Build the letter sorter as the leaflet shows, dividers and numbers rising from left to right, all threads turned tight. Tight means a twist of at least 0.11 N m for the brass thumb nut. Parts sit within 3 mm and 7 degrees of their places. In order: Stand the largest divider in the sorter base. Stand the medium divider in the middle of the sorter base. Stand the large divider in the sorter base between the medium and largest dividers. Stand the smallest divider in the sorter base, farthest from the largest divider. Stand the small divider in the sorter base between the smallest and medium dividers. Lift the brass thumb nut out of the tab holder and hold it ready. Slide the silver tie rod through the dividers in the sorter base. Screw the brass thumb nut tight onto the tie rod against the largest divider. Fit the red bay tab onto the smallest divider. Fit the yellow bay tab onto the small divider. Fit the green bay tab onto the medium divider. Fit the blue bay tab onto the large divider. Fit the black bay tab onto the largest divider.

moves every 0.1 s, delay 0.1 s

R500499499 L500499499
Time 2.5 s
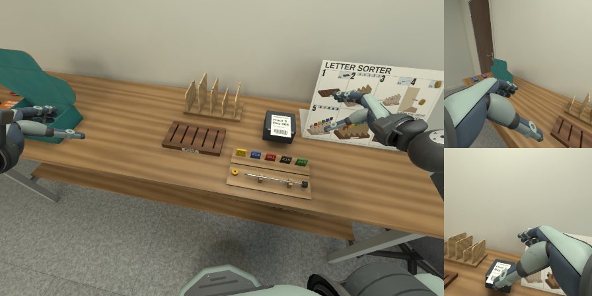C551 R567576341439562550537465586081t513490603i518589604m503590605r489590602e625585247 L418566319540561568580512442081t513510603i518411604m503411605r489410602e375553229

R500497499 L500498499
R500493499e500493500 L500493499e500494500
R500486499e500487499 L500486499e500487500
R500480498e500481500 L500480498e500481500
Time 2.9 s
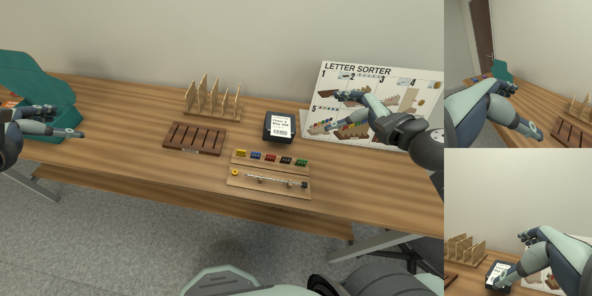C551 R567576341439562550537466586081t513490603i518589604m503590605r489590602e625584247 L418566319540561568580512442081t513510603i518411604m503411605r489410602e376552229

R500476498e500478502 L500476498e500478500
R499474499e500477503 L500475499e501477500
R500477499e500478502 L500478499e500479500
R500482499e500481499 L500481499e500482500
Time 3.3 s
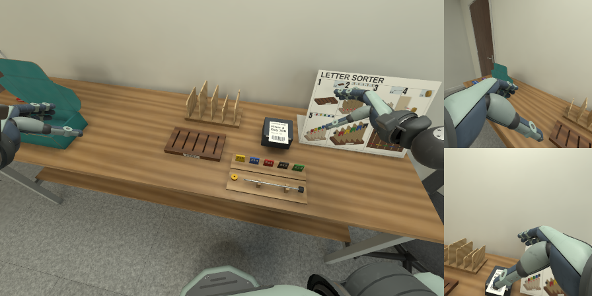C551 R567574341439562550537466586081t513490603i518589604m503590605r489590602e625583248 L418564319540561568580512442081t513510603i518411604m503411605r489410602e376551229

R500483499e500483499 L500483499e500483500
R500483499e500483500 L500483499e500483500
R500483499e500483500 L500482498e500483500
R500483499e500483500 L500483498e499483500
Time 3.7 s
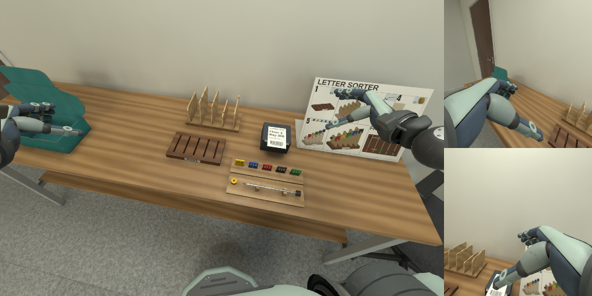C551 R567574341439562550537466586081t513490603i518589604m503590605r489590602e625584248 L418564318540561568580512442081t513510603i518411604m503411605r489410602e376552229

R500480498e500481500 L500481499e500481501
R499480498e500481500 L499481499e500482500
R499481499e500481500 L499481499e500482500
R500481499e500481500 L500481499e500481500
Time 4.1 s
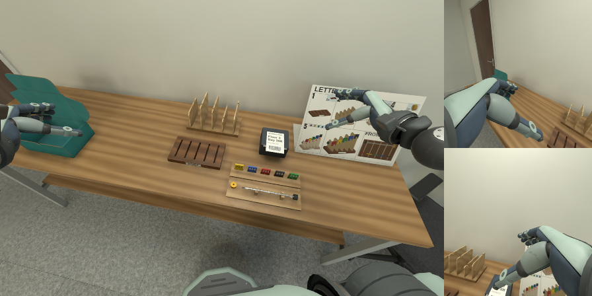C551 R567574341439562550537466586081t513490603i518589604m503590605r489590602e625583248 L418565319540561568580512442081t513510603i518411604m503411605r489410602e376552229

R500481499e500482500 L500482499e500481500
R500482499e500482499 L500482498e499482500
R500485498e499483497 L500485498e499483500
R500492498e500490497 L500491499e499489500
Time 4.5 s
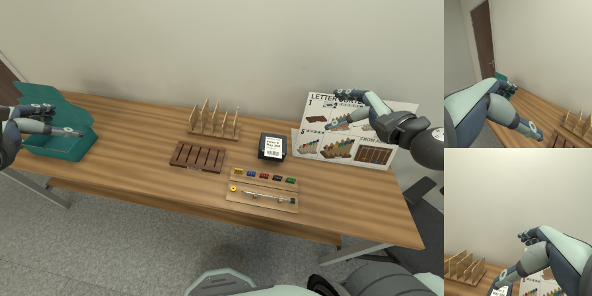C551 R567576341439562550537466586081t513490603i518589604m503590605r489590602e625584247 L418566318540561568580512442081t513510603i518411604m503411605r489410602e375552229

L500497499
hold
hold
hold
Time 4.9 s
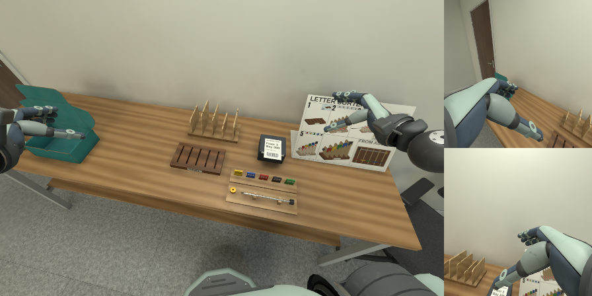C551 R567576341439562550537466586081t513490603i518589604m503590605r489590602e625584247 L418566319540561568580512442081t513510603i518411604m503411605r489410602e375552229

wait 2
Lr500506501
Li501500500m501500500r500528499
Li502500500r501552479
Lm502500500r502548457
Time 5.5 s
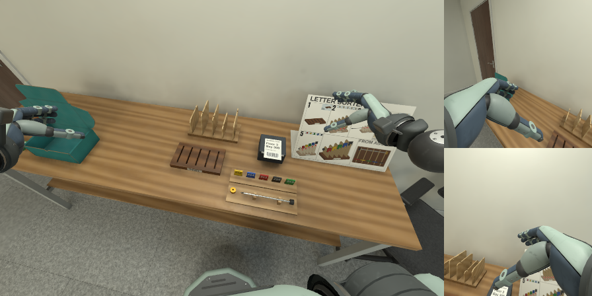C551 R567576341439562550537466586081t513490603i518589604m503590605r489590602e625584247 L418566319540561568580512442081t513510603i519411604m504411605r491439600e375552229

Lr500528459
Lr500505475
Lr501501492
Lr501500495
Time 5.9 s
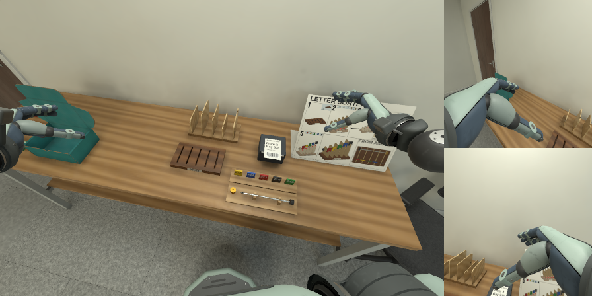C551 R567576341439562550537466586081t513490603i518589604m503590605r489590602e625584247 L418566319540561568580512442081t513511603i520411604m505411605r491466559e375552229

L499500499
L498502502498500501500
L496507507495500502500
L493513513492500503500
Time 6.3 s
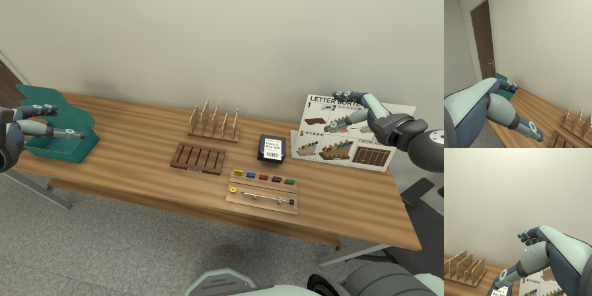C551 R567576341439562550537466586081t513490603i518589604m503590605r489590602e625584247 L418567320540563567580512441081t513511603i520411604m505411605r492466556e376552231

L488519520488501505500
L483526524485501507500
L478533526483501508500
L474540527482501509500
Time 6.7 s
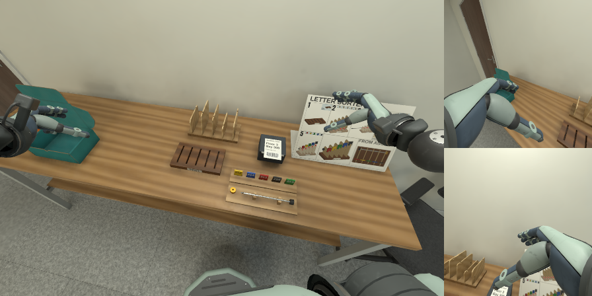C551 R567576341439562550537466586081t513490603i518589604m503590605r489590602e625584247 L411578328535578552579506439081t513511603i520411604m505411605r492466556e378548239

L470545526482501511500
L466547523482501512500
L463547518482502513500
L463545513483502513500
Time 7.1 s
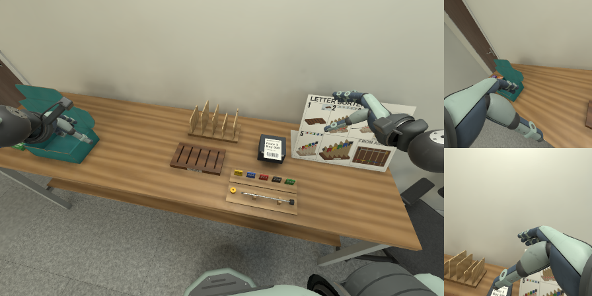C551 R567576341439562550537466586081t513490603i518589604m503590605r489590602e625584247 L397599339521594526577500436081t513511603i520411604m505411605r492466556e382546251

L464541509485502513500
L468534505487503512500
L474526503490503510500
L480518501493502507500
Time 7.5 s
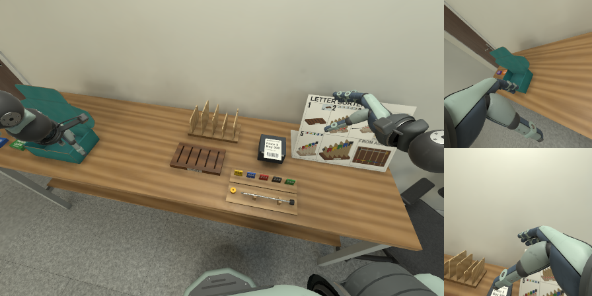C551 R567576340439562550537466586081t513490603i518589604m503590605r489590602e625585247 L381616341504600503574499433081t513511603i520411604m505411605r492466556e386548261

L488510499496501504500
L495504498498500502500
hold
hold
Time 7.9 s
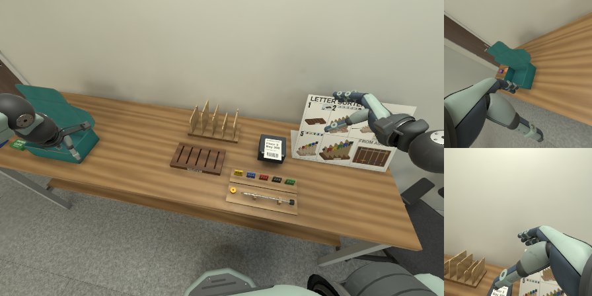C551 R567576340439562550537466586081t513490603i518589604m503590605r489590602e625585247 L377620341499600497573499432081t513511603i520411604m505411605r492466556e387549264

hold
hold
hold
L500498498
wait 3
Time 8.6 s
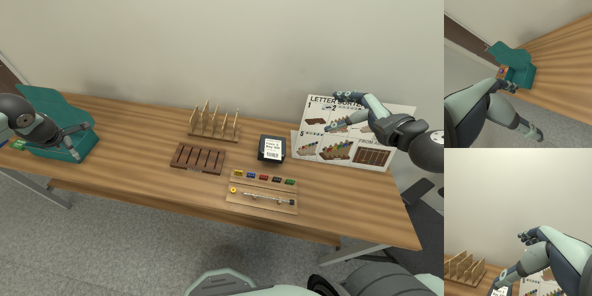C551 R567576340439562550537466586081t513490603i518589604m503590605r489590602e625585247 L377620341499600497573499432081t513511603i520411604m505411605r492466556e387548263

B501500498
B503501490
B507501478
B512501465
L501500501 B516502453
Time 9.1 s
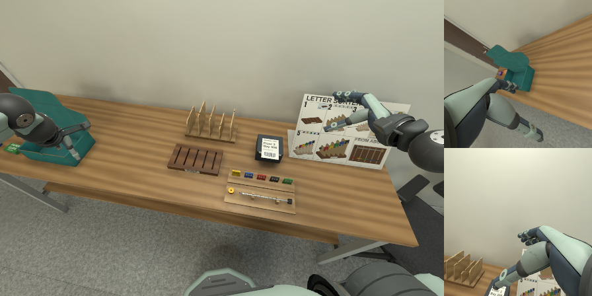C551 R567576341440562551537465586081t513490603i518589604m503590605r489590602e626584247 L377620342499600498573499432081t513511603i520411604m505411605r492466556e388549267

B519502443
B521502435
B523502430
B524503427
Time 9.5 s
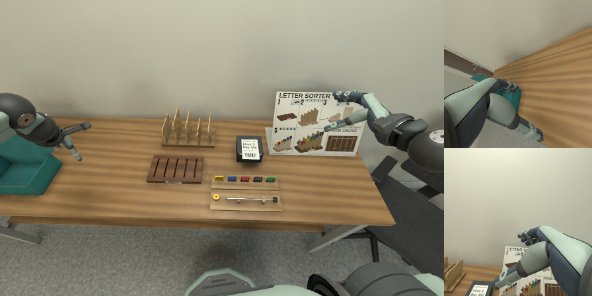C551 R567576340440562550537466586081t513490603i518589604m503590605r489590602e625584247 L377620341499600497573499432081t513511603i520411604m505411605r492466556e387548264

B525503426
B524502428
B522502432
B520502438
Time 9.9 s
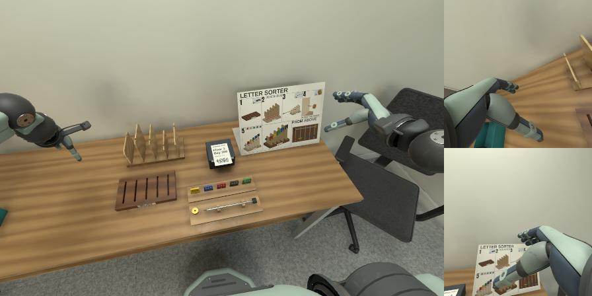C551 R567576340440562550537466586081t513490603i518589604m503590605r489590602e625584246 L377620341499600497573499432081t513511603i520411604m505411605r492466556e387548263

B518502446
B514501457
B510501469
B506501481
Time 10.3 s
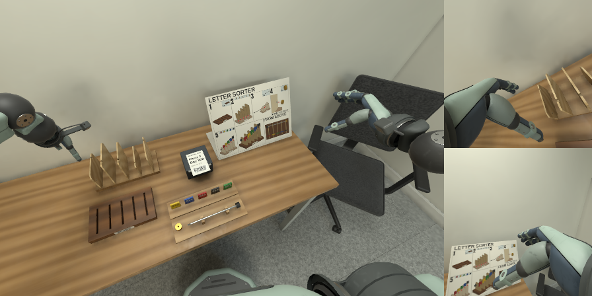C551 R567576340439562550537466586081t513490603i518589604m503590605r489590602e625585246 L377620341499600497573499432081t513511603i520411604m505411605r492466556e387548263

hold
hold
L498502499501508502500t500499500i500503501m500501500 B500500500
L497505501501518503500t500496501i500507501m500504500
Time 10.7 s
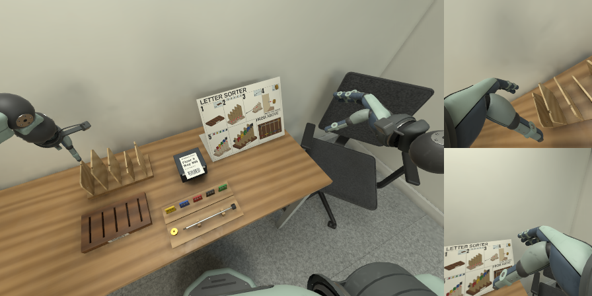C551 R567576340439561550537465586081t513490603i518589604m503590605r489590602e625585247 L377620341497600498570500429081t513510603i520412604m505411605r492466556e386549262

L495508502501525504500t500493501i500510501m500508500
L494509502501530505500t500491501i500511500m500510500
L494509502501532506500t500489501i500510500m500511500
L494509502502532506500t500489500i500510500m500511500
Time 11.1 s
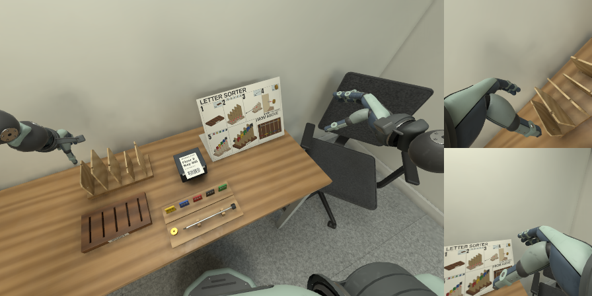C551 R567576340439562550537466586081t513490603i518589604m503590605r489590602e625584247 L374624343490599501534504406065t513501605i520425605m505421605r492466556e380553254

L494509502502532506500t500489500i500511500m500511500
L494509502502532506500t500490500i500511500m500511500
L494509502502532506500t500490500i500511500m500511500
L493510501501532506500t500489500i500505500m500511500
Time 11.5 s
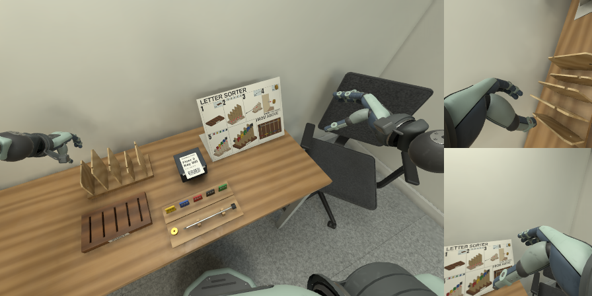C551 R567576340439562550537466586081t513490603i518589604m503590605r489590602e625584247 L372628344485598509491508401043t513490605i520436606m505433605r492466556e378557250

L493510501501532506500t500490500i500505500m500505500
L494509502502531506500t500497500m500505500
L495509501502531506500t500497500
L494509501501532506500t500492498i500505499m500505499r500500499
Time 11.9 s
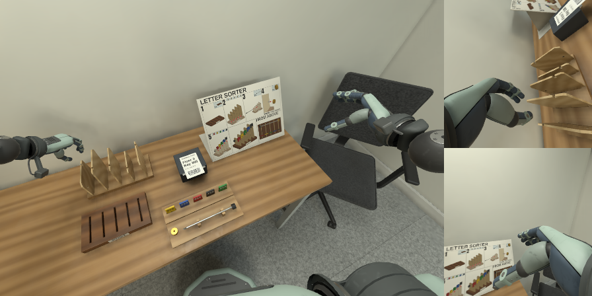C551 R567576340439562550537466586081t513490603i518589604m503590605r489590602e625584247 L369632346483597519446506416026t513481605i520442606m505441605r492466556e380559256

L494509501501531506500t500498500i501500500m500501500r499500500
L495509502501528505500i500499500r499500500
L496507501501522504500i500498500r500500501
L498504500501515503500t500501500m500499500r501500500
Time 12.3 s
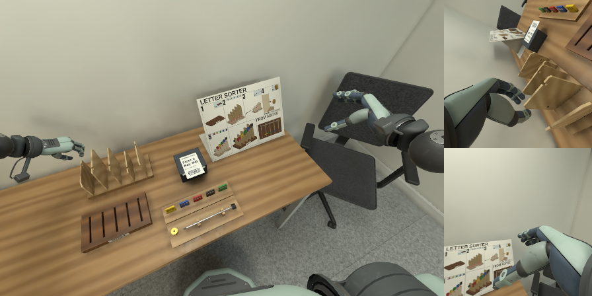C551 R567576340440562550537466586081t513490603i518589604m503590605r489590602e625584247 L366637347485595528413501451022t513478605i520443605m505443605r491466555e384565266

L500501498500508501500
L500499498500502500500
hold
hold
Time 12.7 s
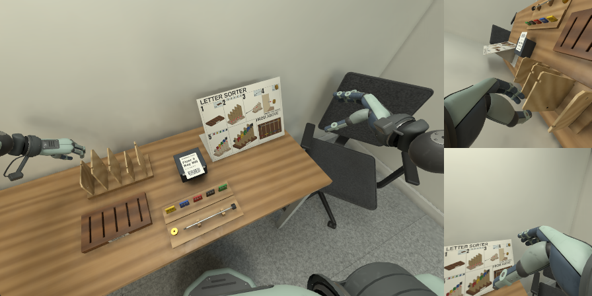C551 R567576340439562550537466586081t513490603i518589604m503590605r489590602e625585247 L365637347486595529409500458023t513478604i520443605m505443605r492466555e385567268

L507508501
L514517504
L516523506
L516526506
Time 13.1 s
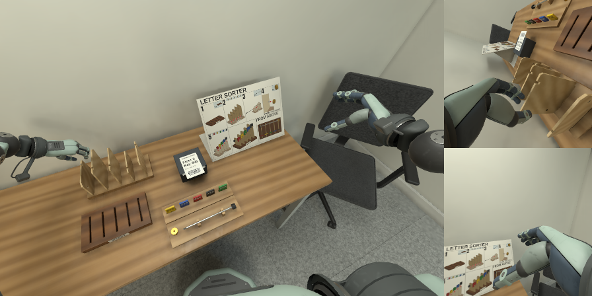C551 R567576340439562550537466586081t513490603i518589604m503590605r489590602e625585247 L370644349486595529410500457023t513478604i520443605m505443605r492466555e386570270

L510523503
L504516500
L500508499
hold
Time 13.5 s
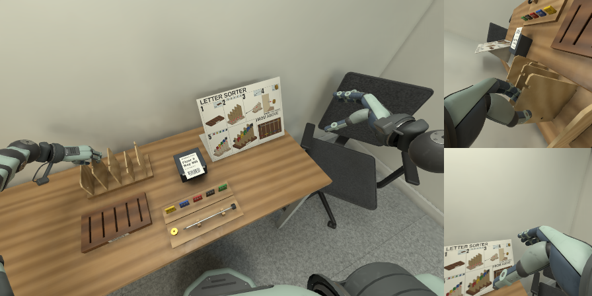C551 R567576340439562550537466586081t513490603i518589604m503590605r489590602e625585247 L372652350486595529410500457023t513478604i520443605m505443605r492466555e388575272

hold
Lt500498500i500501500m500502500
Lt500495500i500504500m500505500
Lt500495500
Lt500495500i500504500m500505500
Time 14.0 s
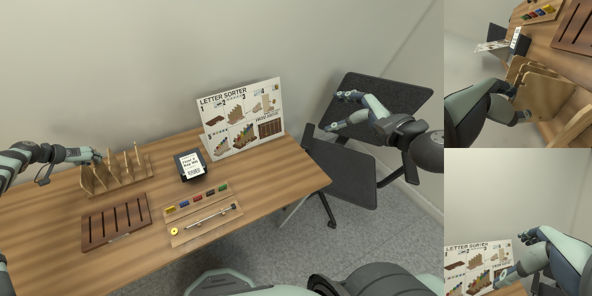C551 R567576340439562550537466586081t513490603i518589604m503590605r489590602e625585247 L372652350486595529410500457016t513475604i520446605m505446605r492466555e388575272

Lt500496500i500504500m500505500
Lt500496500i500504500m500505500
Lt500496500i500504500m500505500
Lt500496500i500505500m500505500
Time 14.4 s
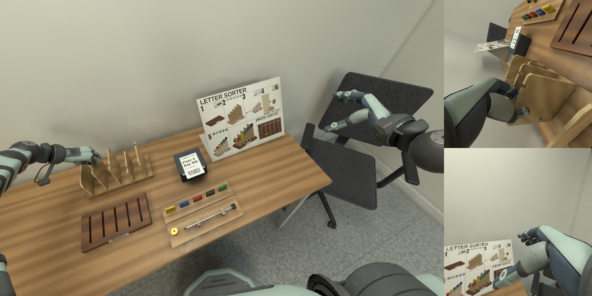C551 R567576340439562550537466586081t513490603i518589604m503590605r489590602e625585247 L372652350486595529410500457008t513471605i520450605m505451605r492466555e388575272

Lt500495500i500505500m500505500
Lt499500500i500505500m500501500
Li500505500
Lt500495498i500501499m500503498
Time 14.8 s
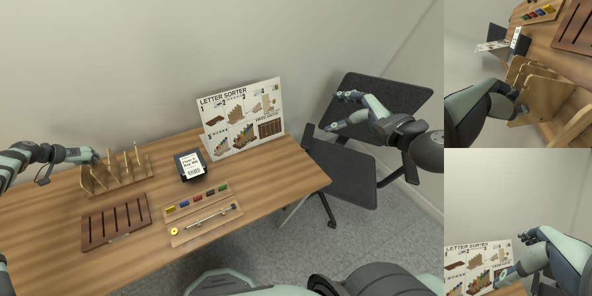C551 R567576340439562550537466586081t513490603i518589604m503590605r489590602e625585247 L372652351486595529410500457003t513470605i520454606m506454606r492466555e388575272

Lt501489497i499502499m499505498r500500498
Lt502485495i499503498m499507497
Li499504498r500500497
Lt501488496i499505498
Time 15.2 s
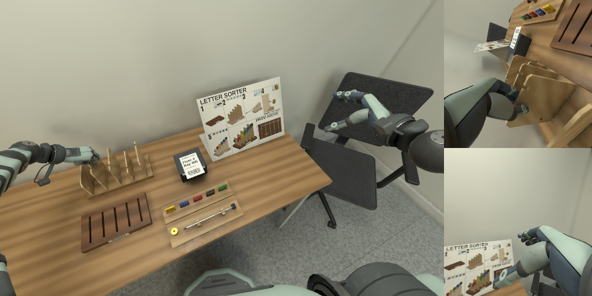C551 R567576340439562550537466586081t513490603i518589604m503590605r489590602e625585247 L372652350486595529410500457001t513468604i520454605m505455606r492466552e388575272

Lr500500498
Lr500500498
hold
Lr500500498
hold
Lr500500498
hold
L501497499
L501484498r499499499
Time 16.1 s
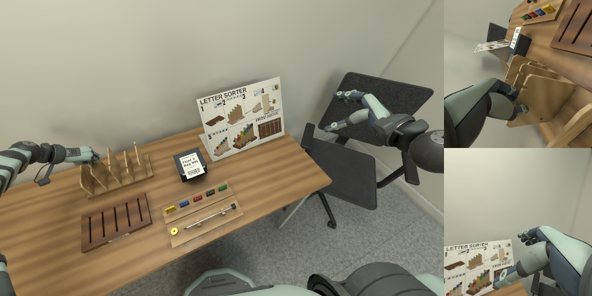C551 R567576340439562550537466586081t513490603i518589604m503590605r489590602e625585247 L372651350486595529410500457001t513468605i520454605m505455606r492466549e388575272

L500469498
L501453498
L501443498
L501438498r500499499
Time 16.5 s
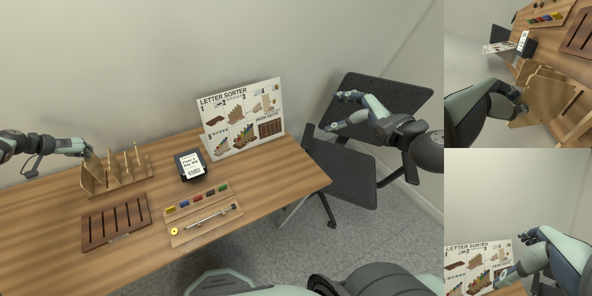C551 R567576340439562550537466586081t513490603i518589604m503590605r489590602e625585247 L372633350486595530410500457001t513468605i520454605m505455606r491465548e386561268

L501438497
L505440494500500499500e502469488
L511448487e499472481
L523473473e490479466
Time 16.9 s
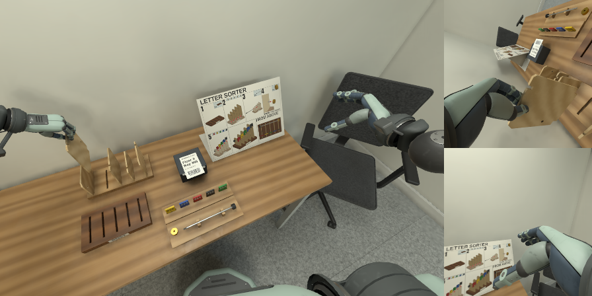C551 R567576340439562550537466586081t513490603i518589604m503590605r489590602e625585246 L375608348487595530410501457001t513468605i520454605m505455606r491464547e386547261

L534501461
L538516456
L539522455500500499500
L540524458e483524461
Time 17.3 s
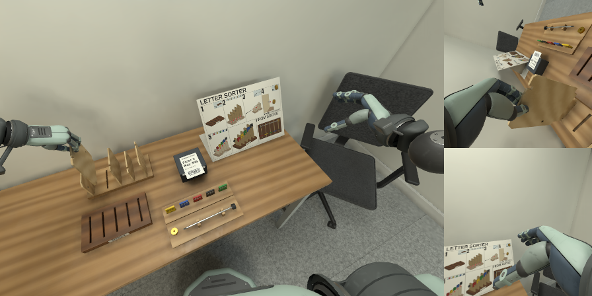C551 R567576340439562550537465586081t513490603i518589604m503590605r489590602e625585247 L390612331487595530410501457000t513468605i520454605m505455606r491464547e379547241

L541527462500501499500
L541532470
L541538478500501499500i498506498r500499500
L539542487
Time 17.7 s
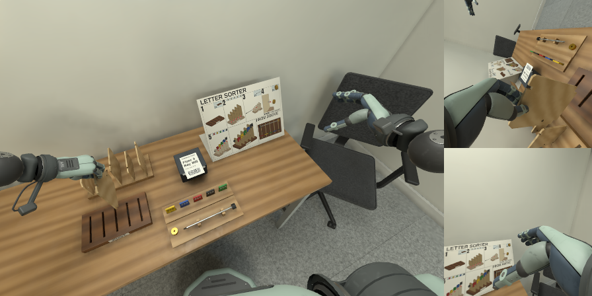C551 R567576341439562550537466586081t513490603i518589604m503590605r489590602e625585247 L411629317488595530409503458000t513468605i520454605m505455606r491464547e374558232

L534543493501500498500
L521537497
L508527498
L501514499
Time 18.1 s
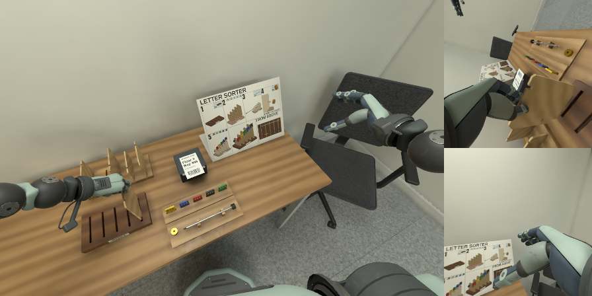C551 R567577341439562550537466586081t513490603i518589604m503590605r489590602e625584247 L418643316490595531410504457000t513468605i519454606m505455606r491464547e375560239

hold
hold
hold
L498499500497502498500
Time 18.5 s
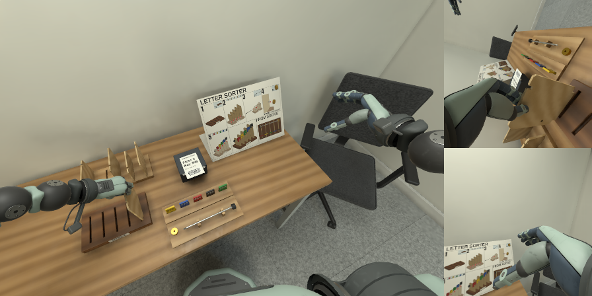C551 R567576341439562550537466586081t513490603i518589604m503590605r489590602e625585247 L418644316490594531410504458000t513468605i519454606m505455606r491464547e375560240

L497498501494503496500
L496498501492503495500
L496499501492503495500
L497502500495502497500
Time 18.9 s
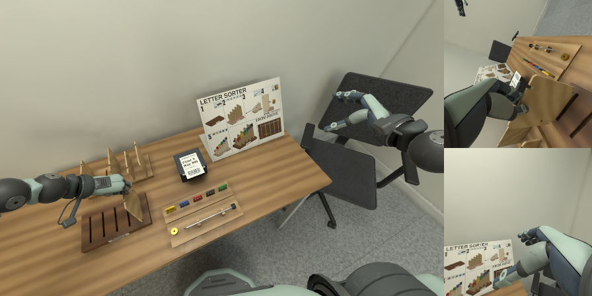C551 R567576341439562550537466586081t513490603i518589604m503590605r489590602e625585247 L417644317498598521408506461000t513468605i519454606m505455606r491463547e376557245

L499504500
L499503500
L499503501
L499503501
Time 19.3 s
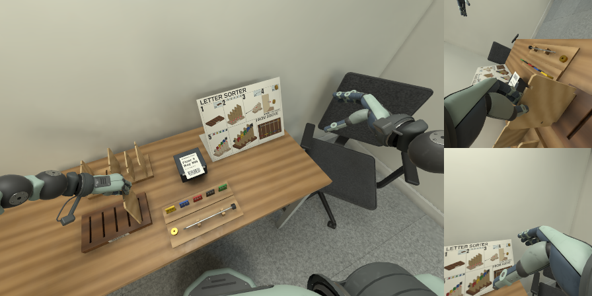C551 R567576341439562550537465586081t513490603i518589604m503590605r489590602e625585247 L416645318499598520408507462000t513468605i519454606m505455605r491463547e377558247

L499503500501500501500
L499505497503500502500
L500507494504500502500
L501508493504500501500
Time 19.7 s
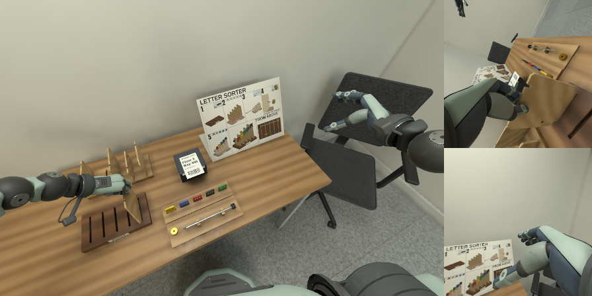C551 R567577341439562550537466586081t513490603i518589604m503590605r489590602e625585247 L417646317497597524408506462000t513468605i519454606m505455605r491463547e376558245

L501509494503500501500
L500509496
L499508498
hold
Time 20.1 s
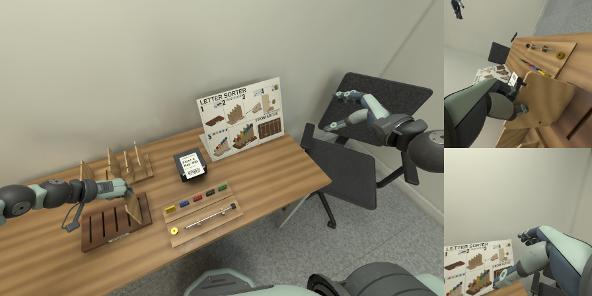C551 R567576341439562550537466586081t513490603i518589604m503590605r489590602e625585247 L417649316496596526407507463000t512468605i519454606m505455605r491463547e376560245

hold
hold
L499497498
L500492499
L499490500501501499500
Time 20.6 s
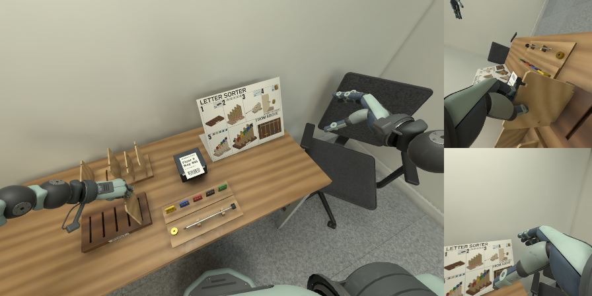C551 R567576341439562550537466586081t513490603i518589604m503590605r489590602e625585247 L417648316496596526407506463000t512468605i519454606m505455606r491463547e376559244

L498492499502503498500
hold
L499498499
hold
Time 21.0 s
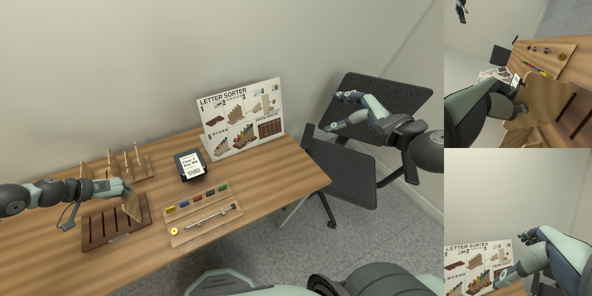C551 R567576341439562550537466586081t513490603i518589604m503590605r489590602e625585247 L417646316499596528407509465000t512468605i519454606m505455606r491463547e375559242

L500499499
hold
L500500500499500499500
L500501502497499499500
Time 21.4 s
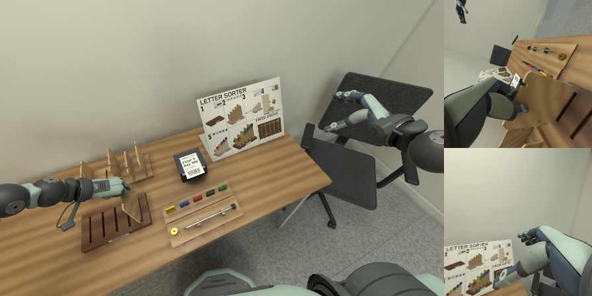C551 R567576341439562550537466586081t513490603i518589604m503590605r489590602e625585247 L417646316499596528407509465000t512468605i519454606m505455606r491463547e376559243

L499502503496499499500
L499502503495499498500
L499504501497499499500
L500505500
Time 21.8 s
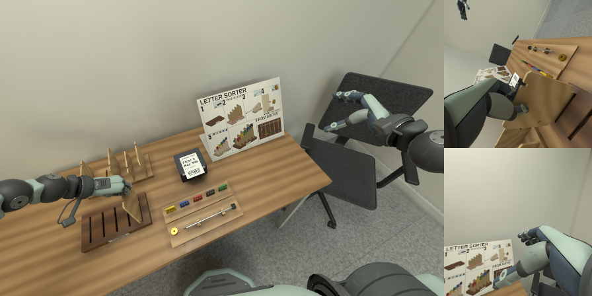C551 R567576341439562550537466586081t513490603i518589604m503590605r489590602e625585247 L416647317501598521407509463000t512468605i519454606m505455606r491463547e377559247

L500504500
L499502501
L499502501
L500501500501500500500
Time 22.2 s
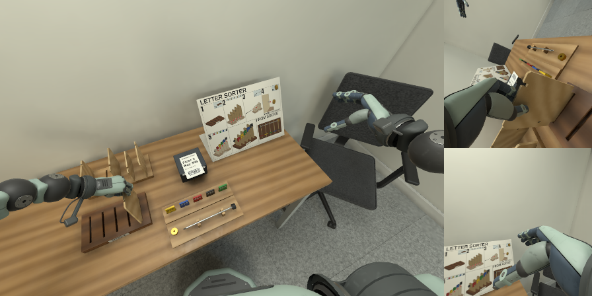C551 R567576341439562550537466586081t513490603i518589604m503590605r489590602e625585247 L416649318500598521407509463000t512468605i519454606m505455606r491463547e377559249

L501502497503500501500t501489496i499507497
L502503494505500502500
L503504493504500502500
L502505494503500501500
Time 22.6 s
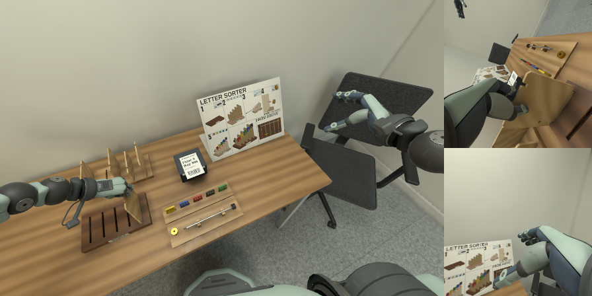C551 R567576340439562550537466586081t513490603i518589604m503590605r489590602e625585247 L417650317499597526407508463000t512468605i520455605m505455605r491463547e376560246

L501506496
L500505498
hold
L500500499
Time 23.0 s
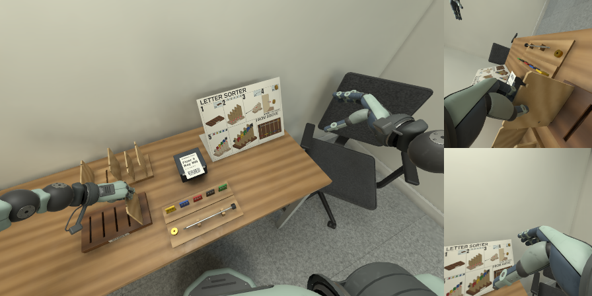C551 R567576341439562550537466586081t513490603i518589604m503590605r489590602e625585247 L417653316498596528407509464000t512468605i520455605m505455605r491463547e376561246

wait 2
L500500499t500494499i499503499m500503499
Lt500499500i500500501m500501500
Lt500501500i500499500m500499500
hold
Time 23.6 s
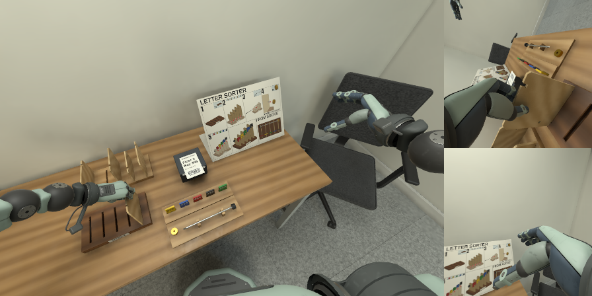C551 R567576341439562550537466586081t513490603i518589604m503590605r489590602e625585247 L417653316498596528407509464002t512469605i520454606m505455606r491463547e376561246

Lt500501499i500499499m500499499
Li500498500m500498500
Lt501505500i500495500m500495500
Lt501508500i500492500m500491500r500501504
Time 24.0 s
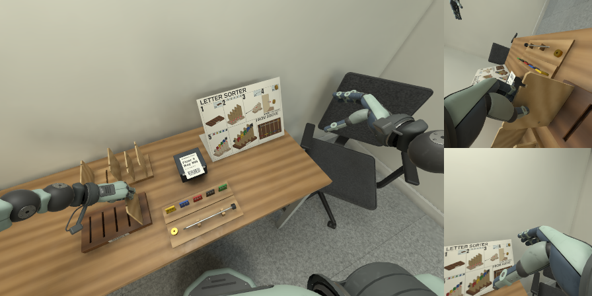C551 R567576341439562550537466586081t513490603i518589604m503590605r489590602e625585247 L417653316498596528407509464005t512471604i520452605m505453605r491463547e376561246

Li500491500m500490500
Lr500501504
Lt500502500r500501504
Lr500501504
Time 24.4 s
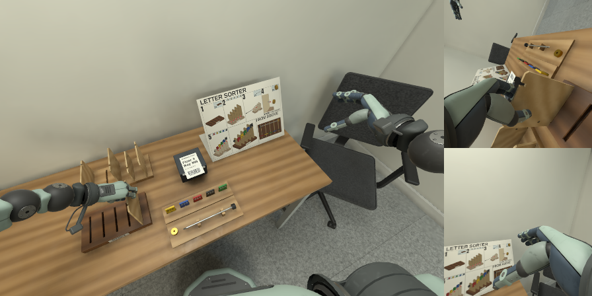C551 R567576341439562550537466586081t513490603i518589604m503590605r489590602e625585247 L417653316498596528407509464022t513478604i520443605m505443606r491465551e376561246

hold
Lr500501502
hold
hold
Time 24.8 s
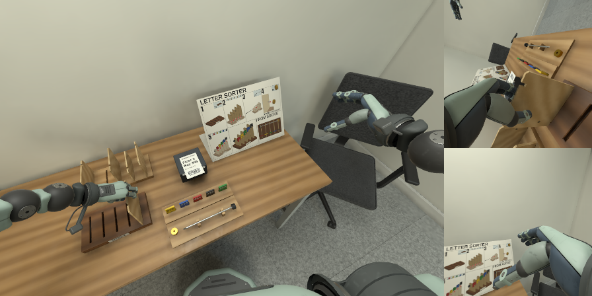C551 R567576341439562550537466586081t513490603i518589604m503590605r489590602e625585247 L417653316498596528407509464023t513479605i520443605m505442606r491466555e376561246

L500491499
L500477499
L500473509500499502500
L499479527501497505500
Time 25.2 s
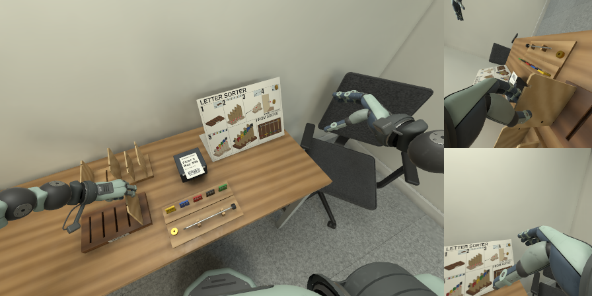C551 R567576341439562550537466586081t513490603i518589604m503590605r489590602e625585247 L417647317498596528407509463024t513479605i520443605m505442606r491466555e376558244

L496489545501496505500
L492497556501498503500
L488500560501499502500e522505547
L486500560501499502500e524512545
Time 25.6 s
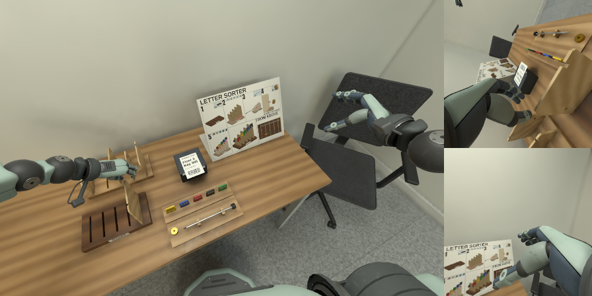C551 R567577341439562550537466586081t513490603i518589604m503590605r489590602e625585247 L414643337491595529408503460024t513479605i520443605m505442606r491466555e384555263

L486501558501498502500
L486501557501498502500
L490507544501499502500
L495517522
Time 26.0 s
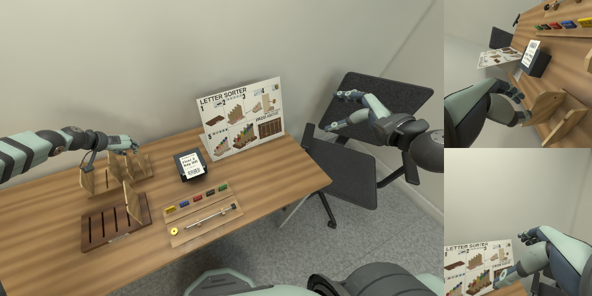C551 R567576340440562550537466586081t513490603i518589604m503590605r489590602e625584247 L408644363488595528409501458024t513479605i520443605m505442606r491466555e396564281

L497517507
L497507500
L498500498501499501500
hold
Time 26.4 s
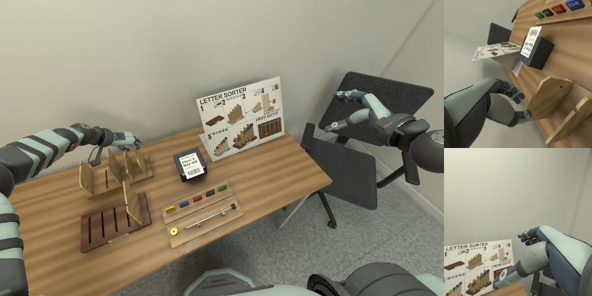C551 R567576340439562550537466586081t513490603i518589604m503590605r489590602e625584246 L407649366487595529409500458024t513479605i520443605m505442606r491466555e398568283

hold
L502511500
L505523500
L504524500
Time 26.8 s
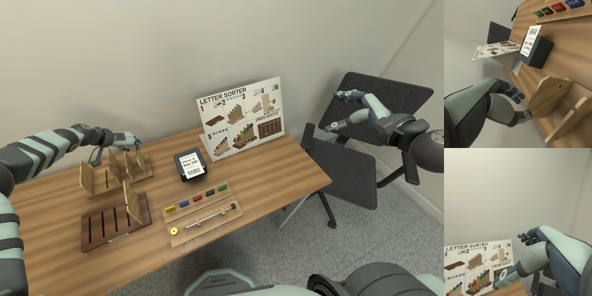C551 R567576340439562550537466586081t513490603i518589604m503590605r489590602e625584247 L407653367486595529410500457024t513479605i520443605m505442606r491466555e399572284

L501518499
L500510499
L500503499
hold
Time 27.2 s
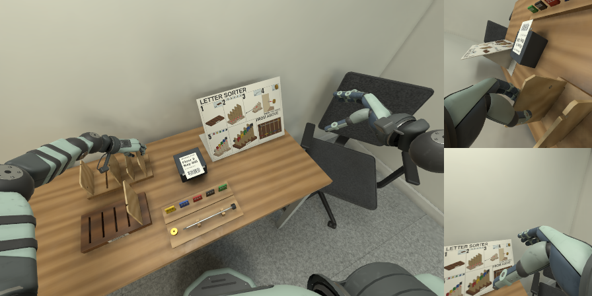C551 R567576340439562550537466586081t513490603i518589604m503590605r489590602e625584247 L408660367486595529410500457024t513479605i520443605m505442606r491466555e400576285

Lt500498500i500502500m500502500
Lt500495500i500505500m500506500
Lt500495500i500505500
Lt500495500i500505500m500506500
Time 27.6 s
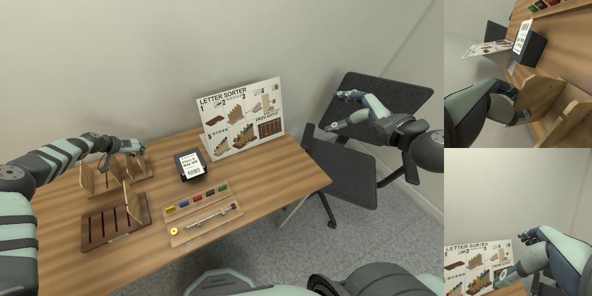C551 R567576340439562550537466586081t513490603i518589604m503590605r489590602e625584247 L408660367486595529410500457016t513475605i520447605m505447606r491466555e400576285

Lt500495500i500505500m500506500
Lt500495500i500505500m500506500
Lt500495500i500506500m500506500
Lt500495500i500506500m500506500
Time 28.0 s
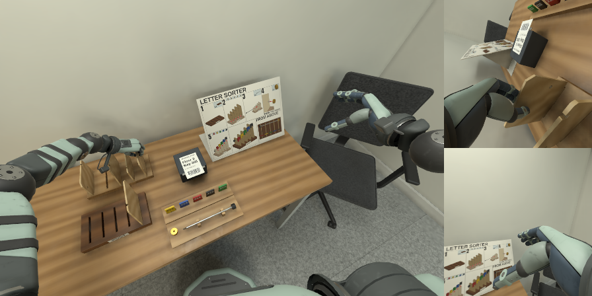C551 R567576340439562550537466586081t513490603i518589604m503590605r489590602e625584247 L408660367486595529410500457004t513470605i520452606m505453606r491466555e400576285

Li500506500m500503500
Lt500496498i500502499m500502498
Lt501491496i499502498m500504497r500500498
Lt501487495i498504497m500505496
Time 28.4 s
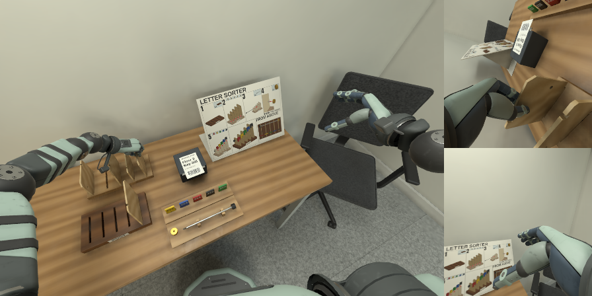C551 R567576340439562550537466586081t513490603i518589604m503590605r489590602e625584247 L408660367486595529410500457001t513469604i520455606m505455605r491466554e400576285

Lr500500497
Li499506497m499506497
Li499506498r500500498
Lr500500498
hold
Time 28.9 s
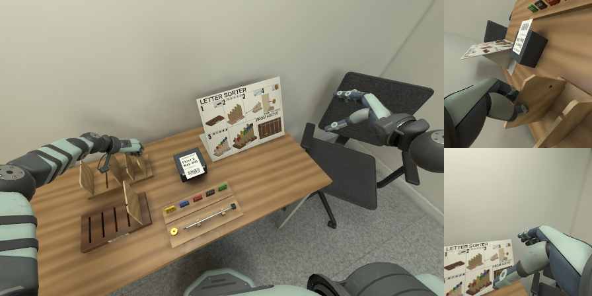C551 R567576340439562550537466586081t513490603i518589604m503590605r489590602e625584247 L408660367486595529410500457001t513468604i520455605m505455605r491466550e400576285

Lr500500498
hold
Lr500499498
hold
L500497498
L500485498501498500500r500499498
L500472499501495500500
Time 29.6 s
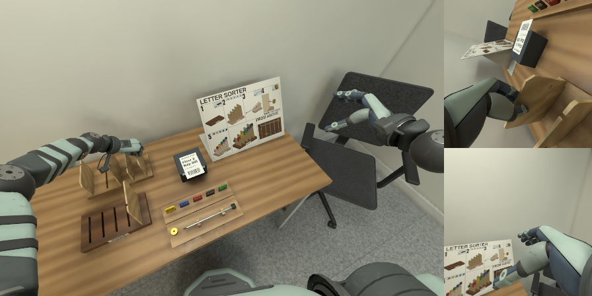C551 R567576340439562550537466586081t513490603i518589604m503590605r489590602e625584247 L408659367486595529410500457001t513468604i520455605m505455605r491465548e399573284

L501461499500485499500
L501457498500474499500e487465484
L501455499500469500500e491467485
L501454499500467500500
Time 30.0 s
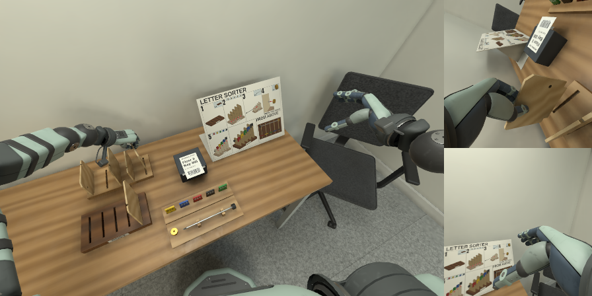C551 R567576340439562550537466586081t513490603i518589604m503590605r489590602e625585246 L408642367479595525426501433000t513468604i520455605m504455605r491465547e395559278

L501454500500467500500
L501455500500467500500
L499459498500467500500
L495465494500467499500
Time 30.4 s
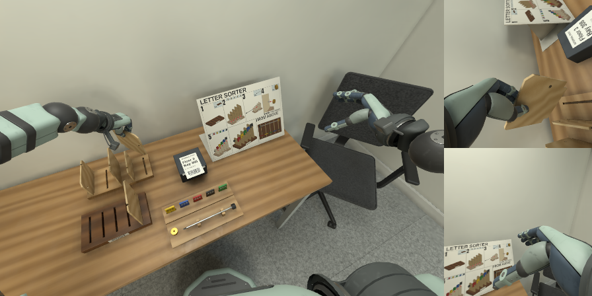C551 R567576340439562550537466586081t513490603i518589604m503590605r489590602e625584247 L408621366468594510473501404000t513468604i520455605m504455605r491465547e398546277

L489476488501467499500
L483488480500467500500e509493504
L478500472500467500500
L476508466500467500500
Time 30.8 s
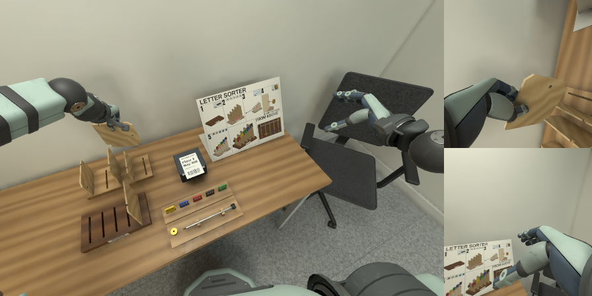C551 R567576340439562550537466586081t513490603i518589604m503590605r489590602e625585247 L401615358468595494523502403000t513468604i520455605m504455605r491465547e402541278

L481510459500467500500
L489509452500467500500e511491503
L495507447500467500500e519482503
L499506444499467500500e525477503
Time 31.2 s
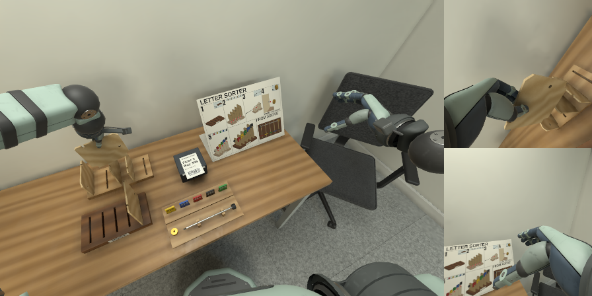C551 R567576340439562550537466586081t513490603i518589604m503590605r489590602e625585246 L396619338474595481566503425000t513468604i520455605m504455605r491465547e406537278

L500506442499466500500e527477502
L499507443499466500500e527481502
L498512449499466500500m500505498r500499500e525489505
L498520457499466500500e523498511
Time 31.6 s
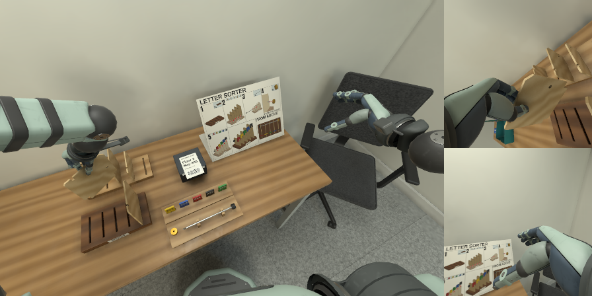C551 R567576340439562550537466586081t513490603i518589604m503590605r489590602e625584247 L396622314486594470594504467001t513468604i520455605m505455605r491464547e417529280

L498533471499466500500e520514521
L498543484500467500500e511532527
L498549493500468500500
L498550497500470500500
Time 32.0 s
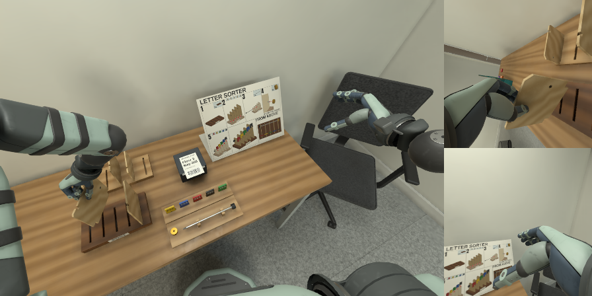C551 R567576341439562550537466586081t513490603i518589604m503590605r489590602e625584247 L396636306500594467599504510001t513468604i520455605m505455606r491464547e421541290

L498540498500477500500
L498526498500485500500
L499512498501492500500
L500503498
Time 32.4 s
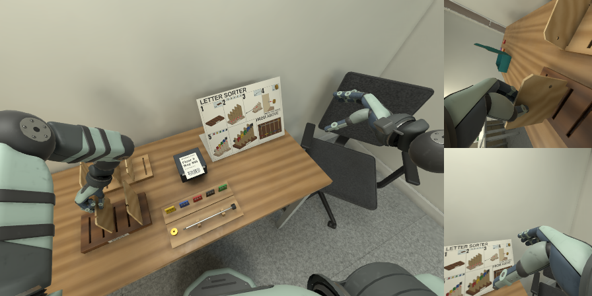C551 R567576340439562550537466586081t513490603i518589604m503590605r489590602e625584246 L397652305509594468591505540001t513468604i520455605m505455606r491464547e421554294

hold
hold
hold
hold
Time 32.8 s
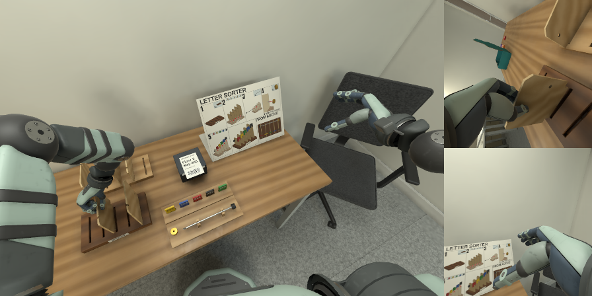C551 R567576340439562550537466586081t513490603i518589604m503590605r489590602e625584247 L397652306510595469591504541001t513468604i520455605m505455606r491464547e421554294

hold
L498500499
hold
hold
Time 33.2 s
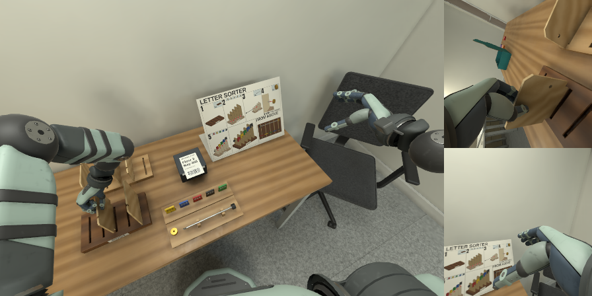C551 R567576340439562550537466586081t513490603i518589604m503590605r489590602e625584247 L396652306510595469591504541001t513468604i520455605m505455606r491464547e421555294

hold
L500500500497500499500
L500501501495501497500
L500502502494501497500e515509507
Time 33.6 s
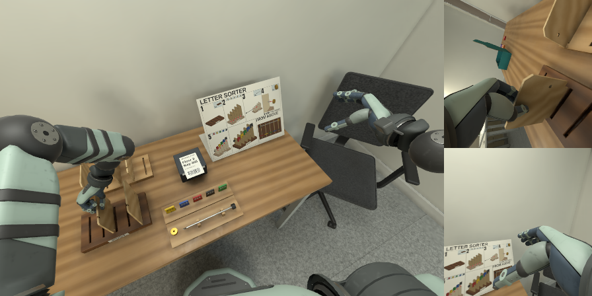C551 R567576340439562550537466586081t513490603i518589604m503590605r489590602e625584247 L396653306511593465591504541001t513468604i520455605m505455606r491464547e422556295

L500503502493501497500
L500504501
L499505500
L498504500
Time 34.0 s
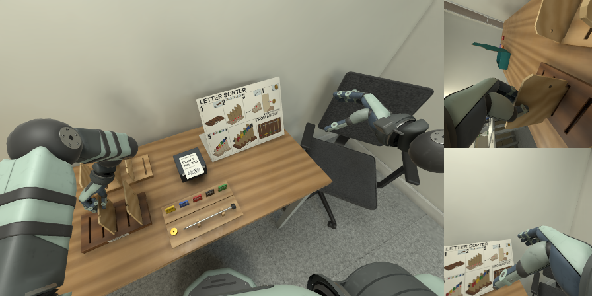C551 R567576340439562550537466586081t513490603i518589604m503590605r489590602e625584247 L396655307513590459592504540001t513468604i520455605m505455606r491464547e426560297

L498503500
L499502500
L499502500501500500500
L500502498503500501500
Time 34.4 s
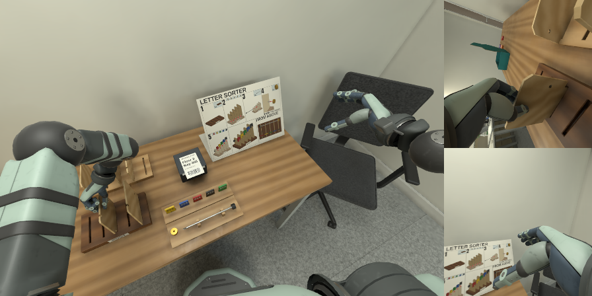C551 R567576340439562550537466586081t513490603i518589604m503590605r489590602e625584247 L396656308513591460592504540001t513468604i520455605m505455606r491464547e427561298

L501503494504500502500
L501504494504500502500
L501506495503500501500
L501506497
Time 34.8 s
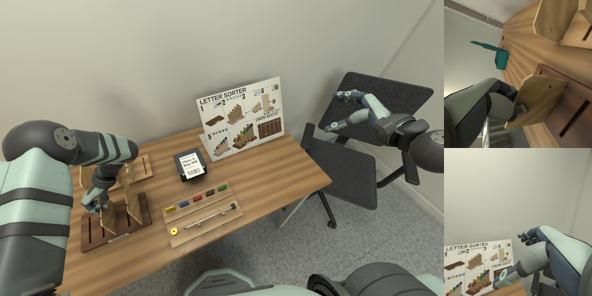C551 R567576340439562550537466586081t513490603i518589604m503590605r489590602e625585247 L397658306511593465592504540001t513468604i520455605m505455606r491464547e424560297

L500505498
hold
L499500499
hold
hold
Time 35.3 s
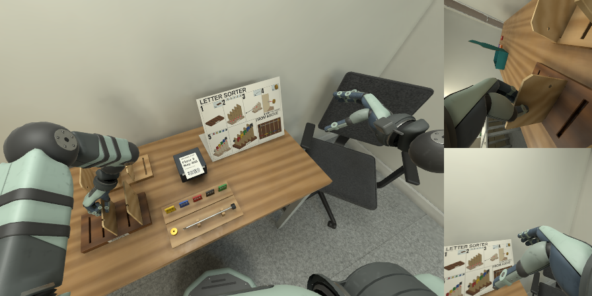C551 R567576340439562550537466586081t513490603i518589604m503590605r489590602e625584247 L397659306511593465592504540002t513469604i520454605m505454606r491464547e424561297

Lt500491497i499505498m500504498
Lt500497499i500502499m500501499
Lt500501500i500499500m500499500
hold
Lt500501500i500499500m500499500
Lt500501500i500499500m500499500
Lt500503500i500497500m500497500
Lt500506500i500493500m500492500r500501502
Lt500509500i500490500m500490500r500502505
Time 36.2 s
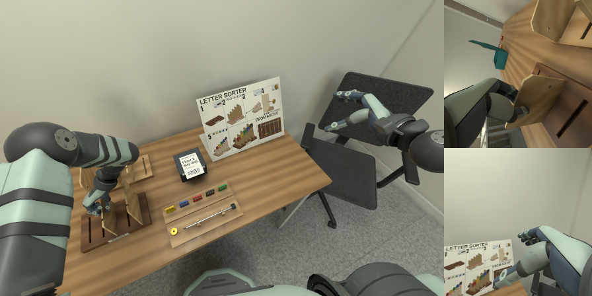C551 R567576340439562550537466586081t513490603i518589604m503590605r489590602e625584247 L397659306511593465592504540012t512474604i520449605m505449606r491464548e424561297

Lt500506500r500502505
Lr500502505
Lr500501504
hold
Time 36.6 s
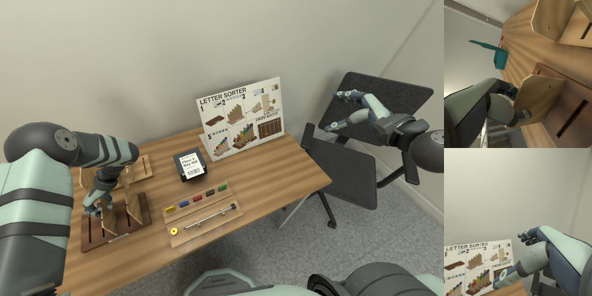C551 R567576340439562550537466586081t513490603i518589604m503590605r489590602e625584247 L397659306511593465592504540023t512478604i520443606m505443606r491467554e424561297

Lr500500502
hold
hold
L499498499
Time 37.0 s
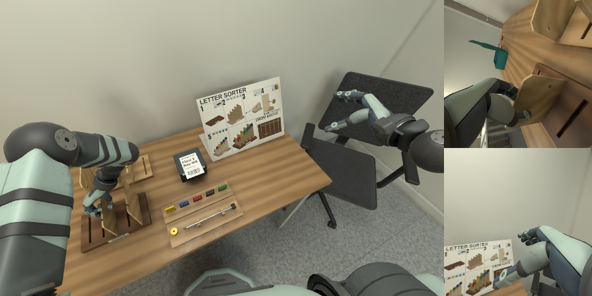C551 R567576340439562550537466586081t513490603i518589604m503590605r489590602e625584247 L397659306511593465592504540023t512479604i520442606m505443606r491467555e424561297

L499486499
L499473499500502500500
L498473505500512500500
L496480512501523500500
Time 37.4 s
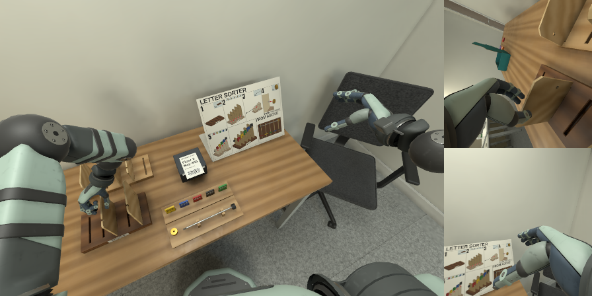C551 R567576340439562550537466586081t513490603i518589604m503590605r489590602e625585247 L397651307508593464594504532023t512479604i520442606m505443606r491467555e425553295

L493488521501530499500
L490493528500533499500
L489496531500533500500
L488496530501533500500
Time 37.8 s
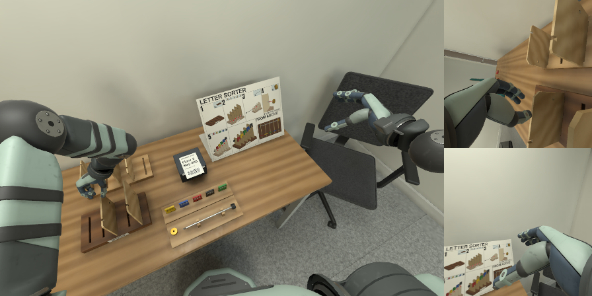C551 R567576340439562550537466586081t513490603i518589604m503590605r489590602e625584247 L392647319492593464599503485023t512479604i520442606m505443606r491467555e428548295

L489496530501533499500
L489496530501533499500
L488495529501533499500
L488495529501533499500
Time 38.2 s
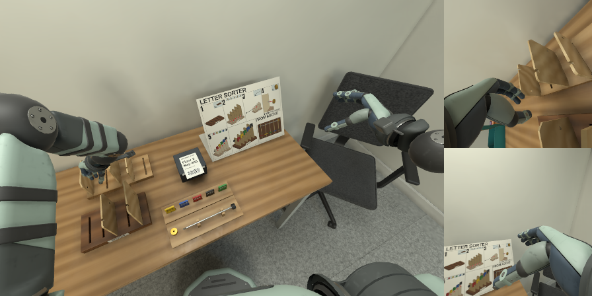C551 R567576340439562550537466586081t513490603i518589604m503590605r489590602e625584247 L386645335475593475575502434023t512479604i520442606m505443606r491467555e427543293

L489495530501533499500
L490496528501533500500
L493495522501534500500
L496494516500534499500
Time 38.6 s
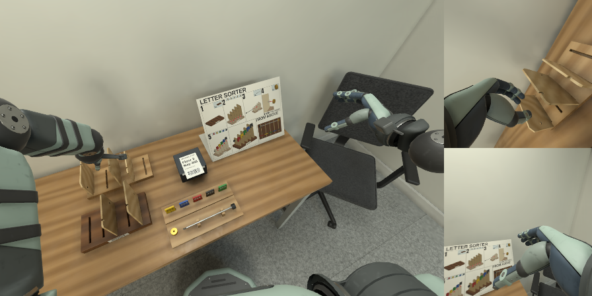C551 R567576340439562550537466586081t513490603i518589604m503590605r489590602e625584247 L382643346467594488539502408023t512479604i520442606m505443606r491467555e420541289

L499494512500533499500
L500495510500533499500
L500494509500534500500
L501494508500534500500
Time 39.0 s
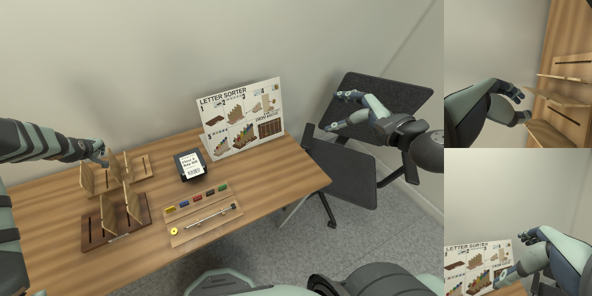C551 R567576340439562550537466586081t513490603i518589604m503590605r489590602e625585247 L382640352466594507484501401023t512479604i520442606m505443606r491467555e411540284

L501496507500534499500
L501499506499534499500
L500502505499534500500
L500505503500533499500
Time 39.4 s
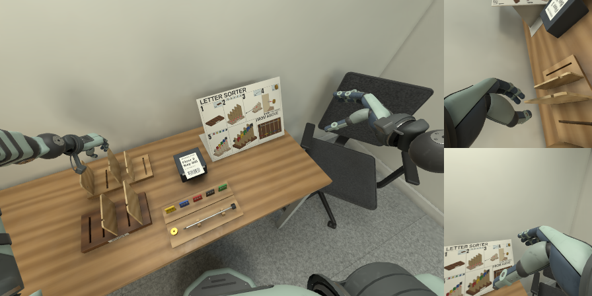C551 R567576340439562550537466586081t513490603i518589604m503590605r489590602e625584247 L383640355473594519442500419023t512479604i520442606m505443606r491467555e404548283

L499508501500532499500
L499509499500530499500
L499508498500524500500
L499505497500516500500
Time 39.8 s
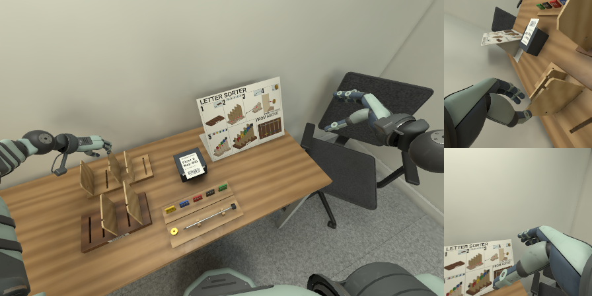C551 R567576340439562550537466586081t513490603i518589604m503590605r489590602e625584247 L383645356485595528411500454023t512479604i520442606m505443606r491467555e397567281

L500501498500508500500
hold
hold
hold
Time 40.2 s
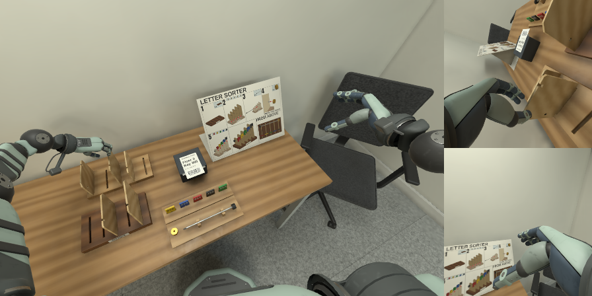C551 R567576340439562550537466586081t513490603i518589604m503590605r489590602e625584247 L383645356486595529409500458023t512479604i520442606m505443606r491467555e395573281

L500499499
hold
L502506499
L506517500501499500500
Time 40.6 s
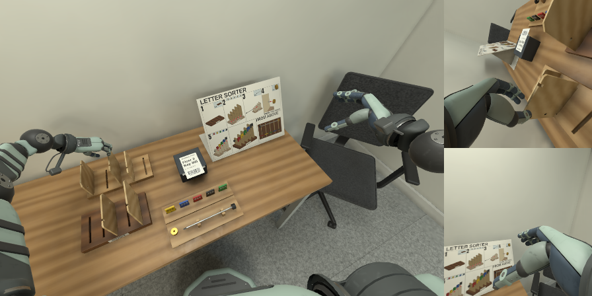C551 R567576340439562550537466586081t513490603i518589604m503590605r489590602e625584247 L383646356486595529409500458023t512479604i520442606m505443606r491467555e396574281

L507523500
L504523499
L501516499
L500506498
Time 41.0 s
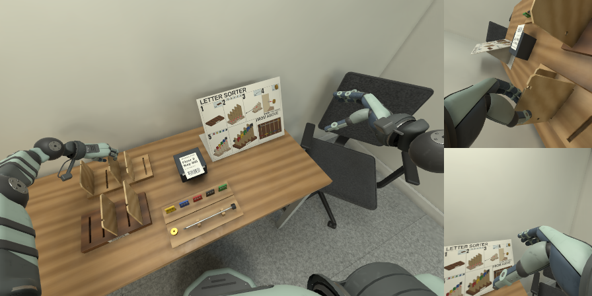C551 R567576340439562550537466586081t513490603i518589604m503590605r489590602e625584247 L385656356486595529410500457023t512479604i520442606m505443606r491467555e397581281

hold
hold
Lt500496500i500504500m500504500
Lt500495500i500506500m500506500
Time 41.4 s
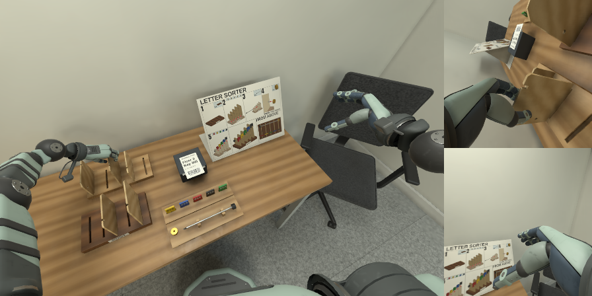C551 R567576340439562550537466586081t513490603i518589604m503590605r489590602e625584247 L385656356486595530410500457022t513478604i520443606m505443606r491467555e397581281

Lt500495500i500506500
Lt500496500i500506500m500506500
Lt500496500i500506500m501506500
Lt500496500i500506500m501506500
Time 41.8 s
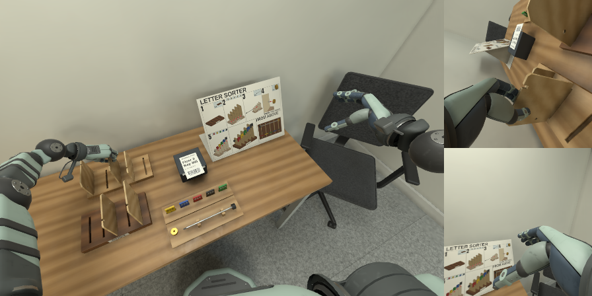C551 R567576340439562550537466586081t513490603i518589604m503590605r489590602e625584247 L385656356486595530410500457009t513472605i520451606m505451606r491467555e397581281

Lt500496500i500507499m500506499
Lt500495500i500506499m500506499
Lt500499499i500503499m500502499
Lt501494498i499502499m500502499
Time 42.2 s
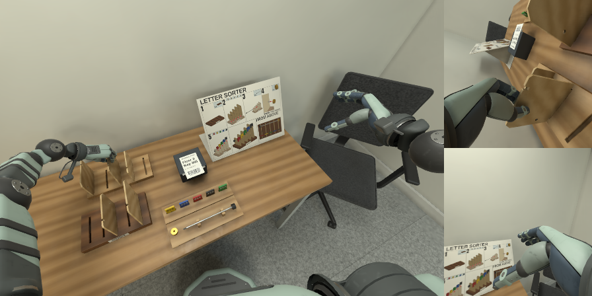C551 R567576340439562550537466586081t513490603i518589604m503590605r489590602e625584247 L385656356486595530410500457002t513471605i521456605m506455606r491467555e397581281

Lt501490496i498503498m499504497r500500498
Lt501487495i498504498m499505497
Lt501488496r500500497
Li499505498
Lr500500498
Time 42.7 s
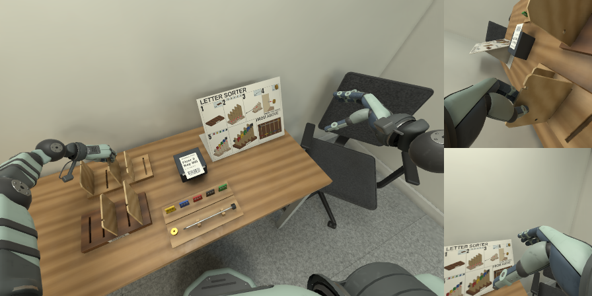C551 R567576340439562550537466586081t513490603i518589604m503590605r489590602e625584247 L385656356486595530410500457001t513469604i520456605m505455605r491467552e397581281

Lr500500498
hold
Lr500500498
hold
Lr500499498
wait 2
Lr500499499
L502499498
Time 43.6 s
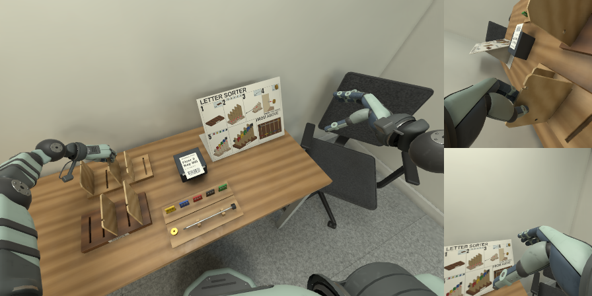C551 R567576340439562550537466586081t513490603i518589604m503590605r489590602e625584247 L385656356486595530410500457001t513469604i520456605m505455605r491465548e397581281

hold
L502498498r500499499
hold
hold
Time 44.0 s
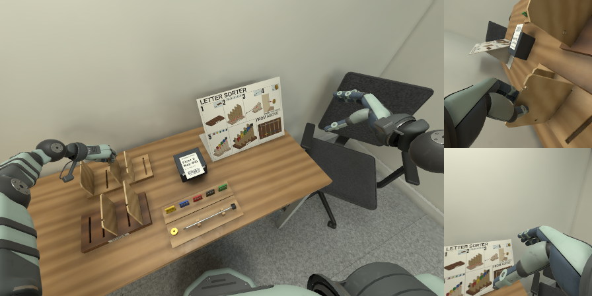C551 R567576340439562550537466586081t513490603i518589604m503590605r489590602e625584247 L385656356486595530410500457001t513469604i520456605m505455605r491464547e397580281

L501485499
L502471497
L508468487
L514472473500501499500
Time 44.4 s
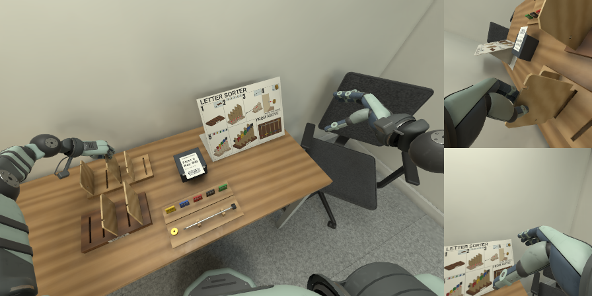C551 R567576340440562550537466586081t513490603i518589604m503590605r489590602e625584246 L387645353486594530410500457001t513469604i520456605m505455605r491464547e398567282

L519483459
L522497449500500499500
L524503445
L525505445
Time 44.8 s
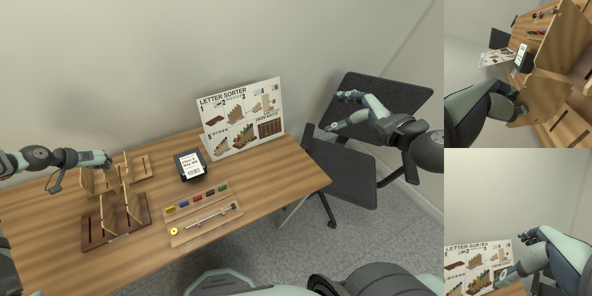C551 R567576340439562550537466586081t513490603i518589604m503590605r489590602e625585247 L397643332487594531410501457001t513469604i520456605m505455605r491464547e403546281

L526507447500500498500
L524509450
L519509461500501498500
L513508473500501498500
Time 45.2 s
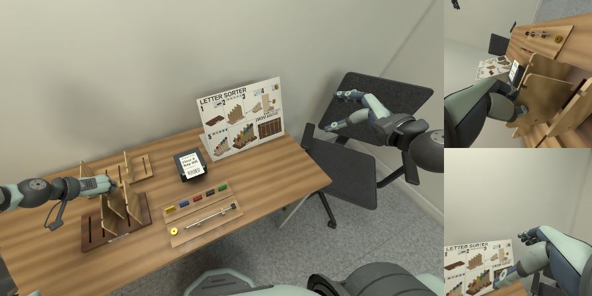C551 R567576340439562550537466586081t513490603i518589604m503590605r489590602e625584247 L406647313489594532410504458001t513469604i520456605m505455605r491464547e405541280

L506505486
L502502495
L500500498499500499500
hold
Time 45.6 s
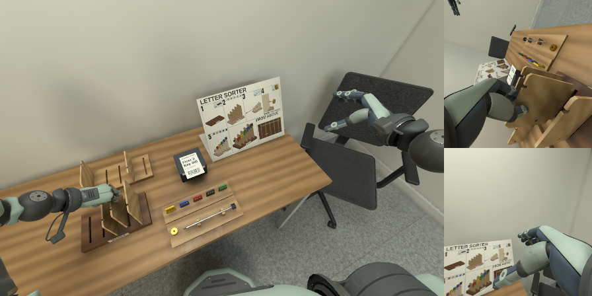C551 R567576340439562550537466586081t513490603i518589604m503590605r489590602e625584247 L408648311490595531410504458001t513469604i520456605m505455605r491464547e404542280

hold
Lt500490497
hold
L500500500
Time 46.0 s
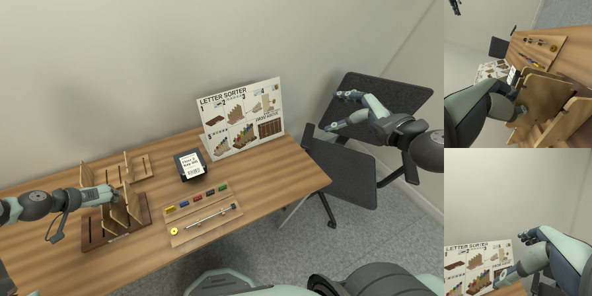C551 R567576340439562550537466586081t513490603i518589604m503590605r489590602e625584247 L408648311490595531410504458001t512469604i520456605m505455605r491464547e404542280

L499501500
hold
hold
hold
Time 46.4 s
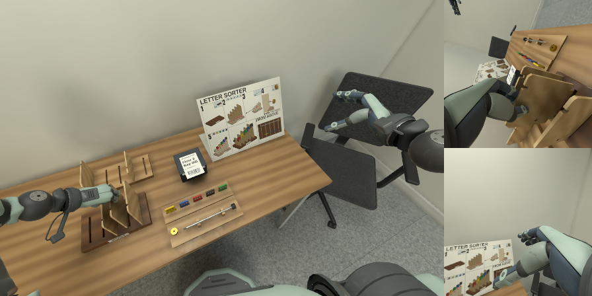C551 R567576340439562550537466586081t513490603i518589604m503590605r489590602e625584247 L407648311490595531410504458001t512469604i520456605m505455605r491464547e404542280

L499500499499500499500
L498502500498500498500
L497503501496500497500
L497503501496500497500
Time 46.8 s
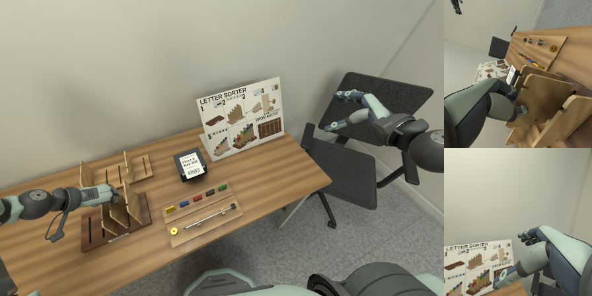C551 R567576340439562550537466586081t513490603i518589604m503590605r489590602e625584247 L407649312493596527410506457001t512469604i520456605m505455605r491464547e403544280

L498504501498499498500
L499505500
L499504500
L499503501
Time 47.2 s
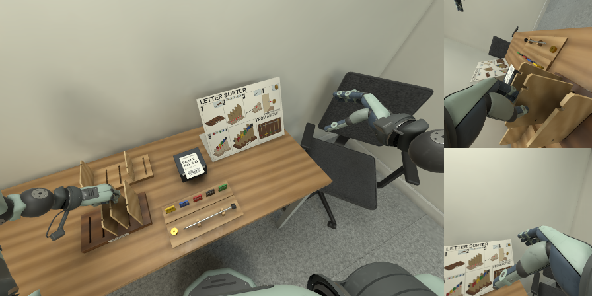C551 R567576340439562550537466586081t513490603i518589604m503590605r489590602e625584247 L406651312494597526410506457001t512469604i520456605m505455605r491464547e402546280

L499502501
L500501500501500500500
L501502497503500501500
L502503494504500502500
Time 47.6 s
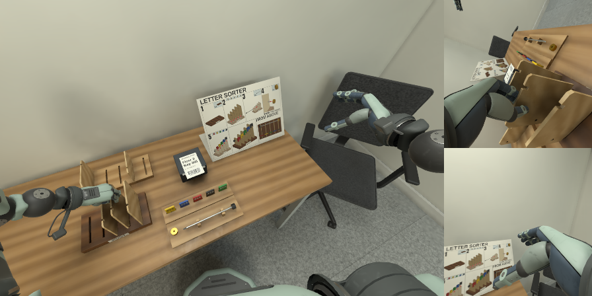C551 R567576340439562550537466586081t513490603i518589604m503590605r489590602e625584247 L406653312493596528410507457001t512469604i520456605m505455605r491464547e402547280

L502505494504500502500
L502506495
L501505497
L500504499501500500500
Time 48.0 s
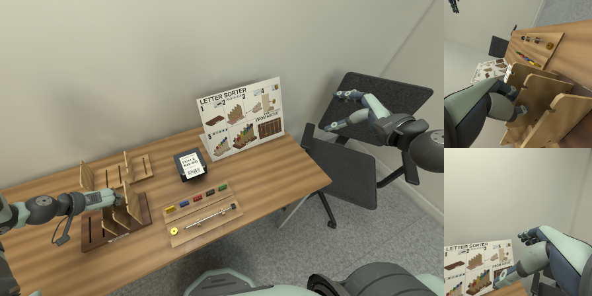C551 R567576340439562550537466586081t513490603i518589604m503590605r489590602e625584247 L407655311492595531410506457001t512469604i520456605m505455605r491464547e401549281

hold
L500500499
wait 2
L500500499t500494498i499502499m500502499
Lt501500500i500501500m500501500
Lt500501500i500499500m500499500
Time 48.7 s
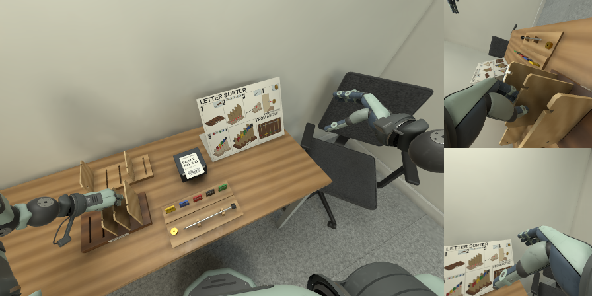C551 R567576340439562550537466586081t513490603i518589604m503590605r489590602e625584247 L407655311492595531410507457002t512470604i520455605m505455606r491464547e400550281

Lt500501500
Lt500501500i500499500m500499500
Lt500501500i500498500m500498500
Lt500505500i500495500m500495500
Lt500508500i500490500m500490500r500501504
Li500490500m500491500
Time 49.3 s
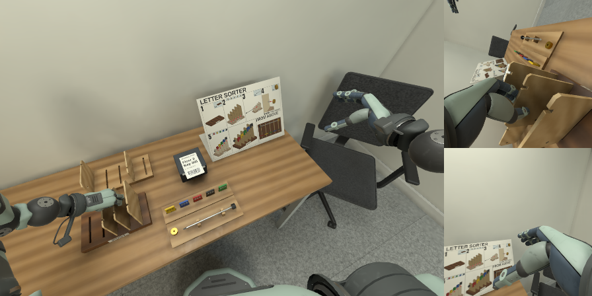C551 R567576340439562550537466586081t513490603i518589604m503590605r489590602e625584247 L407656311492595531410507457016t512476605i520448605m505447605r491465549e400550281

Lm500493500r500501504
Lm500497500r500501504
Lr500501504
hold
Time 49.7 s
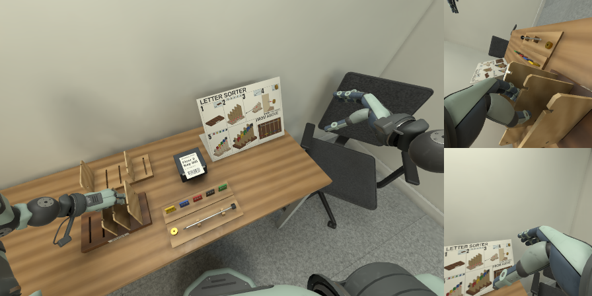C551 R567576340439562550537466586081t513490603i518589604m503590605r489590602e625584247 L407656311492595531410507457023t512479604i520443605m505443605r491466553e400550281

Lr500500502
hold
hold
L500492499
L500479498
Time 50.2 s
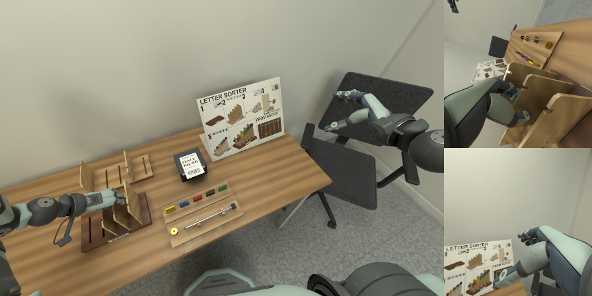C551 R567576340439562550537466586081t513490603i518589604m503590605r489590602e625584247 L407655311492595531410507457024t512479605i520443605m505443605r491466555e401548280

L498473506
L495475521499501501500
L491482537
L489491549500500502500
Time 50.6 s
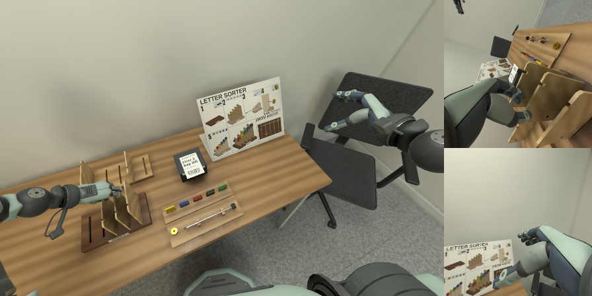C551 R567576341439561550537465586081t513490603i518589604m503590605r489590602e625584247 L405645318491595531410506458024t512479605i520443605m505443605r491466555e404542280

L487496554
L486497555499500501500
L486497555499500502500
L487497555
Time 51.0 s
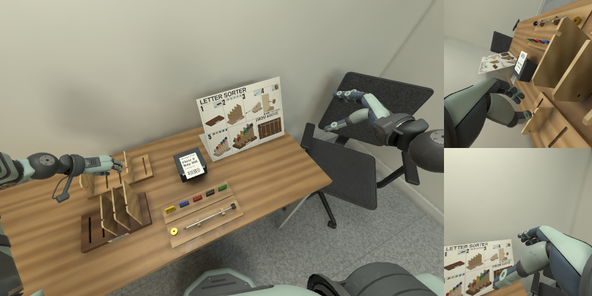C551 R567576340439562550537466586081t513490603i518589604m503590605r489590602e625584247 L399643345489595529409503458024t512479605i520443605m505443605r491466555e404551284

L489508548501500502500e490548506
L491526534501500502500e493558504
Re500498501 L493534519501499502500e497555502
L496530506
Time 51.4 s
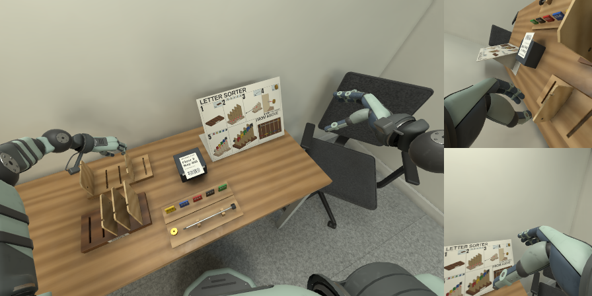C551 R567576340439562550537466586081t513490603i518589604m503590605r489590602e625584246 L395651360487595529409501458024t512479605i520443605m505443605r491466555e401573286

L499518500
L501507498
hold
hold
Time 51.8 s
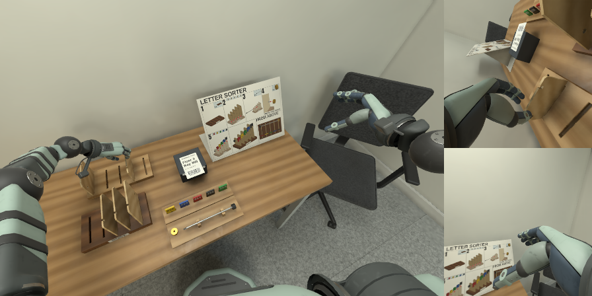C551 R567576340439562550537466586081t513490603i518589604m503590605r489590602e625584247 L394658361487595530410500457024t512479605i520443605m505443605r491466555e402579286

L500499499
hold
hold
L503511499499500500500
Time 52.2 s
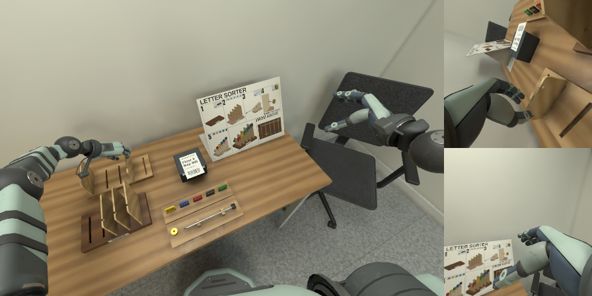C551 R567576340439562550537466586081t513490603i518589604m503590605r489590602e625584246 L394658361486595530410500457024t512479605i520443605m505443605r491466555e401579286

L505522499
L504524499
L502519499
L500510498
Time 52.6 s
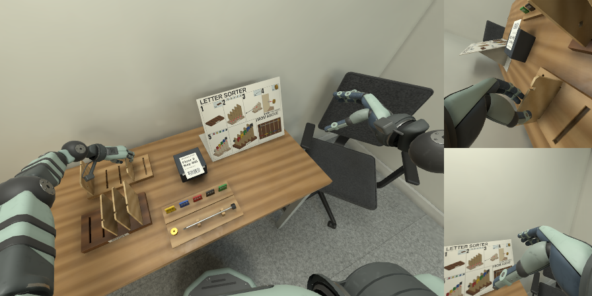C551 R567576340439562550537466586081t513490603i518589604m503590605r489590602e625584246 L396666361486595529410500457024t512479605i520443605m505443605r491466555e403590284

L500502498
hold
Lt501498500i500501500m500502500
Lt501494500i500504500m500505500
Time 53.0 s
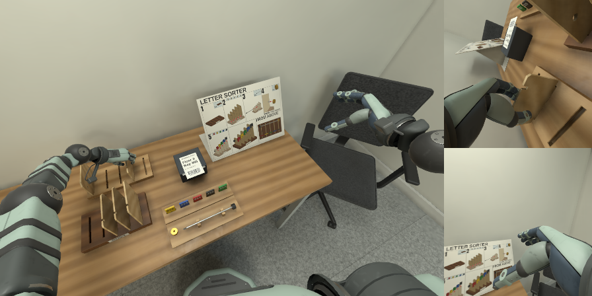C551 R567576340439562550537466586081t513490603i518589604m503590605r489590602e625584247 L396668361486595529410500457024t512479605i520443605m505443605r491466555e403592284

Lm500505500
Lt500495500i500504500m500505500
Lt500496500i500504500m500505500
Lt500496500i500504500m500505500
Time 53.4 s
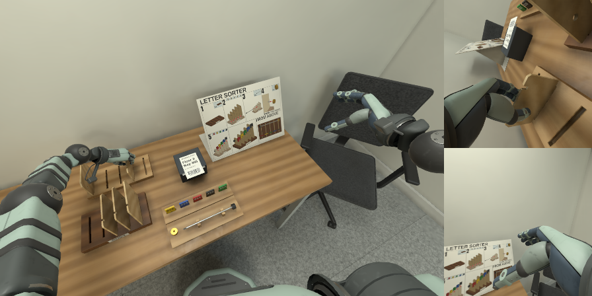C551 R567576340439562550537466586081t513490603i518589604m503590605r489590602e625584246 L396668361486595529410500457013t513473605i520447605m505448605r491466555e403592284

Lt500496500i500505500m500506500
Lt500495500i500505500m500506500
Lt500495500i500505500m500506500
Lt499500500i500505500m500501499
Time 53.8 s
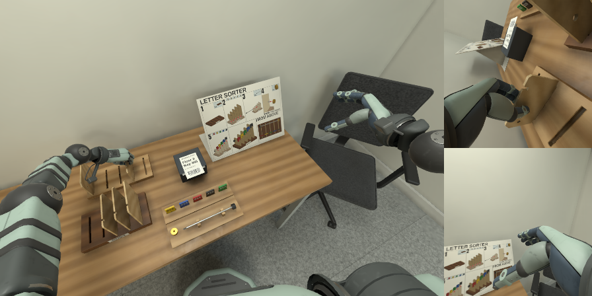C551 R567576340439562550537466586081t513490603i518589604m503590605r489590602e625584247 L396668361486595529410500457003t513469605i520453605m505454606r491466555e403592284

Li500505500
Lt500493498i499501499m500504498
Lt501488496i499502498m499506498r500500498
Lt502484495i499503498m499507498
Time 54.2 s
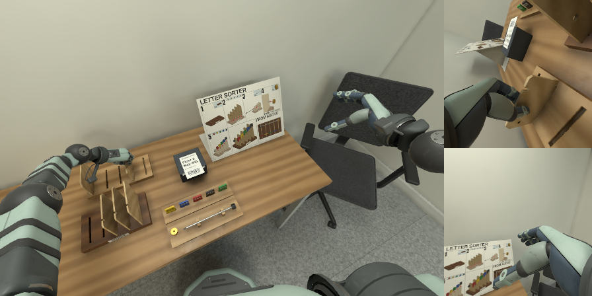C551 R567576340439562550537466586081t513490603i518589604m503590605r489590602e625584247 L396668361486595529410500457001t513469605i520455605m506455606r491466555e403592284

Lt501486495i499504498m499507497r500500498
Lr500500498
Lt501488496i499505498m500508496r500500498
Lr500500498
hold
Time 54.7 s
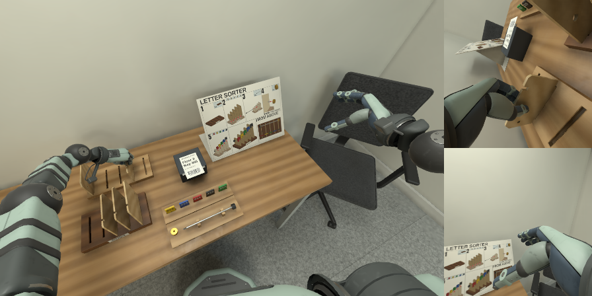C551 R567576340439562550537466586081t513490603i518589604m503590605r489590602e625584247 L396668361486595529409500457001t513468605i520455605m506455606r491466551e403592284

Lr500500498
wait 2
Lr500499498
hold
L501499497
Li499504499r500499498
hold
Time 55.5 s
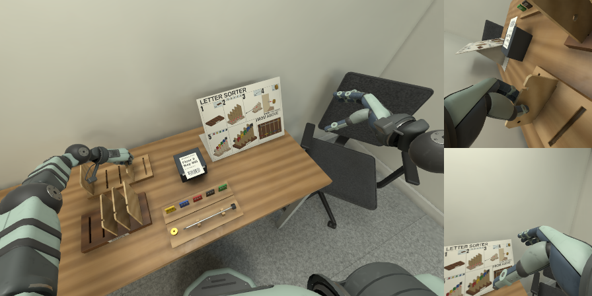C551 R567576340439562550537466586081t513490603i518589604m503590605r489590602e625584247 L396668361486595529410500457001t513468605i520455605m506455606r491465548e403591284

hold
L501485498
L498473496
L485473485
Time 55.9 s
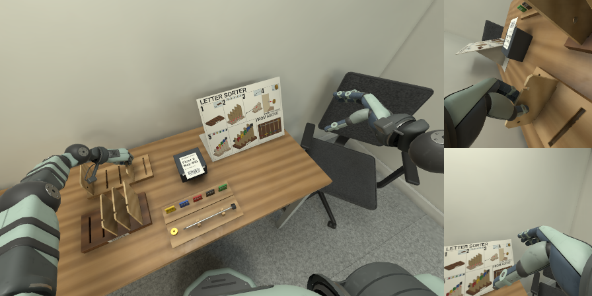C551 R567576340439562550537466586081t513490603i518589604m503590605r489590602e625584246 L396662361486595529410500457001t513468605i520455605m506456606r491464547e402583285

L472482471500501500500
L464488462501502499500
L464493457501503499500
L472495452
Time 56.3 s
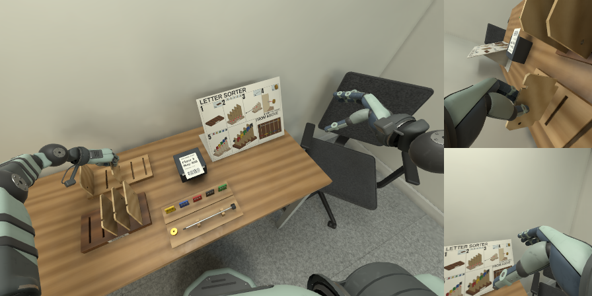C551 R567576340439562550537466586081t513490603i518589604m503590605r489590602e625584246 L383657348487595530409501459001t513468605i520455605m506456606r491464547e394575279

L482496447500502500500
L491496444t501488496i499504498m498508496
L497496443500501499500
L499496442500501499500
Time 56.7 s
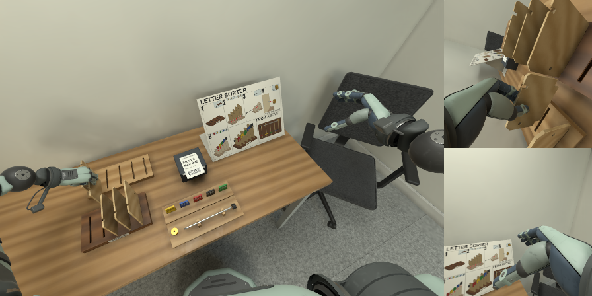C551 R567576340439562550537466586081t513490603i518589604m503590605r489590602e625584247 L377655322489594531408502462000t513468605i520454605m504456606r491464547e390562274

L499497442e493482487
L499500445500501500500e492486485
L499504452500502500500e489494483
L499511470e489504486
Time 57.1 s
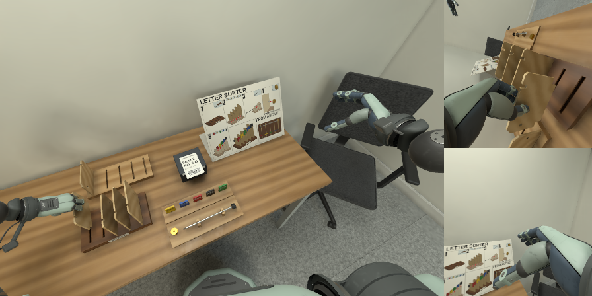C551 R567576340439562550537466586081t513490603i518589604m503590605r489590602e625584247 L376655301489594532407502463000t514468605i520454605m504457605r491464547e387556268

L500516488
L500512497
hold
hold
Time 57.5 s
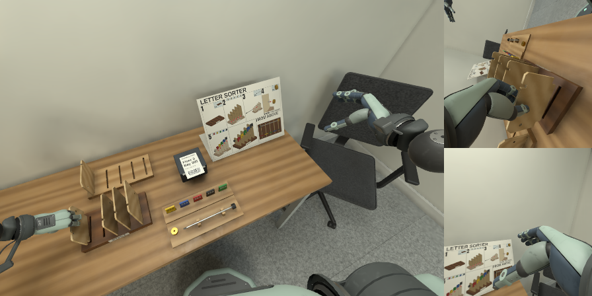C551 R567576341439562550537466586081t513490603i518589604m503590605r489590602e625584247 L376660296490594531407502464000t514468605i520454605m504457605r491464547e385560266

L501499499
hold
L501500500498502500500
L501502501496505500500
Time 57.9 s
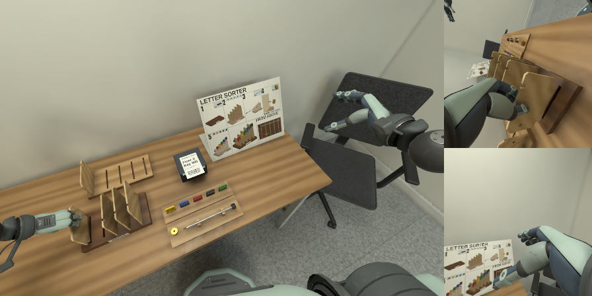C551 R567576341439562550537466586081t513490603i518589604m503590605r489590602e625584247 L376660296490595530406501465000t514468605i520454605m504457605r491464547e385560267

L502502502495506500500t499488496m501507496
L502502502494506500500
L501504500
L501505499
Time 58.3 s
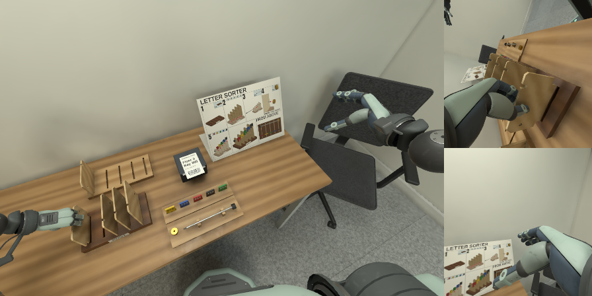C551 R567576341439562550537466586081t513490603i518589604m503590605r489590602e625584247 L377662297492597524404499472000t513468605i520454605m506457605r491464547e386561269

L500504500
L499503501
L499502501
L500501501501500501500
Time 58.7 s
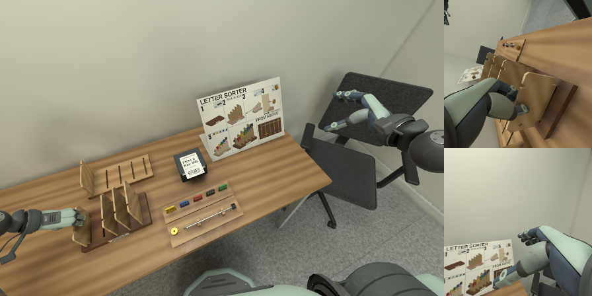C551 R567576340439562550537466586081t513490603i518589604m503590605r489590602e625584247 L377664297492597524404499472000t514468605i520454605m506457605r491464547e386563269

L501502499503500502500
L502503496505500502500
L502504495504500501500
L501506495502500501500
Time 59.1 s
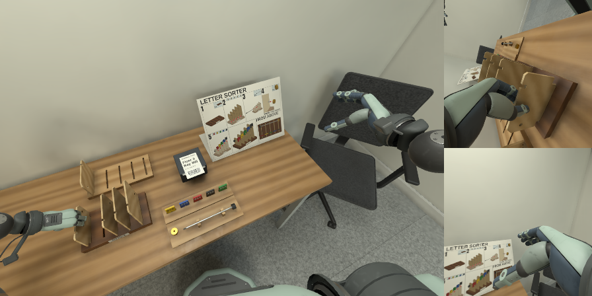C551 R567576340439562550537466586081t513490603i518589604m503590605r489590602e625584247 L377665297490595529404498472001t512469605i520454605m506457605r491464547e386564268

L501508496
L501507496500500500500
L500505496t503487496
hold
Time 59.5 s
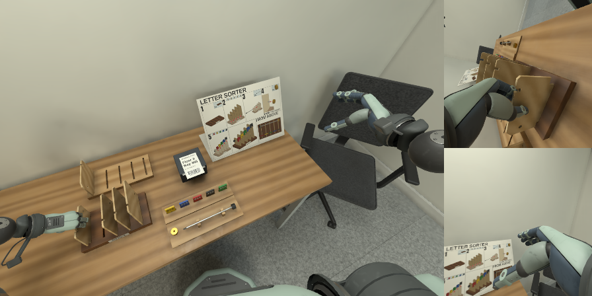C551 R567576340439562550537466586081t513490603i518589604m503590605r489590602e625584247 L377667297489595531404498472001t510469605i520454605m506457605r491464547e385565268

hold
Lt504486496
L500501497
L500497497
L501492497
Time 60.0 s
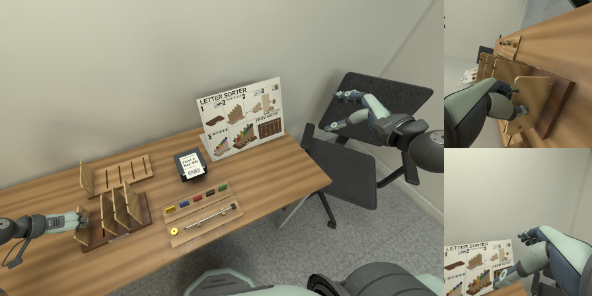C551 R567576340439562550537466586081t513490603i518589604m503590605r489590602e625584247 L377667297489595531404498472001t511469605i520455605m506457605r491464547e385565268

L502487499
L502485500501500500500
L502490498505500502500
L502497495509499503500t503487495
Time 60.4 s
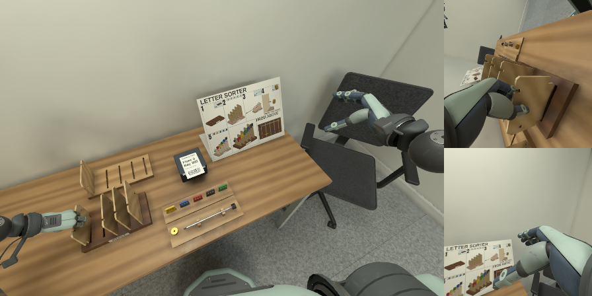C551 R567576340439562550537466586081t513490603i518589604m503590605r489590602e625584247 L378662296488594533404498472001t512469605i520454605m506457605r491464547e386560269

L502501495509499503500
L501501496507499502500
L500500497
hold
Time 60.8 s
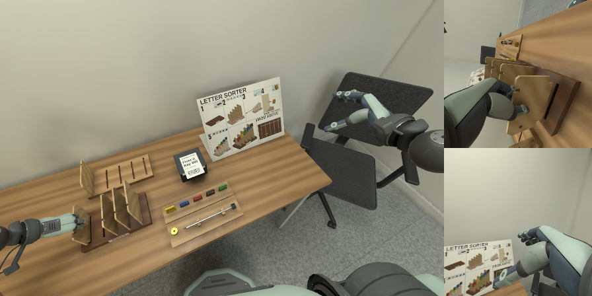C551 R567576341439562550537466586081t513490603i518589604m503590605r489590602e625584247 L378662295485590542405498470001t513469605i520454605m506457605r491464547e385561267

hold
hold
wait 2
L501500500
hold
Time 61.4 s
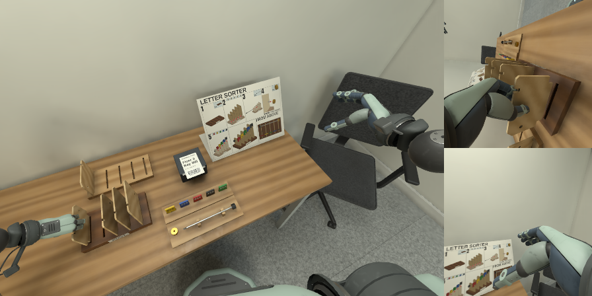C551 R567576341439562550537466586081t513490603i518589604m503590605r489590602e625584247 L378662295485590542405498470001t513469605i520454605m506457605r491464547e385561267

hold
hold
L500502501499499499500
L500504504498497498500
L500505503
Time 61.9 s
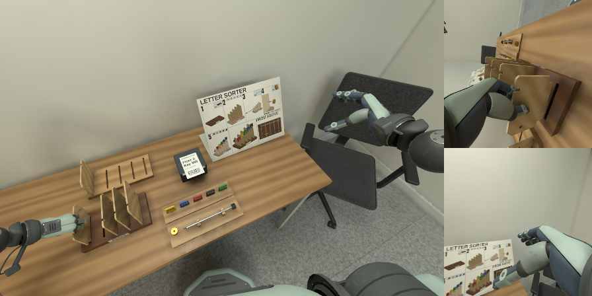C551 R567576341439562550537466586081t513490603i518589604m503590605r489590602e625584247 L378663296485590541405499469001t513469605i520454605m506457605r491464547e385562267

L500505501500499499500
L499505500
L499503501
L499502502
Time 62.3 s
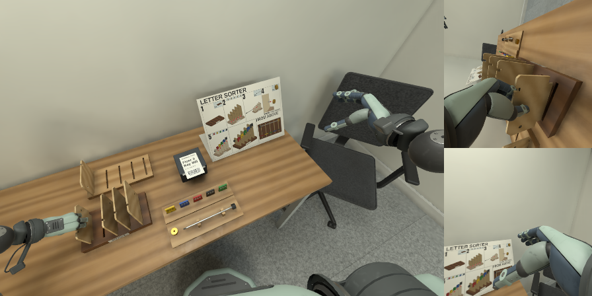C551 R567576341439562550537466586081t513490603i518589604m503590605r489590602e625584247 L378665297486591540405500468000t514469605i520454605m506457605r491464547e384564267

L499503502501500501500
L499505500503500502500
L500506498504500502500
L500508496503500501500
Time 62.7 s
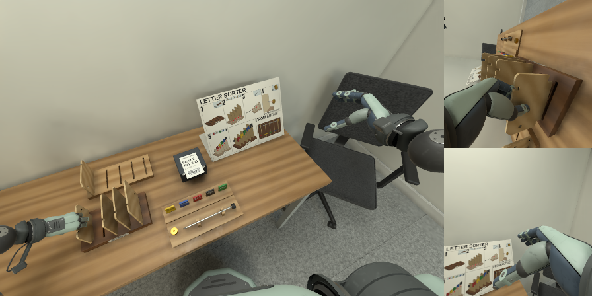C551 R567576341439562550537466586081t513490603i518589604m503590605r489590602e625584247 L378666298484589543405499468000t515468605i520454605m506457605r491464547e384565267

L501509496502500501500
L501508497
L500507497
L500506497500500500500
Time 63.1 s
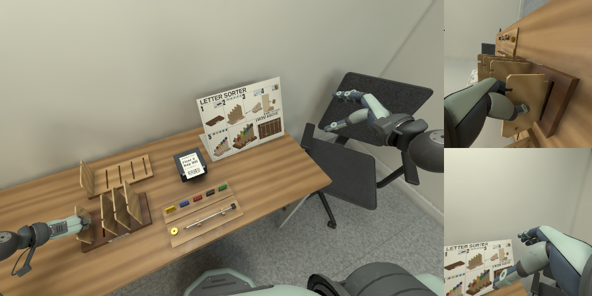C551 R567576341439562550537466586081t513490603i518589604m503590605r489590602e625584247 L378668297483587546405499468000t514469605i520455605m506458605r491464546e383567266

hold
hold
L499501498t500486495i499502499
L500498498
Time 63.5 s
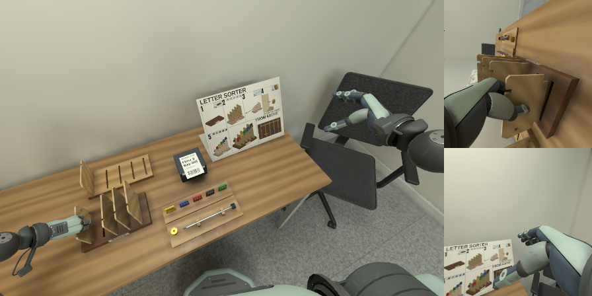C551 R567576341439562550537466586081t513490603i518589604m503590605r489590602e625584247 L378668297483587546405499468000t514469605i520455605m506458604r491464546e383567266

L501495500499500501500
L502492501499499503500
L502493501500499504500
L502495501500499503500
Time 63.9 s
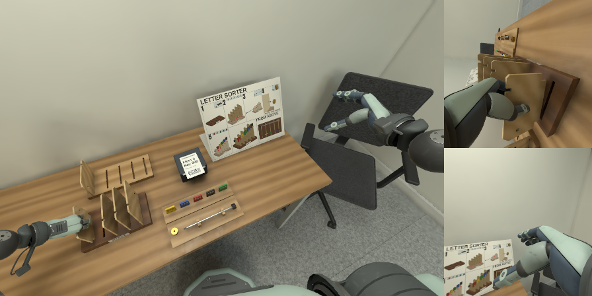C551 R567576341440562550537466586081t513490603i518589604m503590605r489590602e626584247 L379666297480588544406496467000t515469605i520453605m506458605r491464546e386563268

hold
L500499500500500501500t498487496i500505499
hold
hold
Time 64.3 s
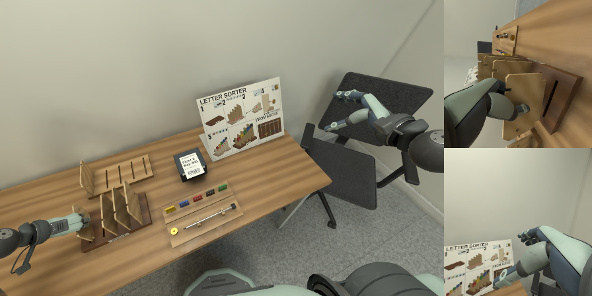C551 R567576341439562550537466586081t513490603i518589604m503590605r489590602e625584247 L379666298478587544406493467000t515469605i520454605m506458605r491464546e386562269

L500499498498503500500
L499500496496506500500
L498501496494507500500
L498501496494508500500
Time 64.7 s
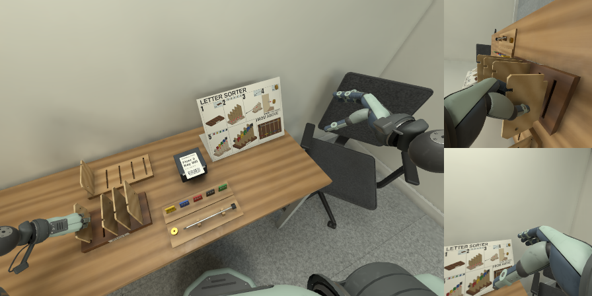C551 R567576341439562550537466586081t513490603i518589604m503590605r489590602e625584247 L378666297481589541404492474000t514469605i521454606m506458605r491464546e387563270

L498500496495507501500
L498500497497505501500
hold
hold
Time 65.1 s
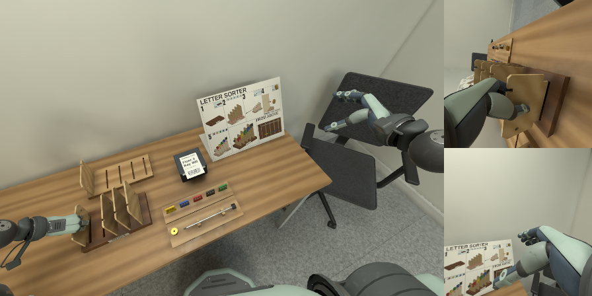C551 R567576340439562550537466586081t513490603i518589604m503590605r489590602e625584247 L378666296484591537402490482000t514469605i521454606m506458605r491464546e388563271

hold
L501500499500498499500
L501500499501496498500t497487495i499504498m499505497
L500500499501496498500
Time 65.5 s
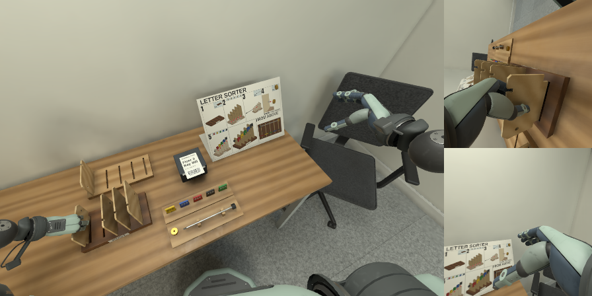C551 R567576340439562550537466586081t513490603i518589604m503590605r489590602e625584247 L378667296484591537403491479000t514469605i521454605m506457605r491464546e387563271

L500500499501496498500
hold
hold
hold
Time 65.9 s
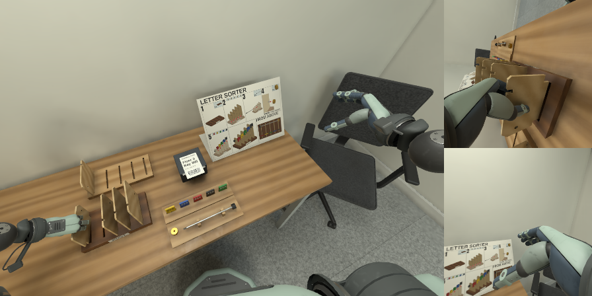C551 R567576341439562550537466586081t513490603i518589604m503590605r489590602e625584247 L378667296484591537403493475000t514468605i521454605m506457605r491464546e387564270

L501499500500497500500
L500499500499495501500
L500499500499496501500
L501500500
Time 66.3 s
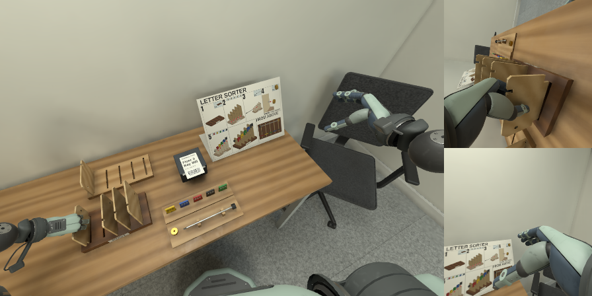C551 R567576341439562550537466586081t513490603i518589604m503590605r489590602e625584247 L378667296482592536405492471000t514468605i521454605m506457605r491464546e387563270

L500502499
L500503499
hold
L500500500
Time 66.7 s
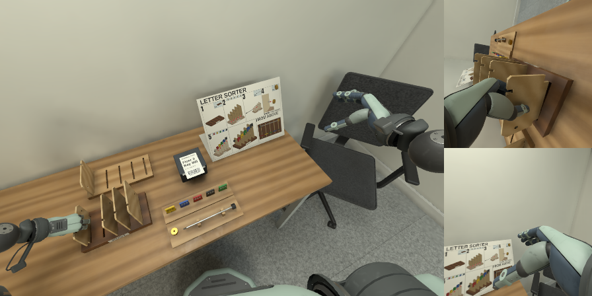C551 R567576341439562550537466586081t513490603i518589604m503590605r489590602e625584247 L378668296481592536405492470000t514468605i521454605m506457605r491464546e387564270

hold
hold
L500501499501500500500
L499502499502500500500
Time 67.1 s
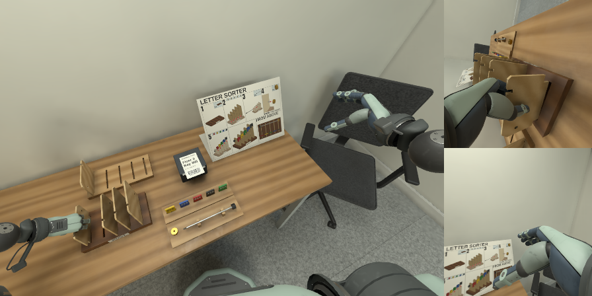C551 R567576341439562550537466586081t513490603i518589604m503590605r489590602e625584247 L377668296481591536405493470000t514469605i521454605m506457605r491464546e387564270

L499502500502500501500
L500501500502500501500
L501502499503500502500
L502504497505500502500
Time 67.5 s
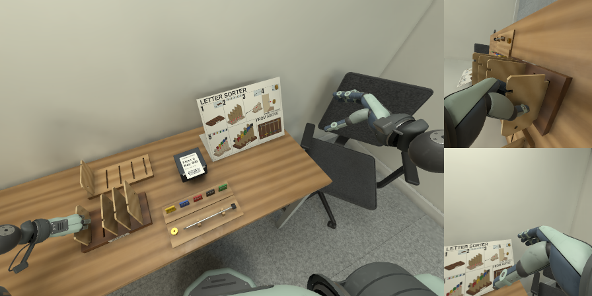C551 R567576341439562550537466586081t513490603i518589604m503590605r489590602e625584247 L377669297480590539405492470000t514468605i521454605m506457605r491464546e386565270

L502505496504500502500
L501506497503500501500
L500506498
L500505498
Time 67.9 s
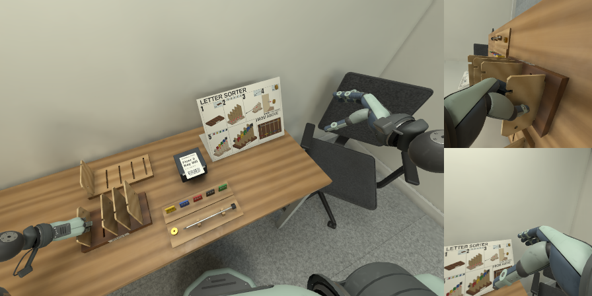C551 R567576341439562550537466586081t513490603i518589604m503590605r489590602e625584247 L378672296478587543405492470000t514469605i521454605m506457605r491464546e385568268

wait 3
Lt498490496i499502499m499504498
Lt499497499i500501500m500501500
Lt500501500i500499500m500499500
hold
Lt500501500i500499500m500499500
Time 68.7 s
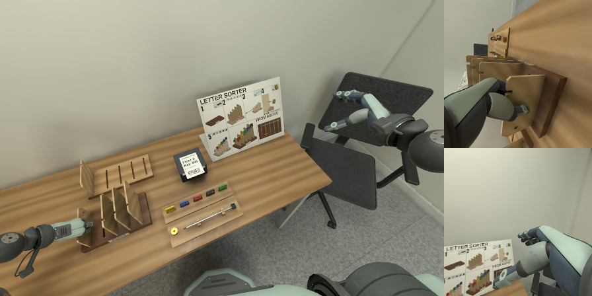C551 R567576341439562550537466586081t513490603i518589604m503590605r489590602e625584247 L378672296478587543405491470004t514471605i520453605m505456605r491464546e385568268

Li500499500m500499500
Lt500503500i500497500m500497500
Lt500506499i500493500m500492500r500501502
Lt499508499i500490500m500489500r500502506
Lm500490500
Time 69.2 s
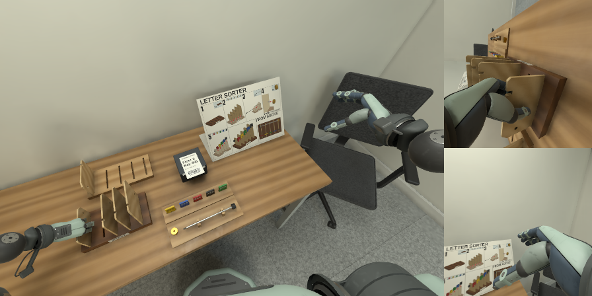C551 R567576341439562550537466586081t513490603i518589604m503590605r489590602e625584247 L378672296478587543405492470015t513476604i520447605m506449605r491465547e385568268

Lt499503500i500496500r501501509
Lr501501509
L499502500r501500509
Lr500499509
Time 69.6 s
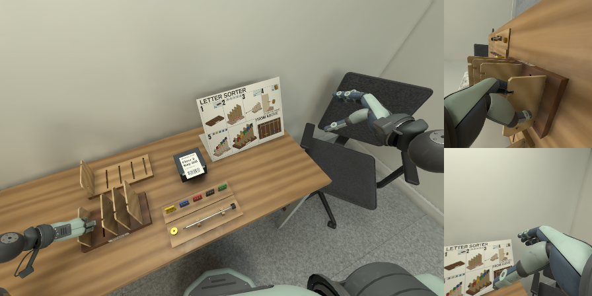C551 R567576341439561550537466586081t513490603i518589604m503590605r489590602e625584248 L378671296478587544405492470023t512479604i520443605m506443605r492467553e384568269

Lr500499508
Lr499499508
L498503500
L497492500
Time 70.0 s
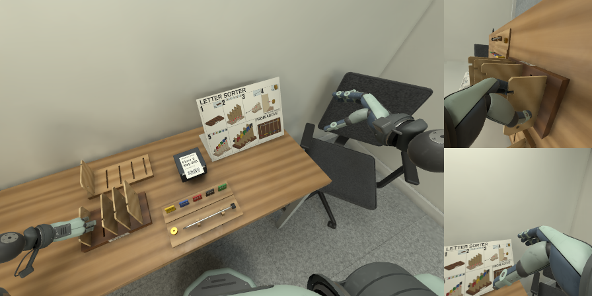C551 R567576341439561550537466586081t513490603i518589604m503590605r489590602e625584248 L378671296478587544405492470023t512479604i520443605m506443605r491466558e385568269

L498479500499499500500r500499506
L500469500499497499500r500500499
L501468499499492498500r500501496
L500475503499482496500r500501495
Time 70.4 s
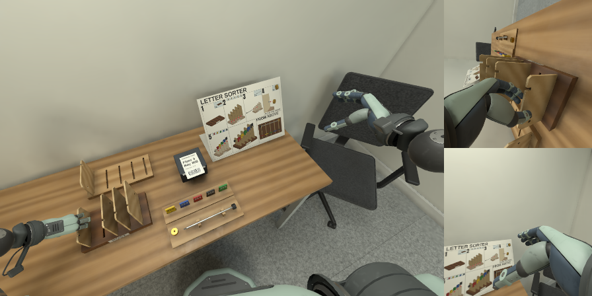C551 R567576340440562550537466586081t513490603i518589604m503590605r489590602e625584247 L378659296476588540408493460023t512479604i520443605m506443605r491466558e387557269

L498484509498474495500r500500496
L495492514498470494500
L494495518498469493500
L494496519498469493500
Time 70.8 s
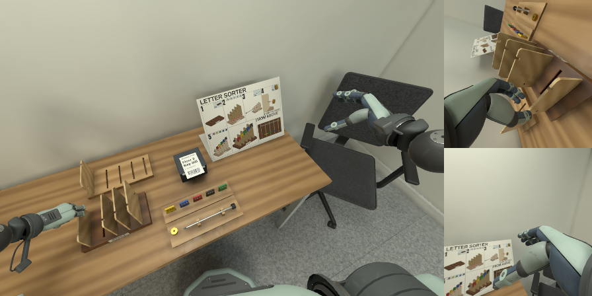C551 R567576341439562550537466586081t513490603i518589604m503590605r489590602e625584247 L375655302470592525435499424023t512479604i520443605m506443605r491466555e390550269

L494496519497468493500
L493495518497468493500
L493495518498469493500
L493496519498469493500
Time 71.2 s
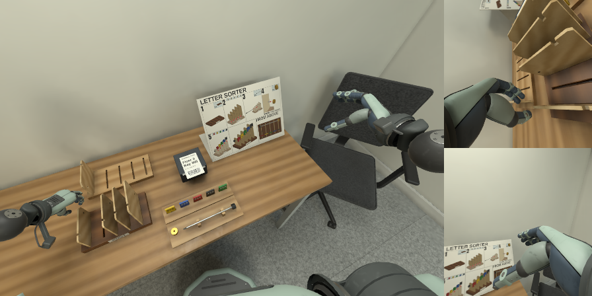C551 R567576341439562550537466586081t513490603i518589604m503590605r489590602e625584247 L372654309471595509472500404023t512479604i520443605m506443605r491466555e394544272

L493496519498468493500
L492496519498468493500
L492496518498469493500e514494510
L492496518499469494500e512497509
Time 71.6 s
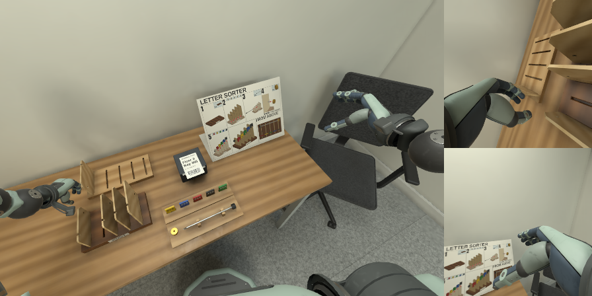C551 R567576340439562550537466586081t513490603i518589604m503590605r489590602e625584247 L369653317481598494519498402023t512479604i520443605m506443605r491466555e401541276

L492495518501468495500
L491496517504468496500
L491496518506468498500
L492496518506468498500
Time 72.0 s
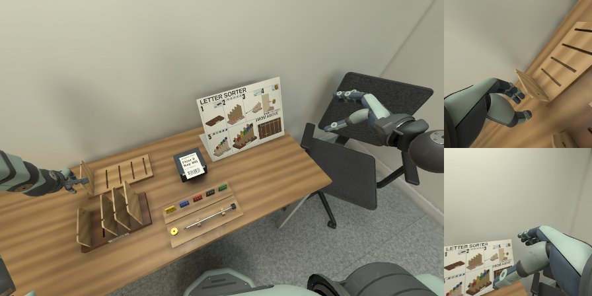C551 R567576340439562550537466586081t513490603i518589604m503590605r489590602e625584247 L365651326490599492562500422023t512479604i520443605m506443605r491466555e405542281

L492496518507468498500
L491496518507468499500
L491496518507468499500
L492496518507468498500
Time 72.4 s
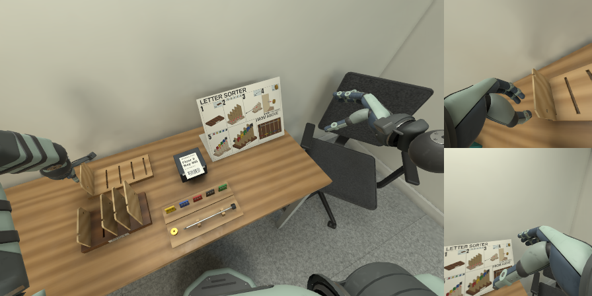C551 R567576340439562550537466586081t513490603i518589604m503590605r489590602e625584247 L362649335495600499592505460023t512479604i520443605m506443605r491466555e409548286

L492496517507469498500
L492497516507469498500
L493501514506469498500
L495507510506470498500
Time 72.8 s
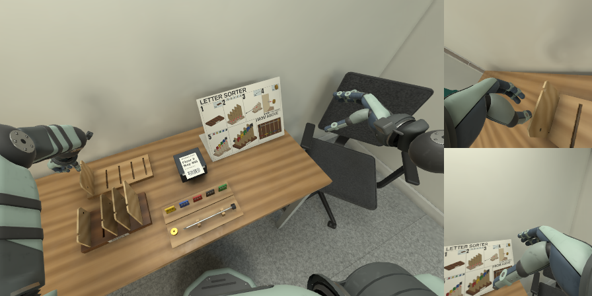C551 R567576340439562550537466586081t513490603i518589604m503590605r489590602e625584247 L358649343496600508599503514023t512479604i520443605m506443605r491466555e414560292

L497511505506472499500
L499511501505478499500
L500509499504485499500
L499504498502493500500
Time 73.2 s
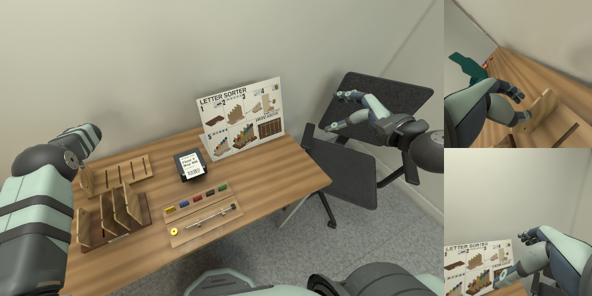C551 R567576340439562550537466586081t513490603i518589604m503590605r489590602e625584246 L358653344494599513591500541023t512479604i520443605m506443605r491466555e418576295

hold
L500499498500500500500
hold
hold
hold
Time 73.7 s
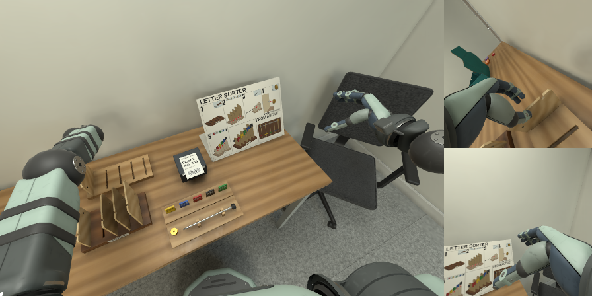C551 R567576340439562550537466586081t513490603i518589604m503590605r489590602e625584246 L358654344494599514590500543023t512479604i520443605m506443605r491466555e418578296

hold
hold
L499499497
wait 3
L502510497
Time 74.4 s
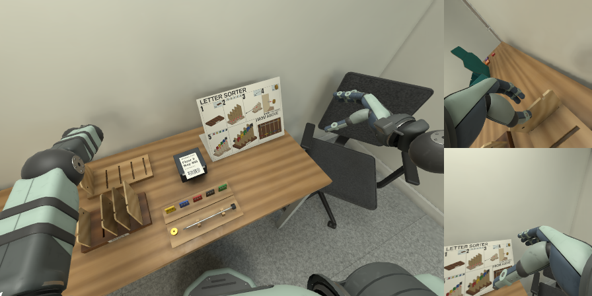C551 R567576340439562550537466586081t513490603i518589604m503590605r489590602e625584246 L358654344494599514590500543023t512479604i520443605m506443605r491466555e418577295

L504520496500501500500
L503522496
L501517498
L500510498
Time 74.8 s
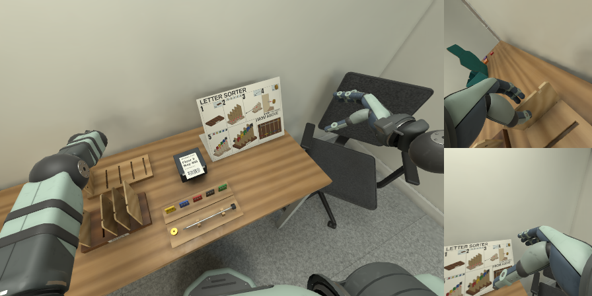C551 R567576340439562550537466586081t513490603i518589604m503590605r489590602e625584246 L359661343494599513591500542023t512479604i520443605m506443605r491466555e419584295

hold
hold
Lt500498500i499501500m500501500
Lt500495500i499504500m500504500
hold
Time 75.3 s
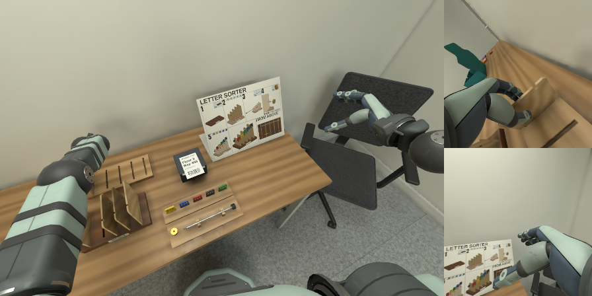C551 R567576340439562550537466586081t513490603i518589604m503590605r489590602e625584246 L359663343494599514591500542021t512477604i520444605m506444605r491466555e419585295

Lt500495500i500504500m500504500
Lt500496500i500504500m500504500
Lt500496500i500504500m500504500
Lt500496500i500504500m500504500
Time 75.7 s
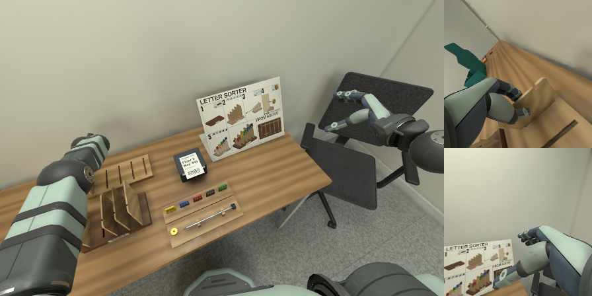C551 R567576340439562550537466586081t513490603i518589604m503590605r489590602e625584246 L359663343494599513591500542011t512472605i520448605m506448605r491466555e419585295

Lt500496500i500504500m500505500
Lt500495500i500504500m500505500
Lt500495500i500505500m500505500
Lt500500499i500505500m499500500
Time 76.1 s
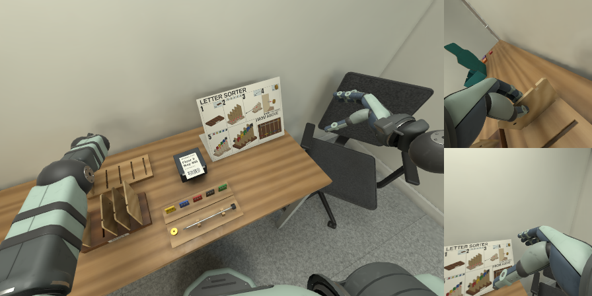C551 R567576340439562550537466586081t513490603i518589604m503590605r489590602e625584246 L359663343494599514591500542003t513468605i520453605m506453605r491466555e419585295

Lt500496498i500501499m500501499
Lt501491497i499502498m500503498r500500499
Lt501486496i499503498m500505498r500500497
Li499505498
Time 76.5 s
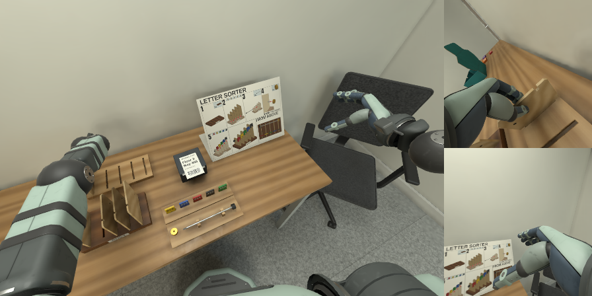C551 R567576340439562550537466586081t513490603i518589604m503590605r489590602e625584246 L359663343494599513591500542001t513467604i520453605m506453605r491466554e419585295

Lt501489496m499506497
Lr500500498
Lr500500498
Lr500500498
hold
Lr500499498
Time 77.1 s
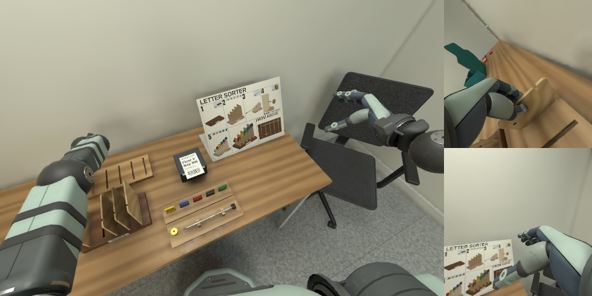C551 R567576340439562550537466586081t513490603i518589604m503590605r489590602e625584246 L359663343494599513591500542001t513467604i520454605m505454605r491465549e419585295

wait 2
L499487498500501500500r500499498
L499476498500505500500
L499475497500515500500
L500481496500526501500
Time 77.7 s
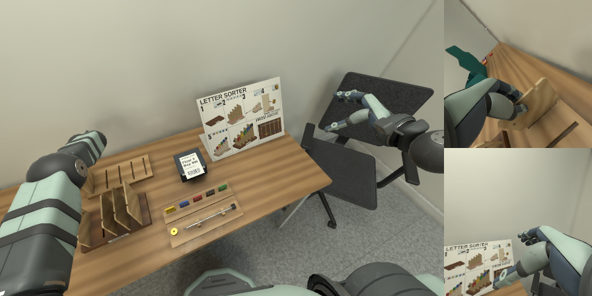C551 R567576340439562550537466586081t513490603i518589604m503590605r489590602e625584246 L359657343495599514593500536001t513467604i520453605m505454605r491464548e415572294

L501484495501531501500
L502486493501533500500
L503486492500533500500
L503486492500532500500
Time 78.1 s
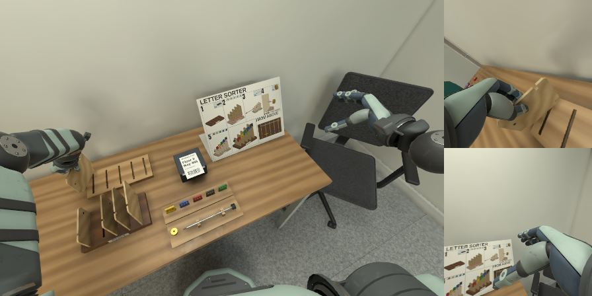C551 R567576340439562550537466586081t513490603i518589604m503590605r489590602e625584247 L359650342501599515599501489001t513467604i520453605m505454605r491464547e405552285

L502486493501532500500
L502486493501533500500
L502487492500533501500
L502487492500533501500
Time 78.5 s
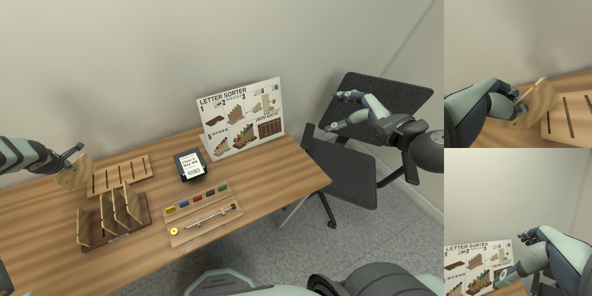C551 R567576340439562550537466586081t513490603i518589604m503590605r489590602e625584247 L361644339507599514582502443001t513467604i520453605m505454605r491464547e398543274

L503488492501533500500
L506487489501533500500
L513482479501533500500
L521477468501533500500e490483470
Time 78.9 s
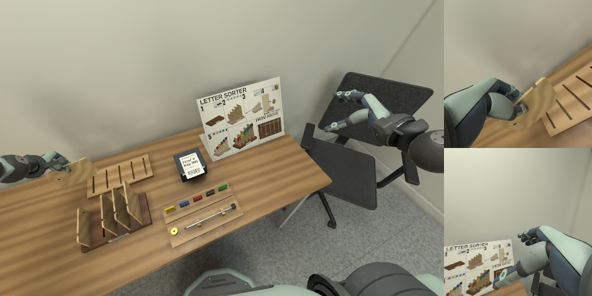C551 R567576340439562550537466586081t513490603i518589604m503590605r489590602e625584246 L364637333513599508539503408001t513467604i520453605m505454605r491464547e392539264

L527476459500533500500e494479469
L530478455500533500500
L531479454501533500500
L530482456500533500500
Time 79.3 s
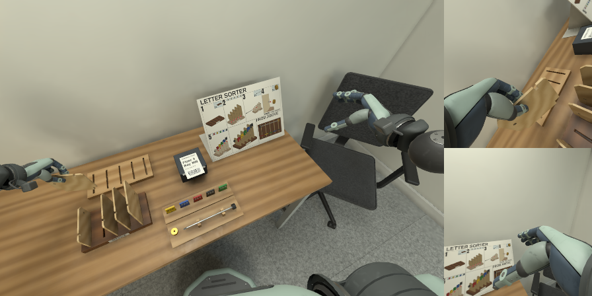C551 R567576341439562550537465586081t513490603i518589604m503590605r489590602e625585247 L377628315516599503491504400001t513467604i520453605m505454605r491464547e391530252

L526493463500533500500
L520508471500533500500
L512529482500533500500
L505546493500533499500e482543521
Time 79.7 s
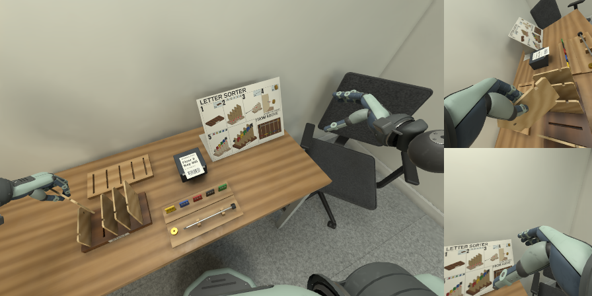C551 R567576341439561550537466586081t513490603i518589604m503590605r489590602e625584247 L386631302515599495444504417001t513467604i520453605m505454605r491464547e389533253

L501553498500532499500e483553524
L499551499500529500500
L500540499500522500500
L502526498501515500500
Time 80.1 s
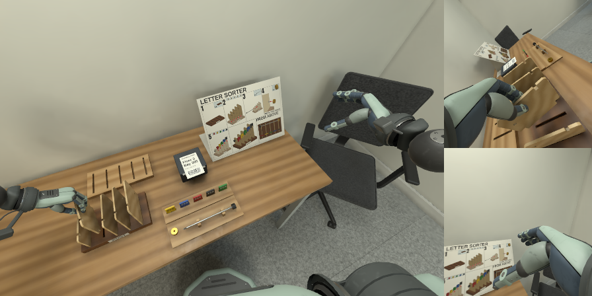C551 R567576341440562550537466586081t513490603i518589604m503590605r489590602e626584247 L386651301513599489416505446001t513467604i520453605m505454605r491464547e385554263

L502513498501508500500
hold
L500499499500500501500
hold
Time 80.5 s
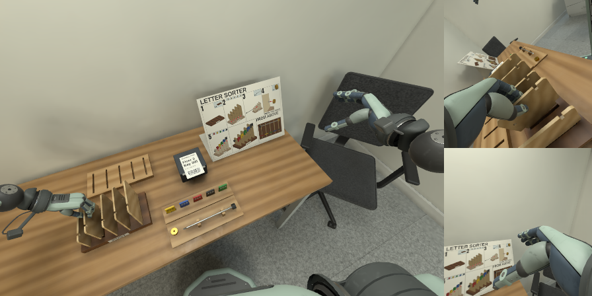C551 R567576340439562550537466586081t513490603i518589604m503590605r489590602e625584247 L386656301511599489411505455001t513467604i520453605m505454605r491464547e384558265

hold
hold
hold
L501499500
hold
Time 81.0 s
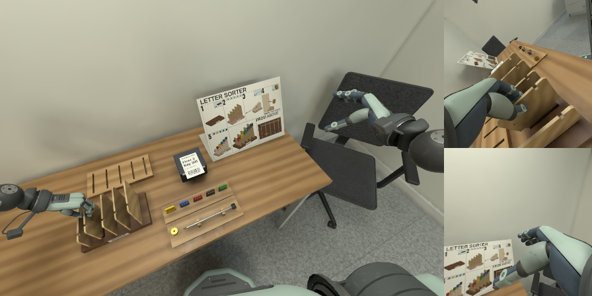C551 R567576340439562550537466586081t513490603i518589604m503590605r489590602e625584247 L386656301511599489411505455001t513467604i520453605m505454605r491464547e385558265

L501499500t502490497i498506498
hold
hold
hold
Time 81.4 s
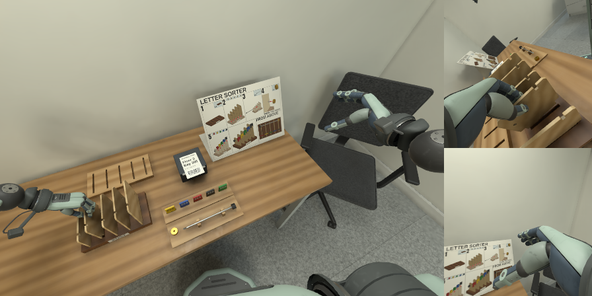C551 R567576340439562550537466586081t513490603i518589604m503590605r489590602e625584247 L387656302511599489411505455001t513467605i519454605m505454605r491464547e385558265

L500500500498501500500
L500501501495503499500
L500502501493504499500
L499502502493503499500
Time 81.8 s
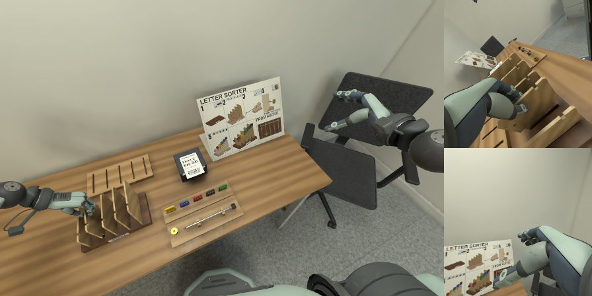C551 R567576340439562550537466586081t513490603i518589604m503590605r489590602e625584247 L386657302512598482409503458001t513467605i519454605m505454605r491464547e385560267

L499503502496502499500
L500504500
L500503499
hold
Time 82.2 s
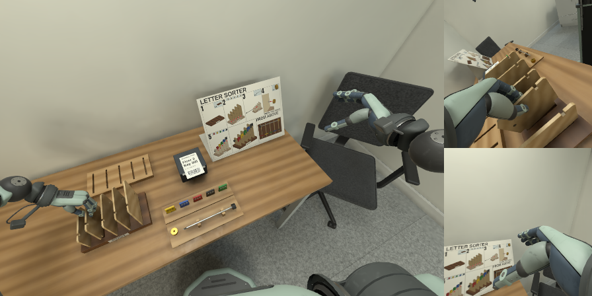C551 R567576340439562550537466586081t513490603i518589604m503590605r489590602e625584247 L386658303512597478409502459001t513467605i519454605m505454605r491464547e385564267

hold
hold
L501500499499501501500
L501502500498502501500
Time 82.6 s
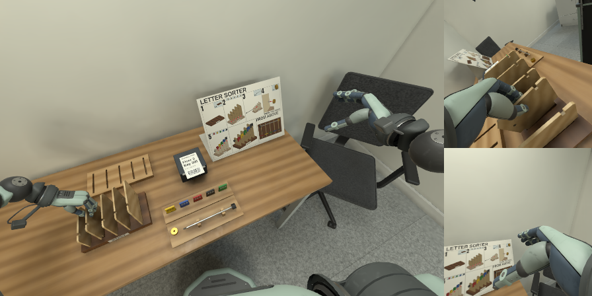C551 R567576340439562550537466586081t513490603i518589604m503590605r489590602e625584247 L386658303512597478409502459001t513467605i519454605m505454605r491464547e385564268

L500502501500502501500t501489496m500505498
L500502500
L501502498503500501500
L502503495505500502500
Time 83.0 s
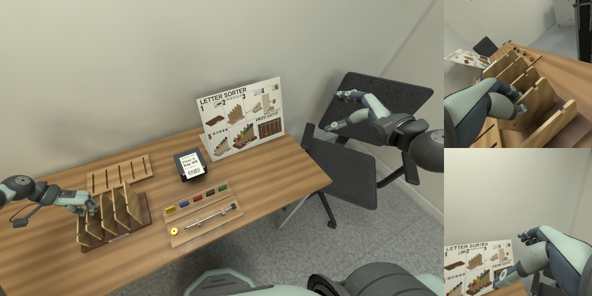C551 R567576340439562550537466586081t513490603i518589604m503590605r489590602e625584247 L386660303510597479408501461001t513467605i519453605m506454605r491464547e386565268

L503504494504500502500
L502506494502500502500
L501507496
L501507497500500500500
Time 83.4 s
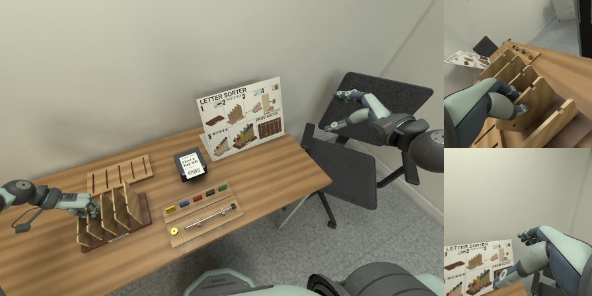C551 R567576340439562550537466586081t513490603i518589604m503590605r489590602e625584247 L386661302507598483408500461000t512467604i519454605m506454605r491464547e386563269

hold
hold
hold
L501498496502500501500
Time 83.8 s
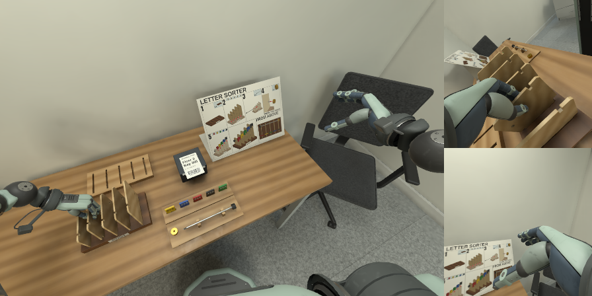C551 R567576340439562550537466586081t513490603i518589604m503590605r489590602e625584247 L387663302507598483408500461000t512467604i519454605m506454605r491464547e386564269

L501496495505500501500
L502496495505500502500
L502498495505500502500
L501500497
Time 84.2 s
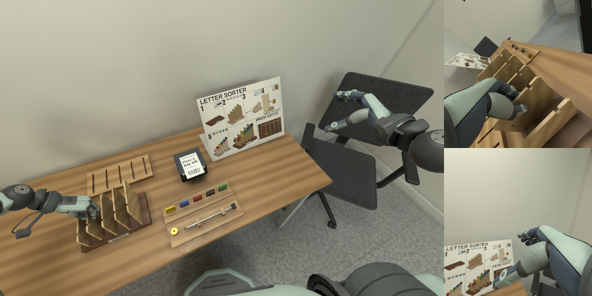C551 R567576340439562550537466586081t513490603i518589604m503590605r489590602e625584247 L387661301505599489408500461001t512467605i519454605m506454605r491464547e387559269

L501502497502500501500
L501503497
L501504498
L500505499
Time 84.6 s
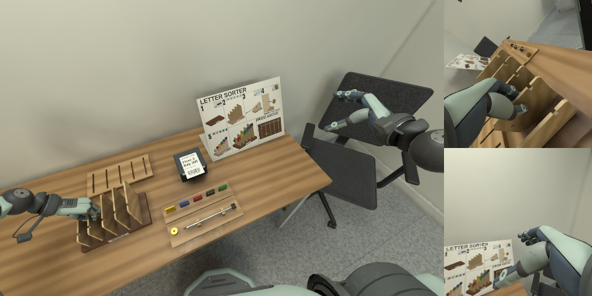C551 R567576340439562550537466586081t513490603i518589604m503590605r489590602e625584247 L387663300504600492408500461001t512467605i519454605m506454605r491464547e387560269

L500504499
L500503499
L500503499
hold
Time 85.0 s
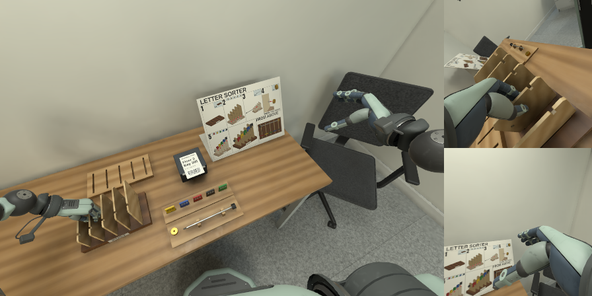C551 R567576340439562550537466586081t513490603i518589604m503590605r489590602e625584247 L387665300504600492408500461001t512467605i519454605m506454605r491464547e387562269

hold
R486509498500495496500 Lt501492497i500504498m499504498
R470519497499489492500 Lt500497499i500501499m500501499
R457527497498485489500 Lt500501500i500499500m500499500
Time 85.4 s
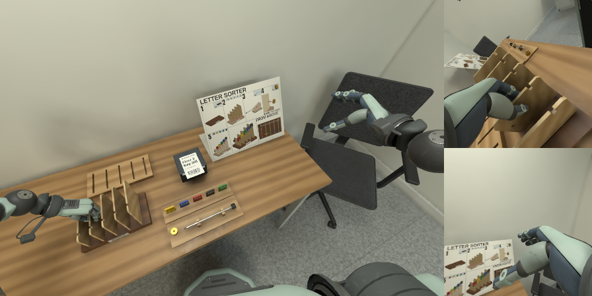C551 R563579340439564547531464588081t513490603i518589604m503590605r489590602e625583249 L387665301504600492408500461001t512467605i519454605m505454605r491464547e387562270

R450532497498482487500
R448534496498481486500 Lt500501500i500499500m500499500
R448534496498481486500 L500498499i500499500m500499500
R448533496498481486500 L500487499t500503500i500497500m500497500
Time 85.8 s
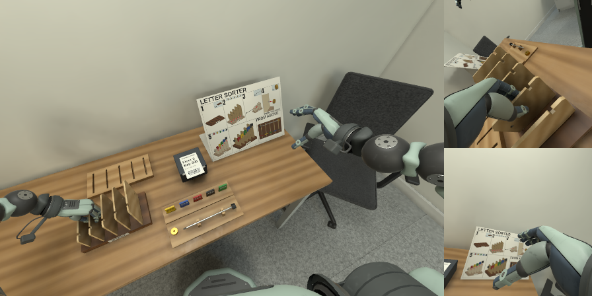C551 R542594338443577529499464593081t513490603i518589604m503590605r489590602e624571262 L387665300504600492408500461004t512469605i519452605m505453605r491464547e387562269

R448533496498482486500 L500475499t501506500i500494500m500494500r500501502
R448534496498482486500 L497466499t501509500i500491500m500491500r500501504
R448534496498481487500 L491463498i500493500r500502505
R447534493498481487500 L478463495r500501505
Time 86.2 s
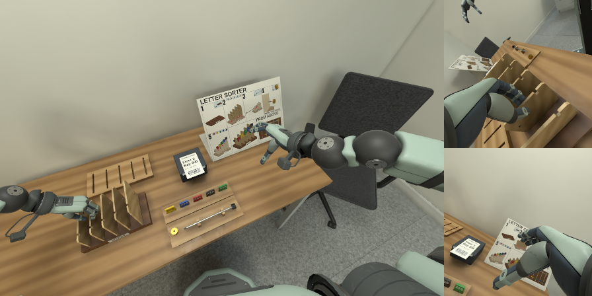C551 R516611336457590510461472588081t513490603i518589604m503590605r489590602e610555286 L385652300503600492408500461020t513477605i519444605m505444605r491466551e388551266

R448534489500481486500 L466464493r500501504
R450535482504480487500e448499545 L461466493
R453536475508480488500e451508538 L464469494
R457536470509481489500e448512533 L474476495r500500501
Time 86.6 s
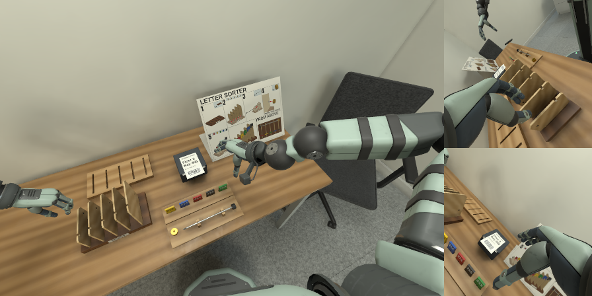C551 R498626329473596503436479574081t513490603i518589604m503590605r489590602e588553305 L372639297504600492408501461023t513478605i519443605m505443605r491467555e383549256

R460536468509481489500e446513528 L484483496
R460536468510480489500e442515523 L493491497
R460536468510480489500e437518518
R460536468509481489500e436519511
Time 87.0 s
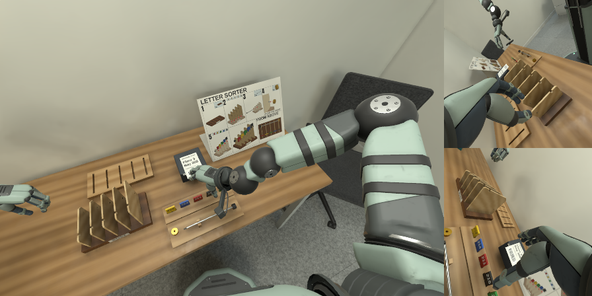C551 R477644314489598513412484544081t513490603i518589604m503590605r489590602e562560316 L365633296504600492408500461023t513479605i519443605m505443605r491466555e382550253

R460536467509481489500e433520504 L502499499
R460536467509481489500e433522497
R463533469509482490500
R472525476507486492500
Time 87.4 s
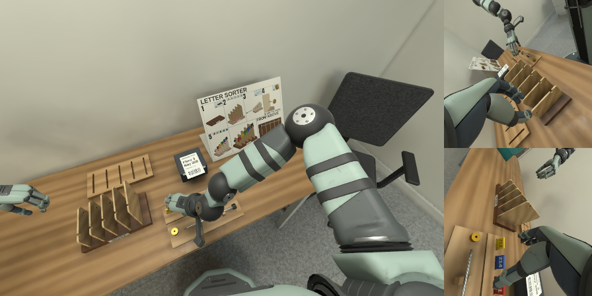C551 R462658302499597524402494519081t513490603i518589604m503590605r489590602e533569314 L366633296504600492408501461023t513479605i519443605m505443605r491466555e382549253

R482517484505490495500
R492508491502495498500
R499502497
hold
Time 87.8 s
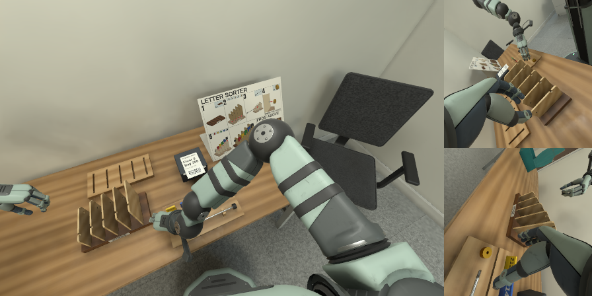C551 R456664297502596529400500506081t513490603i518589604m503590605r489590602e525572312 L366633297504600492408501461023t513479605i519443605m505443605r491466555e383549253

R501499499500500500500
hold
hold
hold
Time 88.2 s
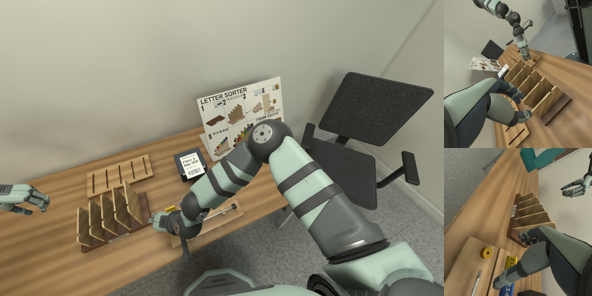C551 R455664297502596529400500506081t513490603i518589604m503590605r489590602e525572312 L366633297504600492408500461023t513479605i519443605m505443605r491466555e382549253

hold
R503499500 L503499499
L503499499
L503498499
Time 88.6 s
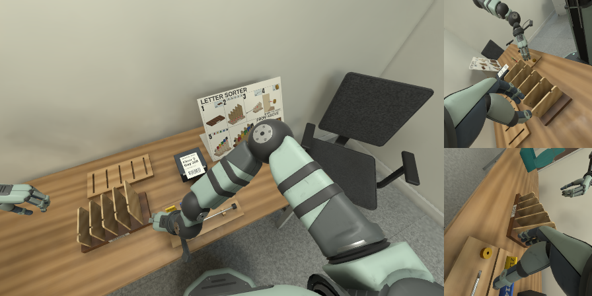C551 R456664297502596529400500506081t513490603i518589604m503590605r489590602e525571312 L366633297504600492408501461023t513479605i519443605m505443605r491466555e382549253

hold
hold
hold
hold
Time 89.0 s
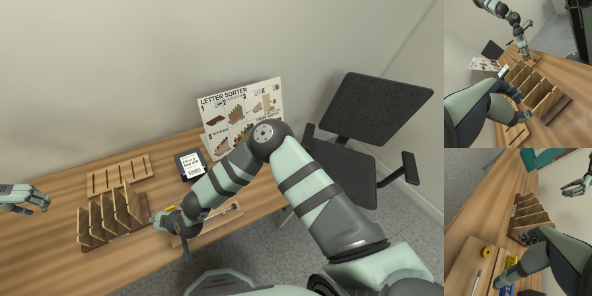C551 R456664297502596529400500506081t513490603i518589604m503590605r489590602e525571312 L366632297504600492408501461023t513479605i519443605m505443605r491466555e383549253

Ri501500500r500493501
Rm501500500r500468497
Ri502500500m502500500r501447476
Rr502454458
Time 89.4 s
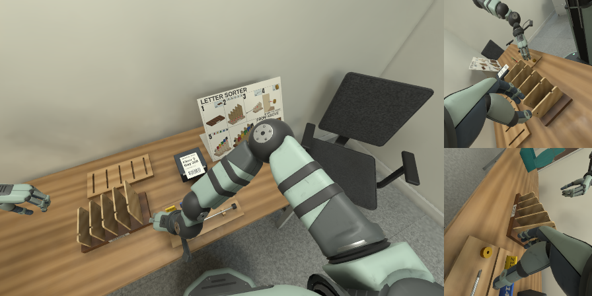C551 R456664297502596529400500506081t513490603i519589604m504590605r490558598e525571312 L366632297504600492408500461023t513479605i519443605m505443605r491466555e383549253

Rr501475461
Rr501494477
hold
Rr501500495
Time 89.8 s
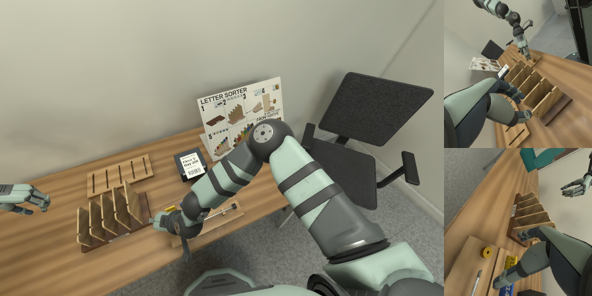C551 R456664297502596529400500506081t513489603i520589604m505590605r492533559e525571312 L366632297504600492408500461023t513479605i519443605m505443605r491466555e383549253

R501504499t500503501i500494501m500497500r500501496
R501511499t500507501i500490501m500493500
R501515499t500510501i500488501m500490500
R501514500t500511500i500489500m500489500
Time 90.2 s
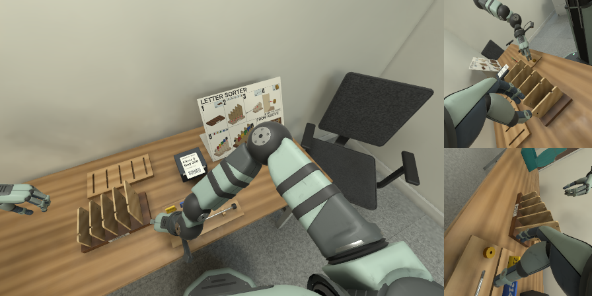C551 R456669297502596529400500506070t513498605i520578606m505582605r491534555e524574311 L366632297504600492408500461023t513479605i519443605m505443605r491466555e383549253

R502510499t500511500i500490500m500489500
Rt500511500i500489500m500489500
Rt500506500i500496500m500489500
Rt500505500i500496500m500495500
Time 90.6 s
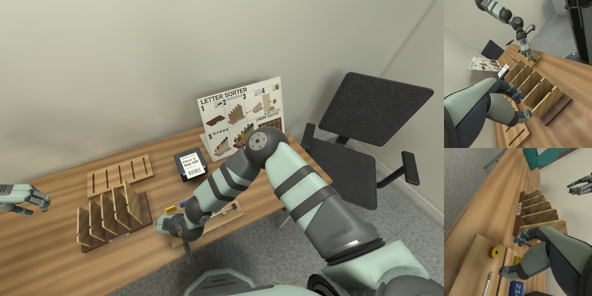C551 R456671297502596529400500506047t513508604i520568606m505568605r491534555e524576311 L366632297504600492408500461023t513479605i519443605m505443605r491466555e383549253

Rt500504500i500498500m500496500
Rt500504500m500498500
Rt500504500i500498500m500497500
Rt501516498i500491499m500491498r500500498
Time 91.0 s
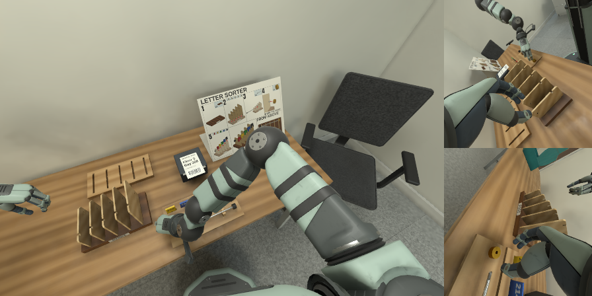C551 R456671297502596529400500506041t513512604i520565606m505566605r491534555e524576311 L366632297504600492408500461023t513479605i519443605m505443605r491466555e383549253

Rt500501500i500499500m500499500r500500501
Ri500502500m500502500r500500501
Rr500500501
hold
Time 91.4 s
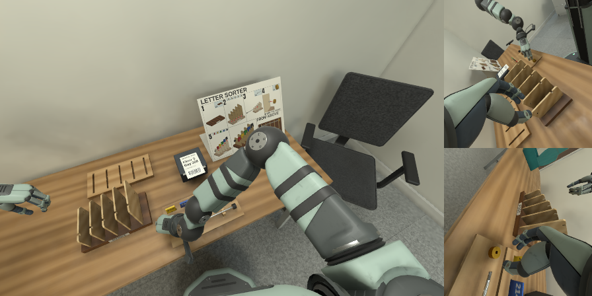C551 R456671297502596529400500506039t513514604i520565605m505565605r491534556e524576311 L366632297504600492408500461023t513479605i519443605m505443605r491466555e383549253

hold
R502512497e501512500
R503523495501499500500
R502523496
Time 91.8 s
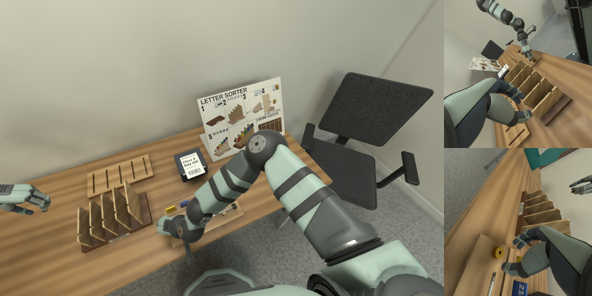C551 R456678296502595530400500505040t513513604i520565605m505566605r491534555e524581311 L366633297504600492408500461023t513479605i519443605m505443605r491466555e382549253

R501518498
R501511499
hold
hold
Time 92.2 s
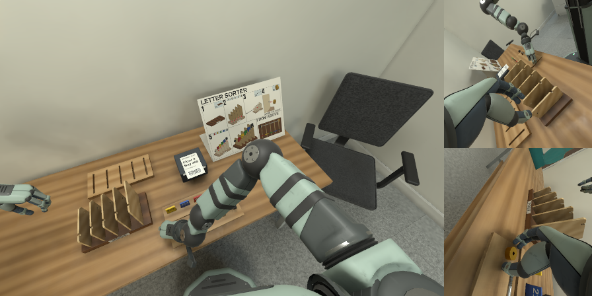C551 R456682295502595530400500505040t513513604i520565605m505565605r491534555e523585310 L366633297504600492408500461023t513479605i519443605m505443605r491466555e382549253

Rt500503500i500498500m500499500
Rt500506500i500495500m500495500
Ri500495500
Rt500505500i500495500m500495500
Rt500504500i500499500m500495500
Rt500504500m500495500
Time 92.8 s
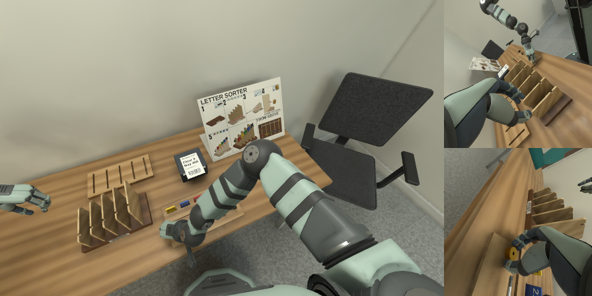C551 R456682295502595530400500505029t513519604i520562606m505560605r491534555e523585310 L366633297504600492408501461023t513479605i519443605m505443605r491466555e383549253

Rt500504500m500495500
Rt500504500m500495500
Rt500499500m500495500
Rt500503499i500496499m500499499
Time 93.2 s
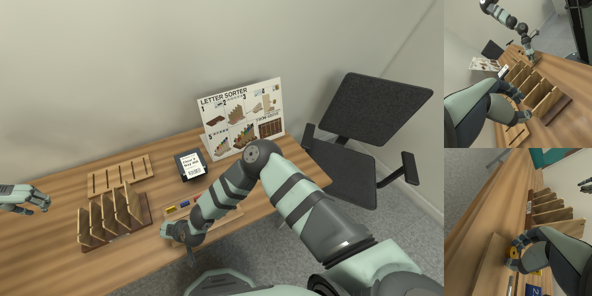C551 R456682295502595530400500505024t513522605i520562606m505555606r491534555e523585310 L366633297504600492408500461023t513479605i519443605m505443605r491466555e382549253

Rt500510497i499493499m500497498r500500498
Rt501517495i499490498m500495497
Rt501516495m500493497r500500497
Rt500513496i499490498m500490497
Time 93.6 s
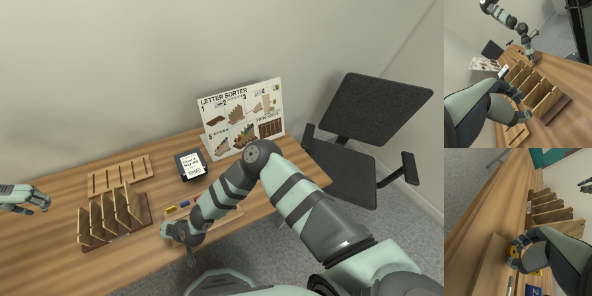C551 R456682295501595530400500505019t514527603i520560605m505556605r491534554e523585310 L366633297504600492408501461023t513479605i519443605m505443605r491466555e383549253

Rm500490496r500500498
Rr500500498
Ri499492498r500500498
Rr500500498
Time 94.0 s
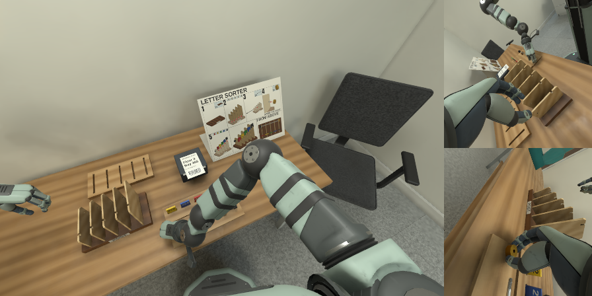C551 R456682295502595530400500505018t514526604i520558605m506555605r491534551e523585310 L366633297504600492408501461023t513479605i519443605m505443605r491466555e383549254

hold
Ri499493498r500501498
hold
R502497499 L503499497
R501485499r500501498 L510499492
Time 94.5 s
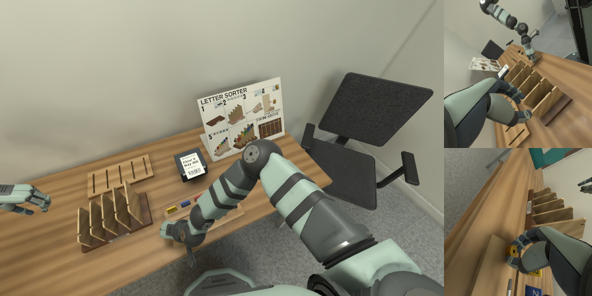C551 R457682295502595530400500505018t514526604i519558605m506555605r491535548e523584310 L366633296504600492408501461023t513479605i519443605m505443605r491466555e383549253

R501469499 L519499485
R501456499e507471506 L525499479
R501450498e508468504 L527498476
R501457498 L523498480
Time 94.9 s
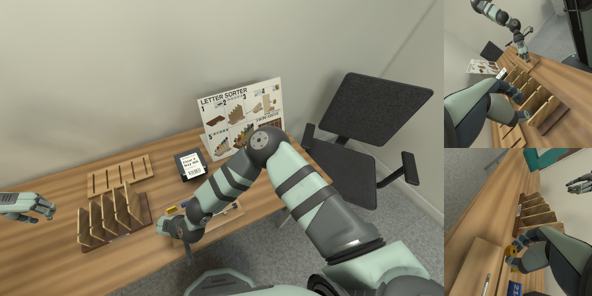C551 R456662295501595530400500505018t514526604i519558605m506555605r491536547e525572312 L377633288504600492408500461023t513479605i519443605m505443605r491466555e388539256

R501470499 L516499486
R500484500i500495499 L508500493
hold
hold
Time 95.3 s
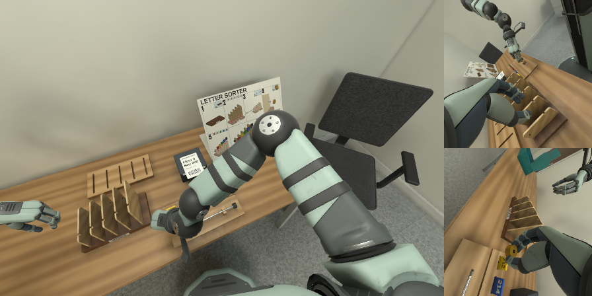C551 R456656295502595530400500505018t514526604i520558605m506555605r491536547e526566312 L379633285504600492408500461023t513479605i519443605m505443605r491466555e391536257

hold
hold
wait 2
R501500498
hold
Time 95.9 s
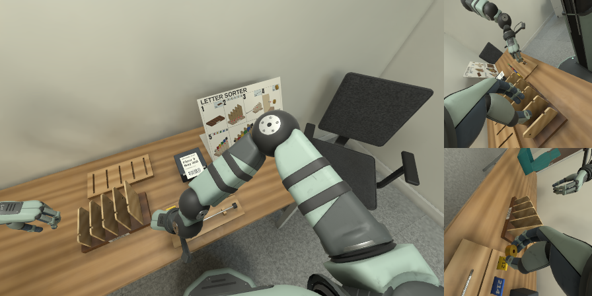C551 R456657295502595530400500505018t514526604i520558605m506555605r491536547e526566312 L379633285504600492408500461023t513479605i519443605m505443605r491466555e391536257

hold
hold
B501499497
B502497487
B504493474
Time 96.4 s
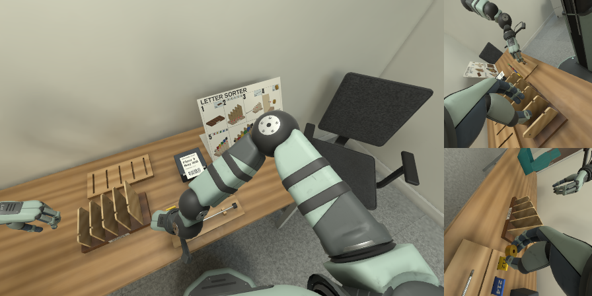C551 R457657295502595530400500505018t514526604i520558605m506555605r491536547e527566313 L380633286504600492408501461023t513479605i519443605m505443605r491466555e391536258

B507489461
B509485450
B510483440
B511481433
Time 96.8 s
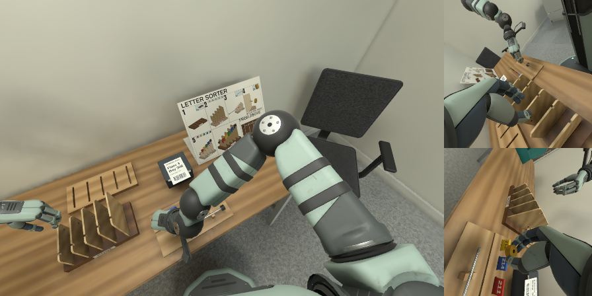C551 R457657295502595530400500505018t514526604i520558605m506555605r491536547e527566312 L380633286504600492408500461023t513479605i519443605m505443605r491466555e391536258

B512480429
B512479427
B512479428
B511480432
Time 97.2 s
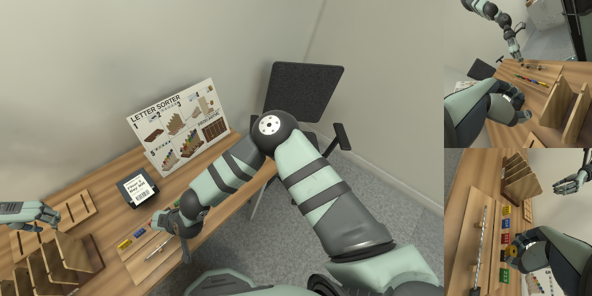C551 R457657295502595530400500505018t514526604i520558605m506555605r491536547e530566312 L380633285504600492408500461023t513479605i519443605m505443605r491466555e393536261

B510482438
B509485446
B507488456
B505492469
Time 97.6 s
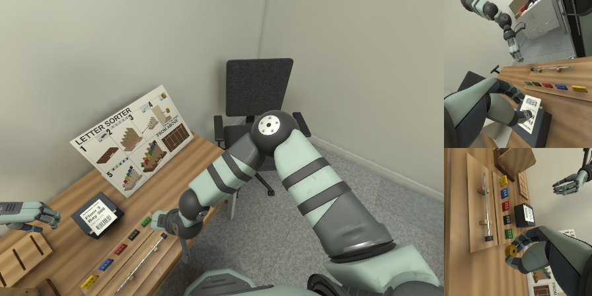C551 R456657295502595530400500505018t514526604i520558605m506555605r491536547e527566311 L379633285504600492408500461023t513479605i519443605m505443605r491466555e391536259

B503495482
hold
hold
hold
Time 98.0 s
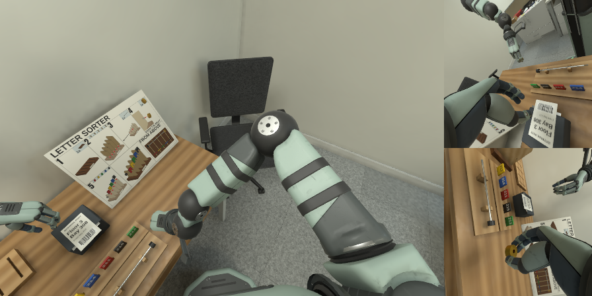C551 R456657295502595530400500505018t514526604i520558605m506555605r491536547e525566311 L379633285504600492408500461023t513479605i519443605m505443605r491466555e390536257

hold
hold
R513492508499503502500 L506502502501491501500t500501500i501499500m500499500
R525483517499505503500 L509505503502481501500t500502500i501498500m500498500
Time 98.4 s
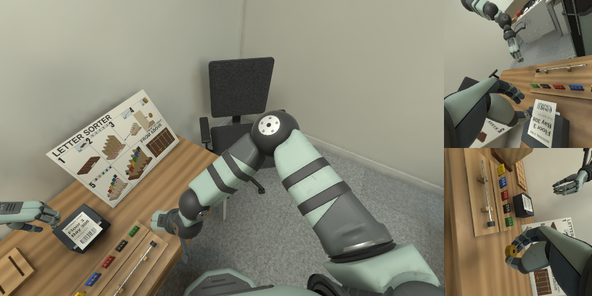C551 R457656295502595530400500506018t514526604i520558605m506555605r491536547e529565313 L380633286504600492408500460023t513479605i519443605m505443605r491466555e391535257

R535476524499507505500 L512506504503474501500
R541473528498509506500t499513496m499490496e556482507 L513508505503469502500i500499500
R543471530498510506500e562483502 L514508506503467502500
R543471531498510505500e563484496 L513509506503467502500
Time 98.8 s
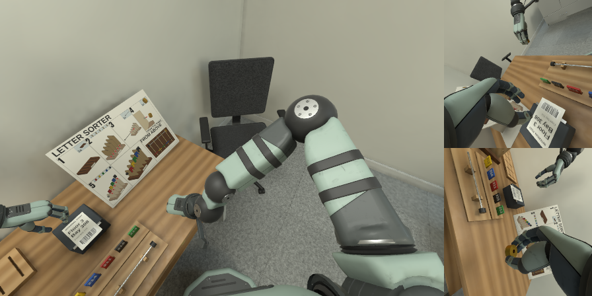C551 R472646307498596527402493518018t513526604i520558605m505555605r491536547e552557316 L384637288504600498433501426027t513480605i520441605m506441605r491466555e392531254

R543472531498510505500 L513510507503467502500
R543472530498510506500 L513509507504467501500
R543472530498509506500t500508498i500496500m500494498r500501500 L513509506504467502500
R543471530498509505500 L513509506503467502500
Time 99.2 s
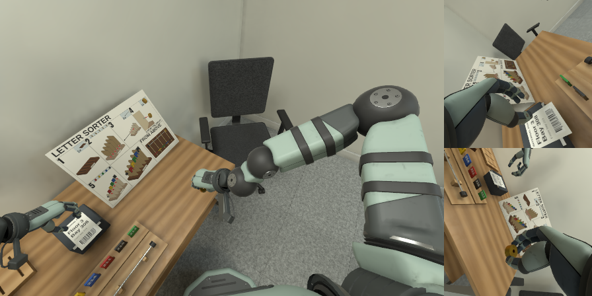C551 R492632323493597525407484535017t512526604i520558605m505553604r491536547e579551309 L390642292500600504484504401027t513480605i520441605m505441605r491466555e392530253

R545471527498510505500 L513509506503467502500
R547472522498510506500t500509497i499497499e550502466 L513509506503467502500
R545475514499509505500 L512508504503470502500
R542478507500508504500 L511507503502474502500
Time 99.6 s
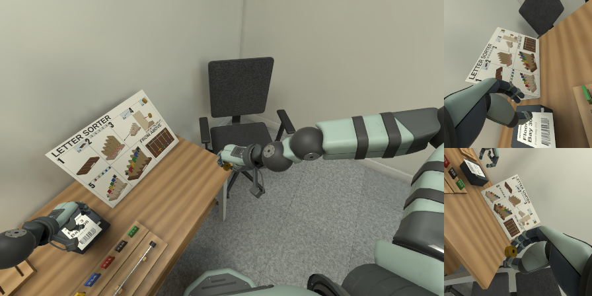C551 R509621333489597523414479547018t512525604i521557605m505553604r491537547e601551295 L395646295496600507527508404027t513480605i520441605m505441605r491466555e393533260

R536481504501506504500 L509506501502477502500e525503536
R529485502500505503500 L508505500502481501500e528502533
R523488501500504502500 L506504500502485501500e534503536
R520489501500504502500 L504504499501487501500e543507540
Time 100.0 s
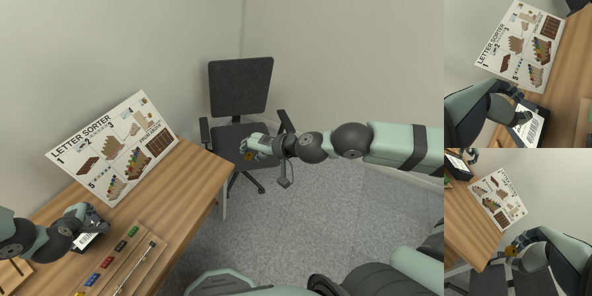C551 R523614335485596525420474554018t512526604i520557605m505553604r491537547e613554282 L398648296491599507555511417027t513480605i520441605m505441605r491466555e405534275

R520489501500504502500 L504503499500487501500e547512540
R523488501500504502500 L506503499500485501500e547517536
R526486501500504503500 L508504499500483501500e549522532
R529485501500505503500 L510505498500481502500e551521527
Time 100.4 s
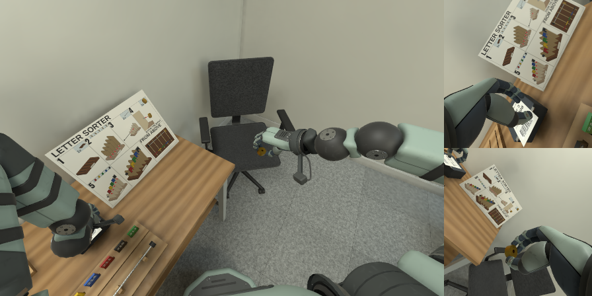C551 R534608336483595525425471559018t512526604i520557605m505553604r491537547e619560272 L402651296488599505572512432027t513480605i520441605m505441605r491466555e425541291

R530483501501506503500 L511506498499480502500
R537480502501507504500 L515508496499475502500
R545476502500508505500 L519509493498470502500
R549474502500508505500 L522510491498467503500
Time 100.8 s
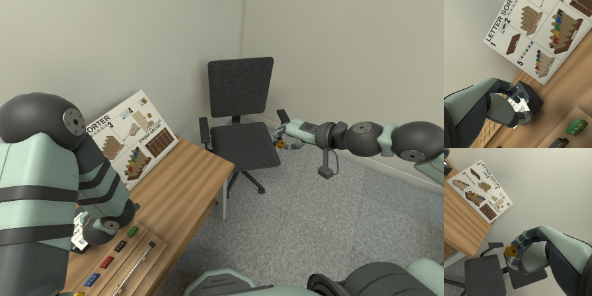C551 R548601338480594528432466565018t512526604i520557605m505553604r491537547e624572260 L408654295485599499589513457027t513480605i520441605m505441605r491466555e443548297

R548474502500509505500t501511497i499496499m500493497 L523510490497466503500
R538479502500507504500t501512497i499495499 L522510490497466502500
R526484502500505503500t502514496i499494499m500492497 L522511490497467502500
R514490501500503501500t501511497i499495499m500493498 L521511490497467502500
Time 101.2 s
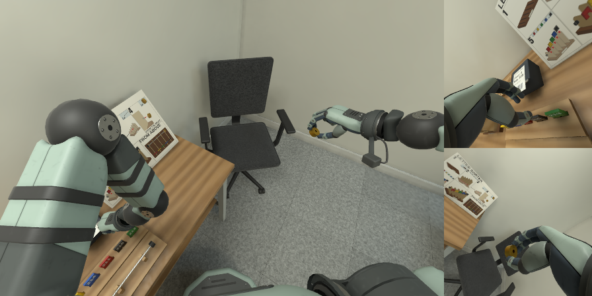C551 R566591340476592530443462572017t513526604i520557605m505553604r491537547e624579254 L417658291484598488598516506027t513480605i520441605m505441605r491466555e448552299

Rt501509498i499496499m500494498 L522510489497466502500
L522510489497466501500
L522510489497467502500
Rt500510497 L521510489497468502500
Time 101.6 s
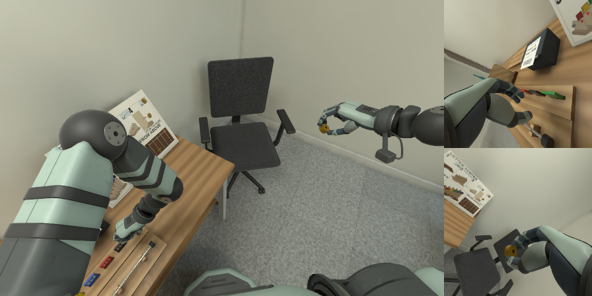C551 R569590340477592531444461573018t513525604i520557605m505553605r491537547e624579254 L428663287491597477583520553027t513480605i520441605m505441605r491466555e445560300

R499499498 L520509490498469502500
L517507492498475501500
L512505494498482500500
L506503496499490500500
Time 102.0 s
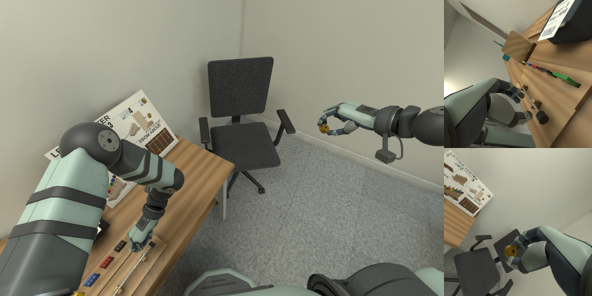C551 R569590340477592531444462573017t513525604i520557605m505553605r491537547e625579254 L438667283499596471551525582027t513480605i520441605m505441605r491466555e439566301

L501501498500496500500
L500500498
hold
hold
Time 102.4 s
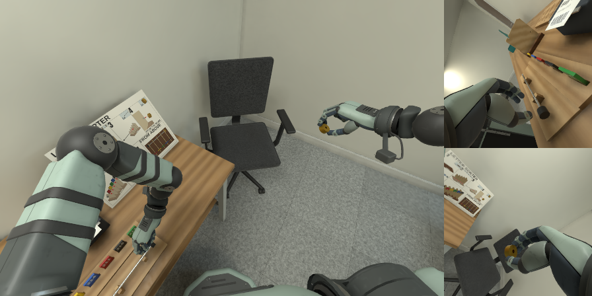C551 R569590340477592531444461573017t513525604i520557605m505553605r491537547e625579254 L438667283500596471548526584027t513480605i520441605m505441605r491466555e438567301

hold
L498500499
R497499499 L497501499
R496499499 L497501498
hold
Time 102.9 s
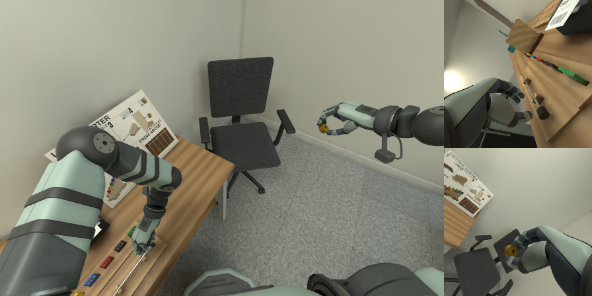C551 R568590340477592531444462574017t513525604i520557605m505553605r491537547e625579254 L438668282500596471548526584027t513480605i520441605m505441605r491466555e437567301

hold
hold
L499507503
L499515506
L499519504
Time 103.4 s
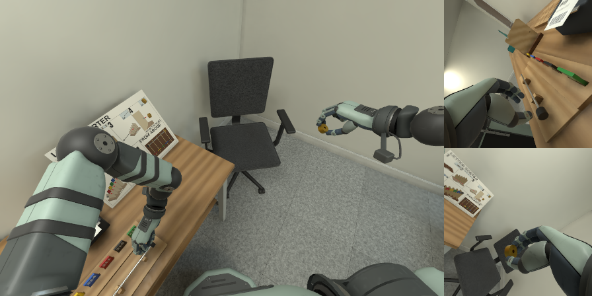C551 R569590340477592531444462573017t513525604i520557605m505553605r491537547e625579254 L437670284500596471548526584027t513480605i520441605m505441605r491466555e439570301

L499520500
R499498498 L499516498
L500511497
L500508498
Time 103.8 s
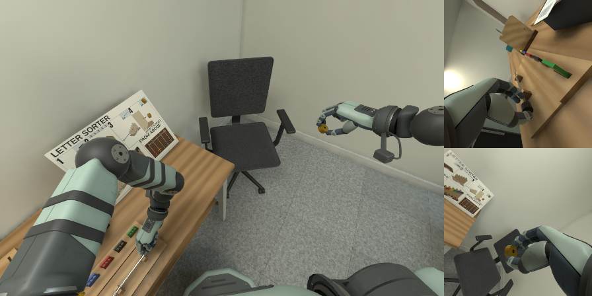C551 R569590340477592531444462573017t513525604i520557605m505553605r491537547e625579254 L437678284500596471548526584027t513480605i520441605m505441605r491466555e441576301

L499507498
L499505499
hold
L499500499m500499501
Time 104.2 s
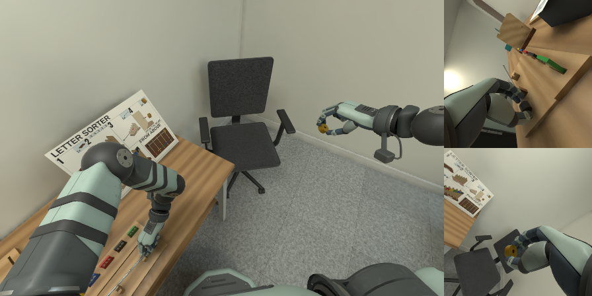C551 R569590340477592531444461573017t513525604i520557605m505553605r491537547e624579254 L437680284500596471548526584027t513480605i520441605m505441605r491466555e441578301

Lt500497500i500501501m500501501
Lt500494500i500504500m500504500
Li500505500m500505500
Lt500495500i500507500m500506500
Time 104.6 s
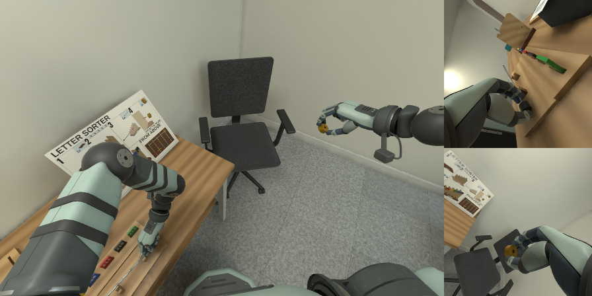C551 R568590340477592531444462573017t513525604i520557605m505553605r491537547e625579254 L437680284500596471548526584022t513477605i520443606m505443605r491466555e441578301

Lt500501500i500506500m500505500
Li499506500m500506500
Li499507500m500506500
Li500507500m500506500
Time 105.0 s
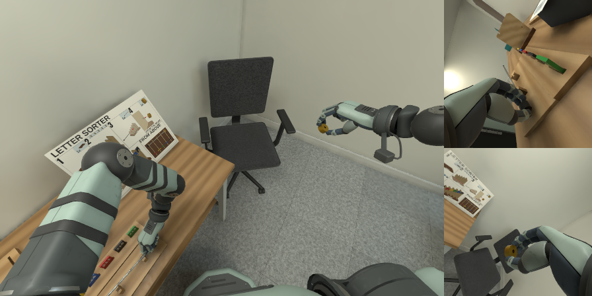C551 R569590340477592531444462573017t513525604i520557605m505553605r491537547e625579254 L437680284500596471548526584015t513478605i520450606m505450606r491466555e441578301

Li500508499m500506499
Li500507499m500506500
Lt500494499i499504499m500502499
Lt501486497i498505498m500503498r500500498
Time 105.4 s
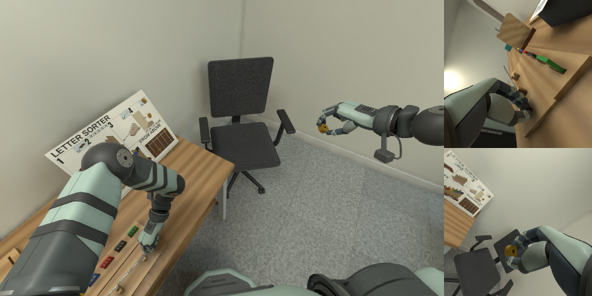C551 R569590340477592531444461573017t513525604i520557605m505553605r491537547e625579254 L437680284500596471548526584011t513479605i521455606m505455606r491466555e441578301

Lt502480494i497507496m500505496
Lt502480494i497509496m500507496r500500497
Lt502480494i497511496m499509496
Lt502481494m499509496r500500498
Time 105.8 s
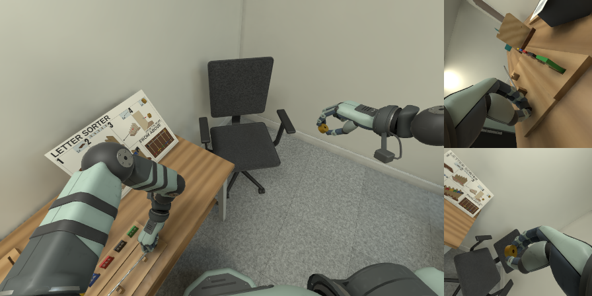C551 R569590340477592531444462574017t513525604i520557605m505553605r491537547e625579254 L437680284500596471548526584009t513476605i520454606m506454605r491466553e441578301

Lr500500498
Lr500500498
Lt501486496i499508497m500506497r500500498
Lr500499498
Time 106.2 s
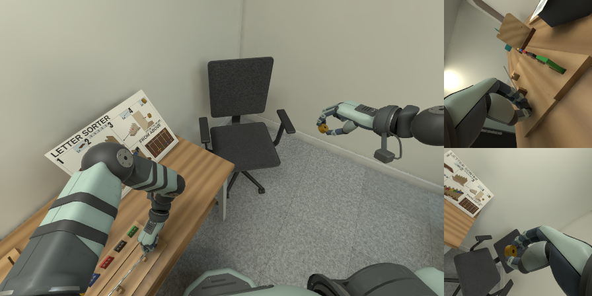C551 R569590340477592531444462573017t513525604i520557605m505553605r491537547e625579254 L437680284500596471548526584009t512476605i520455606m505454605r491466550e441578301

Lr500499498
Lr500499498
hold
hold
L499496499r500499499
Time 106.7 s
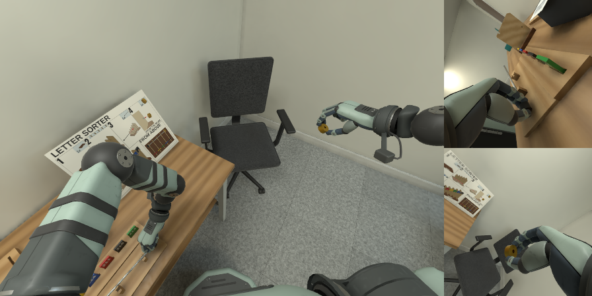C551 R569590340477592531444462573017t513525604i520557605m505553605r491537547e625579254 L437680284500596471548526584009t512476605i521455606m505454605r491465548e441578301

L499491499
L499488499
L499487499
L500489499
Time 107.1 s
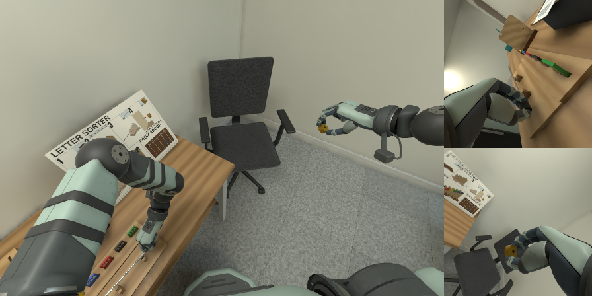C551 R569590340477592531444462573017t513525604i520557605m505553605r491537547e625579254 L437675284500596471548525584009t512476605i521455606m505454606r491464547e440574301

L500492498
Lt503485496r500499500
L499498499t503483495i497509496m499508496
Lt503482494i497510496m499509496
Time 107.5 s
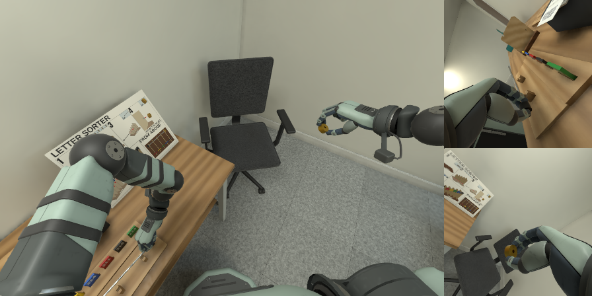C551 R569590340477592531444462573017t513525604i520557605m505553605r491537547e625579254 L438673284500596471548525584009t512476605i520455606m505454606r491463547e440572301

Lt503481494i497511496
L499499498
L500493492m500509495
L502488484
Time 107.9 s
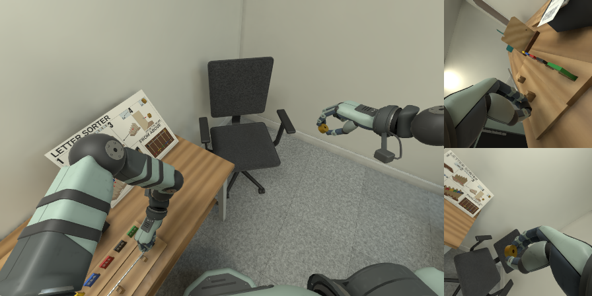C551 R569590340477592531444462574017t513525604i520557605m505553605r491537547e625579254 L438672282500596471548525584009t512476605i520455606m505454606r491463547e439571301

L503490472
L505494463
L506496459
L506496458
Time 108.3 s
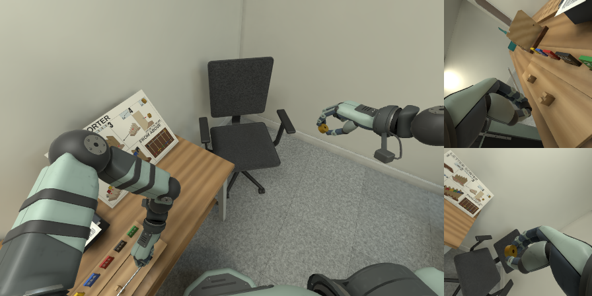C551 R569590340477592531444461573017t513525604i520557605m505553605r491537547e625579254 L441669266500596471548525584009t512476605i520455606m505454606r491463547e432569300

L505496458
L505498459
L505502463
L504507470
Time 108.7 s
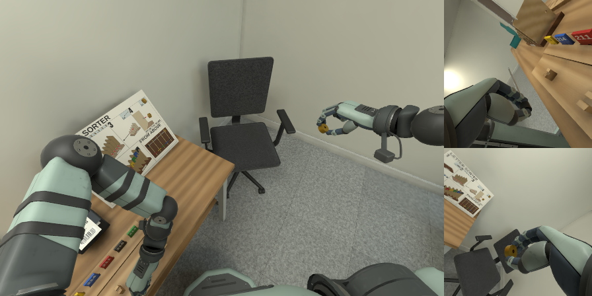C551 R569590340477592531444461573017t513525604i520557605m505553605r491537547e625579254 L443669251500596471548525584009t512476605i520455606m505454606r491463547e429573299

L502512482
L500514493
L499509499
hold
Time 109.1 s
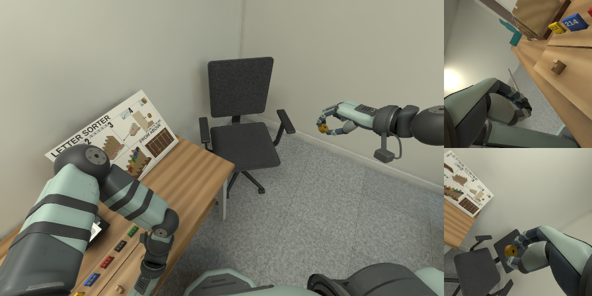C551 R569590340477592531444462574017t513525604i520557605m505553605r491537547e625579254 L444673247500596471548525584009t512476605i520455606m505454606r491463547e430579299

hold
R499499498t499510497m500495498
B500501501
B498504507
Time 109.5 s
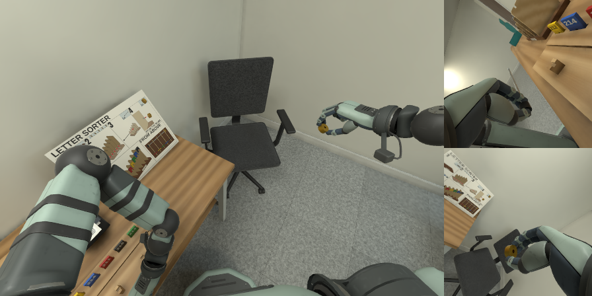C551 R569590340477592531444461573017t512525604i520557605m505553605r491537547e624579254 L444673247500596471548525584009t512476605i520455606m505454606r491463547e429579299

B495510519
B492516532
B489523545
B486529555
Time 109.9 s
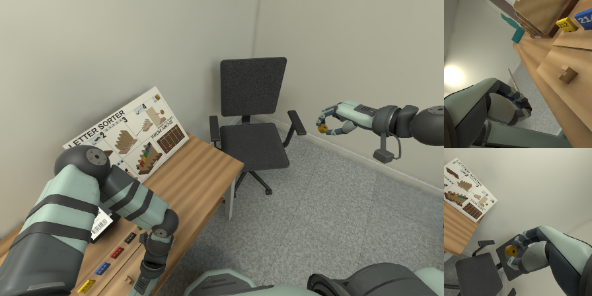C551 R568590339476592530444461573017t512526604i520557605m505553605r491537547e623579254 L443673246500596471548526584009t512476605i520455606m505454606r491463547e428579299

B483533563
B482535569
B481536573
B480537574
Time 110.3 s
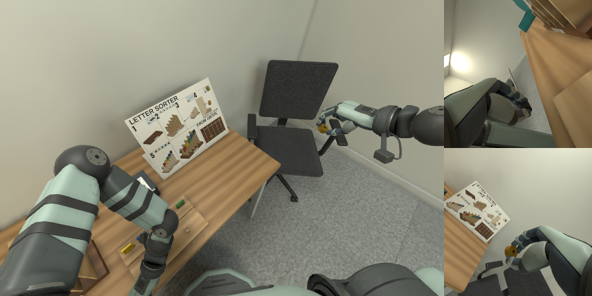C551 R569590340477592531444462573017t512526604i520557605m505553605r491537547e628579252 L444673247501596471548525584009t512476605i520455606m505454606r491463547e434579302

B480536572
B482534567
B484531560
B487526552
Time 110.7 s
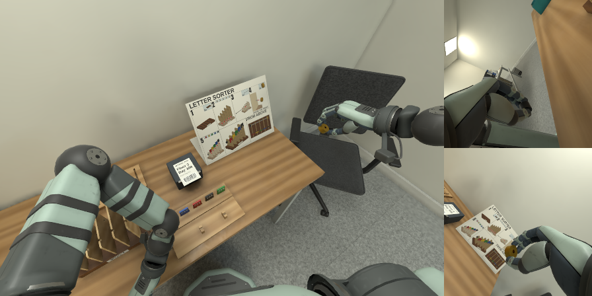C551 R569589340477592531444462573017t512526604i520557605m505553605r491537547e626579254 L444674247501596471548525584009t512476605i520455606m505454606r491463547e431579299

B490520541
Rt501510497 B493514528
B497508515
B500504507
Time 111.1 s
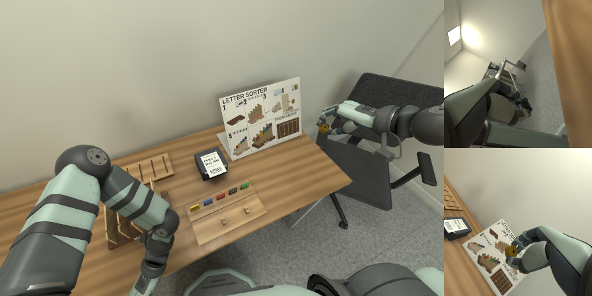C551 R569589340477592531444462574017t512526604i520557605m505553605r491537547e626579255 L444674247501596471548525584009t512476605i520455606m505454606r491463547e431579300

B501506512
B502513524
B504521538
B505528550
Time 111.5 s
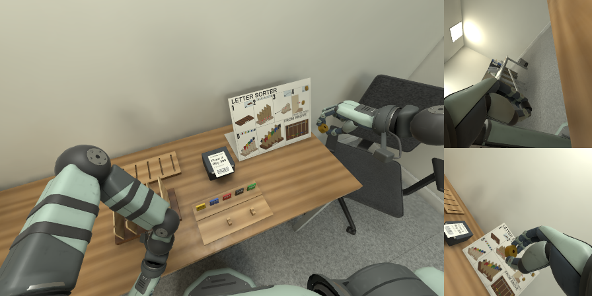C551 R567590340476592530444461574017t512526604i520557605m505553605r491537547e622579255 L442673247500596471548526584009t512476605i520455606m505454606r491463547e427579299

B505534559
B505538566
B505540571
B505540573
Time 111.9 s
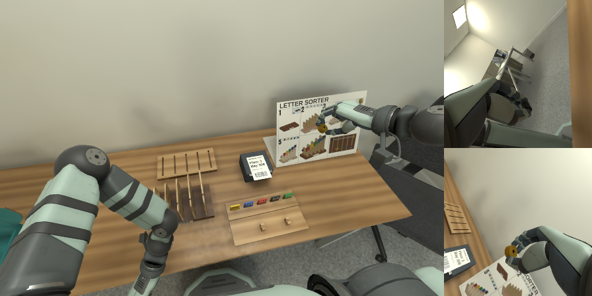C551 R568590340477592530444462573017t512526604i520557605m505553605r491537547e628579250 L444673247501596471548525584009t512476605i520455606m505454606r491463547e434579301

B505540573
B505539571
B504536566
B504532558
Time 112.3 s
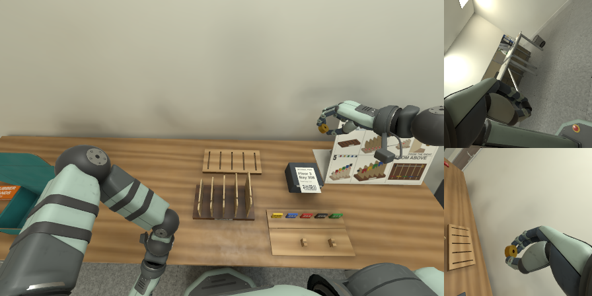C551 R569590340477592530444462574017t512526604i520557605m505553605r491537547e625579254 L444674246501596471548525584009t512476605i520455606m505454606r491463547e430579299

B504527548
Rt502510497i499496499 B504521538
B502514526
B501506512
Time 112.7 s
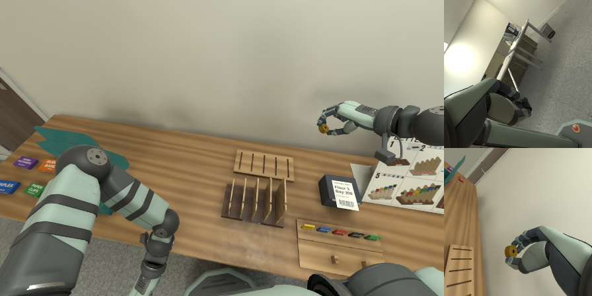C551 R569589340477592531444462574017t513526604i520558605m505553605r491537547e626579254 L445674247501596471548525584009t512476605i520455606m505454606r491463547e431579299

hold
hold
hold
hold
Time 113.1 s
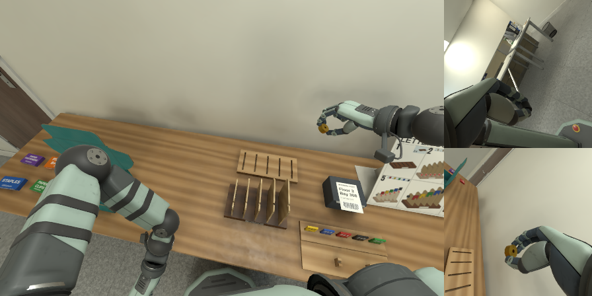C551 R569590340476592531444461574017t514526604i520558605m505553605r491537547e624579254 L444673247500596471548525584009t512476605i520455606m505454606r491463547e429579299

hold
hold
hold
hold
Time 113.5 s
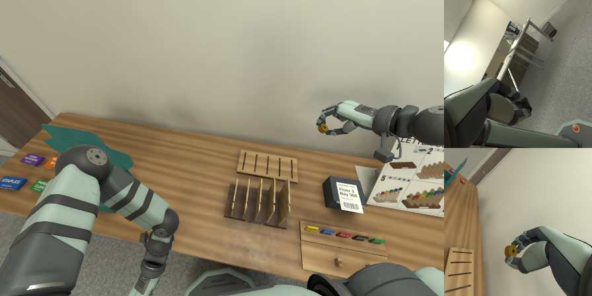C551 R569590340477592531444462573017t514526604i520558605m505553605r491537547e625579254 L444674247500596471548525584009t512476605i520455606m505454606r491463547e430579299

hold
Rt499510497
L501500500
L507501501501499498500
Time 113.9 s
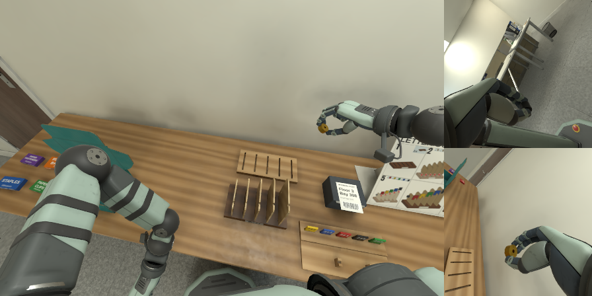C551 R569590340477592531444462574017t513526604i520558605m505553605r491537547e625579254 L445674247501596471548525584009t512476605i520455606m505454606r491463547e430579299

L518501503503498496500
L530501508505498493500
L542500514507498488500e504497501
L553495522511500481500e500494501
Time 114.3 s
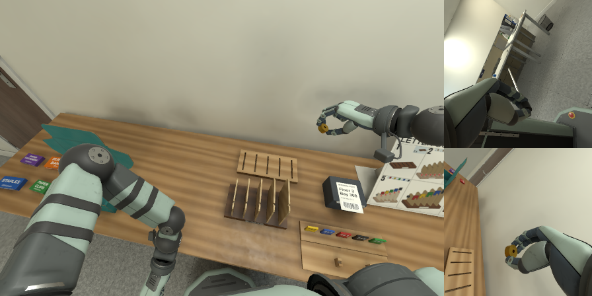C551 R569590340477592531444462573017t513526604i520558605m505553605r491537547e625579254 L457674252512597478548514587009t512476605i520455606m505454606r491463547e432578300

L562488533516504471500e494485500
L559481539519509464500e484480498
L546478536518511463500
L532479530515512465500
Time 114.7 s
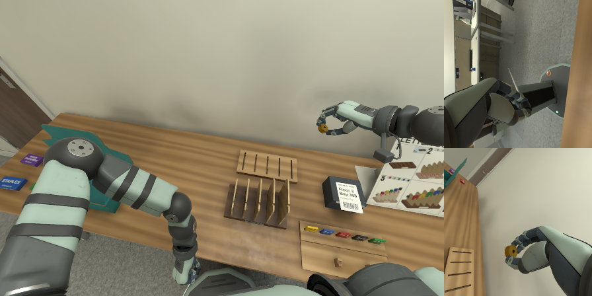C551 R568590340477592531444461573017t513526604i520558605m505553605r491537547e624579254 L483667268556583498553467578009t512476605i520455606m505454606r491463547e425571298

L523481526513512467500
L519480525511512469500
L517479525509512469500e467506486
L516477527508512467500
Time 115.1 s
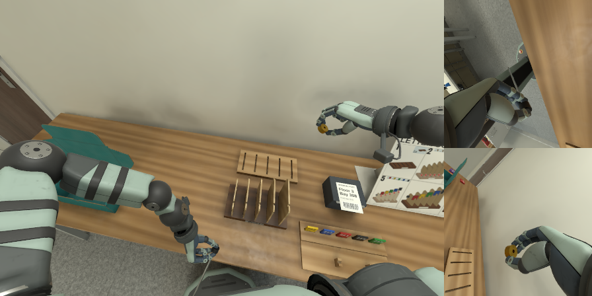C551 R569590340477592531444462573017t513526604i520558605m505553605r491537547e625579254 L495656281590542495537428559009t512476605i520455606m505454606r491463547e411571293

L515473531507513465500
L512469534505512466500
L508467533503510470500e493512495
L505466532502508474500e497513498
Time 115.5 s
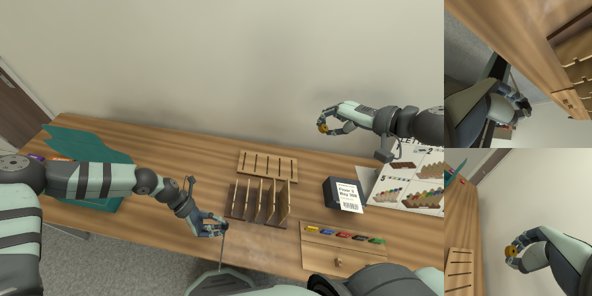C551 R569590340477592531444462573017t513526604i520558605m505553605r491537547e625579254 L500640296598497481507413549009t512476605i520455606m505454606r491463547e405575289

L501466530501506478500
L498465529501504481500
L495465528500503484500
L492466526500502487500
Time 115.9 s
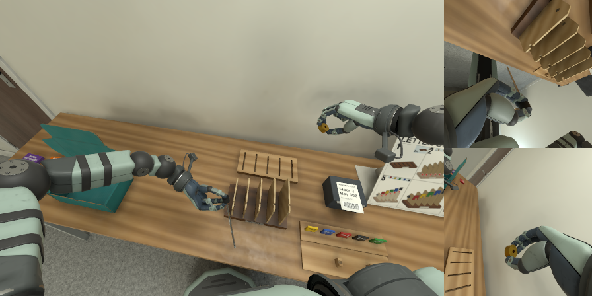C551 R569589340477592531444461573017t513526604i520558605m505553605r491537547e625579254 L499626308593473475488413548009t512476605i520455606m505454606r491463547e405577288

L490469522500500489500
L490475517500499492500
L493483510500500495500
L496491504
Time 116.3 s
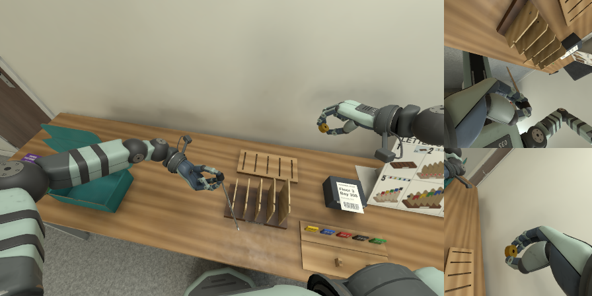C551 R569589340477592531444462573017t513526604i520558605m505553605r491537547e625579254 L496615316589462475478415548009t512476605i520455606m505454606r491463547e404577288

hold
hold
hold
hold
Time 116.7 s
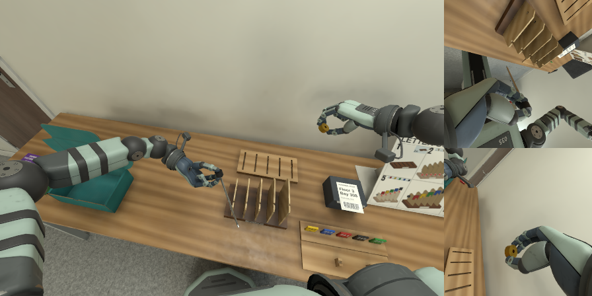C551 R569589340477592531444461573017t513526604i520558605m505553605r491537547e625579254 L495614317589462475477415548009t512476605i520455606m505454606r491463547e404577288

L499489498
L499477498
L499468498
L499465498
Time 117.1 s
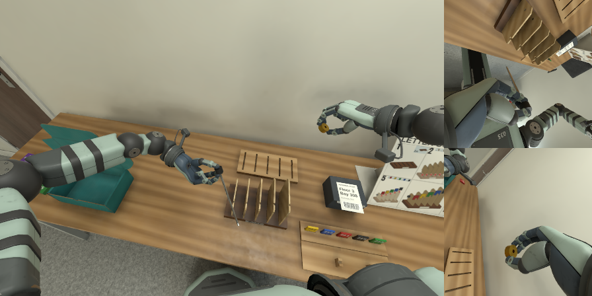C551 R569589340477592531444462573017t513526604i520558605m505553605r491537547e625579254 L495604316589462475477415548009t512476605i520455606m505454606r491463547e402573286

L499471499
L499481499
L499490499
L499496498500500499500
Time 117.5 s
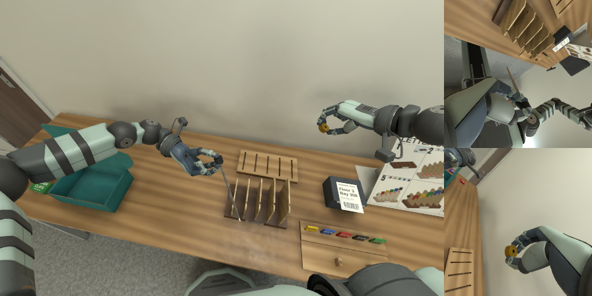C551 R569589340477592531444461573017t513526604i520558605m505553605r491537547e625579254 L495597317589462475478415548009t512476605i520455606m505454606r491463547e401570285

L499499498
hold
R499499498502500500500 L499500499501500499500
R499499497509500498500 L499501500508501497500
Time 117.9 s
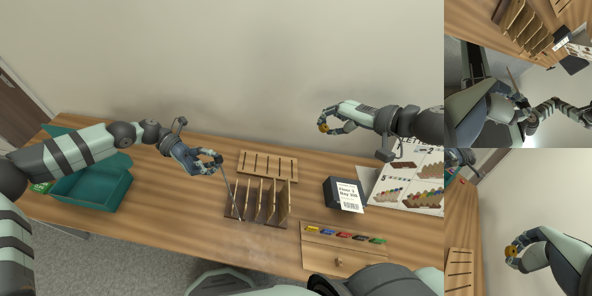C551 R569589340477592532444461573017t513526604i520558605m505553605r491537547e625579254 L495597317589461475477415548009t512476605i520455606m505454606r491463547e400571285

R499500496518500496500 L499503501516501495500
R499500495526500495500 L498504502522502493500e503495502
R496500496529499494500 L498504502527503491500e503496502
R482493502523497493500 L498506502529503491500e502492502
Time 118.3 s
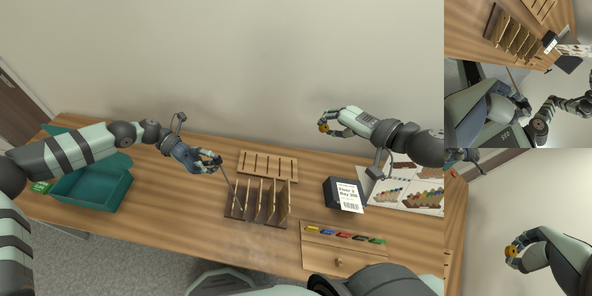C551 R568590340482577562440442555017t513526604i520558605m505553605r491537547e622595244 L495599318584463460469407520009t513476605i520455606m505454606r491463547e401569286

R466484510515494491500 L497507503529503491500e502491501
R454478517509491490500e510451532 L495509504529505492500e504492501
R448475519506490490500 L495510504529506493500e504491502
R446473518505490489500t501510497m500493497 L495509503529506493500
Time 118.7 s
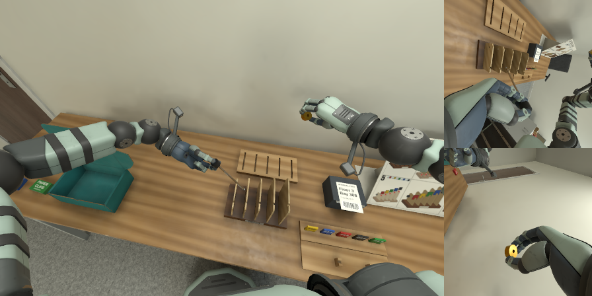C551 R550581347484568572427443538017t513526604i520558605m505553605r491537547e624578256 L493603319577477440458411481009t513476605i520455606m505454605r491463547e403564286

R448472517504490489500t501512497i499494499 L495509501529506494500
R448472517498490488500t501514496m500492497 L494510501529507495500
R448473518492490486500t500513496m500493497 L493512502528508496500
R447472519488490485500t500509497i499496499m500494498 L492513503528508496500
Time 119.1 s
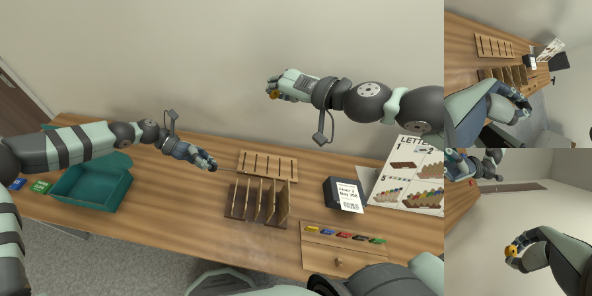C551 R528569355487573567412459526017t513526604i520557605m505553604r491537547e612544275 L491609320568501427448430451009t513476605i520455606m505454605r491463547e404560287

R446474519487489484500t500510497i499495499e436442538 L492513504529508496500
R449489517487490484500t500512496m500493497e434458534 L491514504529510498500
R456508515488491486500t501514495i499494498e438474531 L491515505529511499500
R473531509491495491500t501515495m500492496 L491516505529511499500
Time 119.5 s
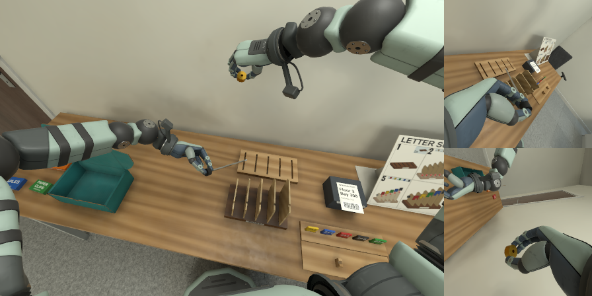C551 R506568363498587548402488517017t513526604i519557605m505553604r491537547e586525288 L487618322556536425436461434009t513476605i520455606m505454605r491463547e408556288

R491550503494498496500i499493498m500492497 L491516506528511500500
R501559500495500498500t500511497i499495499m500494498 L491516506528512501500
R503560499496500499500t500509497i500496499m500495498 L491515507528514502500
R501560499496500499500 L488516508527514503500
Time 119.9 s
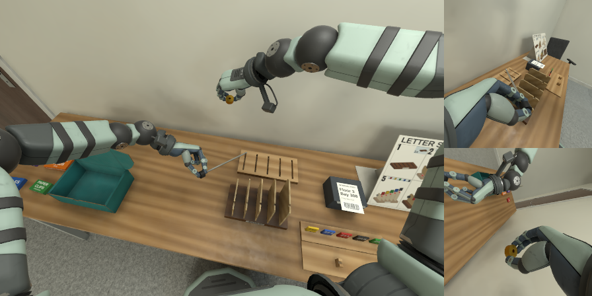C551 R505594363501591541402493517017t513526604i520558605m505553605r491537547e581531296 L481627326541567438424487437009t513476605i520455606m505454605r491463547e411552289

R500560500496500498500e495527521 L486516509526514503500
R499560500496500498500e493529521 L485516510526515503500
R499560500496500499500e492530520 L484516510526516504500
R500559499495500499500e489532520 L484515510526516505500t501482494m500508496
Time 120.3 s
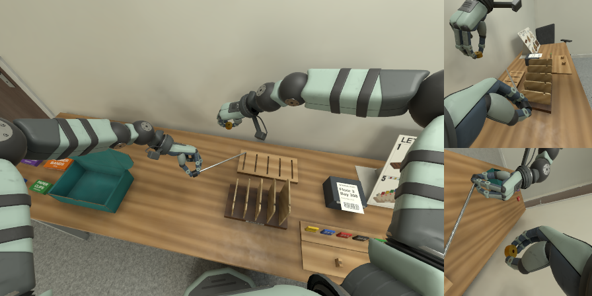C551 R505621363503594535402497518017t513525604i520557605m505553604r491537547e579542305 L474635332524589461411504454009t513476605i520455606m505454605r491463547e415550290

R501559499495500498500 L484514511525517506500
R500559499496500498500 L483513512525517506500
R500560500498500499500 L482513512524518506500
R500558499499500500500t500511497 L481513512523518508500
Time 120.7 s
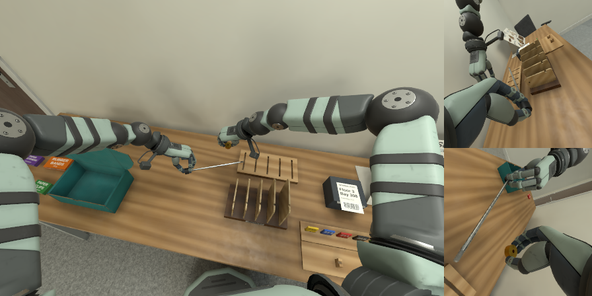C551 R505645363505595530402500518017t513525604i520557605m505553604r491537547e573557312 L466641338510599488403507478009t513476605i520455606m506454606r491463547e419547291

R500555499e488541510 L481512513522519509500
R500543499500500500500t500510497e490533506 L483511513522520510500
R501529498t500511497i499495499m500494498e493523503 L485512512521519510500
R500514499t500509498i499496500 L491518508517515507500
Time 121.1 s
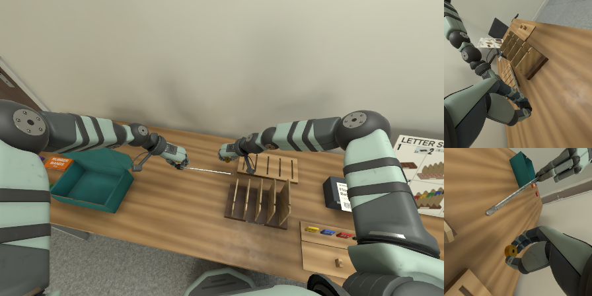C551 R505665363505596529402500518017t513526604i520557605m505553605r491537547e569570314 L457647345496597523401493511009t512476604i520455606m506454606r491463547e425546292

L498524505511510505500
R500499499i499496499 L505524501506505503500m498510495
Rt500510497m500495498 L508519499
L506511498
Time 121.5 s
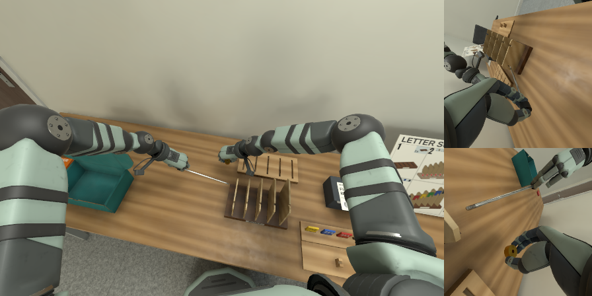C551 R505665363505596529402500518018t513525604i520557605m505553605r491537547e569571315 L459656347494595531402488517009t512475604i520455606m505454606r491463547e429552296

hold
hold
Lt503483495m500509496
hold
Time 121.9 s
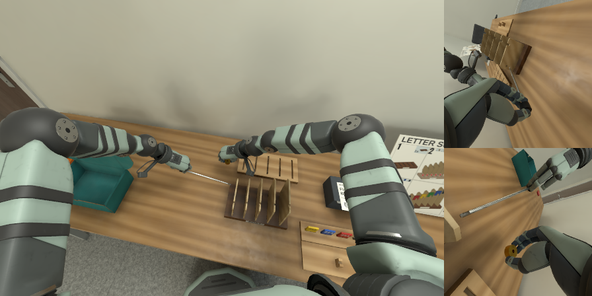C551 R505665363505596529402500518017t513526604i520557605m505553605r491537547e569571315 L460657347494595531402488517009t512476604i520455606m505454606r491463547e429553296

hold
R501499499 L501498499
R501499499
Lt503482495m499510495
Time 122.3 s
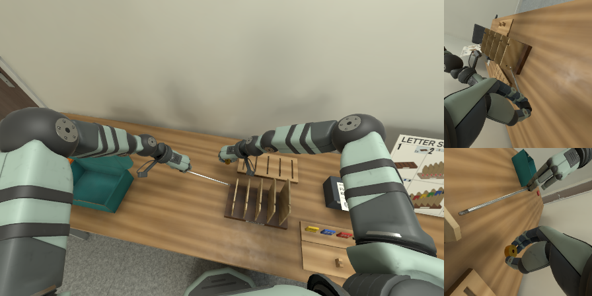C551 R505665363505596529402500518017t513526604i520557605m505553605r491537547e569571315 L460657347494595531402488517009t512476605i520455606m506454606r491463547e429553296

L500499498
hold
L501500499500500499500
L504501500500500497500
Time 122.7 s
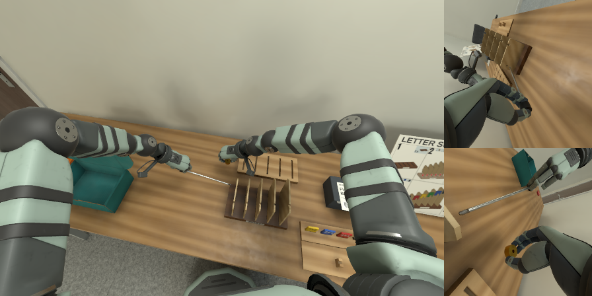C551 R505665363505596529402500518017t513526604i520557605m505553605r491537547e569571315 L460657347494595531402489517009t512476605i520455606m506454606r491463547e429553296

L505501501499500495500
L505501501499500496500
L504500500500500497500
hold
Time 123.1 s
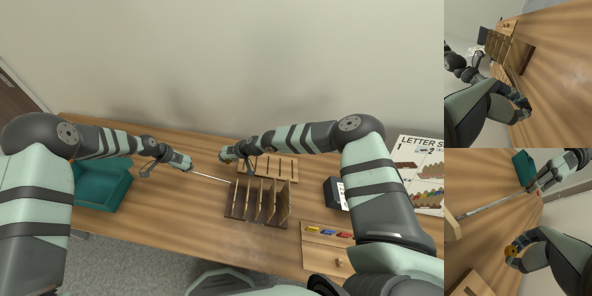C551 R505665363505596529402500518017t513526604i520557605m505553605r491537547e569571315 L462657347500595530402494517009t512476605i520455606m506454606r491463547e428556296

hold
L501502498
L502504497
L504503497
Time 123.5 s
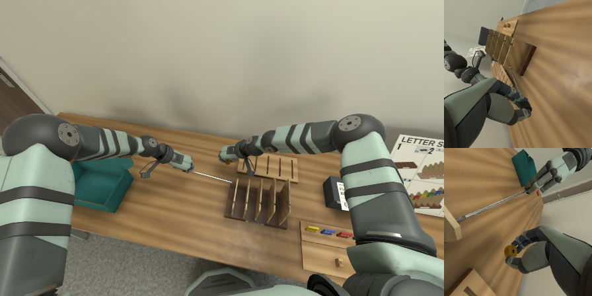C551 R505665363505596529402500518017t513526604i520557605m505553605r491537547e569571315 L463659347500595530402495517009t512476605i520455606m506454606r491463547e428557297

L505501498t504482494m499510494e499504501
L505500498
L504499497
L503500497
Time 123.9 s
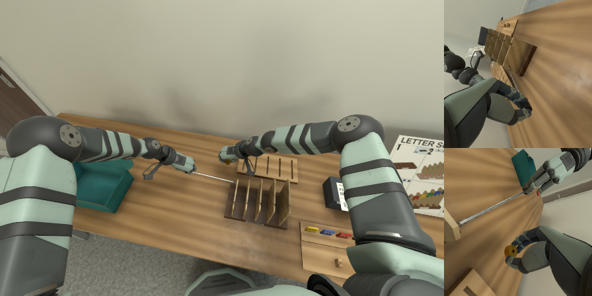C551 R505666363505596529402500518017t513526604i520557605m505553605r491537547e569571315 L465660347500595530402495517009t513476605i520455606m506454606r491463547e428558297

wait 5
L501499499
hold
hold
L499498499
L497498499
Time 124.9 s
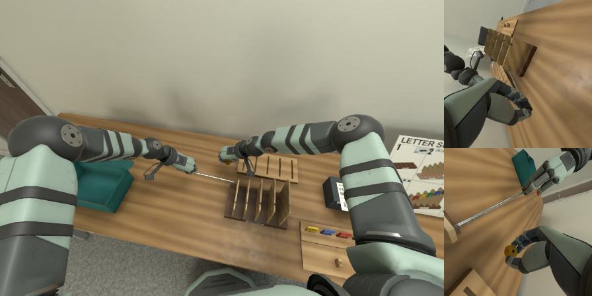C551 R505666363505596529402500518017t513526604i520557605m505553605r491537547e569571315 L465660347500595530402495517009t513476605i520455606m506454605r491463547e428558297

L496498499
L496498499
hold
L499499499
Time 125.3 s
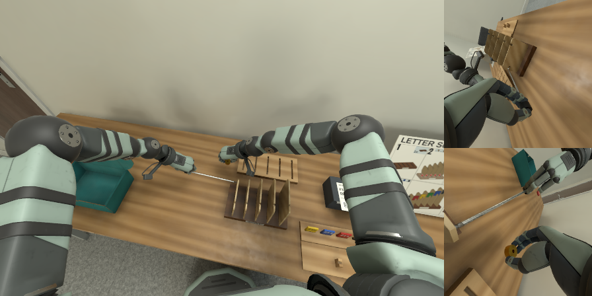C551 R505666363505596529402500518017t513526604i520557605m505553605r491537547e569571315 L464659347500595530402495517009t513476605i520455606m506454605r491463547e428558297

hold
hold
L499500497
L499501496
L499502495
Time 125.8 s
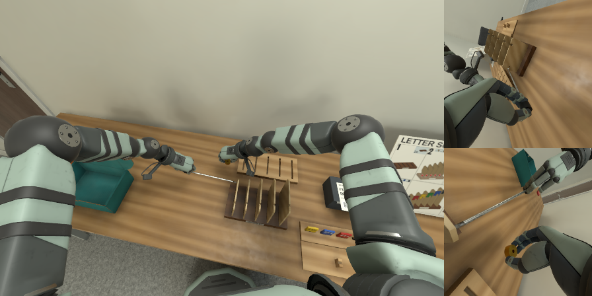C551 R505666363505596529402500518017t513526604i520557605m505553605r491537547e569571315 L464660346500595530402495517009t513476605i520455606m506454605r491463547e427558297

L500502495
L501501496
L502500497
L503499498
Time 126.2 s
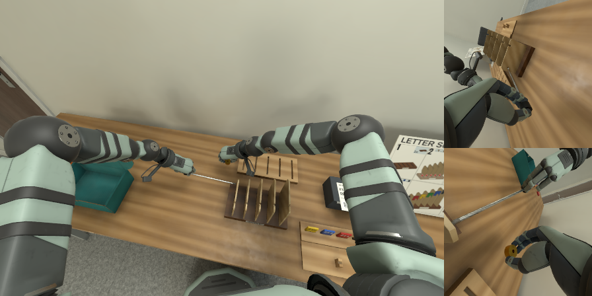C551 R505666363505596529402500518017t513526604i520557605m505553605r491537547e569571315 L464661345500595530402495517009t513476605i520455606m506454605r491463547e428558297

L503499498
hold
L501499499
hold
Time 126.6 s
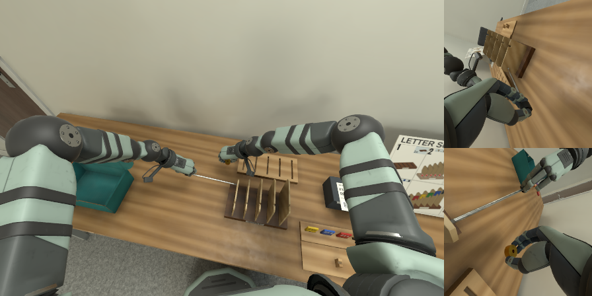C551 R505666363505596529402500518017t513526604i520557605m505553605r491537547e569571315 L465661345500595530402495517009t513476605i520455606m506454605r491463547e428558297

hold
L502500498t502483495i498510496m499508496
L504501497t501485496i498509497m499507497
L505500497t501487497i498508497m499506497
L504500498t501488497i498507497
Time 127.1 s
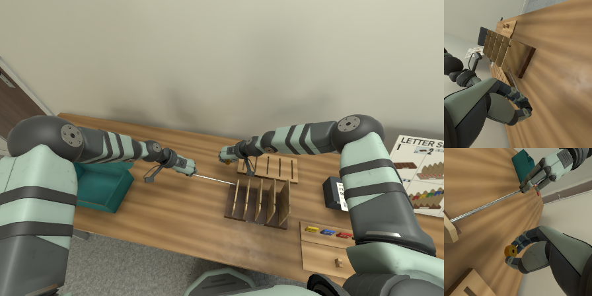C551 R505666363505596529402500518017t513526604i520557605m505553605r491537547e569571315 L466661345500595530402495517009t513476605i521455606m505454606r491463547e429558297

Lm499506497
Lt501489497
Lm500505497
hold
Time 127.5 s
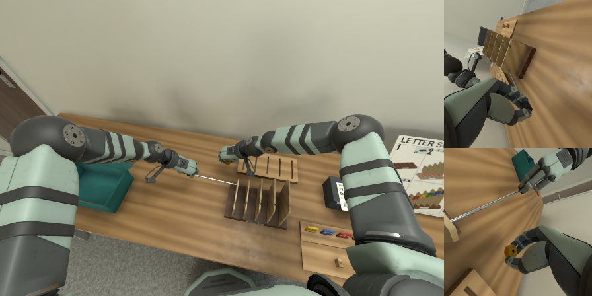C551 R505666363505596529402500518017t513526604i520557605m505553605r491537547e569571315 L467661345500595530402495517009t513476605i521455606m505454606r491463547e429558297

hold
hold
R513494496 L504498499500501502500t501490498
R527488493 L508496500500502503500
R541483491 L510495501500502504500i498506498m499505498
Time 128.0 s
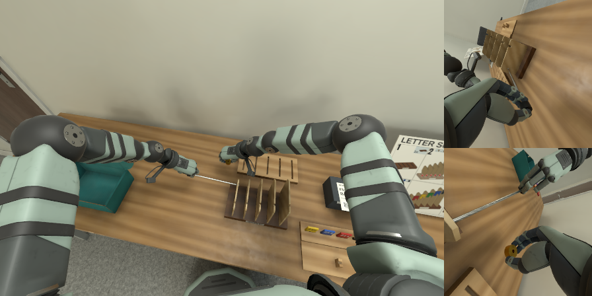C551 R510664362506595529402500518017t513526604i520557605m505553605r491537547e575569313 L468661345499595530402493518010t513477605i521455606m506454605r491463547e432557297

R548481490e539487483 L509496501500502504500
R548481490 L506497500501501503500
R544483490
R532486492 L498500499500500500500
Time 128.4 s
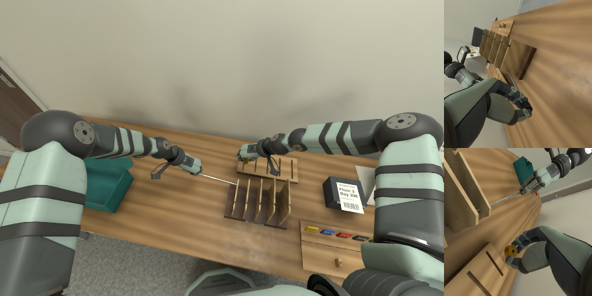C551 R529656359505595529402499518017t513526604i520557605m505553605r491537547e590562305 L470660346495595531403488520010t513477605i521455606m505454606r491463547e434555298

R520490494
R509495497
R503497499
hold
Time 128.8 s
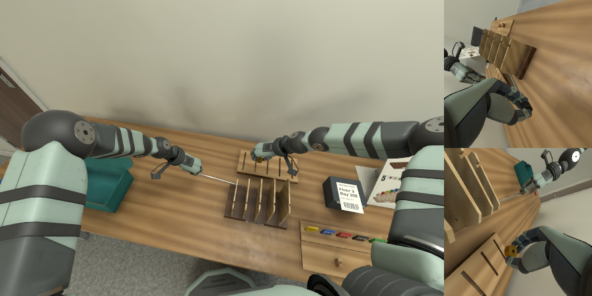C551 R537653358505595529402500518017t513526604i520557605m505553605r491537547e595560302 L470660346495595531403488520010t513477605i521455606m505454606r491463547e434556298

hold
L501502498500500497500
L502507498499500494500
L502511498498500491500
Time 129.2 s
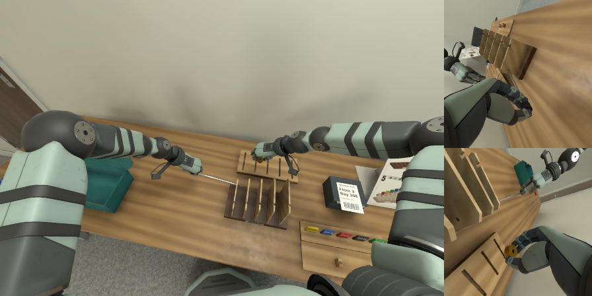C551 R537653358505596529402500518017t513526604i520557605m505553605r491537547e595560301 L471661346497595530402491520010t513477605i521455606m505454606r491463547e432558298

L502513498498500490500
L502513498499500490500
L503512498499500491500
L505508498499500493500
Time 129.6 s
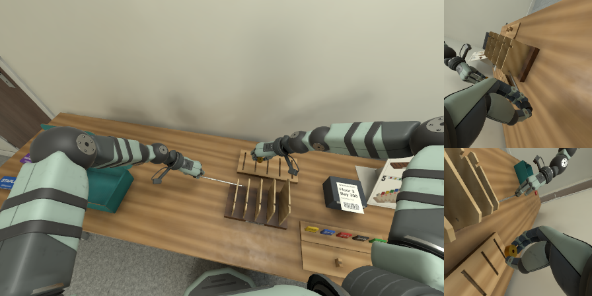C551 R537653358505596529402500518017t513526604i520557605m505553605r491537547e595560301 L473668345513595527402507520010t513477605i521455606m505454606r491463547e428569298

L506504497
L506500497500500499500
L507499497500500499500
L505499498
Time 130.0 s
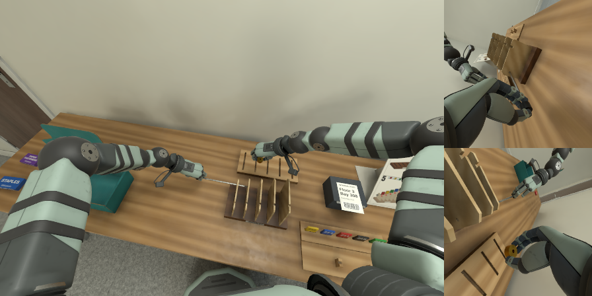C551 R537653358505596529402500518017t513526604i520557605m505553605r491537547e595560301 L476669345516595527403511520010t513477605i521455606m505454606r491463547e428572298

hold
hold
hold
L499499498
hold
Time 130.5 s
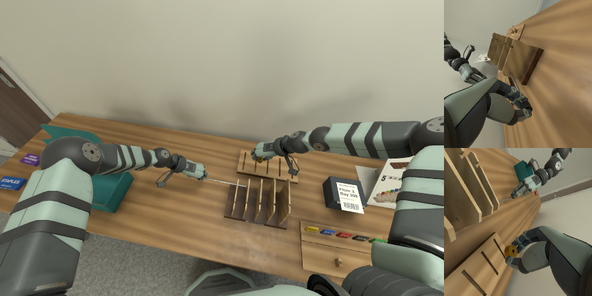C551 R537653358505596529402500518017t513526604i520557605m505553605r491537547e595560301 L476669345516595527403511520010t513477605i521455606m505454606r491463547e428572299

L502500498
L505500497
L507500496
L506500497
L504500497
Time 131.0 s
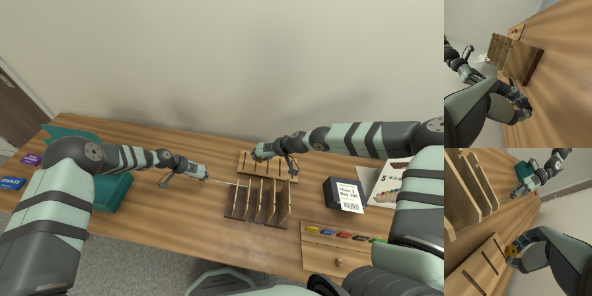C551 R537653358505596529402500518017t513526604i520557605m505553605r491537547e595560301 L479669344516595527402510519010t513478605i521456606m505455605r491463547e430572299

Lt501488497m500503499
hold
hold
L500499498
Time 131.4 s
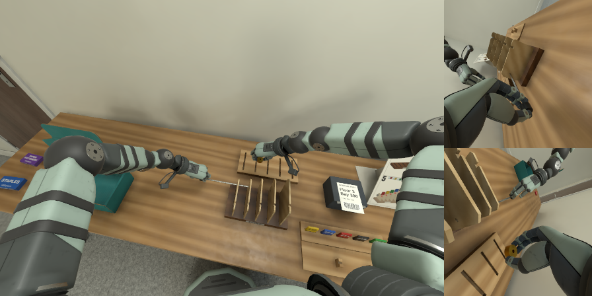C551 R537653358505596529402500518017t513526604i520557605m505553605r491537547e596560301 L479670344516595527402511519010t513478605i521456606m505455606r491463547e430572299

L498499498
L496499499
L494499499
L494499499
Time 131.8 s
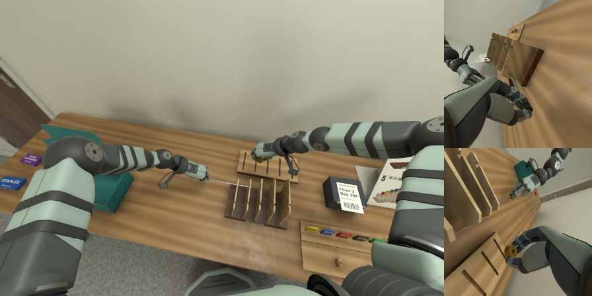C551 R537653358505596529402500518017t513526604i520557605m505553605r491537547e595560301 L478669344516595527403511520010t513477605i521455606m505455606r491463547e429572299

L496499499
hold
hold
Rt501510497i500497499m499494497 L499499499
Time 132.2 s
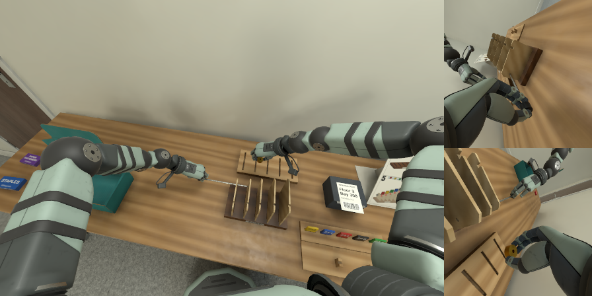C551 R537653358505596529402500518017t513526604i520557605m505553605r491537547e595560301 L477669344516595527403511520010t513477605i521455606m505455606r491463547e428572299

hold
hold
hold
L499500499
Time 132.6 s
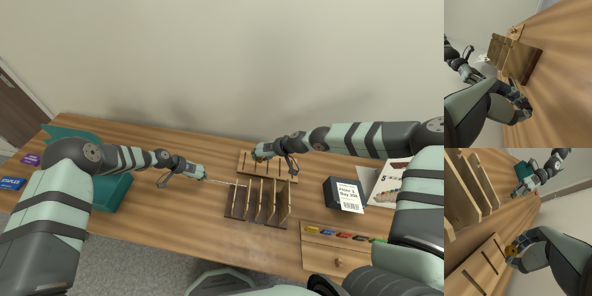C551 R537653358505596529402500518017t513526604i520558605m504552604r491537547e595560301 L476669344516595527403511520010t513477605i521455606m505455606r491463547e428572299

L498500499
hold
hold
hold
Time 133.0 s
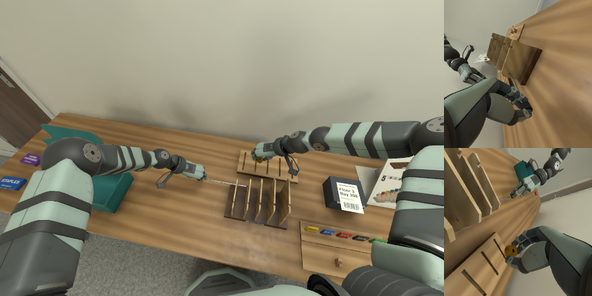C551 R537653358505596529402500518017t513526604i520558605m504552604r491537547e595560301 L476670344516595527403511520010t513477605i521455606m505455606r491463547e428573299

L503499500
Rt499509497i500496499m501495498 L507499502
L509499500
L508499498
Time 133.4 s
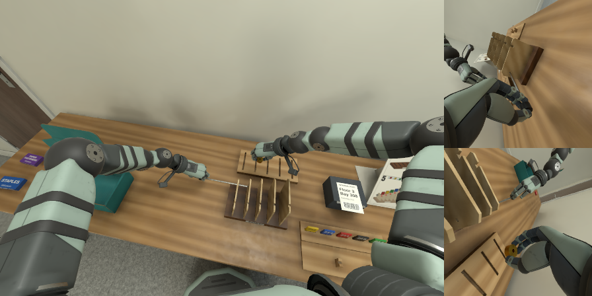C551 R537653358505596529402500518017t513526604i521558605m505552604r491537547e595560301 L479670345516595527403511520010t513477605i521455606m505454606r491463547e430573299

L505499498501501500500
L501499498
hold
hold
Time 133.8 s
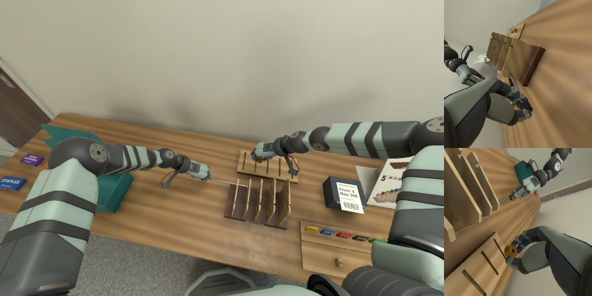C551 R537653358505596529402500518017t513526604i521558605m505553604r491537547e595560301 L480670345516595527403511521010t513477605i521455606m505454606r491463547e430573299

L506499496499499500500
L512499494
L514499494
L512499495
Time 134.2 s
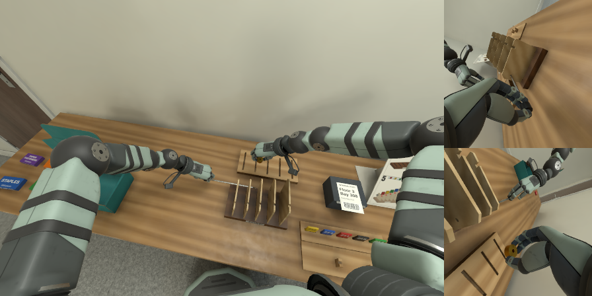C551 R537653358505596529402500518017t513526604i521558605m505553604r491537547e595560301 L484670344516595527403511520010t513477605i521455606m505454606r491463547e433572300

L511499496
L509499497
L505499497
hold
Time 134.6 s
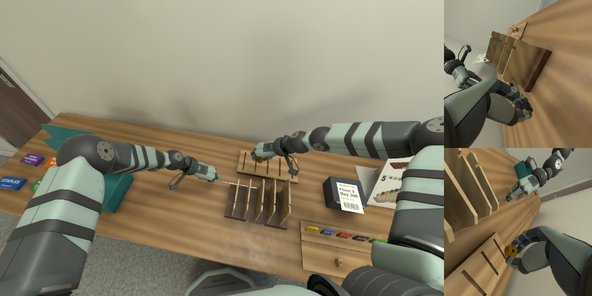C551 R537653358505596529402500518017t513526604i521558605m505553604r491537547e596560301 L488670343516595527402510519010t513478605i521456606m505455606r491463547e435572300

hold
hold
L501499498
Rt501510498m500496499 L497499499
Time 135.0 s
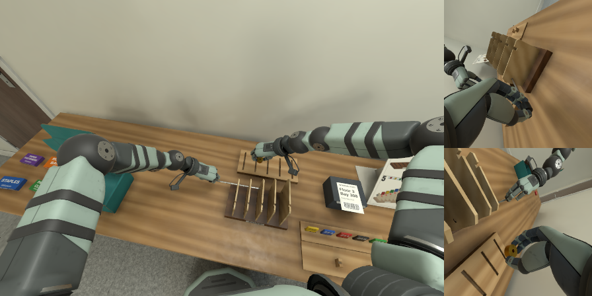C551 R537653358505596529402500518017t513526604i521558605m505553604r491537547e595560301 L488669343516595527403511520010t513478605i521456606m505455606r491463547e435572300

L494499500
L493499500
L494500500
hold
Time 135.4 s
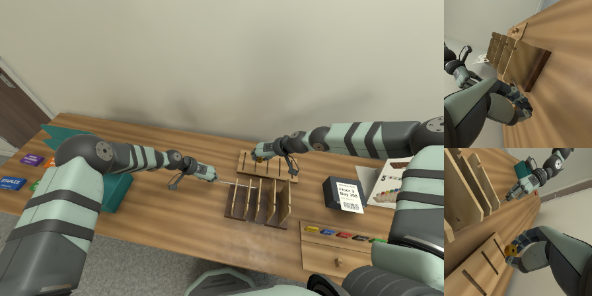C551 R537653358505596529402500518017t513526604i521558605m505553605r491537547e595560301 L486670343516595527403511520010t513477605i521455606m505454606r491463547e434572300

L498499499
L498499499
hold
hold
L500500499
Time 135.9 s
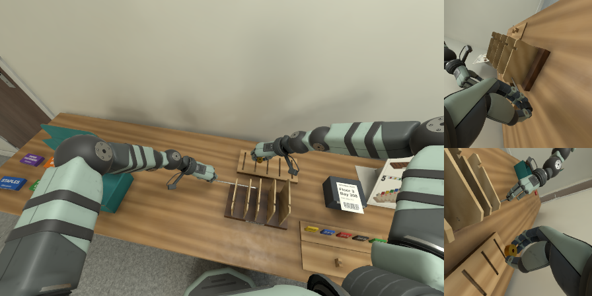C551 R537653358505596529402500518017t513526604i521558605m505553605r491537547e595560301 L486670343516595527403511520010t513477605i521455606m505454606r491463547e434572300

L502500500
L505500499
L506500498
L504499498
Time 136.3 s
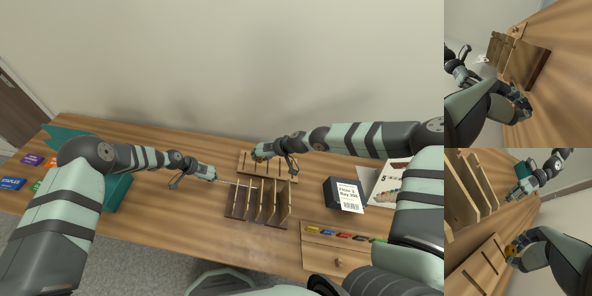C551 R537653358505596529402500518017t513526604i521558605m505553605r491537547e595560301 L487670343516595527403511520010t513477605i521455606m505454606r491463547e435573300

hold
hold
hold
L503499498
L507500497501501499500
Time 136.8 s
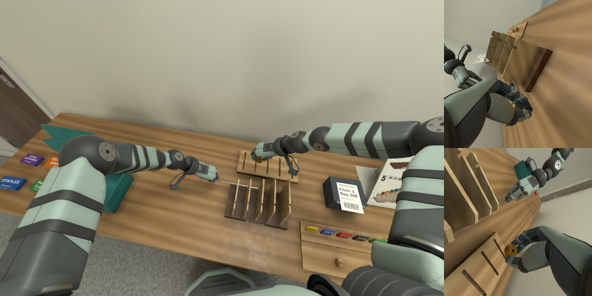C551 R537653358505596529402500518017t513526604i521558605m505553605r491537547e595560301 L488670343516595527403511520010t513477605i521455606m505454606r491463547e435572300

L508500497
L507499497
hold
hold
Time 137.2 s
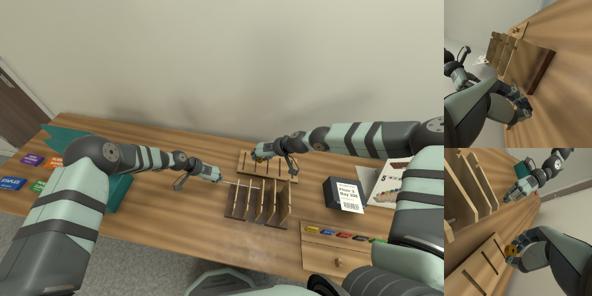C551 R537653358505596529402500518017t513526604i521558605m505553605r491537547e595560301 L491670343517595527403511521010t513477605i521455606m505454606r491463547e437573300

hold
L499500498t501494499i499503499m500502499
Lt500501500i500501500m500501500
Li500499500m500499500
hold
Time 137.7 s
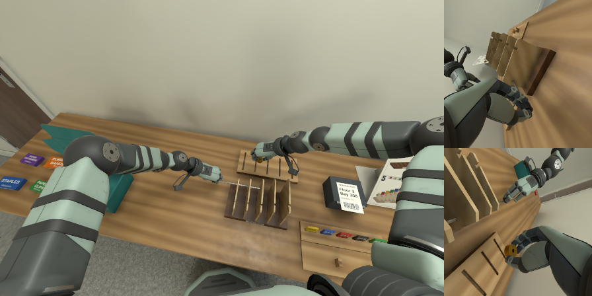C551 R537653358505596529402500518017t513526604i521558605m505553605r491537547e595560301 L491670343517595527403511521012t513479605i521455606m505454606r491463547e437573300

Lt500500499i500498500m500498500
Lt500501500i500498500m500498500
Lt500505500i500494500m500494500
Rt501510497i498495500m500494498 Li499489499m500488499r500501504
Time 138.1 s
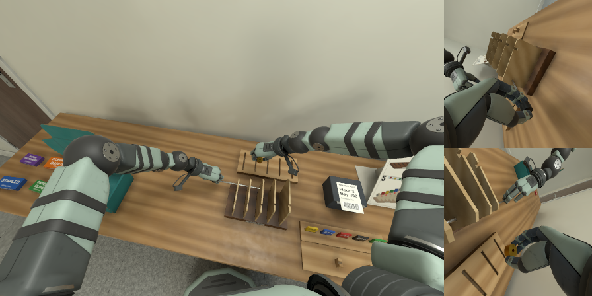C551 R537653358505596529402500518017t513526604i521558605m505553605r491537547e595560301 L491670343517595527403511521018t513482605i521451606m505450606r491463547e437573300

Lt500502500i499489500m500487499
Lt500498500i499492499m500490499r500501504
Lt500497499i499496499m500494499r500501504
Lt500496500m500498500r500501504
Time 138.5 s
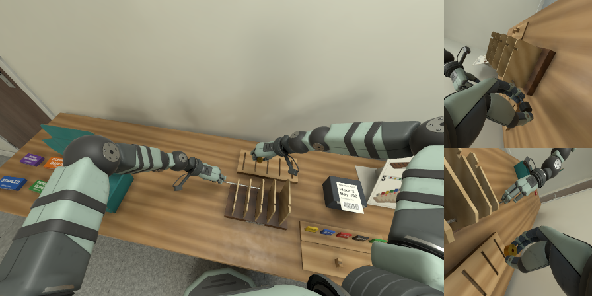C551 R537653358505596529402500518017t514526604i520558606m505553605r491537547e595560301 L491670343517595527403511521028t513481605i520442605m505439604r491465552e437573300

Lt500496500r500501503
Lm500501501r500501502
L502498498i500501501m500502501
L508495496500500501500t500496499i500499500m500499500
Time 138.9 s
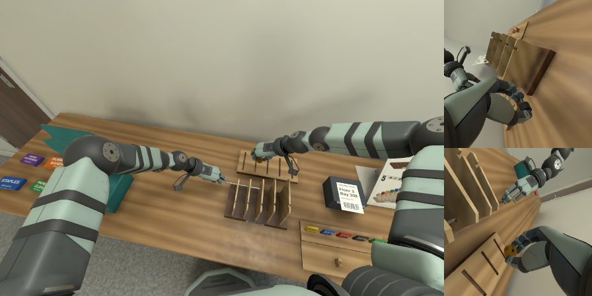C551 R537653358505596529402500518017t514526604i520558606m505553605r491537547e595560301 L492670342517595527403511520026t513479605i520441605m505439605r491466555e437573300

L512494495t500494498m500500499r500500498
L512496494500500501500i500500499
L510497495500500501500t500497499i500501500m500501500r500500497
L508498497
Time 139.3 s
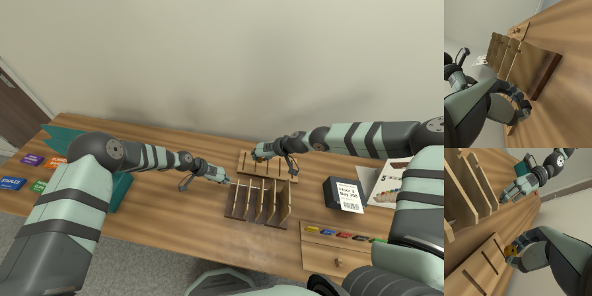C551 R537653358505596529402500518017t514526604i520558606m505553605r491537547e595560301 L497668341515595527403510521021t513474603i520441605m505439604r491466553e440570301

L506499497t500498500i500501500m500502500r500500498e501503500
Lt500497500i500501500r500499498
Lt500497499i500502500m500502500
Rt499510497m500495498 Lt500497499i500502500m500502500r500499498
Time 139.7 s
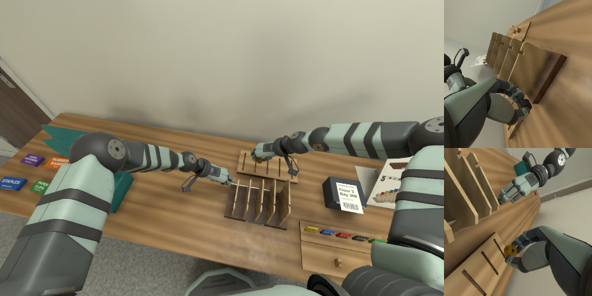C551 R537653358505596529402500518017t514526604i520558606m505553605r491537547e595560302 L499669341515595527403510521017t513471603i520442605m505441604r491465551e441571301

Lt500497499i500502500m500502500r500499498
Li500502500
L500499499r500499498
L503501499m500501500
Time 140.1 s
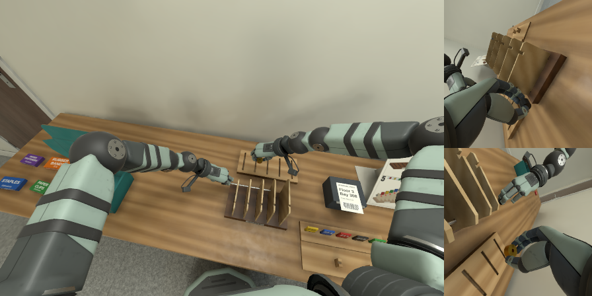C551 R537653358505596529402500518017t513526604i520558606m506553605r491537547e595560302 L499669341515595527403510521013t513469603i520444605m505443604r491464548e441571301

L506502498500500499500t500497500
Lt500499500
Lt500500501r500501501
Lt500501500m500499500r500501502
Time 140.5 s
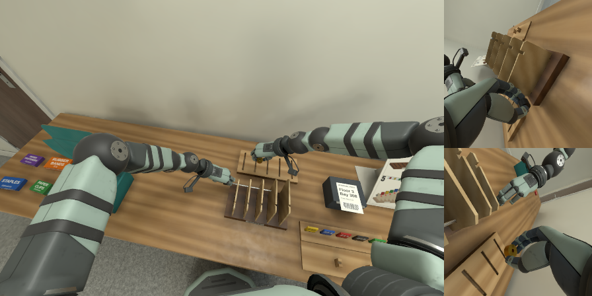C551 R537653358505596529402500518017t513526604i520558606m506553605r491537547e595560302 L500669341516595527403510521013t513470603i520444605m505443604r491465548e442572301

Lt500502500i500499500r500501503
R500500500499501500500 L499500499t500502500
R505501506495506503500 L498500499t500504501r500501503
R510502514490513507500 L497497500t500506501i500499500r500501504
R514502520485518510500 L497487500498498498500t500511501i500495501m500496501r500501504
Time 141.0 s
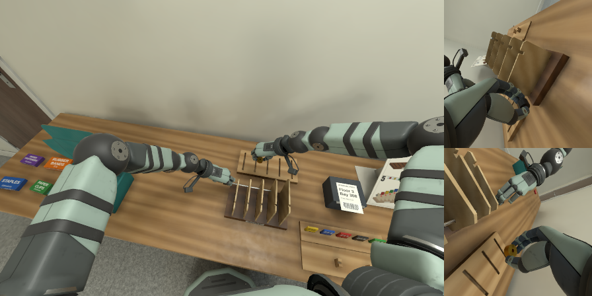C551 R539654360504597523403498524017t513526604i520558606m506553605r491537547e595562302 L500669341516595527403510521017t513472604i520444605m505443604r491466551e441572301

R517504523482521512500 L498478499494494495500t500512501i500493501m500494501r500500503
R518504524482523513500 L495480499488488489500r500500502
R518504523482523513500 L491488499483482484500i500497500
R517504520482522513500 L486496498481479482500
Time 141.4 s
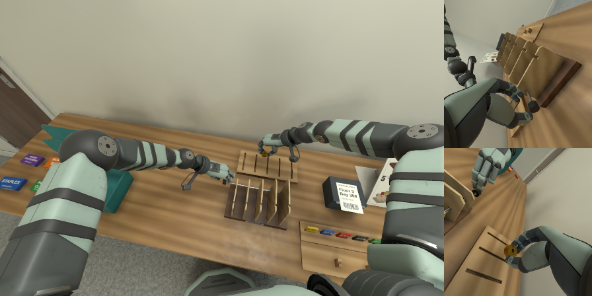C551 R546656370489599497417492556017t513526604i520558606m506553605r491537547e592570305 L499662341524595517403524505034t513484605i520437606m505437605r491466555e432571299

R517505516482522513500 L483500496480479482500
R519505507483523514500 L483503495480479482500
R520506494486523516500 L486506496481479481500
R522508473491522518500 L489508496481479481500
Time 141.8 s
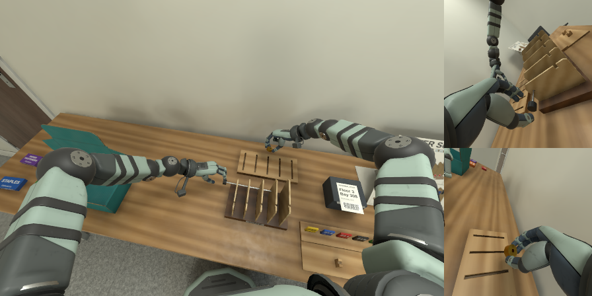C551 R555659374461589478446497584017t513526604i520558606m506553605r491537547e595580303 L493663338551586500421546459036t513485605i520437606m505437605r491466556e419584294

R521508455495521520500e548517453 L491511497480480482500
R520506445496521521500i500495498 L494513498480480482500
R519506442497521521500 L497516498481479482500
R517507442497520521500t500512496i500494498m499494498 L497517499481479483500
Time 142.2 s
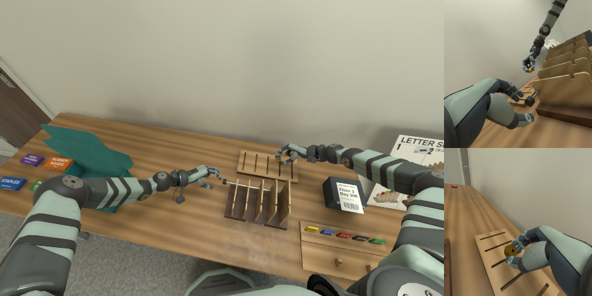C551 R562661356434574487474493596017t513526604i520558605m506553605r491537547e614585280 L491667338571570496449547428036t513485605i520437606m505437605r491466556e412600287

R516508443496520521500t500510496i499495499m499495498 L497516499482481484500
R515510446496520520500t500512496m499494498 L498512499487485487500
R513513454497518519500t501513495i499494498m500493497 L498508499492490491500
R508517472498514515500t501514495i499493498 L499504499496495496500
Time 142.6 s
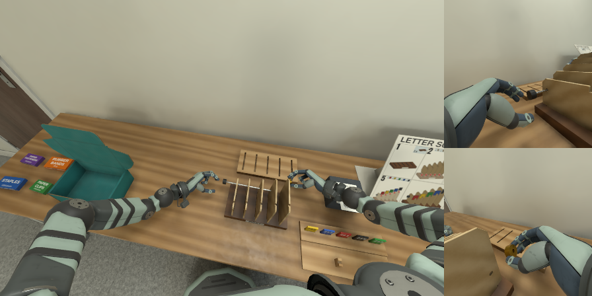C551 R569665333414550508507496600017t512527604i520558605m505553605r491537547e620589267 L491673339585553501479536409036t513485605i520437606m505437605r491466556e413611281

R501519489499510510500t501515495i499492498m500492497
R498511497500505505500
hold
R499499499500500500500
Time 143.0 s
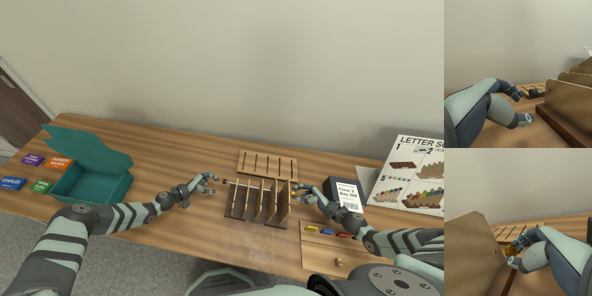C551 R570671328410539518519500598016t512527604i520558605m505553605r491537547e617595268 L491674339586551503483534408036t513485605i520437606m505437605r491466556e413611280

hold
hold
hold
R499499500
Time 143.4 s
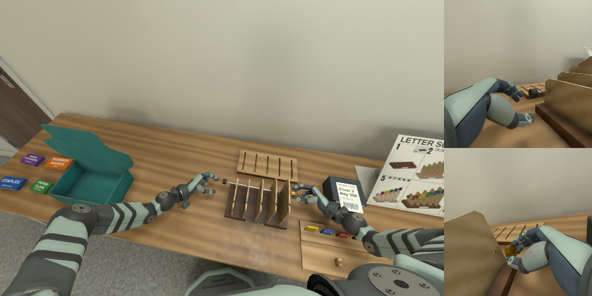C551 R570671329410539518519500598016t512527604i520558605m505553605r491537547e617595269 L491674339586551503482535408036t513485605i520437606m505437605r491466556e413611281

hold
hold
R499499499t502514495 L500499498
R498499498500500501500 L504500496499501499500
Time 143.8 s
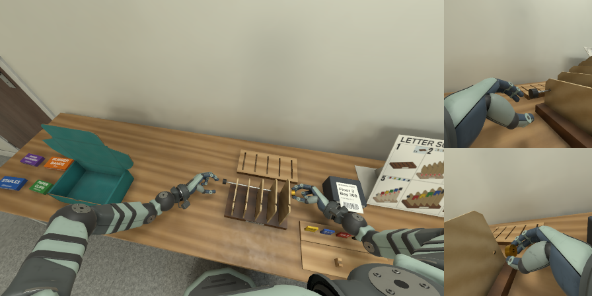C551 R570671329410539518519500598016t512527604i520558605m505553605r491537547e617595269 L491674338586551502482534408036t513485605i520437606m505437605r491466556e413611281

R497500498500500502500 L508500493
R496500497501500504500 L512500493499501500500
R495499496501500505500 L514500494
R494500496501500504500 L514500495
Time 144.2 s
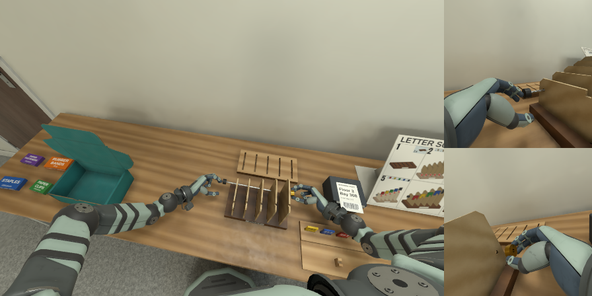C551 R569671328408534518519500598016t513527604i520558605m505552605r491537547e616598269 L496674336586551501481533408036t513485605i520437606m505437605r491466556e415612282

R495500497501500504500 L513500495
R496500497500500503500 L514499496e506505500
R497499498500500502500 L514499496
L512498496
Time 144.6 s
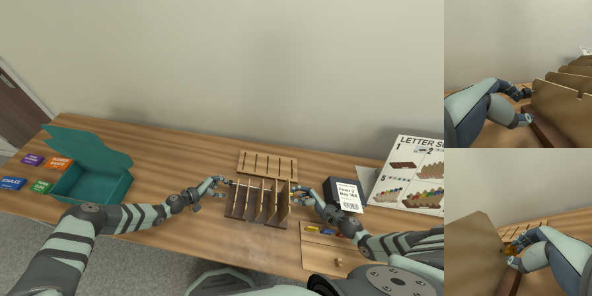C551 R567671327406529518519501598016t513527604i520558605m505552605r491537547e615600269 L503674335586551501481533408036t513485605i520437606m505437605r491466556e417613282

L509499496
L505499498
hold
L499499499
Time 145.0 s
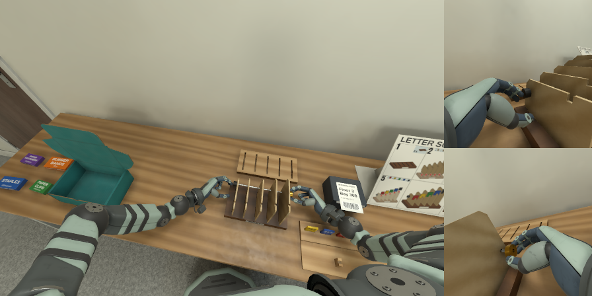C551 R567671327406529518519501598016t513527604i520558605m505552605r491537547e615600269 L505674334586551501481533408036t513485605i520437606m505437605r491466556e419613282

R499499499
hold
R498500499501500501500
R497500500
R495500500501501501500
R494499500
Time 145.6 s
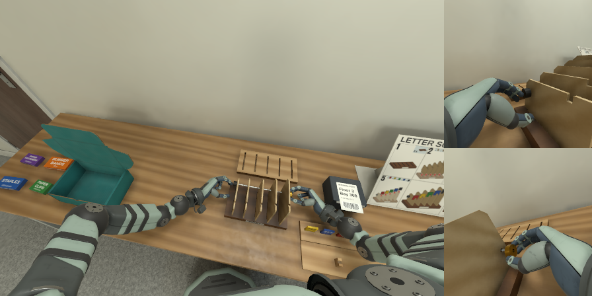C551 R566671327406528518519500598016t513527604i520558605m505552605r491537547e614602270 L505674334586551501481533408036t513485605i520437606m505437605r491466556e418613282

R493499500500500500500
R494498500
R494499500
R495499500
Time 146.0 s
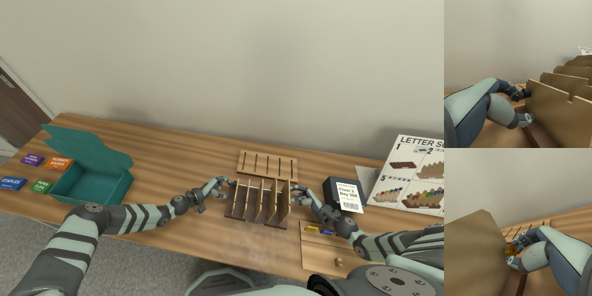C551 R564671328406528519520500598016t513527604i520558605m505552605r491537547e614602270 L505674334586551501481533408036t513485605i520437606m505437605r491466556e419613282

R496499500
R498499499
hold
hold
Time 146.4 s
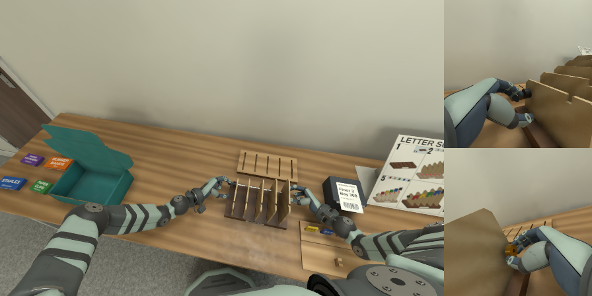C551 R563671328406528519520500598016t513527604i520558605m505552605r491537547e614602270 L505674334586551501481533408036t513485605i520437605m505437605r491466556e418613282

Rt502514496i498491498
L500499499498500500500
L500496502487501500500i501499500
L500493504476501500500
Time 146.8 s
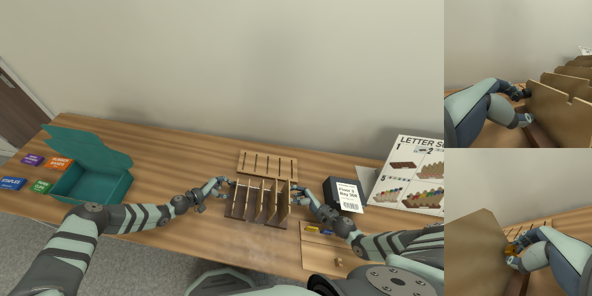C551 R563671328406528519520500598016t513526604i520557605m504552605r491537547e614602270 L505673335586550493481520404036t513485605i520437605m505437605r491466556e418611284

L500492506472501500500
L500494507471501500500
L501496507470500500500
L501497507470499501500
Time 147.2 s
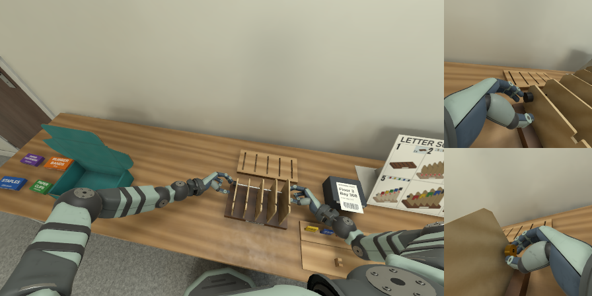C551 R563671328406528519520500598016t514526604i520557605m504552605r491537547e614602270 L505671337587543474480482404036t513485605i520436605m505437605r491466556e418602289

L502498507471499501500
L502500506471498501500i499500500
L503501503471497501500
L505501501471497502500
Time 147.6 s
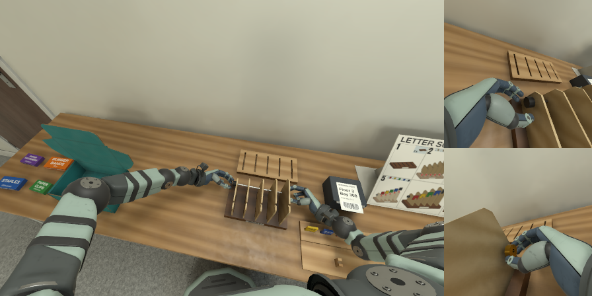C551 R563671328406528519520500598016t514526604i520557605m504552605r491537547e614602270 L506671339587529461483442420036t513485605i520436605m505437605r491466556e424599293

L505501499471496502500
L505500498471496502500
Rt500515495i499492498 L505501497471496503500
L505501497474495503500t500497500i500502500m500502500
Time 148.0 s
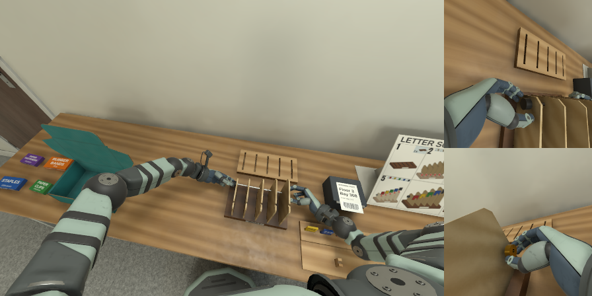C551 R563671328406528519520500598016t513526604i520557605m504552605r491537547e614602270 L509671339590511457491410458036t513485605i520436605m505437605r491466556e435599295

L503500498484497502500t500494500i500505500m500505500
Li500505500m500505500
Lt500494500i500505500m500505500
Lt500494500i500505500m500505500
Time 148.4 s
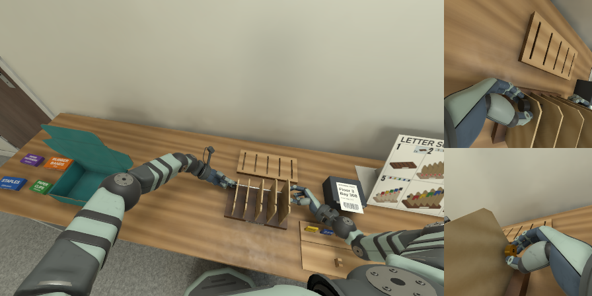C551 R563671328406528519520500598016t513526604i520557605m504552605r491537547e614602270 L510671339590508458492406466026t513480605i520441605m505442605r491466556e439600295

Lt500495500i500505500m500505500
Lt500495500i500506500m500505500
Lt500499500i500506500m500505500
Li500504500m500501500
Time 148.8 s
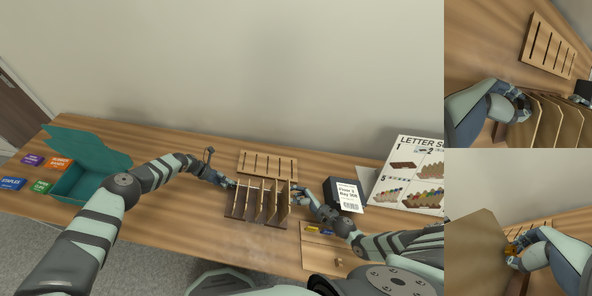C551 R563671328406528519520500598016t513526604i520557605m504552605r491537547e614602270 L510671339590508458492406466018t513476605i520446606m505447606r491466556e439600296

Lt500491498i500503499m500503499r500500499
Lt501484495i499505498m500505497r500500497
Lt502479493i499507497m500508496
Lt502481493i499508497
Li499510497m500509497r500500498
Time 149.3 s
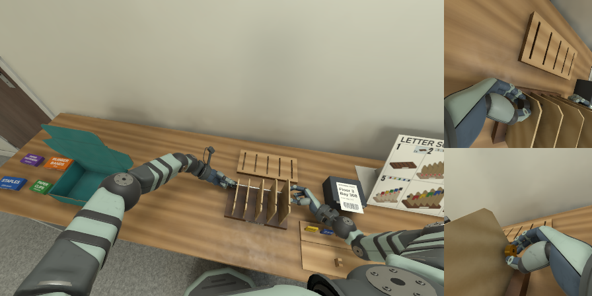C551 R563671328406528519520500598016t513526604i520557605m504552605r491537547e614602270 L510671339590508458492406466015t513474605i520446605m505447605r491466553e439600296

Lr500500498
Lr500500498
R499499499497500500500 L499499498503500499500
R500499500482500503500 L499499498519500496500i498509497m499508496r500500498
R500498500465499507500 L499498498536500492500
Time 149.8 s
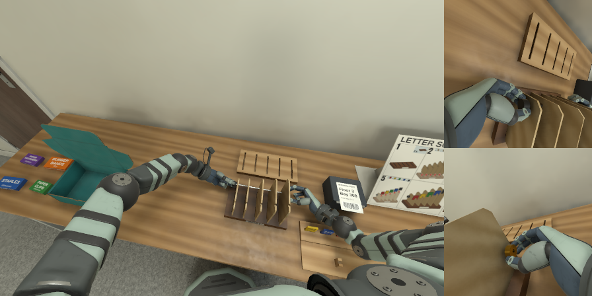C551 R563671328405528516520512597016t513526604i520557605m504552605r491537547e615598270 L510671339590511459490411455015t514475605i520447605m505448605r491466550e434600295

R499498500454499510500 L499497497546499490500
R500498500449499511500 L499497497550499489500t500483495i499508498m500506497r500499498e472525480
R500499500447499510500 L499497498552499488500t500482494i499509497m500507497
R500500500447499510500e493496518 L499498498552499488500m500508497
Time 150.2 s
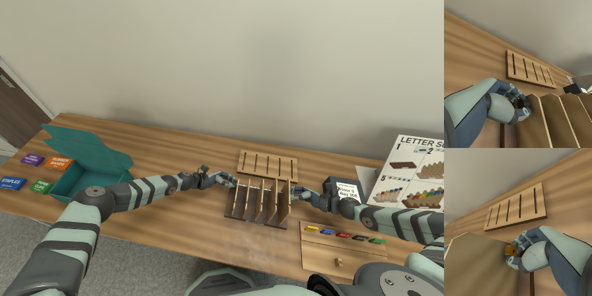C551 R563670328401515495510583555016t512526604i520557605m504552605r491537547e619586271 L510671339594523475480477405015t514474604i520446605m505448605r491465548e422609287

R500500500451499509500 L498499498549500489500r500499499
R500500500457499508500m501492496 L498500498543500490500
R500499500474500505500 L498500497526499494500
R500499499 L498499497509499498500
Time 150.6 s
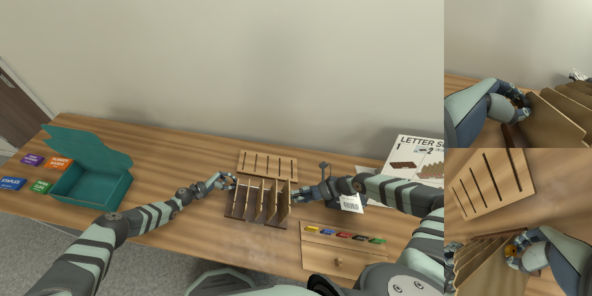C551 R563670328400501491501600507016t512526604i520557605m506552605r491537547e613588281 L510671338596523488481528406014t514474604i520446605m505448605r491464547e431624278

L499498498t499487496i499507498m500506497r500499500
Lt499485496i499508498
R500499499500499500500 Lt500484495m500507497
Lt499487496i499507498m501506497
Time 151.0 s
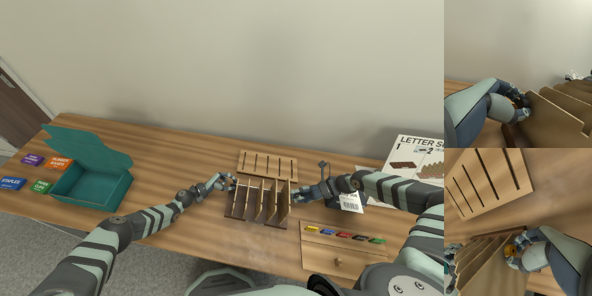C551 R563670328401501490501600507016t512526604i520557605m506552605r491537547e613588282 L510671339597523488481528406015t513474605i520446605m505448605r491463547e431624278

Rt501509497i499495499m499495498 Lt500492498i499504499m500504499
Rt500502500i500499500m500499500 L499498499501500500500t500499500i500501500m500501500
Rt500499500i500501500m500501500 Lt500501500i500499500m499500500
Lm500499500
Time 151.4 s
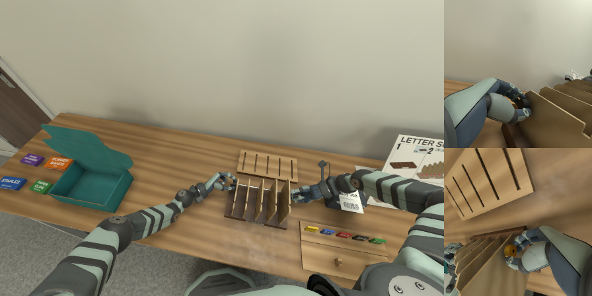C551 R563670328401501490501600507019t512525604i520558605m506553605r491537547e613588282 L510671339597523488481529406017t513476605i521446606m505447606r491463547e431624278

R499500500507498498500i500501500m500501500 L499499499493501501500t500500499i500499500
R498500502524493493500t500499500i500501500 L500499500476501505500t500500499i500498500m500499500
R498499503539491489500t500496500i500504500m500504500 L500498500461500508500t500504500i500496500m500496500
R498497501548494488500i500503500m501504499 L499499500452500511500t500505500i500496500m500495500r500502503
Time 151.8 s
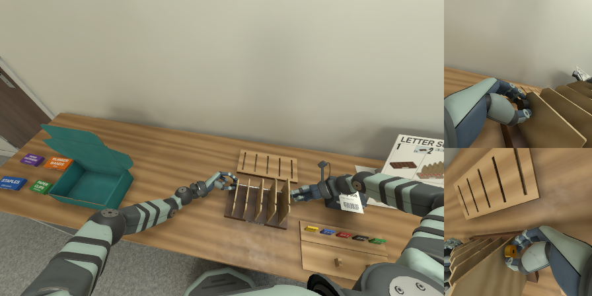C551 R563670329402515484507592540023t512522604i520560605m506555605r491537547e616585278 L510670339595523480480495402021t513478604i521443606m505445606r491463547e424615283

R499496498551499489500i500501500 L500500500449501512500m500496499r500501504
R500497496551501490500i500499500m500501500 L500500500449501512500t500502500i499499500r500501504
R499498496550501490500t500503500i500498500m499498501r500497509 L500501500450501511500t500495500i499504500m501504500r500501506
R499498497547501490500t500505500i500495500m499496501 L499502500453501511500t500494500i499506500
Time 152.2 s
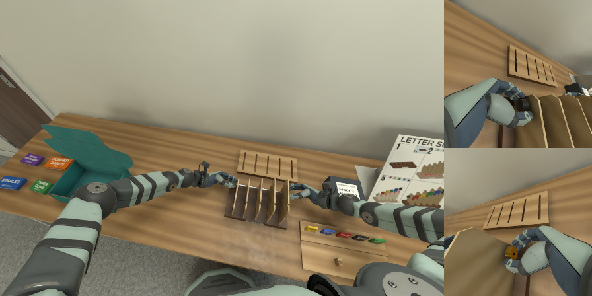C551 R563670329407536503517536592026t512521604i520561605m506558605r491536548e619588270 L510671339591516463486426435026t513481605i520441606m505442605r491465552e428601293

R498499497539501492500m499495500 L499501500461500509500t500494500i500506500m500505500
R498499496521501496500t500499500i500495500m500495500 L500499499479500505500t500495500i500506500m500506500
Ri500495500m500500499 Lt499500500i500507500m500506500
R498499498501500501500i500495500 L499499497t500495499i500503499m500502499
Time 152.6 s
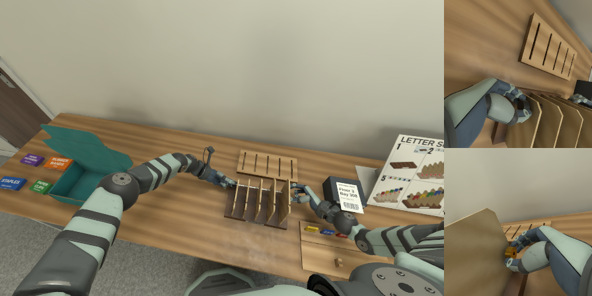C551 R562670328410539518520500598022t512521605i520555605m506554606r491534556e616595270 L510671339590508458493406466017t513477605i520448606m505447606r491466555e438600295

R498499499495499502500i500495500 L499499497505500498500t501488496i499505498m500504497r500500498
R499500500479499505500t501506499i499499499m500496499 L500499497522500495500t502482494i499506497m499505496
R499500501463499508500t501513497i499496498m499493498r500500498e510474493 L499498497538500492500t501487496i499505498m500505498r500500498
R499500501454499509500t502519494i498493497m499491497 L499497497546500490500t500487496i499506498m500505498r500500498e465518483
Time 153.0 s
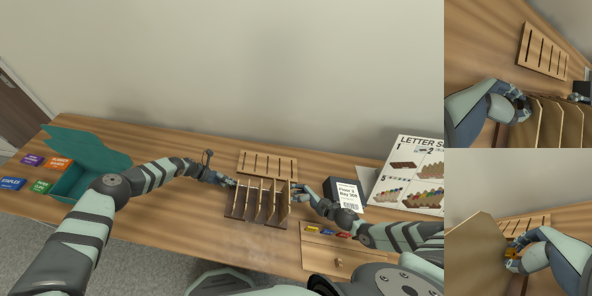C551 R562670329407535506518531594020t511522604i520554605m505553604r491534555e619589269 L510671339591515461487422439015t514475604i520447606m505447605r492466553e429601293

R500500501450499510500t503518495r500500497 L499498497550499489500t500486495i498508497m500506497r500500498
R501501501448499510500i499491498 L499498498552499488500t500484495i498509497m500508497r500500498
R501502501448499510500t503516496r500500498 L499499498552499488500r500500498
R500503501451499509500r500500498 L499500498549499489500r500500498
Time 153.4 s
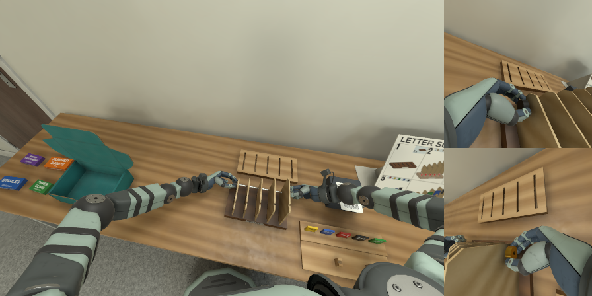C551 R563670329403516484507589545017t512524604i521554605m505553604r491534552e616585278 L510670339594524478480488403015t514475604i520447605m506447605r492466551e423614284

R499502500458499508500t502511497i498493498m500495498 L498500497542499491500t500489497i499506498m500505498
R499500500476500504500t501503499i499498499m500499499r500500501 L498500497524500495500t500497499i500502499m500501499r500500501
R499499499t500500499i500501500m500501500 L499500497508500498500t500501500i500499500m500499500
Rt501500500i500501500 L499499498
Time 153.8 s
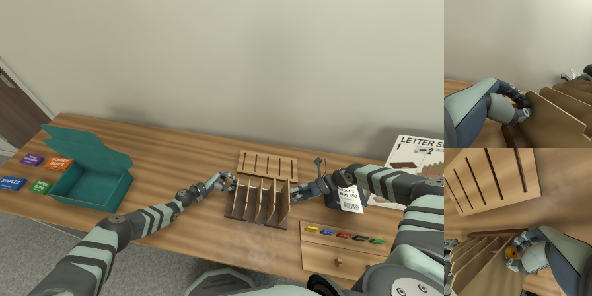C551 R562670329402502480501600507020t511522604i520555605m505554605r491534552e609588287 L510671338596523487481528406017t514476604i520447605m506446605r492466551e431624278

R499499498505499499500t501500500i500501500m500501500 L499498499496500500500i500499500m500499500
R499499499520499496500t500499500i500501500 L500498500479500504500t500501500i500499500m500499500
R499498499537500493500t500497500i500504500m500503500 L500499501463500508500t500503500i500496500m500496500
R499496497547501490500t500497500m500503500 L499500500454501510500t500504500m500496500
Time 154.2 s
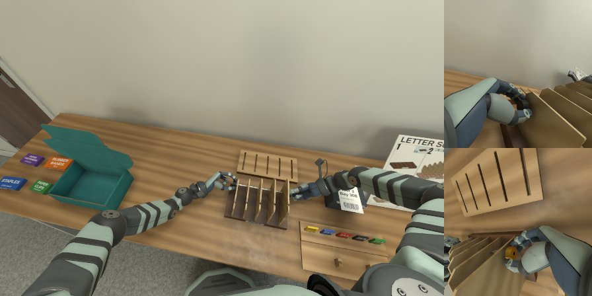C551 R562671329403513481506593536023t511520604i521557605m505555605r491534553e614586280 L510671339595524480480498402021t514478604i520445605m506444605r492466551e425616282

R499496496551501489500t500497500 L500500499449501511500
R499497497551501489500t500499500m500502500 L499500500449501512500t499501500i500498500r500500502
R499498497550501490500t501503501i499497500m501499501r500500503 L499501501450501512500t499497500i500502500m500502500r500500504
R500499497548501490500t501506501i499494500m501496501e495525497 L499502501452501511500t499494500i500506500m500505500
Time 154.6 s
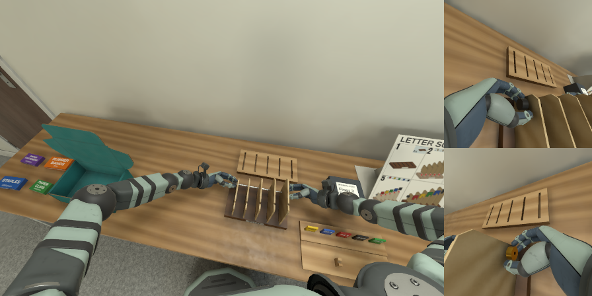C551 R562670330406535502517540590028t511519604i520559606m505558605r491534553e619587270 L510671339592516463485428432026t513480604i520442605m506442605r492466553e427602293

R499499496542500491500t501506500 L499501500458500510500
R498500495525500495500i500494500m500494500 L499499499475500506500t500495500i500506500m500505500
R498500497509500499500t501501499m500499499 Lt500501500i500501500m500505500
Rt501509498i500496499m499496498r500500499 L499499497t500496499i500503499m499502499
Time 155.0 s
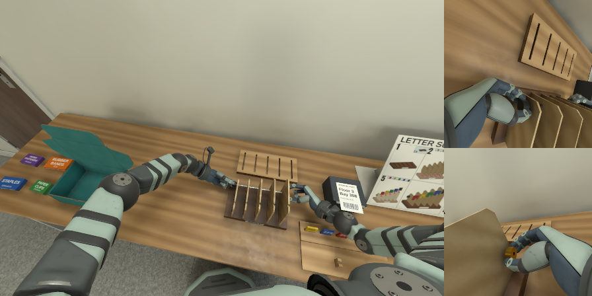C551 R562670329409538518519500598021t512521605i520554606m506554606r491534556e616596270 L509671339591508458492406466018t513477605i520447606m506446606r491466555e439600295

R497499498497500501500t501516496i499494498m499494497r500500497 L499499497503500499500t501489497i499505498m499504498r500500498
R499499500482500504500t501521494i499492497m499492497 L499499498518500496500t502482494i499508497m499506496
R500500501465499507500m500491497 L500499498536500493500t502482494m500507496r500500498
R499500501455499509500i498491497r500500498 L499498497546500490500i498509497m500508497r500500498e462516484
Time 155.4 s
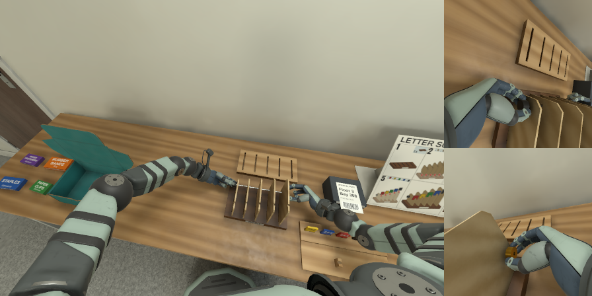C551 R562670329406535504517536592018t511524605i521554605m505554605r491534553e619589270 L510671339591516462486425435015t514475604i521448605m505447605r492466553e430601294

R499501501451500510500r500500498 L499497497549499489500t500483495m500507498r500500498
R500502501449499510500t503519494r500500498 L499498498551499488500r500500498
R501502501448499511500 L499499497552499488500r500500498
R500502501450499510500t504519494r500500498 L499500497549499489500
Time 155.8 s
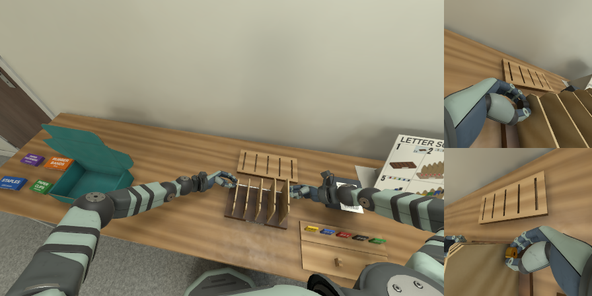C551 R562670329403517485508587549018t511524605i520554605m505554605r491534551e617585277 L510671339594524477480485403015t514475604i520447605m505447605r492466551e423613285

R500502500455499508500t503515496i499493498m500493497 L499499498544499490500t500487496i499508498m500506497r500500498
R499500499472500505500t501506499i500497499m500497499r500500499 L499499497529500494500t500495499i500503499m500502499r500499500
R499499499490500502500t499500500i500501500m500501500r500500501 L499500497511500498500t500501500i500499500m500499500r500500501
Rt500499500 L499499497502500499500
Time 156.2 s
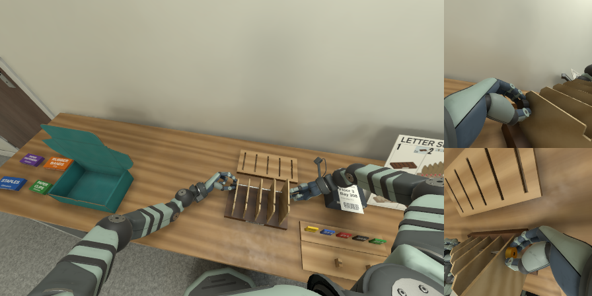C551 R562670329402502480500600506020t511522605i521555605m505555606r491534550e609588288 L510671339596523487481528406017t514476605i520446606m505446605r492465551e431624278

R499499498503499499500m500501500 L499499498498500500500t500501500m500499500
R498499498518499496500t500499500i500501500m500501500 L500499500483500503500i500499500m500499500
R498498498535500493500t500498500i500503500m500503500 L500499501466500507500t500502500i500497500m500497500
R499496497546501491500t500496500i500506500m500505500r500500502 L499498500455501510500t500505500i500495500m500496500e477462522
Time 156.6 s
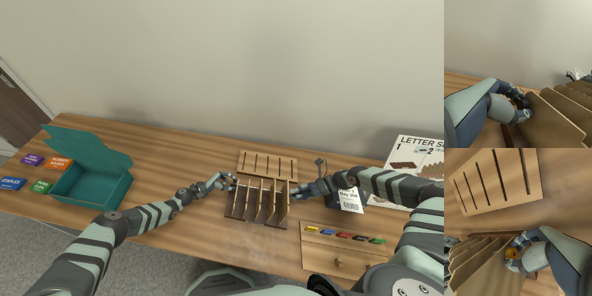C551 R562671329403512481505594533024t511520605i520556605m505556606r491534550e614586281 L510671339595524481480502402020t514477605i520445606m505444605r492466551e426617282

R500496497550501490500t501496499r500500503 L500499499450501511500t500504500i500496500
R499496497551501489500t501498500i500503500r500500504 L500500500449501512500t500502500r500500502
R499498497551501489500t501505500i500498500m500498500r500500503e504513484 L499502501449501512500t499497500i500502500m500502500r500501504
R499499497548501490500t501507500i500495500m500494500r500500502 L499502501452501511500t499494500i500506500m500505500
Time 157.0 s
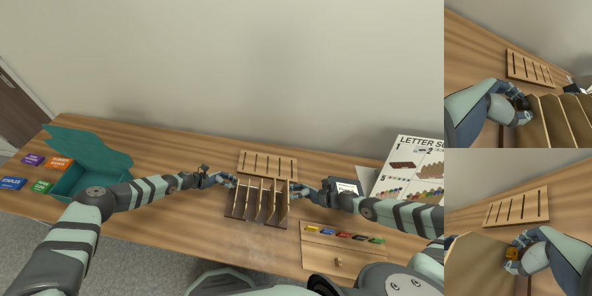C551 R562670329406535501517543589030t512518605i520560605m505560606r491534554e620587270 L510671339592517464484431429026t513480605i520441606m505442605r492466553e426603292

R499499497544501491500t501507500i500495500 L499502500456501510500t499494500m500505500r500500503
R498499497530500494500t500506500i500494500m500494500 L499500499471500507500t500495500i500506500m500506500
R498499496t500501500i500494500m500494500 L500498499489500503500t500500499i500506500m500506500
Rt500504499i499498500m500498499 Lt500498499i500502499m500501499
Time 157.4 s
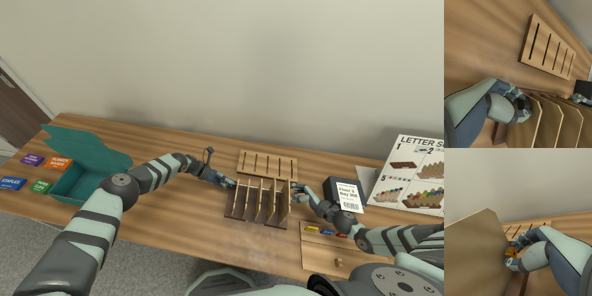C551 R562670329409538518519500598020t512521605i521554606m505554607r491534555e616595270 L510671339590508458492406466017t512478605i520448606m505448606r492466556e439600295

R498499498499500501500t501511497i499497499m500496498r500500499 L499499497502500500500t501491498i499504499m500502499r500500499
R499500500486500504500t502519494i499495498m500494496r500500497 L499499497515500497500t502483496i499505498m500504498r500500497
R499500502468500507500t502520493i499492497m500492496 L499498498533500493500t503480494i498509497m500507497
R499500502456499509500i499491497m499490496 L499497497544500490500t502482494m500508496
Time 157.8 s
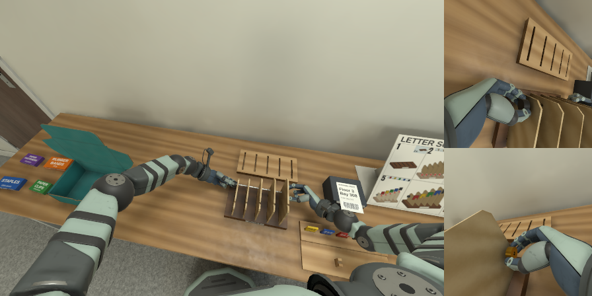C551 R562670329407535506518533593018t512524604i520555605m506554605r491534553e618590270 L510671339591516462487423437015t513475604i520447606m505448605r492466553e430601294

R500500501451499510500r500500498 L499497497549499489500i498511496m500508496r500500498
R500501501449499510500t502518494r500500498 L499498498550499488500r500500498
R501502501448499510500r500500498e487501528 L500499498551499488500t501482494r500500498
R500502501450499510500 L499499498550499489500
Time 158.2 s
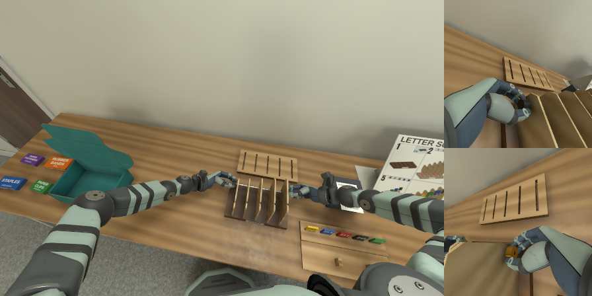C551 R562670329403516484507590543017t512524604i521555605m504553605r491534550e617585276 L510671339595524478480490403015t513475605i520447606m505448605r492466551e423612285

R500502500454499509500r500501498 L499499498546499490500r500500498
R499500500469499506500 L498499497532500493500
R499499500487500502500 L498499497514500497500
Rt503518494i498491497r500501498 Lr500499498
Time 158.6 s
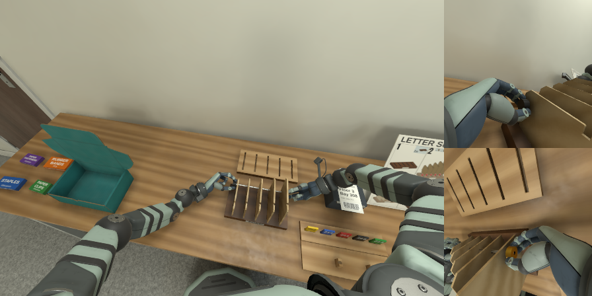C551 R562670329402502480500600507017t512524604i521555605m504553605r491535549e609588287 L510671338596524487481528406015t513475605i520447606m505448605r492466549e431624278

hold
hold
hold
Rt502512497i499494499m500495498 Lt500488496i499507498m500505498
Rt500503500i500499500m500499500 Lt500497500i500502500m500501500
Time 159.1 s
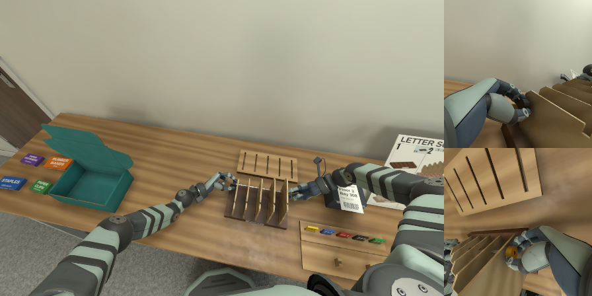C551 R562670329402502480501600507018t512524604i521555605m504553605r491535547e609588288 L510671339596523488481528406015t513475605i520447606m506448605r492465548e431624278

Rt500499500i500501500m500501500 Lt500501500i500499500m500499500
R499499498503500500500 L499499499497500500500
R499499498519500496500i500501500 L500498500481500503500t500500499i500499500m500499500
R499498498536500492500t500499500i500501500m500501500 L500498500465501508500t500501500i500499500m500499500e473468519
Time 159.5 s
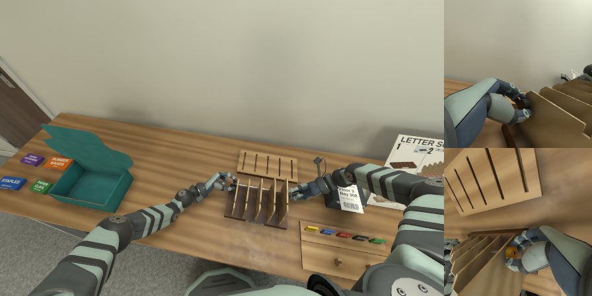C551 R562670329402507480503598519021t512521605i521556605m504555606r491535547e611587284 L510670339596523485481516403019t512477605i520446606m506447605r492465548e428621280

R498496497546500490500t500497500i500504500m500504500 L499499499455501510500t501503500i500496500m500496500
R498496497550500490500t500497500i500505500 L499499499450501511500t501505500i500495500m500494500r500501503
R499496498551501490500i500505500 L500500500449501512500t500503500r500501505
R499497498551501490500t501504500i499499500m501497500r500498508 L500502501449501512500t500497500i500504500m500502500r500501507
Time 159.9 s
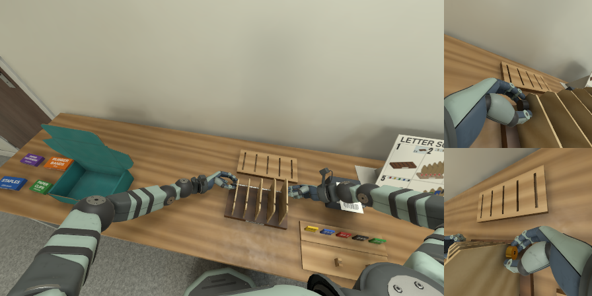C551 R562670330405531495514558580028t512519605i521561605m504558606r491535547e619585271 L510670339592519467482445418027t513481605i520441606m506441605r492466550e424605290

R499498497548501490500t501507500i499495500m501494500 L499503501452501511500t500493500i500507500m500505500
R499499496543501491500r500499507e490531503 L499502500457501510500m500506500r500500503
R499500496527501495500t500503500i500495500m500499499e491525503 L499499499473500507500t500494500i499507500m500506500
Rt500500499i500495500e496512501 Lt500499500i499502500m500506500
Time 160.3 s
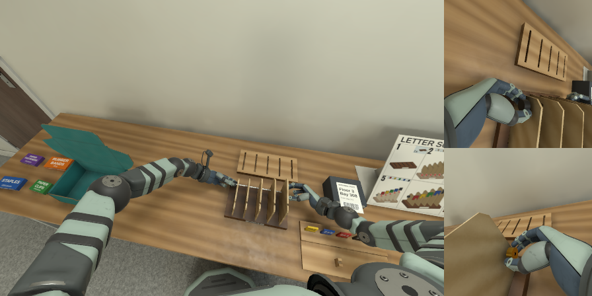C551 R562670329409538517519502598021t513522605i520556605m505555606r491534555e616595270 L510671339590508458492407464018t513477605i521447606m506446606r492466555e438600295

R497499498502500500500t500505498i500498499m500496498 L499499497499500500500t500496499i499504499m500502499
R497499498499500500500t500513497i499497499m500493498r500500498 L499499497502500499500t501489497i499507498m499504498r500500499
R499499500484499504500t501516496i499497498m500492498 L499500497516500496500t502482495i499509497m499505497r500500497
R500499502466499508500i499496499r500500497 L500499498534500493500t502480493i498510496m499507496
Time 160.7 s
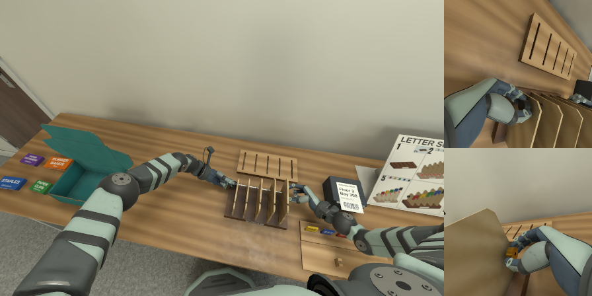C551 R562670329409538516519504598019t513523604i520555605m505554605r491534554e618593269 L510671339591509459492408461016t512476605i520448606m505448605r492466555e435600295

R499500502455500509500t501515496i499494498m500491497 L499497498545500490500t502480493i498512496m500508496
R499500501451499509500t502517494i499493498m499490496r500500498 L499496497549500489500r500500498
R500501501449499510500t502518494i499492498r500500498 L499498497551499489500m500508497r500500498
R501502502448499511500i499493498r500500498 L500499498552499488500
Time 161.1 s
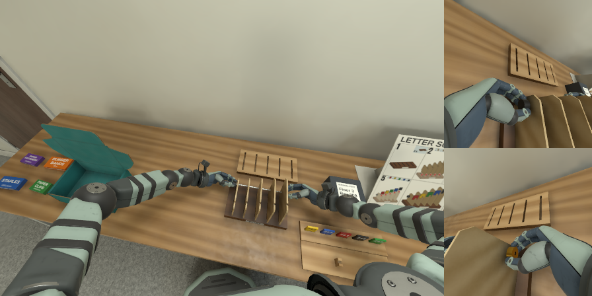C551 R562670329404528492513567573018t513524604i520555605m505554606r491534552e619585273 L510670339593522469482455413014t513475605i521448606m505448605r492466552e422608288

R500502501450499510500m500490496r500500498 L499499498549499488500r500500498
R500502500455499509500t501515496i499494499m500492497 L499499498545499490500t501484495i498511496m500507497
R499501500470500505500t501506499i500497500m500496499 L498499497530500494500t500493498i499504499m500503499
R499499500t500499500i500501500m499500500r500500501 L498500497512500497500t500501500i500499500m500499500r500500501
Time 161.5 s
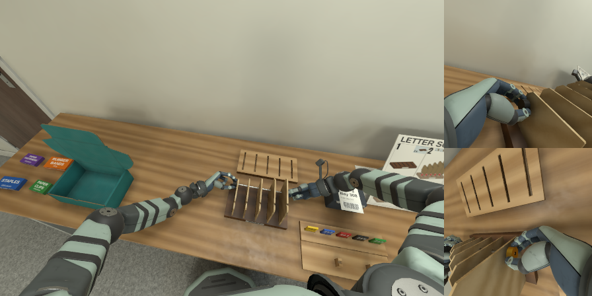C551 R562670329402503480501599512018t513524605i520555605m505554606r491534550e609588287 L510671339596524487481523405014t513475605i521448606m505448605r492466550e431623279

Rm500501500
R499499498502499500500 L499498498499500500500i500499500m500499500
R499499498515500497500t500500499i500501500m500501500 L500498499485501503500t500500499i500499500m500499500
R499498499533500493500t500498500i500502500m500502500 L500499501467501507500t500502500i500498500m500498500e474471517
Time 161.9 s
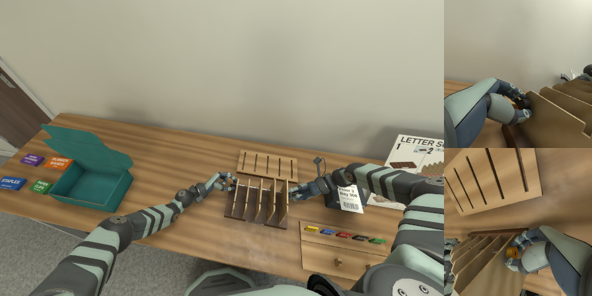C551 R562670329402504479501599511021t513522605i520556605m504555606r491534551e611587285 L510671339596523487481525405018t513477605i521446606m505446605r492466551e429621280

R499497498545500491500t500497500i500505500m500504500 L500499500455500510500t500506499i499494499m500494499r500500501
R498496497550500490500t500497500i500505500 L500499499450501511500t500506500r500500503
R498496497552501489500i500504500 L499500500449501512500t500503500i499496499m500496500r500500504
R499497498551501490500t500502500m501498499r500500504e505512482 L499501501449501512500t500499501i500502500m500500501r500500504
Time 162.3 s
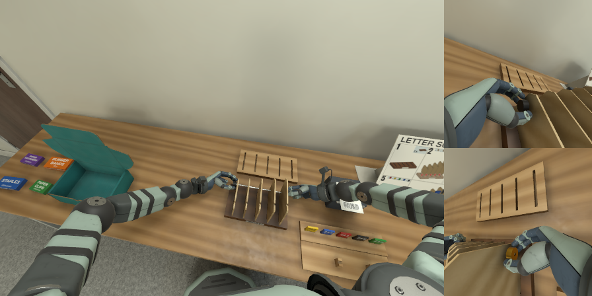C551 R562670329405530494514561578029t513519605i520561605m504559606r491534551e619585271 L510671339593520468482448416029t513482604i520440605m505441605r492466553e423606290

R500498497548501491500t500506500i500497500m501494499r500500505 L499502501452501511500t500494500i500505500m500504501
R499499497545501491500 L499502500455500510500t500494500i500505500m500505500
R498499497531501494500t500505500i500496500m500495500 L499500499469500507500t500494500i500506500m500506500
R498499497513501498500t500500499i500496500m500501500 L500498499488500503500t500495500i500505500m500506500
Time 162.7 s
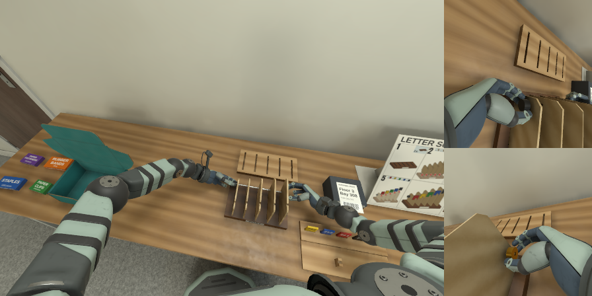C551 R562670329409538517519503598022t513522605i520558605m505555605r491534555e617595270 L510671339591508458492407464019t513477605i520445605m505445605r492466556e438600295

R498498498503500500500t500499500m500501500 Lt500501500i500506500m500505500
Ri500496501 Lt501495499i499503499m500502499
R498499500487499503500i500496500 L499500497513501497500t501488496i499504498m500504497r500500498
R499500502469499507500i500495500 L499499498531500494500t502480493i499506497m500506496
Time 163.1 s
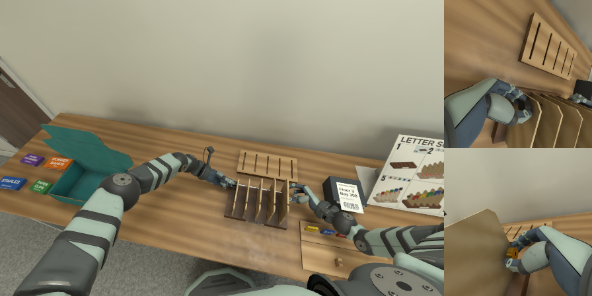C551 R562670329409538517519503598022t513521605i520555606m505556606r491534556e617593270 L510671339590508458492407463017t512478605i520448606m505448606r492466556e436600295

R500500502457500509500t501507499i500498499m500497499 L499497497543499491500i499508497r500500497
R499500501452499509500t501514497i499497499m500494498r500500498 L498497497549499489500t501482494m500507497
R499501500449499510500t502521494i499495498m500492497 L499498498551499488500t501484495i498510497r500500498
R500503501447499510500t502519494i499494498r500500497 L499498498552499488500r500500498
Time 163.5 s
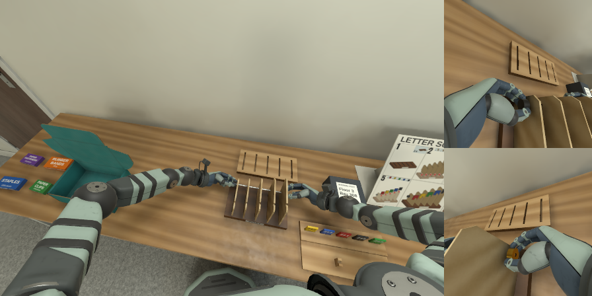C551 R562670330404528493514564576019t512523605i520553605m505555605r491534555e619585273 L510670339593521469482451415015t513474604i521447605m505447605r492466553e423608288

R500503501449499510500i499492497m499491496e479507538 L498499498550499489500r500500498
R499503500453499509500t502517495i499492498m499491497r500500498 L498500498547500490500t500485495i498509497r500500498
R499502498467499506500t501508498i499496499m500496498r500500499 L498500497534500493500t500493498i499504499m500503499r500500499
R499499499485500502500t501500500i500501500m501500500r500500501 L498500497515500496500t500500499i501500500m500499500r500500501
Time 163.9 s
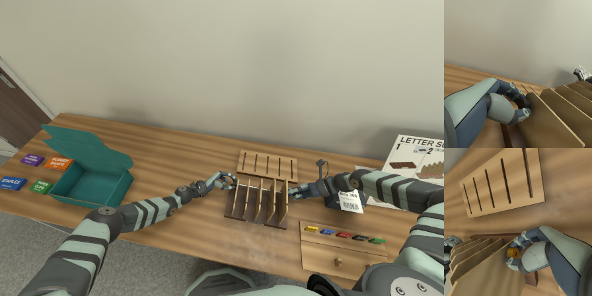C551 R562671329402504480501599514018t512523605i520553605m505554605r491534552e609588287 L510671339596524486480522404015t514475604i520447605m505447605r492466550e430623279

Rt500499500m501501500 L498498498t500501500i500499500
R498499498501499500500i500502500m500501500 Lm500499500
R498499498513499498500m500501500 L499498500488500502500t500501500i500499500m500499500
R498499498530500494500t500499500i500502501m500502500 L500499501470500506500i500498500m500499500e473473516
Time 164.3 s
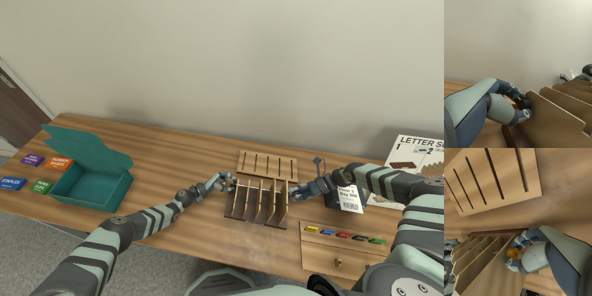C551 R562671329402505480502599514022t512521605i520554605m506556605r491534553e610588286 L510671339596523486481522404019t514477604i520445606m505445605r492466551e430623279

R498497498543500491500t500496500i500506501m500504500 L500499500457500510500t500504500i500496500m500496500
R498495497550500490500m500503500 L500499499451501511500t500503500
R498495497552501490500t500498499i500506500 L499500500449501511500t500502500i500497500r500500501
R498497498551501490500 L499501501449501512500r500500503
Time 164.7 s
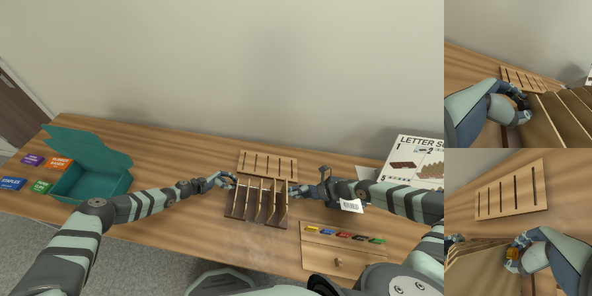C551 R561670329404529492513564575030t512518605i520560605m506560605r491534553e619585271 L510671339593520469482452414026t513480604i520442606m505442605r492466552e423607289

R499498497549501490500t501507500i500496500m500496500r500500502 L499502501451501512500t499496500i499505500m500504500r500500504
R499499497546501490500t501505500m500494500 L499502500454501511500m500505500
R500499496534501493500t500505500r500500502e490529503 L499500499466500508500i500506500m500505500
R499499497516501497500t500499500i500494500m500494500e494517501 L500498499484500504500t500496501i500506500m500505500
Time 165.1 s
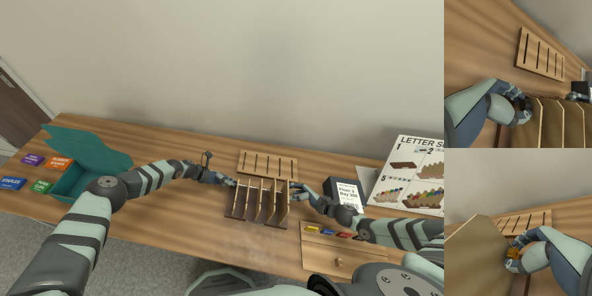C551 R562670329409539516519504598022t513522605i520556605m506556606r491534555e617594270 L510671339591509458492408463019t512477604i520446606m505446606r492466555e438600295

Ri500494500m500499500 Lt500501500i500501499m500501499
Ri500494500 Lt501494499i499503499m500503499r500500499
R498499499491499503500t501508499i499498499m499497499 L499499497510500497500t502487496i499505498m500505497r500500497
R499500500473499506500t501514497i499494498m499493497r500500498 L499499497528500494500t501488497
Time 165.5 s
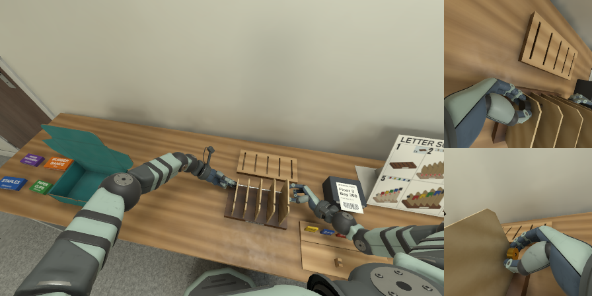C551 R562670329409538517520502598022t513520605i520554606m506555606r491534555e617594270 L510671339590509458492407464017t513477605i520447605m505447605r492466555e437600295

R500500501459499508500t502519495i498492497m499490496 L499498497542500491500t501488497i499507498m499507498
R500500501453499510500t502517495i499491497r500500497 L499497498548499489500t499488496r500500498
R500501501449500510500t502517495i498490497m500490497 L499498498550499488500t500486495i499509497m499508497r500500498e479529478
R500502500447499510500m500490496r500500498 L499498497552499488500t500484494r500500498
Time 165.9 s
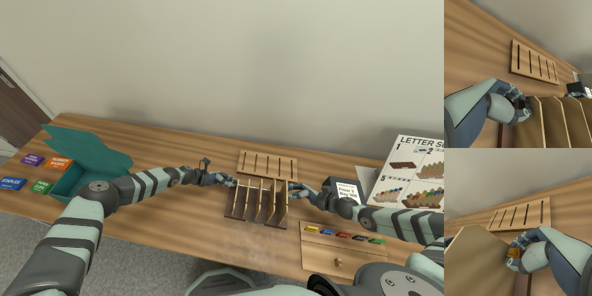C551 R562670330404527492513568572018t512523604i521553605m505553606r491534553e619585272 L510671339593521469481456412015t514475604i520448605m505448605r492466551e423607288

R499503499449499510500t503517495r500500498 L498499497551499489500t499484495r500500498
R499503500452499509500 L498500498548499489500r500500498
R499501499463499507500t503518494i499492497r500500498 L498500498538499492500r500499498
R499499499482499504500 L498500498519499496500
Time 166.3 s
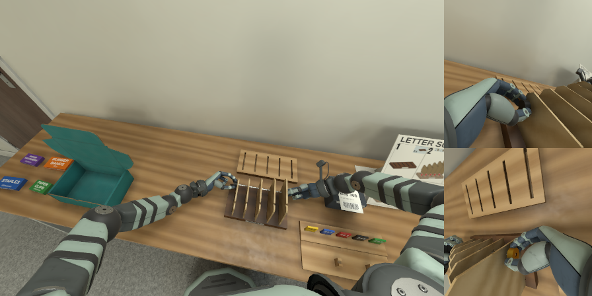C551 R562670330402505480502599516018t512522605i520552605m505552606r491534551e609587287 L510671339596524485480518404014t514475604i521448605m504448605r492466549e430623279

Rr500501498 L498499498
R498499498500500500500 Lt498484495r500499498
L498499499501500500500
Ri498492498r500501498
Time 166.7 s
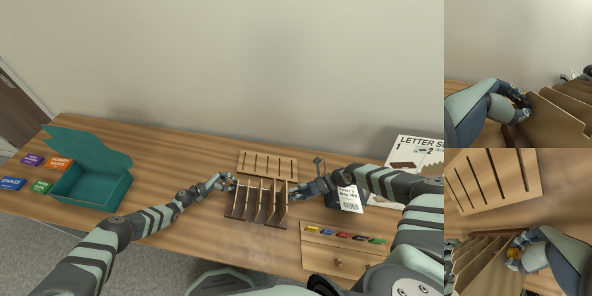C551 R562670329402502480500600507017t513523604i520553605m505552606r491535549e608588288 L510671339596523488481528406014t514475604i521449605m504448605r492464547e431624278

hold
hold
Rt501515496i499494498m500493497 Lt498487496i498506498m500506497
Rt500506499i500498500m500497499 Lt499495499i499502499m500502499
Rt500499500i500501500m500501500r500500501 Lt500501500i500499500m500499500
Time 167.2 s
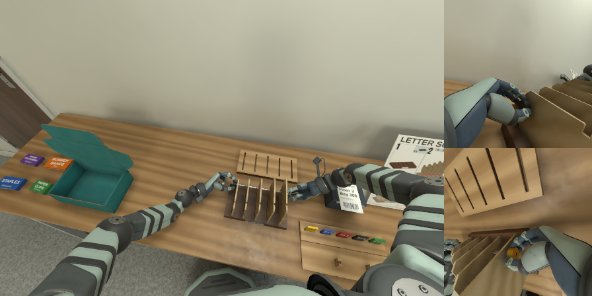C551 R561670329402502480501600507018t512522605i520552605m505553606r491536547e608588288 L510671339596523488481528406015t514475604i520448605m504447605r492464547e431624278

R499499499503499499500 L499499499497500500500
R498498498518499496500i500502500m500501500e512497483 L499499500481500503500t500501500i500499500m500499500
R498497498536500493500t500500499m500501500 L499499500464501508500i500499500m500499500
R499496498547500491500t500498500i500504501m500503500 L500499500455501510500t500502500i500497500m500497500
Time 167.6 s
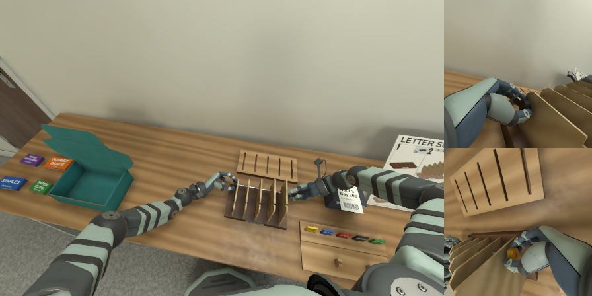C551 R562671329403513481506594534022t512520605i520554605m505554606r491536548e614587280 L510671339595524480480500402019t514478604i520446605m504446605r492464547e425617282

R499495498551501490500t500496499i500507500m500507499r500499502 L500499500450501511500t500504500i500496500m500496500e492464522
R498496498551501489500t500497500i500507500m500506499r500499504 L500500500449501512500t500503500i500496500m500496500r500500501
R498497497550501489500t500503500i500499500m500497499r500498507 L499501500450501512500t499498500i499501500m501502500r500502509
R499498497548501490500t500505500m500495500 L499502501452501511500t499494500i499504500m501505500
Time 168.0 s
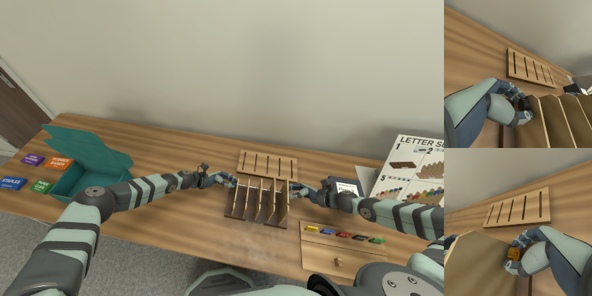C551 R561670329407537505518533593027t512519604i520558605m505558605r491534553e620587269 L510671339591515462486424437023t513479605i520444605m505443605r492466551e426603292

R500499497543501492500t500506500 L499502500457501510500
R500500496527500495500t500505500i500495500m500495500 L500500499473500507500t500495500i500505500m500505500
R499500497510500498500t500499500i500495500m500499500 Lt500500499i501500500m500506500
R498499498502500500500t500503499i500498499m500499499 L499499497499500500500t501494498i500502499m500503498
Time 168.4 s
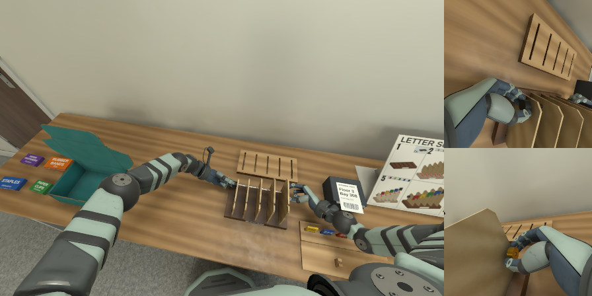C551 R561670329409539518519500598021t513521605i520555606m505554606r491533555e616595270 L509671339590509458493406466017t512477605i520447606m505447606r492466556e439600295

R497499498499500501500t501510497i499496498m500496498r500501498 L499499497502500499500t502487496i499505498m500505497r500500498
R498500500484500504500t501517495i499493497m500494497r500500497 L499499498517500496500t501486496
R500500501466499507500i498491497m499493497 L499498498534500493500r500500497
R500499501456499509500m499492497r500500498 L499497497544500490500t500488497
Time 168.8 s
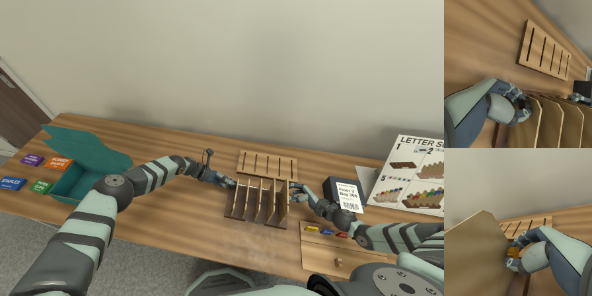C551 R561670329407536508518526595019t512523604i520555605m505554605r491534553e618590270 L510671339591514461488419443015t513475604i520446605m505448605r492466554e430601293

R500500501451499510500t502515496r500500498 L499497497549500489500t500487497i499506499m500506498r500500498
R500501501448499510500i499492498r500500498e495494515 L499498498551499488500t500486496i499508498m500507497r500500498
R500503500447499510500r500500498 L499498498552499488500t500484495r500500498
R500503500450500510500 L499499498550499489500i499509497r500500498
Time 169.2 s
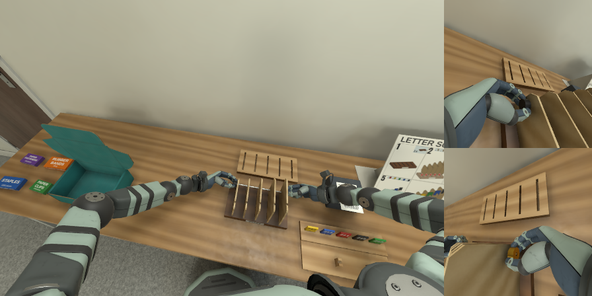C551 R562670329403518484508586550018t512524604i520554605m505554605r491534550e617586276 L510670339594524476480483404015t513475604i520446605m506448605r492466551e423613285

R499502501455500509500t502513497i499494499m500494498r500500498 L499499498545499490500t500487496i499507498
R499501499471499505500t501505499i499498499m500497499r500500499 L498499497529500493500t500494499i499503499m500503499
R499499499489499502500t500500499i500501500m500501500r500500501 L498499497512500497500t500501500i500499500m500499500r500500501
Rt500500499
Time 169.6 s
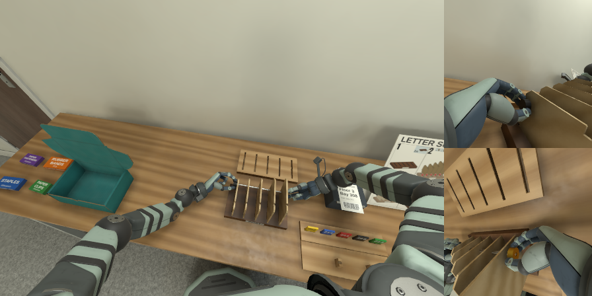C551 R562670329402502480500600507020t512522604i520554605m505555605r491534549e608588287 L510671338596523487481528406017t514476605i520446605m506447605r492466550e431624278

R498499497501500500500t500500499i500501500m500501500 L499498498499500500500i500499500m500499500
R498499497515500497500t500499500i500502500m500501500 L500498500485500503500t500501500i500499500m500499500
R498498498533499493500t500498500i500503500m500502499 L500498501467500507500t500502500i500497500m500498500e475471517
R498496498546500490500t500498500i500504500m500503499 L499498500455501509500t500504500i500496500m500495500
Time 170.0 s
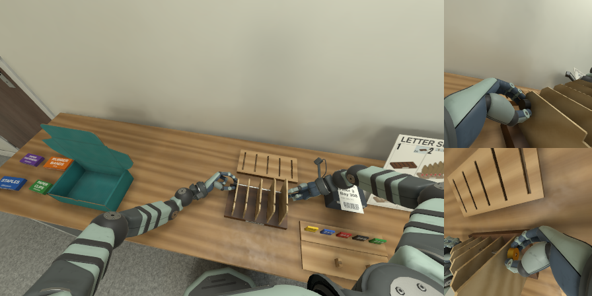C551 R561671329402511481505595530023t512520604i520556605m505556605r491534550e613587281 L510671339595524482480504402020t513478605i520444605m506445606r492466551e425618281

R498496497551501489500t500498501i500504501m500502500 L499499499450501511500m500496500
R498496497552501490500t500499500 L500501500449501512500t500502500m500497500r500500502
R499497498551501490500t501500501i501503501m501501501r500500504 L500501501450501512500t499498500i500501500m500502500r500500505
R499498497548501490500t501504500i500497500m501497500r500500505 L499502501452501511500t499494500i500505500m500506500r500500504
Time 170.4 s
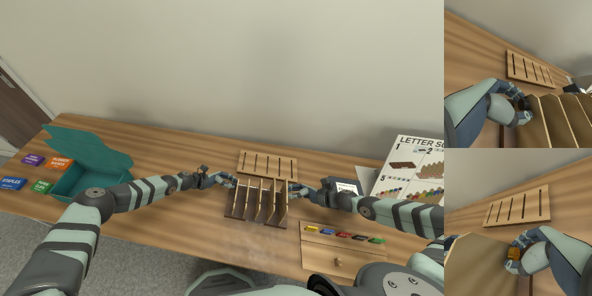C551 R561670330406534500517545588028t512519604i520560605m505559605r491534551e619587270 L510671339592517464484433428026t513480605i520441605m506442606r492466553e426604292

R499499496544501491500t501505500i500495500m500496500 L499502500455500511500i500506500
R499499496531500494500t500505500i500494500m500495500 L499500499469500507500t500495500i500506500m500506500
R499499497513500498500t500504500i500495500m500496500 L499498499488500503500t500501500i499506500m500506500
Rt500499500i500494500m500501500 Lt501495499i499502499m499503499
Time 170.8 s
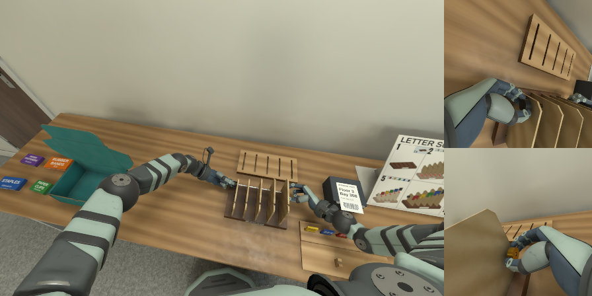C551 R561670329409538518519500598021t513522605i520555606m505555606r491534555e616595270 L509671339590508458493406466017t512478605i520447606m506448606r492466555e439600295

Rt500504499i500497499m500498499 L499499497t502488496i499504498m499505497r500500498
R498500499487499503500t501511497i499495498m500495498r500500498 L499500497513500497500t503480494i499506498m499506496
R499500501469499506500t501517495i499492497m500491497 L499499498531500493500i499507498m500507496r500500497
R499500501457500508500t501517495i498491497r500500497e509474495 L499497498543500490500i499509498m500508497
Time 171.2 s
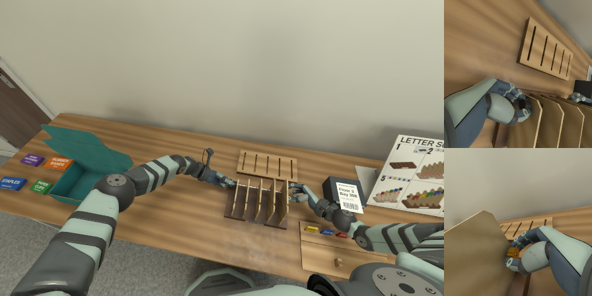C551 R561670329407536506518531593018t512523604i520554605m506554605r491534554e618590270 L509671339591515461487422439015t514474604i520446606m505448605r492466553e431601294

R500500501452500510500t502517495i498491497m499492497 L499497497548499489500t500484495i498509497r500500498
R500501501449499511500r500500498 L500497497550499489500r500500498
R499503500448499510500r500500498 L499498498552499488500r500500498
R499503499449499510500i499492498r500500498 L499498498551499488500
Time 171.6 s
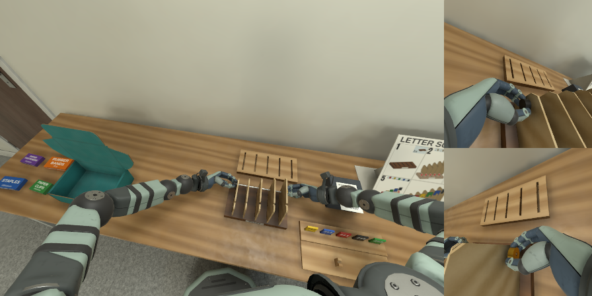C551 R561670330403520486509584553018t511524604i520553605m505554605r491534552e617585275 L510671339594524475480479404015t513475604i519446605m505449605r492466551e423612285

R499502499453499509500 L499498498547499489500i499509497r500500498
R499501500467499506500t504517495r500501498 L498499498533500493500
R498500499486499503500 L498499498515500497500
R498500498497499501500 Lt499483494r500499498
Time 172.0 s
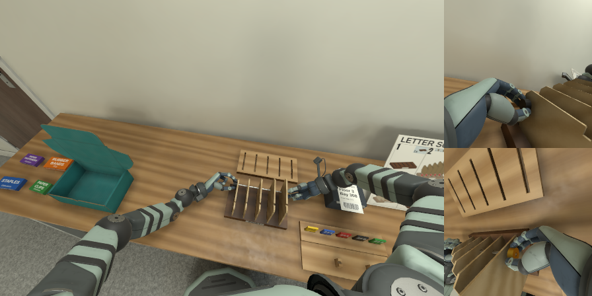C551 R561670329402502480500600507018t512523604i520553605m505554605r491535549e608588287 L510671338596524487481528406015t513475604i520446605m505449605r492466549e431624278

Rr500501498 Lt498486495i499508497m500506497
Rt503516495 Lt498489497i500506498m500504498
Rt501508498i499497499m500497499r500500499 Lt499495499i500503499m500502499r500500501
R498499498t499500500i500501500m500501500r500499501 Lt501500500i499500500m500501500r500501501
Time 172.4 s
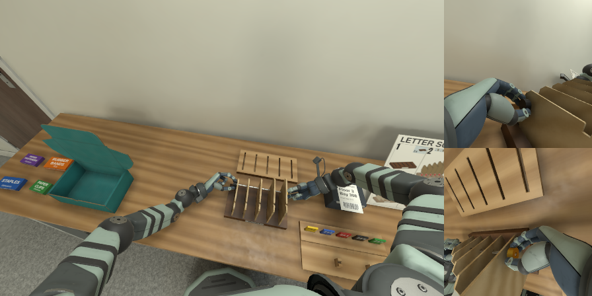C551 R561670330402502480500600507019t512522605i520553605m505554605r491535548e608588288 L510671339596523487481528406016t513476605i520446605m505448606r492466548e431624278

Lt501500500i499499500m500499500
Rt500499500i500501500m500501500 Lt501500500
R498499498506501499500i500502500m500501500 L499498498t500500499i500499500m500499500
R498499498516502498500t501499500m500502500 Lt500501500i500498500m500499500
R498498498522503498500t501497500i500506501m500504500 Lt500505500i500495500m500494500r500500501
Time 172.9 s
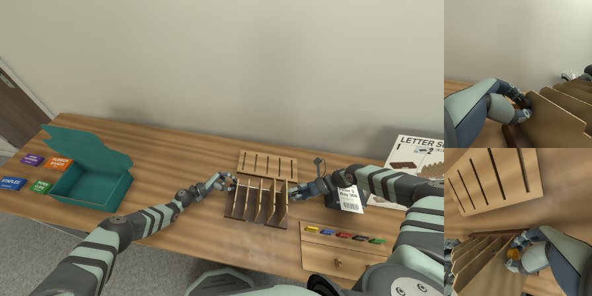C551 R561671329402506482502597522023t512520605i520554604m505556605r491535549e611588284 L510671339596523487481528406020t513478604i520444605m505446606r492466548e431624278

R499498498524504498500t500496500i501507501 L499499498m500492499r500500504
R499498499524504498500t500498500 Lt499503500i500498500m500494499r500500505
R498498499524504498500i501505501 Lt499500500m500498500r500500505
R498498499524504498500 Lm500501500
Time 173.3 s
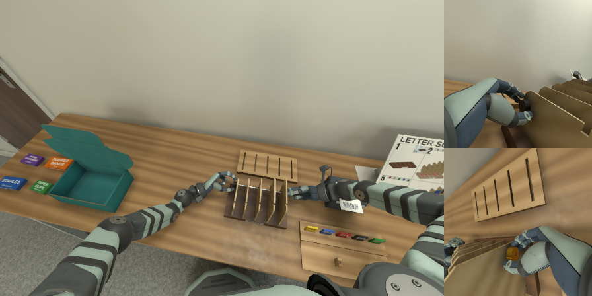C551 R561671329401513491506585552029t512518605i520559605m505559605r491535549e617587275 L509671339596523487481528406028t513481605i519441605m505439605r492466553e431624278

R498498498524505498500 Lr500500502
R499499497523505498500
R500499497523504498500 Lr500500501
R500499498523504498500i500499500r500500502
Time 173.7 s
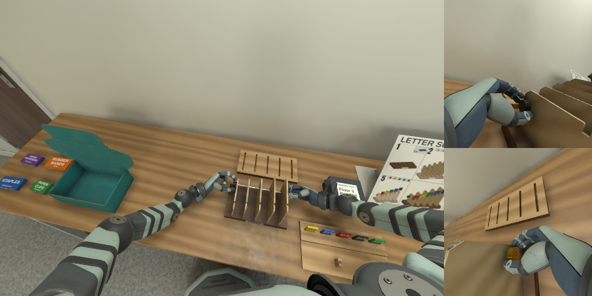C551 R561670329401517502513562578030t512518605i521561606m505559605r491535549e619589270 L510671339596523487481528406027t512480605i519441605m505441605r492466555e431624278

R499499498523504498500r500499504
R499499498518503498500t500501500i499499500r500499505e497515496
Rr500500504
Rr500500503
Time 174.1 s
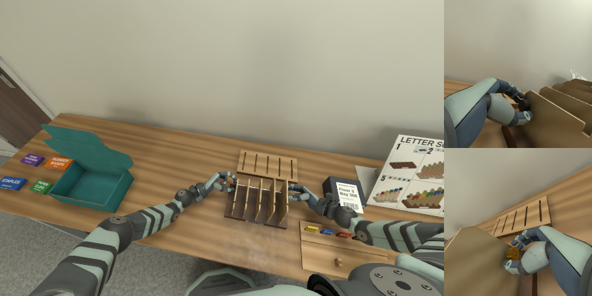C551 R561670329402518511517541590029t512519605i520560606m505559605r491534554e617594269 L510671339596523487481528406027t512480605i519441605m505441605r492466555e431624278

hold
Rt500501500i500498500m501499500 Lt500499500
R499498498t500505500i500495500m501496500 Lt500496500i500504500m500504500
R499498496500499501500t500506500i500494500m500495500 L499499499501499500500t500495500i500505500m500505500
Rt500506500i500493500m500495500 Lt500495500i500505500
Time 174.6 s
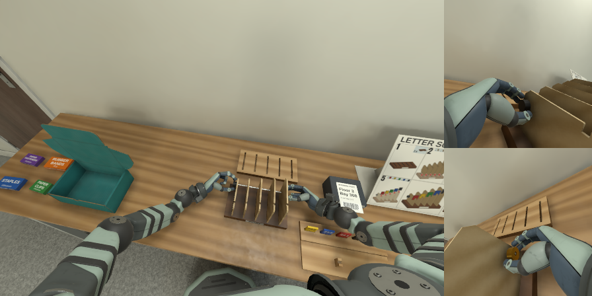C551 R561670329402517511517541590024t513521605i520557606m506557606r491534555e618594269 L510671339596523487481528406023t513478605i520443605m505442605r492466555e431624278

Rt500505500m500499500 L499499499t500495500i500505500m500505500
R499499498t500504499i499496499m500497499 Lt500500499i500505500m500501500
Rt501511496i499493497m500494497r500500498 Lt500495498i500502499m500502499
Rt502516494i498490496m499490496 Lt501488496i499504498m500504498r500500498
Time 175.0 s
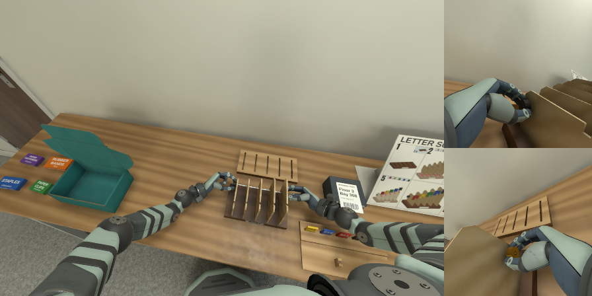C551 R561670328402517510516541590019t513524605i520555606m505556606r491534555e618594269 L510671339597523488482529406018t513477604i520447606m505446605r492466555e431624278

Rt502517494r500500497 Lt502484495i499505497m499506497
Rt501516495 Lt501488497i499505498m500505498r500500497
Rr500500498
Rr500500498 Lm500505498r500500498
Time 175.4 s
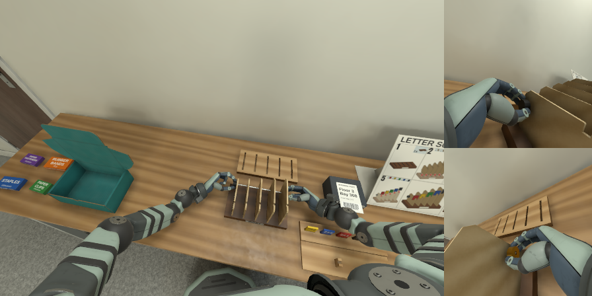C551 R561670328402517510516541590018t513525604i520555605m505555605r491534552e618594269 L510671339597523488482529406016t513474604i520446605m506446605r492466552e431624278

R500499498494500501500t502524490i498485495m500488495r500500498 Lt502482494i499509498m499508497r500500498
R500499498485500503500t503528488i498483494m500486494r500500498 L499498499t502479492i499511497m499510496r500500498
R500499499479500504500m500485494r500501498 Lt502478491m500511495r500500498
R499499499478499504500i497483494r500501498 L499499499t502477491i498512496m500512495r500500498
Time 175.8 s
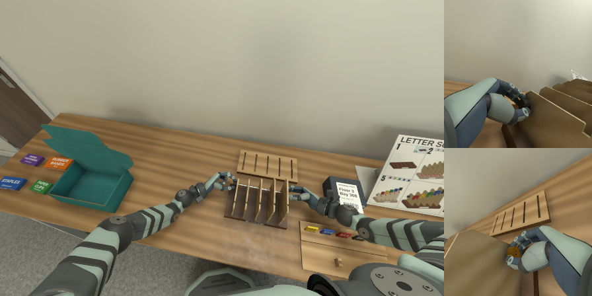C551 R561670328401515507514558580016t512526604i521554605m505555605r491534549e619591269 L510671339597523488482529406014t513473604i520447605m505446605r492466550e431624278

R500500499478499504500 Lr500499498
R500500499478500504500t503528487m500485493r500501499
R499499498484500503500 Li498512496r500499499
R499499498493499501500 Lt502476490r500499499
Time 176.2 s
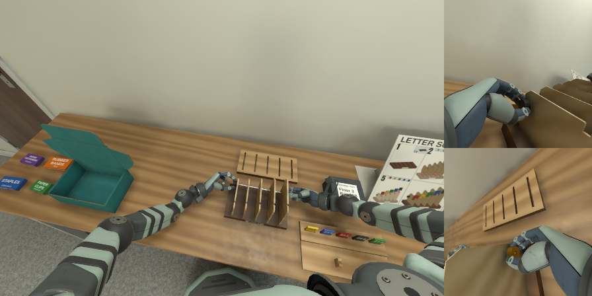C551 R561670328401511503510581558016t512525604i521554605m506555605r491535548e619588270 L510671339597523488482529406014t513473604i520447605m505446605r492465548e431624278

Li498513496
R499499498500500500500 Lr500499499
Rt505528487r500501499 Li498513495m500512494
hold
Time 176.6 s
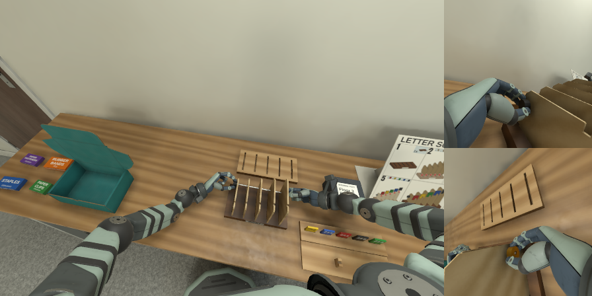C551 R561670328401511503510581557016t512526604i521554605m506555605r491536547e619587270 L510671339597523488482529406014t513473604i520447605m505446605r492464547e431624278

R499499498496499501500
R499499498489499502500 Lt502474489m499513494
R499500499485500503500 Lt502472487i497514494m499514493
R499500499484500504500
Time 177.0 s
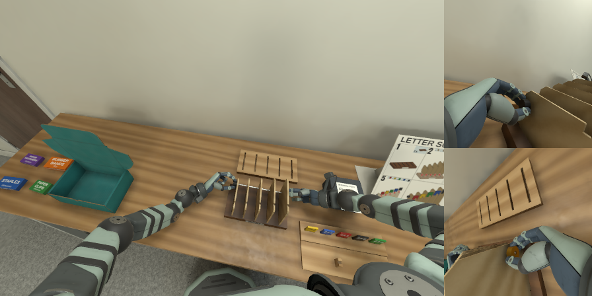C551 R561670328400508501508589545016t512526604i521554605m507555605r491536547e618587271 L510671339597523488482529406014t514473604i520447605m506447605r492464547e431624278

R499500498484499504500
R499500498484499503500 Lm499514494
R499499498488500502500
R499499498494500501500 Lt499473488i498516494
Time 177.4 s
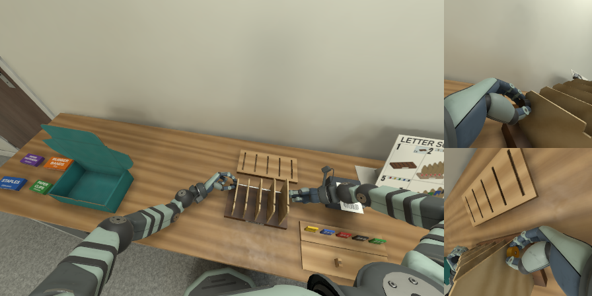C551 R561670328400504500504597525016t511525604i521553605m507555605r491536547e617587275 L510671339596523488481529406013t516473604i519446605m505447605r492464547e431624278

Rt507529487m498485493
hold
Rt507528488m498486493 Lt499475489i498515495m499513494
Rt503514496i498493498m499493498 Lt498487496i499507498m500506497
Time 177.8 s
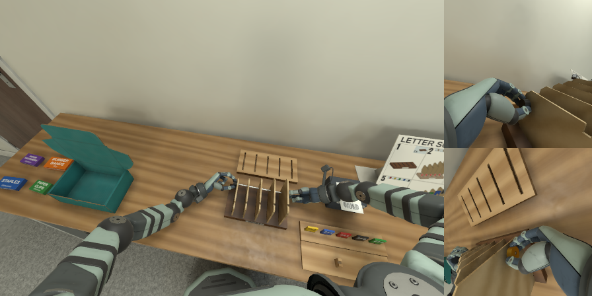C551 R561670329400504500503597523016t512525604i521553605m506555605r491536547e617587275 L510671339596523488481529406013t516473604i520446605m505447605r492464547e431624278

Rt499500500i500499500m501500500 Lt500501500i500501500m501500500
Rt499500500i500501500m501501500 Li500499500m501499500
Rt500500499m501501500 Lm500499500
R499499498508499498500t500500499i500501500m500501500 Lt499500500i500499500m500499500
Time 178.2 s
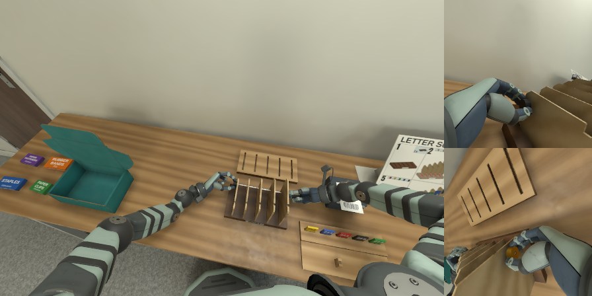C551 R562670328400504500503597523020t511523604i522555606m506557606r491536547e616587275 L510671339596523488482529406018t516475604i520445605m505445605r492464547e431624278

R499499498520500496500t500499500i500501500m500501500 Lt500501500i500499500m500499500
R499498498528500495500t500495500i499505500m500505500r500500501 Lt499505500i500495500m500496500r500500501
R499498498530500494500t501494500i499505499r500499504 Lt498506500i500496500m500495500r500501504
R499498499530501494500t501496500i498504499m499503499r500497505 Lt497504500
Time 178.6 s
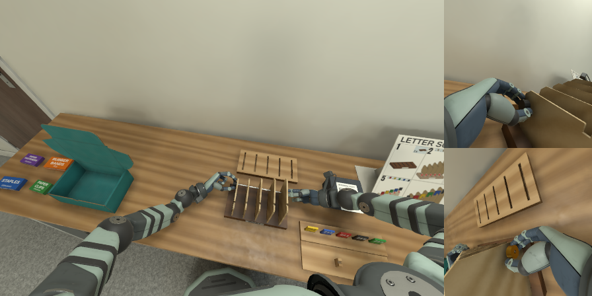C551 R561670328401510501509582556028t511519604i521560606m506560606r491536548e619587271 L510671339597523488482529406025t516479604i520441605m505442606r492464548e431624278

R499498499529501494500i499501500m499500500r500498506 Li500500499m500499500r500501505
R499498499529500494500t501501500m499499500 Li500501500r500501504
R499498499529500495500i500499500r500500503 Lr500501504
R499499498521501496500r500500502
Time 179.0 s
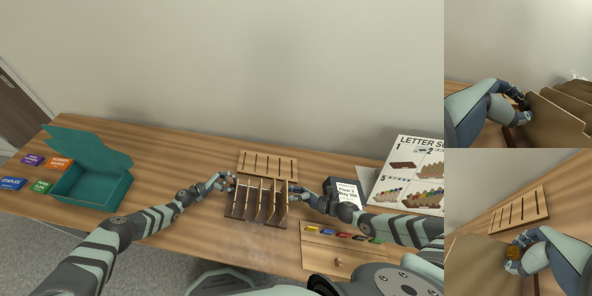C551 R561670328402517509515545588029t513519604i520560605m505560605r491534554e618592270 L510671339597523488482529406027t513481604i520441605m505441605r492466554e431624278

R499499498509501498500
hold
hold
R499499499501500501500t500501500i500499500m500498500 L499499499500500501500t499498500i500503500m500503500
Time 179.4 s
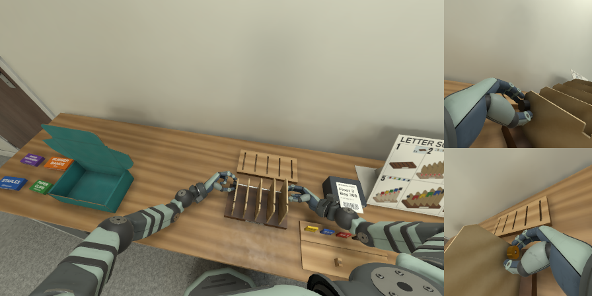C551 R561670328402517510517541590029t513519604i520560605m505560605r491534555e618593270 L510671339597523488482529406027t513481604i520441605m505441605r492466555e431624278

Rt500504500i500496500m500495500 L499499499499500501500t499496500i500505500m500506500
R499499500500500500500m500495500 Lt500496500i500506500
Ri500496500m500499499 Lt500496500i500506500m500506500
Rt500503500i500495500m500501499 Lt500496500i500506500m500506500
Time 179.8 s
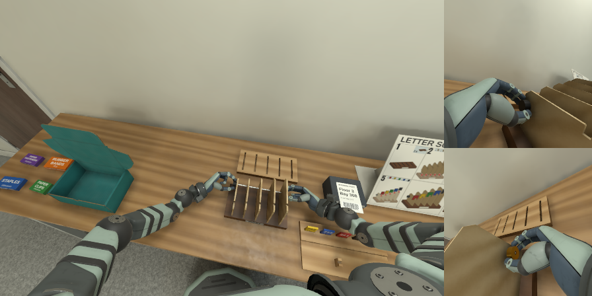C551 R561670328402517510516541590022t513522604i520557605m505557605r491534555e617594270 L510671339596524488481528406018t513477604i520447606m505447606r492466555e431624278

Rt500503500i500498500 Lt500499500i500502499m500501499
Ri499501500 Lt501493498i499503498m500503498r500500499
Rt500501500i499497499m500499500 Lt501486496i499506498m500505497r500500497
Rt501507498i499493498m500495499r500500499 Lt502483494i499508497m500508496
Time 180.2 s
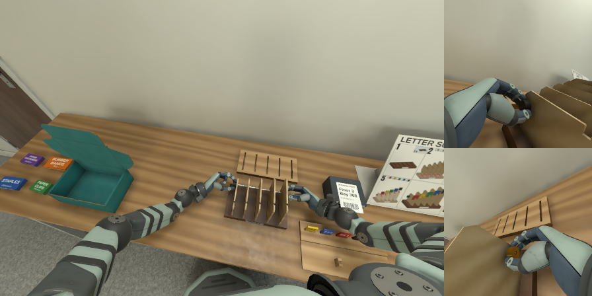C551 R561670328402517510516541590022t513524604i520557605m505559605r491534555e617594270 L510671339596524488481528406016t513476604i520448605m505447605r492466554e431624278

Rt501512496i499490498m500493498r500500497
R499499498499500500500 Lt502481494i498511497m499510496r500500498
R499499498491500502500t502517494i498489497m500492497 Lt503473489i497515495m499514494r500500498
R500499499482500504500t502518494m499491497r500500498 L499499498501500500500t503471488i497515494r500500498
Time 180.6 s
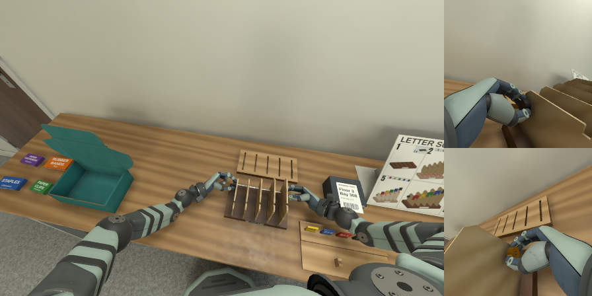C551 R561670328402516509516546587018t513526604i521555605m505557605r491534552e618593270 L510671339596524488481528406014t513475604i520449605m505448605r492466551e431624278

R500500499478499504500r500500498 Lt503471487i497516493m499515493r500500498
R499500498478499504500r500500498 L499499498500500500500i497516494r500500498
R499500498477499504500t502520492i498488496m500489496r500500498e501495501
R499500498479499504500t503523490i498487495m500488495r500501498
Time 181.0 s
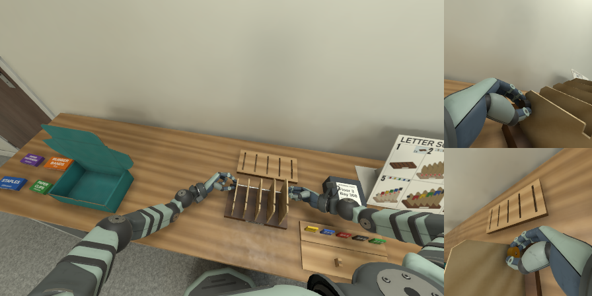C551 R561670329401512504511573567017t512526604i520554605m505557605r491534550e619588269 L510671339596524488481528406013t516474604i519448606m504449605r492466549e431624278

R499500497487500502500t504525489i497486495m500486494r500501498 Lt499472488i498518493r500499499
R499500497r500501498 L499498499
Ri497487495
Rt505525489r500501499
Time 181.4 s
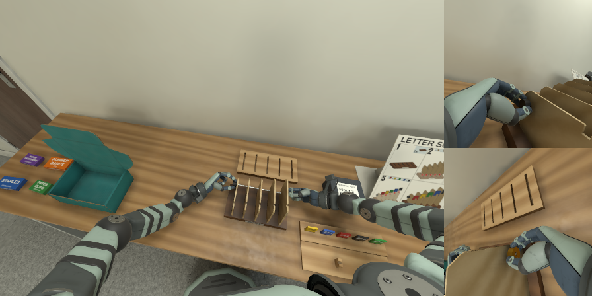C551 R562670329401511503510581558016t512526604i520553605m506557605r491535548e619587270 L510671339596524488481528406012t517474604i521448606m504449605r492465548e430624278

Lt497473488i496517493r500499499
R499500498496500501500
R499501499487499503500
R499501499481499504500 Lt496473488
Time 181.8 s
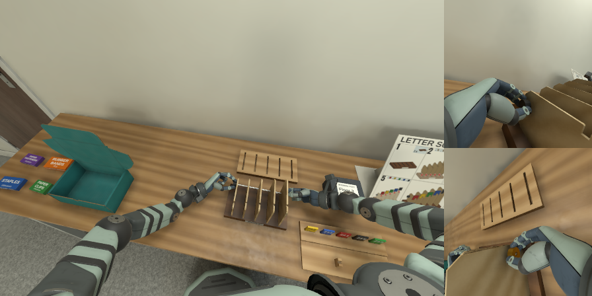C551 R561670329400509501508586551016t512526604i520553605m506557605r491536547e619587271 L510671339596524488481528406013t516474604i520448606m504449605r492464547e430624278

R499501498478500504500
R499501497482500503500
R499500497491499502500
Lt494473488
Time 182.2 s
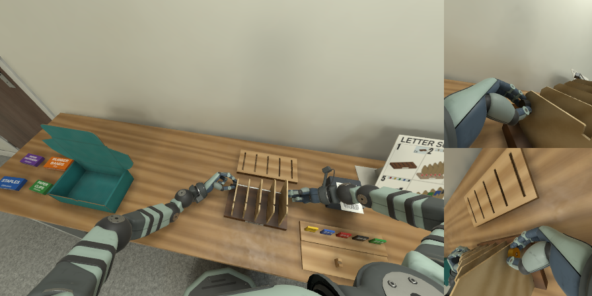C551 R562670329400504499504596529016t510526604i520552604m506557605r491536547e617587274 L510671339596524488481527406013t516474604i520448606m504449605r492464547e430624278

Rt507526488i498489496
hold
hold
R499500497499500500500t506521491i498492497m499488495 Lt497479492i498514495m500512494
Rt502508498i499497499m499495499 Lt497491497i499506498m500505498
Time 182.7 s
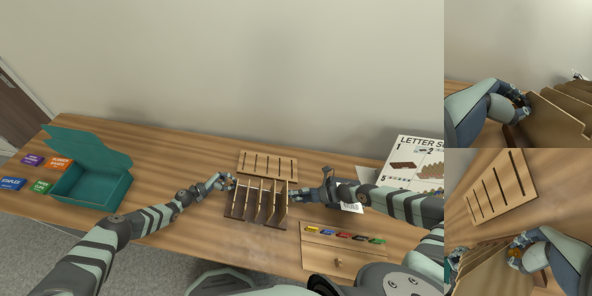C551 R562670329400504500504596529016t511526603i521552604m506557605r491536547e617587274 L510671339596524488481528406013t516474604i520448606m504449606r492464547e430623278

Rt500499500i500501500m500499500 Lt500501500i500499500m501500500
R499500497503500499500m500501500 Lm501499500
R499500497516500496500 Li500499500
R499499497530500494500t500500499i500501500m500501500 Lt499500500i500499500m500499500
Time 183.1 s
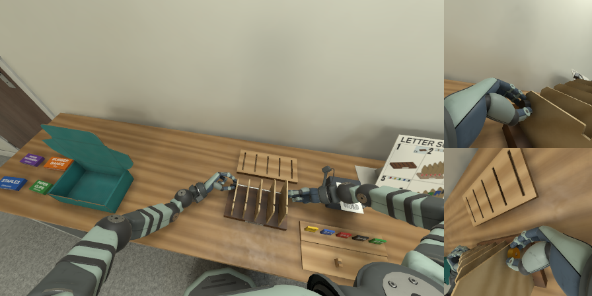C551 R562670328400506500506592538020t511524604i521554605m506559605r491536547e618587273 L510671339596524488481528406017t517476604i520446606m504447606r492464547e430623278

R499498498536500493500t500498500i500502500m500503500 Lt499502500i499497500m500498500
R499498498537500492500t499497500i500503500 Lt498506500i499492499m500493499r500501502
R499499499538501492500i499503500m500502500 Lt497506500i500494499r500501504
R499499499535501493500i500502500m500499500 Lt498503500i500497499m501496499r500502505
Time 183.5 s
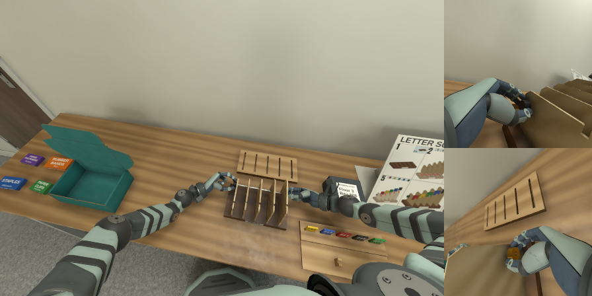C551 R561670329401515506514558580026t510521604i521557605m506561605r491536547e619590270 L510671339596524488481528406027t515481604i520441605m504441605r492465549e430624279

R499498499522501496500t501498500i499501500r500499504 Lt498500500r500501505
Ri500501500 Li500501500m501501500r500501504
Rt502498500r500498505 Lr500500503
Ri500502500m499500500r500499504
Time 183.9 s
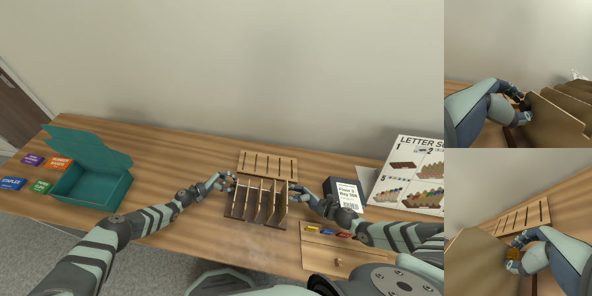C551 R561670328402517510516541590027t511520604i521558605m506560605r491535551e617594270 L510671339596524488481528406028t513481604i520441605m505440605r492466554e430624278

Rr500499504
Rt501500501i499501501
R499499498t501502501i499498501m500498501 Lt500498500i500502500m500503500
R499499496500501500500t500504500i500496500m500496500 L500500499500501500500t500496500i500504500m500505500
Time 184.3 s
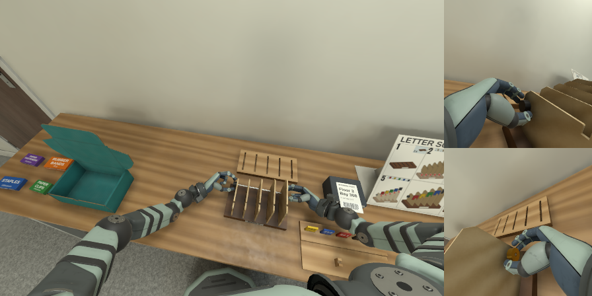C551 R561670328402517510516541590029t512519604i520560606m505560605r491534555e617594270 L510671339596524488481528406026t513480604i520441605m505441605r492466555e430624279

R500500495t500505500i500494500m500495500 L501500499500502499500i500504500m500505500
R500500496500501500500t500505500i500494500m500494500 Lt500496500i500504500m500505500
Rt500504500i499500500m500499500 L500499499501501500500t500497500i500504500m500505500
R499499498t500499500i500498499m500499499 Lt500501500i500504500m500500499
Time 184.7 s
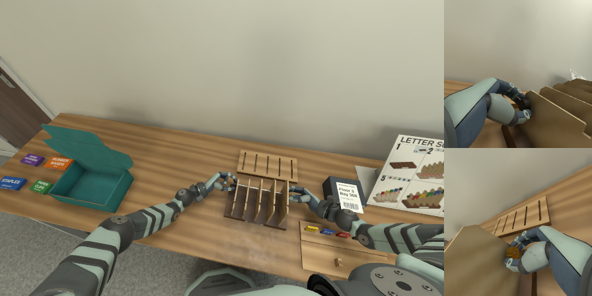C551 R562670327402517512518541589021t513523605i520556606m505556606r491534555e618594269 L510671339596524486479528406018t513477604i520446605m505447606r492466555e432624278

Rt500505498i499495498m500496498 L499499498500500500500t500499500i500501500m500501499
Rt501511497i499491498m500492497r500500498 Lt500492498i499502499m500504498
Rt502517495i498489498m500490497 Lt501486496i499505498m500507498r500500497
Ri499490497r500500497 Lt501488497
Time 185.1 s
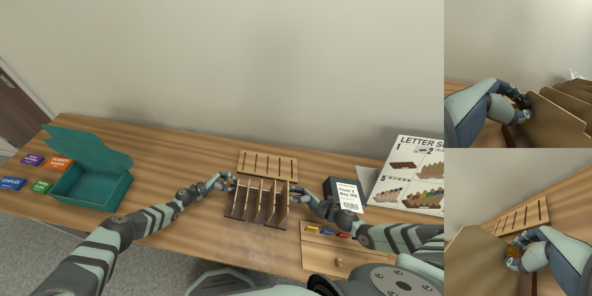C551 R562670327402517512518541589019t513524604i520556605m505556605r491534554e618594269 L510671339596524486479528406017t513476604i520446605m505447605r492466555e432624278

Rt501515495
R499499498496500500500t502521492i498487495m499489495r500500498 Lt501484495i499508498m499509497r500500498
R499499499488500502500t503527488i497484494m499486493r500500498 Lt501478492i498510497m499512495r500500498
R499499499481500504500m499485493r500500498 Lt501477491i498511496r500500498
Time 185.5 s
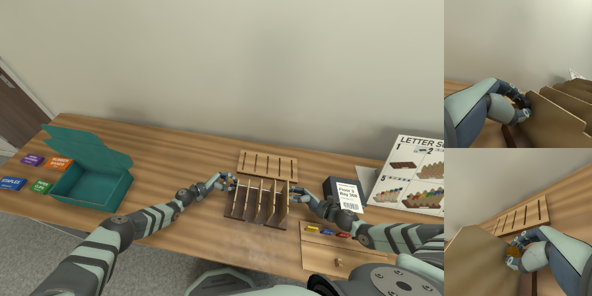C551 R561670327402516511517549586017t513526604i521555605m505555605r492534551e618592269 L510671339596524486479528406015t514475604i520447605m505448605r492466551e432624278

R500499499478499505500t503527488i497483494r500500498 Lt501477491i498512496m500512495r500500498
R500499499478499505500t504527488r500501498 Lt501474489i499514495m500513494r500500498
R499500499478500505500 L499498499t500472488i498516494m500514493r500499498
R499500498481500504500 Lt498472488
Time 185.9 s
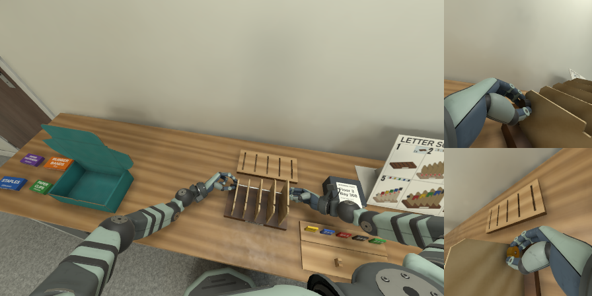C551 R562670328401512505512575565017t511526604i521554605m505555605r491534549e619587269 L510671339596524486479528406013t517474604i520447605m505449605r492466549e432624278

R499499498490500502500r500501498 Lt497473488r500499499
R499499497497499500500
hold
Rt507528488m500484493r500501499 Lt495473488r500499499
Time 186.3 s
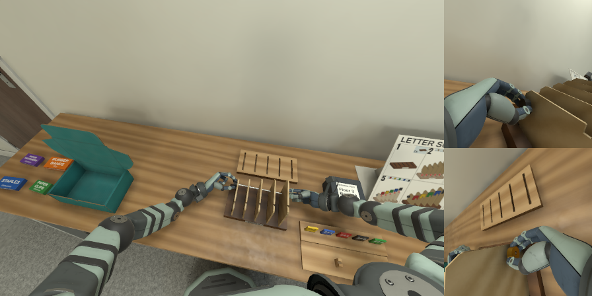C551 R562670327401511504511581558017t510526604i521554605m505555605r491535547e619587270 L510671339596524486479528406013t518474604i519446605m505450605r492465548e432624278

R499500498500500500500
hold
Lt494473488
Rt508528487 L499498498
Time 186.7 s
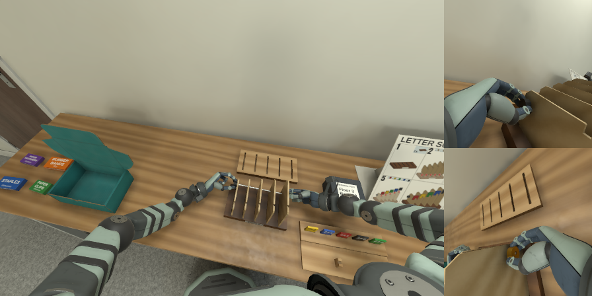C551 R562670328401511504511581557017t510525604i521554605m506555605r491536546e619587270 L510671339596524486479528406013t517474604i519446605m505449605r492464547e432624278

hold
Lt493473488
hold
Rt509528487
R499499498494500501500e500501499
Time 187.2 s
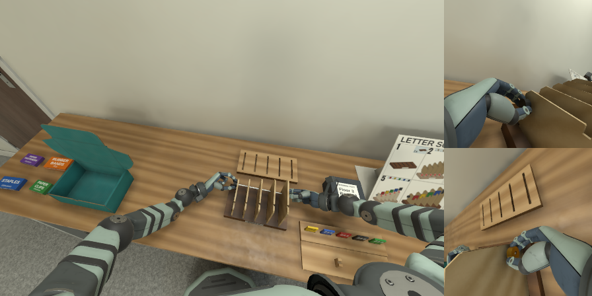C551 R562670328401511504511581558017t510525604i521554605m506555605r491536546e619587270 L510671339596524486479528406013t517474604i519446605m505449605r492464547e431624278

R499500498486500503500 Lt492473488
R499500498483499504500
R499500498483499504500
R499500498488500502500
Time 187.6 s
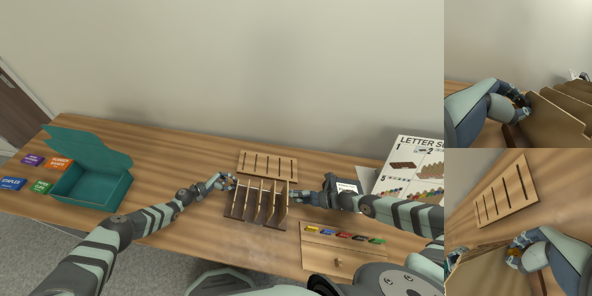C551 R562670327400507502507591541016t514525604i521552605m506556605r491536546e618587272 L510671339596524486479528406013t515474604i519446605m505449605r492464547e432624278

Ri497487495m498483492
R499500497498499500500t502527488i498490497m498481491
Rt497516493i498491498m499490496 Lt502474489i499511496
Ri498489496 Lt505477491i499508497m499514494
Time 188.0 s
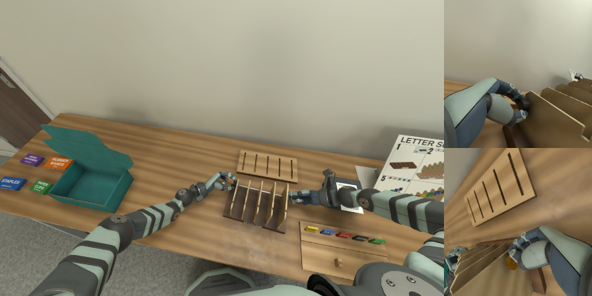C551 R561670327400506501506594533000t518542599i520548604m505541599r491536546e618587272 L510670339596524486480528406013t504474603i519450604m506448606r492464547e432624278

R499498499501500500500t498512494i498486495m500496500 Lt508474490i499509497m499515493
R500498499t499511495 L498499499t509473488i498510496m498516492
R503498498r500500501 L494499499
R503498498i496487495m499496499 L494499499
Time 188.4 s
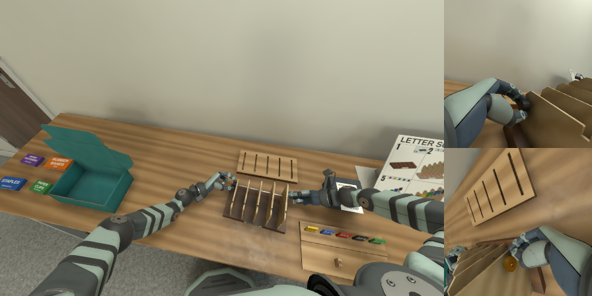C551 R562670327400506501506594533000t515543599i521546605m505540601r491536546e618587272 L510671339596524486480528406012t505474603i520450604m504448606r492464547e431624278

R501499498t500510496i496488496 Lt508477491i498509497m501514494
Rt498490505i499500501m500506505r500498508 Lt508475490i498512496m502514493
Rt498493504i501497500m501504504 Lt508473488i498514495m502515492
Rt498493503i500497500m501505504r500499505 L499499499t506475489i498514495m501515492
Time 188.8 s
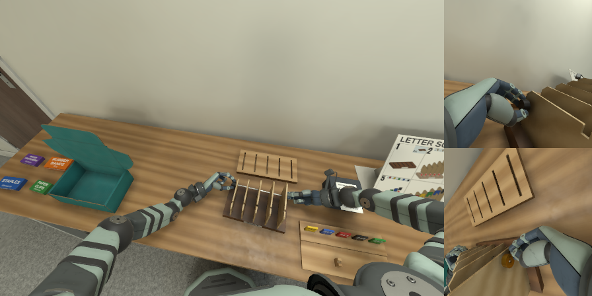C551 R563670327400506501506594533000t514541602i520547606m504540603r492535551e618587272 L509671339596524486479528406013t509474604i521448605m504449606r492464547e431624278

Rt498492502i500499500m501506502r500500503 Lt503487496i498506498m500507497
Rt498484503i500508501m501514503 Lt499500500i499499500m499500500
Rt498476502i500515500m501522502 Lm499499500
Rt498475501i500517499m500519500 Lt500501500i499499500
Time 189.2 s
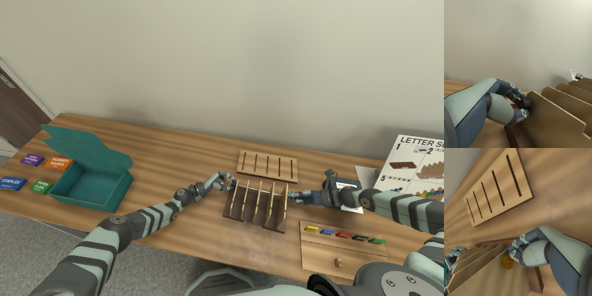C551 R563670327400506501506594533002t514535603i521550607m506549606r492534555e618587272 L509671339596524486479528406015t508475604i521447605m504447606r492464547e431624278

Rt499477500i499513499m499513499 Li499499500m499499500
Rt500481500i499507499 Lt501501500i500498500m499499500
Rt500490500m500502500 Lt502505500i500495500m499494500r500500501
Rt500500501 Lt503509500i500492500m501491499r500501504
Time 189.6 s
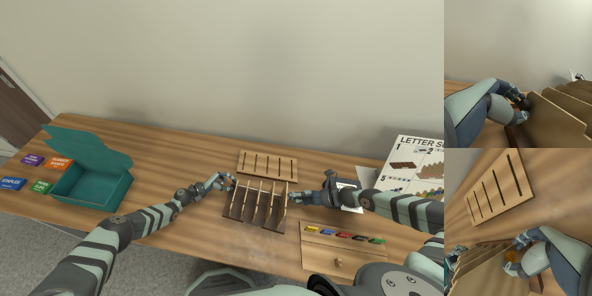C551 R563670327400506501506594533043t512510604i520565606m505565605r492534556e618587272 L509671339596524486479528406019t508477604i520445605m503446606r492464547e431624278

Rt500504501 Lt504509500i500491500m502491499r500502505
Rt500505501 Lt503505500i500495500r500502506
Rt500503500
Lr500500503
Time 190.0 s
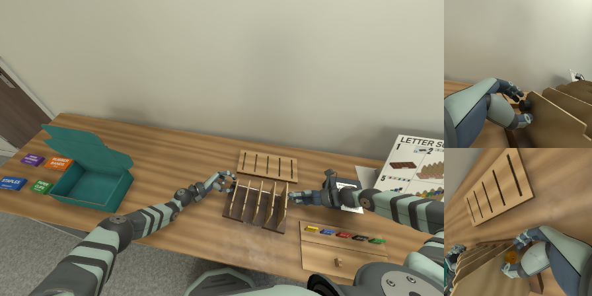C551 R563670327400506501506594533041t513512605i520566606m505565605r492534556e618587272 L509671339596524486479528406036t512485604i520437605m505436605r492466553e431624278

Lr500500502
hold
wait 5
R500498497509501497500 L495499499500502500500
R501498495520502495500 L493500500500503499500
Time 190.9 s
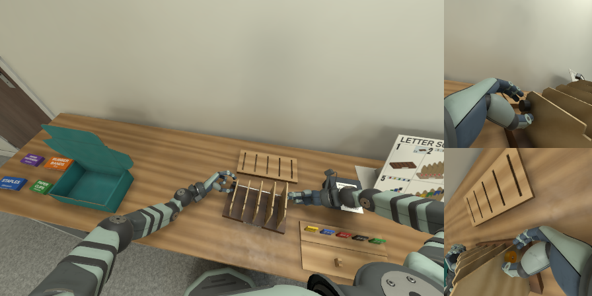C551 R563670327400507502508592538040t513513605i520566606m505565605r492534556e619586271 L508671339596524485478528407036t512485604i520437605m505436605r492466555e431624278

R501498494527502493500 L497499499500503499500
R502499493531502492500 L504499496500503500500
R502499493533503491500 L506499496
R501498494532503491500 L505500497
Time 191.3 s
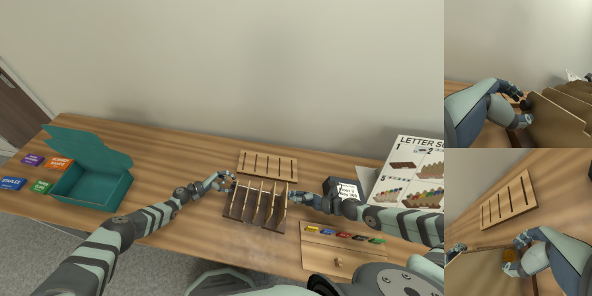C551 R564670325402515509517569570040t513513604i520566606m505565605r492534556e620588266 L509671339595523481475528407036t512485604i520437605m505436605r492466555e433625279

R496498496525502494500
R491499498516502497500 L500499499
R490498501508501499500
R492498501
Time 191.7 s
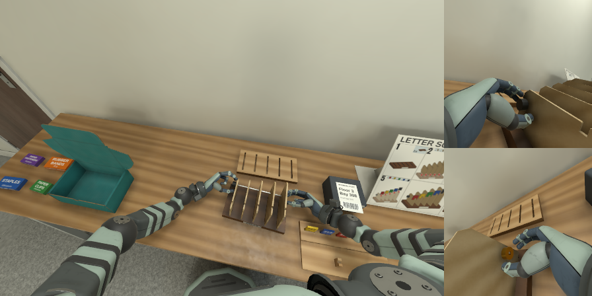C551 R562670324403518518524542588040t513513604i520566606m505565605r492534556e619593267 L510671338595523481475528407036t512485604i520437605m505436605r492466555e434625279

hold
R498499499
hold
hold
R499499498t500503500i500496500m500497500 L500499499t501497500i500503500m500503500
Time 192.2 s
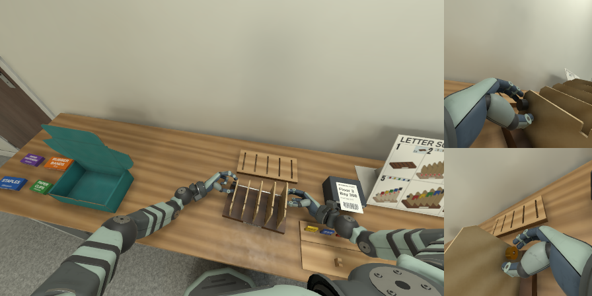C551 R561670325403518518524541588040t513513604i520566606m505565605r492534556e618593268 L510671338595523481475528407036t512485604i520437605m505436605r492466555e434625279

Rt500505500i500494500m500495500 L500499500t501495500i500505500m500505500
R499500498500501500500m500495500
Rt500504500i500494500m500495500 L500499499501501500500t500496500i500505500m500505500
Rt500504500i500494500m500495500 Lt500497500i499500500m500505500
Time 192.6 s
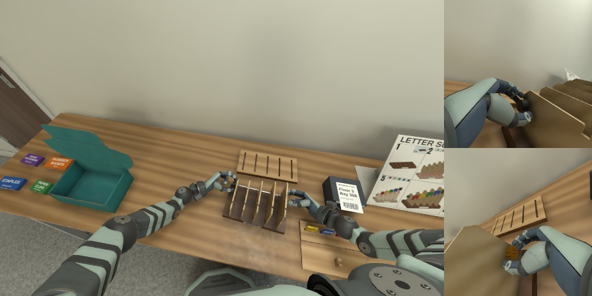C551 R561670324403518518524542588029t513518605i520560606m505560605r492534556e618593268 L510671339595523481474529408027t513481604i520440605m505441605r492466555e435625279

Rt500504500i500494500m500495500 L499499498500500500500t500497500
Rt500504500i500494500m500495500 Lt500497500m500505500
Rt500505500i500499500m500499500 Lt500497500m500505500
Rt500505500m500501500 Lt500497500m501500500
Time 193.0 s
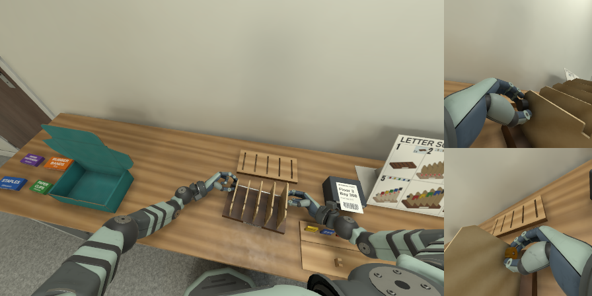C551 R561670324403518518524542588021t513522605i520555606m506556606r492534556e618593267 L510671338595524481474529408021t513477604i519440605m505447606r492466555e434625278

Rt500503499i499495499m500497499 Lt500496500
Rt501508497i499491497m499492497r500500498 Lt500498500i500502500m500502499
Rt501514495i498488496m499489496 Lt500494498i500504499m500506498r500500498
R500499498t501516495r500500497 Lt500496499m499507498
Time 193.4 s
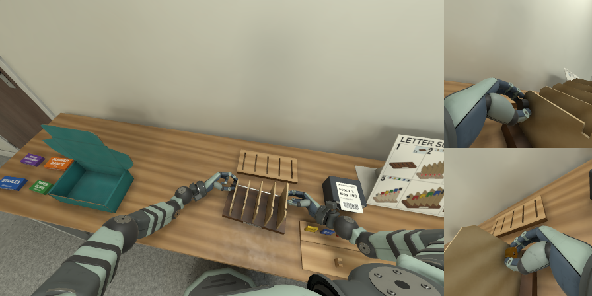C551 R561670324403518518524542588018t513523604i520553605m505554605r492534554e618593267 L510671338595523481474529408019t513476604i520441605m505446605r492466554e434625278

R500499497m500492497 Lt500493498i500505499r500500497
Ri499490497r500500498 Lt501492498m500506498
Rr500500498 Lt501490497i500505499m500506498r500500498
Rr500500498 Li499506499r500500498
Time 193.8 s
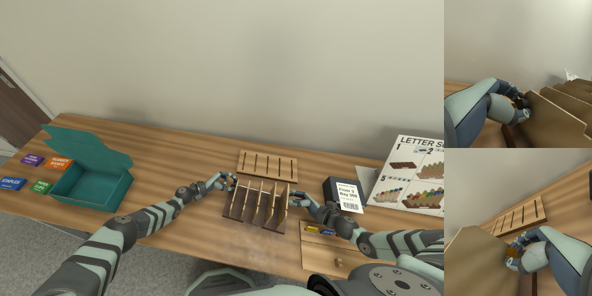C551 R561670324403518519524541588018t513523604i520553605m505554605r492534552e618593267 L510671338595523481474529408018t513475604i520441605m505447605r492466552e434625278

Lt500489497i499507499m500508497r500500498
R499499498495500501500t502523491i497486495m500488495r500500498 Lt501482494i499511497m499511495r500500498
R499499498487500504500t503528489i497484494m499486494r500500498 Lt502478491i499513496m499513494r500500498
R500499498481499506500t503528488i497483494m499485493 Lt502476490i499514496m499512494r500499498
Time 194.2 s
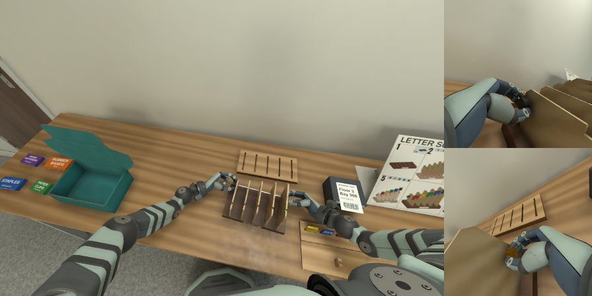C551 R561670324403516516522553581017t512525604i520553605m505554605r492534549e619591267 L510671338595524481474528408013t515473603i520442605m504453603r492466549e434625278

R500500498478499506500r500501498 Lt502474488i498516495m500510495
R500500499478500506500 Lt501478490m500506497r500499499
R499500499478500506500i496482493 Lt500494499i499505499m500502501r500499499
R499499499483500504500 Lt499504503i500500501m500499502r500499498
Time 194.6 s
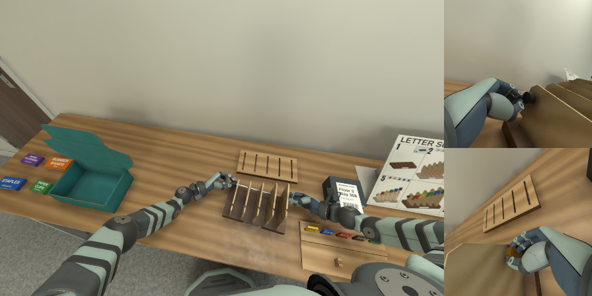C551 R561670324401512512517577562016t512525604i521553606m504554605r492535548e620586267 L510671338595524481474529408000t514457598i519451603m504459600r492465548e434625278

R499499498492500502500r500501499 Lt498515507i501493502m501492505r500501507
R499499498 Lt498511506m501496504
Lt499507504m501499503r500501507
Lt500499502
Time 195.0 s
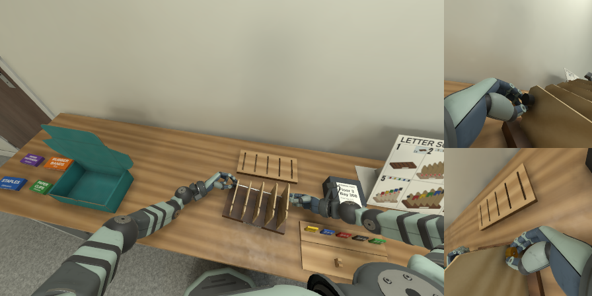C551 R561670324401511511515581556016t512525604i520554606m504554605r492536547e620586267 L510671338595523481474529408005t512468604i520445605m505456605r492466555e434625278

Lt500496500m500503500
L498499499t500497500m500501500
Lt502487495i499507499m499506497r500500499
Lt503477489i499512497m499512494r500500497
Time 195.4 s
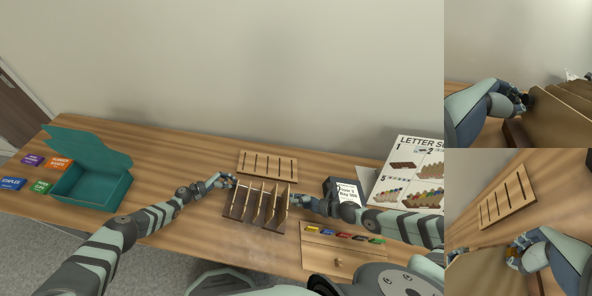C551 R561670324401511511515581556016t512525604i520554606m504554605r492536547e620586267 L510671338595524481474529408000t513463604i519447605m505458605r492466555e434625278

R499499499500500500500t504525489i498482493 Lt500501500i500501500m500499500r500500501
Rt502513496i499491497m500493497 Lt499512502i501501501m501491501
Rt500499500i499500500m500499500 Lt499518503i500496501m501486502r500500502
Ri499501500m500501500 Lt499519502i500494500m501484501
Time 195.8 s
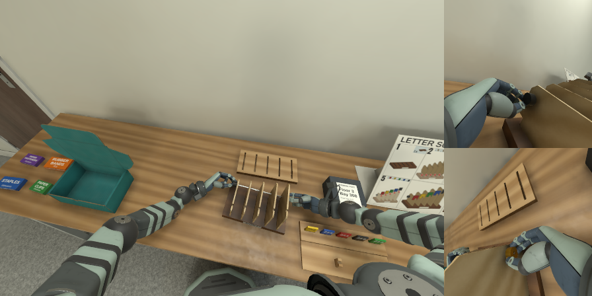C551 R561670324401511511515582556018t512524604i521554606m504555605r492536547e620586267 L510671338595524481474529408004t513467604i520448605m505453605r492466556e434625278

Ri499501500 Lt500516500i500490500m500486500
Rt500500499i499501500m500501500 Lt500514500i500488500m500488500
Rt500499500i499501500m500501500
Rt500495500i499505500m500505500r500500501 Lt500504500i500496500
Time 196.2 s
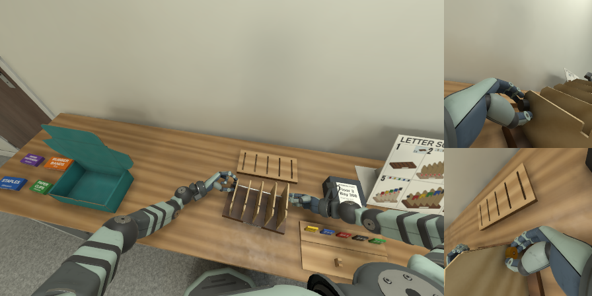C551 R561670324401511511515582556022t512523604i519557606m504557606r492536547e620586267 L510671338595523481474529408035t513485604i520436605m505438605r492466556e434625279

Rt501491501i500509499m501510499r500499504 Li500501500
Ri500510499
Ri501505500m501505500r500499504
Rr500499504
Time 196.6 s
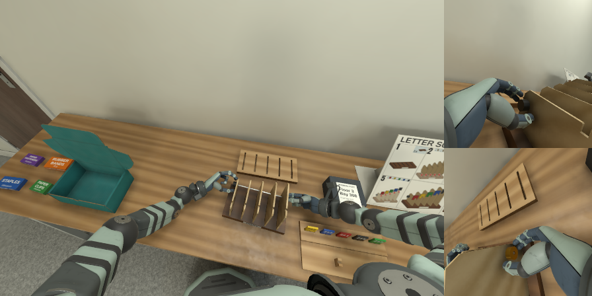C551 R561670324401511511515582556039t512514604i519566605m505566605r492535551e620586267 L510671339595524481474529408036t513486604i520436605m505436605r492466556e434625279

Rr500499504
Ri500499500m500499500r500499503
hold
Rr500500501
hold
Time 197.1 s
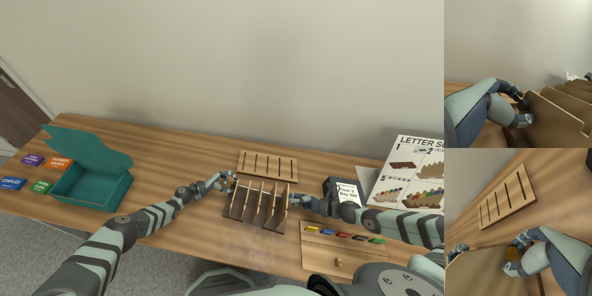C551 R561670324401511511515582556039t513514604i520565606m505565605r492534555e620586267 L510671339595524481474529408036t513486604i520437605m505436605r492466556e434625279

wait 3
R502499498509500497500 L495499500
R504498497519500494500 L492499501500501500500
R506498496526500492500 L496499500
R505499496530501491500 L502499499500501500500
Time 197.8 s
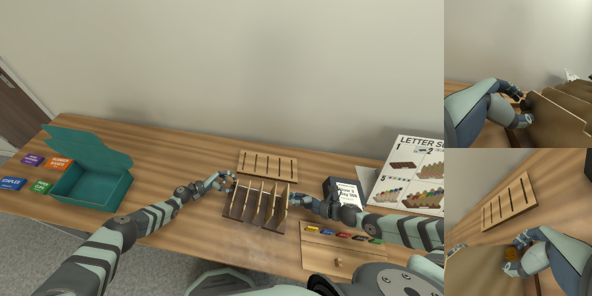C551 R563670324402515514520564574039t513514604i520565606m505565605r492534555e620587266 L508671339595524480473529408036t513486604i520437605m505436605r492466556e434625279

R501499498524501493500 L505499498
R495499500515500496500 L505499497
R492499502508500498500
R492499501 L500498499
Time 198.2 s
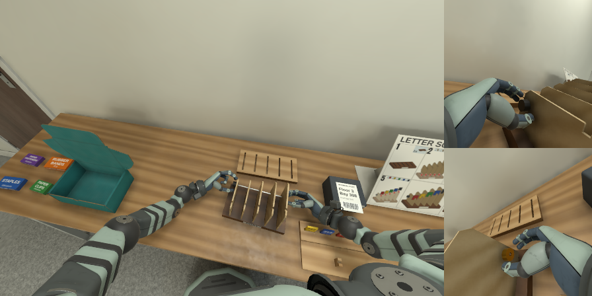C551 R562670324403518519525541588039t513514604i520565606m505565605r492534555e618593268 L510671339595524479473528408036t513485604i520437605m505436605r492466556e435625279

R494498500
hold
hold
hold
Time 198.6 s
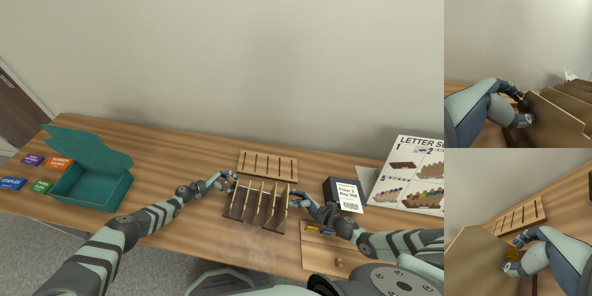C551 R561670324403518519525541588039t513514604i520565606m505565605r492534555e618593268 L510671339595524479473528408036t513486604i520437605m505436605r492466556e435625279

R500500499t500504500i500496500m500496500 Lt500496500i500504500m500503500
R500500498t500505500i500494500m500495500 L499499498t500495500i500505500m500505500
Rt500505500i500494500m500495500 Lt500495500i500505500
R499499498500500501500t500504500i500494500m500495500 Lt500496500i500505500m500505500
Rt500504500i500494500m500495500 Lt500496500i500501500m500505500
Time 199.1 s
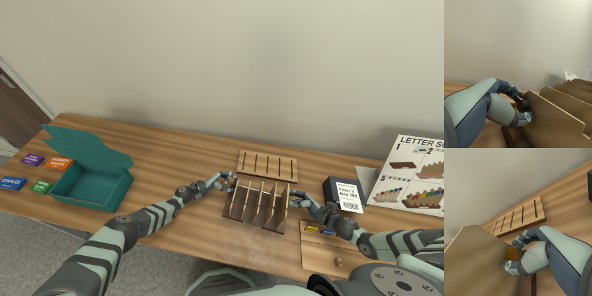C551 R561670324403518519525541588029t513518605i520559606m505560605r492534555e618593268 L510671339595524479473528408028t513481604i520440606m505441605r492466556e435625279

Rt500504500i500493500m500495500 Lt500496500m500505500
Rt500504500i500493500m500495500 Lt500496500m500505500
Rt500505500i500499499m501500500 Lt500496500m500505500
Rt500501500i500498499m500499500 Lt500496500m501500500
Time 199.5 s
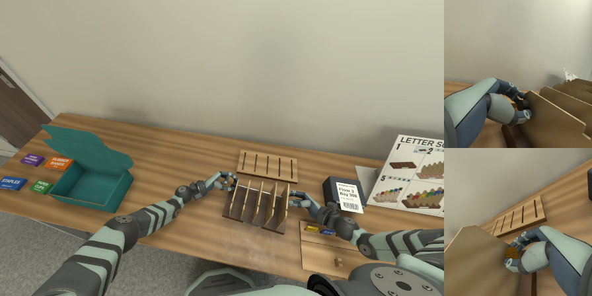C551 R561670324403517519525541588021t513522605i520554606m505555606r492534555e618593268 L510671339595524479473528408021t513477605i520441606m505446606r492466556e435625279

Rt500506498i499494498m500496498 Lt500496499i500504499m500502499
Rt501512496i498489497m500492497r500500497 Lt501491497i499507498m500505497r500500498
R499499499496500501500t502520493i498486496m500489495 Lt501484494i499511497m499510495
R499499499487500503500t503528488i497482493m499486493 Lt502476490i498515496m499513494r500500497
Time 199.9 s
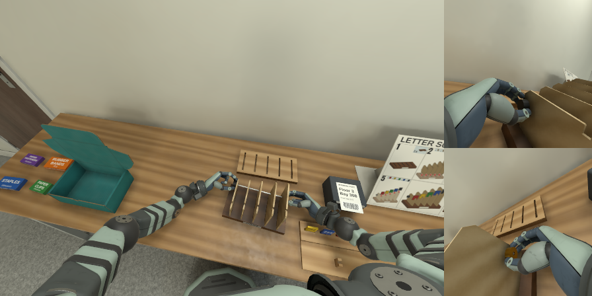C551 R561670324403517519524542587018t513523604i520553606m505555605r492534554e618593268 L510671339595524479473528408019t513475604i520441605m505447605r492466555e435625279

R500499499481500505500t503528488m499486494r500500498 Lt502473488i498516495m499513494
R500499499479499506500t504528488m499486494r500500498 Li498517495r500500498
R500500499478499507500r500500498 Lr500500498
R500500498478500506500r500500498 Li499518494r500500498
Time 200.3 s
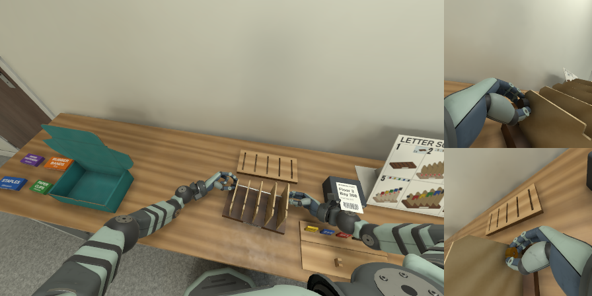C551 R561670324402514514520567572016t512525604i521552605m505554605r492534551e620587267 L510671338595524479473528408016t516473603i519441606m504449604r492466552e435625279

R500500498483500505500 Lt498475489m501512494r500500498
R499499498491500502500r500501498
Lt495476490i498519494r500500498
Rt507528488r500501498
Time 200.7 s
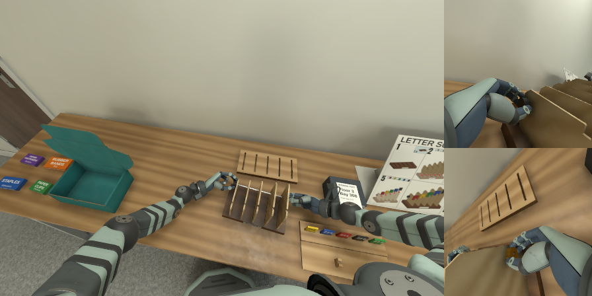C551 R561670324401511512516581556016t510525604i521552605m505554605r492535549e620585267 L510671338595524479473528408015t518473603i521441606m505449604r492466550e435624278

hold
R500500498497499501500 Lt494475489m499511495r500499499
R500500498491499503500
R499500498486500504500t509528488i496483494r500501499
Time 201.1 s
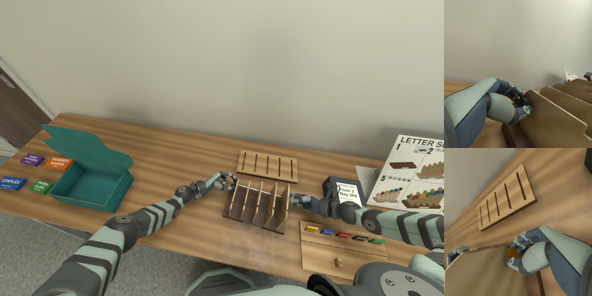C551 R561670324401510511514583553016t510525604i521552605m505554605r492535547e620585268 L510671338595524479473528408015t518473603i520441606m505449605r492465548e435624279

R499500498483500505500 Lt492476489r499499499
R499500498486499504500
R499500498493499502500
Lt505483493i498512496m500506498r500499499
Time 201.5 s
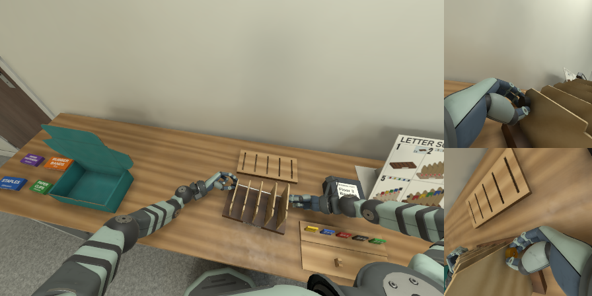C551 R561670324401506509509593535016t514525604i520553606m505554605r492536546e620585269 L510671339595524480473528408000t510460599i519452603m505455602r491464547e435624279

Ri497480492 Lm500508497
Lt505487494i499505498m499509496
R500498499 Lt503488494i499507498m499510496
R503498498 L496499499t500510505i502492503m500498503r500503509
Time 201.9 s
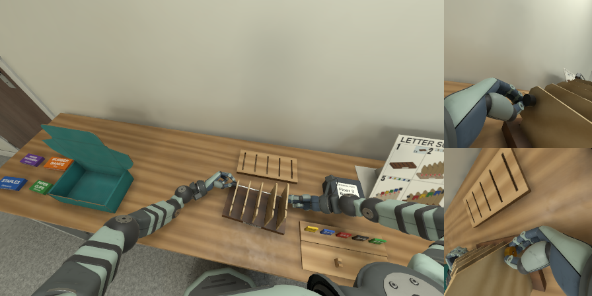C551 R561670323401506509509594534015t516525604i524552606m505553605r492536546e620585270 L510671339595524479473528408000t512458599i518454603m504456602r491463546e435624279

R506499497 L492499501t500508505m501499503
R508499497 L490499502t500506505m501501502
R509499496 L490498501t500500502m501503500
R508499497t503528488i492480491 L493498500t500497499i499504499m500502499
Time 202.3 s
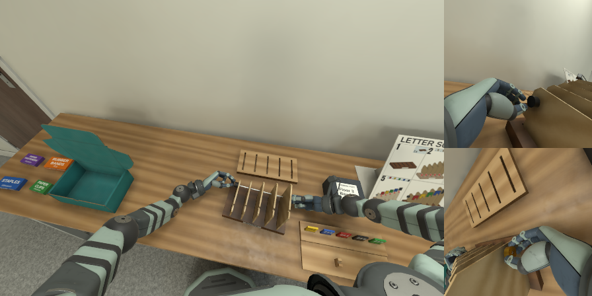C551 R564670323401506508509594534015t515525604i525552606m505552604r492536546e620584269 L507671340595524479473528408001t513465605i520446605m505456605r491466555e434625278

Lt502484493i498511497m499508496r500500498
L500499499t503475487i498516495m498513493
Rm500489496 Lt503474485i498514495m499514492r500500497
hold
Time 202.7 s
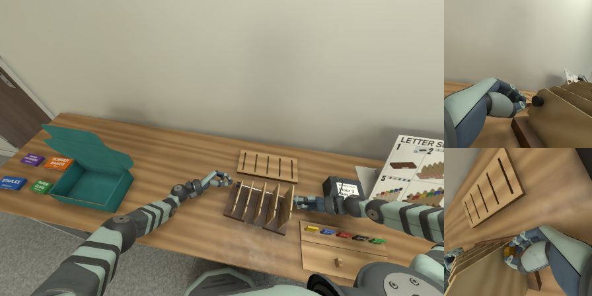C551 R565670322401506508509594534015t515525604i523553606m504552604r492536546e620584268 L506671340595524479473528408000t514457602i520452604m505461603r491466554e434625278

R499499499 Lt502480488r500500498
Lt503483489m499504498r500500498
Lt503484489i498512495m499504498r500500498
Lr500500498
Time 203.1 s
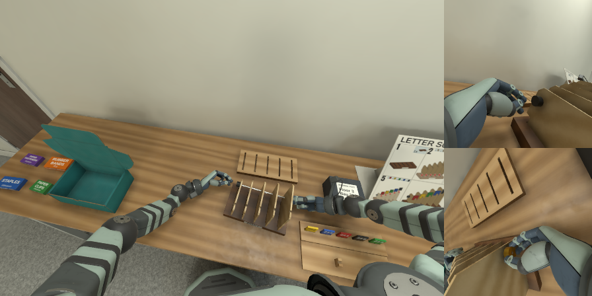C551 R565670322401507508509594534015t515525604i523553606m504552605r492536546e620584268 L506671340595524479473528408000t514454600i520452605m504466600r491466551e434625278

Lt502484488m499504497r500499498
Rt501520493i495485495m500493497 Lt501485489i498510496m498503497
Rt500506499i498496499m500498499 Lt500497496i499503498m499495500r501500501
Rt500499500i501500500m500501500 Lt498518503i501491501m501480504r501501504
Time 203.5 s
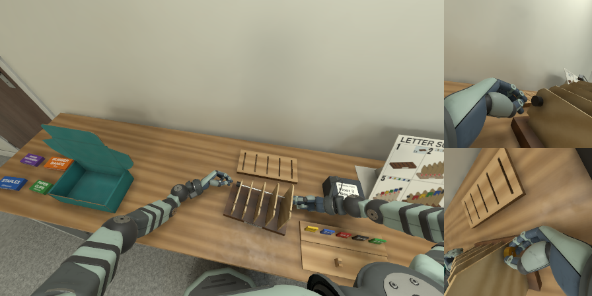C551 R565670323401506509509594534017t515523604i522554607m504552605r492536546e620584268 L506671340595524479473528408000t514455599i522453604m504465599r492466550e434625278

Ri501500500 Lt498532505i500483502m500471505r500501505
Ri500500499m500501500 Lt498532505i500483502r500500505
Rt500499500i500501500m500501500 Lt499521503m500484502
Rt500497500i500504500m500503500 Lt500508500i499496500
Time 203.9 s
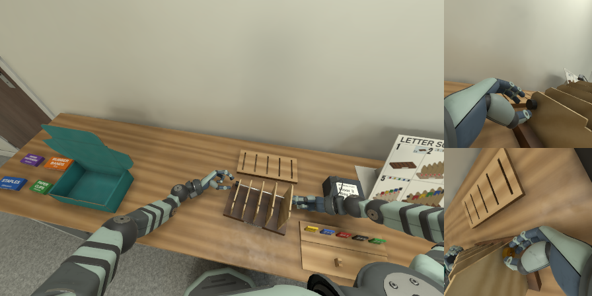C551 R565670323401506509509594534018t515523604i523554606m504554605r492536546e620584268 L506671340595524479473528408035t513485604i522436606m505438604r492466555e434625278

Rt499493500i499508499m500507500r500499503 Lt500502500
Rt499491500i498510499m501510500r500499504
Rt498492500i498508499m501509500r500499504 Lt500499500
Rt499496500r500499505
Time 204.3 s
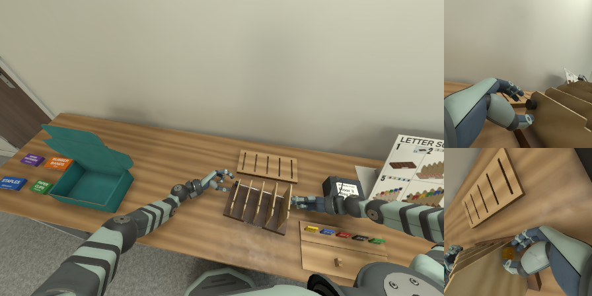C551 R565670323401506509509594534038t513514604i521565605m505564605r492535550e620584268 L506671340595524479473528408038t513486604i521435606m505435605r492466555e434625278

Rr500499504 Li499501499m500501500
Rt499500500i499500500r500499504
hold
hold
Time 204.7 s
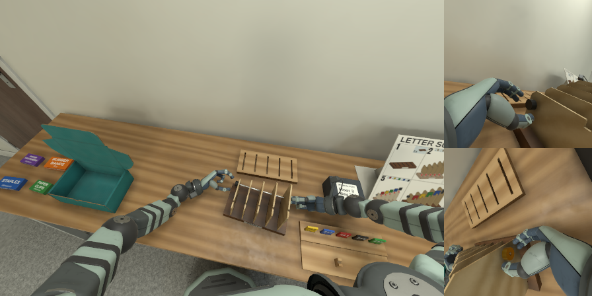C551 R565670323401506509509594534039t512513604i520565605m505565605r492534555e620584268 L506671340595524479473528408037t513486604i520436605m505436605r492466555e434625278

hold
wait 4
R500499498509500497500 L503499499500501500500
R500498498519501494500 L507499500500502500500
R501498497526501492500 L510498498500502500500
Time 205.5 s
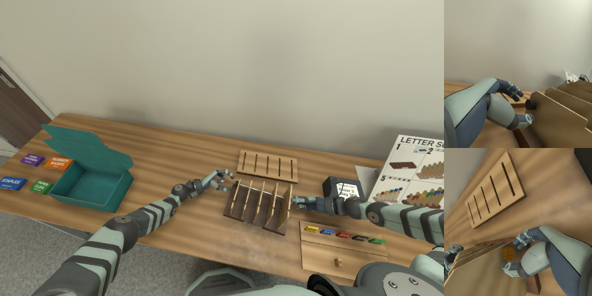C551 R565670322401509510513587547039t512513604i520565605m505565605r492534555e621584267 L508671340595524478472528408037t513486604i520436605m505436605r492466555e436625279

R501498497530501490500 L511498496
R500499497532502489500 L508499496
R498499498531502490500 L505499497
R495498500524501493500 L502499498
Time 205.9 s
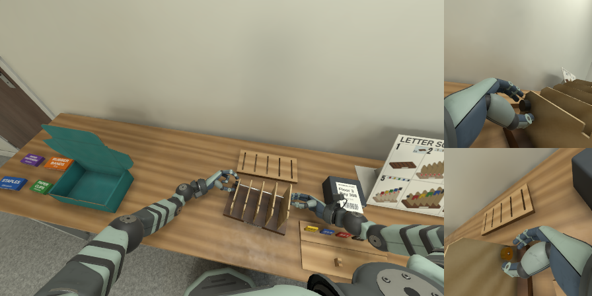C551 R565670322404518519526550582039t512513604i520565605m505565605r492534555e620589267 L512671339594524477471528409037t513486604i520436605m505436605r492466555e438625279

R492498501515501496500
R491499502507501498500
R492499501
hold
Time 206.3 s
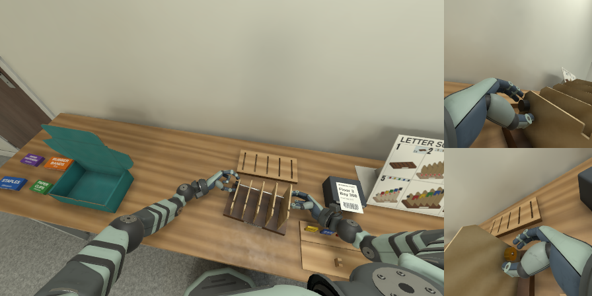C551 R562670323404518522528542587039t512513604i520565605m505565605r492534555e618592269 L512671339594524477471528409037t513486604i520436605m505436605r492466555e438625279

hold
hold
R499499499501500501500t500503500i500497500m500497500 L500499498t500497500i500503500m501502500
Rt500505500i500495500m500496500 Lt500496500i500504500m501504500
R500498499m500496500 L500500499501501500500t500496500i500504500
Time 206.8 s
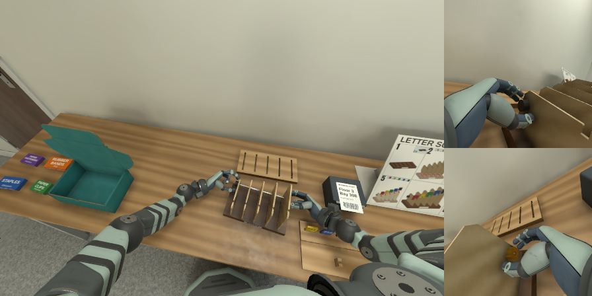C551 R562670323404517522527541587037t513515604i520564605m505564605r492534555e618593269 L512671339594524477471528409034t513484604i520438605m505437605r492466555e438625279

R500498499t500504500i500495500m500496500 Lt500496500i500504500m500504500
Rt500504500i500495500m500496500 Lt500496500i500504500m500504500
Rt500504500i500495500m500496500 Li500499500
Rt500504500i500495500m500496500 Lt500497500i500499500m500504501
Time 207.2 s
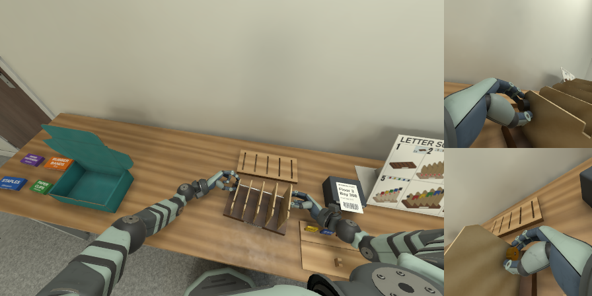C551 R562670323404517522527541587026t513520604i520558605m505559605r492534555e618593269 L512671339594524476470529409026t513480604i520440605m506442605r492466555e439625279

Rt500504500i500495500m500496500 Lt500497500m500504501
Rt500504500i500499500m500496500 Lt500496500m500504500
Rt500500499i500499500m501500500 Lm500506500
R499499499499500501500t500507498i499496499m500497499 Lt499499500m500501500
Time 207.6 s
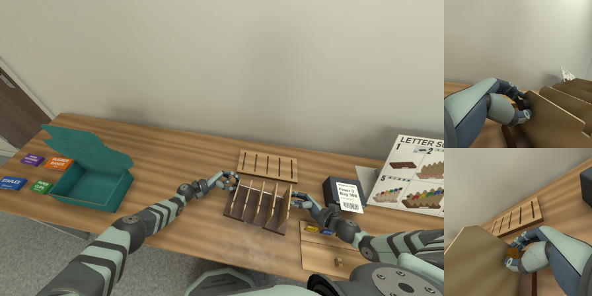C551 R562670323404517522527541587021t513522605i520555606m505556605r492534555e618593269 L512671339594524476470529409021t513477604i520439605m506446606r492466555e439625279

R499499499491500503500t501517495i499490497m500492497r500500498 Lt500494498i499504499m500504498r500500499
R499499499483500506500t503527489i498485494m499487494 Lt501488497i499507499m499506497r500500497
R499500499480500507500t503528488i498485494m499486493r500500497 Lt501483495i499509498m499508496
R500500499479499507500t504528488i497485494m499485493 Lt501482494i499510498m499510496
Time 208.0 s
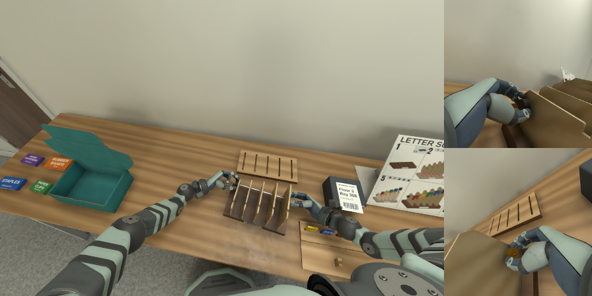C551 R562670323403515519524557578017t513525604i520552605m505555605r492534553e620588268 L512671339594524476470529409018t514475604i520441605m505447605r492466554e439625279

R500500499478499507500i497486495r500500498 Lt500480492i499512497m500511495r500500498
R500500499479500506500m500485494r500500498 Lt499478491i499514496m500512494r500500498
R499500498487500503500t503527488r500500498 Lt499477489i498516495m500511494r500500498
Lt498476489m500511494r500500498
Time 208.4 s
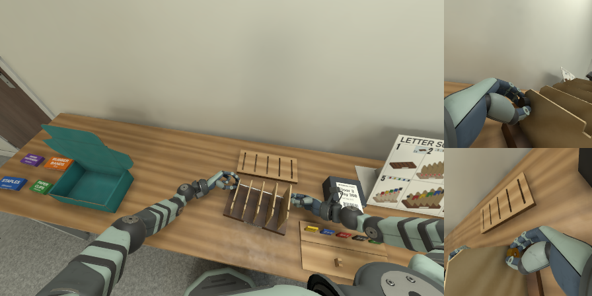C551 R562670323402511515518580557016t512525604i520552605m505555605r492534551e621585267 L512671339594524476470529409015t517472603i520441605m505450604r492466551e439625279

Rr500500498 Lt497477489r500500498
Lr500500498
hold
R499500497498499501500t505527488m499484493r500501499
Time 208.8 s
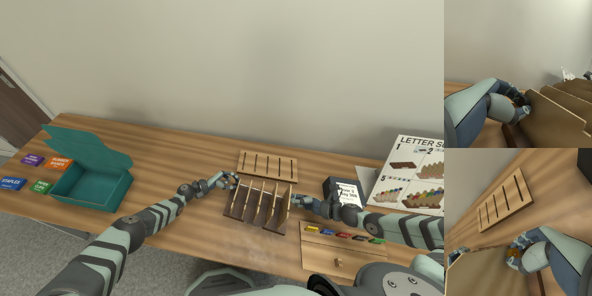C551 R562670323402511515517581556016t512525604i520552605m505556605r492534549e621585267 L512671339594524476470529409014t517472603i519441605m506450604r492466549e439625279

R499500497492499503500 Lt495477490r500499499
R499501498486500505500
R499501498484500505500 Lt496476489i499518494m499512495
R499500499486499504500r500501499 L499498498500500500500t503490496i500507499m499506499r500499499
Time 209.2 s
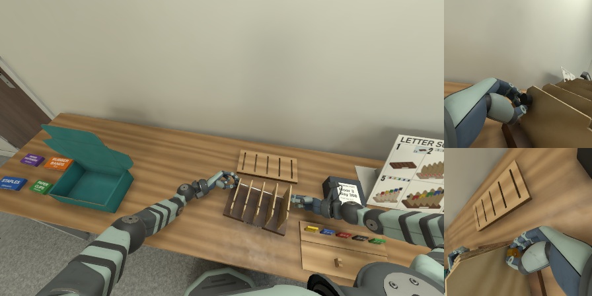C551 R562670323401507513513589543016t514526604i520552605m504555605r492535548e620584268 L512671339594524477470529409000t512460599i518452602m505456601r492465548e439625279

R499499498492499502500 Lt502498500i501500501m499503500
R499499498 Lt501501501i501498501m500502500
R499499498500500500500 Lt499511505i501493502m501496503r500502508
Rt501526489m501484492 Lt499506505m501500503
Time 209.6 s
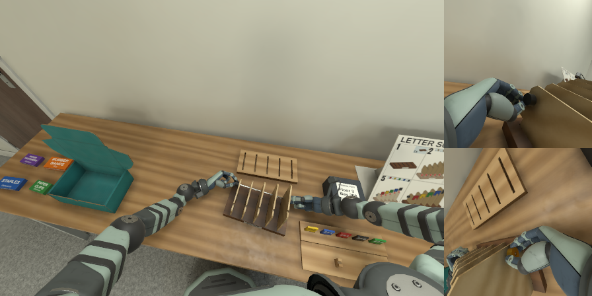C551 R563670323401506512510594534015t514526603i520553605m504555605r492536547e620584269 L512671339594524477470529409000t513461600i519451603m505457602r492465547e438625279

hold
Lt500501501m500504501
Lt502491497i500505499m499504498
Rt501520492i498489496m498488494 Lt503486495i499508499m499506497r500500498
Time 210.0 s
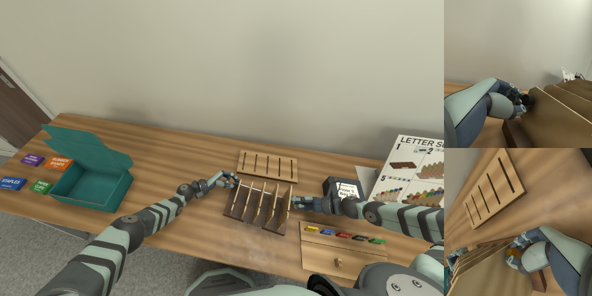C551 R563670323401506512510594534016t514526604i520552605m507555605r492536547e620584269 L512671339594524476470529409002t512467604i520446605m505458605r492467555e438625279

Rt500507498i499496499m499496498 L496499500t502489496i499507499m499503497
Rt501500500i500501500m501500500 L492499501t501493497i499504499m500502498r500500497
Rt500499500m501500500 L490499501t500496499m500502499
Rt500499500m501500500 L489499501t500498499r500500498
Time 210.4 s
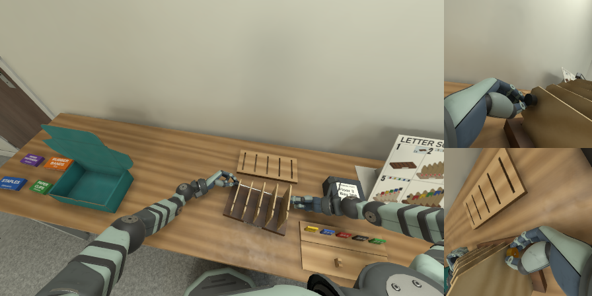C551 R562670323401506512510594534020t514524604i520555605m506557606r492536547e620584269 L510671340594524477470529409000t514461603i519451604m505457604r492467552e438625279

Ri499500500m500501500 L490499501i501500500r500500498
Rt500498500i500503500m500503500 L491500501t500497499i500501500r500500498
R499499499t499493500i500508500m500507500r500499502 Lt500495498i500501500m500504498r500500498
Rt499488500i500512499m499509499r500499504 Lt499504502i500498501m500500501r500500505
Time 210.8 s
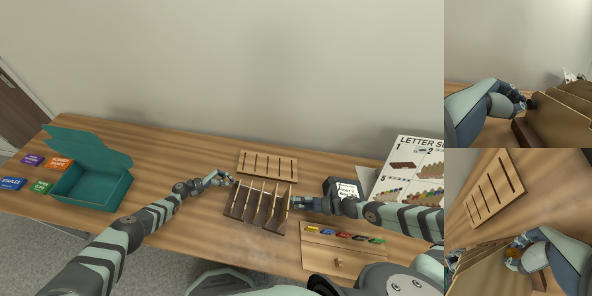C551 R563670323401506512510594534023t514522604i520556605m506559606r492536547e620584269 L507672341594524476470528409000t514462603i519451604m505457605r492467550e438626278

Rt499491500m499505499r500499504 Lt499502502i501501501m500501501
Rt499496501i500504500m499502500r500499505 Li501502501m500501500
Rr500499504 Lt499499500i500504500
Rr500499504 Li500505500
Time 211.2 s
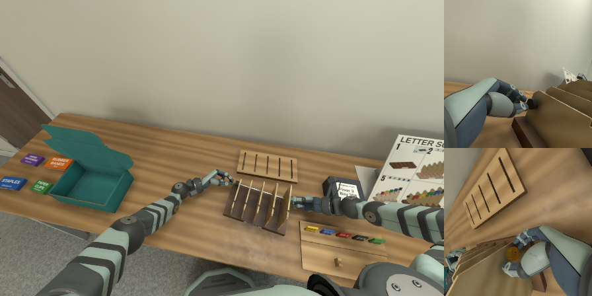C551 R562670323401506512510594534041t513513604i520566605m506565605r492534552e620584269 L507671341594524476470529409000t513464605i520452606m505457606r492467555e438626278

Rr500500502 Li500506500
Lt500495498i500501499m500502499
Li499501499m500503499r500500498
hold
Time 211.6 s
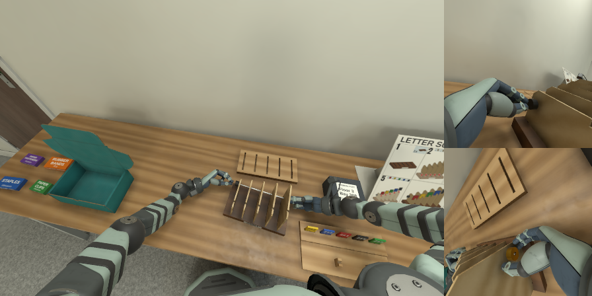C551 R562670323401506512510593534040t513513605i520566605m505565605r492534555e620584269 L507671341594524476470529409000t514463604i520455605m505458605r492466555e439626278

Lr500500498
R507496498 L495492500t499499499i500499499m500500499
R518490496 L489482501t499509501i501492500m500490500r500500501
R519476496 L489468501t499519501i502484501m501485500r500500502
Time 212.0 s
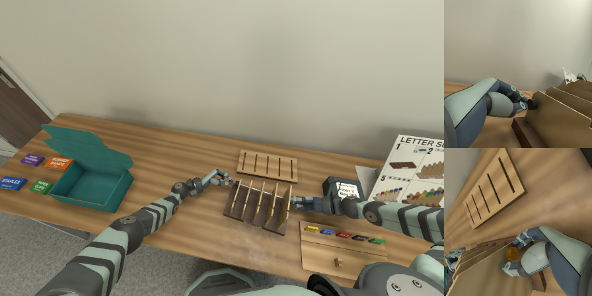C551 R565669323401506512510594534040t513513605i520566605m505565605r492534555e621583267 L505669341594524477470529409000t513463604i520454605m505457605r492466553e433623280

R509458497 L494453500t499521500i500484500m501482500
R501454498 L498446498i499489500m500486500
R499464498 L499447497
R500479499 L500457497t500503500
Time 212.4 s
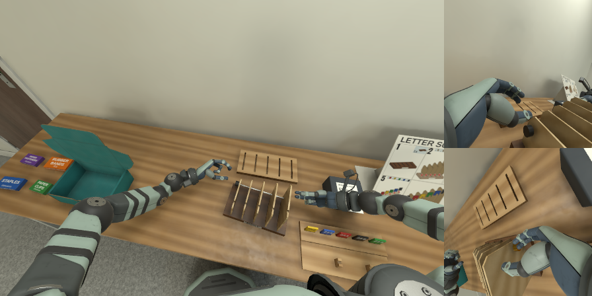C551 R569652322401506512510593534040t513513605i520565605m505565605r492534555e625576255 L503647342594524477470529409034t512484604i520437605m506437605r492466555e417604288

L501469498
L500482499
L499492499
R499499499
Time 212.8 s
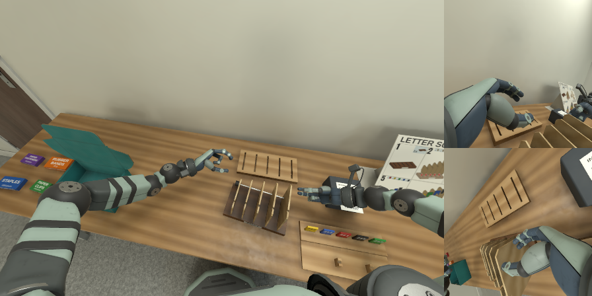C551 R569650322401506512510593534040t513513605i520565605m505565605r492534555e625576253 L503638342594524477470528409036t512485604i520437605m506436605r492466555e413597289

hold
hold
B497503495
B489511484
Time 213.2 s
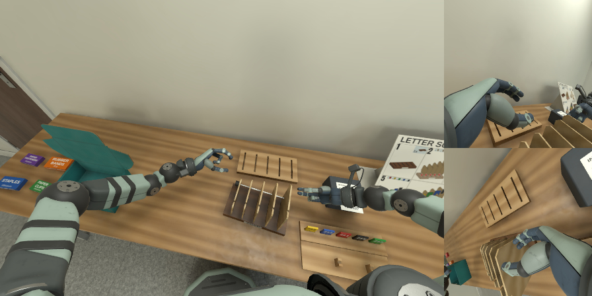C551 R569650322401506512510594534040t513513605i520565605m505565605r492534555e625576253 L503638342594524477470528409036t512485604i520437605m506436605r492466555e413597288

L499499497 B478521469
B469531455
B463537446
B460541442
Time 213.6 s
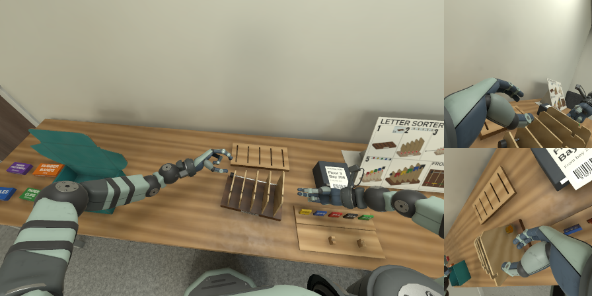C551 R568650321401506512510593534040t513513605i520565605m505565605r492534555e624576252 L503638341594524477470529409036t512485604i520437605m506436605r492466555e411597288

B461540443
B465537447
B471529457
B480520470
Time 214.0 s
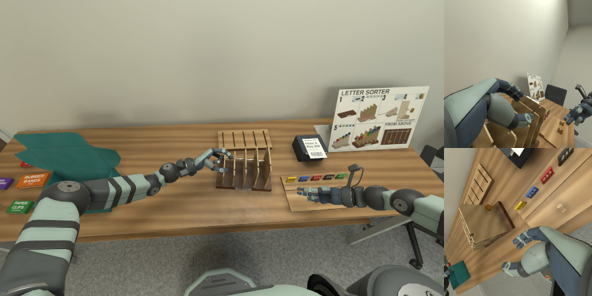C551 R569650323401506512510593534040t513513605i520565605m505565605r492534555e626576255 L504638343594524477470529409036t512485604i520437605m506436605r492466555e414598290

B491510485
hold
hold
hold
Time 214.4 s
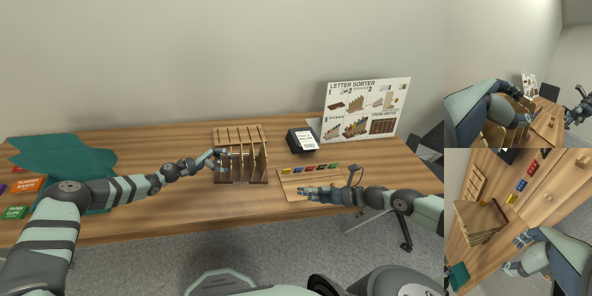C551 R569650323401506512510594534040t513513605i520565605m505565605r492534555e625576254 L504638342594524477470528409036t512485604i520437605m506436605r492466555e413597289

hold
hold
hold
hold
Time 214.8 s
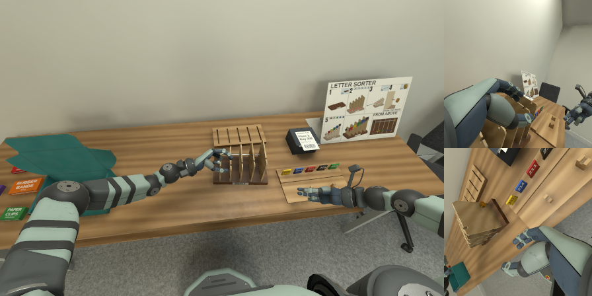C551 R569650322401506512510593534040t513513605i520565605m505565605r492534555e625576254 L503638342594524477470529409036t512485604i520437605m506436605r492466555e413597289

hold
hold
R504501506504495494500t500502500i500499500m500499500
R508502514509489487500t500505500i500496500m500495500
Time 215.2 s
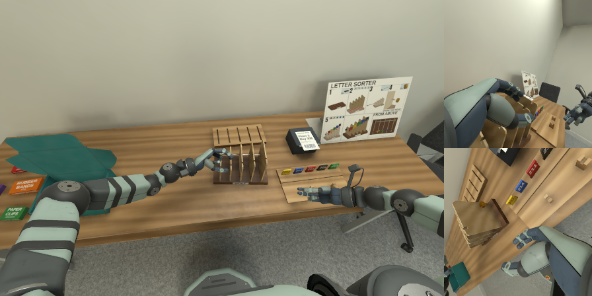C551 R570650323401509509512592537039t513514605i520565605m505565605r492534555e625576255 L503638342594524477470528409036t512485604i520437605m506436605r492466555e413597289

R511504520512485482500t500506500i500495500
R513506525514482480500t500506500i500495500m500494500
R513506526515481478500t500506499i500495500m500494500
R513506525515481477500i500495500
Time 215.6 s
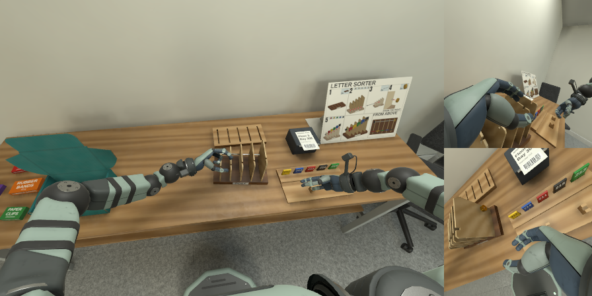C551 R576654333408538489524577559026t513520605i520560605m505558606r492534555e622577265 L503638342594524477470528409036t512485604i520437605m506436605r492466555e413597288

R513506524515481478500t500504499i500499500m500498499
R513506524516481478500t500507498i499497499m500497498r500500499
R513506524516481478500t500499500i499500500m500499500r500500501
R512506524515481477500t500502500i500497500m500498500r500500499
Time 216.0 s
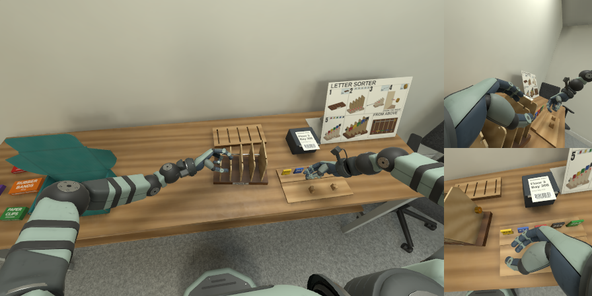C551 R584659346435572478524548585018t513525604i519556605m505555605r492534555e619576274 L503638342594524477470529409036t512485604i520437605m506436605r492466555e413597288

R512506524515481477500t500504499i500496499m500497499r500500498
R512507523515481478500t501509498i500494499m500495499
R512507523516481478500t500497501i500501501m500502501r500500501
R512507522516481478500i500503501
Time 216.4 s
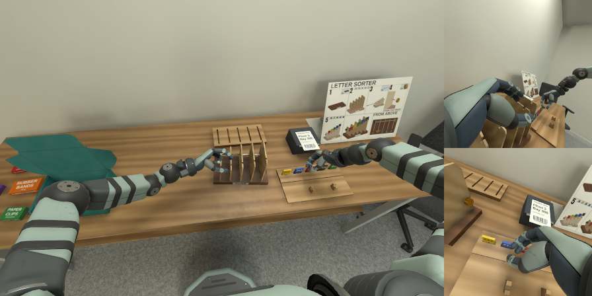C551 R590663357469594484508520598013t513528603i520553605m505553605r492534554e615576281 L503638341594524477470528409036t512485604i520437605m506436605r492466555e413597288

R511507521515482479500
R510508519514483480500
R508506515511487484500
R506503510507491489500
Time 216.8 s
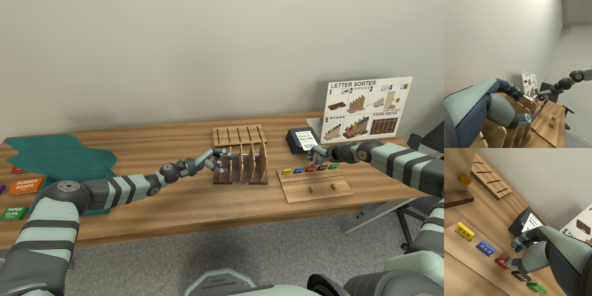C551 R595666365495600497489503599020t513523605i520556605m505556605r492534555e613577285 L503638341594524477470528409036t512485604i520437605m506436605r492466555e413597288

R502501504504496494500
Re499504501
hold
R500499498
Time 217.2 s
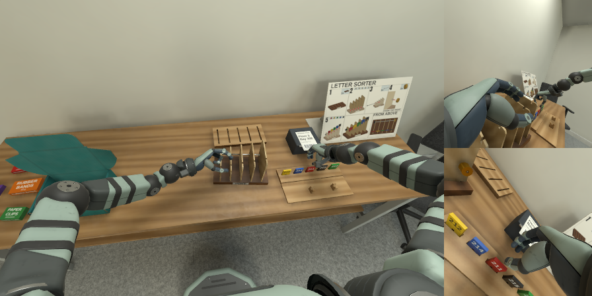C551 R596667366500600500486500599020t513523605i520556605m505556605r492534555e612578285 L503638341594524477470529409036t512485604i520437605m506436605r492466555e413597288

R500501498
R502509493500499500500
R504518488499499501500
R504520490
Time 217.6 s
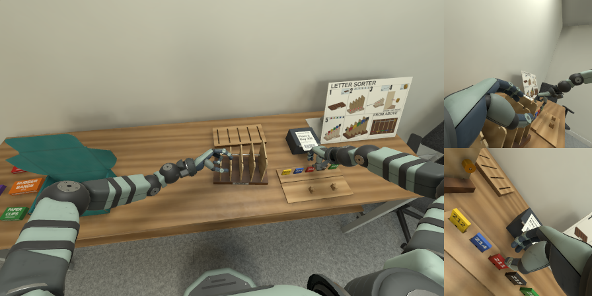C551 R598672364500600499485501599020t513523605i520556605m505556605r492534555e613579285 L503638341594524477470528409036t512485604i520437605m506436605r492466555e413597288

R501518495
R499510498
hold
hold
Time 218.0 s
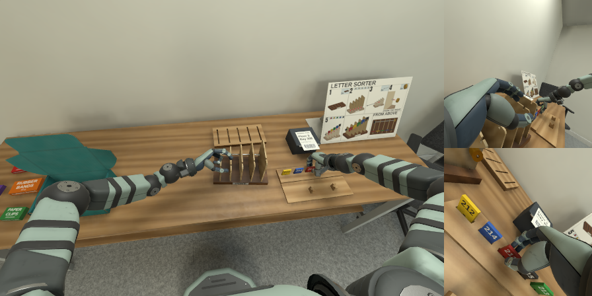C551 R598677363499600499485501599020t513523605i520556605m505556605r492534555e611582286 L503638341594524477470528409036t512485604i520437605m506436605r492466555e413597288

R499499498t500503500i500499500m500498500
Rt500506500i500495500m500495500
Rm500495500
Rt500505500i500495500m500494500
Rt500505500i500495500m500494500
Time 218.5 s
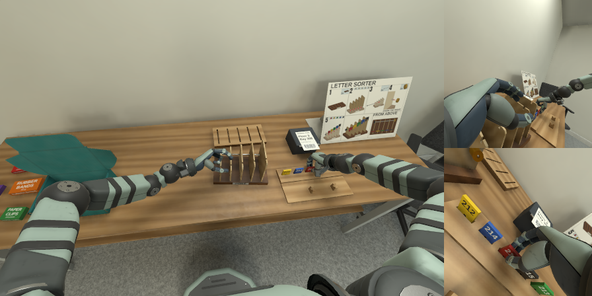C551 R598677363499600499485501599010t513529605i520551605m505550606r492534555e611582286 L503638342594524477470528409036t512485604i520437605m506436605r492466555e413597288

Rt500505500i500495500m500494500
Rt500505500i500495500m500494500
Rt500500499i500494500m500499500
Rt500506498i500498499m500497498
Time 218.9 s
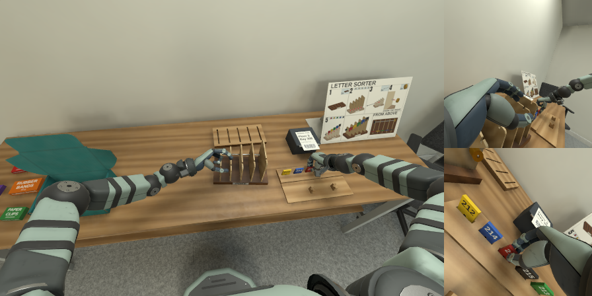C551 R598677363499600499485501599003t513531605i520547606m506546606r492534555e611582286 L503638342594524477470529409036t512485604i520437605m506436605r492466555e413597288

Rt501513495i499496497m499495496r500500498
Rt502519493i498494497m499492496
Rt502519493i498493497m499492496r500500497
hold
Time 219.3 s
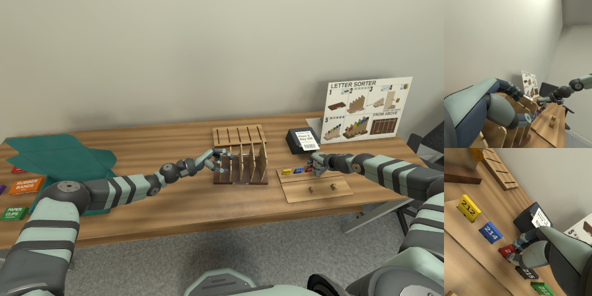C551 R598677363499600499485501599001t513532604i520547605m505546605r492534554e611582286 L503638341594524477470528409036t512485604i520437605m506436605r492466555e413597288

Rt502517493i498492496m500491495r500500498
Rr500500498
Rr500500498
hold
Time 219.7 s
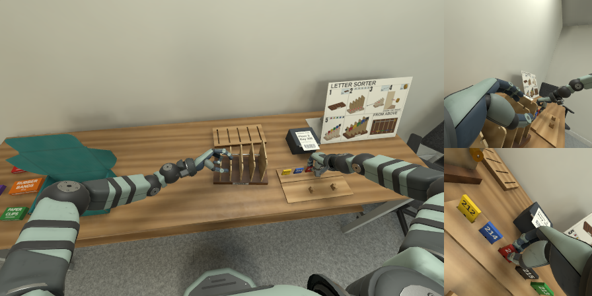C551 R598677363499600499485501599001t513533604i519547605m506546605r492534550e611582286 L503638341594524477470528409036t512485604i520437605m506436605r492466555e413597288

Ri499492497m498491496r500500498
hold
R499496499 L497499499501500501500
R499482499r500501498 L490501498505500507500
R500466499500500501500 L481503497510501515500
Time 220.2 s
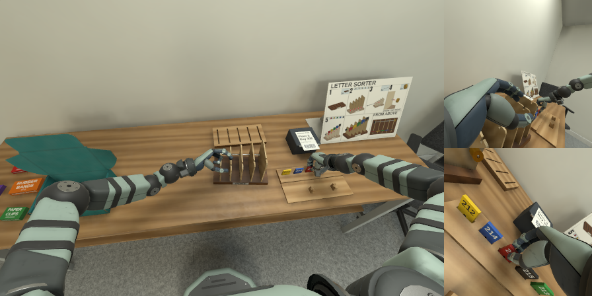C551 R598676363499600499485501599001t513533604i520547605m505546606r492534549e612580285 L503638341594526477469529409036t512485604i520437605m506436605r492466555e411595288

R500450498500501503500 L473505496515501522500
R500440498500502504500 L469507495518501526500
R500436498500502505500t501516493r500501499 L468507495519502527500
R497438498499502505500e507489487 L468508495518502528500
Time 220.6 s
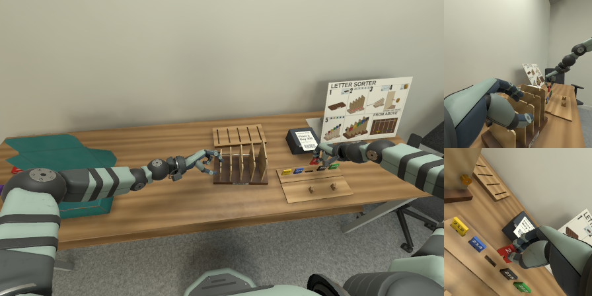C551 R598653363495600500487500599001t513533604i520547605m505546606r492535547e618572276 L491642340578561486457536418036t512485604i520437605m506436605r492466555e405578288

R482446497499502506500 L468509495518502528500
R466457496499502506500 L468509496519502528500
R451475495500502505500 L468509496519501528500
R440491494500502505500 L469510495518501527500
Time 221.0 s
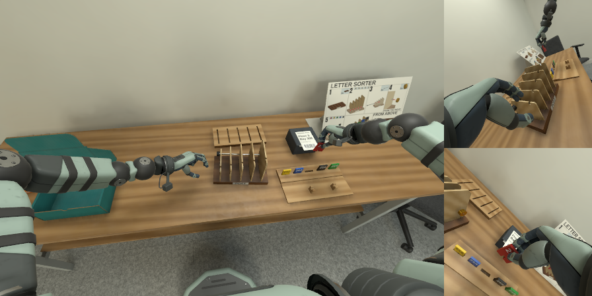C551 R588632362486599499490500600001t513533604i520547605m505546606r492536546e618569275 L475647340545589506439535429036t512485604i520437605m506436605r492466555e403562286

R437498493500502506500 L470511494518502526500
R437500493500501505500 L472510495517502525500e501488498
R437500493500501505500 L478508496513501520500
R437499493500502506500e480497530 L485505497509501514500
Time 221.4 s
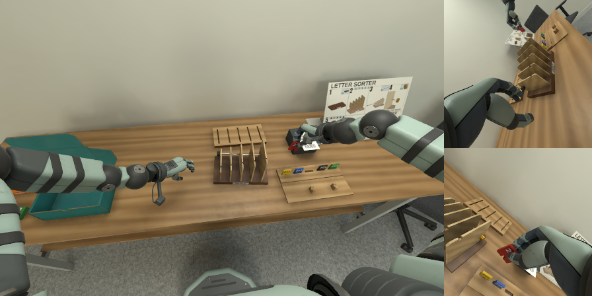C551 R560631359478598499492499600001t513533604i520547605m505546606r492536546e613566284 L462652338509595529425525439036t512485604i520437605m506436605r492466555e404556285

R437500493500502505500e476497532 L492503498505500507500
R437500493500501505500e472497533
R437499493500501506500e467496534
R438500493500502505500e462497534 L500499498
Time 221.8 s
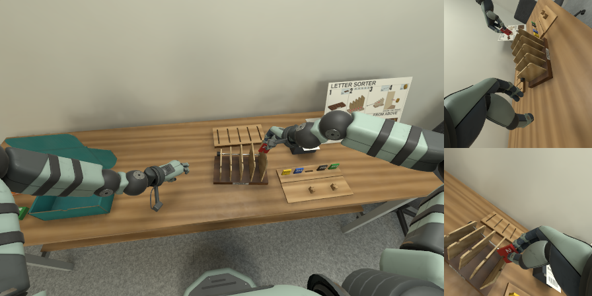C551 R533631356471596499495499600001t513533604i520547605m505546606r492536546e602564297 L459653338500594535423522440036t512485604i520437605m506436605r492466555e404556285

R439502493500502505500e458499533
R442508493500502506500e458505529
R457526494500502506500e469518520
R474541496500502506500e482530511
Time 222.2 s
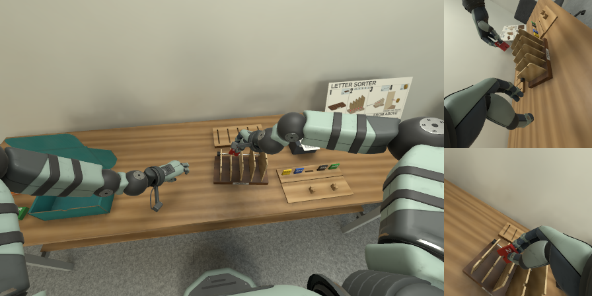C551 R507634353463593500498499600001t513533604i520547605m505546606r492536546e585567309 L459653338500594535423522440036t512485604i520437605m506436605r492466555e405556285

R490540498500502505500e493528505
R500530499500501503500e499520501
R503515499e500511499
R501504499e501505500
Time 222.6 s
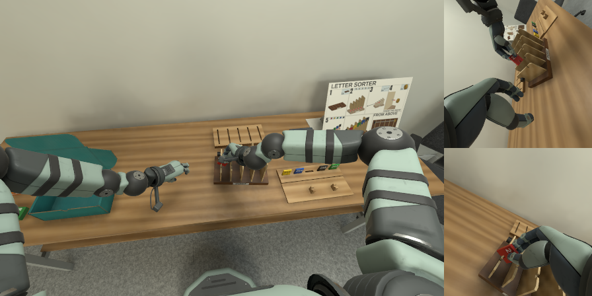C551 R502650352458591500500500600001t513533604i520547605m505546606r492536546e583576310 L459653338500594535423522440036t512485604i520437605m506436605r492466555e404556285

hold
R500499499
hold
hold
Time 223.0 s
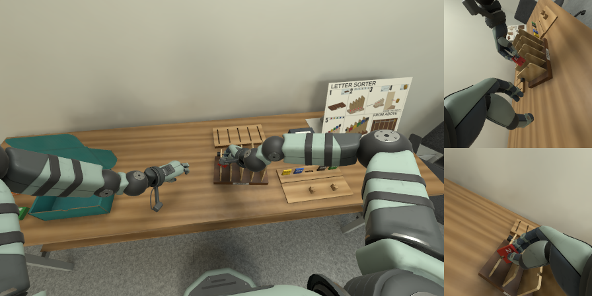C551 R502651352458591500500500600001t513533604i520547605m505546606r492536546e584577310 L459654338500594535423522440036t512485604i520437605m506436605r492466555e404556285

R501499499 L501500499
R501499499 L502500499
hold
hold
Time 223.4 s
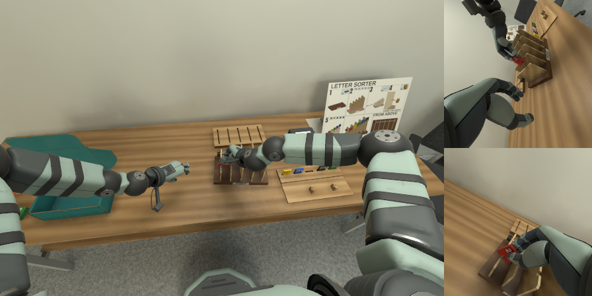C551 R502651353458591500500500600001t513533604i520547605m505546606r492536546e584577310 L459654338500594535423522440036t512485604i520437605m506436605r492466555e405556286

L500500499
hold
R500504502501498500500
R500511508502495499500
R501513509503494499500
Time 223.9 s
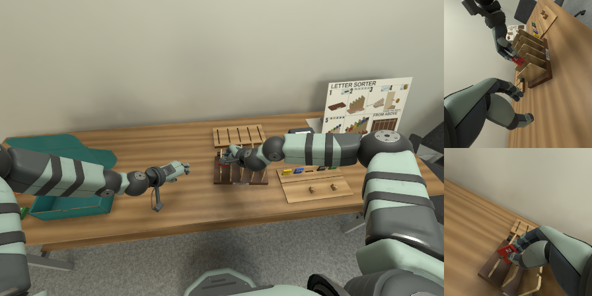C551 R502652354458591500498499600001t513533604i520547605m505546606r492536546e584578310 L459654338500594535423522440036t512485604i520437605m506436605r492466555e405557286

R501508504
R499504500
R496501498
R493499498
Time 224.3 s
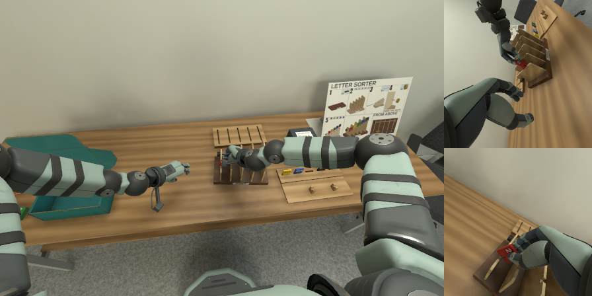C551 R502656356458591500494497600001t513533604i520547605m505546606r492536546e583580310 L459654338500594535423522440036t512485604i520437605m506436605r492466555e405557286

R492499499
R493499499500500496500t500516494i498491497m500491495
R494499499500500489500
R493499497502501483500
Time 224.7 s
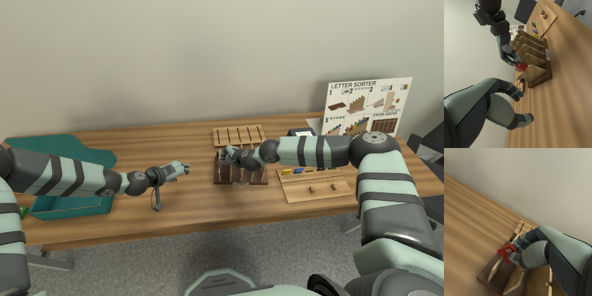C551 R499656356463593500494497600001t513533604i519547605m505545605r492536546e577578312 L459654338500594535423522440036t512485604i520437605m506436605r492466555e404557286

R492500495507502479500
R494502494512502478500
R496504493515502480500e456510506
R497503493513501486500e466512503
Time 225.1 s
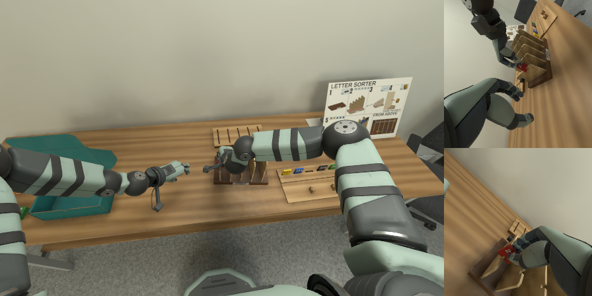C551 R498656354492599514494486599001t512532604i519546605m505545605r492536546e559578317 L460654338500594535423522440036t512485604i520437605m506436605r492466555e405557286

R499502495508500494500
R502502496504500498500
R502502495
R501501494
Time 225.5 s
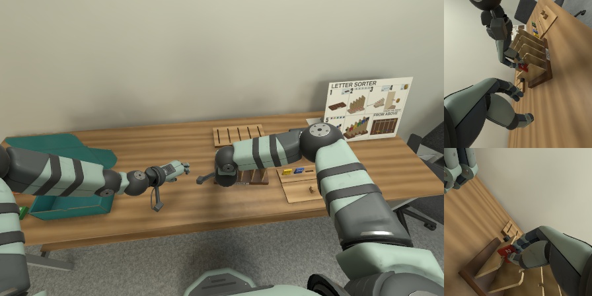C551 R498657353501597525492475597001t512532605i519546605m505545605r492536546e554579317 L459653338500594535423522440036t512485604i520437605m506436605r492466555e405556286

R500501494
R500501496498500501500
R500500499494500500500
R501501502489500500500
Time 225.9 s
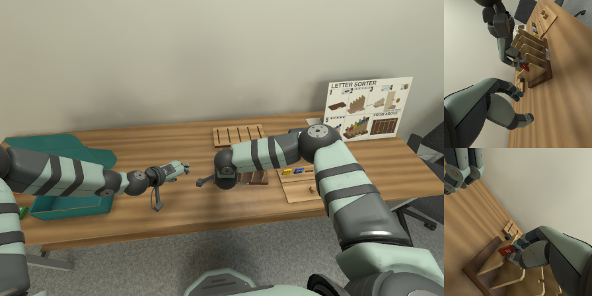C551 R498657352501597522492478597001t512532605i519546605m505545605r492536546e554579317 L460654338500594535423522440036t512485604i520437605m506436605r492466555e405556285

R502503505486500500500
R502504506487500500500t501517493m499493496
R500504505490500501500
R500502502494500501500
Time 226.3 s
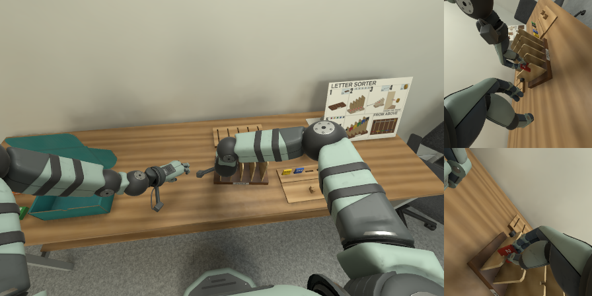C551 R498659354501600504493496600001t512532604i519546605m505545605r492536546e555577317 L459653338500594535423522440036t512485604i520437605m506436605r492466555e405556286

hold
hold
hold
Rt501509497i499496498m500496498
R501501499t501500500i500499500m500499500
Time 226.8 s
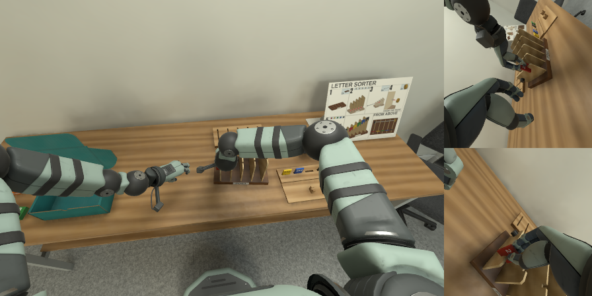C551 R497659354500600500493500600002t512532605i519547605m505546605r492536546e556577317 L459653338500594535423522440036t512485604i520437605m506436605r492466555e405556286

Rt500499500i500501500m500501500
hold
Rt500500499i500501500m500501500
Rt500499500i500501500m500502500
Rt500495500i500505500m500505500
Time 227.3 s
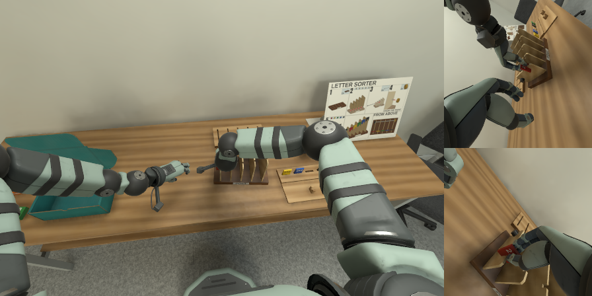C551 R497659354501600500493500600006t512530604i519548605m505548605r492536546e556577317 L459653338500594535423522440036t512485604i520437605m506436605r492466555e405556286

R501497499t500491500i500508500m500508500r500499504
R501485499t500493500
R504473499t500497500r500499504
R521472501i501501500r500499505e523486498
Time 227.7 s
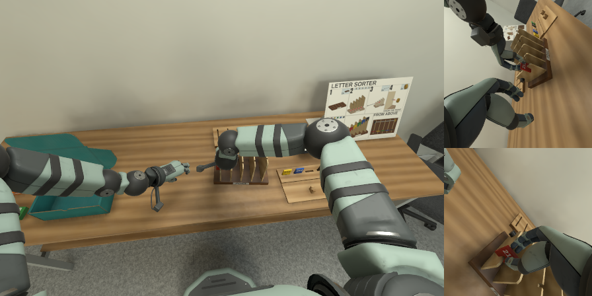C551 R498654354501600501492500600020t512523604i519555605m505555605r492535550e557573317 L459653338500594535423522440036t512485604i520437605m506436605r492466555e405556285

R540476503500499500500e542488494
R552481504r500499504e551489489
R557484505500499500500
R558485505499499500500
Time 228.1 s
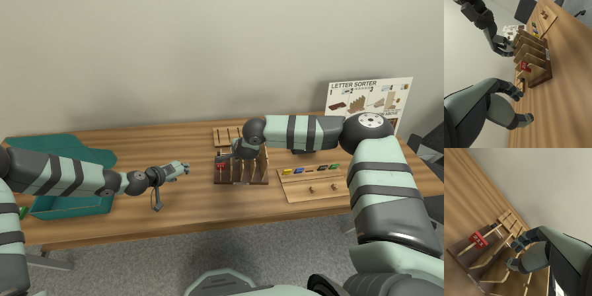C551 R518645356501600501491499600020t512523605i520555605m505555605r492534555e578568312 L459653338500594535423522440036t512485604i520437605m506436605r492466555e405556285

R557485504499499500500
R556485504500499500500e547496471
R556485504e543500469
R556485504500499500500e538500467
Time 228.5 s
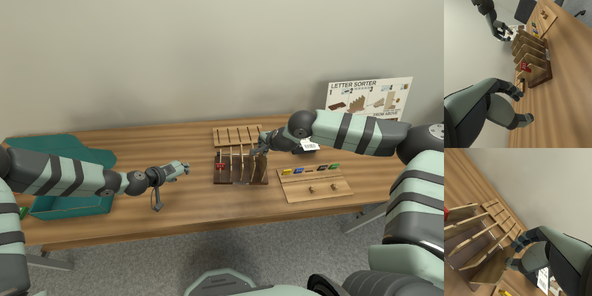C551 R543639359500600500490500599020t512523605i520555605m505555605r492533555e599566300 L459654338500594535423522440036t512485604i520437605m506436605r492466555e405556286

R556486505500498500500e532502469
R555495505
R550507504500499500500
R532528502
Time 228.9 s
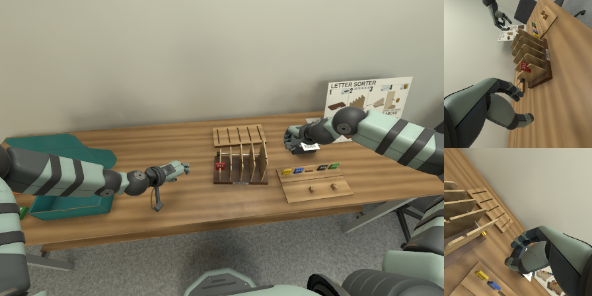C551 R567637362500600500488500599020t512523605i520555605m505555605r492533555e612568287 L459653338500594535423522440036t512485604i520437605m506436605r492466555e404556286

R513548500500499500500
R502555500
R499551500501499499500
R499539499
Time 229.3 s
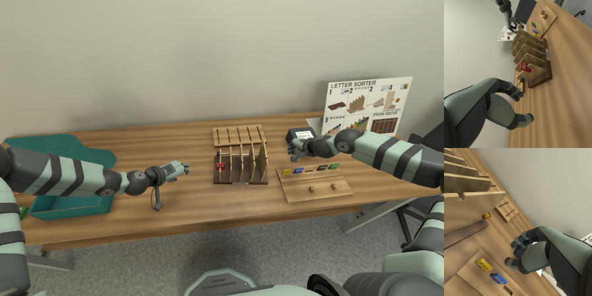C551 R570661362500600500486500599020t512523605i520555605m505555605r492533555e610575288 L459654338500594534423522440036t512485604i520437605m506436605r492466555e404556285

R499526498500499500500
R499513498
hold
hold
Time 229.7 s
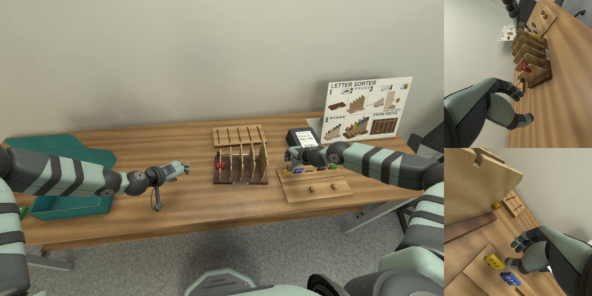C551 R570667362500600500485500599020t512523605i520555605m505555605r492533555e609578290 L459653338500594535423522440036t512485604i520437605m506436605r492466555e404556286

hold
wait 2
R498498499e500503500
hold
L499499499
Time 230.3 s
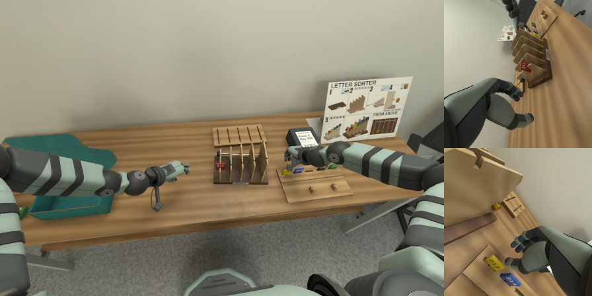C551 R570666362500600500485500599020t512523605i520555605m505555605r492533555e609578290 L459653338500594535423522440036t512485604i520437605m506436605r492466555e404556286

hold
hold
R500510493
R500521487
R500523489
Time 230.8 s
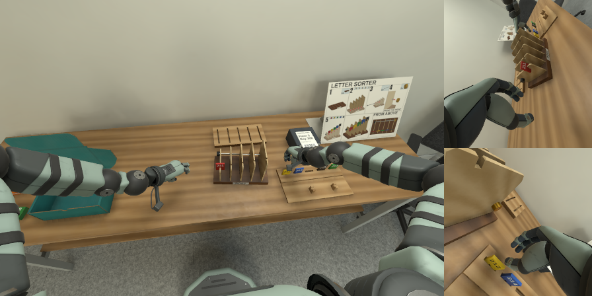C551 R570671360500600500485500599020t512523605i520555605m505555605r492533555e609580290 L459653338500594535423522440036t512485604i520437605m506436605r492466555e404556286

R500519495
R500511498
R499503499
hold
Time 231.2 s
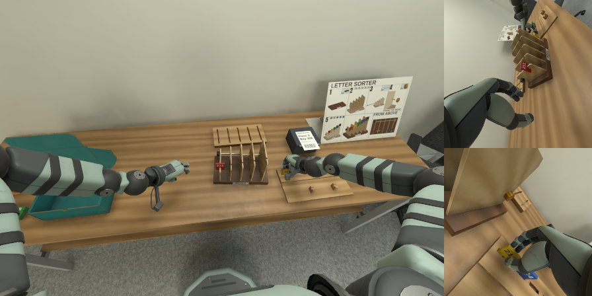C551 R570676359500600500485500599020t512523605i520555605m505555605r492533555e608582291 L459653338500594535423522440036t512485604i520437605m506436605r492466555e404556285

Rt500502500i500498500m500498500
Rt500505500i500494500m500495500
Rt500505500
Rt500505500i500494500m500495500
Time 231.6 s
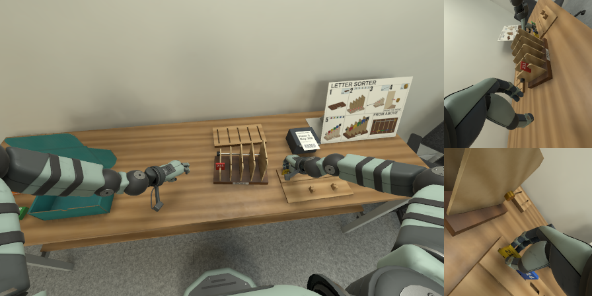C551 R570676359500600500485500599012t513527605i520551606m505552605r492533555e608582291 L459653338500594535423522440036t512485604i520437605m506436605r492466555e404556286

Rt500505500i500494500m500495500
Rt500505500i500494500m500495500
Rt500505500i500494500m500495500
Rt500500499i499498500m500495500
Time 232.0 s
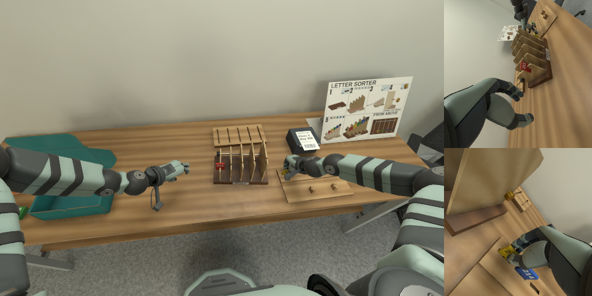C551 R570676359500600500485500599004t512530605i521546607m505546606r492533555e608582291 L459653338500594535423522440036t512485604i520437605m506436605r492466555e404556286

Rt501506498i499496498m500498498
Rt501513495i498493497m500496497r500501498
Rt502520492i498493496m500495496r500500497
Rt502521492i498494497
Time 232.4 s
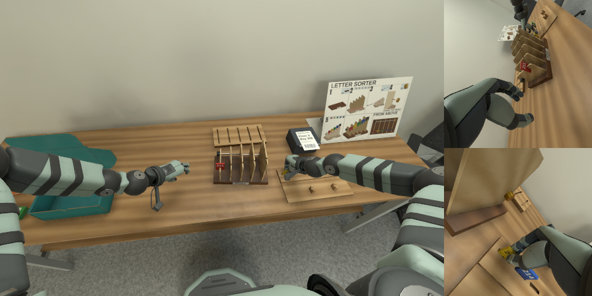C551 R570676359500600500485500599002t512530605i520543606m505545604r492534554e608582291 L459653338500594535423522440036t512485604i520437605m506436605r492466555e404556285

Ri498493496r500500498
Rt502519493r500500498
Ri498493496r500500498
hold
Rr500500498
hold
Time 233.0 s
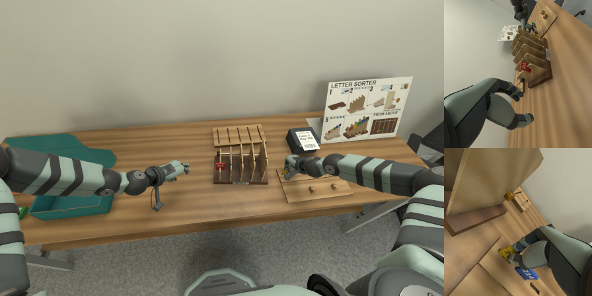C551 R570676359500600500485500599001t512531605i519543606m506545604r492534549e608582291 L459653338500594535423522440036t512485604i520437605m506436605r492466555e404556286

hold
Rr500501498
hold
R500499499
hold
Rr500501499
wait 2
R500483499500500501500
R500465499500501502500
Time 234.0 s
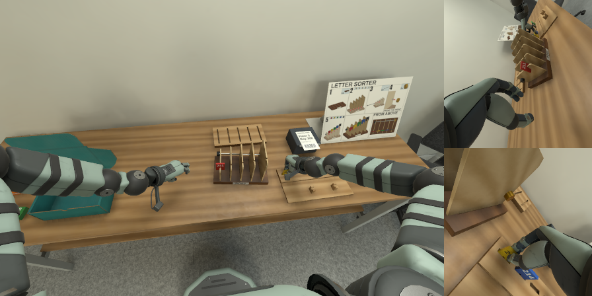C551 R570676359500600500485500599001t512531605i519544606m506545604r492536547e609581290 L459653338500594535423522440036t512485604i520437605m506436605r492466555e404556285

R500449499500502504500
R500440498500502506500t504518493i499494497m499494497r500501500
R500436498500502507500
R497438498499502507500e509486485
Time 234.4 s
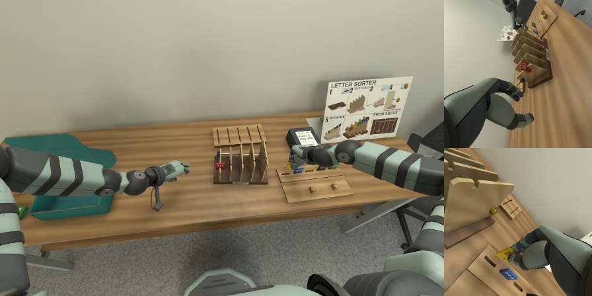C551 R570649359491600500489499599001t511531604i519543606m506546605r492536547e615572282 L459653338500594535423522440036t512485604i520437605m506436605r492466555e404556286

R483446498499502508500
R466458496499503508500
R450475495499503508500
R440492494500502507500
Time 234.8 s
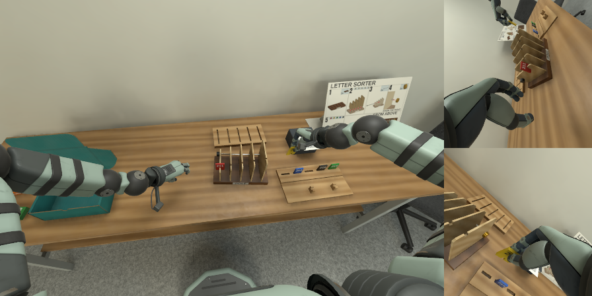C551 R560632358481598499492499600001t511531604i520543606m505546605r492537547e613568284 L459654338500594535423522440036t512485604i520437605m506436605r492466555e404556286

R437499494500502507500t505519493i499495497
R437500493500502507500e473499533
R437499493500502507500e469500533
R440503493499502507500e466502532
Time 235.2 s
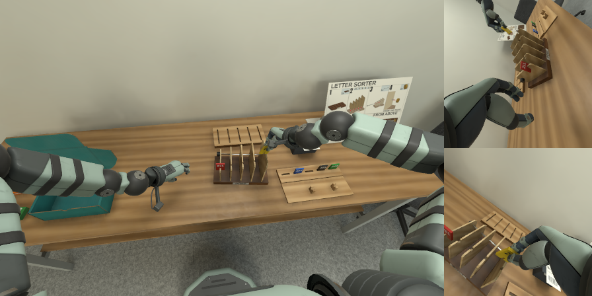C551 R533632355471596500495499600001t511531605i520543606m505546605r492537547e602567297 L459654338500594535423522440036t512485604i520437605m506436605r492466555e404556286

R450517494500503508500e471511525
R464532495500503508500e480522517
R482534497500502506500e490524508
R496527498500501504500
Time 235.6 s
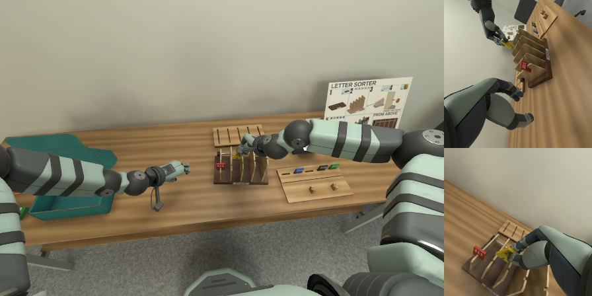C551 R513641353460592500499500600001t511531605i520543606m505546605r492537547e594574304 L459654338500594535423522440036t512485604i520437605m506436605r492466555e405556286

R502515499
R502504499t506519492i498495497
hold
hold
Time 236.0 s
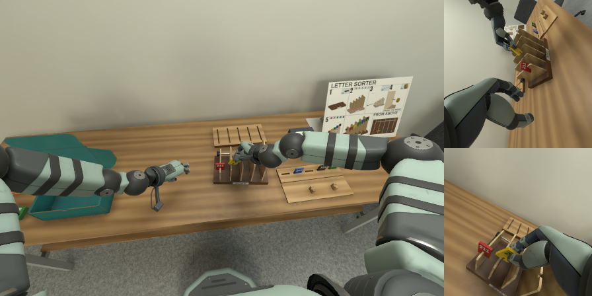C551 R513646353458591500500500600001t512531604i520543606m505546605r492537547e593576304 L459653338500594535423522440036t512485604i520437605m506436605r492466555e404556286

R499503502498505501500
R500506505496509501500
R500508506495511501500
R499508506495511501500
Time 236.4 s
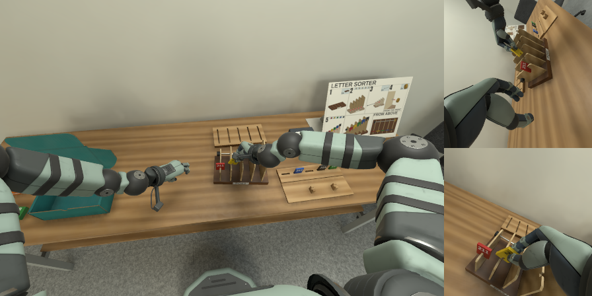C551 R513648355457590500509504600001t512531604i519543606m505546605r492537547e590576306 L459653338500594535423522440036t512485604i520437605m506436605r492466555e404556286

R499506503497507500500
R500504500
R498502498
R496500499500500500500
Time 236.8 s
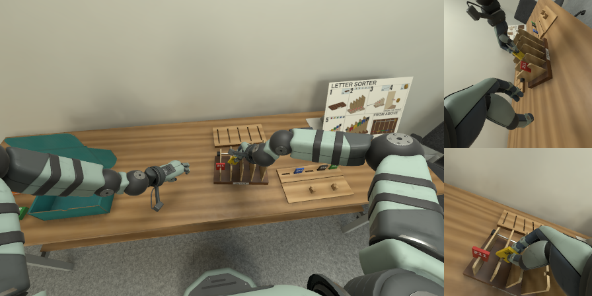C551 R512651356457590500517508598001t512531604i519543606m505546605r492537547e588577308 L459653338500594535423522440036t512485604i520437605m506436605r492466555e405556285

R495500499
R494500499500500499500
R493499499500500493500
R493498498500500486500
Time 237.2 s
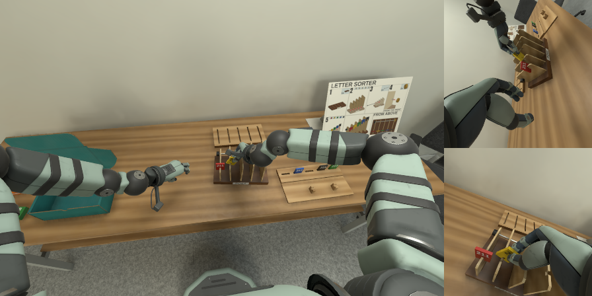C551 R510651356459591500518508598001t512531604i519543606m505546605r492537547e583576310 L459653338500594535423522440036t512485604i520437605m506436605r492466555e404556286

R492499496504501481500e459495516
R493501494510503478500
R494503492514502478500
R496504492515501482500e445497508
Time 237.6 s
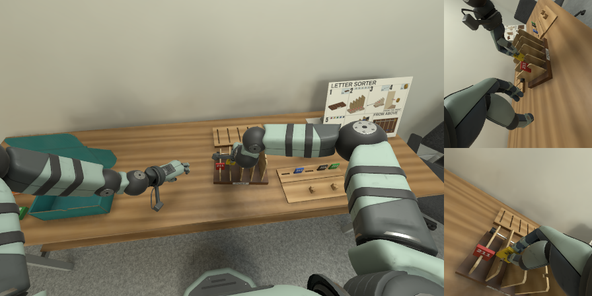C551 R508651355490599513520489597001t512531604i519543606m505546605r492537547e564575316 L459653338500594535423522440036t512485604i520437605m506436605r492466555e405556286

R498503494511501490500e461496505
R500501496506500496500e480496501
R502501495e492497501
R502501494501500500500e493496500
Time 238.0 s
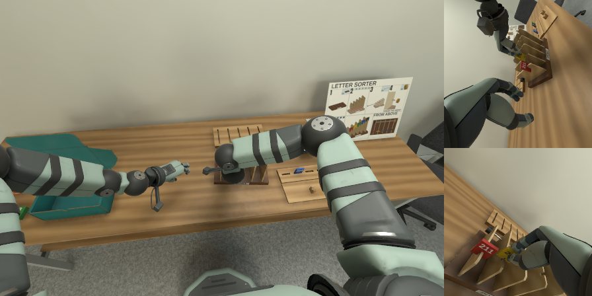C551 R508653353499597524519476595001t512531604i519543606m505546605r492537547e553573317 L459654338500594535423522440036t512485604i520437605m506436605r492466555e405556286

R501501494e494497500
R500500495499500500500e495494501
R500500498496500500500e497489501
R501501501492500500500e501486500
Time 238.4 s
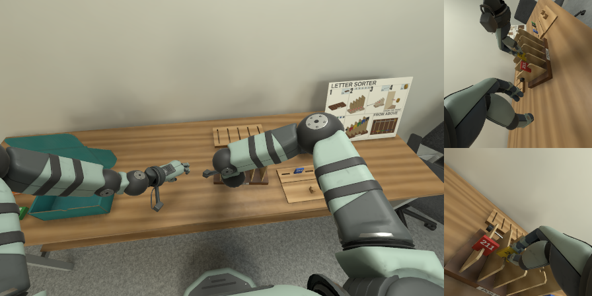C551 R508653352499598522519478596001t512531604i519544606m505546605r492537547e550570317 L459654338500594535423522440036t512485604i520437605m506436605r492466555e405556285

R501502504487500500500e505485499
R501503506485500500500
R501504506488500500500
R501503504492500501500
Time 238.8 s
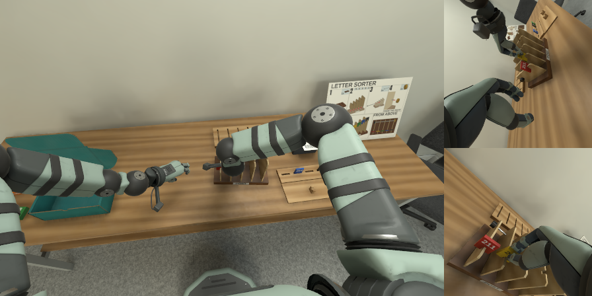C551 R508655354499600505519495598001t512531604i520544606m505546605r492537547e552566317 L459654338500594535423522440036t512485604i520437605m506436605r492466555e405556286

hold
hold
hold
hold
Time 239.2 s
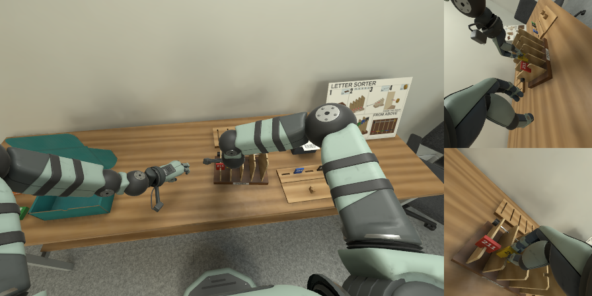C551 R508655355499600500519500598001t512531604i519544606m505546605r492537547e553566317 L459654338500594535423522440036t512485604i520437605m506436605r492466555e405556286

R502501499t504514495i500498499m499495498
Rt502505499m500498500
Rt500499500i500501500m500501500
hold
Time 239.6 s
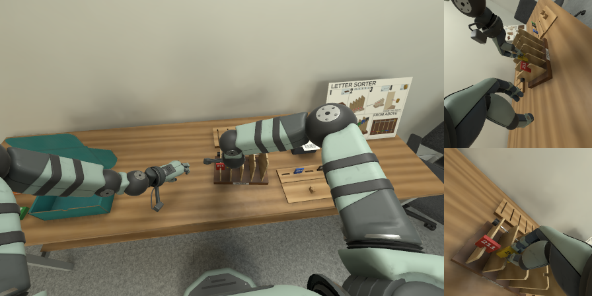C551 R508655355499600500519500598002t512530605i520544606m505546605r492537547e553566317 L459654338500594535423522440036t512485604i520437605m506436605r492466555e405556286

Ri500502501m500501500
R501500499t500500499i500503501m500502500
Rt501498499i500506501m500503500
Rt501494500i500508499m500507500r500499502
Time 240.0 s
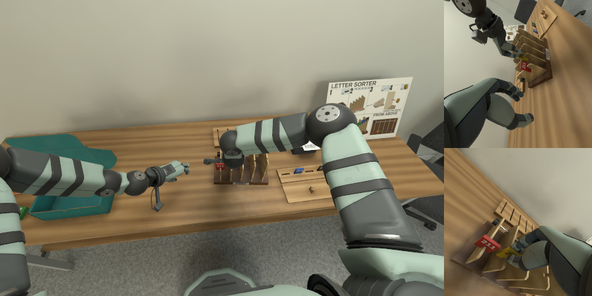C551 R509655354499600500519500598006t512529604i520545606m505548605r492537547e554566317 L459654338500594535423522440036t512485604i520437605m506436605r492466555e405556286

R501497499t501492500i499512499m500508500r500498505
R501484499t500495500i500510499r500498505
R501469499t500499500i501506499m500502500r500498505
R504454499500498500500r500499504
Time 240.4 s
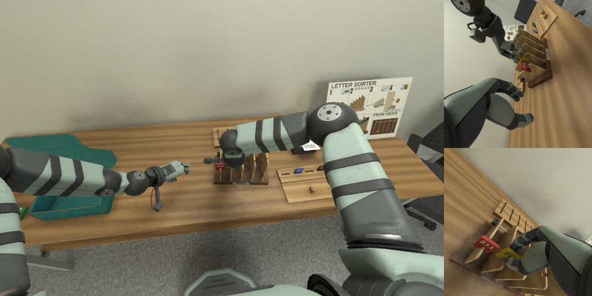C551 R509649354499600500519500598022t512522604i519556606m505556605r492534552e555561316 L459654338500594535423522440036t512485604i520437605m506436605r492466555e405556285

R510449502500496500500e515461490
R529467509500496499500r500500502
R548490516500496499500
R558505521499496500500
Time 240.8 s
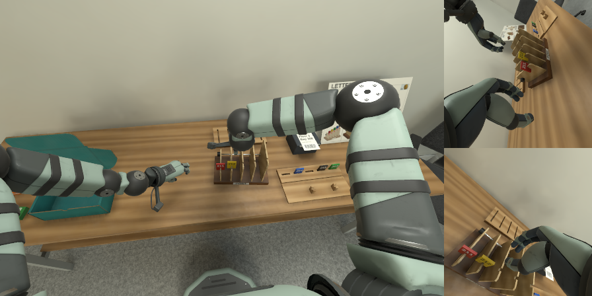C551 R518635358500600500514500599020t513523604i520556605m505555605r492534555e568550312 L460653338500594535423522440036t512485604i520437605m506436605r492466555e405556286

R560511522500497500500
R559513521500497500500
R557513520500496500500e540515484
R557512519501496500500e534516485
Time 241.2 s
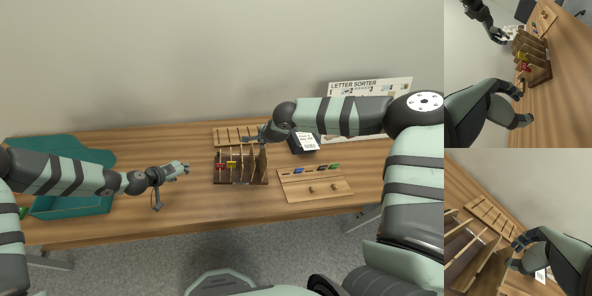C551 R545640369499600499508501600020t513523604i520556605m505555605r492534555e588555305 L459654338500594535423522440036t512485604i520437605m506436605r492466555e404556285

R557512518500496500500e528516486
R558513515500496499500
R559514509501496499500
R559514500501496500500
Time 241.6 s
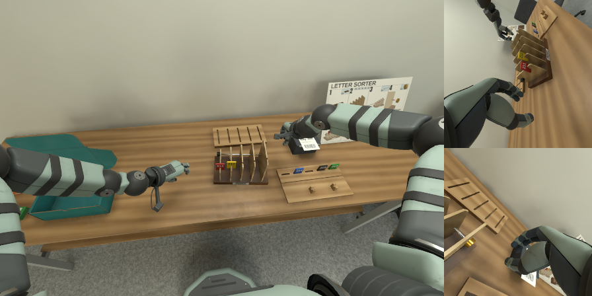C551 R568646376500600500503500600020t513523604i520556605m505555605r492534555e599561298 L459654338500594535423522440036t512485604i520437605m506436605r492466555e404556286

R559514492500495500500
R559514488500495499500
R559514486500496499500
R558514486500496500500e515516483
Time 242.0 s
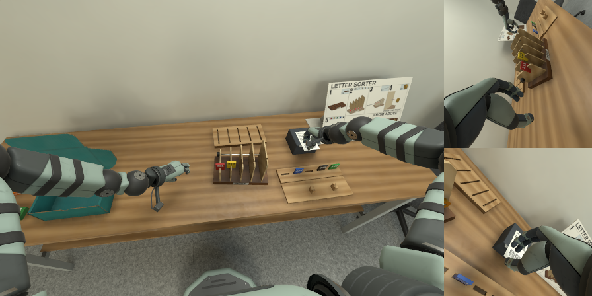C551 R594653373500600500496500600020t513523604i520556605m505555605r492534555e609566290 L459654338500594535423522440036t512485604i520437605m506436605r492466555e404556286

R557514487500495500500
R556515487500495500500
R550516489501496499500
R531519493501497499500
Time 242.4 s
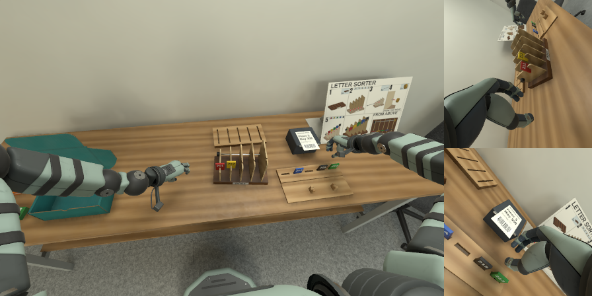C551 R620659368500600500488500599020t513523604i520556605m505555605r492534555e612573286 L459653338500594535423522440036t512485604i520437605m506436605r492466555e404556286

R511520496500497500500
R501513498
hold
hold
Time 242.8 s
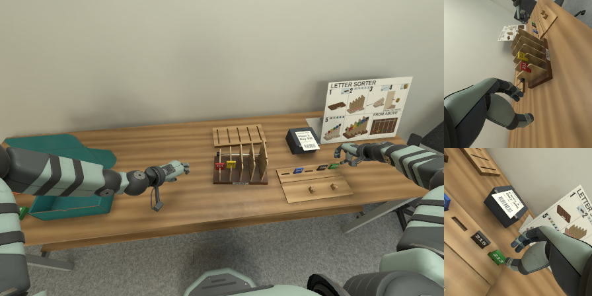C551 R625667367500600500485500599020t513523604i520556605m505555605r492534555e610578288 L459654338500594535423522440036t512485604i520437605m506436605r492466555e404556285

hold
hold
hold
R498510499
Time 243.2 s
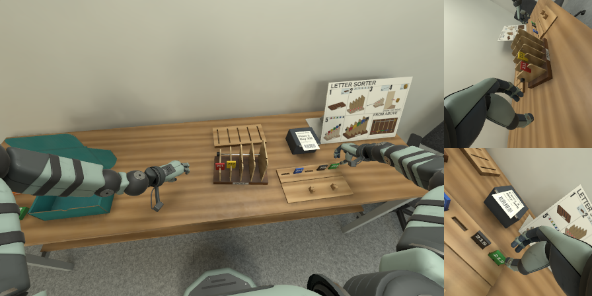C551 R626666367500600500485500599020t513523604i520556605m505555605r492534555e610578288 L459653338500594535423522440036t512485604i520437605m506436605r492466555e404556286

R498521499
R499523499
R498518499500500500500
R498510498
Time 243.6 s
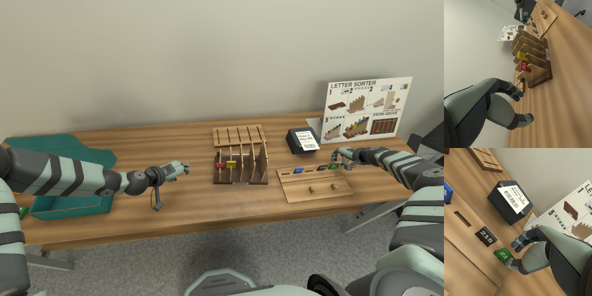C551 R625676367500600499485501599020t513523604i520556605m505555605r492534555e606586291 L459654338500594535423522440036t512485604i520437605m506436605r492466555e404556285

hold
hold
Rt500501500i500499500m500499500
Rt500504500i500496500m500496500
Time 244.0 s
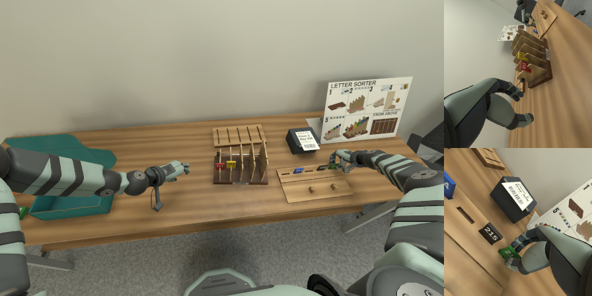C551 R625677367500600500485500599020t513523604i520556605m505555605r492534555e606587291 L459653338500594535423522440036t512485604i520437605m506436605r492466555e404556286

hold
Rt500504500i500496500m500496500
Rt500504500i500496500m500496500
Rt500504500i500496500m500496500
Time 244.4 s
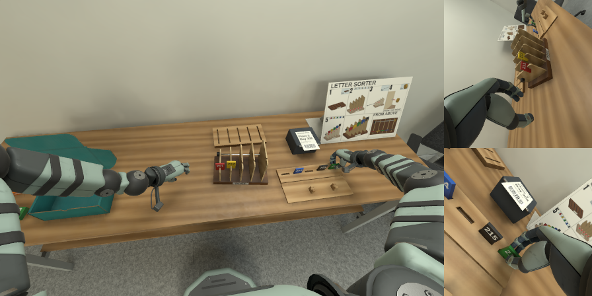C551 R625677367500600500485500599011t513528604i520551605m505550605r492534555e606587291 L459653338500594535423522440036t512485604i520437605m506436605r492466555e404556286

Rt500504500i500496500m500496500
Rt500504500i500495500m500496500
Rt500504500i500495500m500496500
Rt500499500i500495500m500501500
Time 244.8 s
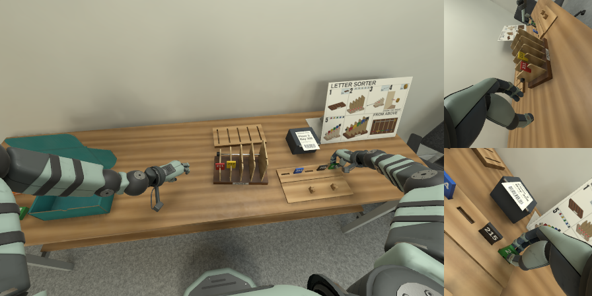C551 R625677367500600500485500599004t513530605i520547605m505547605r492534555e606586291 L459653338500594535423522440036t512485604i520437605m506436605r492466555e404556286

Rt500506498i499498499m500498499
Rt501513495i498496498m499495497r500500498
Rt502519492i498494496m499492496
Rt502517493r500500497
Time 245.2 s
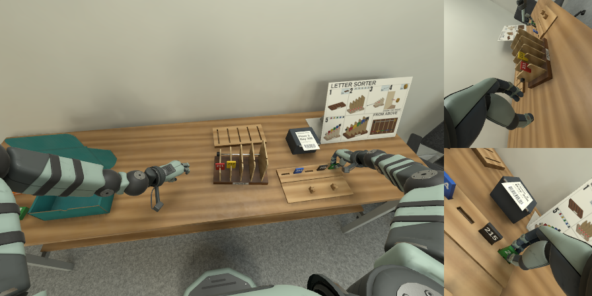C551 R625677367500600500485500599002t512532604i520546605m505546605r492534554e606587291 L459654338500594535423522440036t512485604i520437605m506436605r492466555e404556286

Rt502516494i498492497
Rm500492496r500500498
Rr500500498
hold
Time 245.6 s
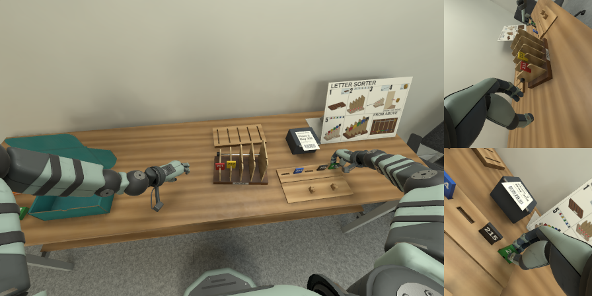C551 R625677367500600500485500599001t513533604i519546605m505546605r492534551e606587291 L459653338500594535423522440036t512485604i520437605m506436605r492466555e404556286

Rr500500498
hold
Rr500500498
R499498499
R499497499
Rr500501499
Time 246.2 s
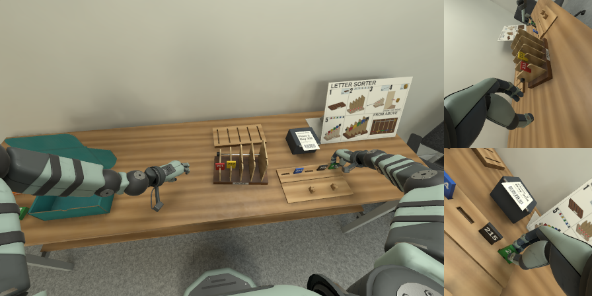C551 R625677367500600500485500599001t513533604i519546605m506546605r492534549e606586291 L459653338500594535423522440036t512485604i520437605m506436605r492466555e404556286

hold
hold
R499483499
R499467498500501501500r500501499
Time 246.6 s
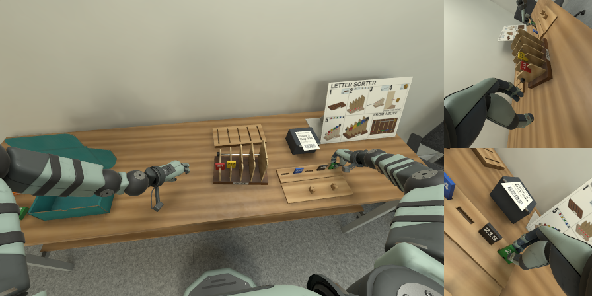C551 R625674367500600499485501599001t513533604i519546605m506546605r492535548e607584290 L459654338500594535423522440036t512485604i520437605m506436605r492466555e404556285

R498452497500501503500
R493445497499501505500
R477450496499502506500e513472481
R460461495500502506500
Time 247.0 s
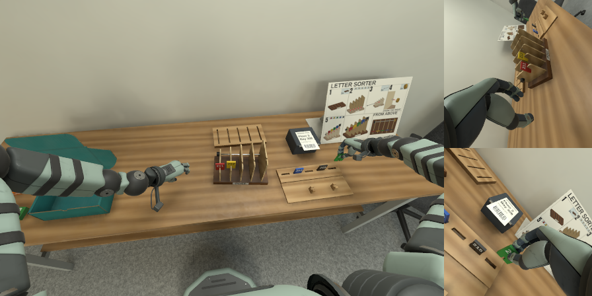C551 R618651366492600499488500599001t513533604i519546605m506546605r492536547e614569283 L459654338500594535423522440036t512485604i520437605m506436605r492466555e404556286

R450471494500502505500
R445478494499502505500
R442481494500501505500
R442483493500501505500
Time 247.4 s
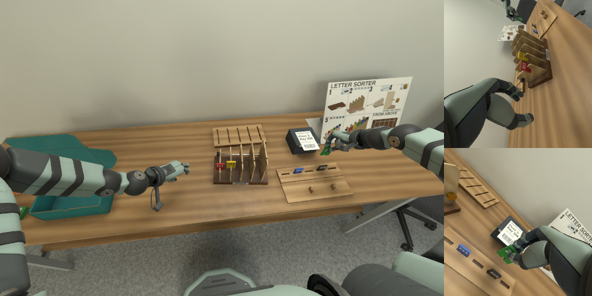C551 R597643364486599499490499600001t513533604i519546605m506546605r492536547e617565277 L459654338500594535423522440036t512485604i520437605m506436605r492466555e404556286

R443483493500502505500
R443482493500502505500
R443482493499501506500
R442482494499501506500
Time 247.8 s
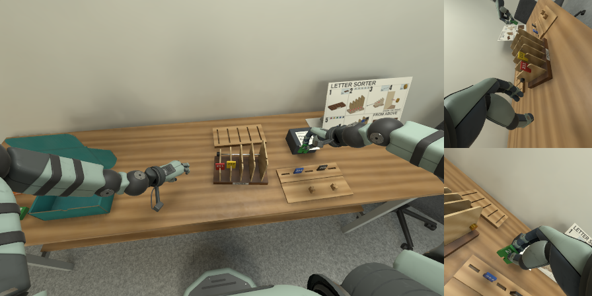C551 R569635361477597499493500600001t513533604i519546605m506546605r492536547e615561280 L459654338500594535423522440036t512485604i520437605m506436605r492466555e404556286

R442482494500502505500e486490519
R443483493500502505500
R443483492500501506500
R443483493500501506500
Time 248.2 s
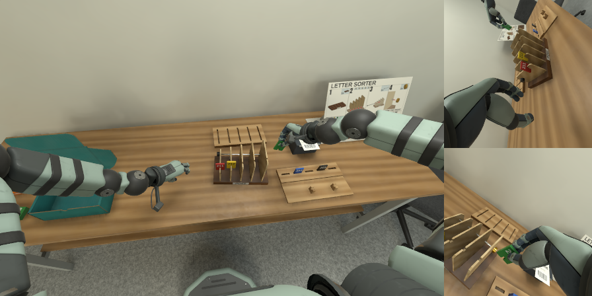C551 R547628358470595499495499600001t513533604i519546605m506546605r492536547e608555288 L459654338500594535423522440036t512485604i520437605m506436605r492466555e404556286

R443489493500502506500
R446499494500502506500
R463521496500502506500
R483540497500502506500t501515494r499501500
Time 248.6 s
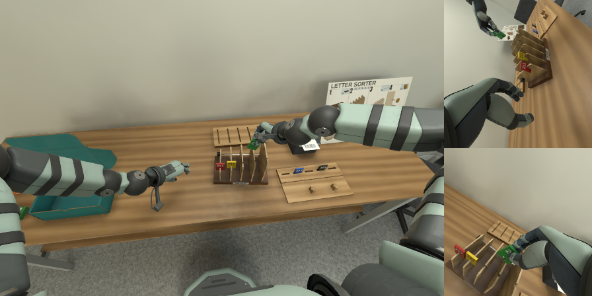C551 R525632356461592500499500600001t513533604i519546605m506546605r492536547e598553298 L459654338500594535423522440036t512485604i520437605m506436605r492466555e405556286

R496540498500502505500e496527511
R501528499500501503500e499521506
R502514499
hold
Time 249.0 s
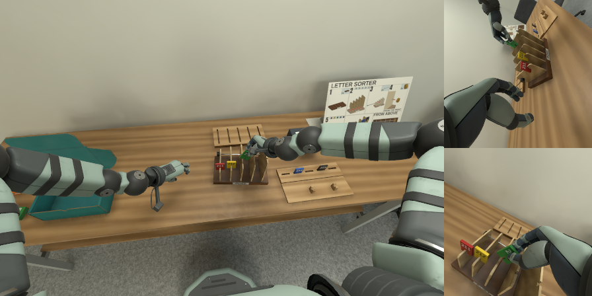C551 R524642356458591500500500600001t512533604i519546605m506546605r491537547e596561301 L459653338500594535423522440036t512485604i520437605m506436605r492466555e404556285

hold
R499499498
R500500499
R499506498502499500500
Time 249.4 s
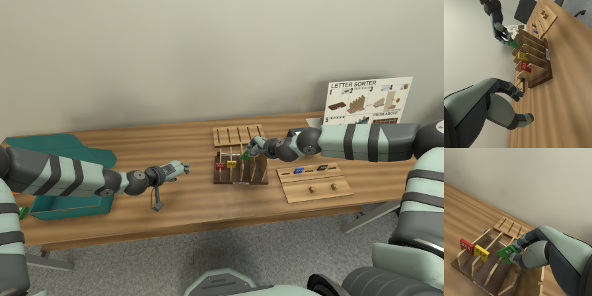C551 R524642356458591500500500600001t512533604i519546605m506546605r491537547e597561301 L459653338500594535423522440036t512485604i520437605m506436605r492466555e405556286

R499512497504499501500
R499510497503499501500
R499506498
R497502499
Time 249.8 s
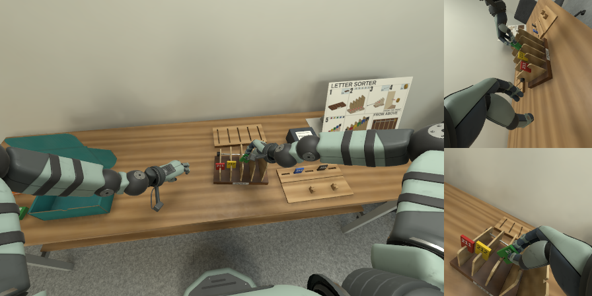C551 R523647355457590503499496600001t512533604i519546605m506546605r491537547e596564302 L459653338500594535423522440036t512485604i520437605m506436605r492466555e404556286

R495500499
R494499499
R494499499500500499500
R493499498500500493500
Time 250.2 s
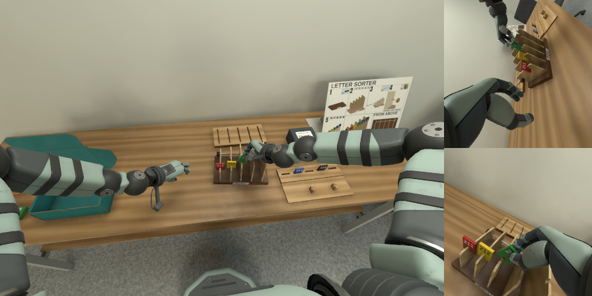C551 R521647355459591503499496600001t512533604i519546605m506546605r491537547e594564303 L459653338500594535423522440036t512485604i520437605m506436605r492466555e404556286

R492498498500500486500
R492499496505501481500
R493501494510503478500
R495503492513503479500e453497519
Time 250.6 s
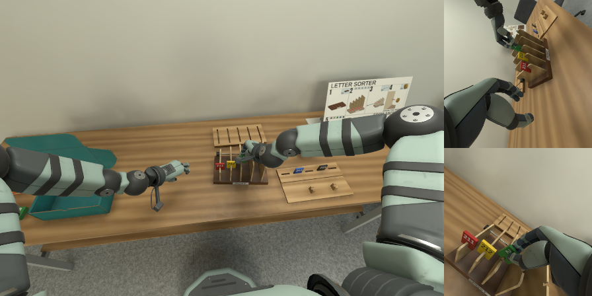C551 R519647354482598510499489599001t512533604i519546605m506546605r491537547e580558310 L459653338500594535423522440036t512485604i520437605m506436605r492466555e404556286

R497504493515501482500e457507516
R499504494511500490500
R500502496506500497500
R501501495
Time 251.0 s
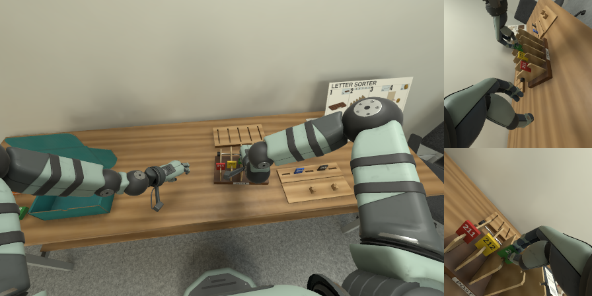C551 R519649353499596527497473596001t512533604i519546605m506546605r491537547e568561314 L459653338500594535423522440036t512485604i520437605m506436605r492466555e405556286

R501501494
R500501495
R500500496
R500500498496500500500
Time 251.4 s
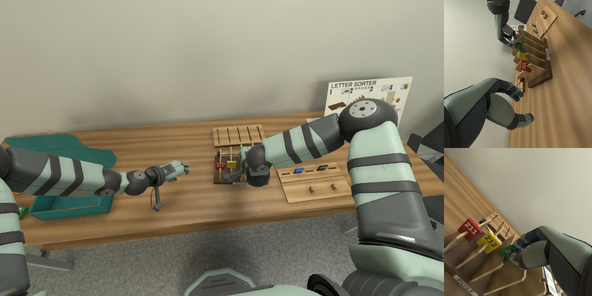C551 R519649351499596527497473596001t512533604i519546605m506546605r491537547e567561314 L459653338500594535423522440036t512485604i520437605m506436605r492466555e405556285

R500500500491500500500
R501501504488500500500
R501503506486500500500
R500504505488500500500
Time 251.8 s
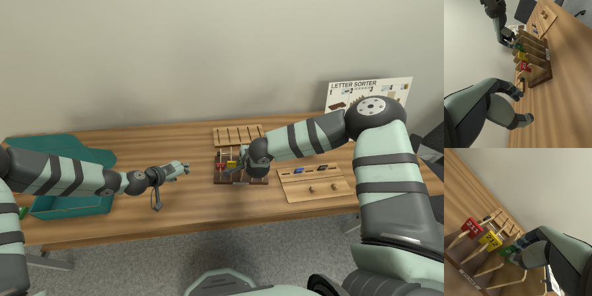C551 R519650353499600508497492600001t512533604i519546605m506546605r491537547e570559314 L459653338500594535423522440036t512485604i520437605m506436605r492466555e405556286

R500503504492500500500
R500501501496500500500
hold
hold
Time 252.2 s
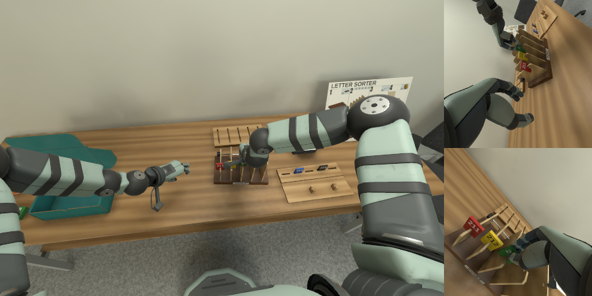C551 R519651354499600503497497600001t512533604i519546605m506546605r491537547e570558314 L459653338500594535423522440036t512485604i520437605m506436605r492466555e405556286

hold
hold
R502501499t501511496i499494497m499494497
Rt500504499i500498499m500498499
Rt500499500i500501500m500501500
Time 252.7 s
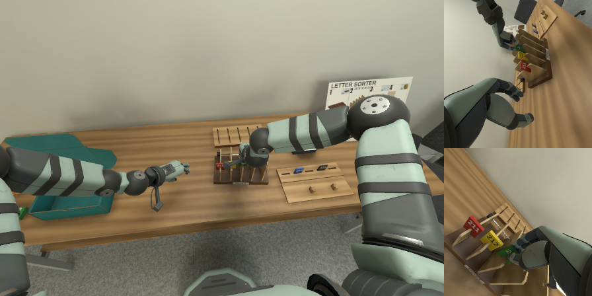C551 R519651354499600503497497600002t512532604i519546605m505546605r491537547e570558313 L459653338500594535423522440036t512485604i520437605m506436605r492466555e405556286

hold
Rt500499500i500501500m500501500
Ri500501500m500501500
Rt500497500i500503500m500503500
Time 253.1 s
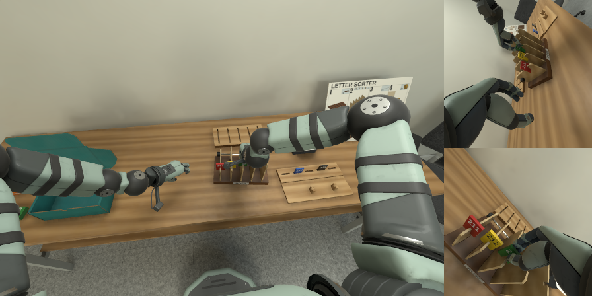C551 R519651354499600502497497600005t512530604i519548605m506548605r491537547e570558313 L459653338500594535423522440036t512485604i520437605m506436605r492466555e405556285

Rt500493500i500507500m500507500r500499502
R500496499t500493500i500507500m500507500r501498505
R500483499r501498505
R502469499r500498505
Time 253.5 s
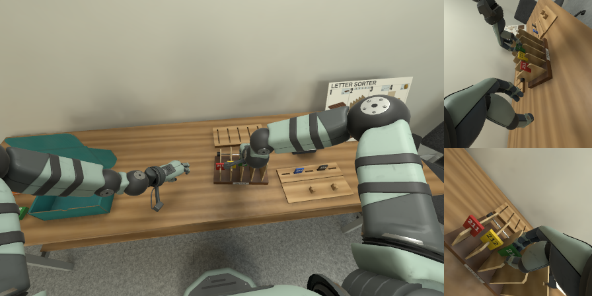C551 R519650354499600502497497600018t512524604i519554605m506554605r491535550e570556313 L459653338500594535423522440036t512485604i520437605m506436605r492466555e405556285

R510459499500499500500i501501500r500499504
R522459501499498500500e530480483
R540481503499497500500r500500502e544496480
R554505505e550511478
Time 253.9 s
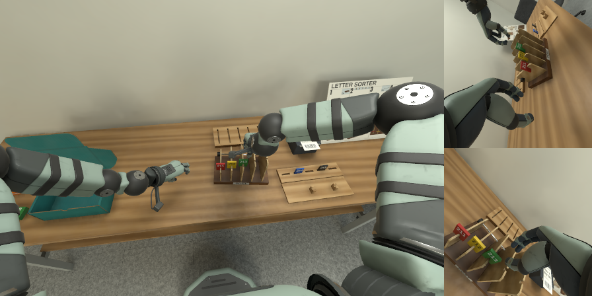C551 R529634355499600502494498600020t512523604i520556605m506555605r492534555e584549306 L460653338500594535423522440036t512485604i520437605m506436605r492466555e405556286

R561517505500498500500e550519475
R562519505499497499500e546521472
R561518505
R560518505500498499500
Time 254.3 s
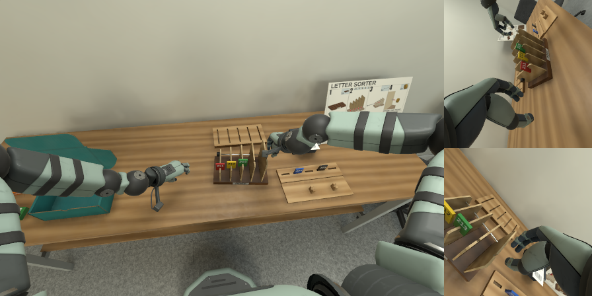C551 R552642357499600501491499600020t512523604i520556605m506555605r491534555e603557294 L459654338500594535423522440036t512485604i520437605m506436605r492466555e404556285

R559518505500497500500
R557520504500497500500
R547530503500498499500
R533540503500498499500
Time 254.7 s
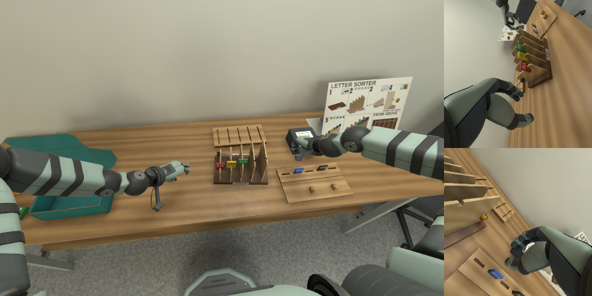C551 R579653361500600500487500599020t512523604i520556605m506555605r491534555e612565285 L459653338500594535423522440036t512485604i520437605m506436605r492466555e404556286

R516537502500498499500
R503528500
R498514498
R498503498500500500500
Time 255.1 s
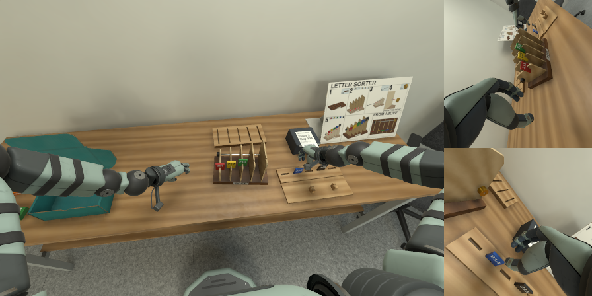C551 R584666361500600500485500599020t512523604i520556605m506555605r491534555e610570288 L459654338500594534423522440036t512485604i520437605m506436605r492466555e404556285

hold
hold
R500511499
R500523498500499501500e494515508 Le501502501
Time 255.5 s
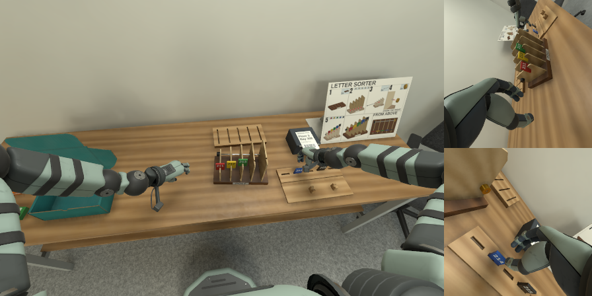C551 R584666361500600500485500599020t512523604i520556605m506555605r491534555e609571290 L459653338500594535423522440036t512485604i520437605m506436605r492466555e404556286

R500524498
R500519499
R499510499
R499502498
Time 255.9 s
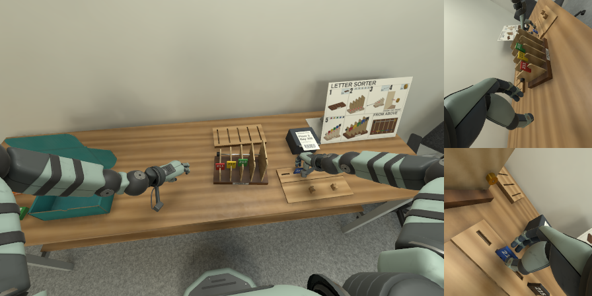C551 R584677361499600499484500599020t512523604i520556605m506555605r491534555e607576292 L459654338500594535423522440036t512485604i520437605m506436605r492466555e404556285

hold
Rt500501500i500498500m500499500
Rt500505500i500495500m500496500
hold
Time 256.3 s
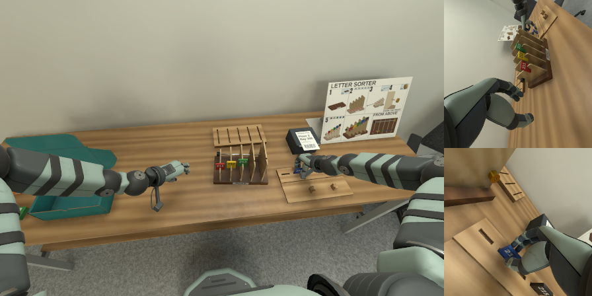C551 R584677361499600500484500599018t512524604i520554605m506554605r491534555e607576292 L459654338500594535423522440036t512485604i520437605m506436605r492466555e404556286

Ri500495500m500496500
Rt500504500i500495500m500496500
Rt500504500i500495500m500496500
Rt500504500i500494500m500496500
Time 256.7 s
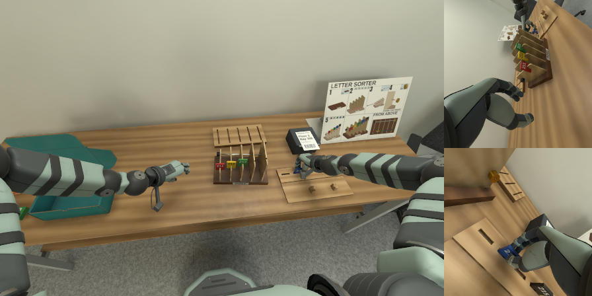C551 R584677361499600500484500599008t512529604i520549606m506550605r491534555e607576292 L459654338500594535423522440036t512485604i520437605m506436605r492466555e404556286

Rt500504500i500494500m500495500
Rt500499500i499499499
Ri499500499
Rt501508497i498495498
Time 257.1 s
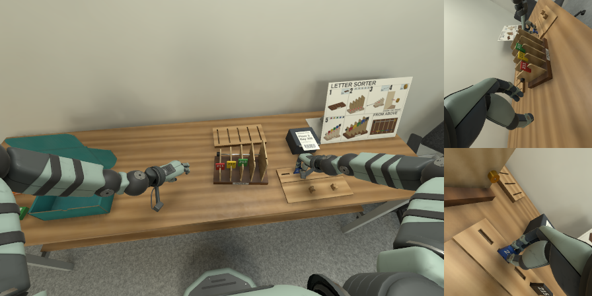C551 R584676361499600500485500599005t512529605i520545605m506545605r491534555e607576292 L459654338500594535423522440036t512485604i520437605m506436605r492466555e404556286

Rt502516495i498492498m499497498r500500498
Rt502520493i498489497m499494497
Ri498490496m499493496r500500497
Ri498489496
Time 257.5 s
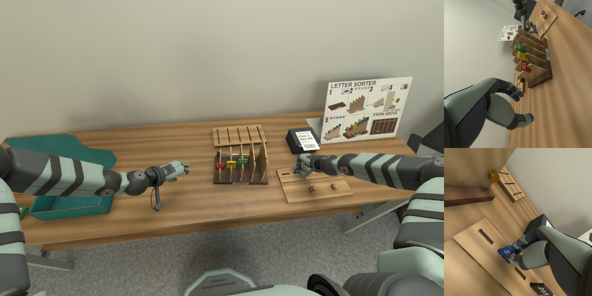C551 R584677361499600500485500599001t512532604i520545606m505546605r491534553e607576292 L459654338500594535423522440036t512485604i520437605m506436605r492466555e404556286

Rt502517493i497489495r500500498
Rr500500498
hold
Rr500500498
hold
Rr500501498
hold
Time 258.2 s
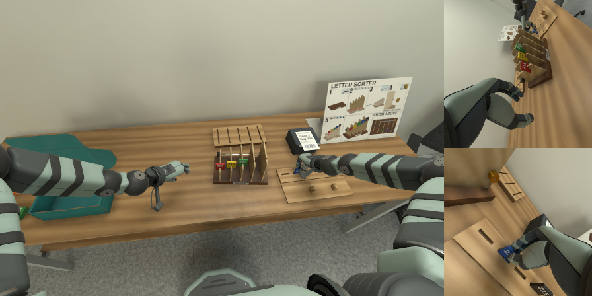C551 R584677361499600500485500599001t512532604i520545606m505546605r491534549e607576292 L459654338500594535423522440036t512485604i520437605m506436605r492466555e404556286

R500500499
Rr500501498
hold
hold
R499486498
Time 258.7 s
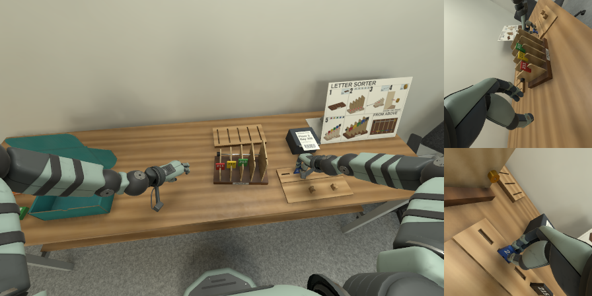C551 R584677361499600500485500599001t512532604i520544606m505546605r491535547e607576292 L459654338500594535423522440036t512485604i520437605m506436605r492466555e404556286

R497471498
R483462498500502504500
R468460496500503508500
R461459495500503510500
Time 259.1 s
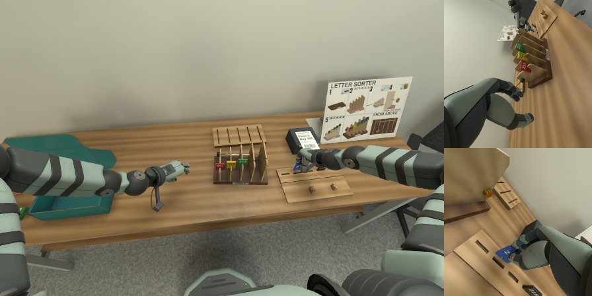C551 R577662360493600500487499599001t512532604i520544606m505546605r491535547e611569288 L459653338500594535423522440036t512485604i520437605m506436605r492466555e404556286

R460460495499503510500
R460460496499504510500e499490500
R460460496499504510500
R460460495499503510500
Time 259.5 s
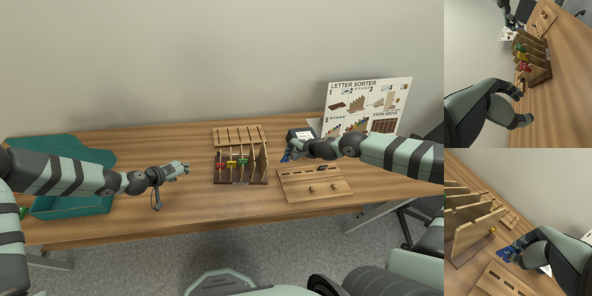C551 R559645358478598499493499600001t512532604i520544606m505546605r491535547e611564286 L459654338500594535423522440036t512485604i520437605m506436605r492466555e404556286

R460460495499503511500
R460461495499504511500
R460467495500504510500
R467492496500503508500
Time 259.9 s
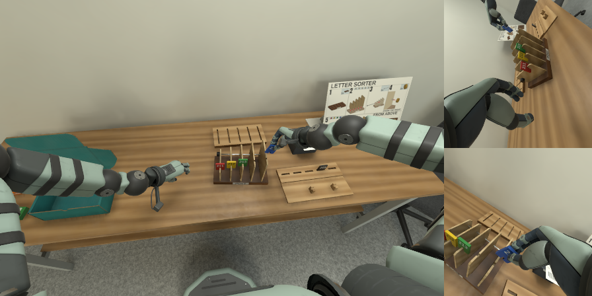C551 R541629356463593500499499600001t512532604i520544606m505546605r491535547e609557288 L459654338500594535423522440036t512485604i520437605m506436605r492466555e404556286

R477518497500501506500
R488527498
R497523499500500501500
R501513499t503516494i497488495r500501500
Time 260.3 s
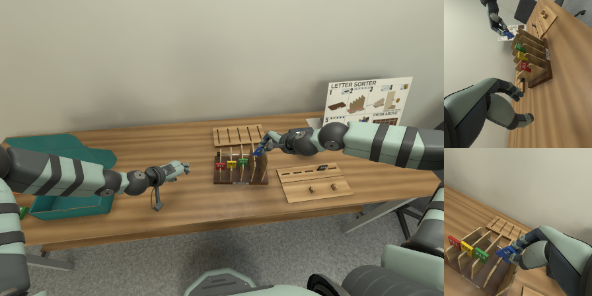C551 R535638356458591500500500600001t512532604i520544606m505546605r491535547e605561293 L459654338500594535423522440036t512485604i520437605m506436605r492466555e404556285

hold
hold
hold
R499502499499504500500
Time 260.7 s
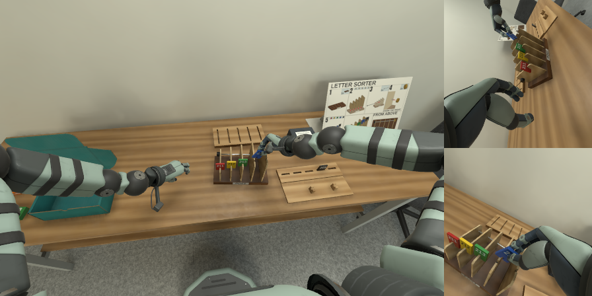C551 R535639356458591500501500600001t512531604i521543605m505546605r491536547e605561293 L459653338500594535423522440036t512485604i520437605m506436605r492466555e404556286

R499505499497508501500
R499506499496510501500
R499506499496509500500e492501508
R500505499498506500500e495505506
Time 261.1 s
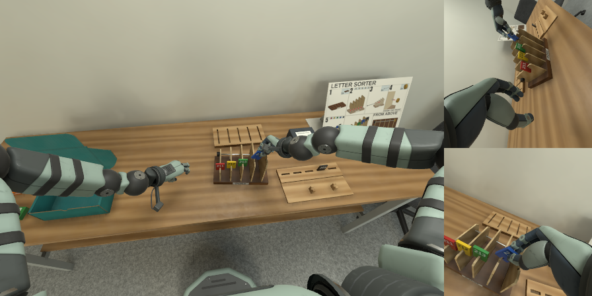C551 R535641356457590501513505599001t512531604i521543605m505546605r491536547e603561296 L459653338500594535423522440036t512485604i520437605m506436605r492466555e404556286

R499504498
R497502499
R495500499
R493499499
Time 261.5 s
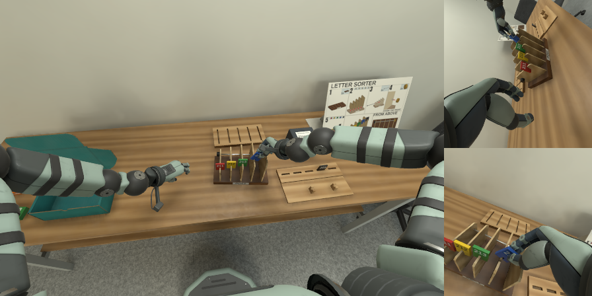C551 R533643356457590501515506599001t512531604i521543605m505546605r491536547e602562297 L459653338500594535423522440036t512485604i520437605m506436605r492466555e404556286

R493499499500500498500
R493499498500500492500
R492497498501500486500
R492498496505501481500t504517494i495488495
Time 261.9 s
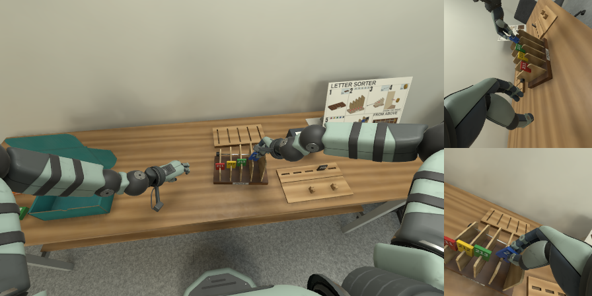C551 R531643356471596503516502599001t512531604i521543605m505546605r491536547e595559302 L459653338500594535423522440036t512485604i520437605m506436605r492466555e404556286

R493500494510503478500
R495502492513503479500
R497504492514501483500t505518493i500489495m500494497
R498503494511500490500
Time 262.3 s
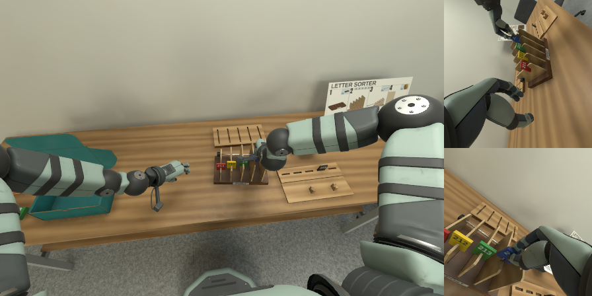C551 R531644354497598520516481597001t511531605i517543606m505545605r491536547e576556311 L459654338500594535423522440036t512485604i520437605m506436605r492466555e405556286

R499502496506500496500
R501502495
R502501494i495489495
R501500494
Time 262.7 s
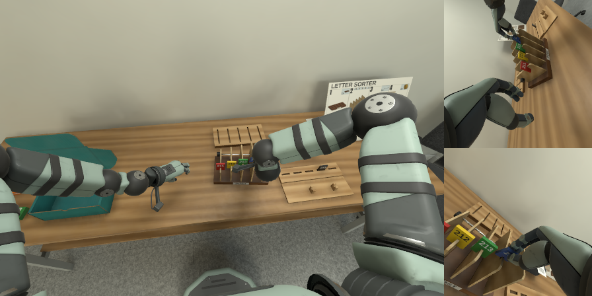C551 R531645352500597525515475596001t512531605i521542605m506546605r491536547e571557313 L459653338500594535423522440036t512485604i520437605m506436605r492466555e404556286

R500500496
R500500499496500500500i499489495
R500501501492500500500
R500501504488500500500
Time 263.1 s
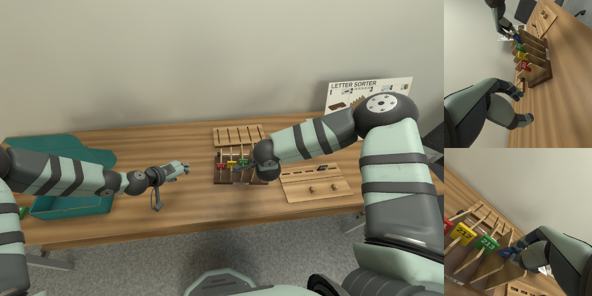C551 R531645352500598519515481597001t512531605i519543605m506546605r491536547e572556312 L459654338500594535423522440036t512485604i520437605m506436605r492466555e405556285

R501503506486500501500
R500504505488500501500
R500503504492500500500
R500501501496500500500
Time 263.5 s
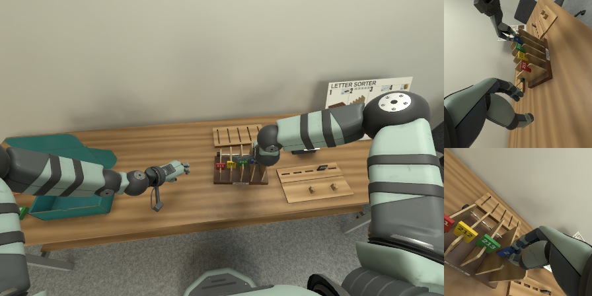C551 R530647354500600501515499599001t512531605i520543605m506546605r491536547e574555311 L459654338500594535423522440036t512485604i520437605m506436605r492466555e404556285

R500500499
hold
hold
R502500499
R502500499t504513495i498491496m499496498
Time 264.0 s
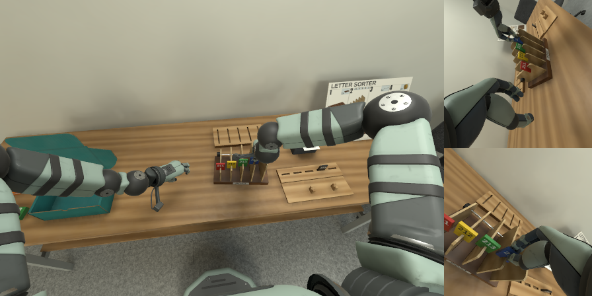C551 R531647354500600501516499599001t512531605i520543605m506546605r491536547e575555311 L459654338500594535423522440036t512485604i520437605m506436605r492466555e405556286

Rt501504499i499497499m500498499
R501500499t500499500i500501500m500501500
hold
Ri500501500m500501500
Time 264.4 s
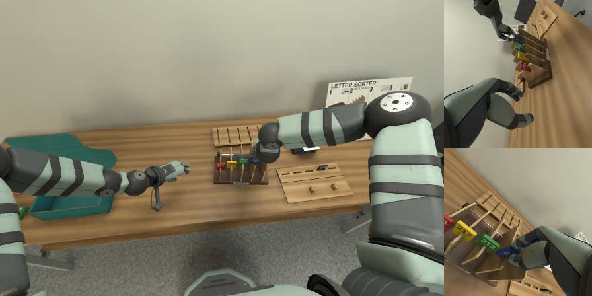C551 R531647354500600501516499599004t512529605i520544606m506547605r491536547e575555311 L459654338500594535423522440036t512485604i520437605m506436605r492466555e405556286

Rt500499500i500501500m500501500
Rt500497500i500503500m500503500
Rt501493500i501509500m500507500r500499502
R500497499i500511500m500508500r500499504
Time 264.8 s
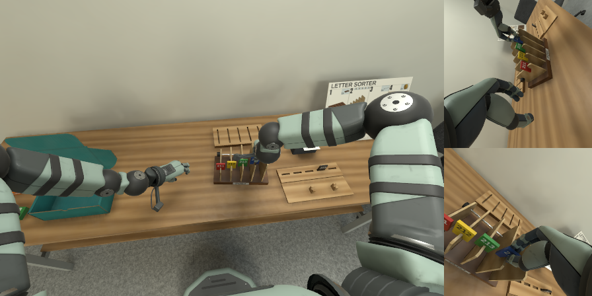C551 R531647354500600501516499599008t512527605i520546606m506549605r491536547e575555311 L459654338500594535423522440036t512485604i520437605m506436605r492466555e405556286

R500485499t501496500i500508500r500499504e503496498
R502473499500499500500t500499500i499504500m499503500r500499505
R512471499500497500500r500499504
R525477501500495500500r500499504
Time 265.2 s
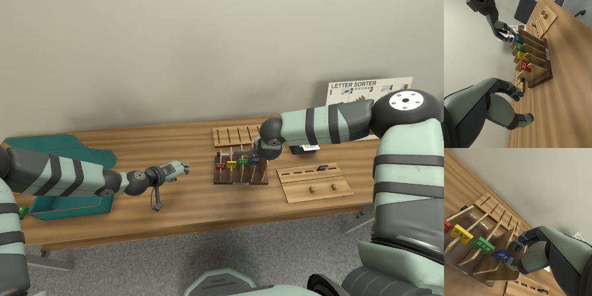C551 R532639354500600501514499599021t512522605i520556606m506556605r492535552e580550308 L459654338500594535423522440036t512485604i520437605m506436605r492466555e405556285

R540495504500495500500
R551513506500495500500
R555522506500494500500e545524474
R555523506500494499500e539526474
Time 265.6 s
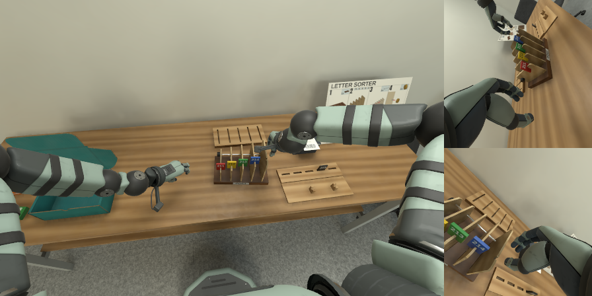C551 R550640357499600501506499600021t512523605i520556606m505556605r492534555e599555298 L459654338500594535423522440036t512485604i520437605m506436605r492466555e404556286

R554522505500495499500
R552522505500495500500
R552522505500494500500
R553522505500494499500
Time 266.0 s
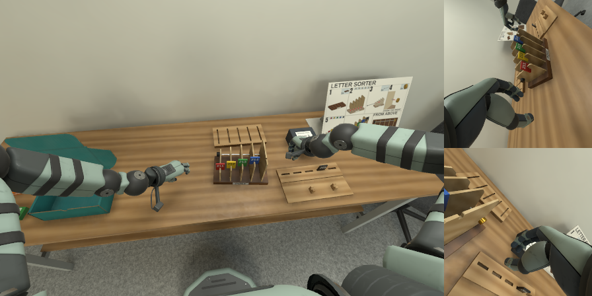C551 R573650360499600500498500600021t512523605i520556606m505556605r492534555e611564287 L459653338500594535423522440036t512485604i520437605m506436605r492466555e404556286

R553522505500495499500
R552521506500495500500
R550520505500495500500
R546519504500495499500
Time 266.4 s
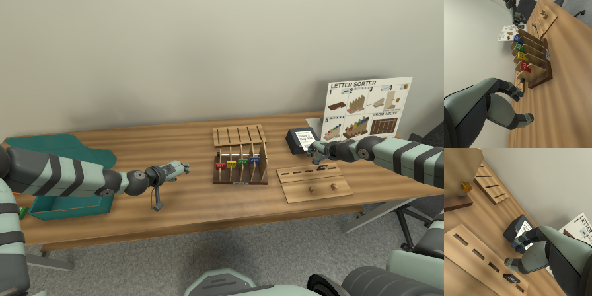C551 R597660363500600500490500600021t512523605i520556606m505556605r492534555e613569284 L459653338500594535423522440036t512485604i520437605m506436605r492466555e404556286

R535514503500496499500
R524509502500497500500
R511504500
R502500499
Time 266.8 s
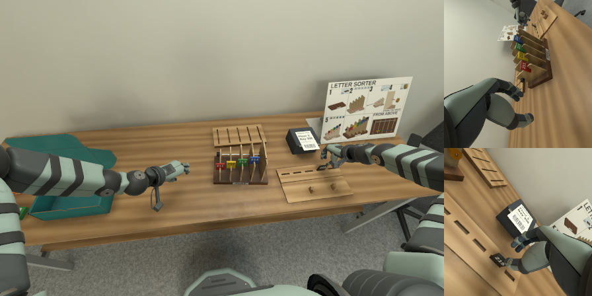C551 R611666365500600499485501599021t512523605i520556606m505556605r492534555e612573286 L459654338500594535423522440036t512485604i520437605m506436605r492466555e404556285

hold
hold
hold
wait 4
R499511499
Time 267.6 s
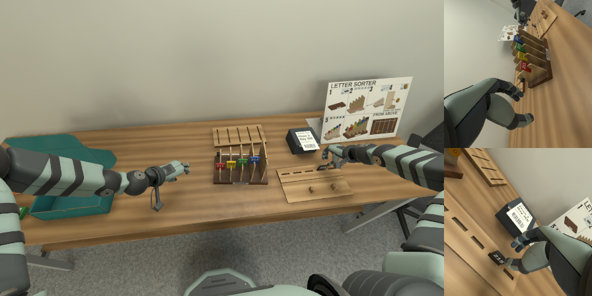C551 R611666365500600500485500599021t512523605i520556606m505556605r492534555e612573286 L459653338500594535423522440036t512485604i520437605m506436605r492466555e404556286

R499522499
R499524499500501500500
R499518499
R499509499
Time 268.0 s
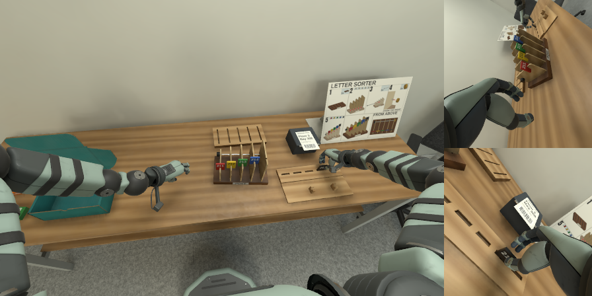C551 R611676365500600499485501599021t512523605i520556606m505556605r492534555e608579290 L459654338500594535423522440036t512485604i520437605m506436605r492466555e404556285

R499502498
hold
Rt500503500i500497500m500499500
Rt500506500i500494500m500495500
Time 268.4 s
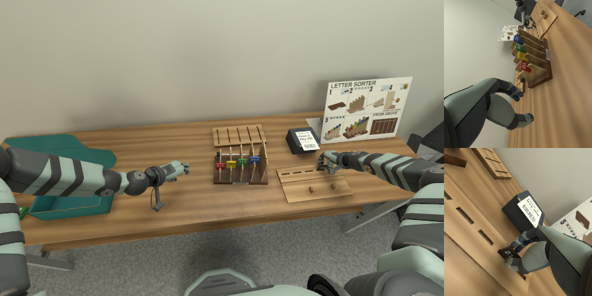C551 R611677365500600500486500599020t512523605i520555606m505556605r492534555e608579290 L459653338500594535423522440036t512485604i520437605m506436605r492466555e404556286

Rt500506500
Rt500506500i500494500m500495500
Rt500506500i500494500m500495500
Rt500506500i500494500m500495500
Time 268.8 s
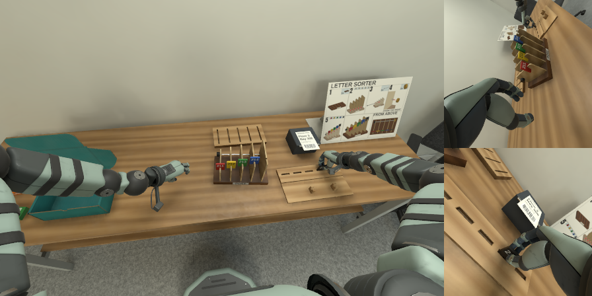C551 R611677365500600500486500599005t512531605i520548606m505549605r492534555e608579290 L459653338500594535423522440036t512485604i520437605m506436605r492466555e404556286

Rt500506499i500493499m500495500
Rt500501499i500498499m500495500
Rt501506498i499496498m500499499
Rt501513496i498494498m500497498r500500499
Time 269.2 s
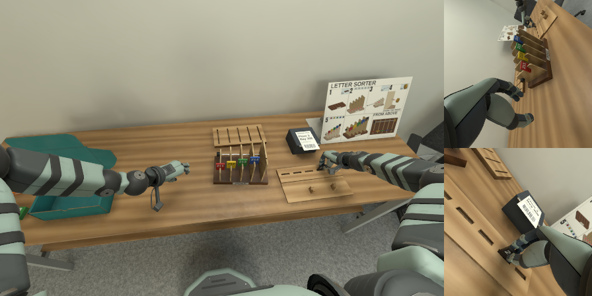C551 R611677365500600500486500599003t512530605i520545606m505546606r492534555e608579290 L459653338500594535423522440036t512485604i520437605m506436605r492466555e404556286

Rt502520493i498491497m500495496r500500497
Rt502521492i498490496m499493496
Rt502519493i497489496m499492496
Rr500500498
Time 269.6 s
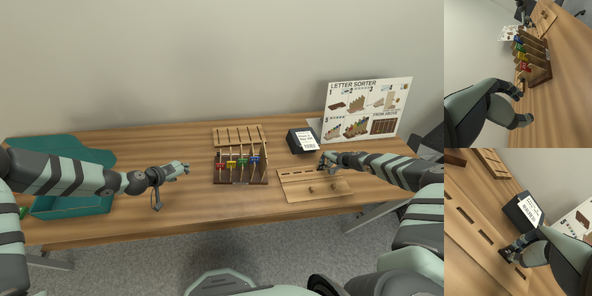C551 R611677365500600500486500599001t512533605i520546606m505547605r492534552e608579290 L459653338500594535423522440036t512485604i520437605m506436605r492466555e404556286

Rr500500498
hold
Ri498489495r500500498
hold
hold
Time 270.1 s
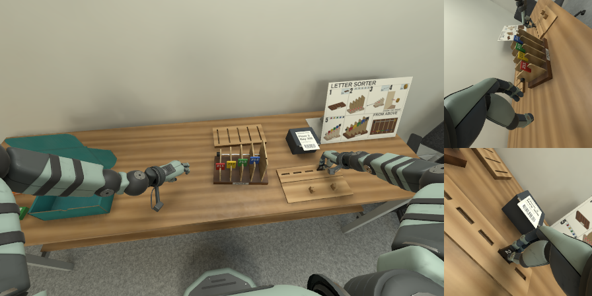C551 R611677365500600500486500599001t512533605i520546606m505547605r492534550e608579290 L459653338500594535423522440036t512485604i520437605m506436605r492466555e404556286

R499484499500500501500t503519492r500501498
R495470498500500502500e510484489
R478465496500501504500e512481485
R461466493500503507500
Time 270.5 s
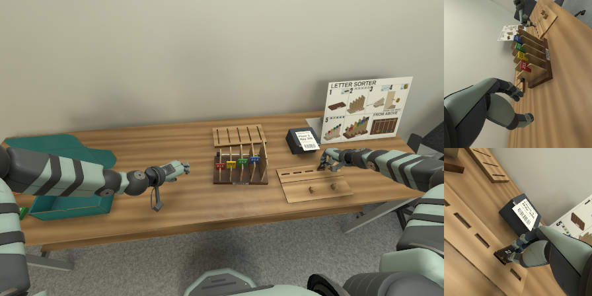C551 R607667364496600500486500599001t512533605i521545606m505547605r492535548e612574286 L459654338500594535423522440036t512485604i520437605m506436605r492466555e404556285

R452467493500503508500r500501499
R451469492499503508500
R451469493499503509500
R451469493499502509500
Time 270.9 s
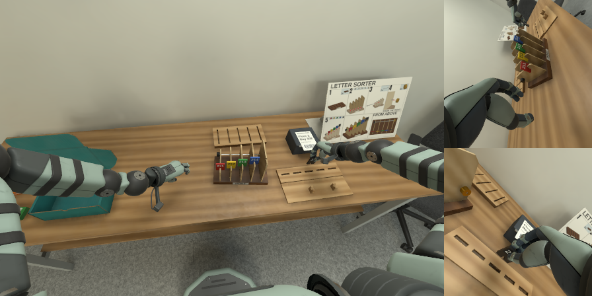C551 R586654362484599499491499600001t512533605i521545606m505547605r492536547e616568281 L459654338500594535423522440036t512485604i520437605m506436605r492466555e404557286

R451469492499502509500
R451469492500503509500
R451468493500503508500
R451469493499502508500e494491508
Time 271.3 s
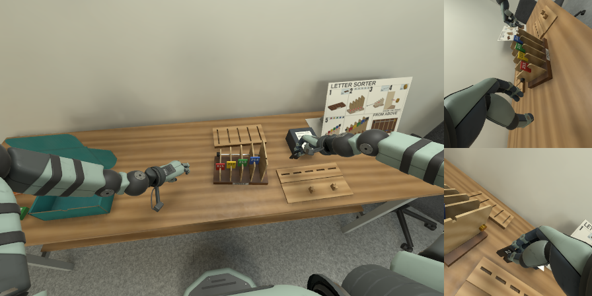C551 R564640359471596499496499600001t512533605i521545606m505547605r492536547e615564281 L459654338500594535423522440036t512485604i520437605m506436605r492466555e404557286

R452472493499502509500
R457478493500503508500
R472494495500502507500
R489511497500501505500
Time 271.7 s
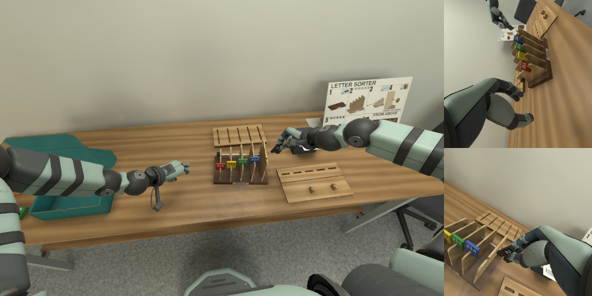C551 R547631356461592500499499600001t512533605i521545606m505547605r492536547e612561284 L459654338500594535423522440036t512485604i520437605m506436605r492466555e404556286

R498512498500501503500
hold
hold
hold
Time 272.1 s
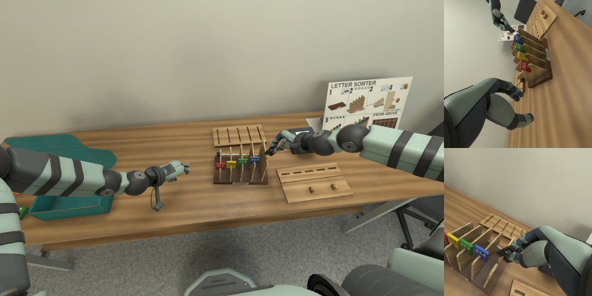C551 R546635356458591500500500600001t512533605i521545606m505547605r492536547e612562285 L459653338500594535423522440036t512485604i520437605m506436605r492466555e404556286

R498506499499503500500
R498512499498505500500
R499511498498503500500
R500506499
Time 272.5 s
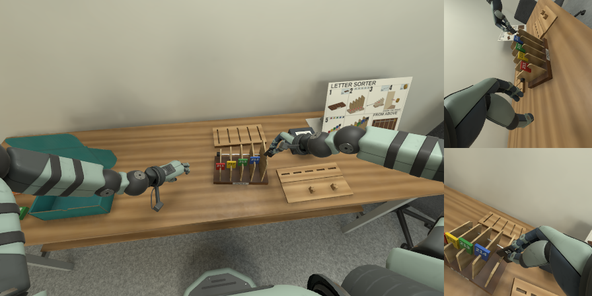C551 R546638356458591500504502600001t512533605i521545606m505547605r492536547e611563287 L459654338500594535423522440036t512485604i520437605m506436605r492466555e404556286

R497502499
R494500498
R492500498
R492500499500501498500
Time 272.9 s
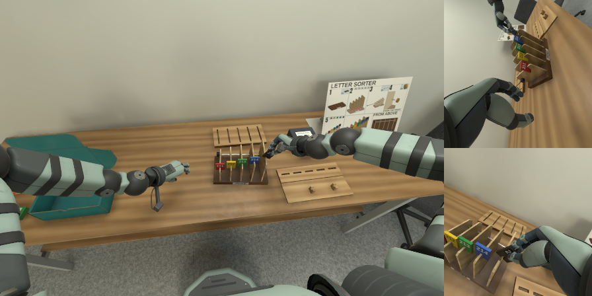C551 R544639356457590500505502600001t512533605i521545606m505547605r492536547e610563288 L459653338500594535423522440036t512485604i520437605m506436605r492466555e404556286

R492499499500501492500
R492498498500500486500
R492500496505501481500
R493501494510502478500
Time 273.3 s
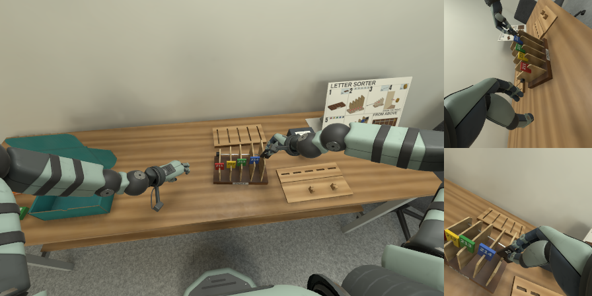C551 R542639356471596501506500600001t512533605i521545606m505547605r492536547e602557295 L459653338500594535423522440036t512485604i520437605m506436605r492466555e404556286

R496503492513502479500
R498505492515501482500e472501522
R499504494511500490500e483505514
R500502496506500497500
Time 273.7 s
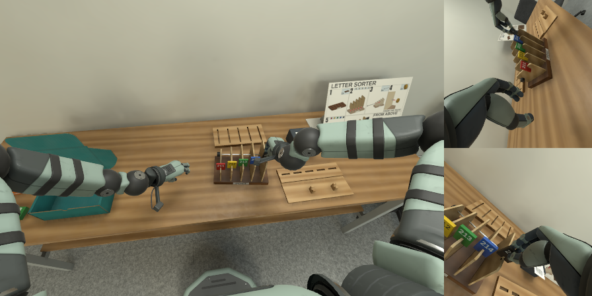C551 R541640354499598521505479598001t512533605i521545606m505547605r492536547e592555303 L459654338500594535423522440036t512485604i520437605m506436605r492466555e405556286

R501502496
R500502495
R500502494
R500502495499500500500
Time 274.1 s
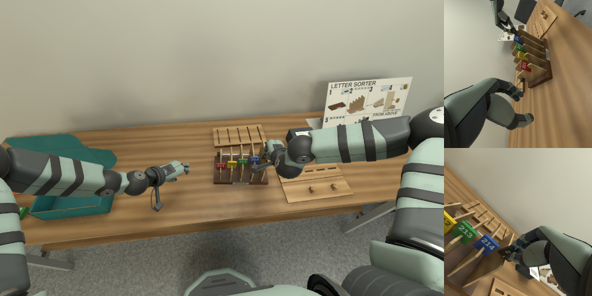C551 R541641352500597525505475597001t512533605i520545606m505547605r492536547e591556304 L459654338500594535423522440036t512485604i520437605m506436605r492466555e404556286

R500501498495500500500
R500500501491500500500
R500502504488500500500
R500503506486500500500
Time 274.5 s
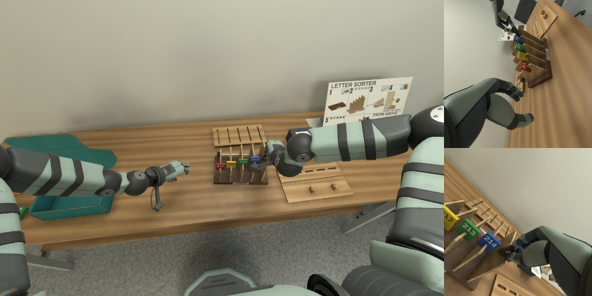C551 R541642353500599513505487599001t512533605i521545606m505547605r492536547e590554304 L459654338500594535423522440036t512485604i520437605m506436605r492466555e404556286

R500504506488500500500
R500503504492500500500
hold
hold
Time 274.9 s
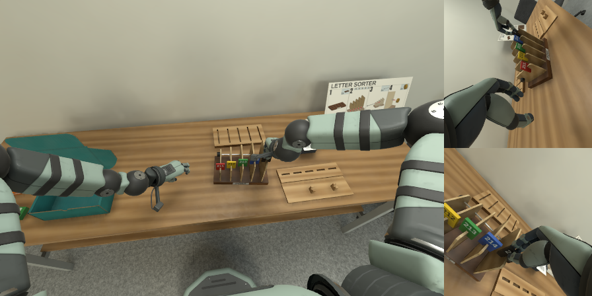C551 R541643354500600500505500600001t512532605i520545606m505547605r492536547e589553305 L459654338500594535423522440036t512485604i520437605m506436605r492466555e405556286

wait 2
R501501499t503515494i498492497m500494497
Rt501505498i499497499m500498499
R501501499500501500500t500499500i500501500m500501500
hold
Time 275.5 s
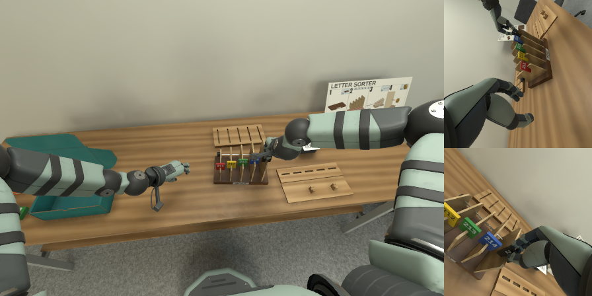C551 R542643354500600500506500600003t512531605i520545606m505547605r492536547e589553305 L459654338500594535423522440036t512485604i520437605m506436605r492466555e404556286

R500501499500500500500i500501500m500501500
Rt500499500i500501500m500501500
Rt500498500i500503500m500503500
Rt500493499i500507499m500507500r500499502
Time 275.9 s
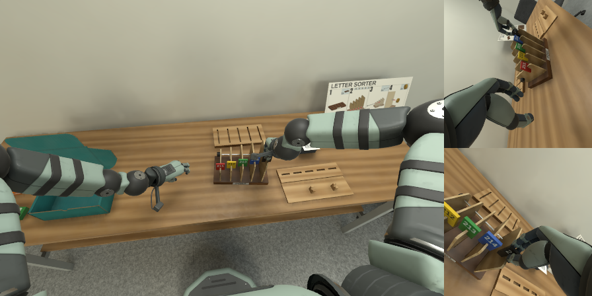C551 R542644354500600500506500600006t512529605i521547606m505549605r492536547e589554304 L459654338500594535423522440036t512485604i520437605m506436605r492466555e404556286

R500497499t501492499i500509499m500509500r500498505
R500487499t501494499m500506500r500498506
R501476497i499504500m500502500
R509472486r500500504
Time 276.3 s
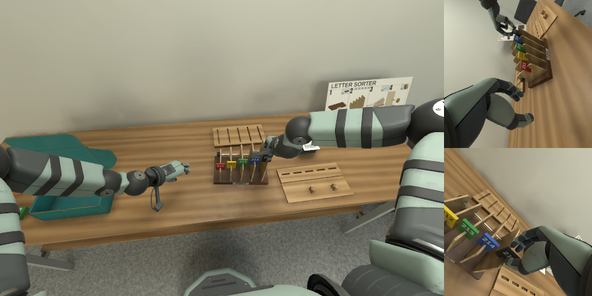C551 R542637353500600500506500600021t513522604i520556605m505556605r492534553e590550303 L459654338500594535423522440036t512485604i520437605m506436605r492466555e405556285

R517473474t500500501e525491478
R522477467
R524481466t500501500
R519487472
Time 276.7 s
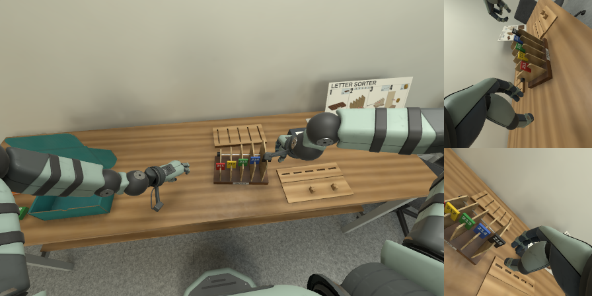C551 R552627340500600501506499600021t513523605i520556605m505556605r492534555e602547292 L459653338500594535423522440036t512485604i520437605m506436605r492466555e404556286

R512492481
R505496491
R500498497
hold
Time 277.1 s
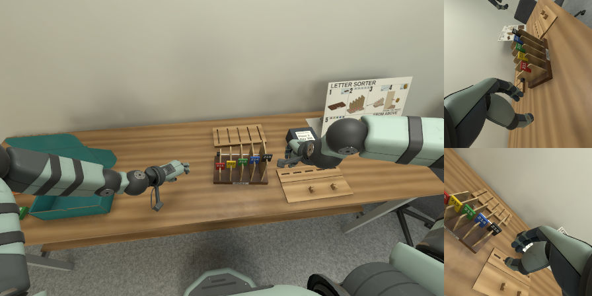C551 R554626337500600500506500600021t513523604i520556605m505556605r492534555e606547287 L459653338500594535423522440036t512485604i520437605m506436605r492466555e404556286

hold
hold
hold
R501499498
hold
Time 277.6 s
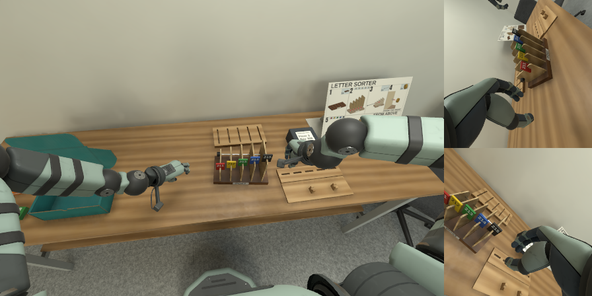C551 R554626337500600500506500600021t513523604i520556605m505556605r492534555e606547287 L459653338500594535423522440036t512485604i520437605m506436605r492466555e404556286

hold
hold
hold
hold
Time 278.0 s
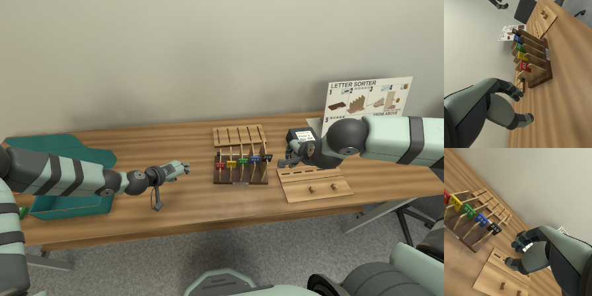C551 R554626337500600500506500600021t513523604i520556605m505556605r492534555e606547287 L459653338500594535423522440036t512485604i520437605m506436605r492466555e404556286

hold
hold
hold
hold
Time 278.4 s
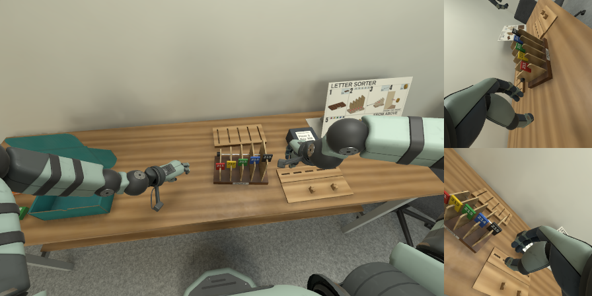C551 R554626337500600500506500600021t513523604i520556605m505556605r492534555e606547287 L459653338500594535423522440036t512485604i520437605m506436605r492466555e404556286

done
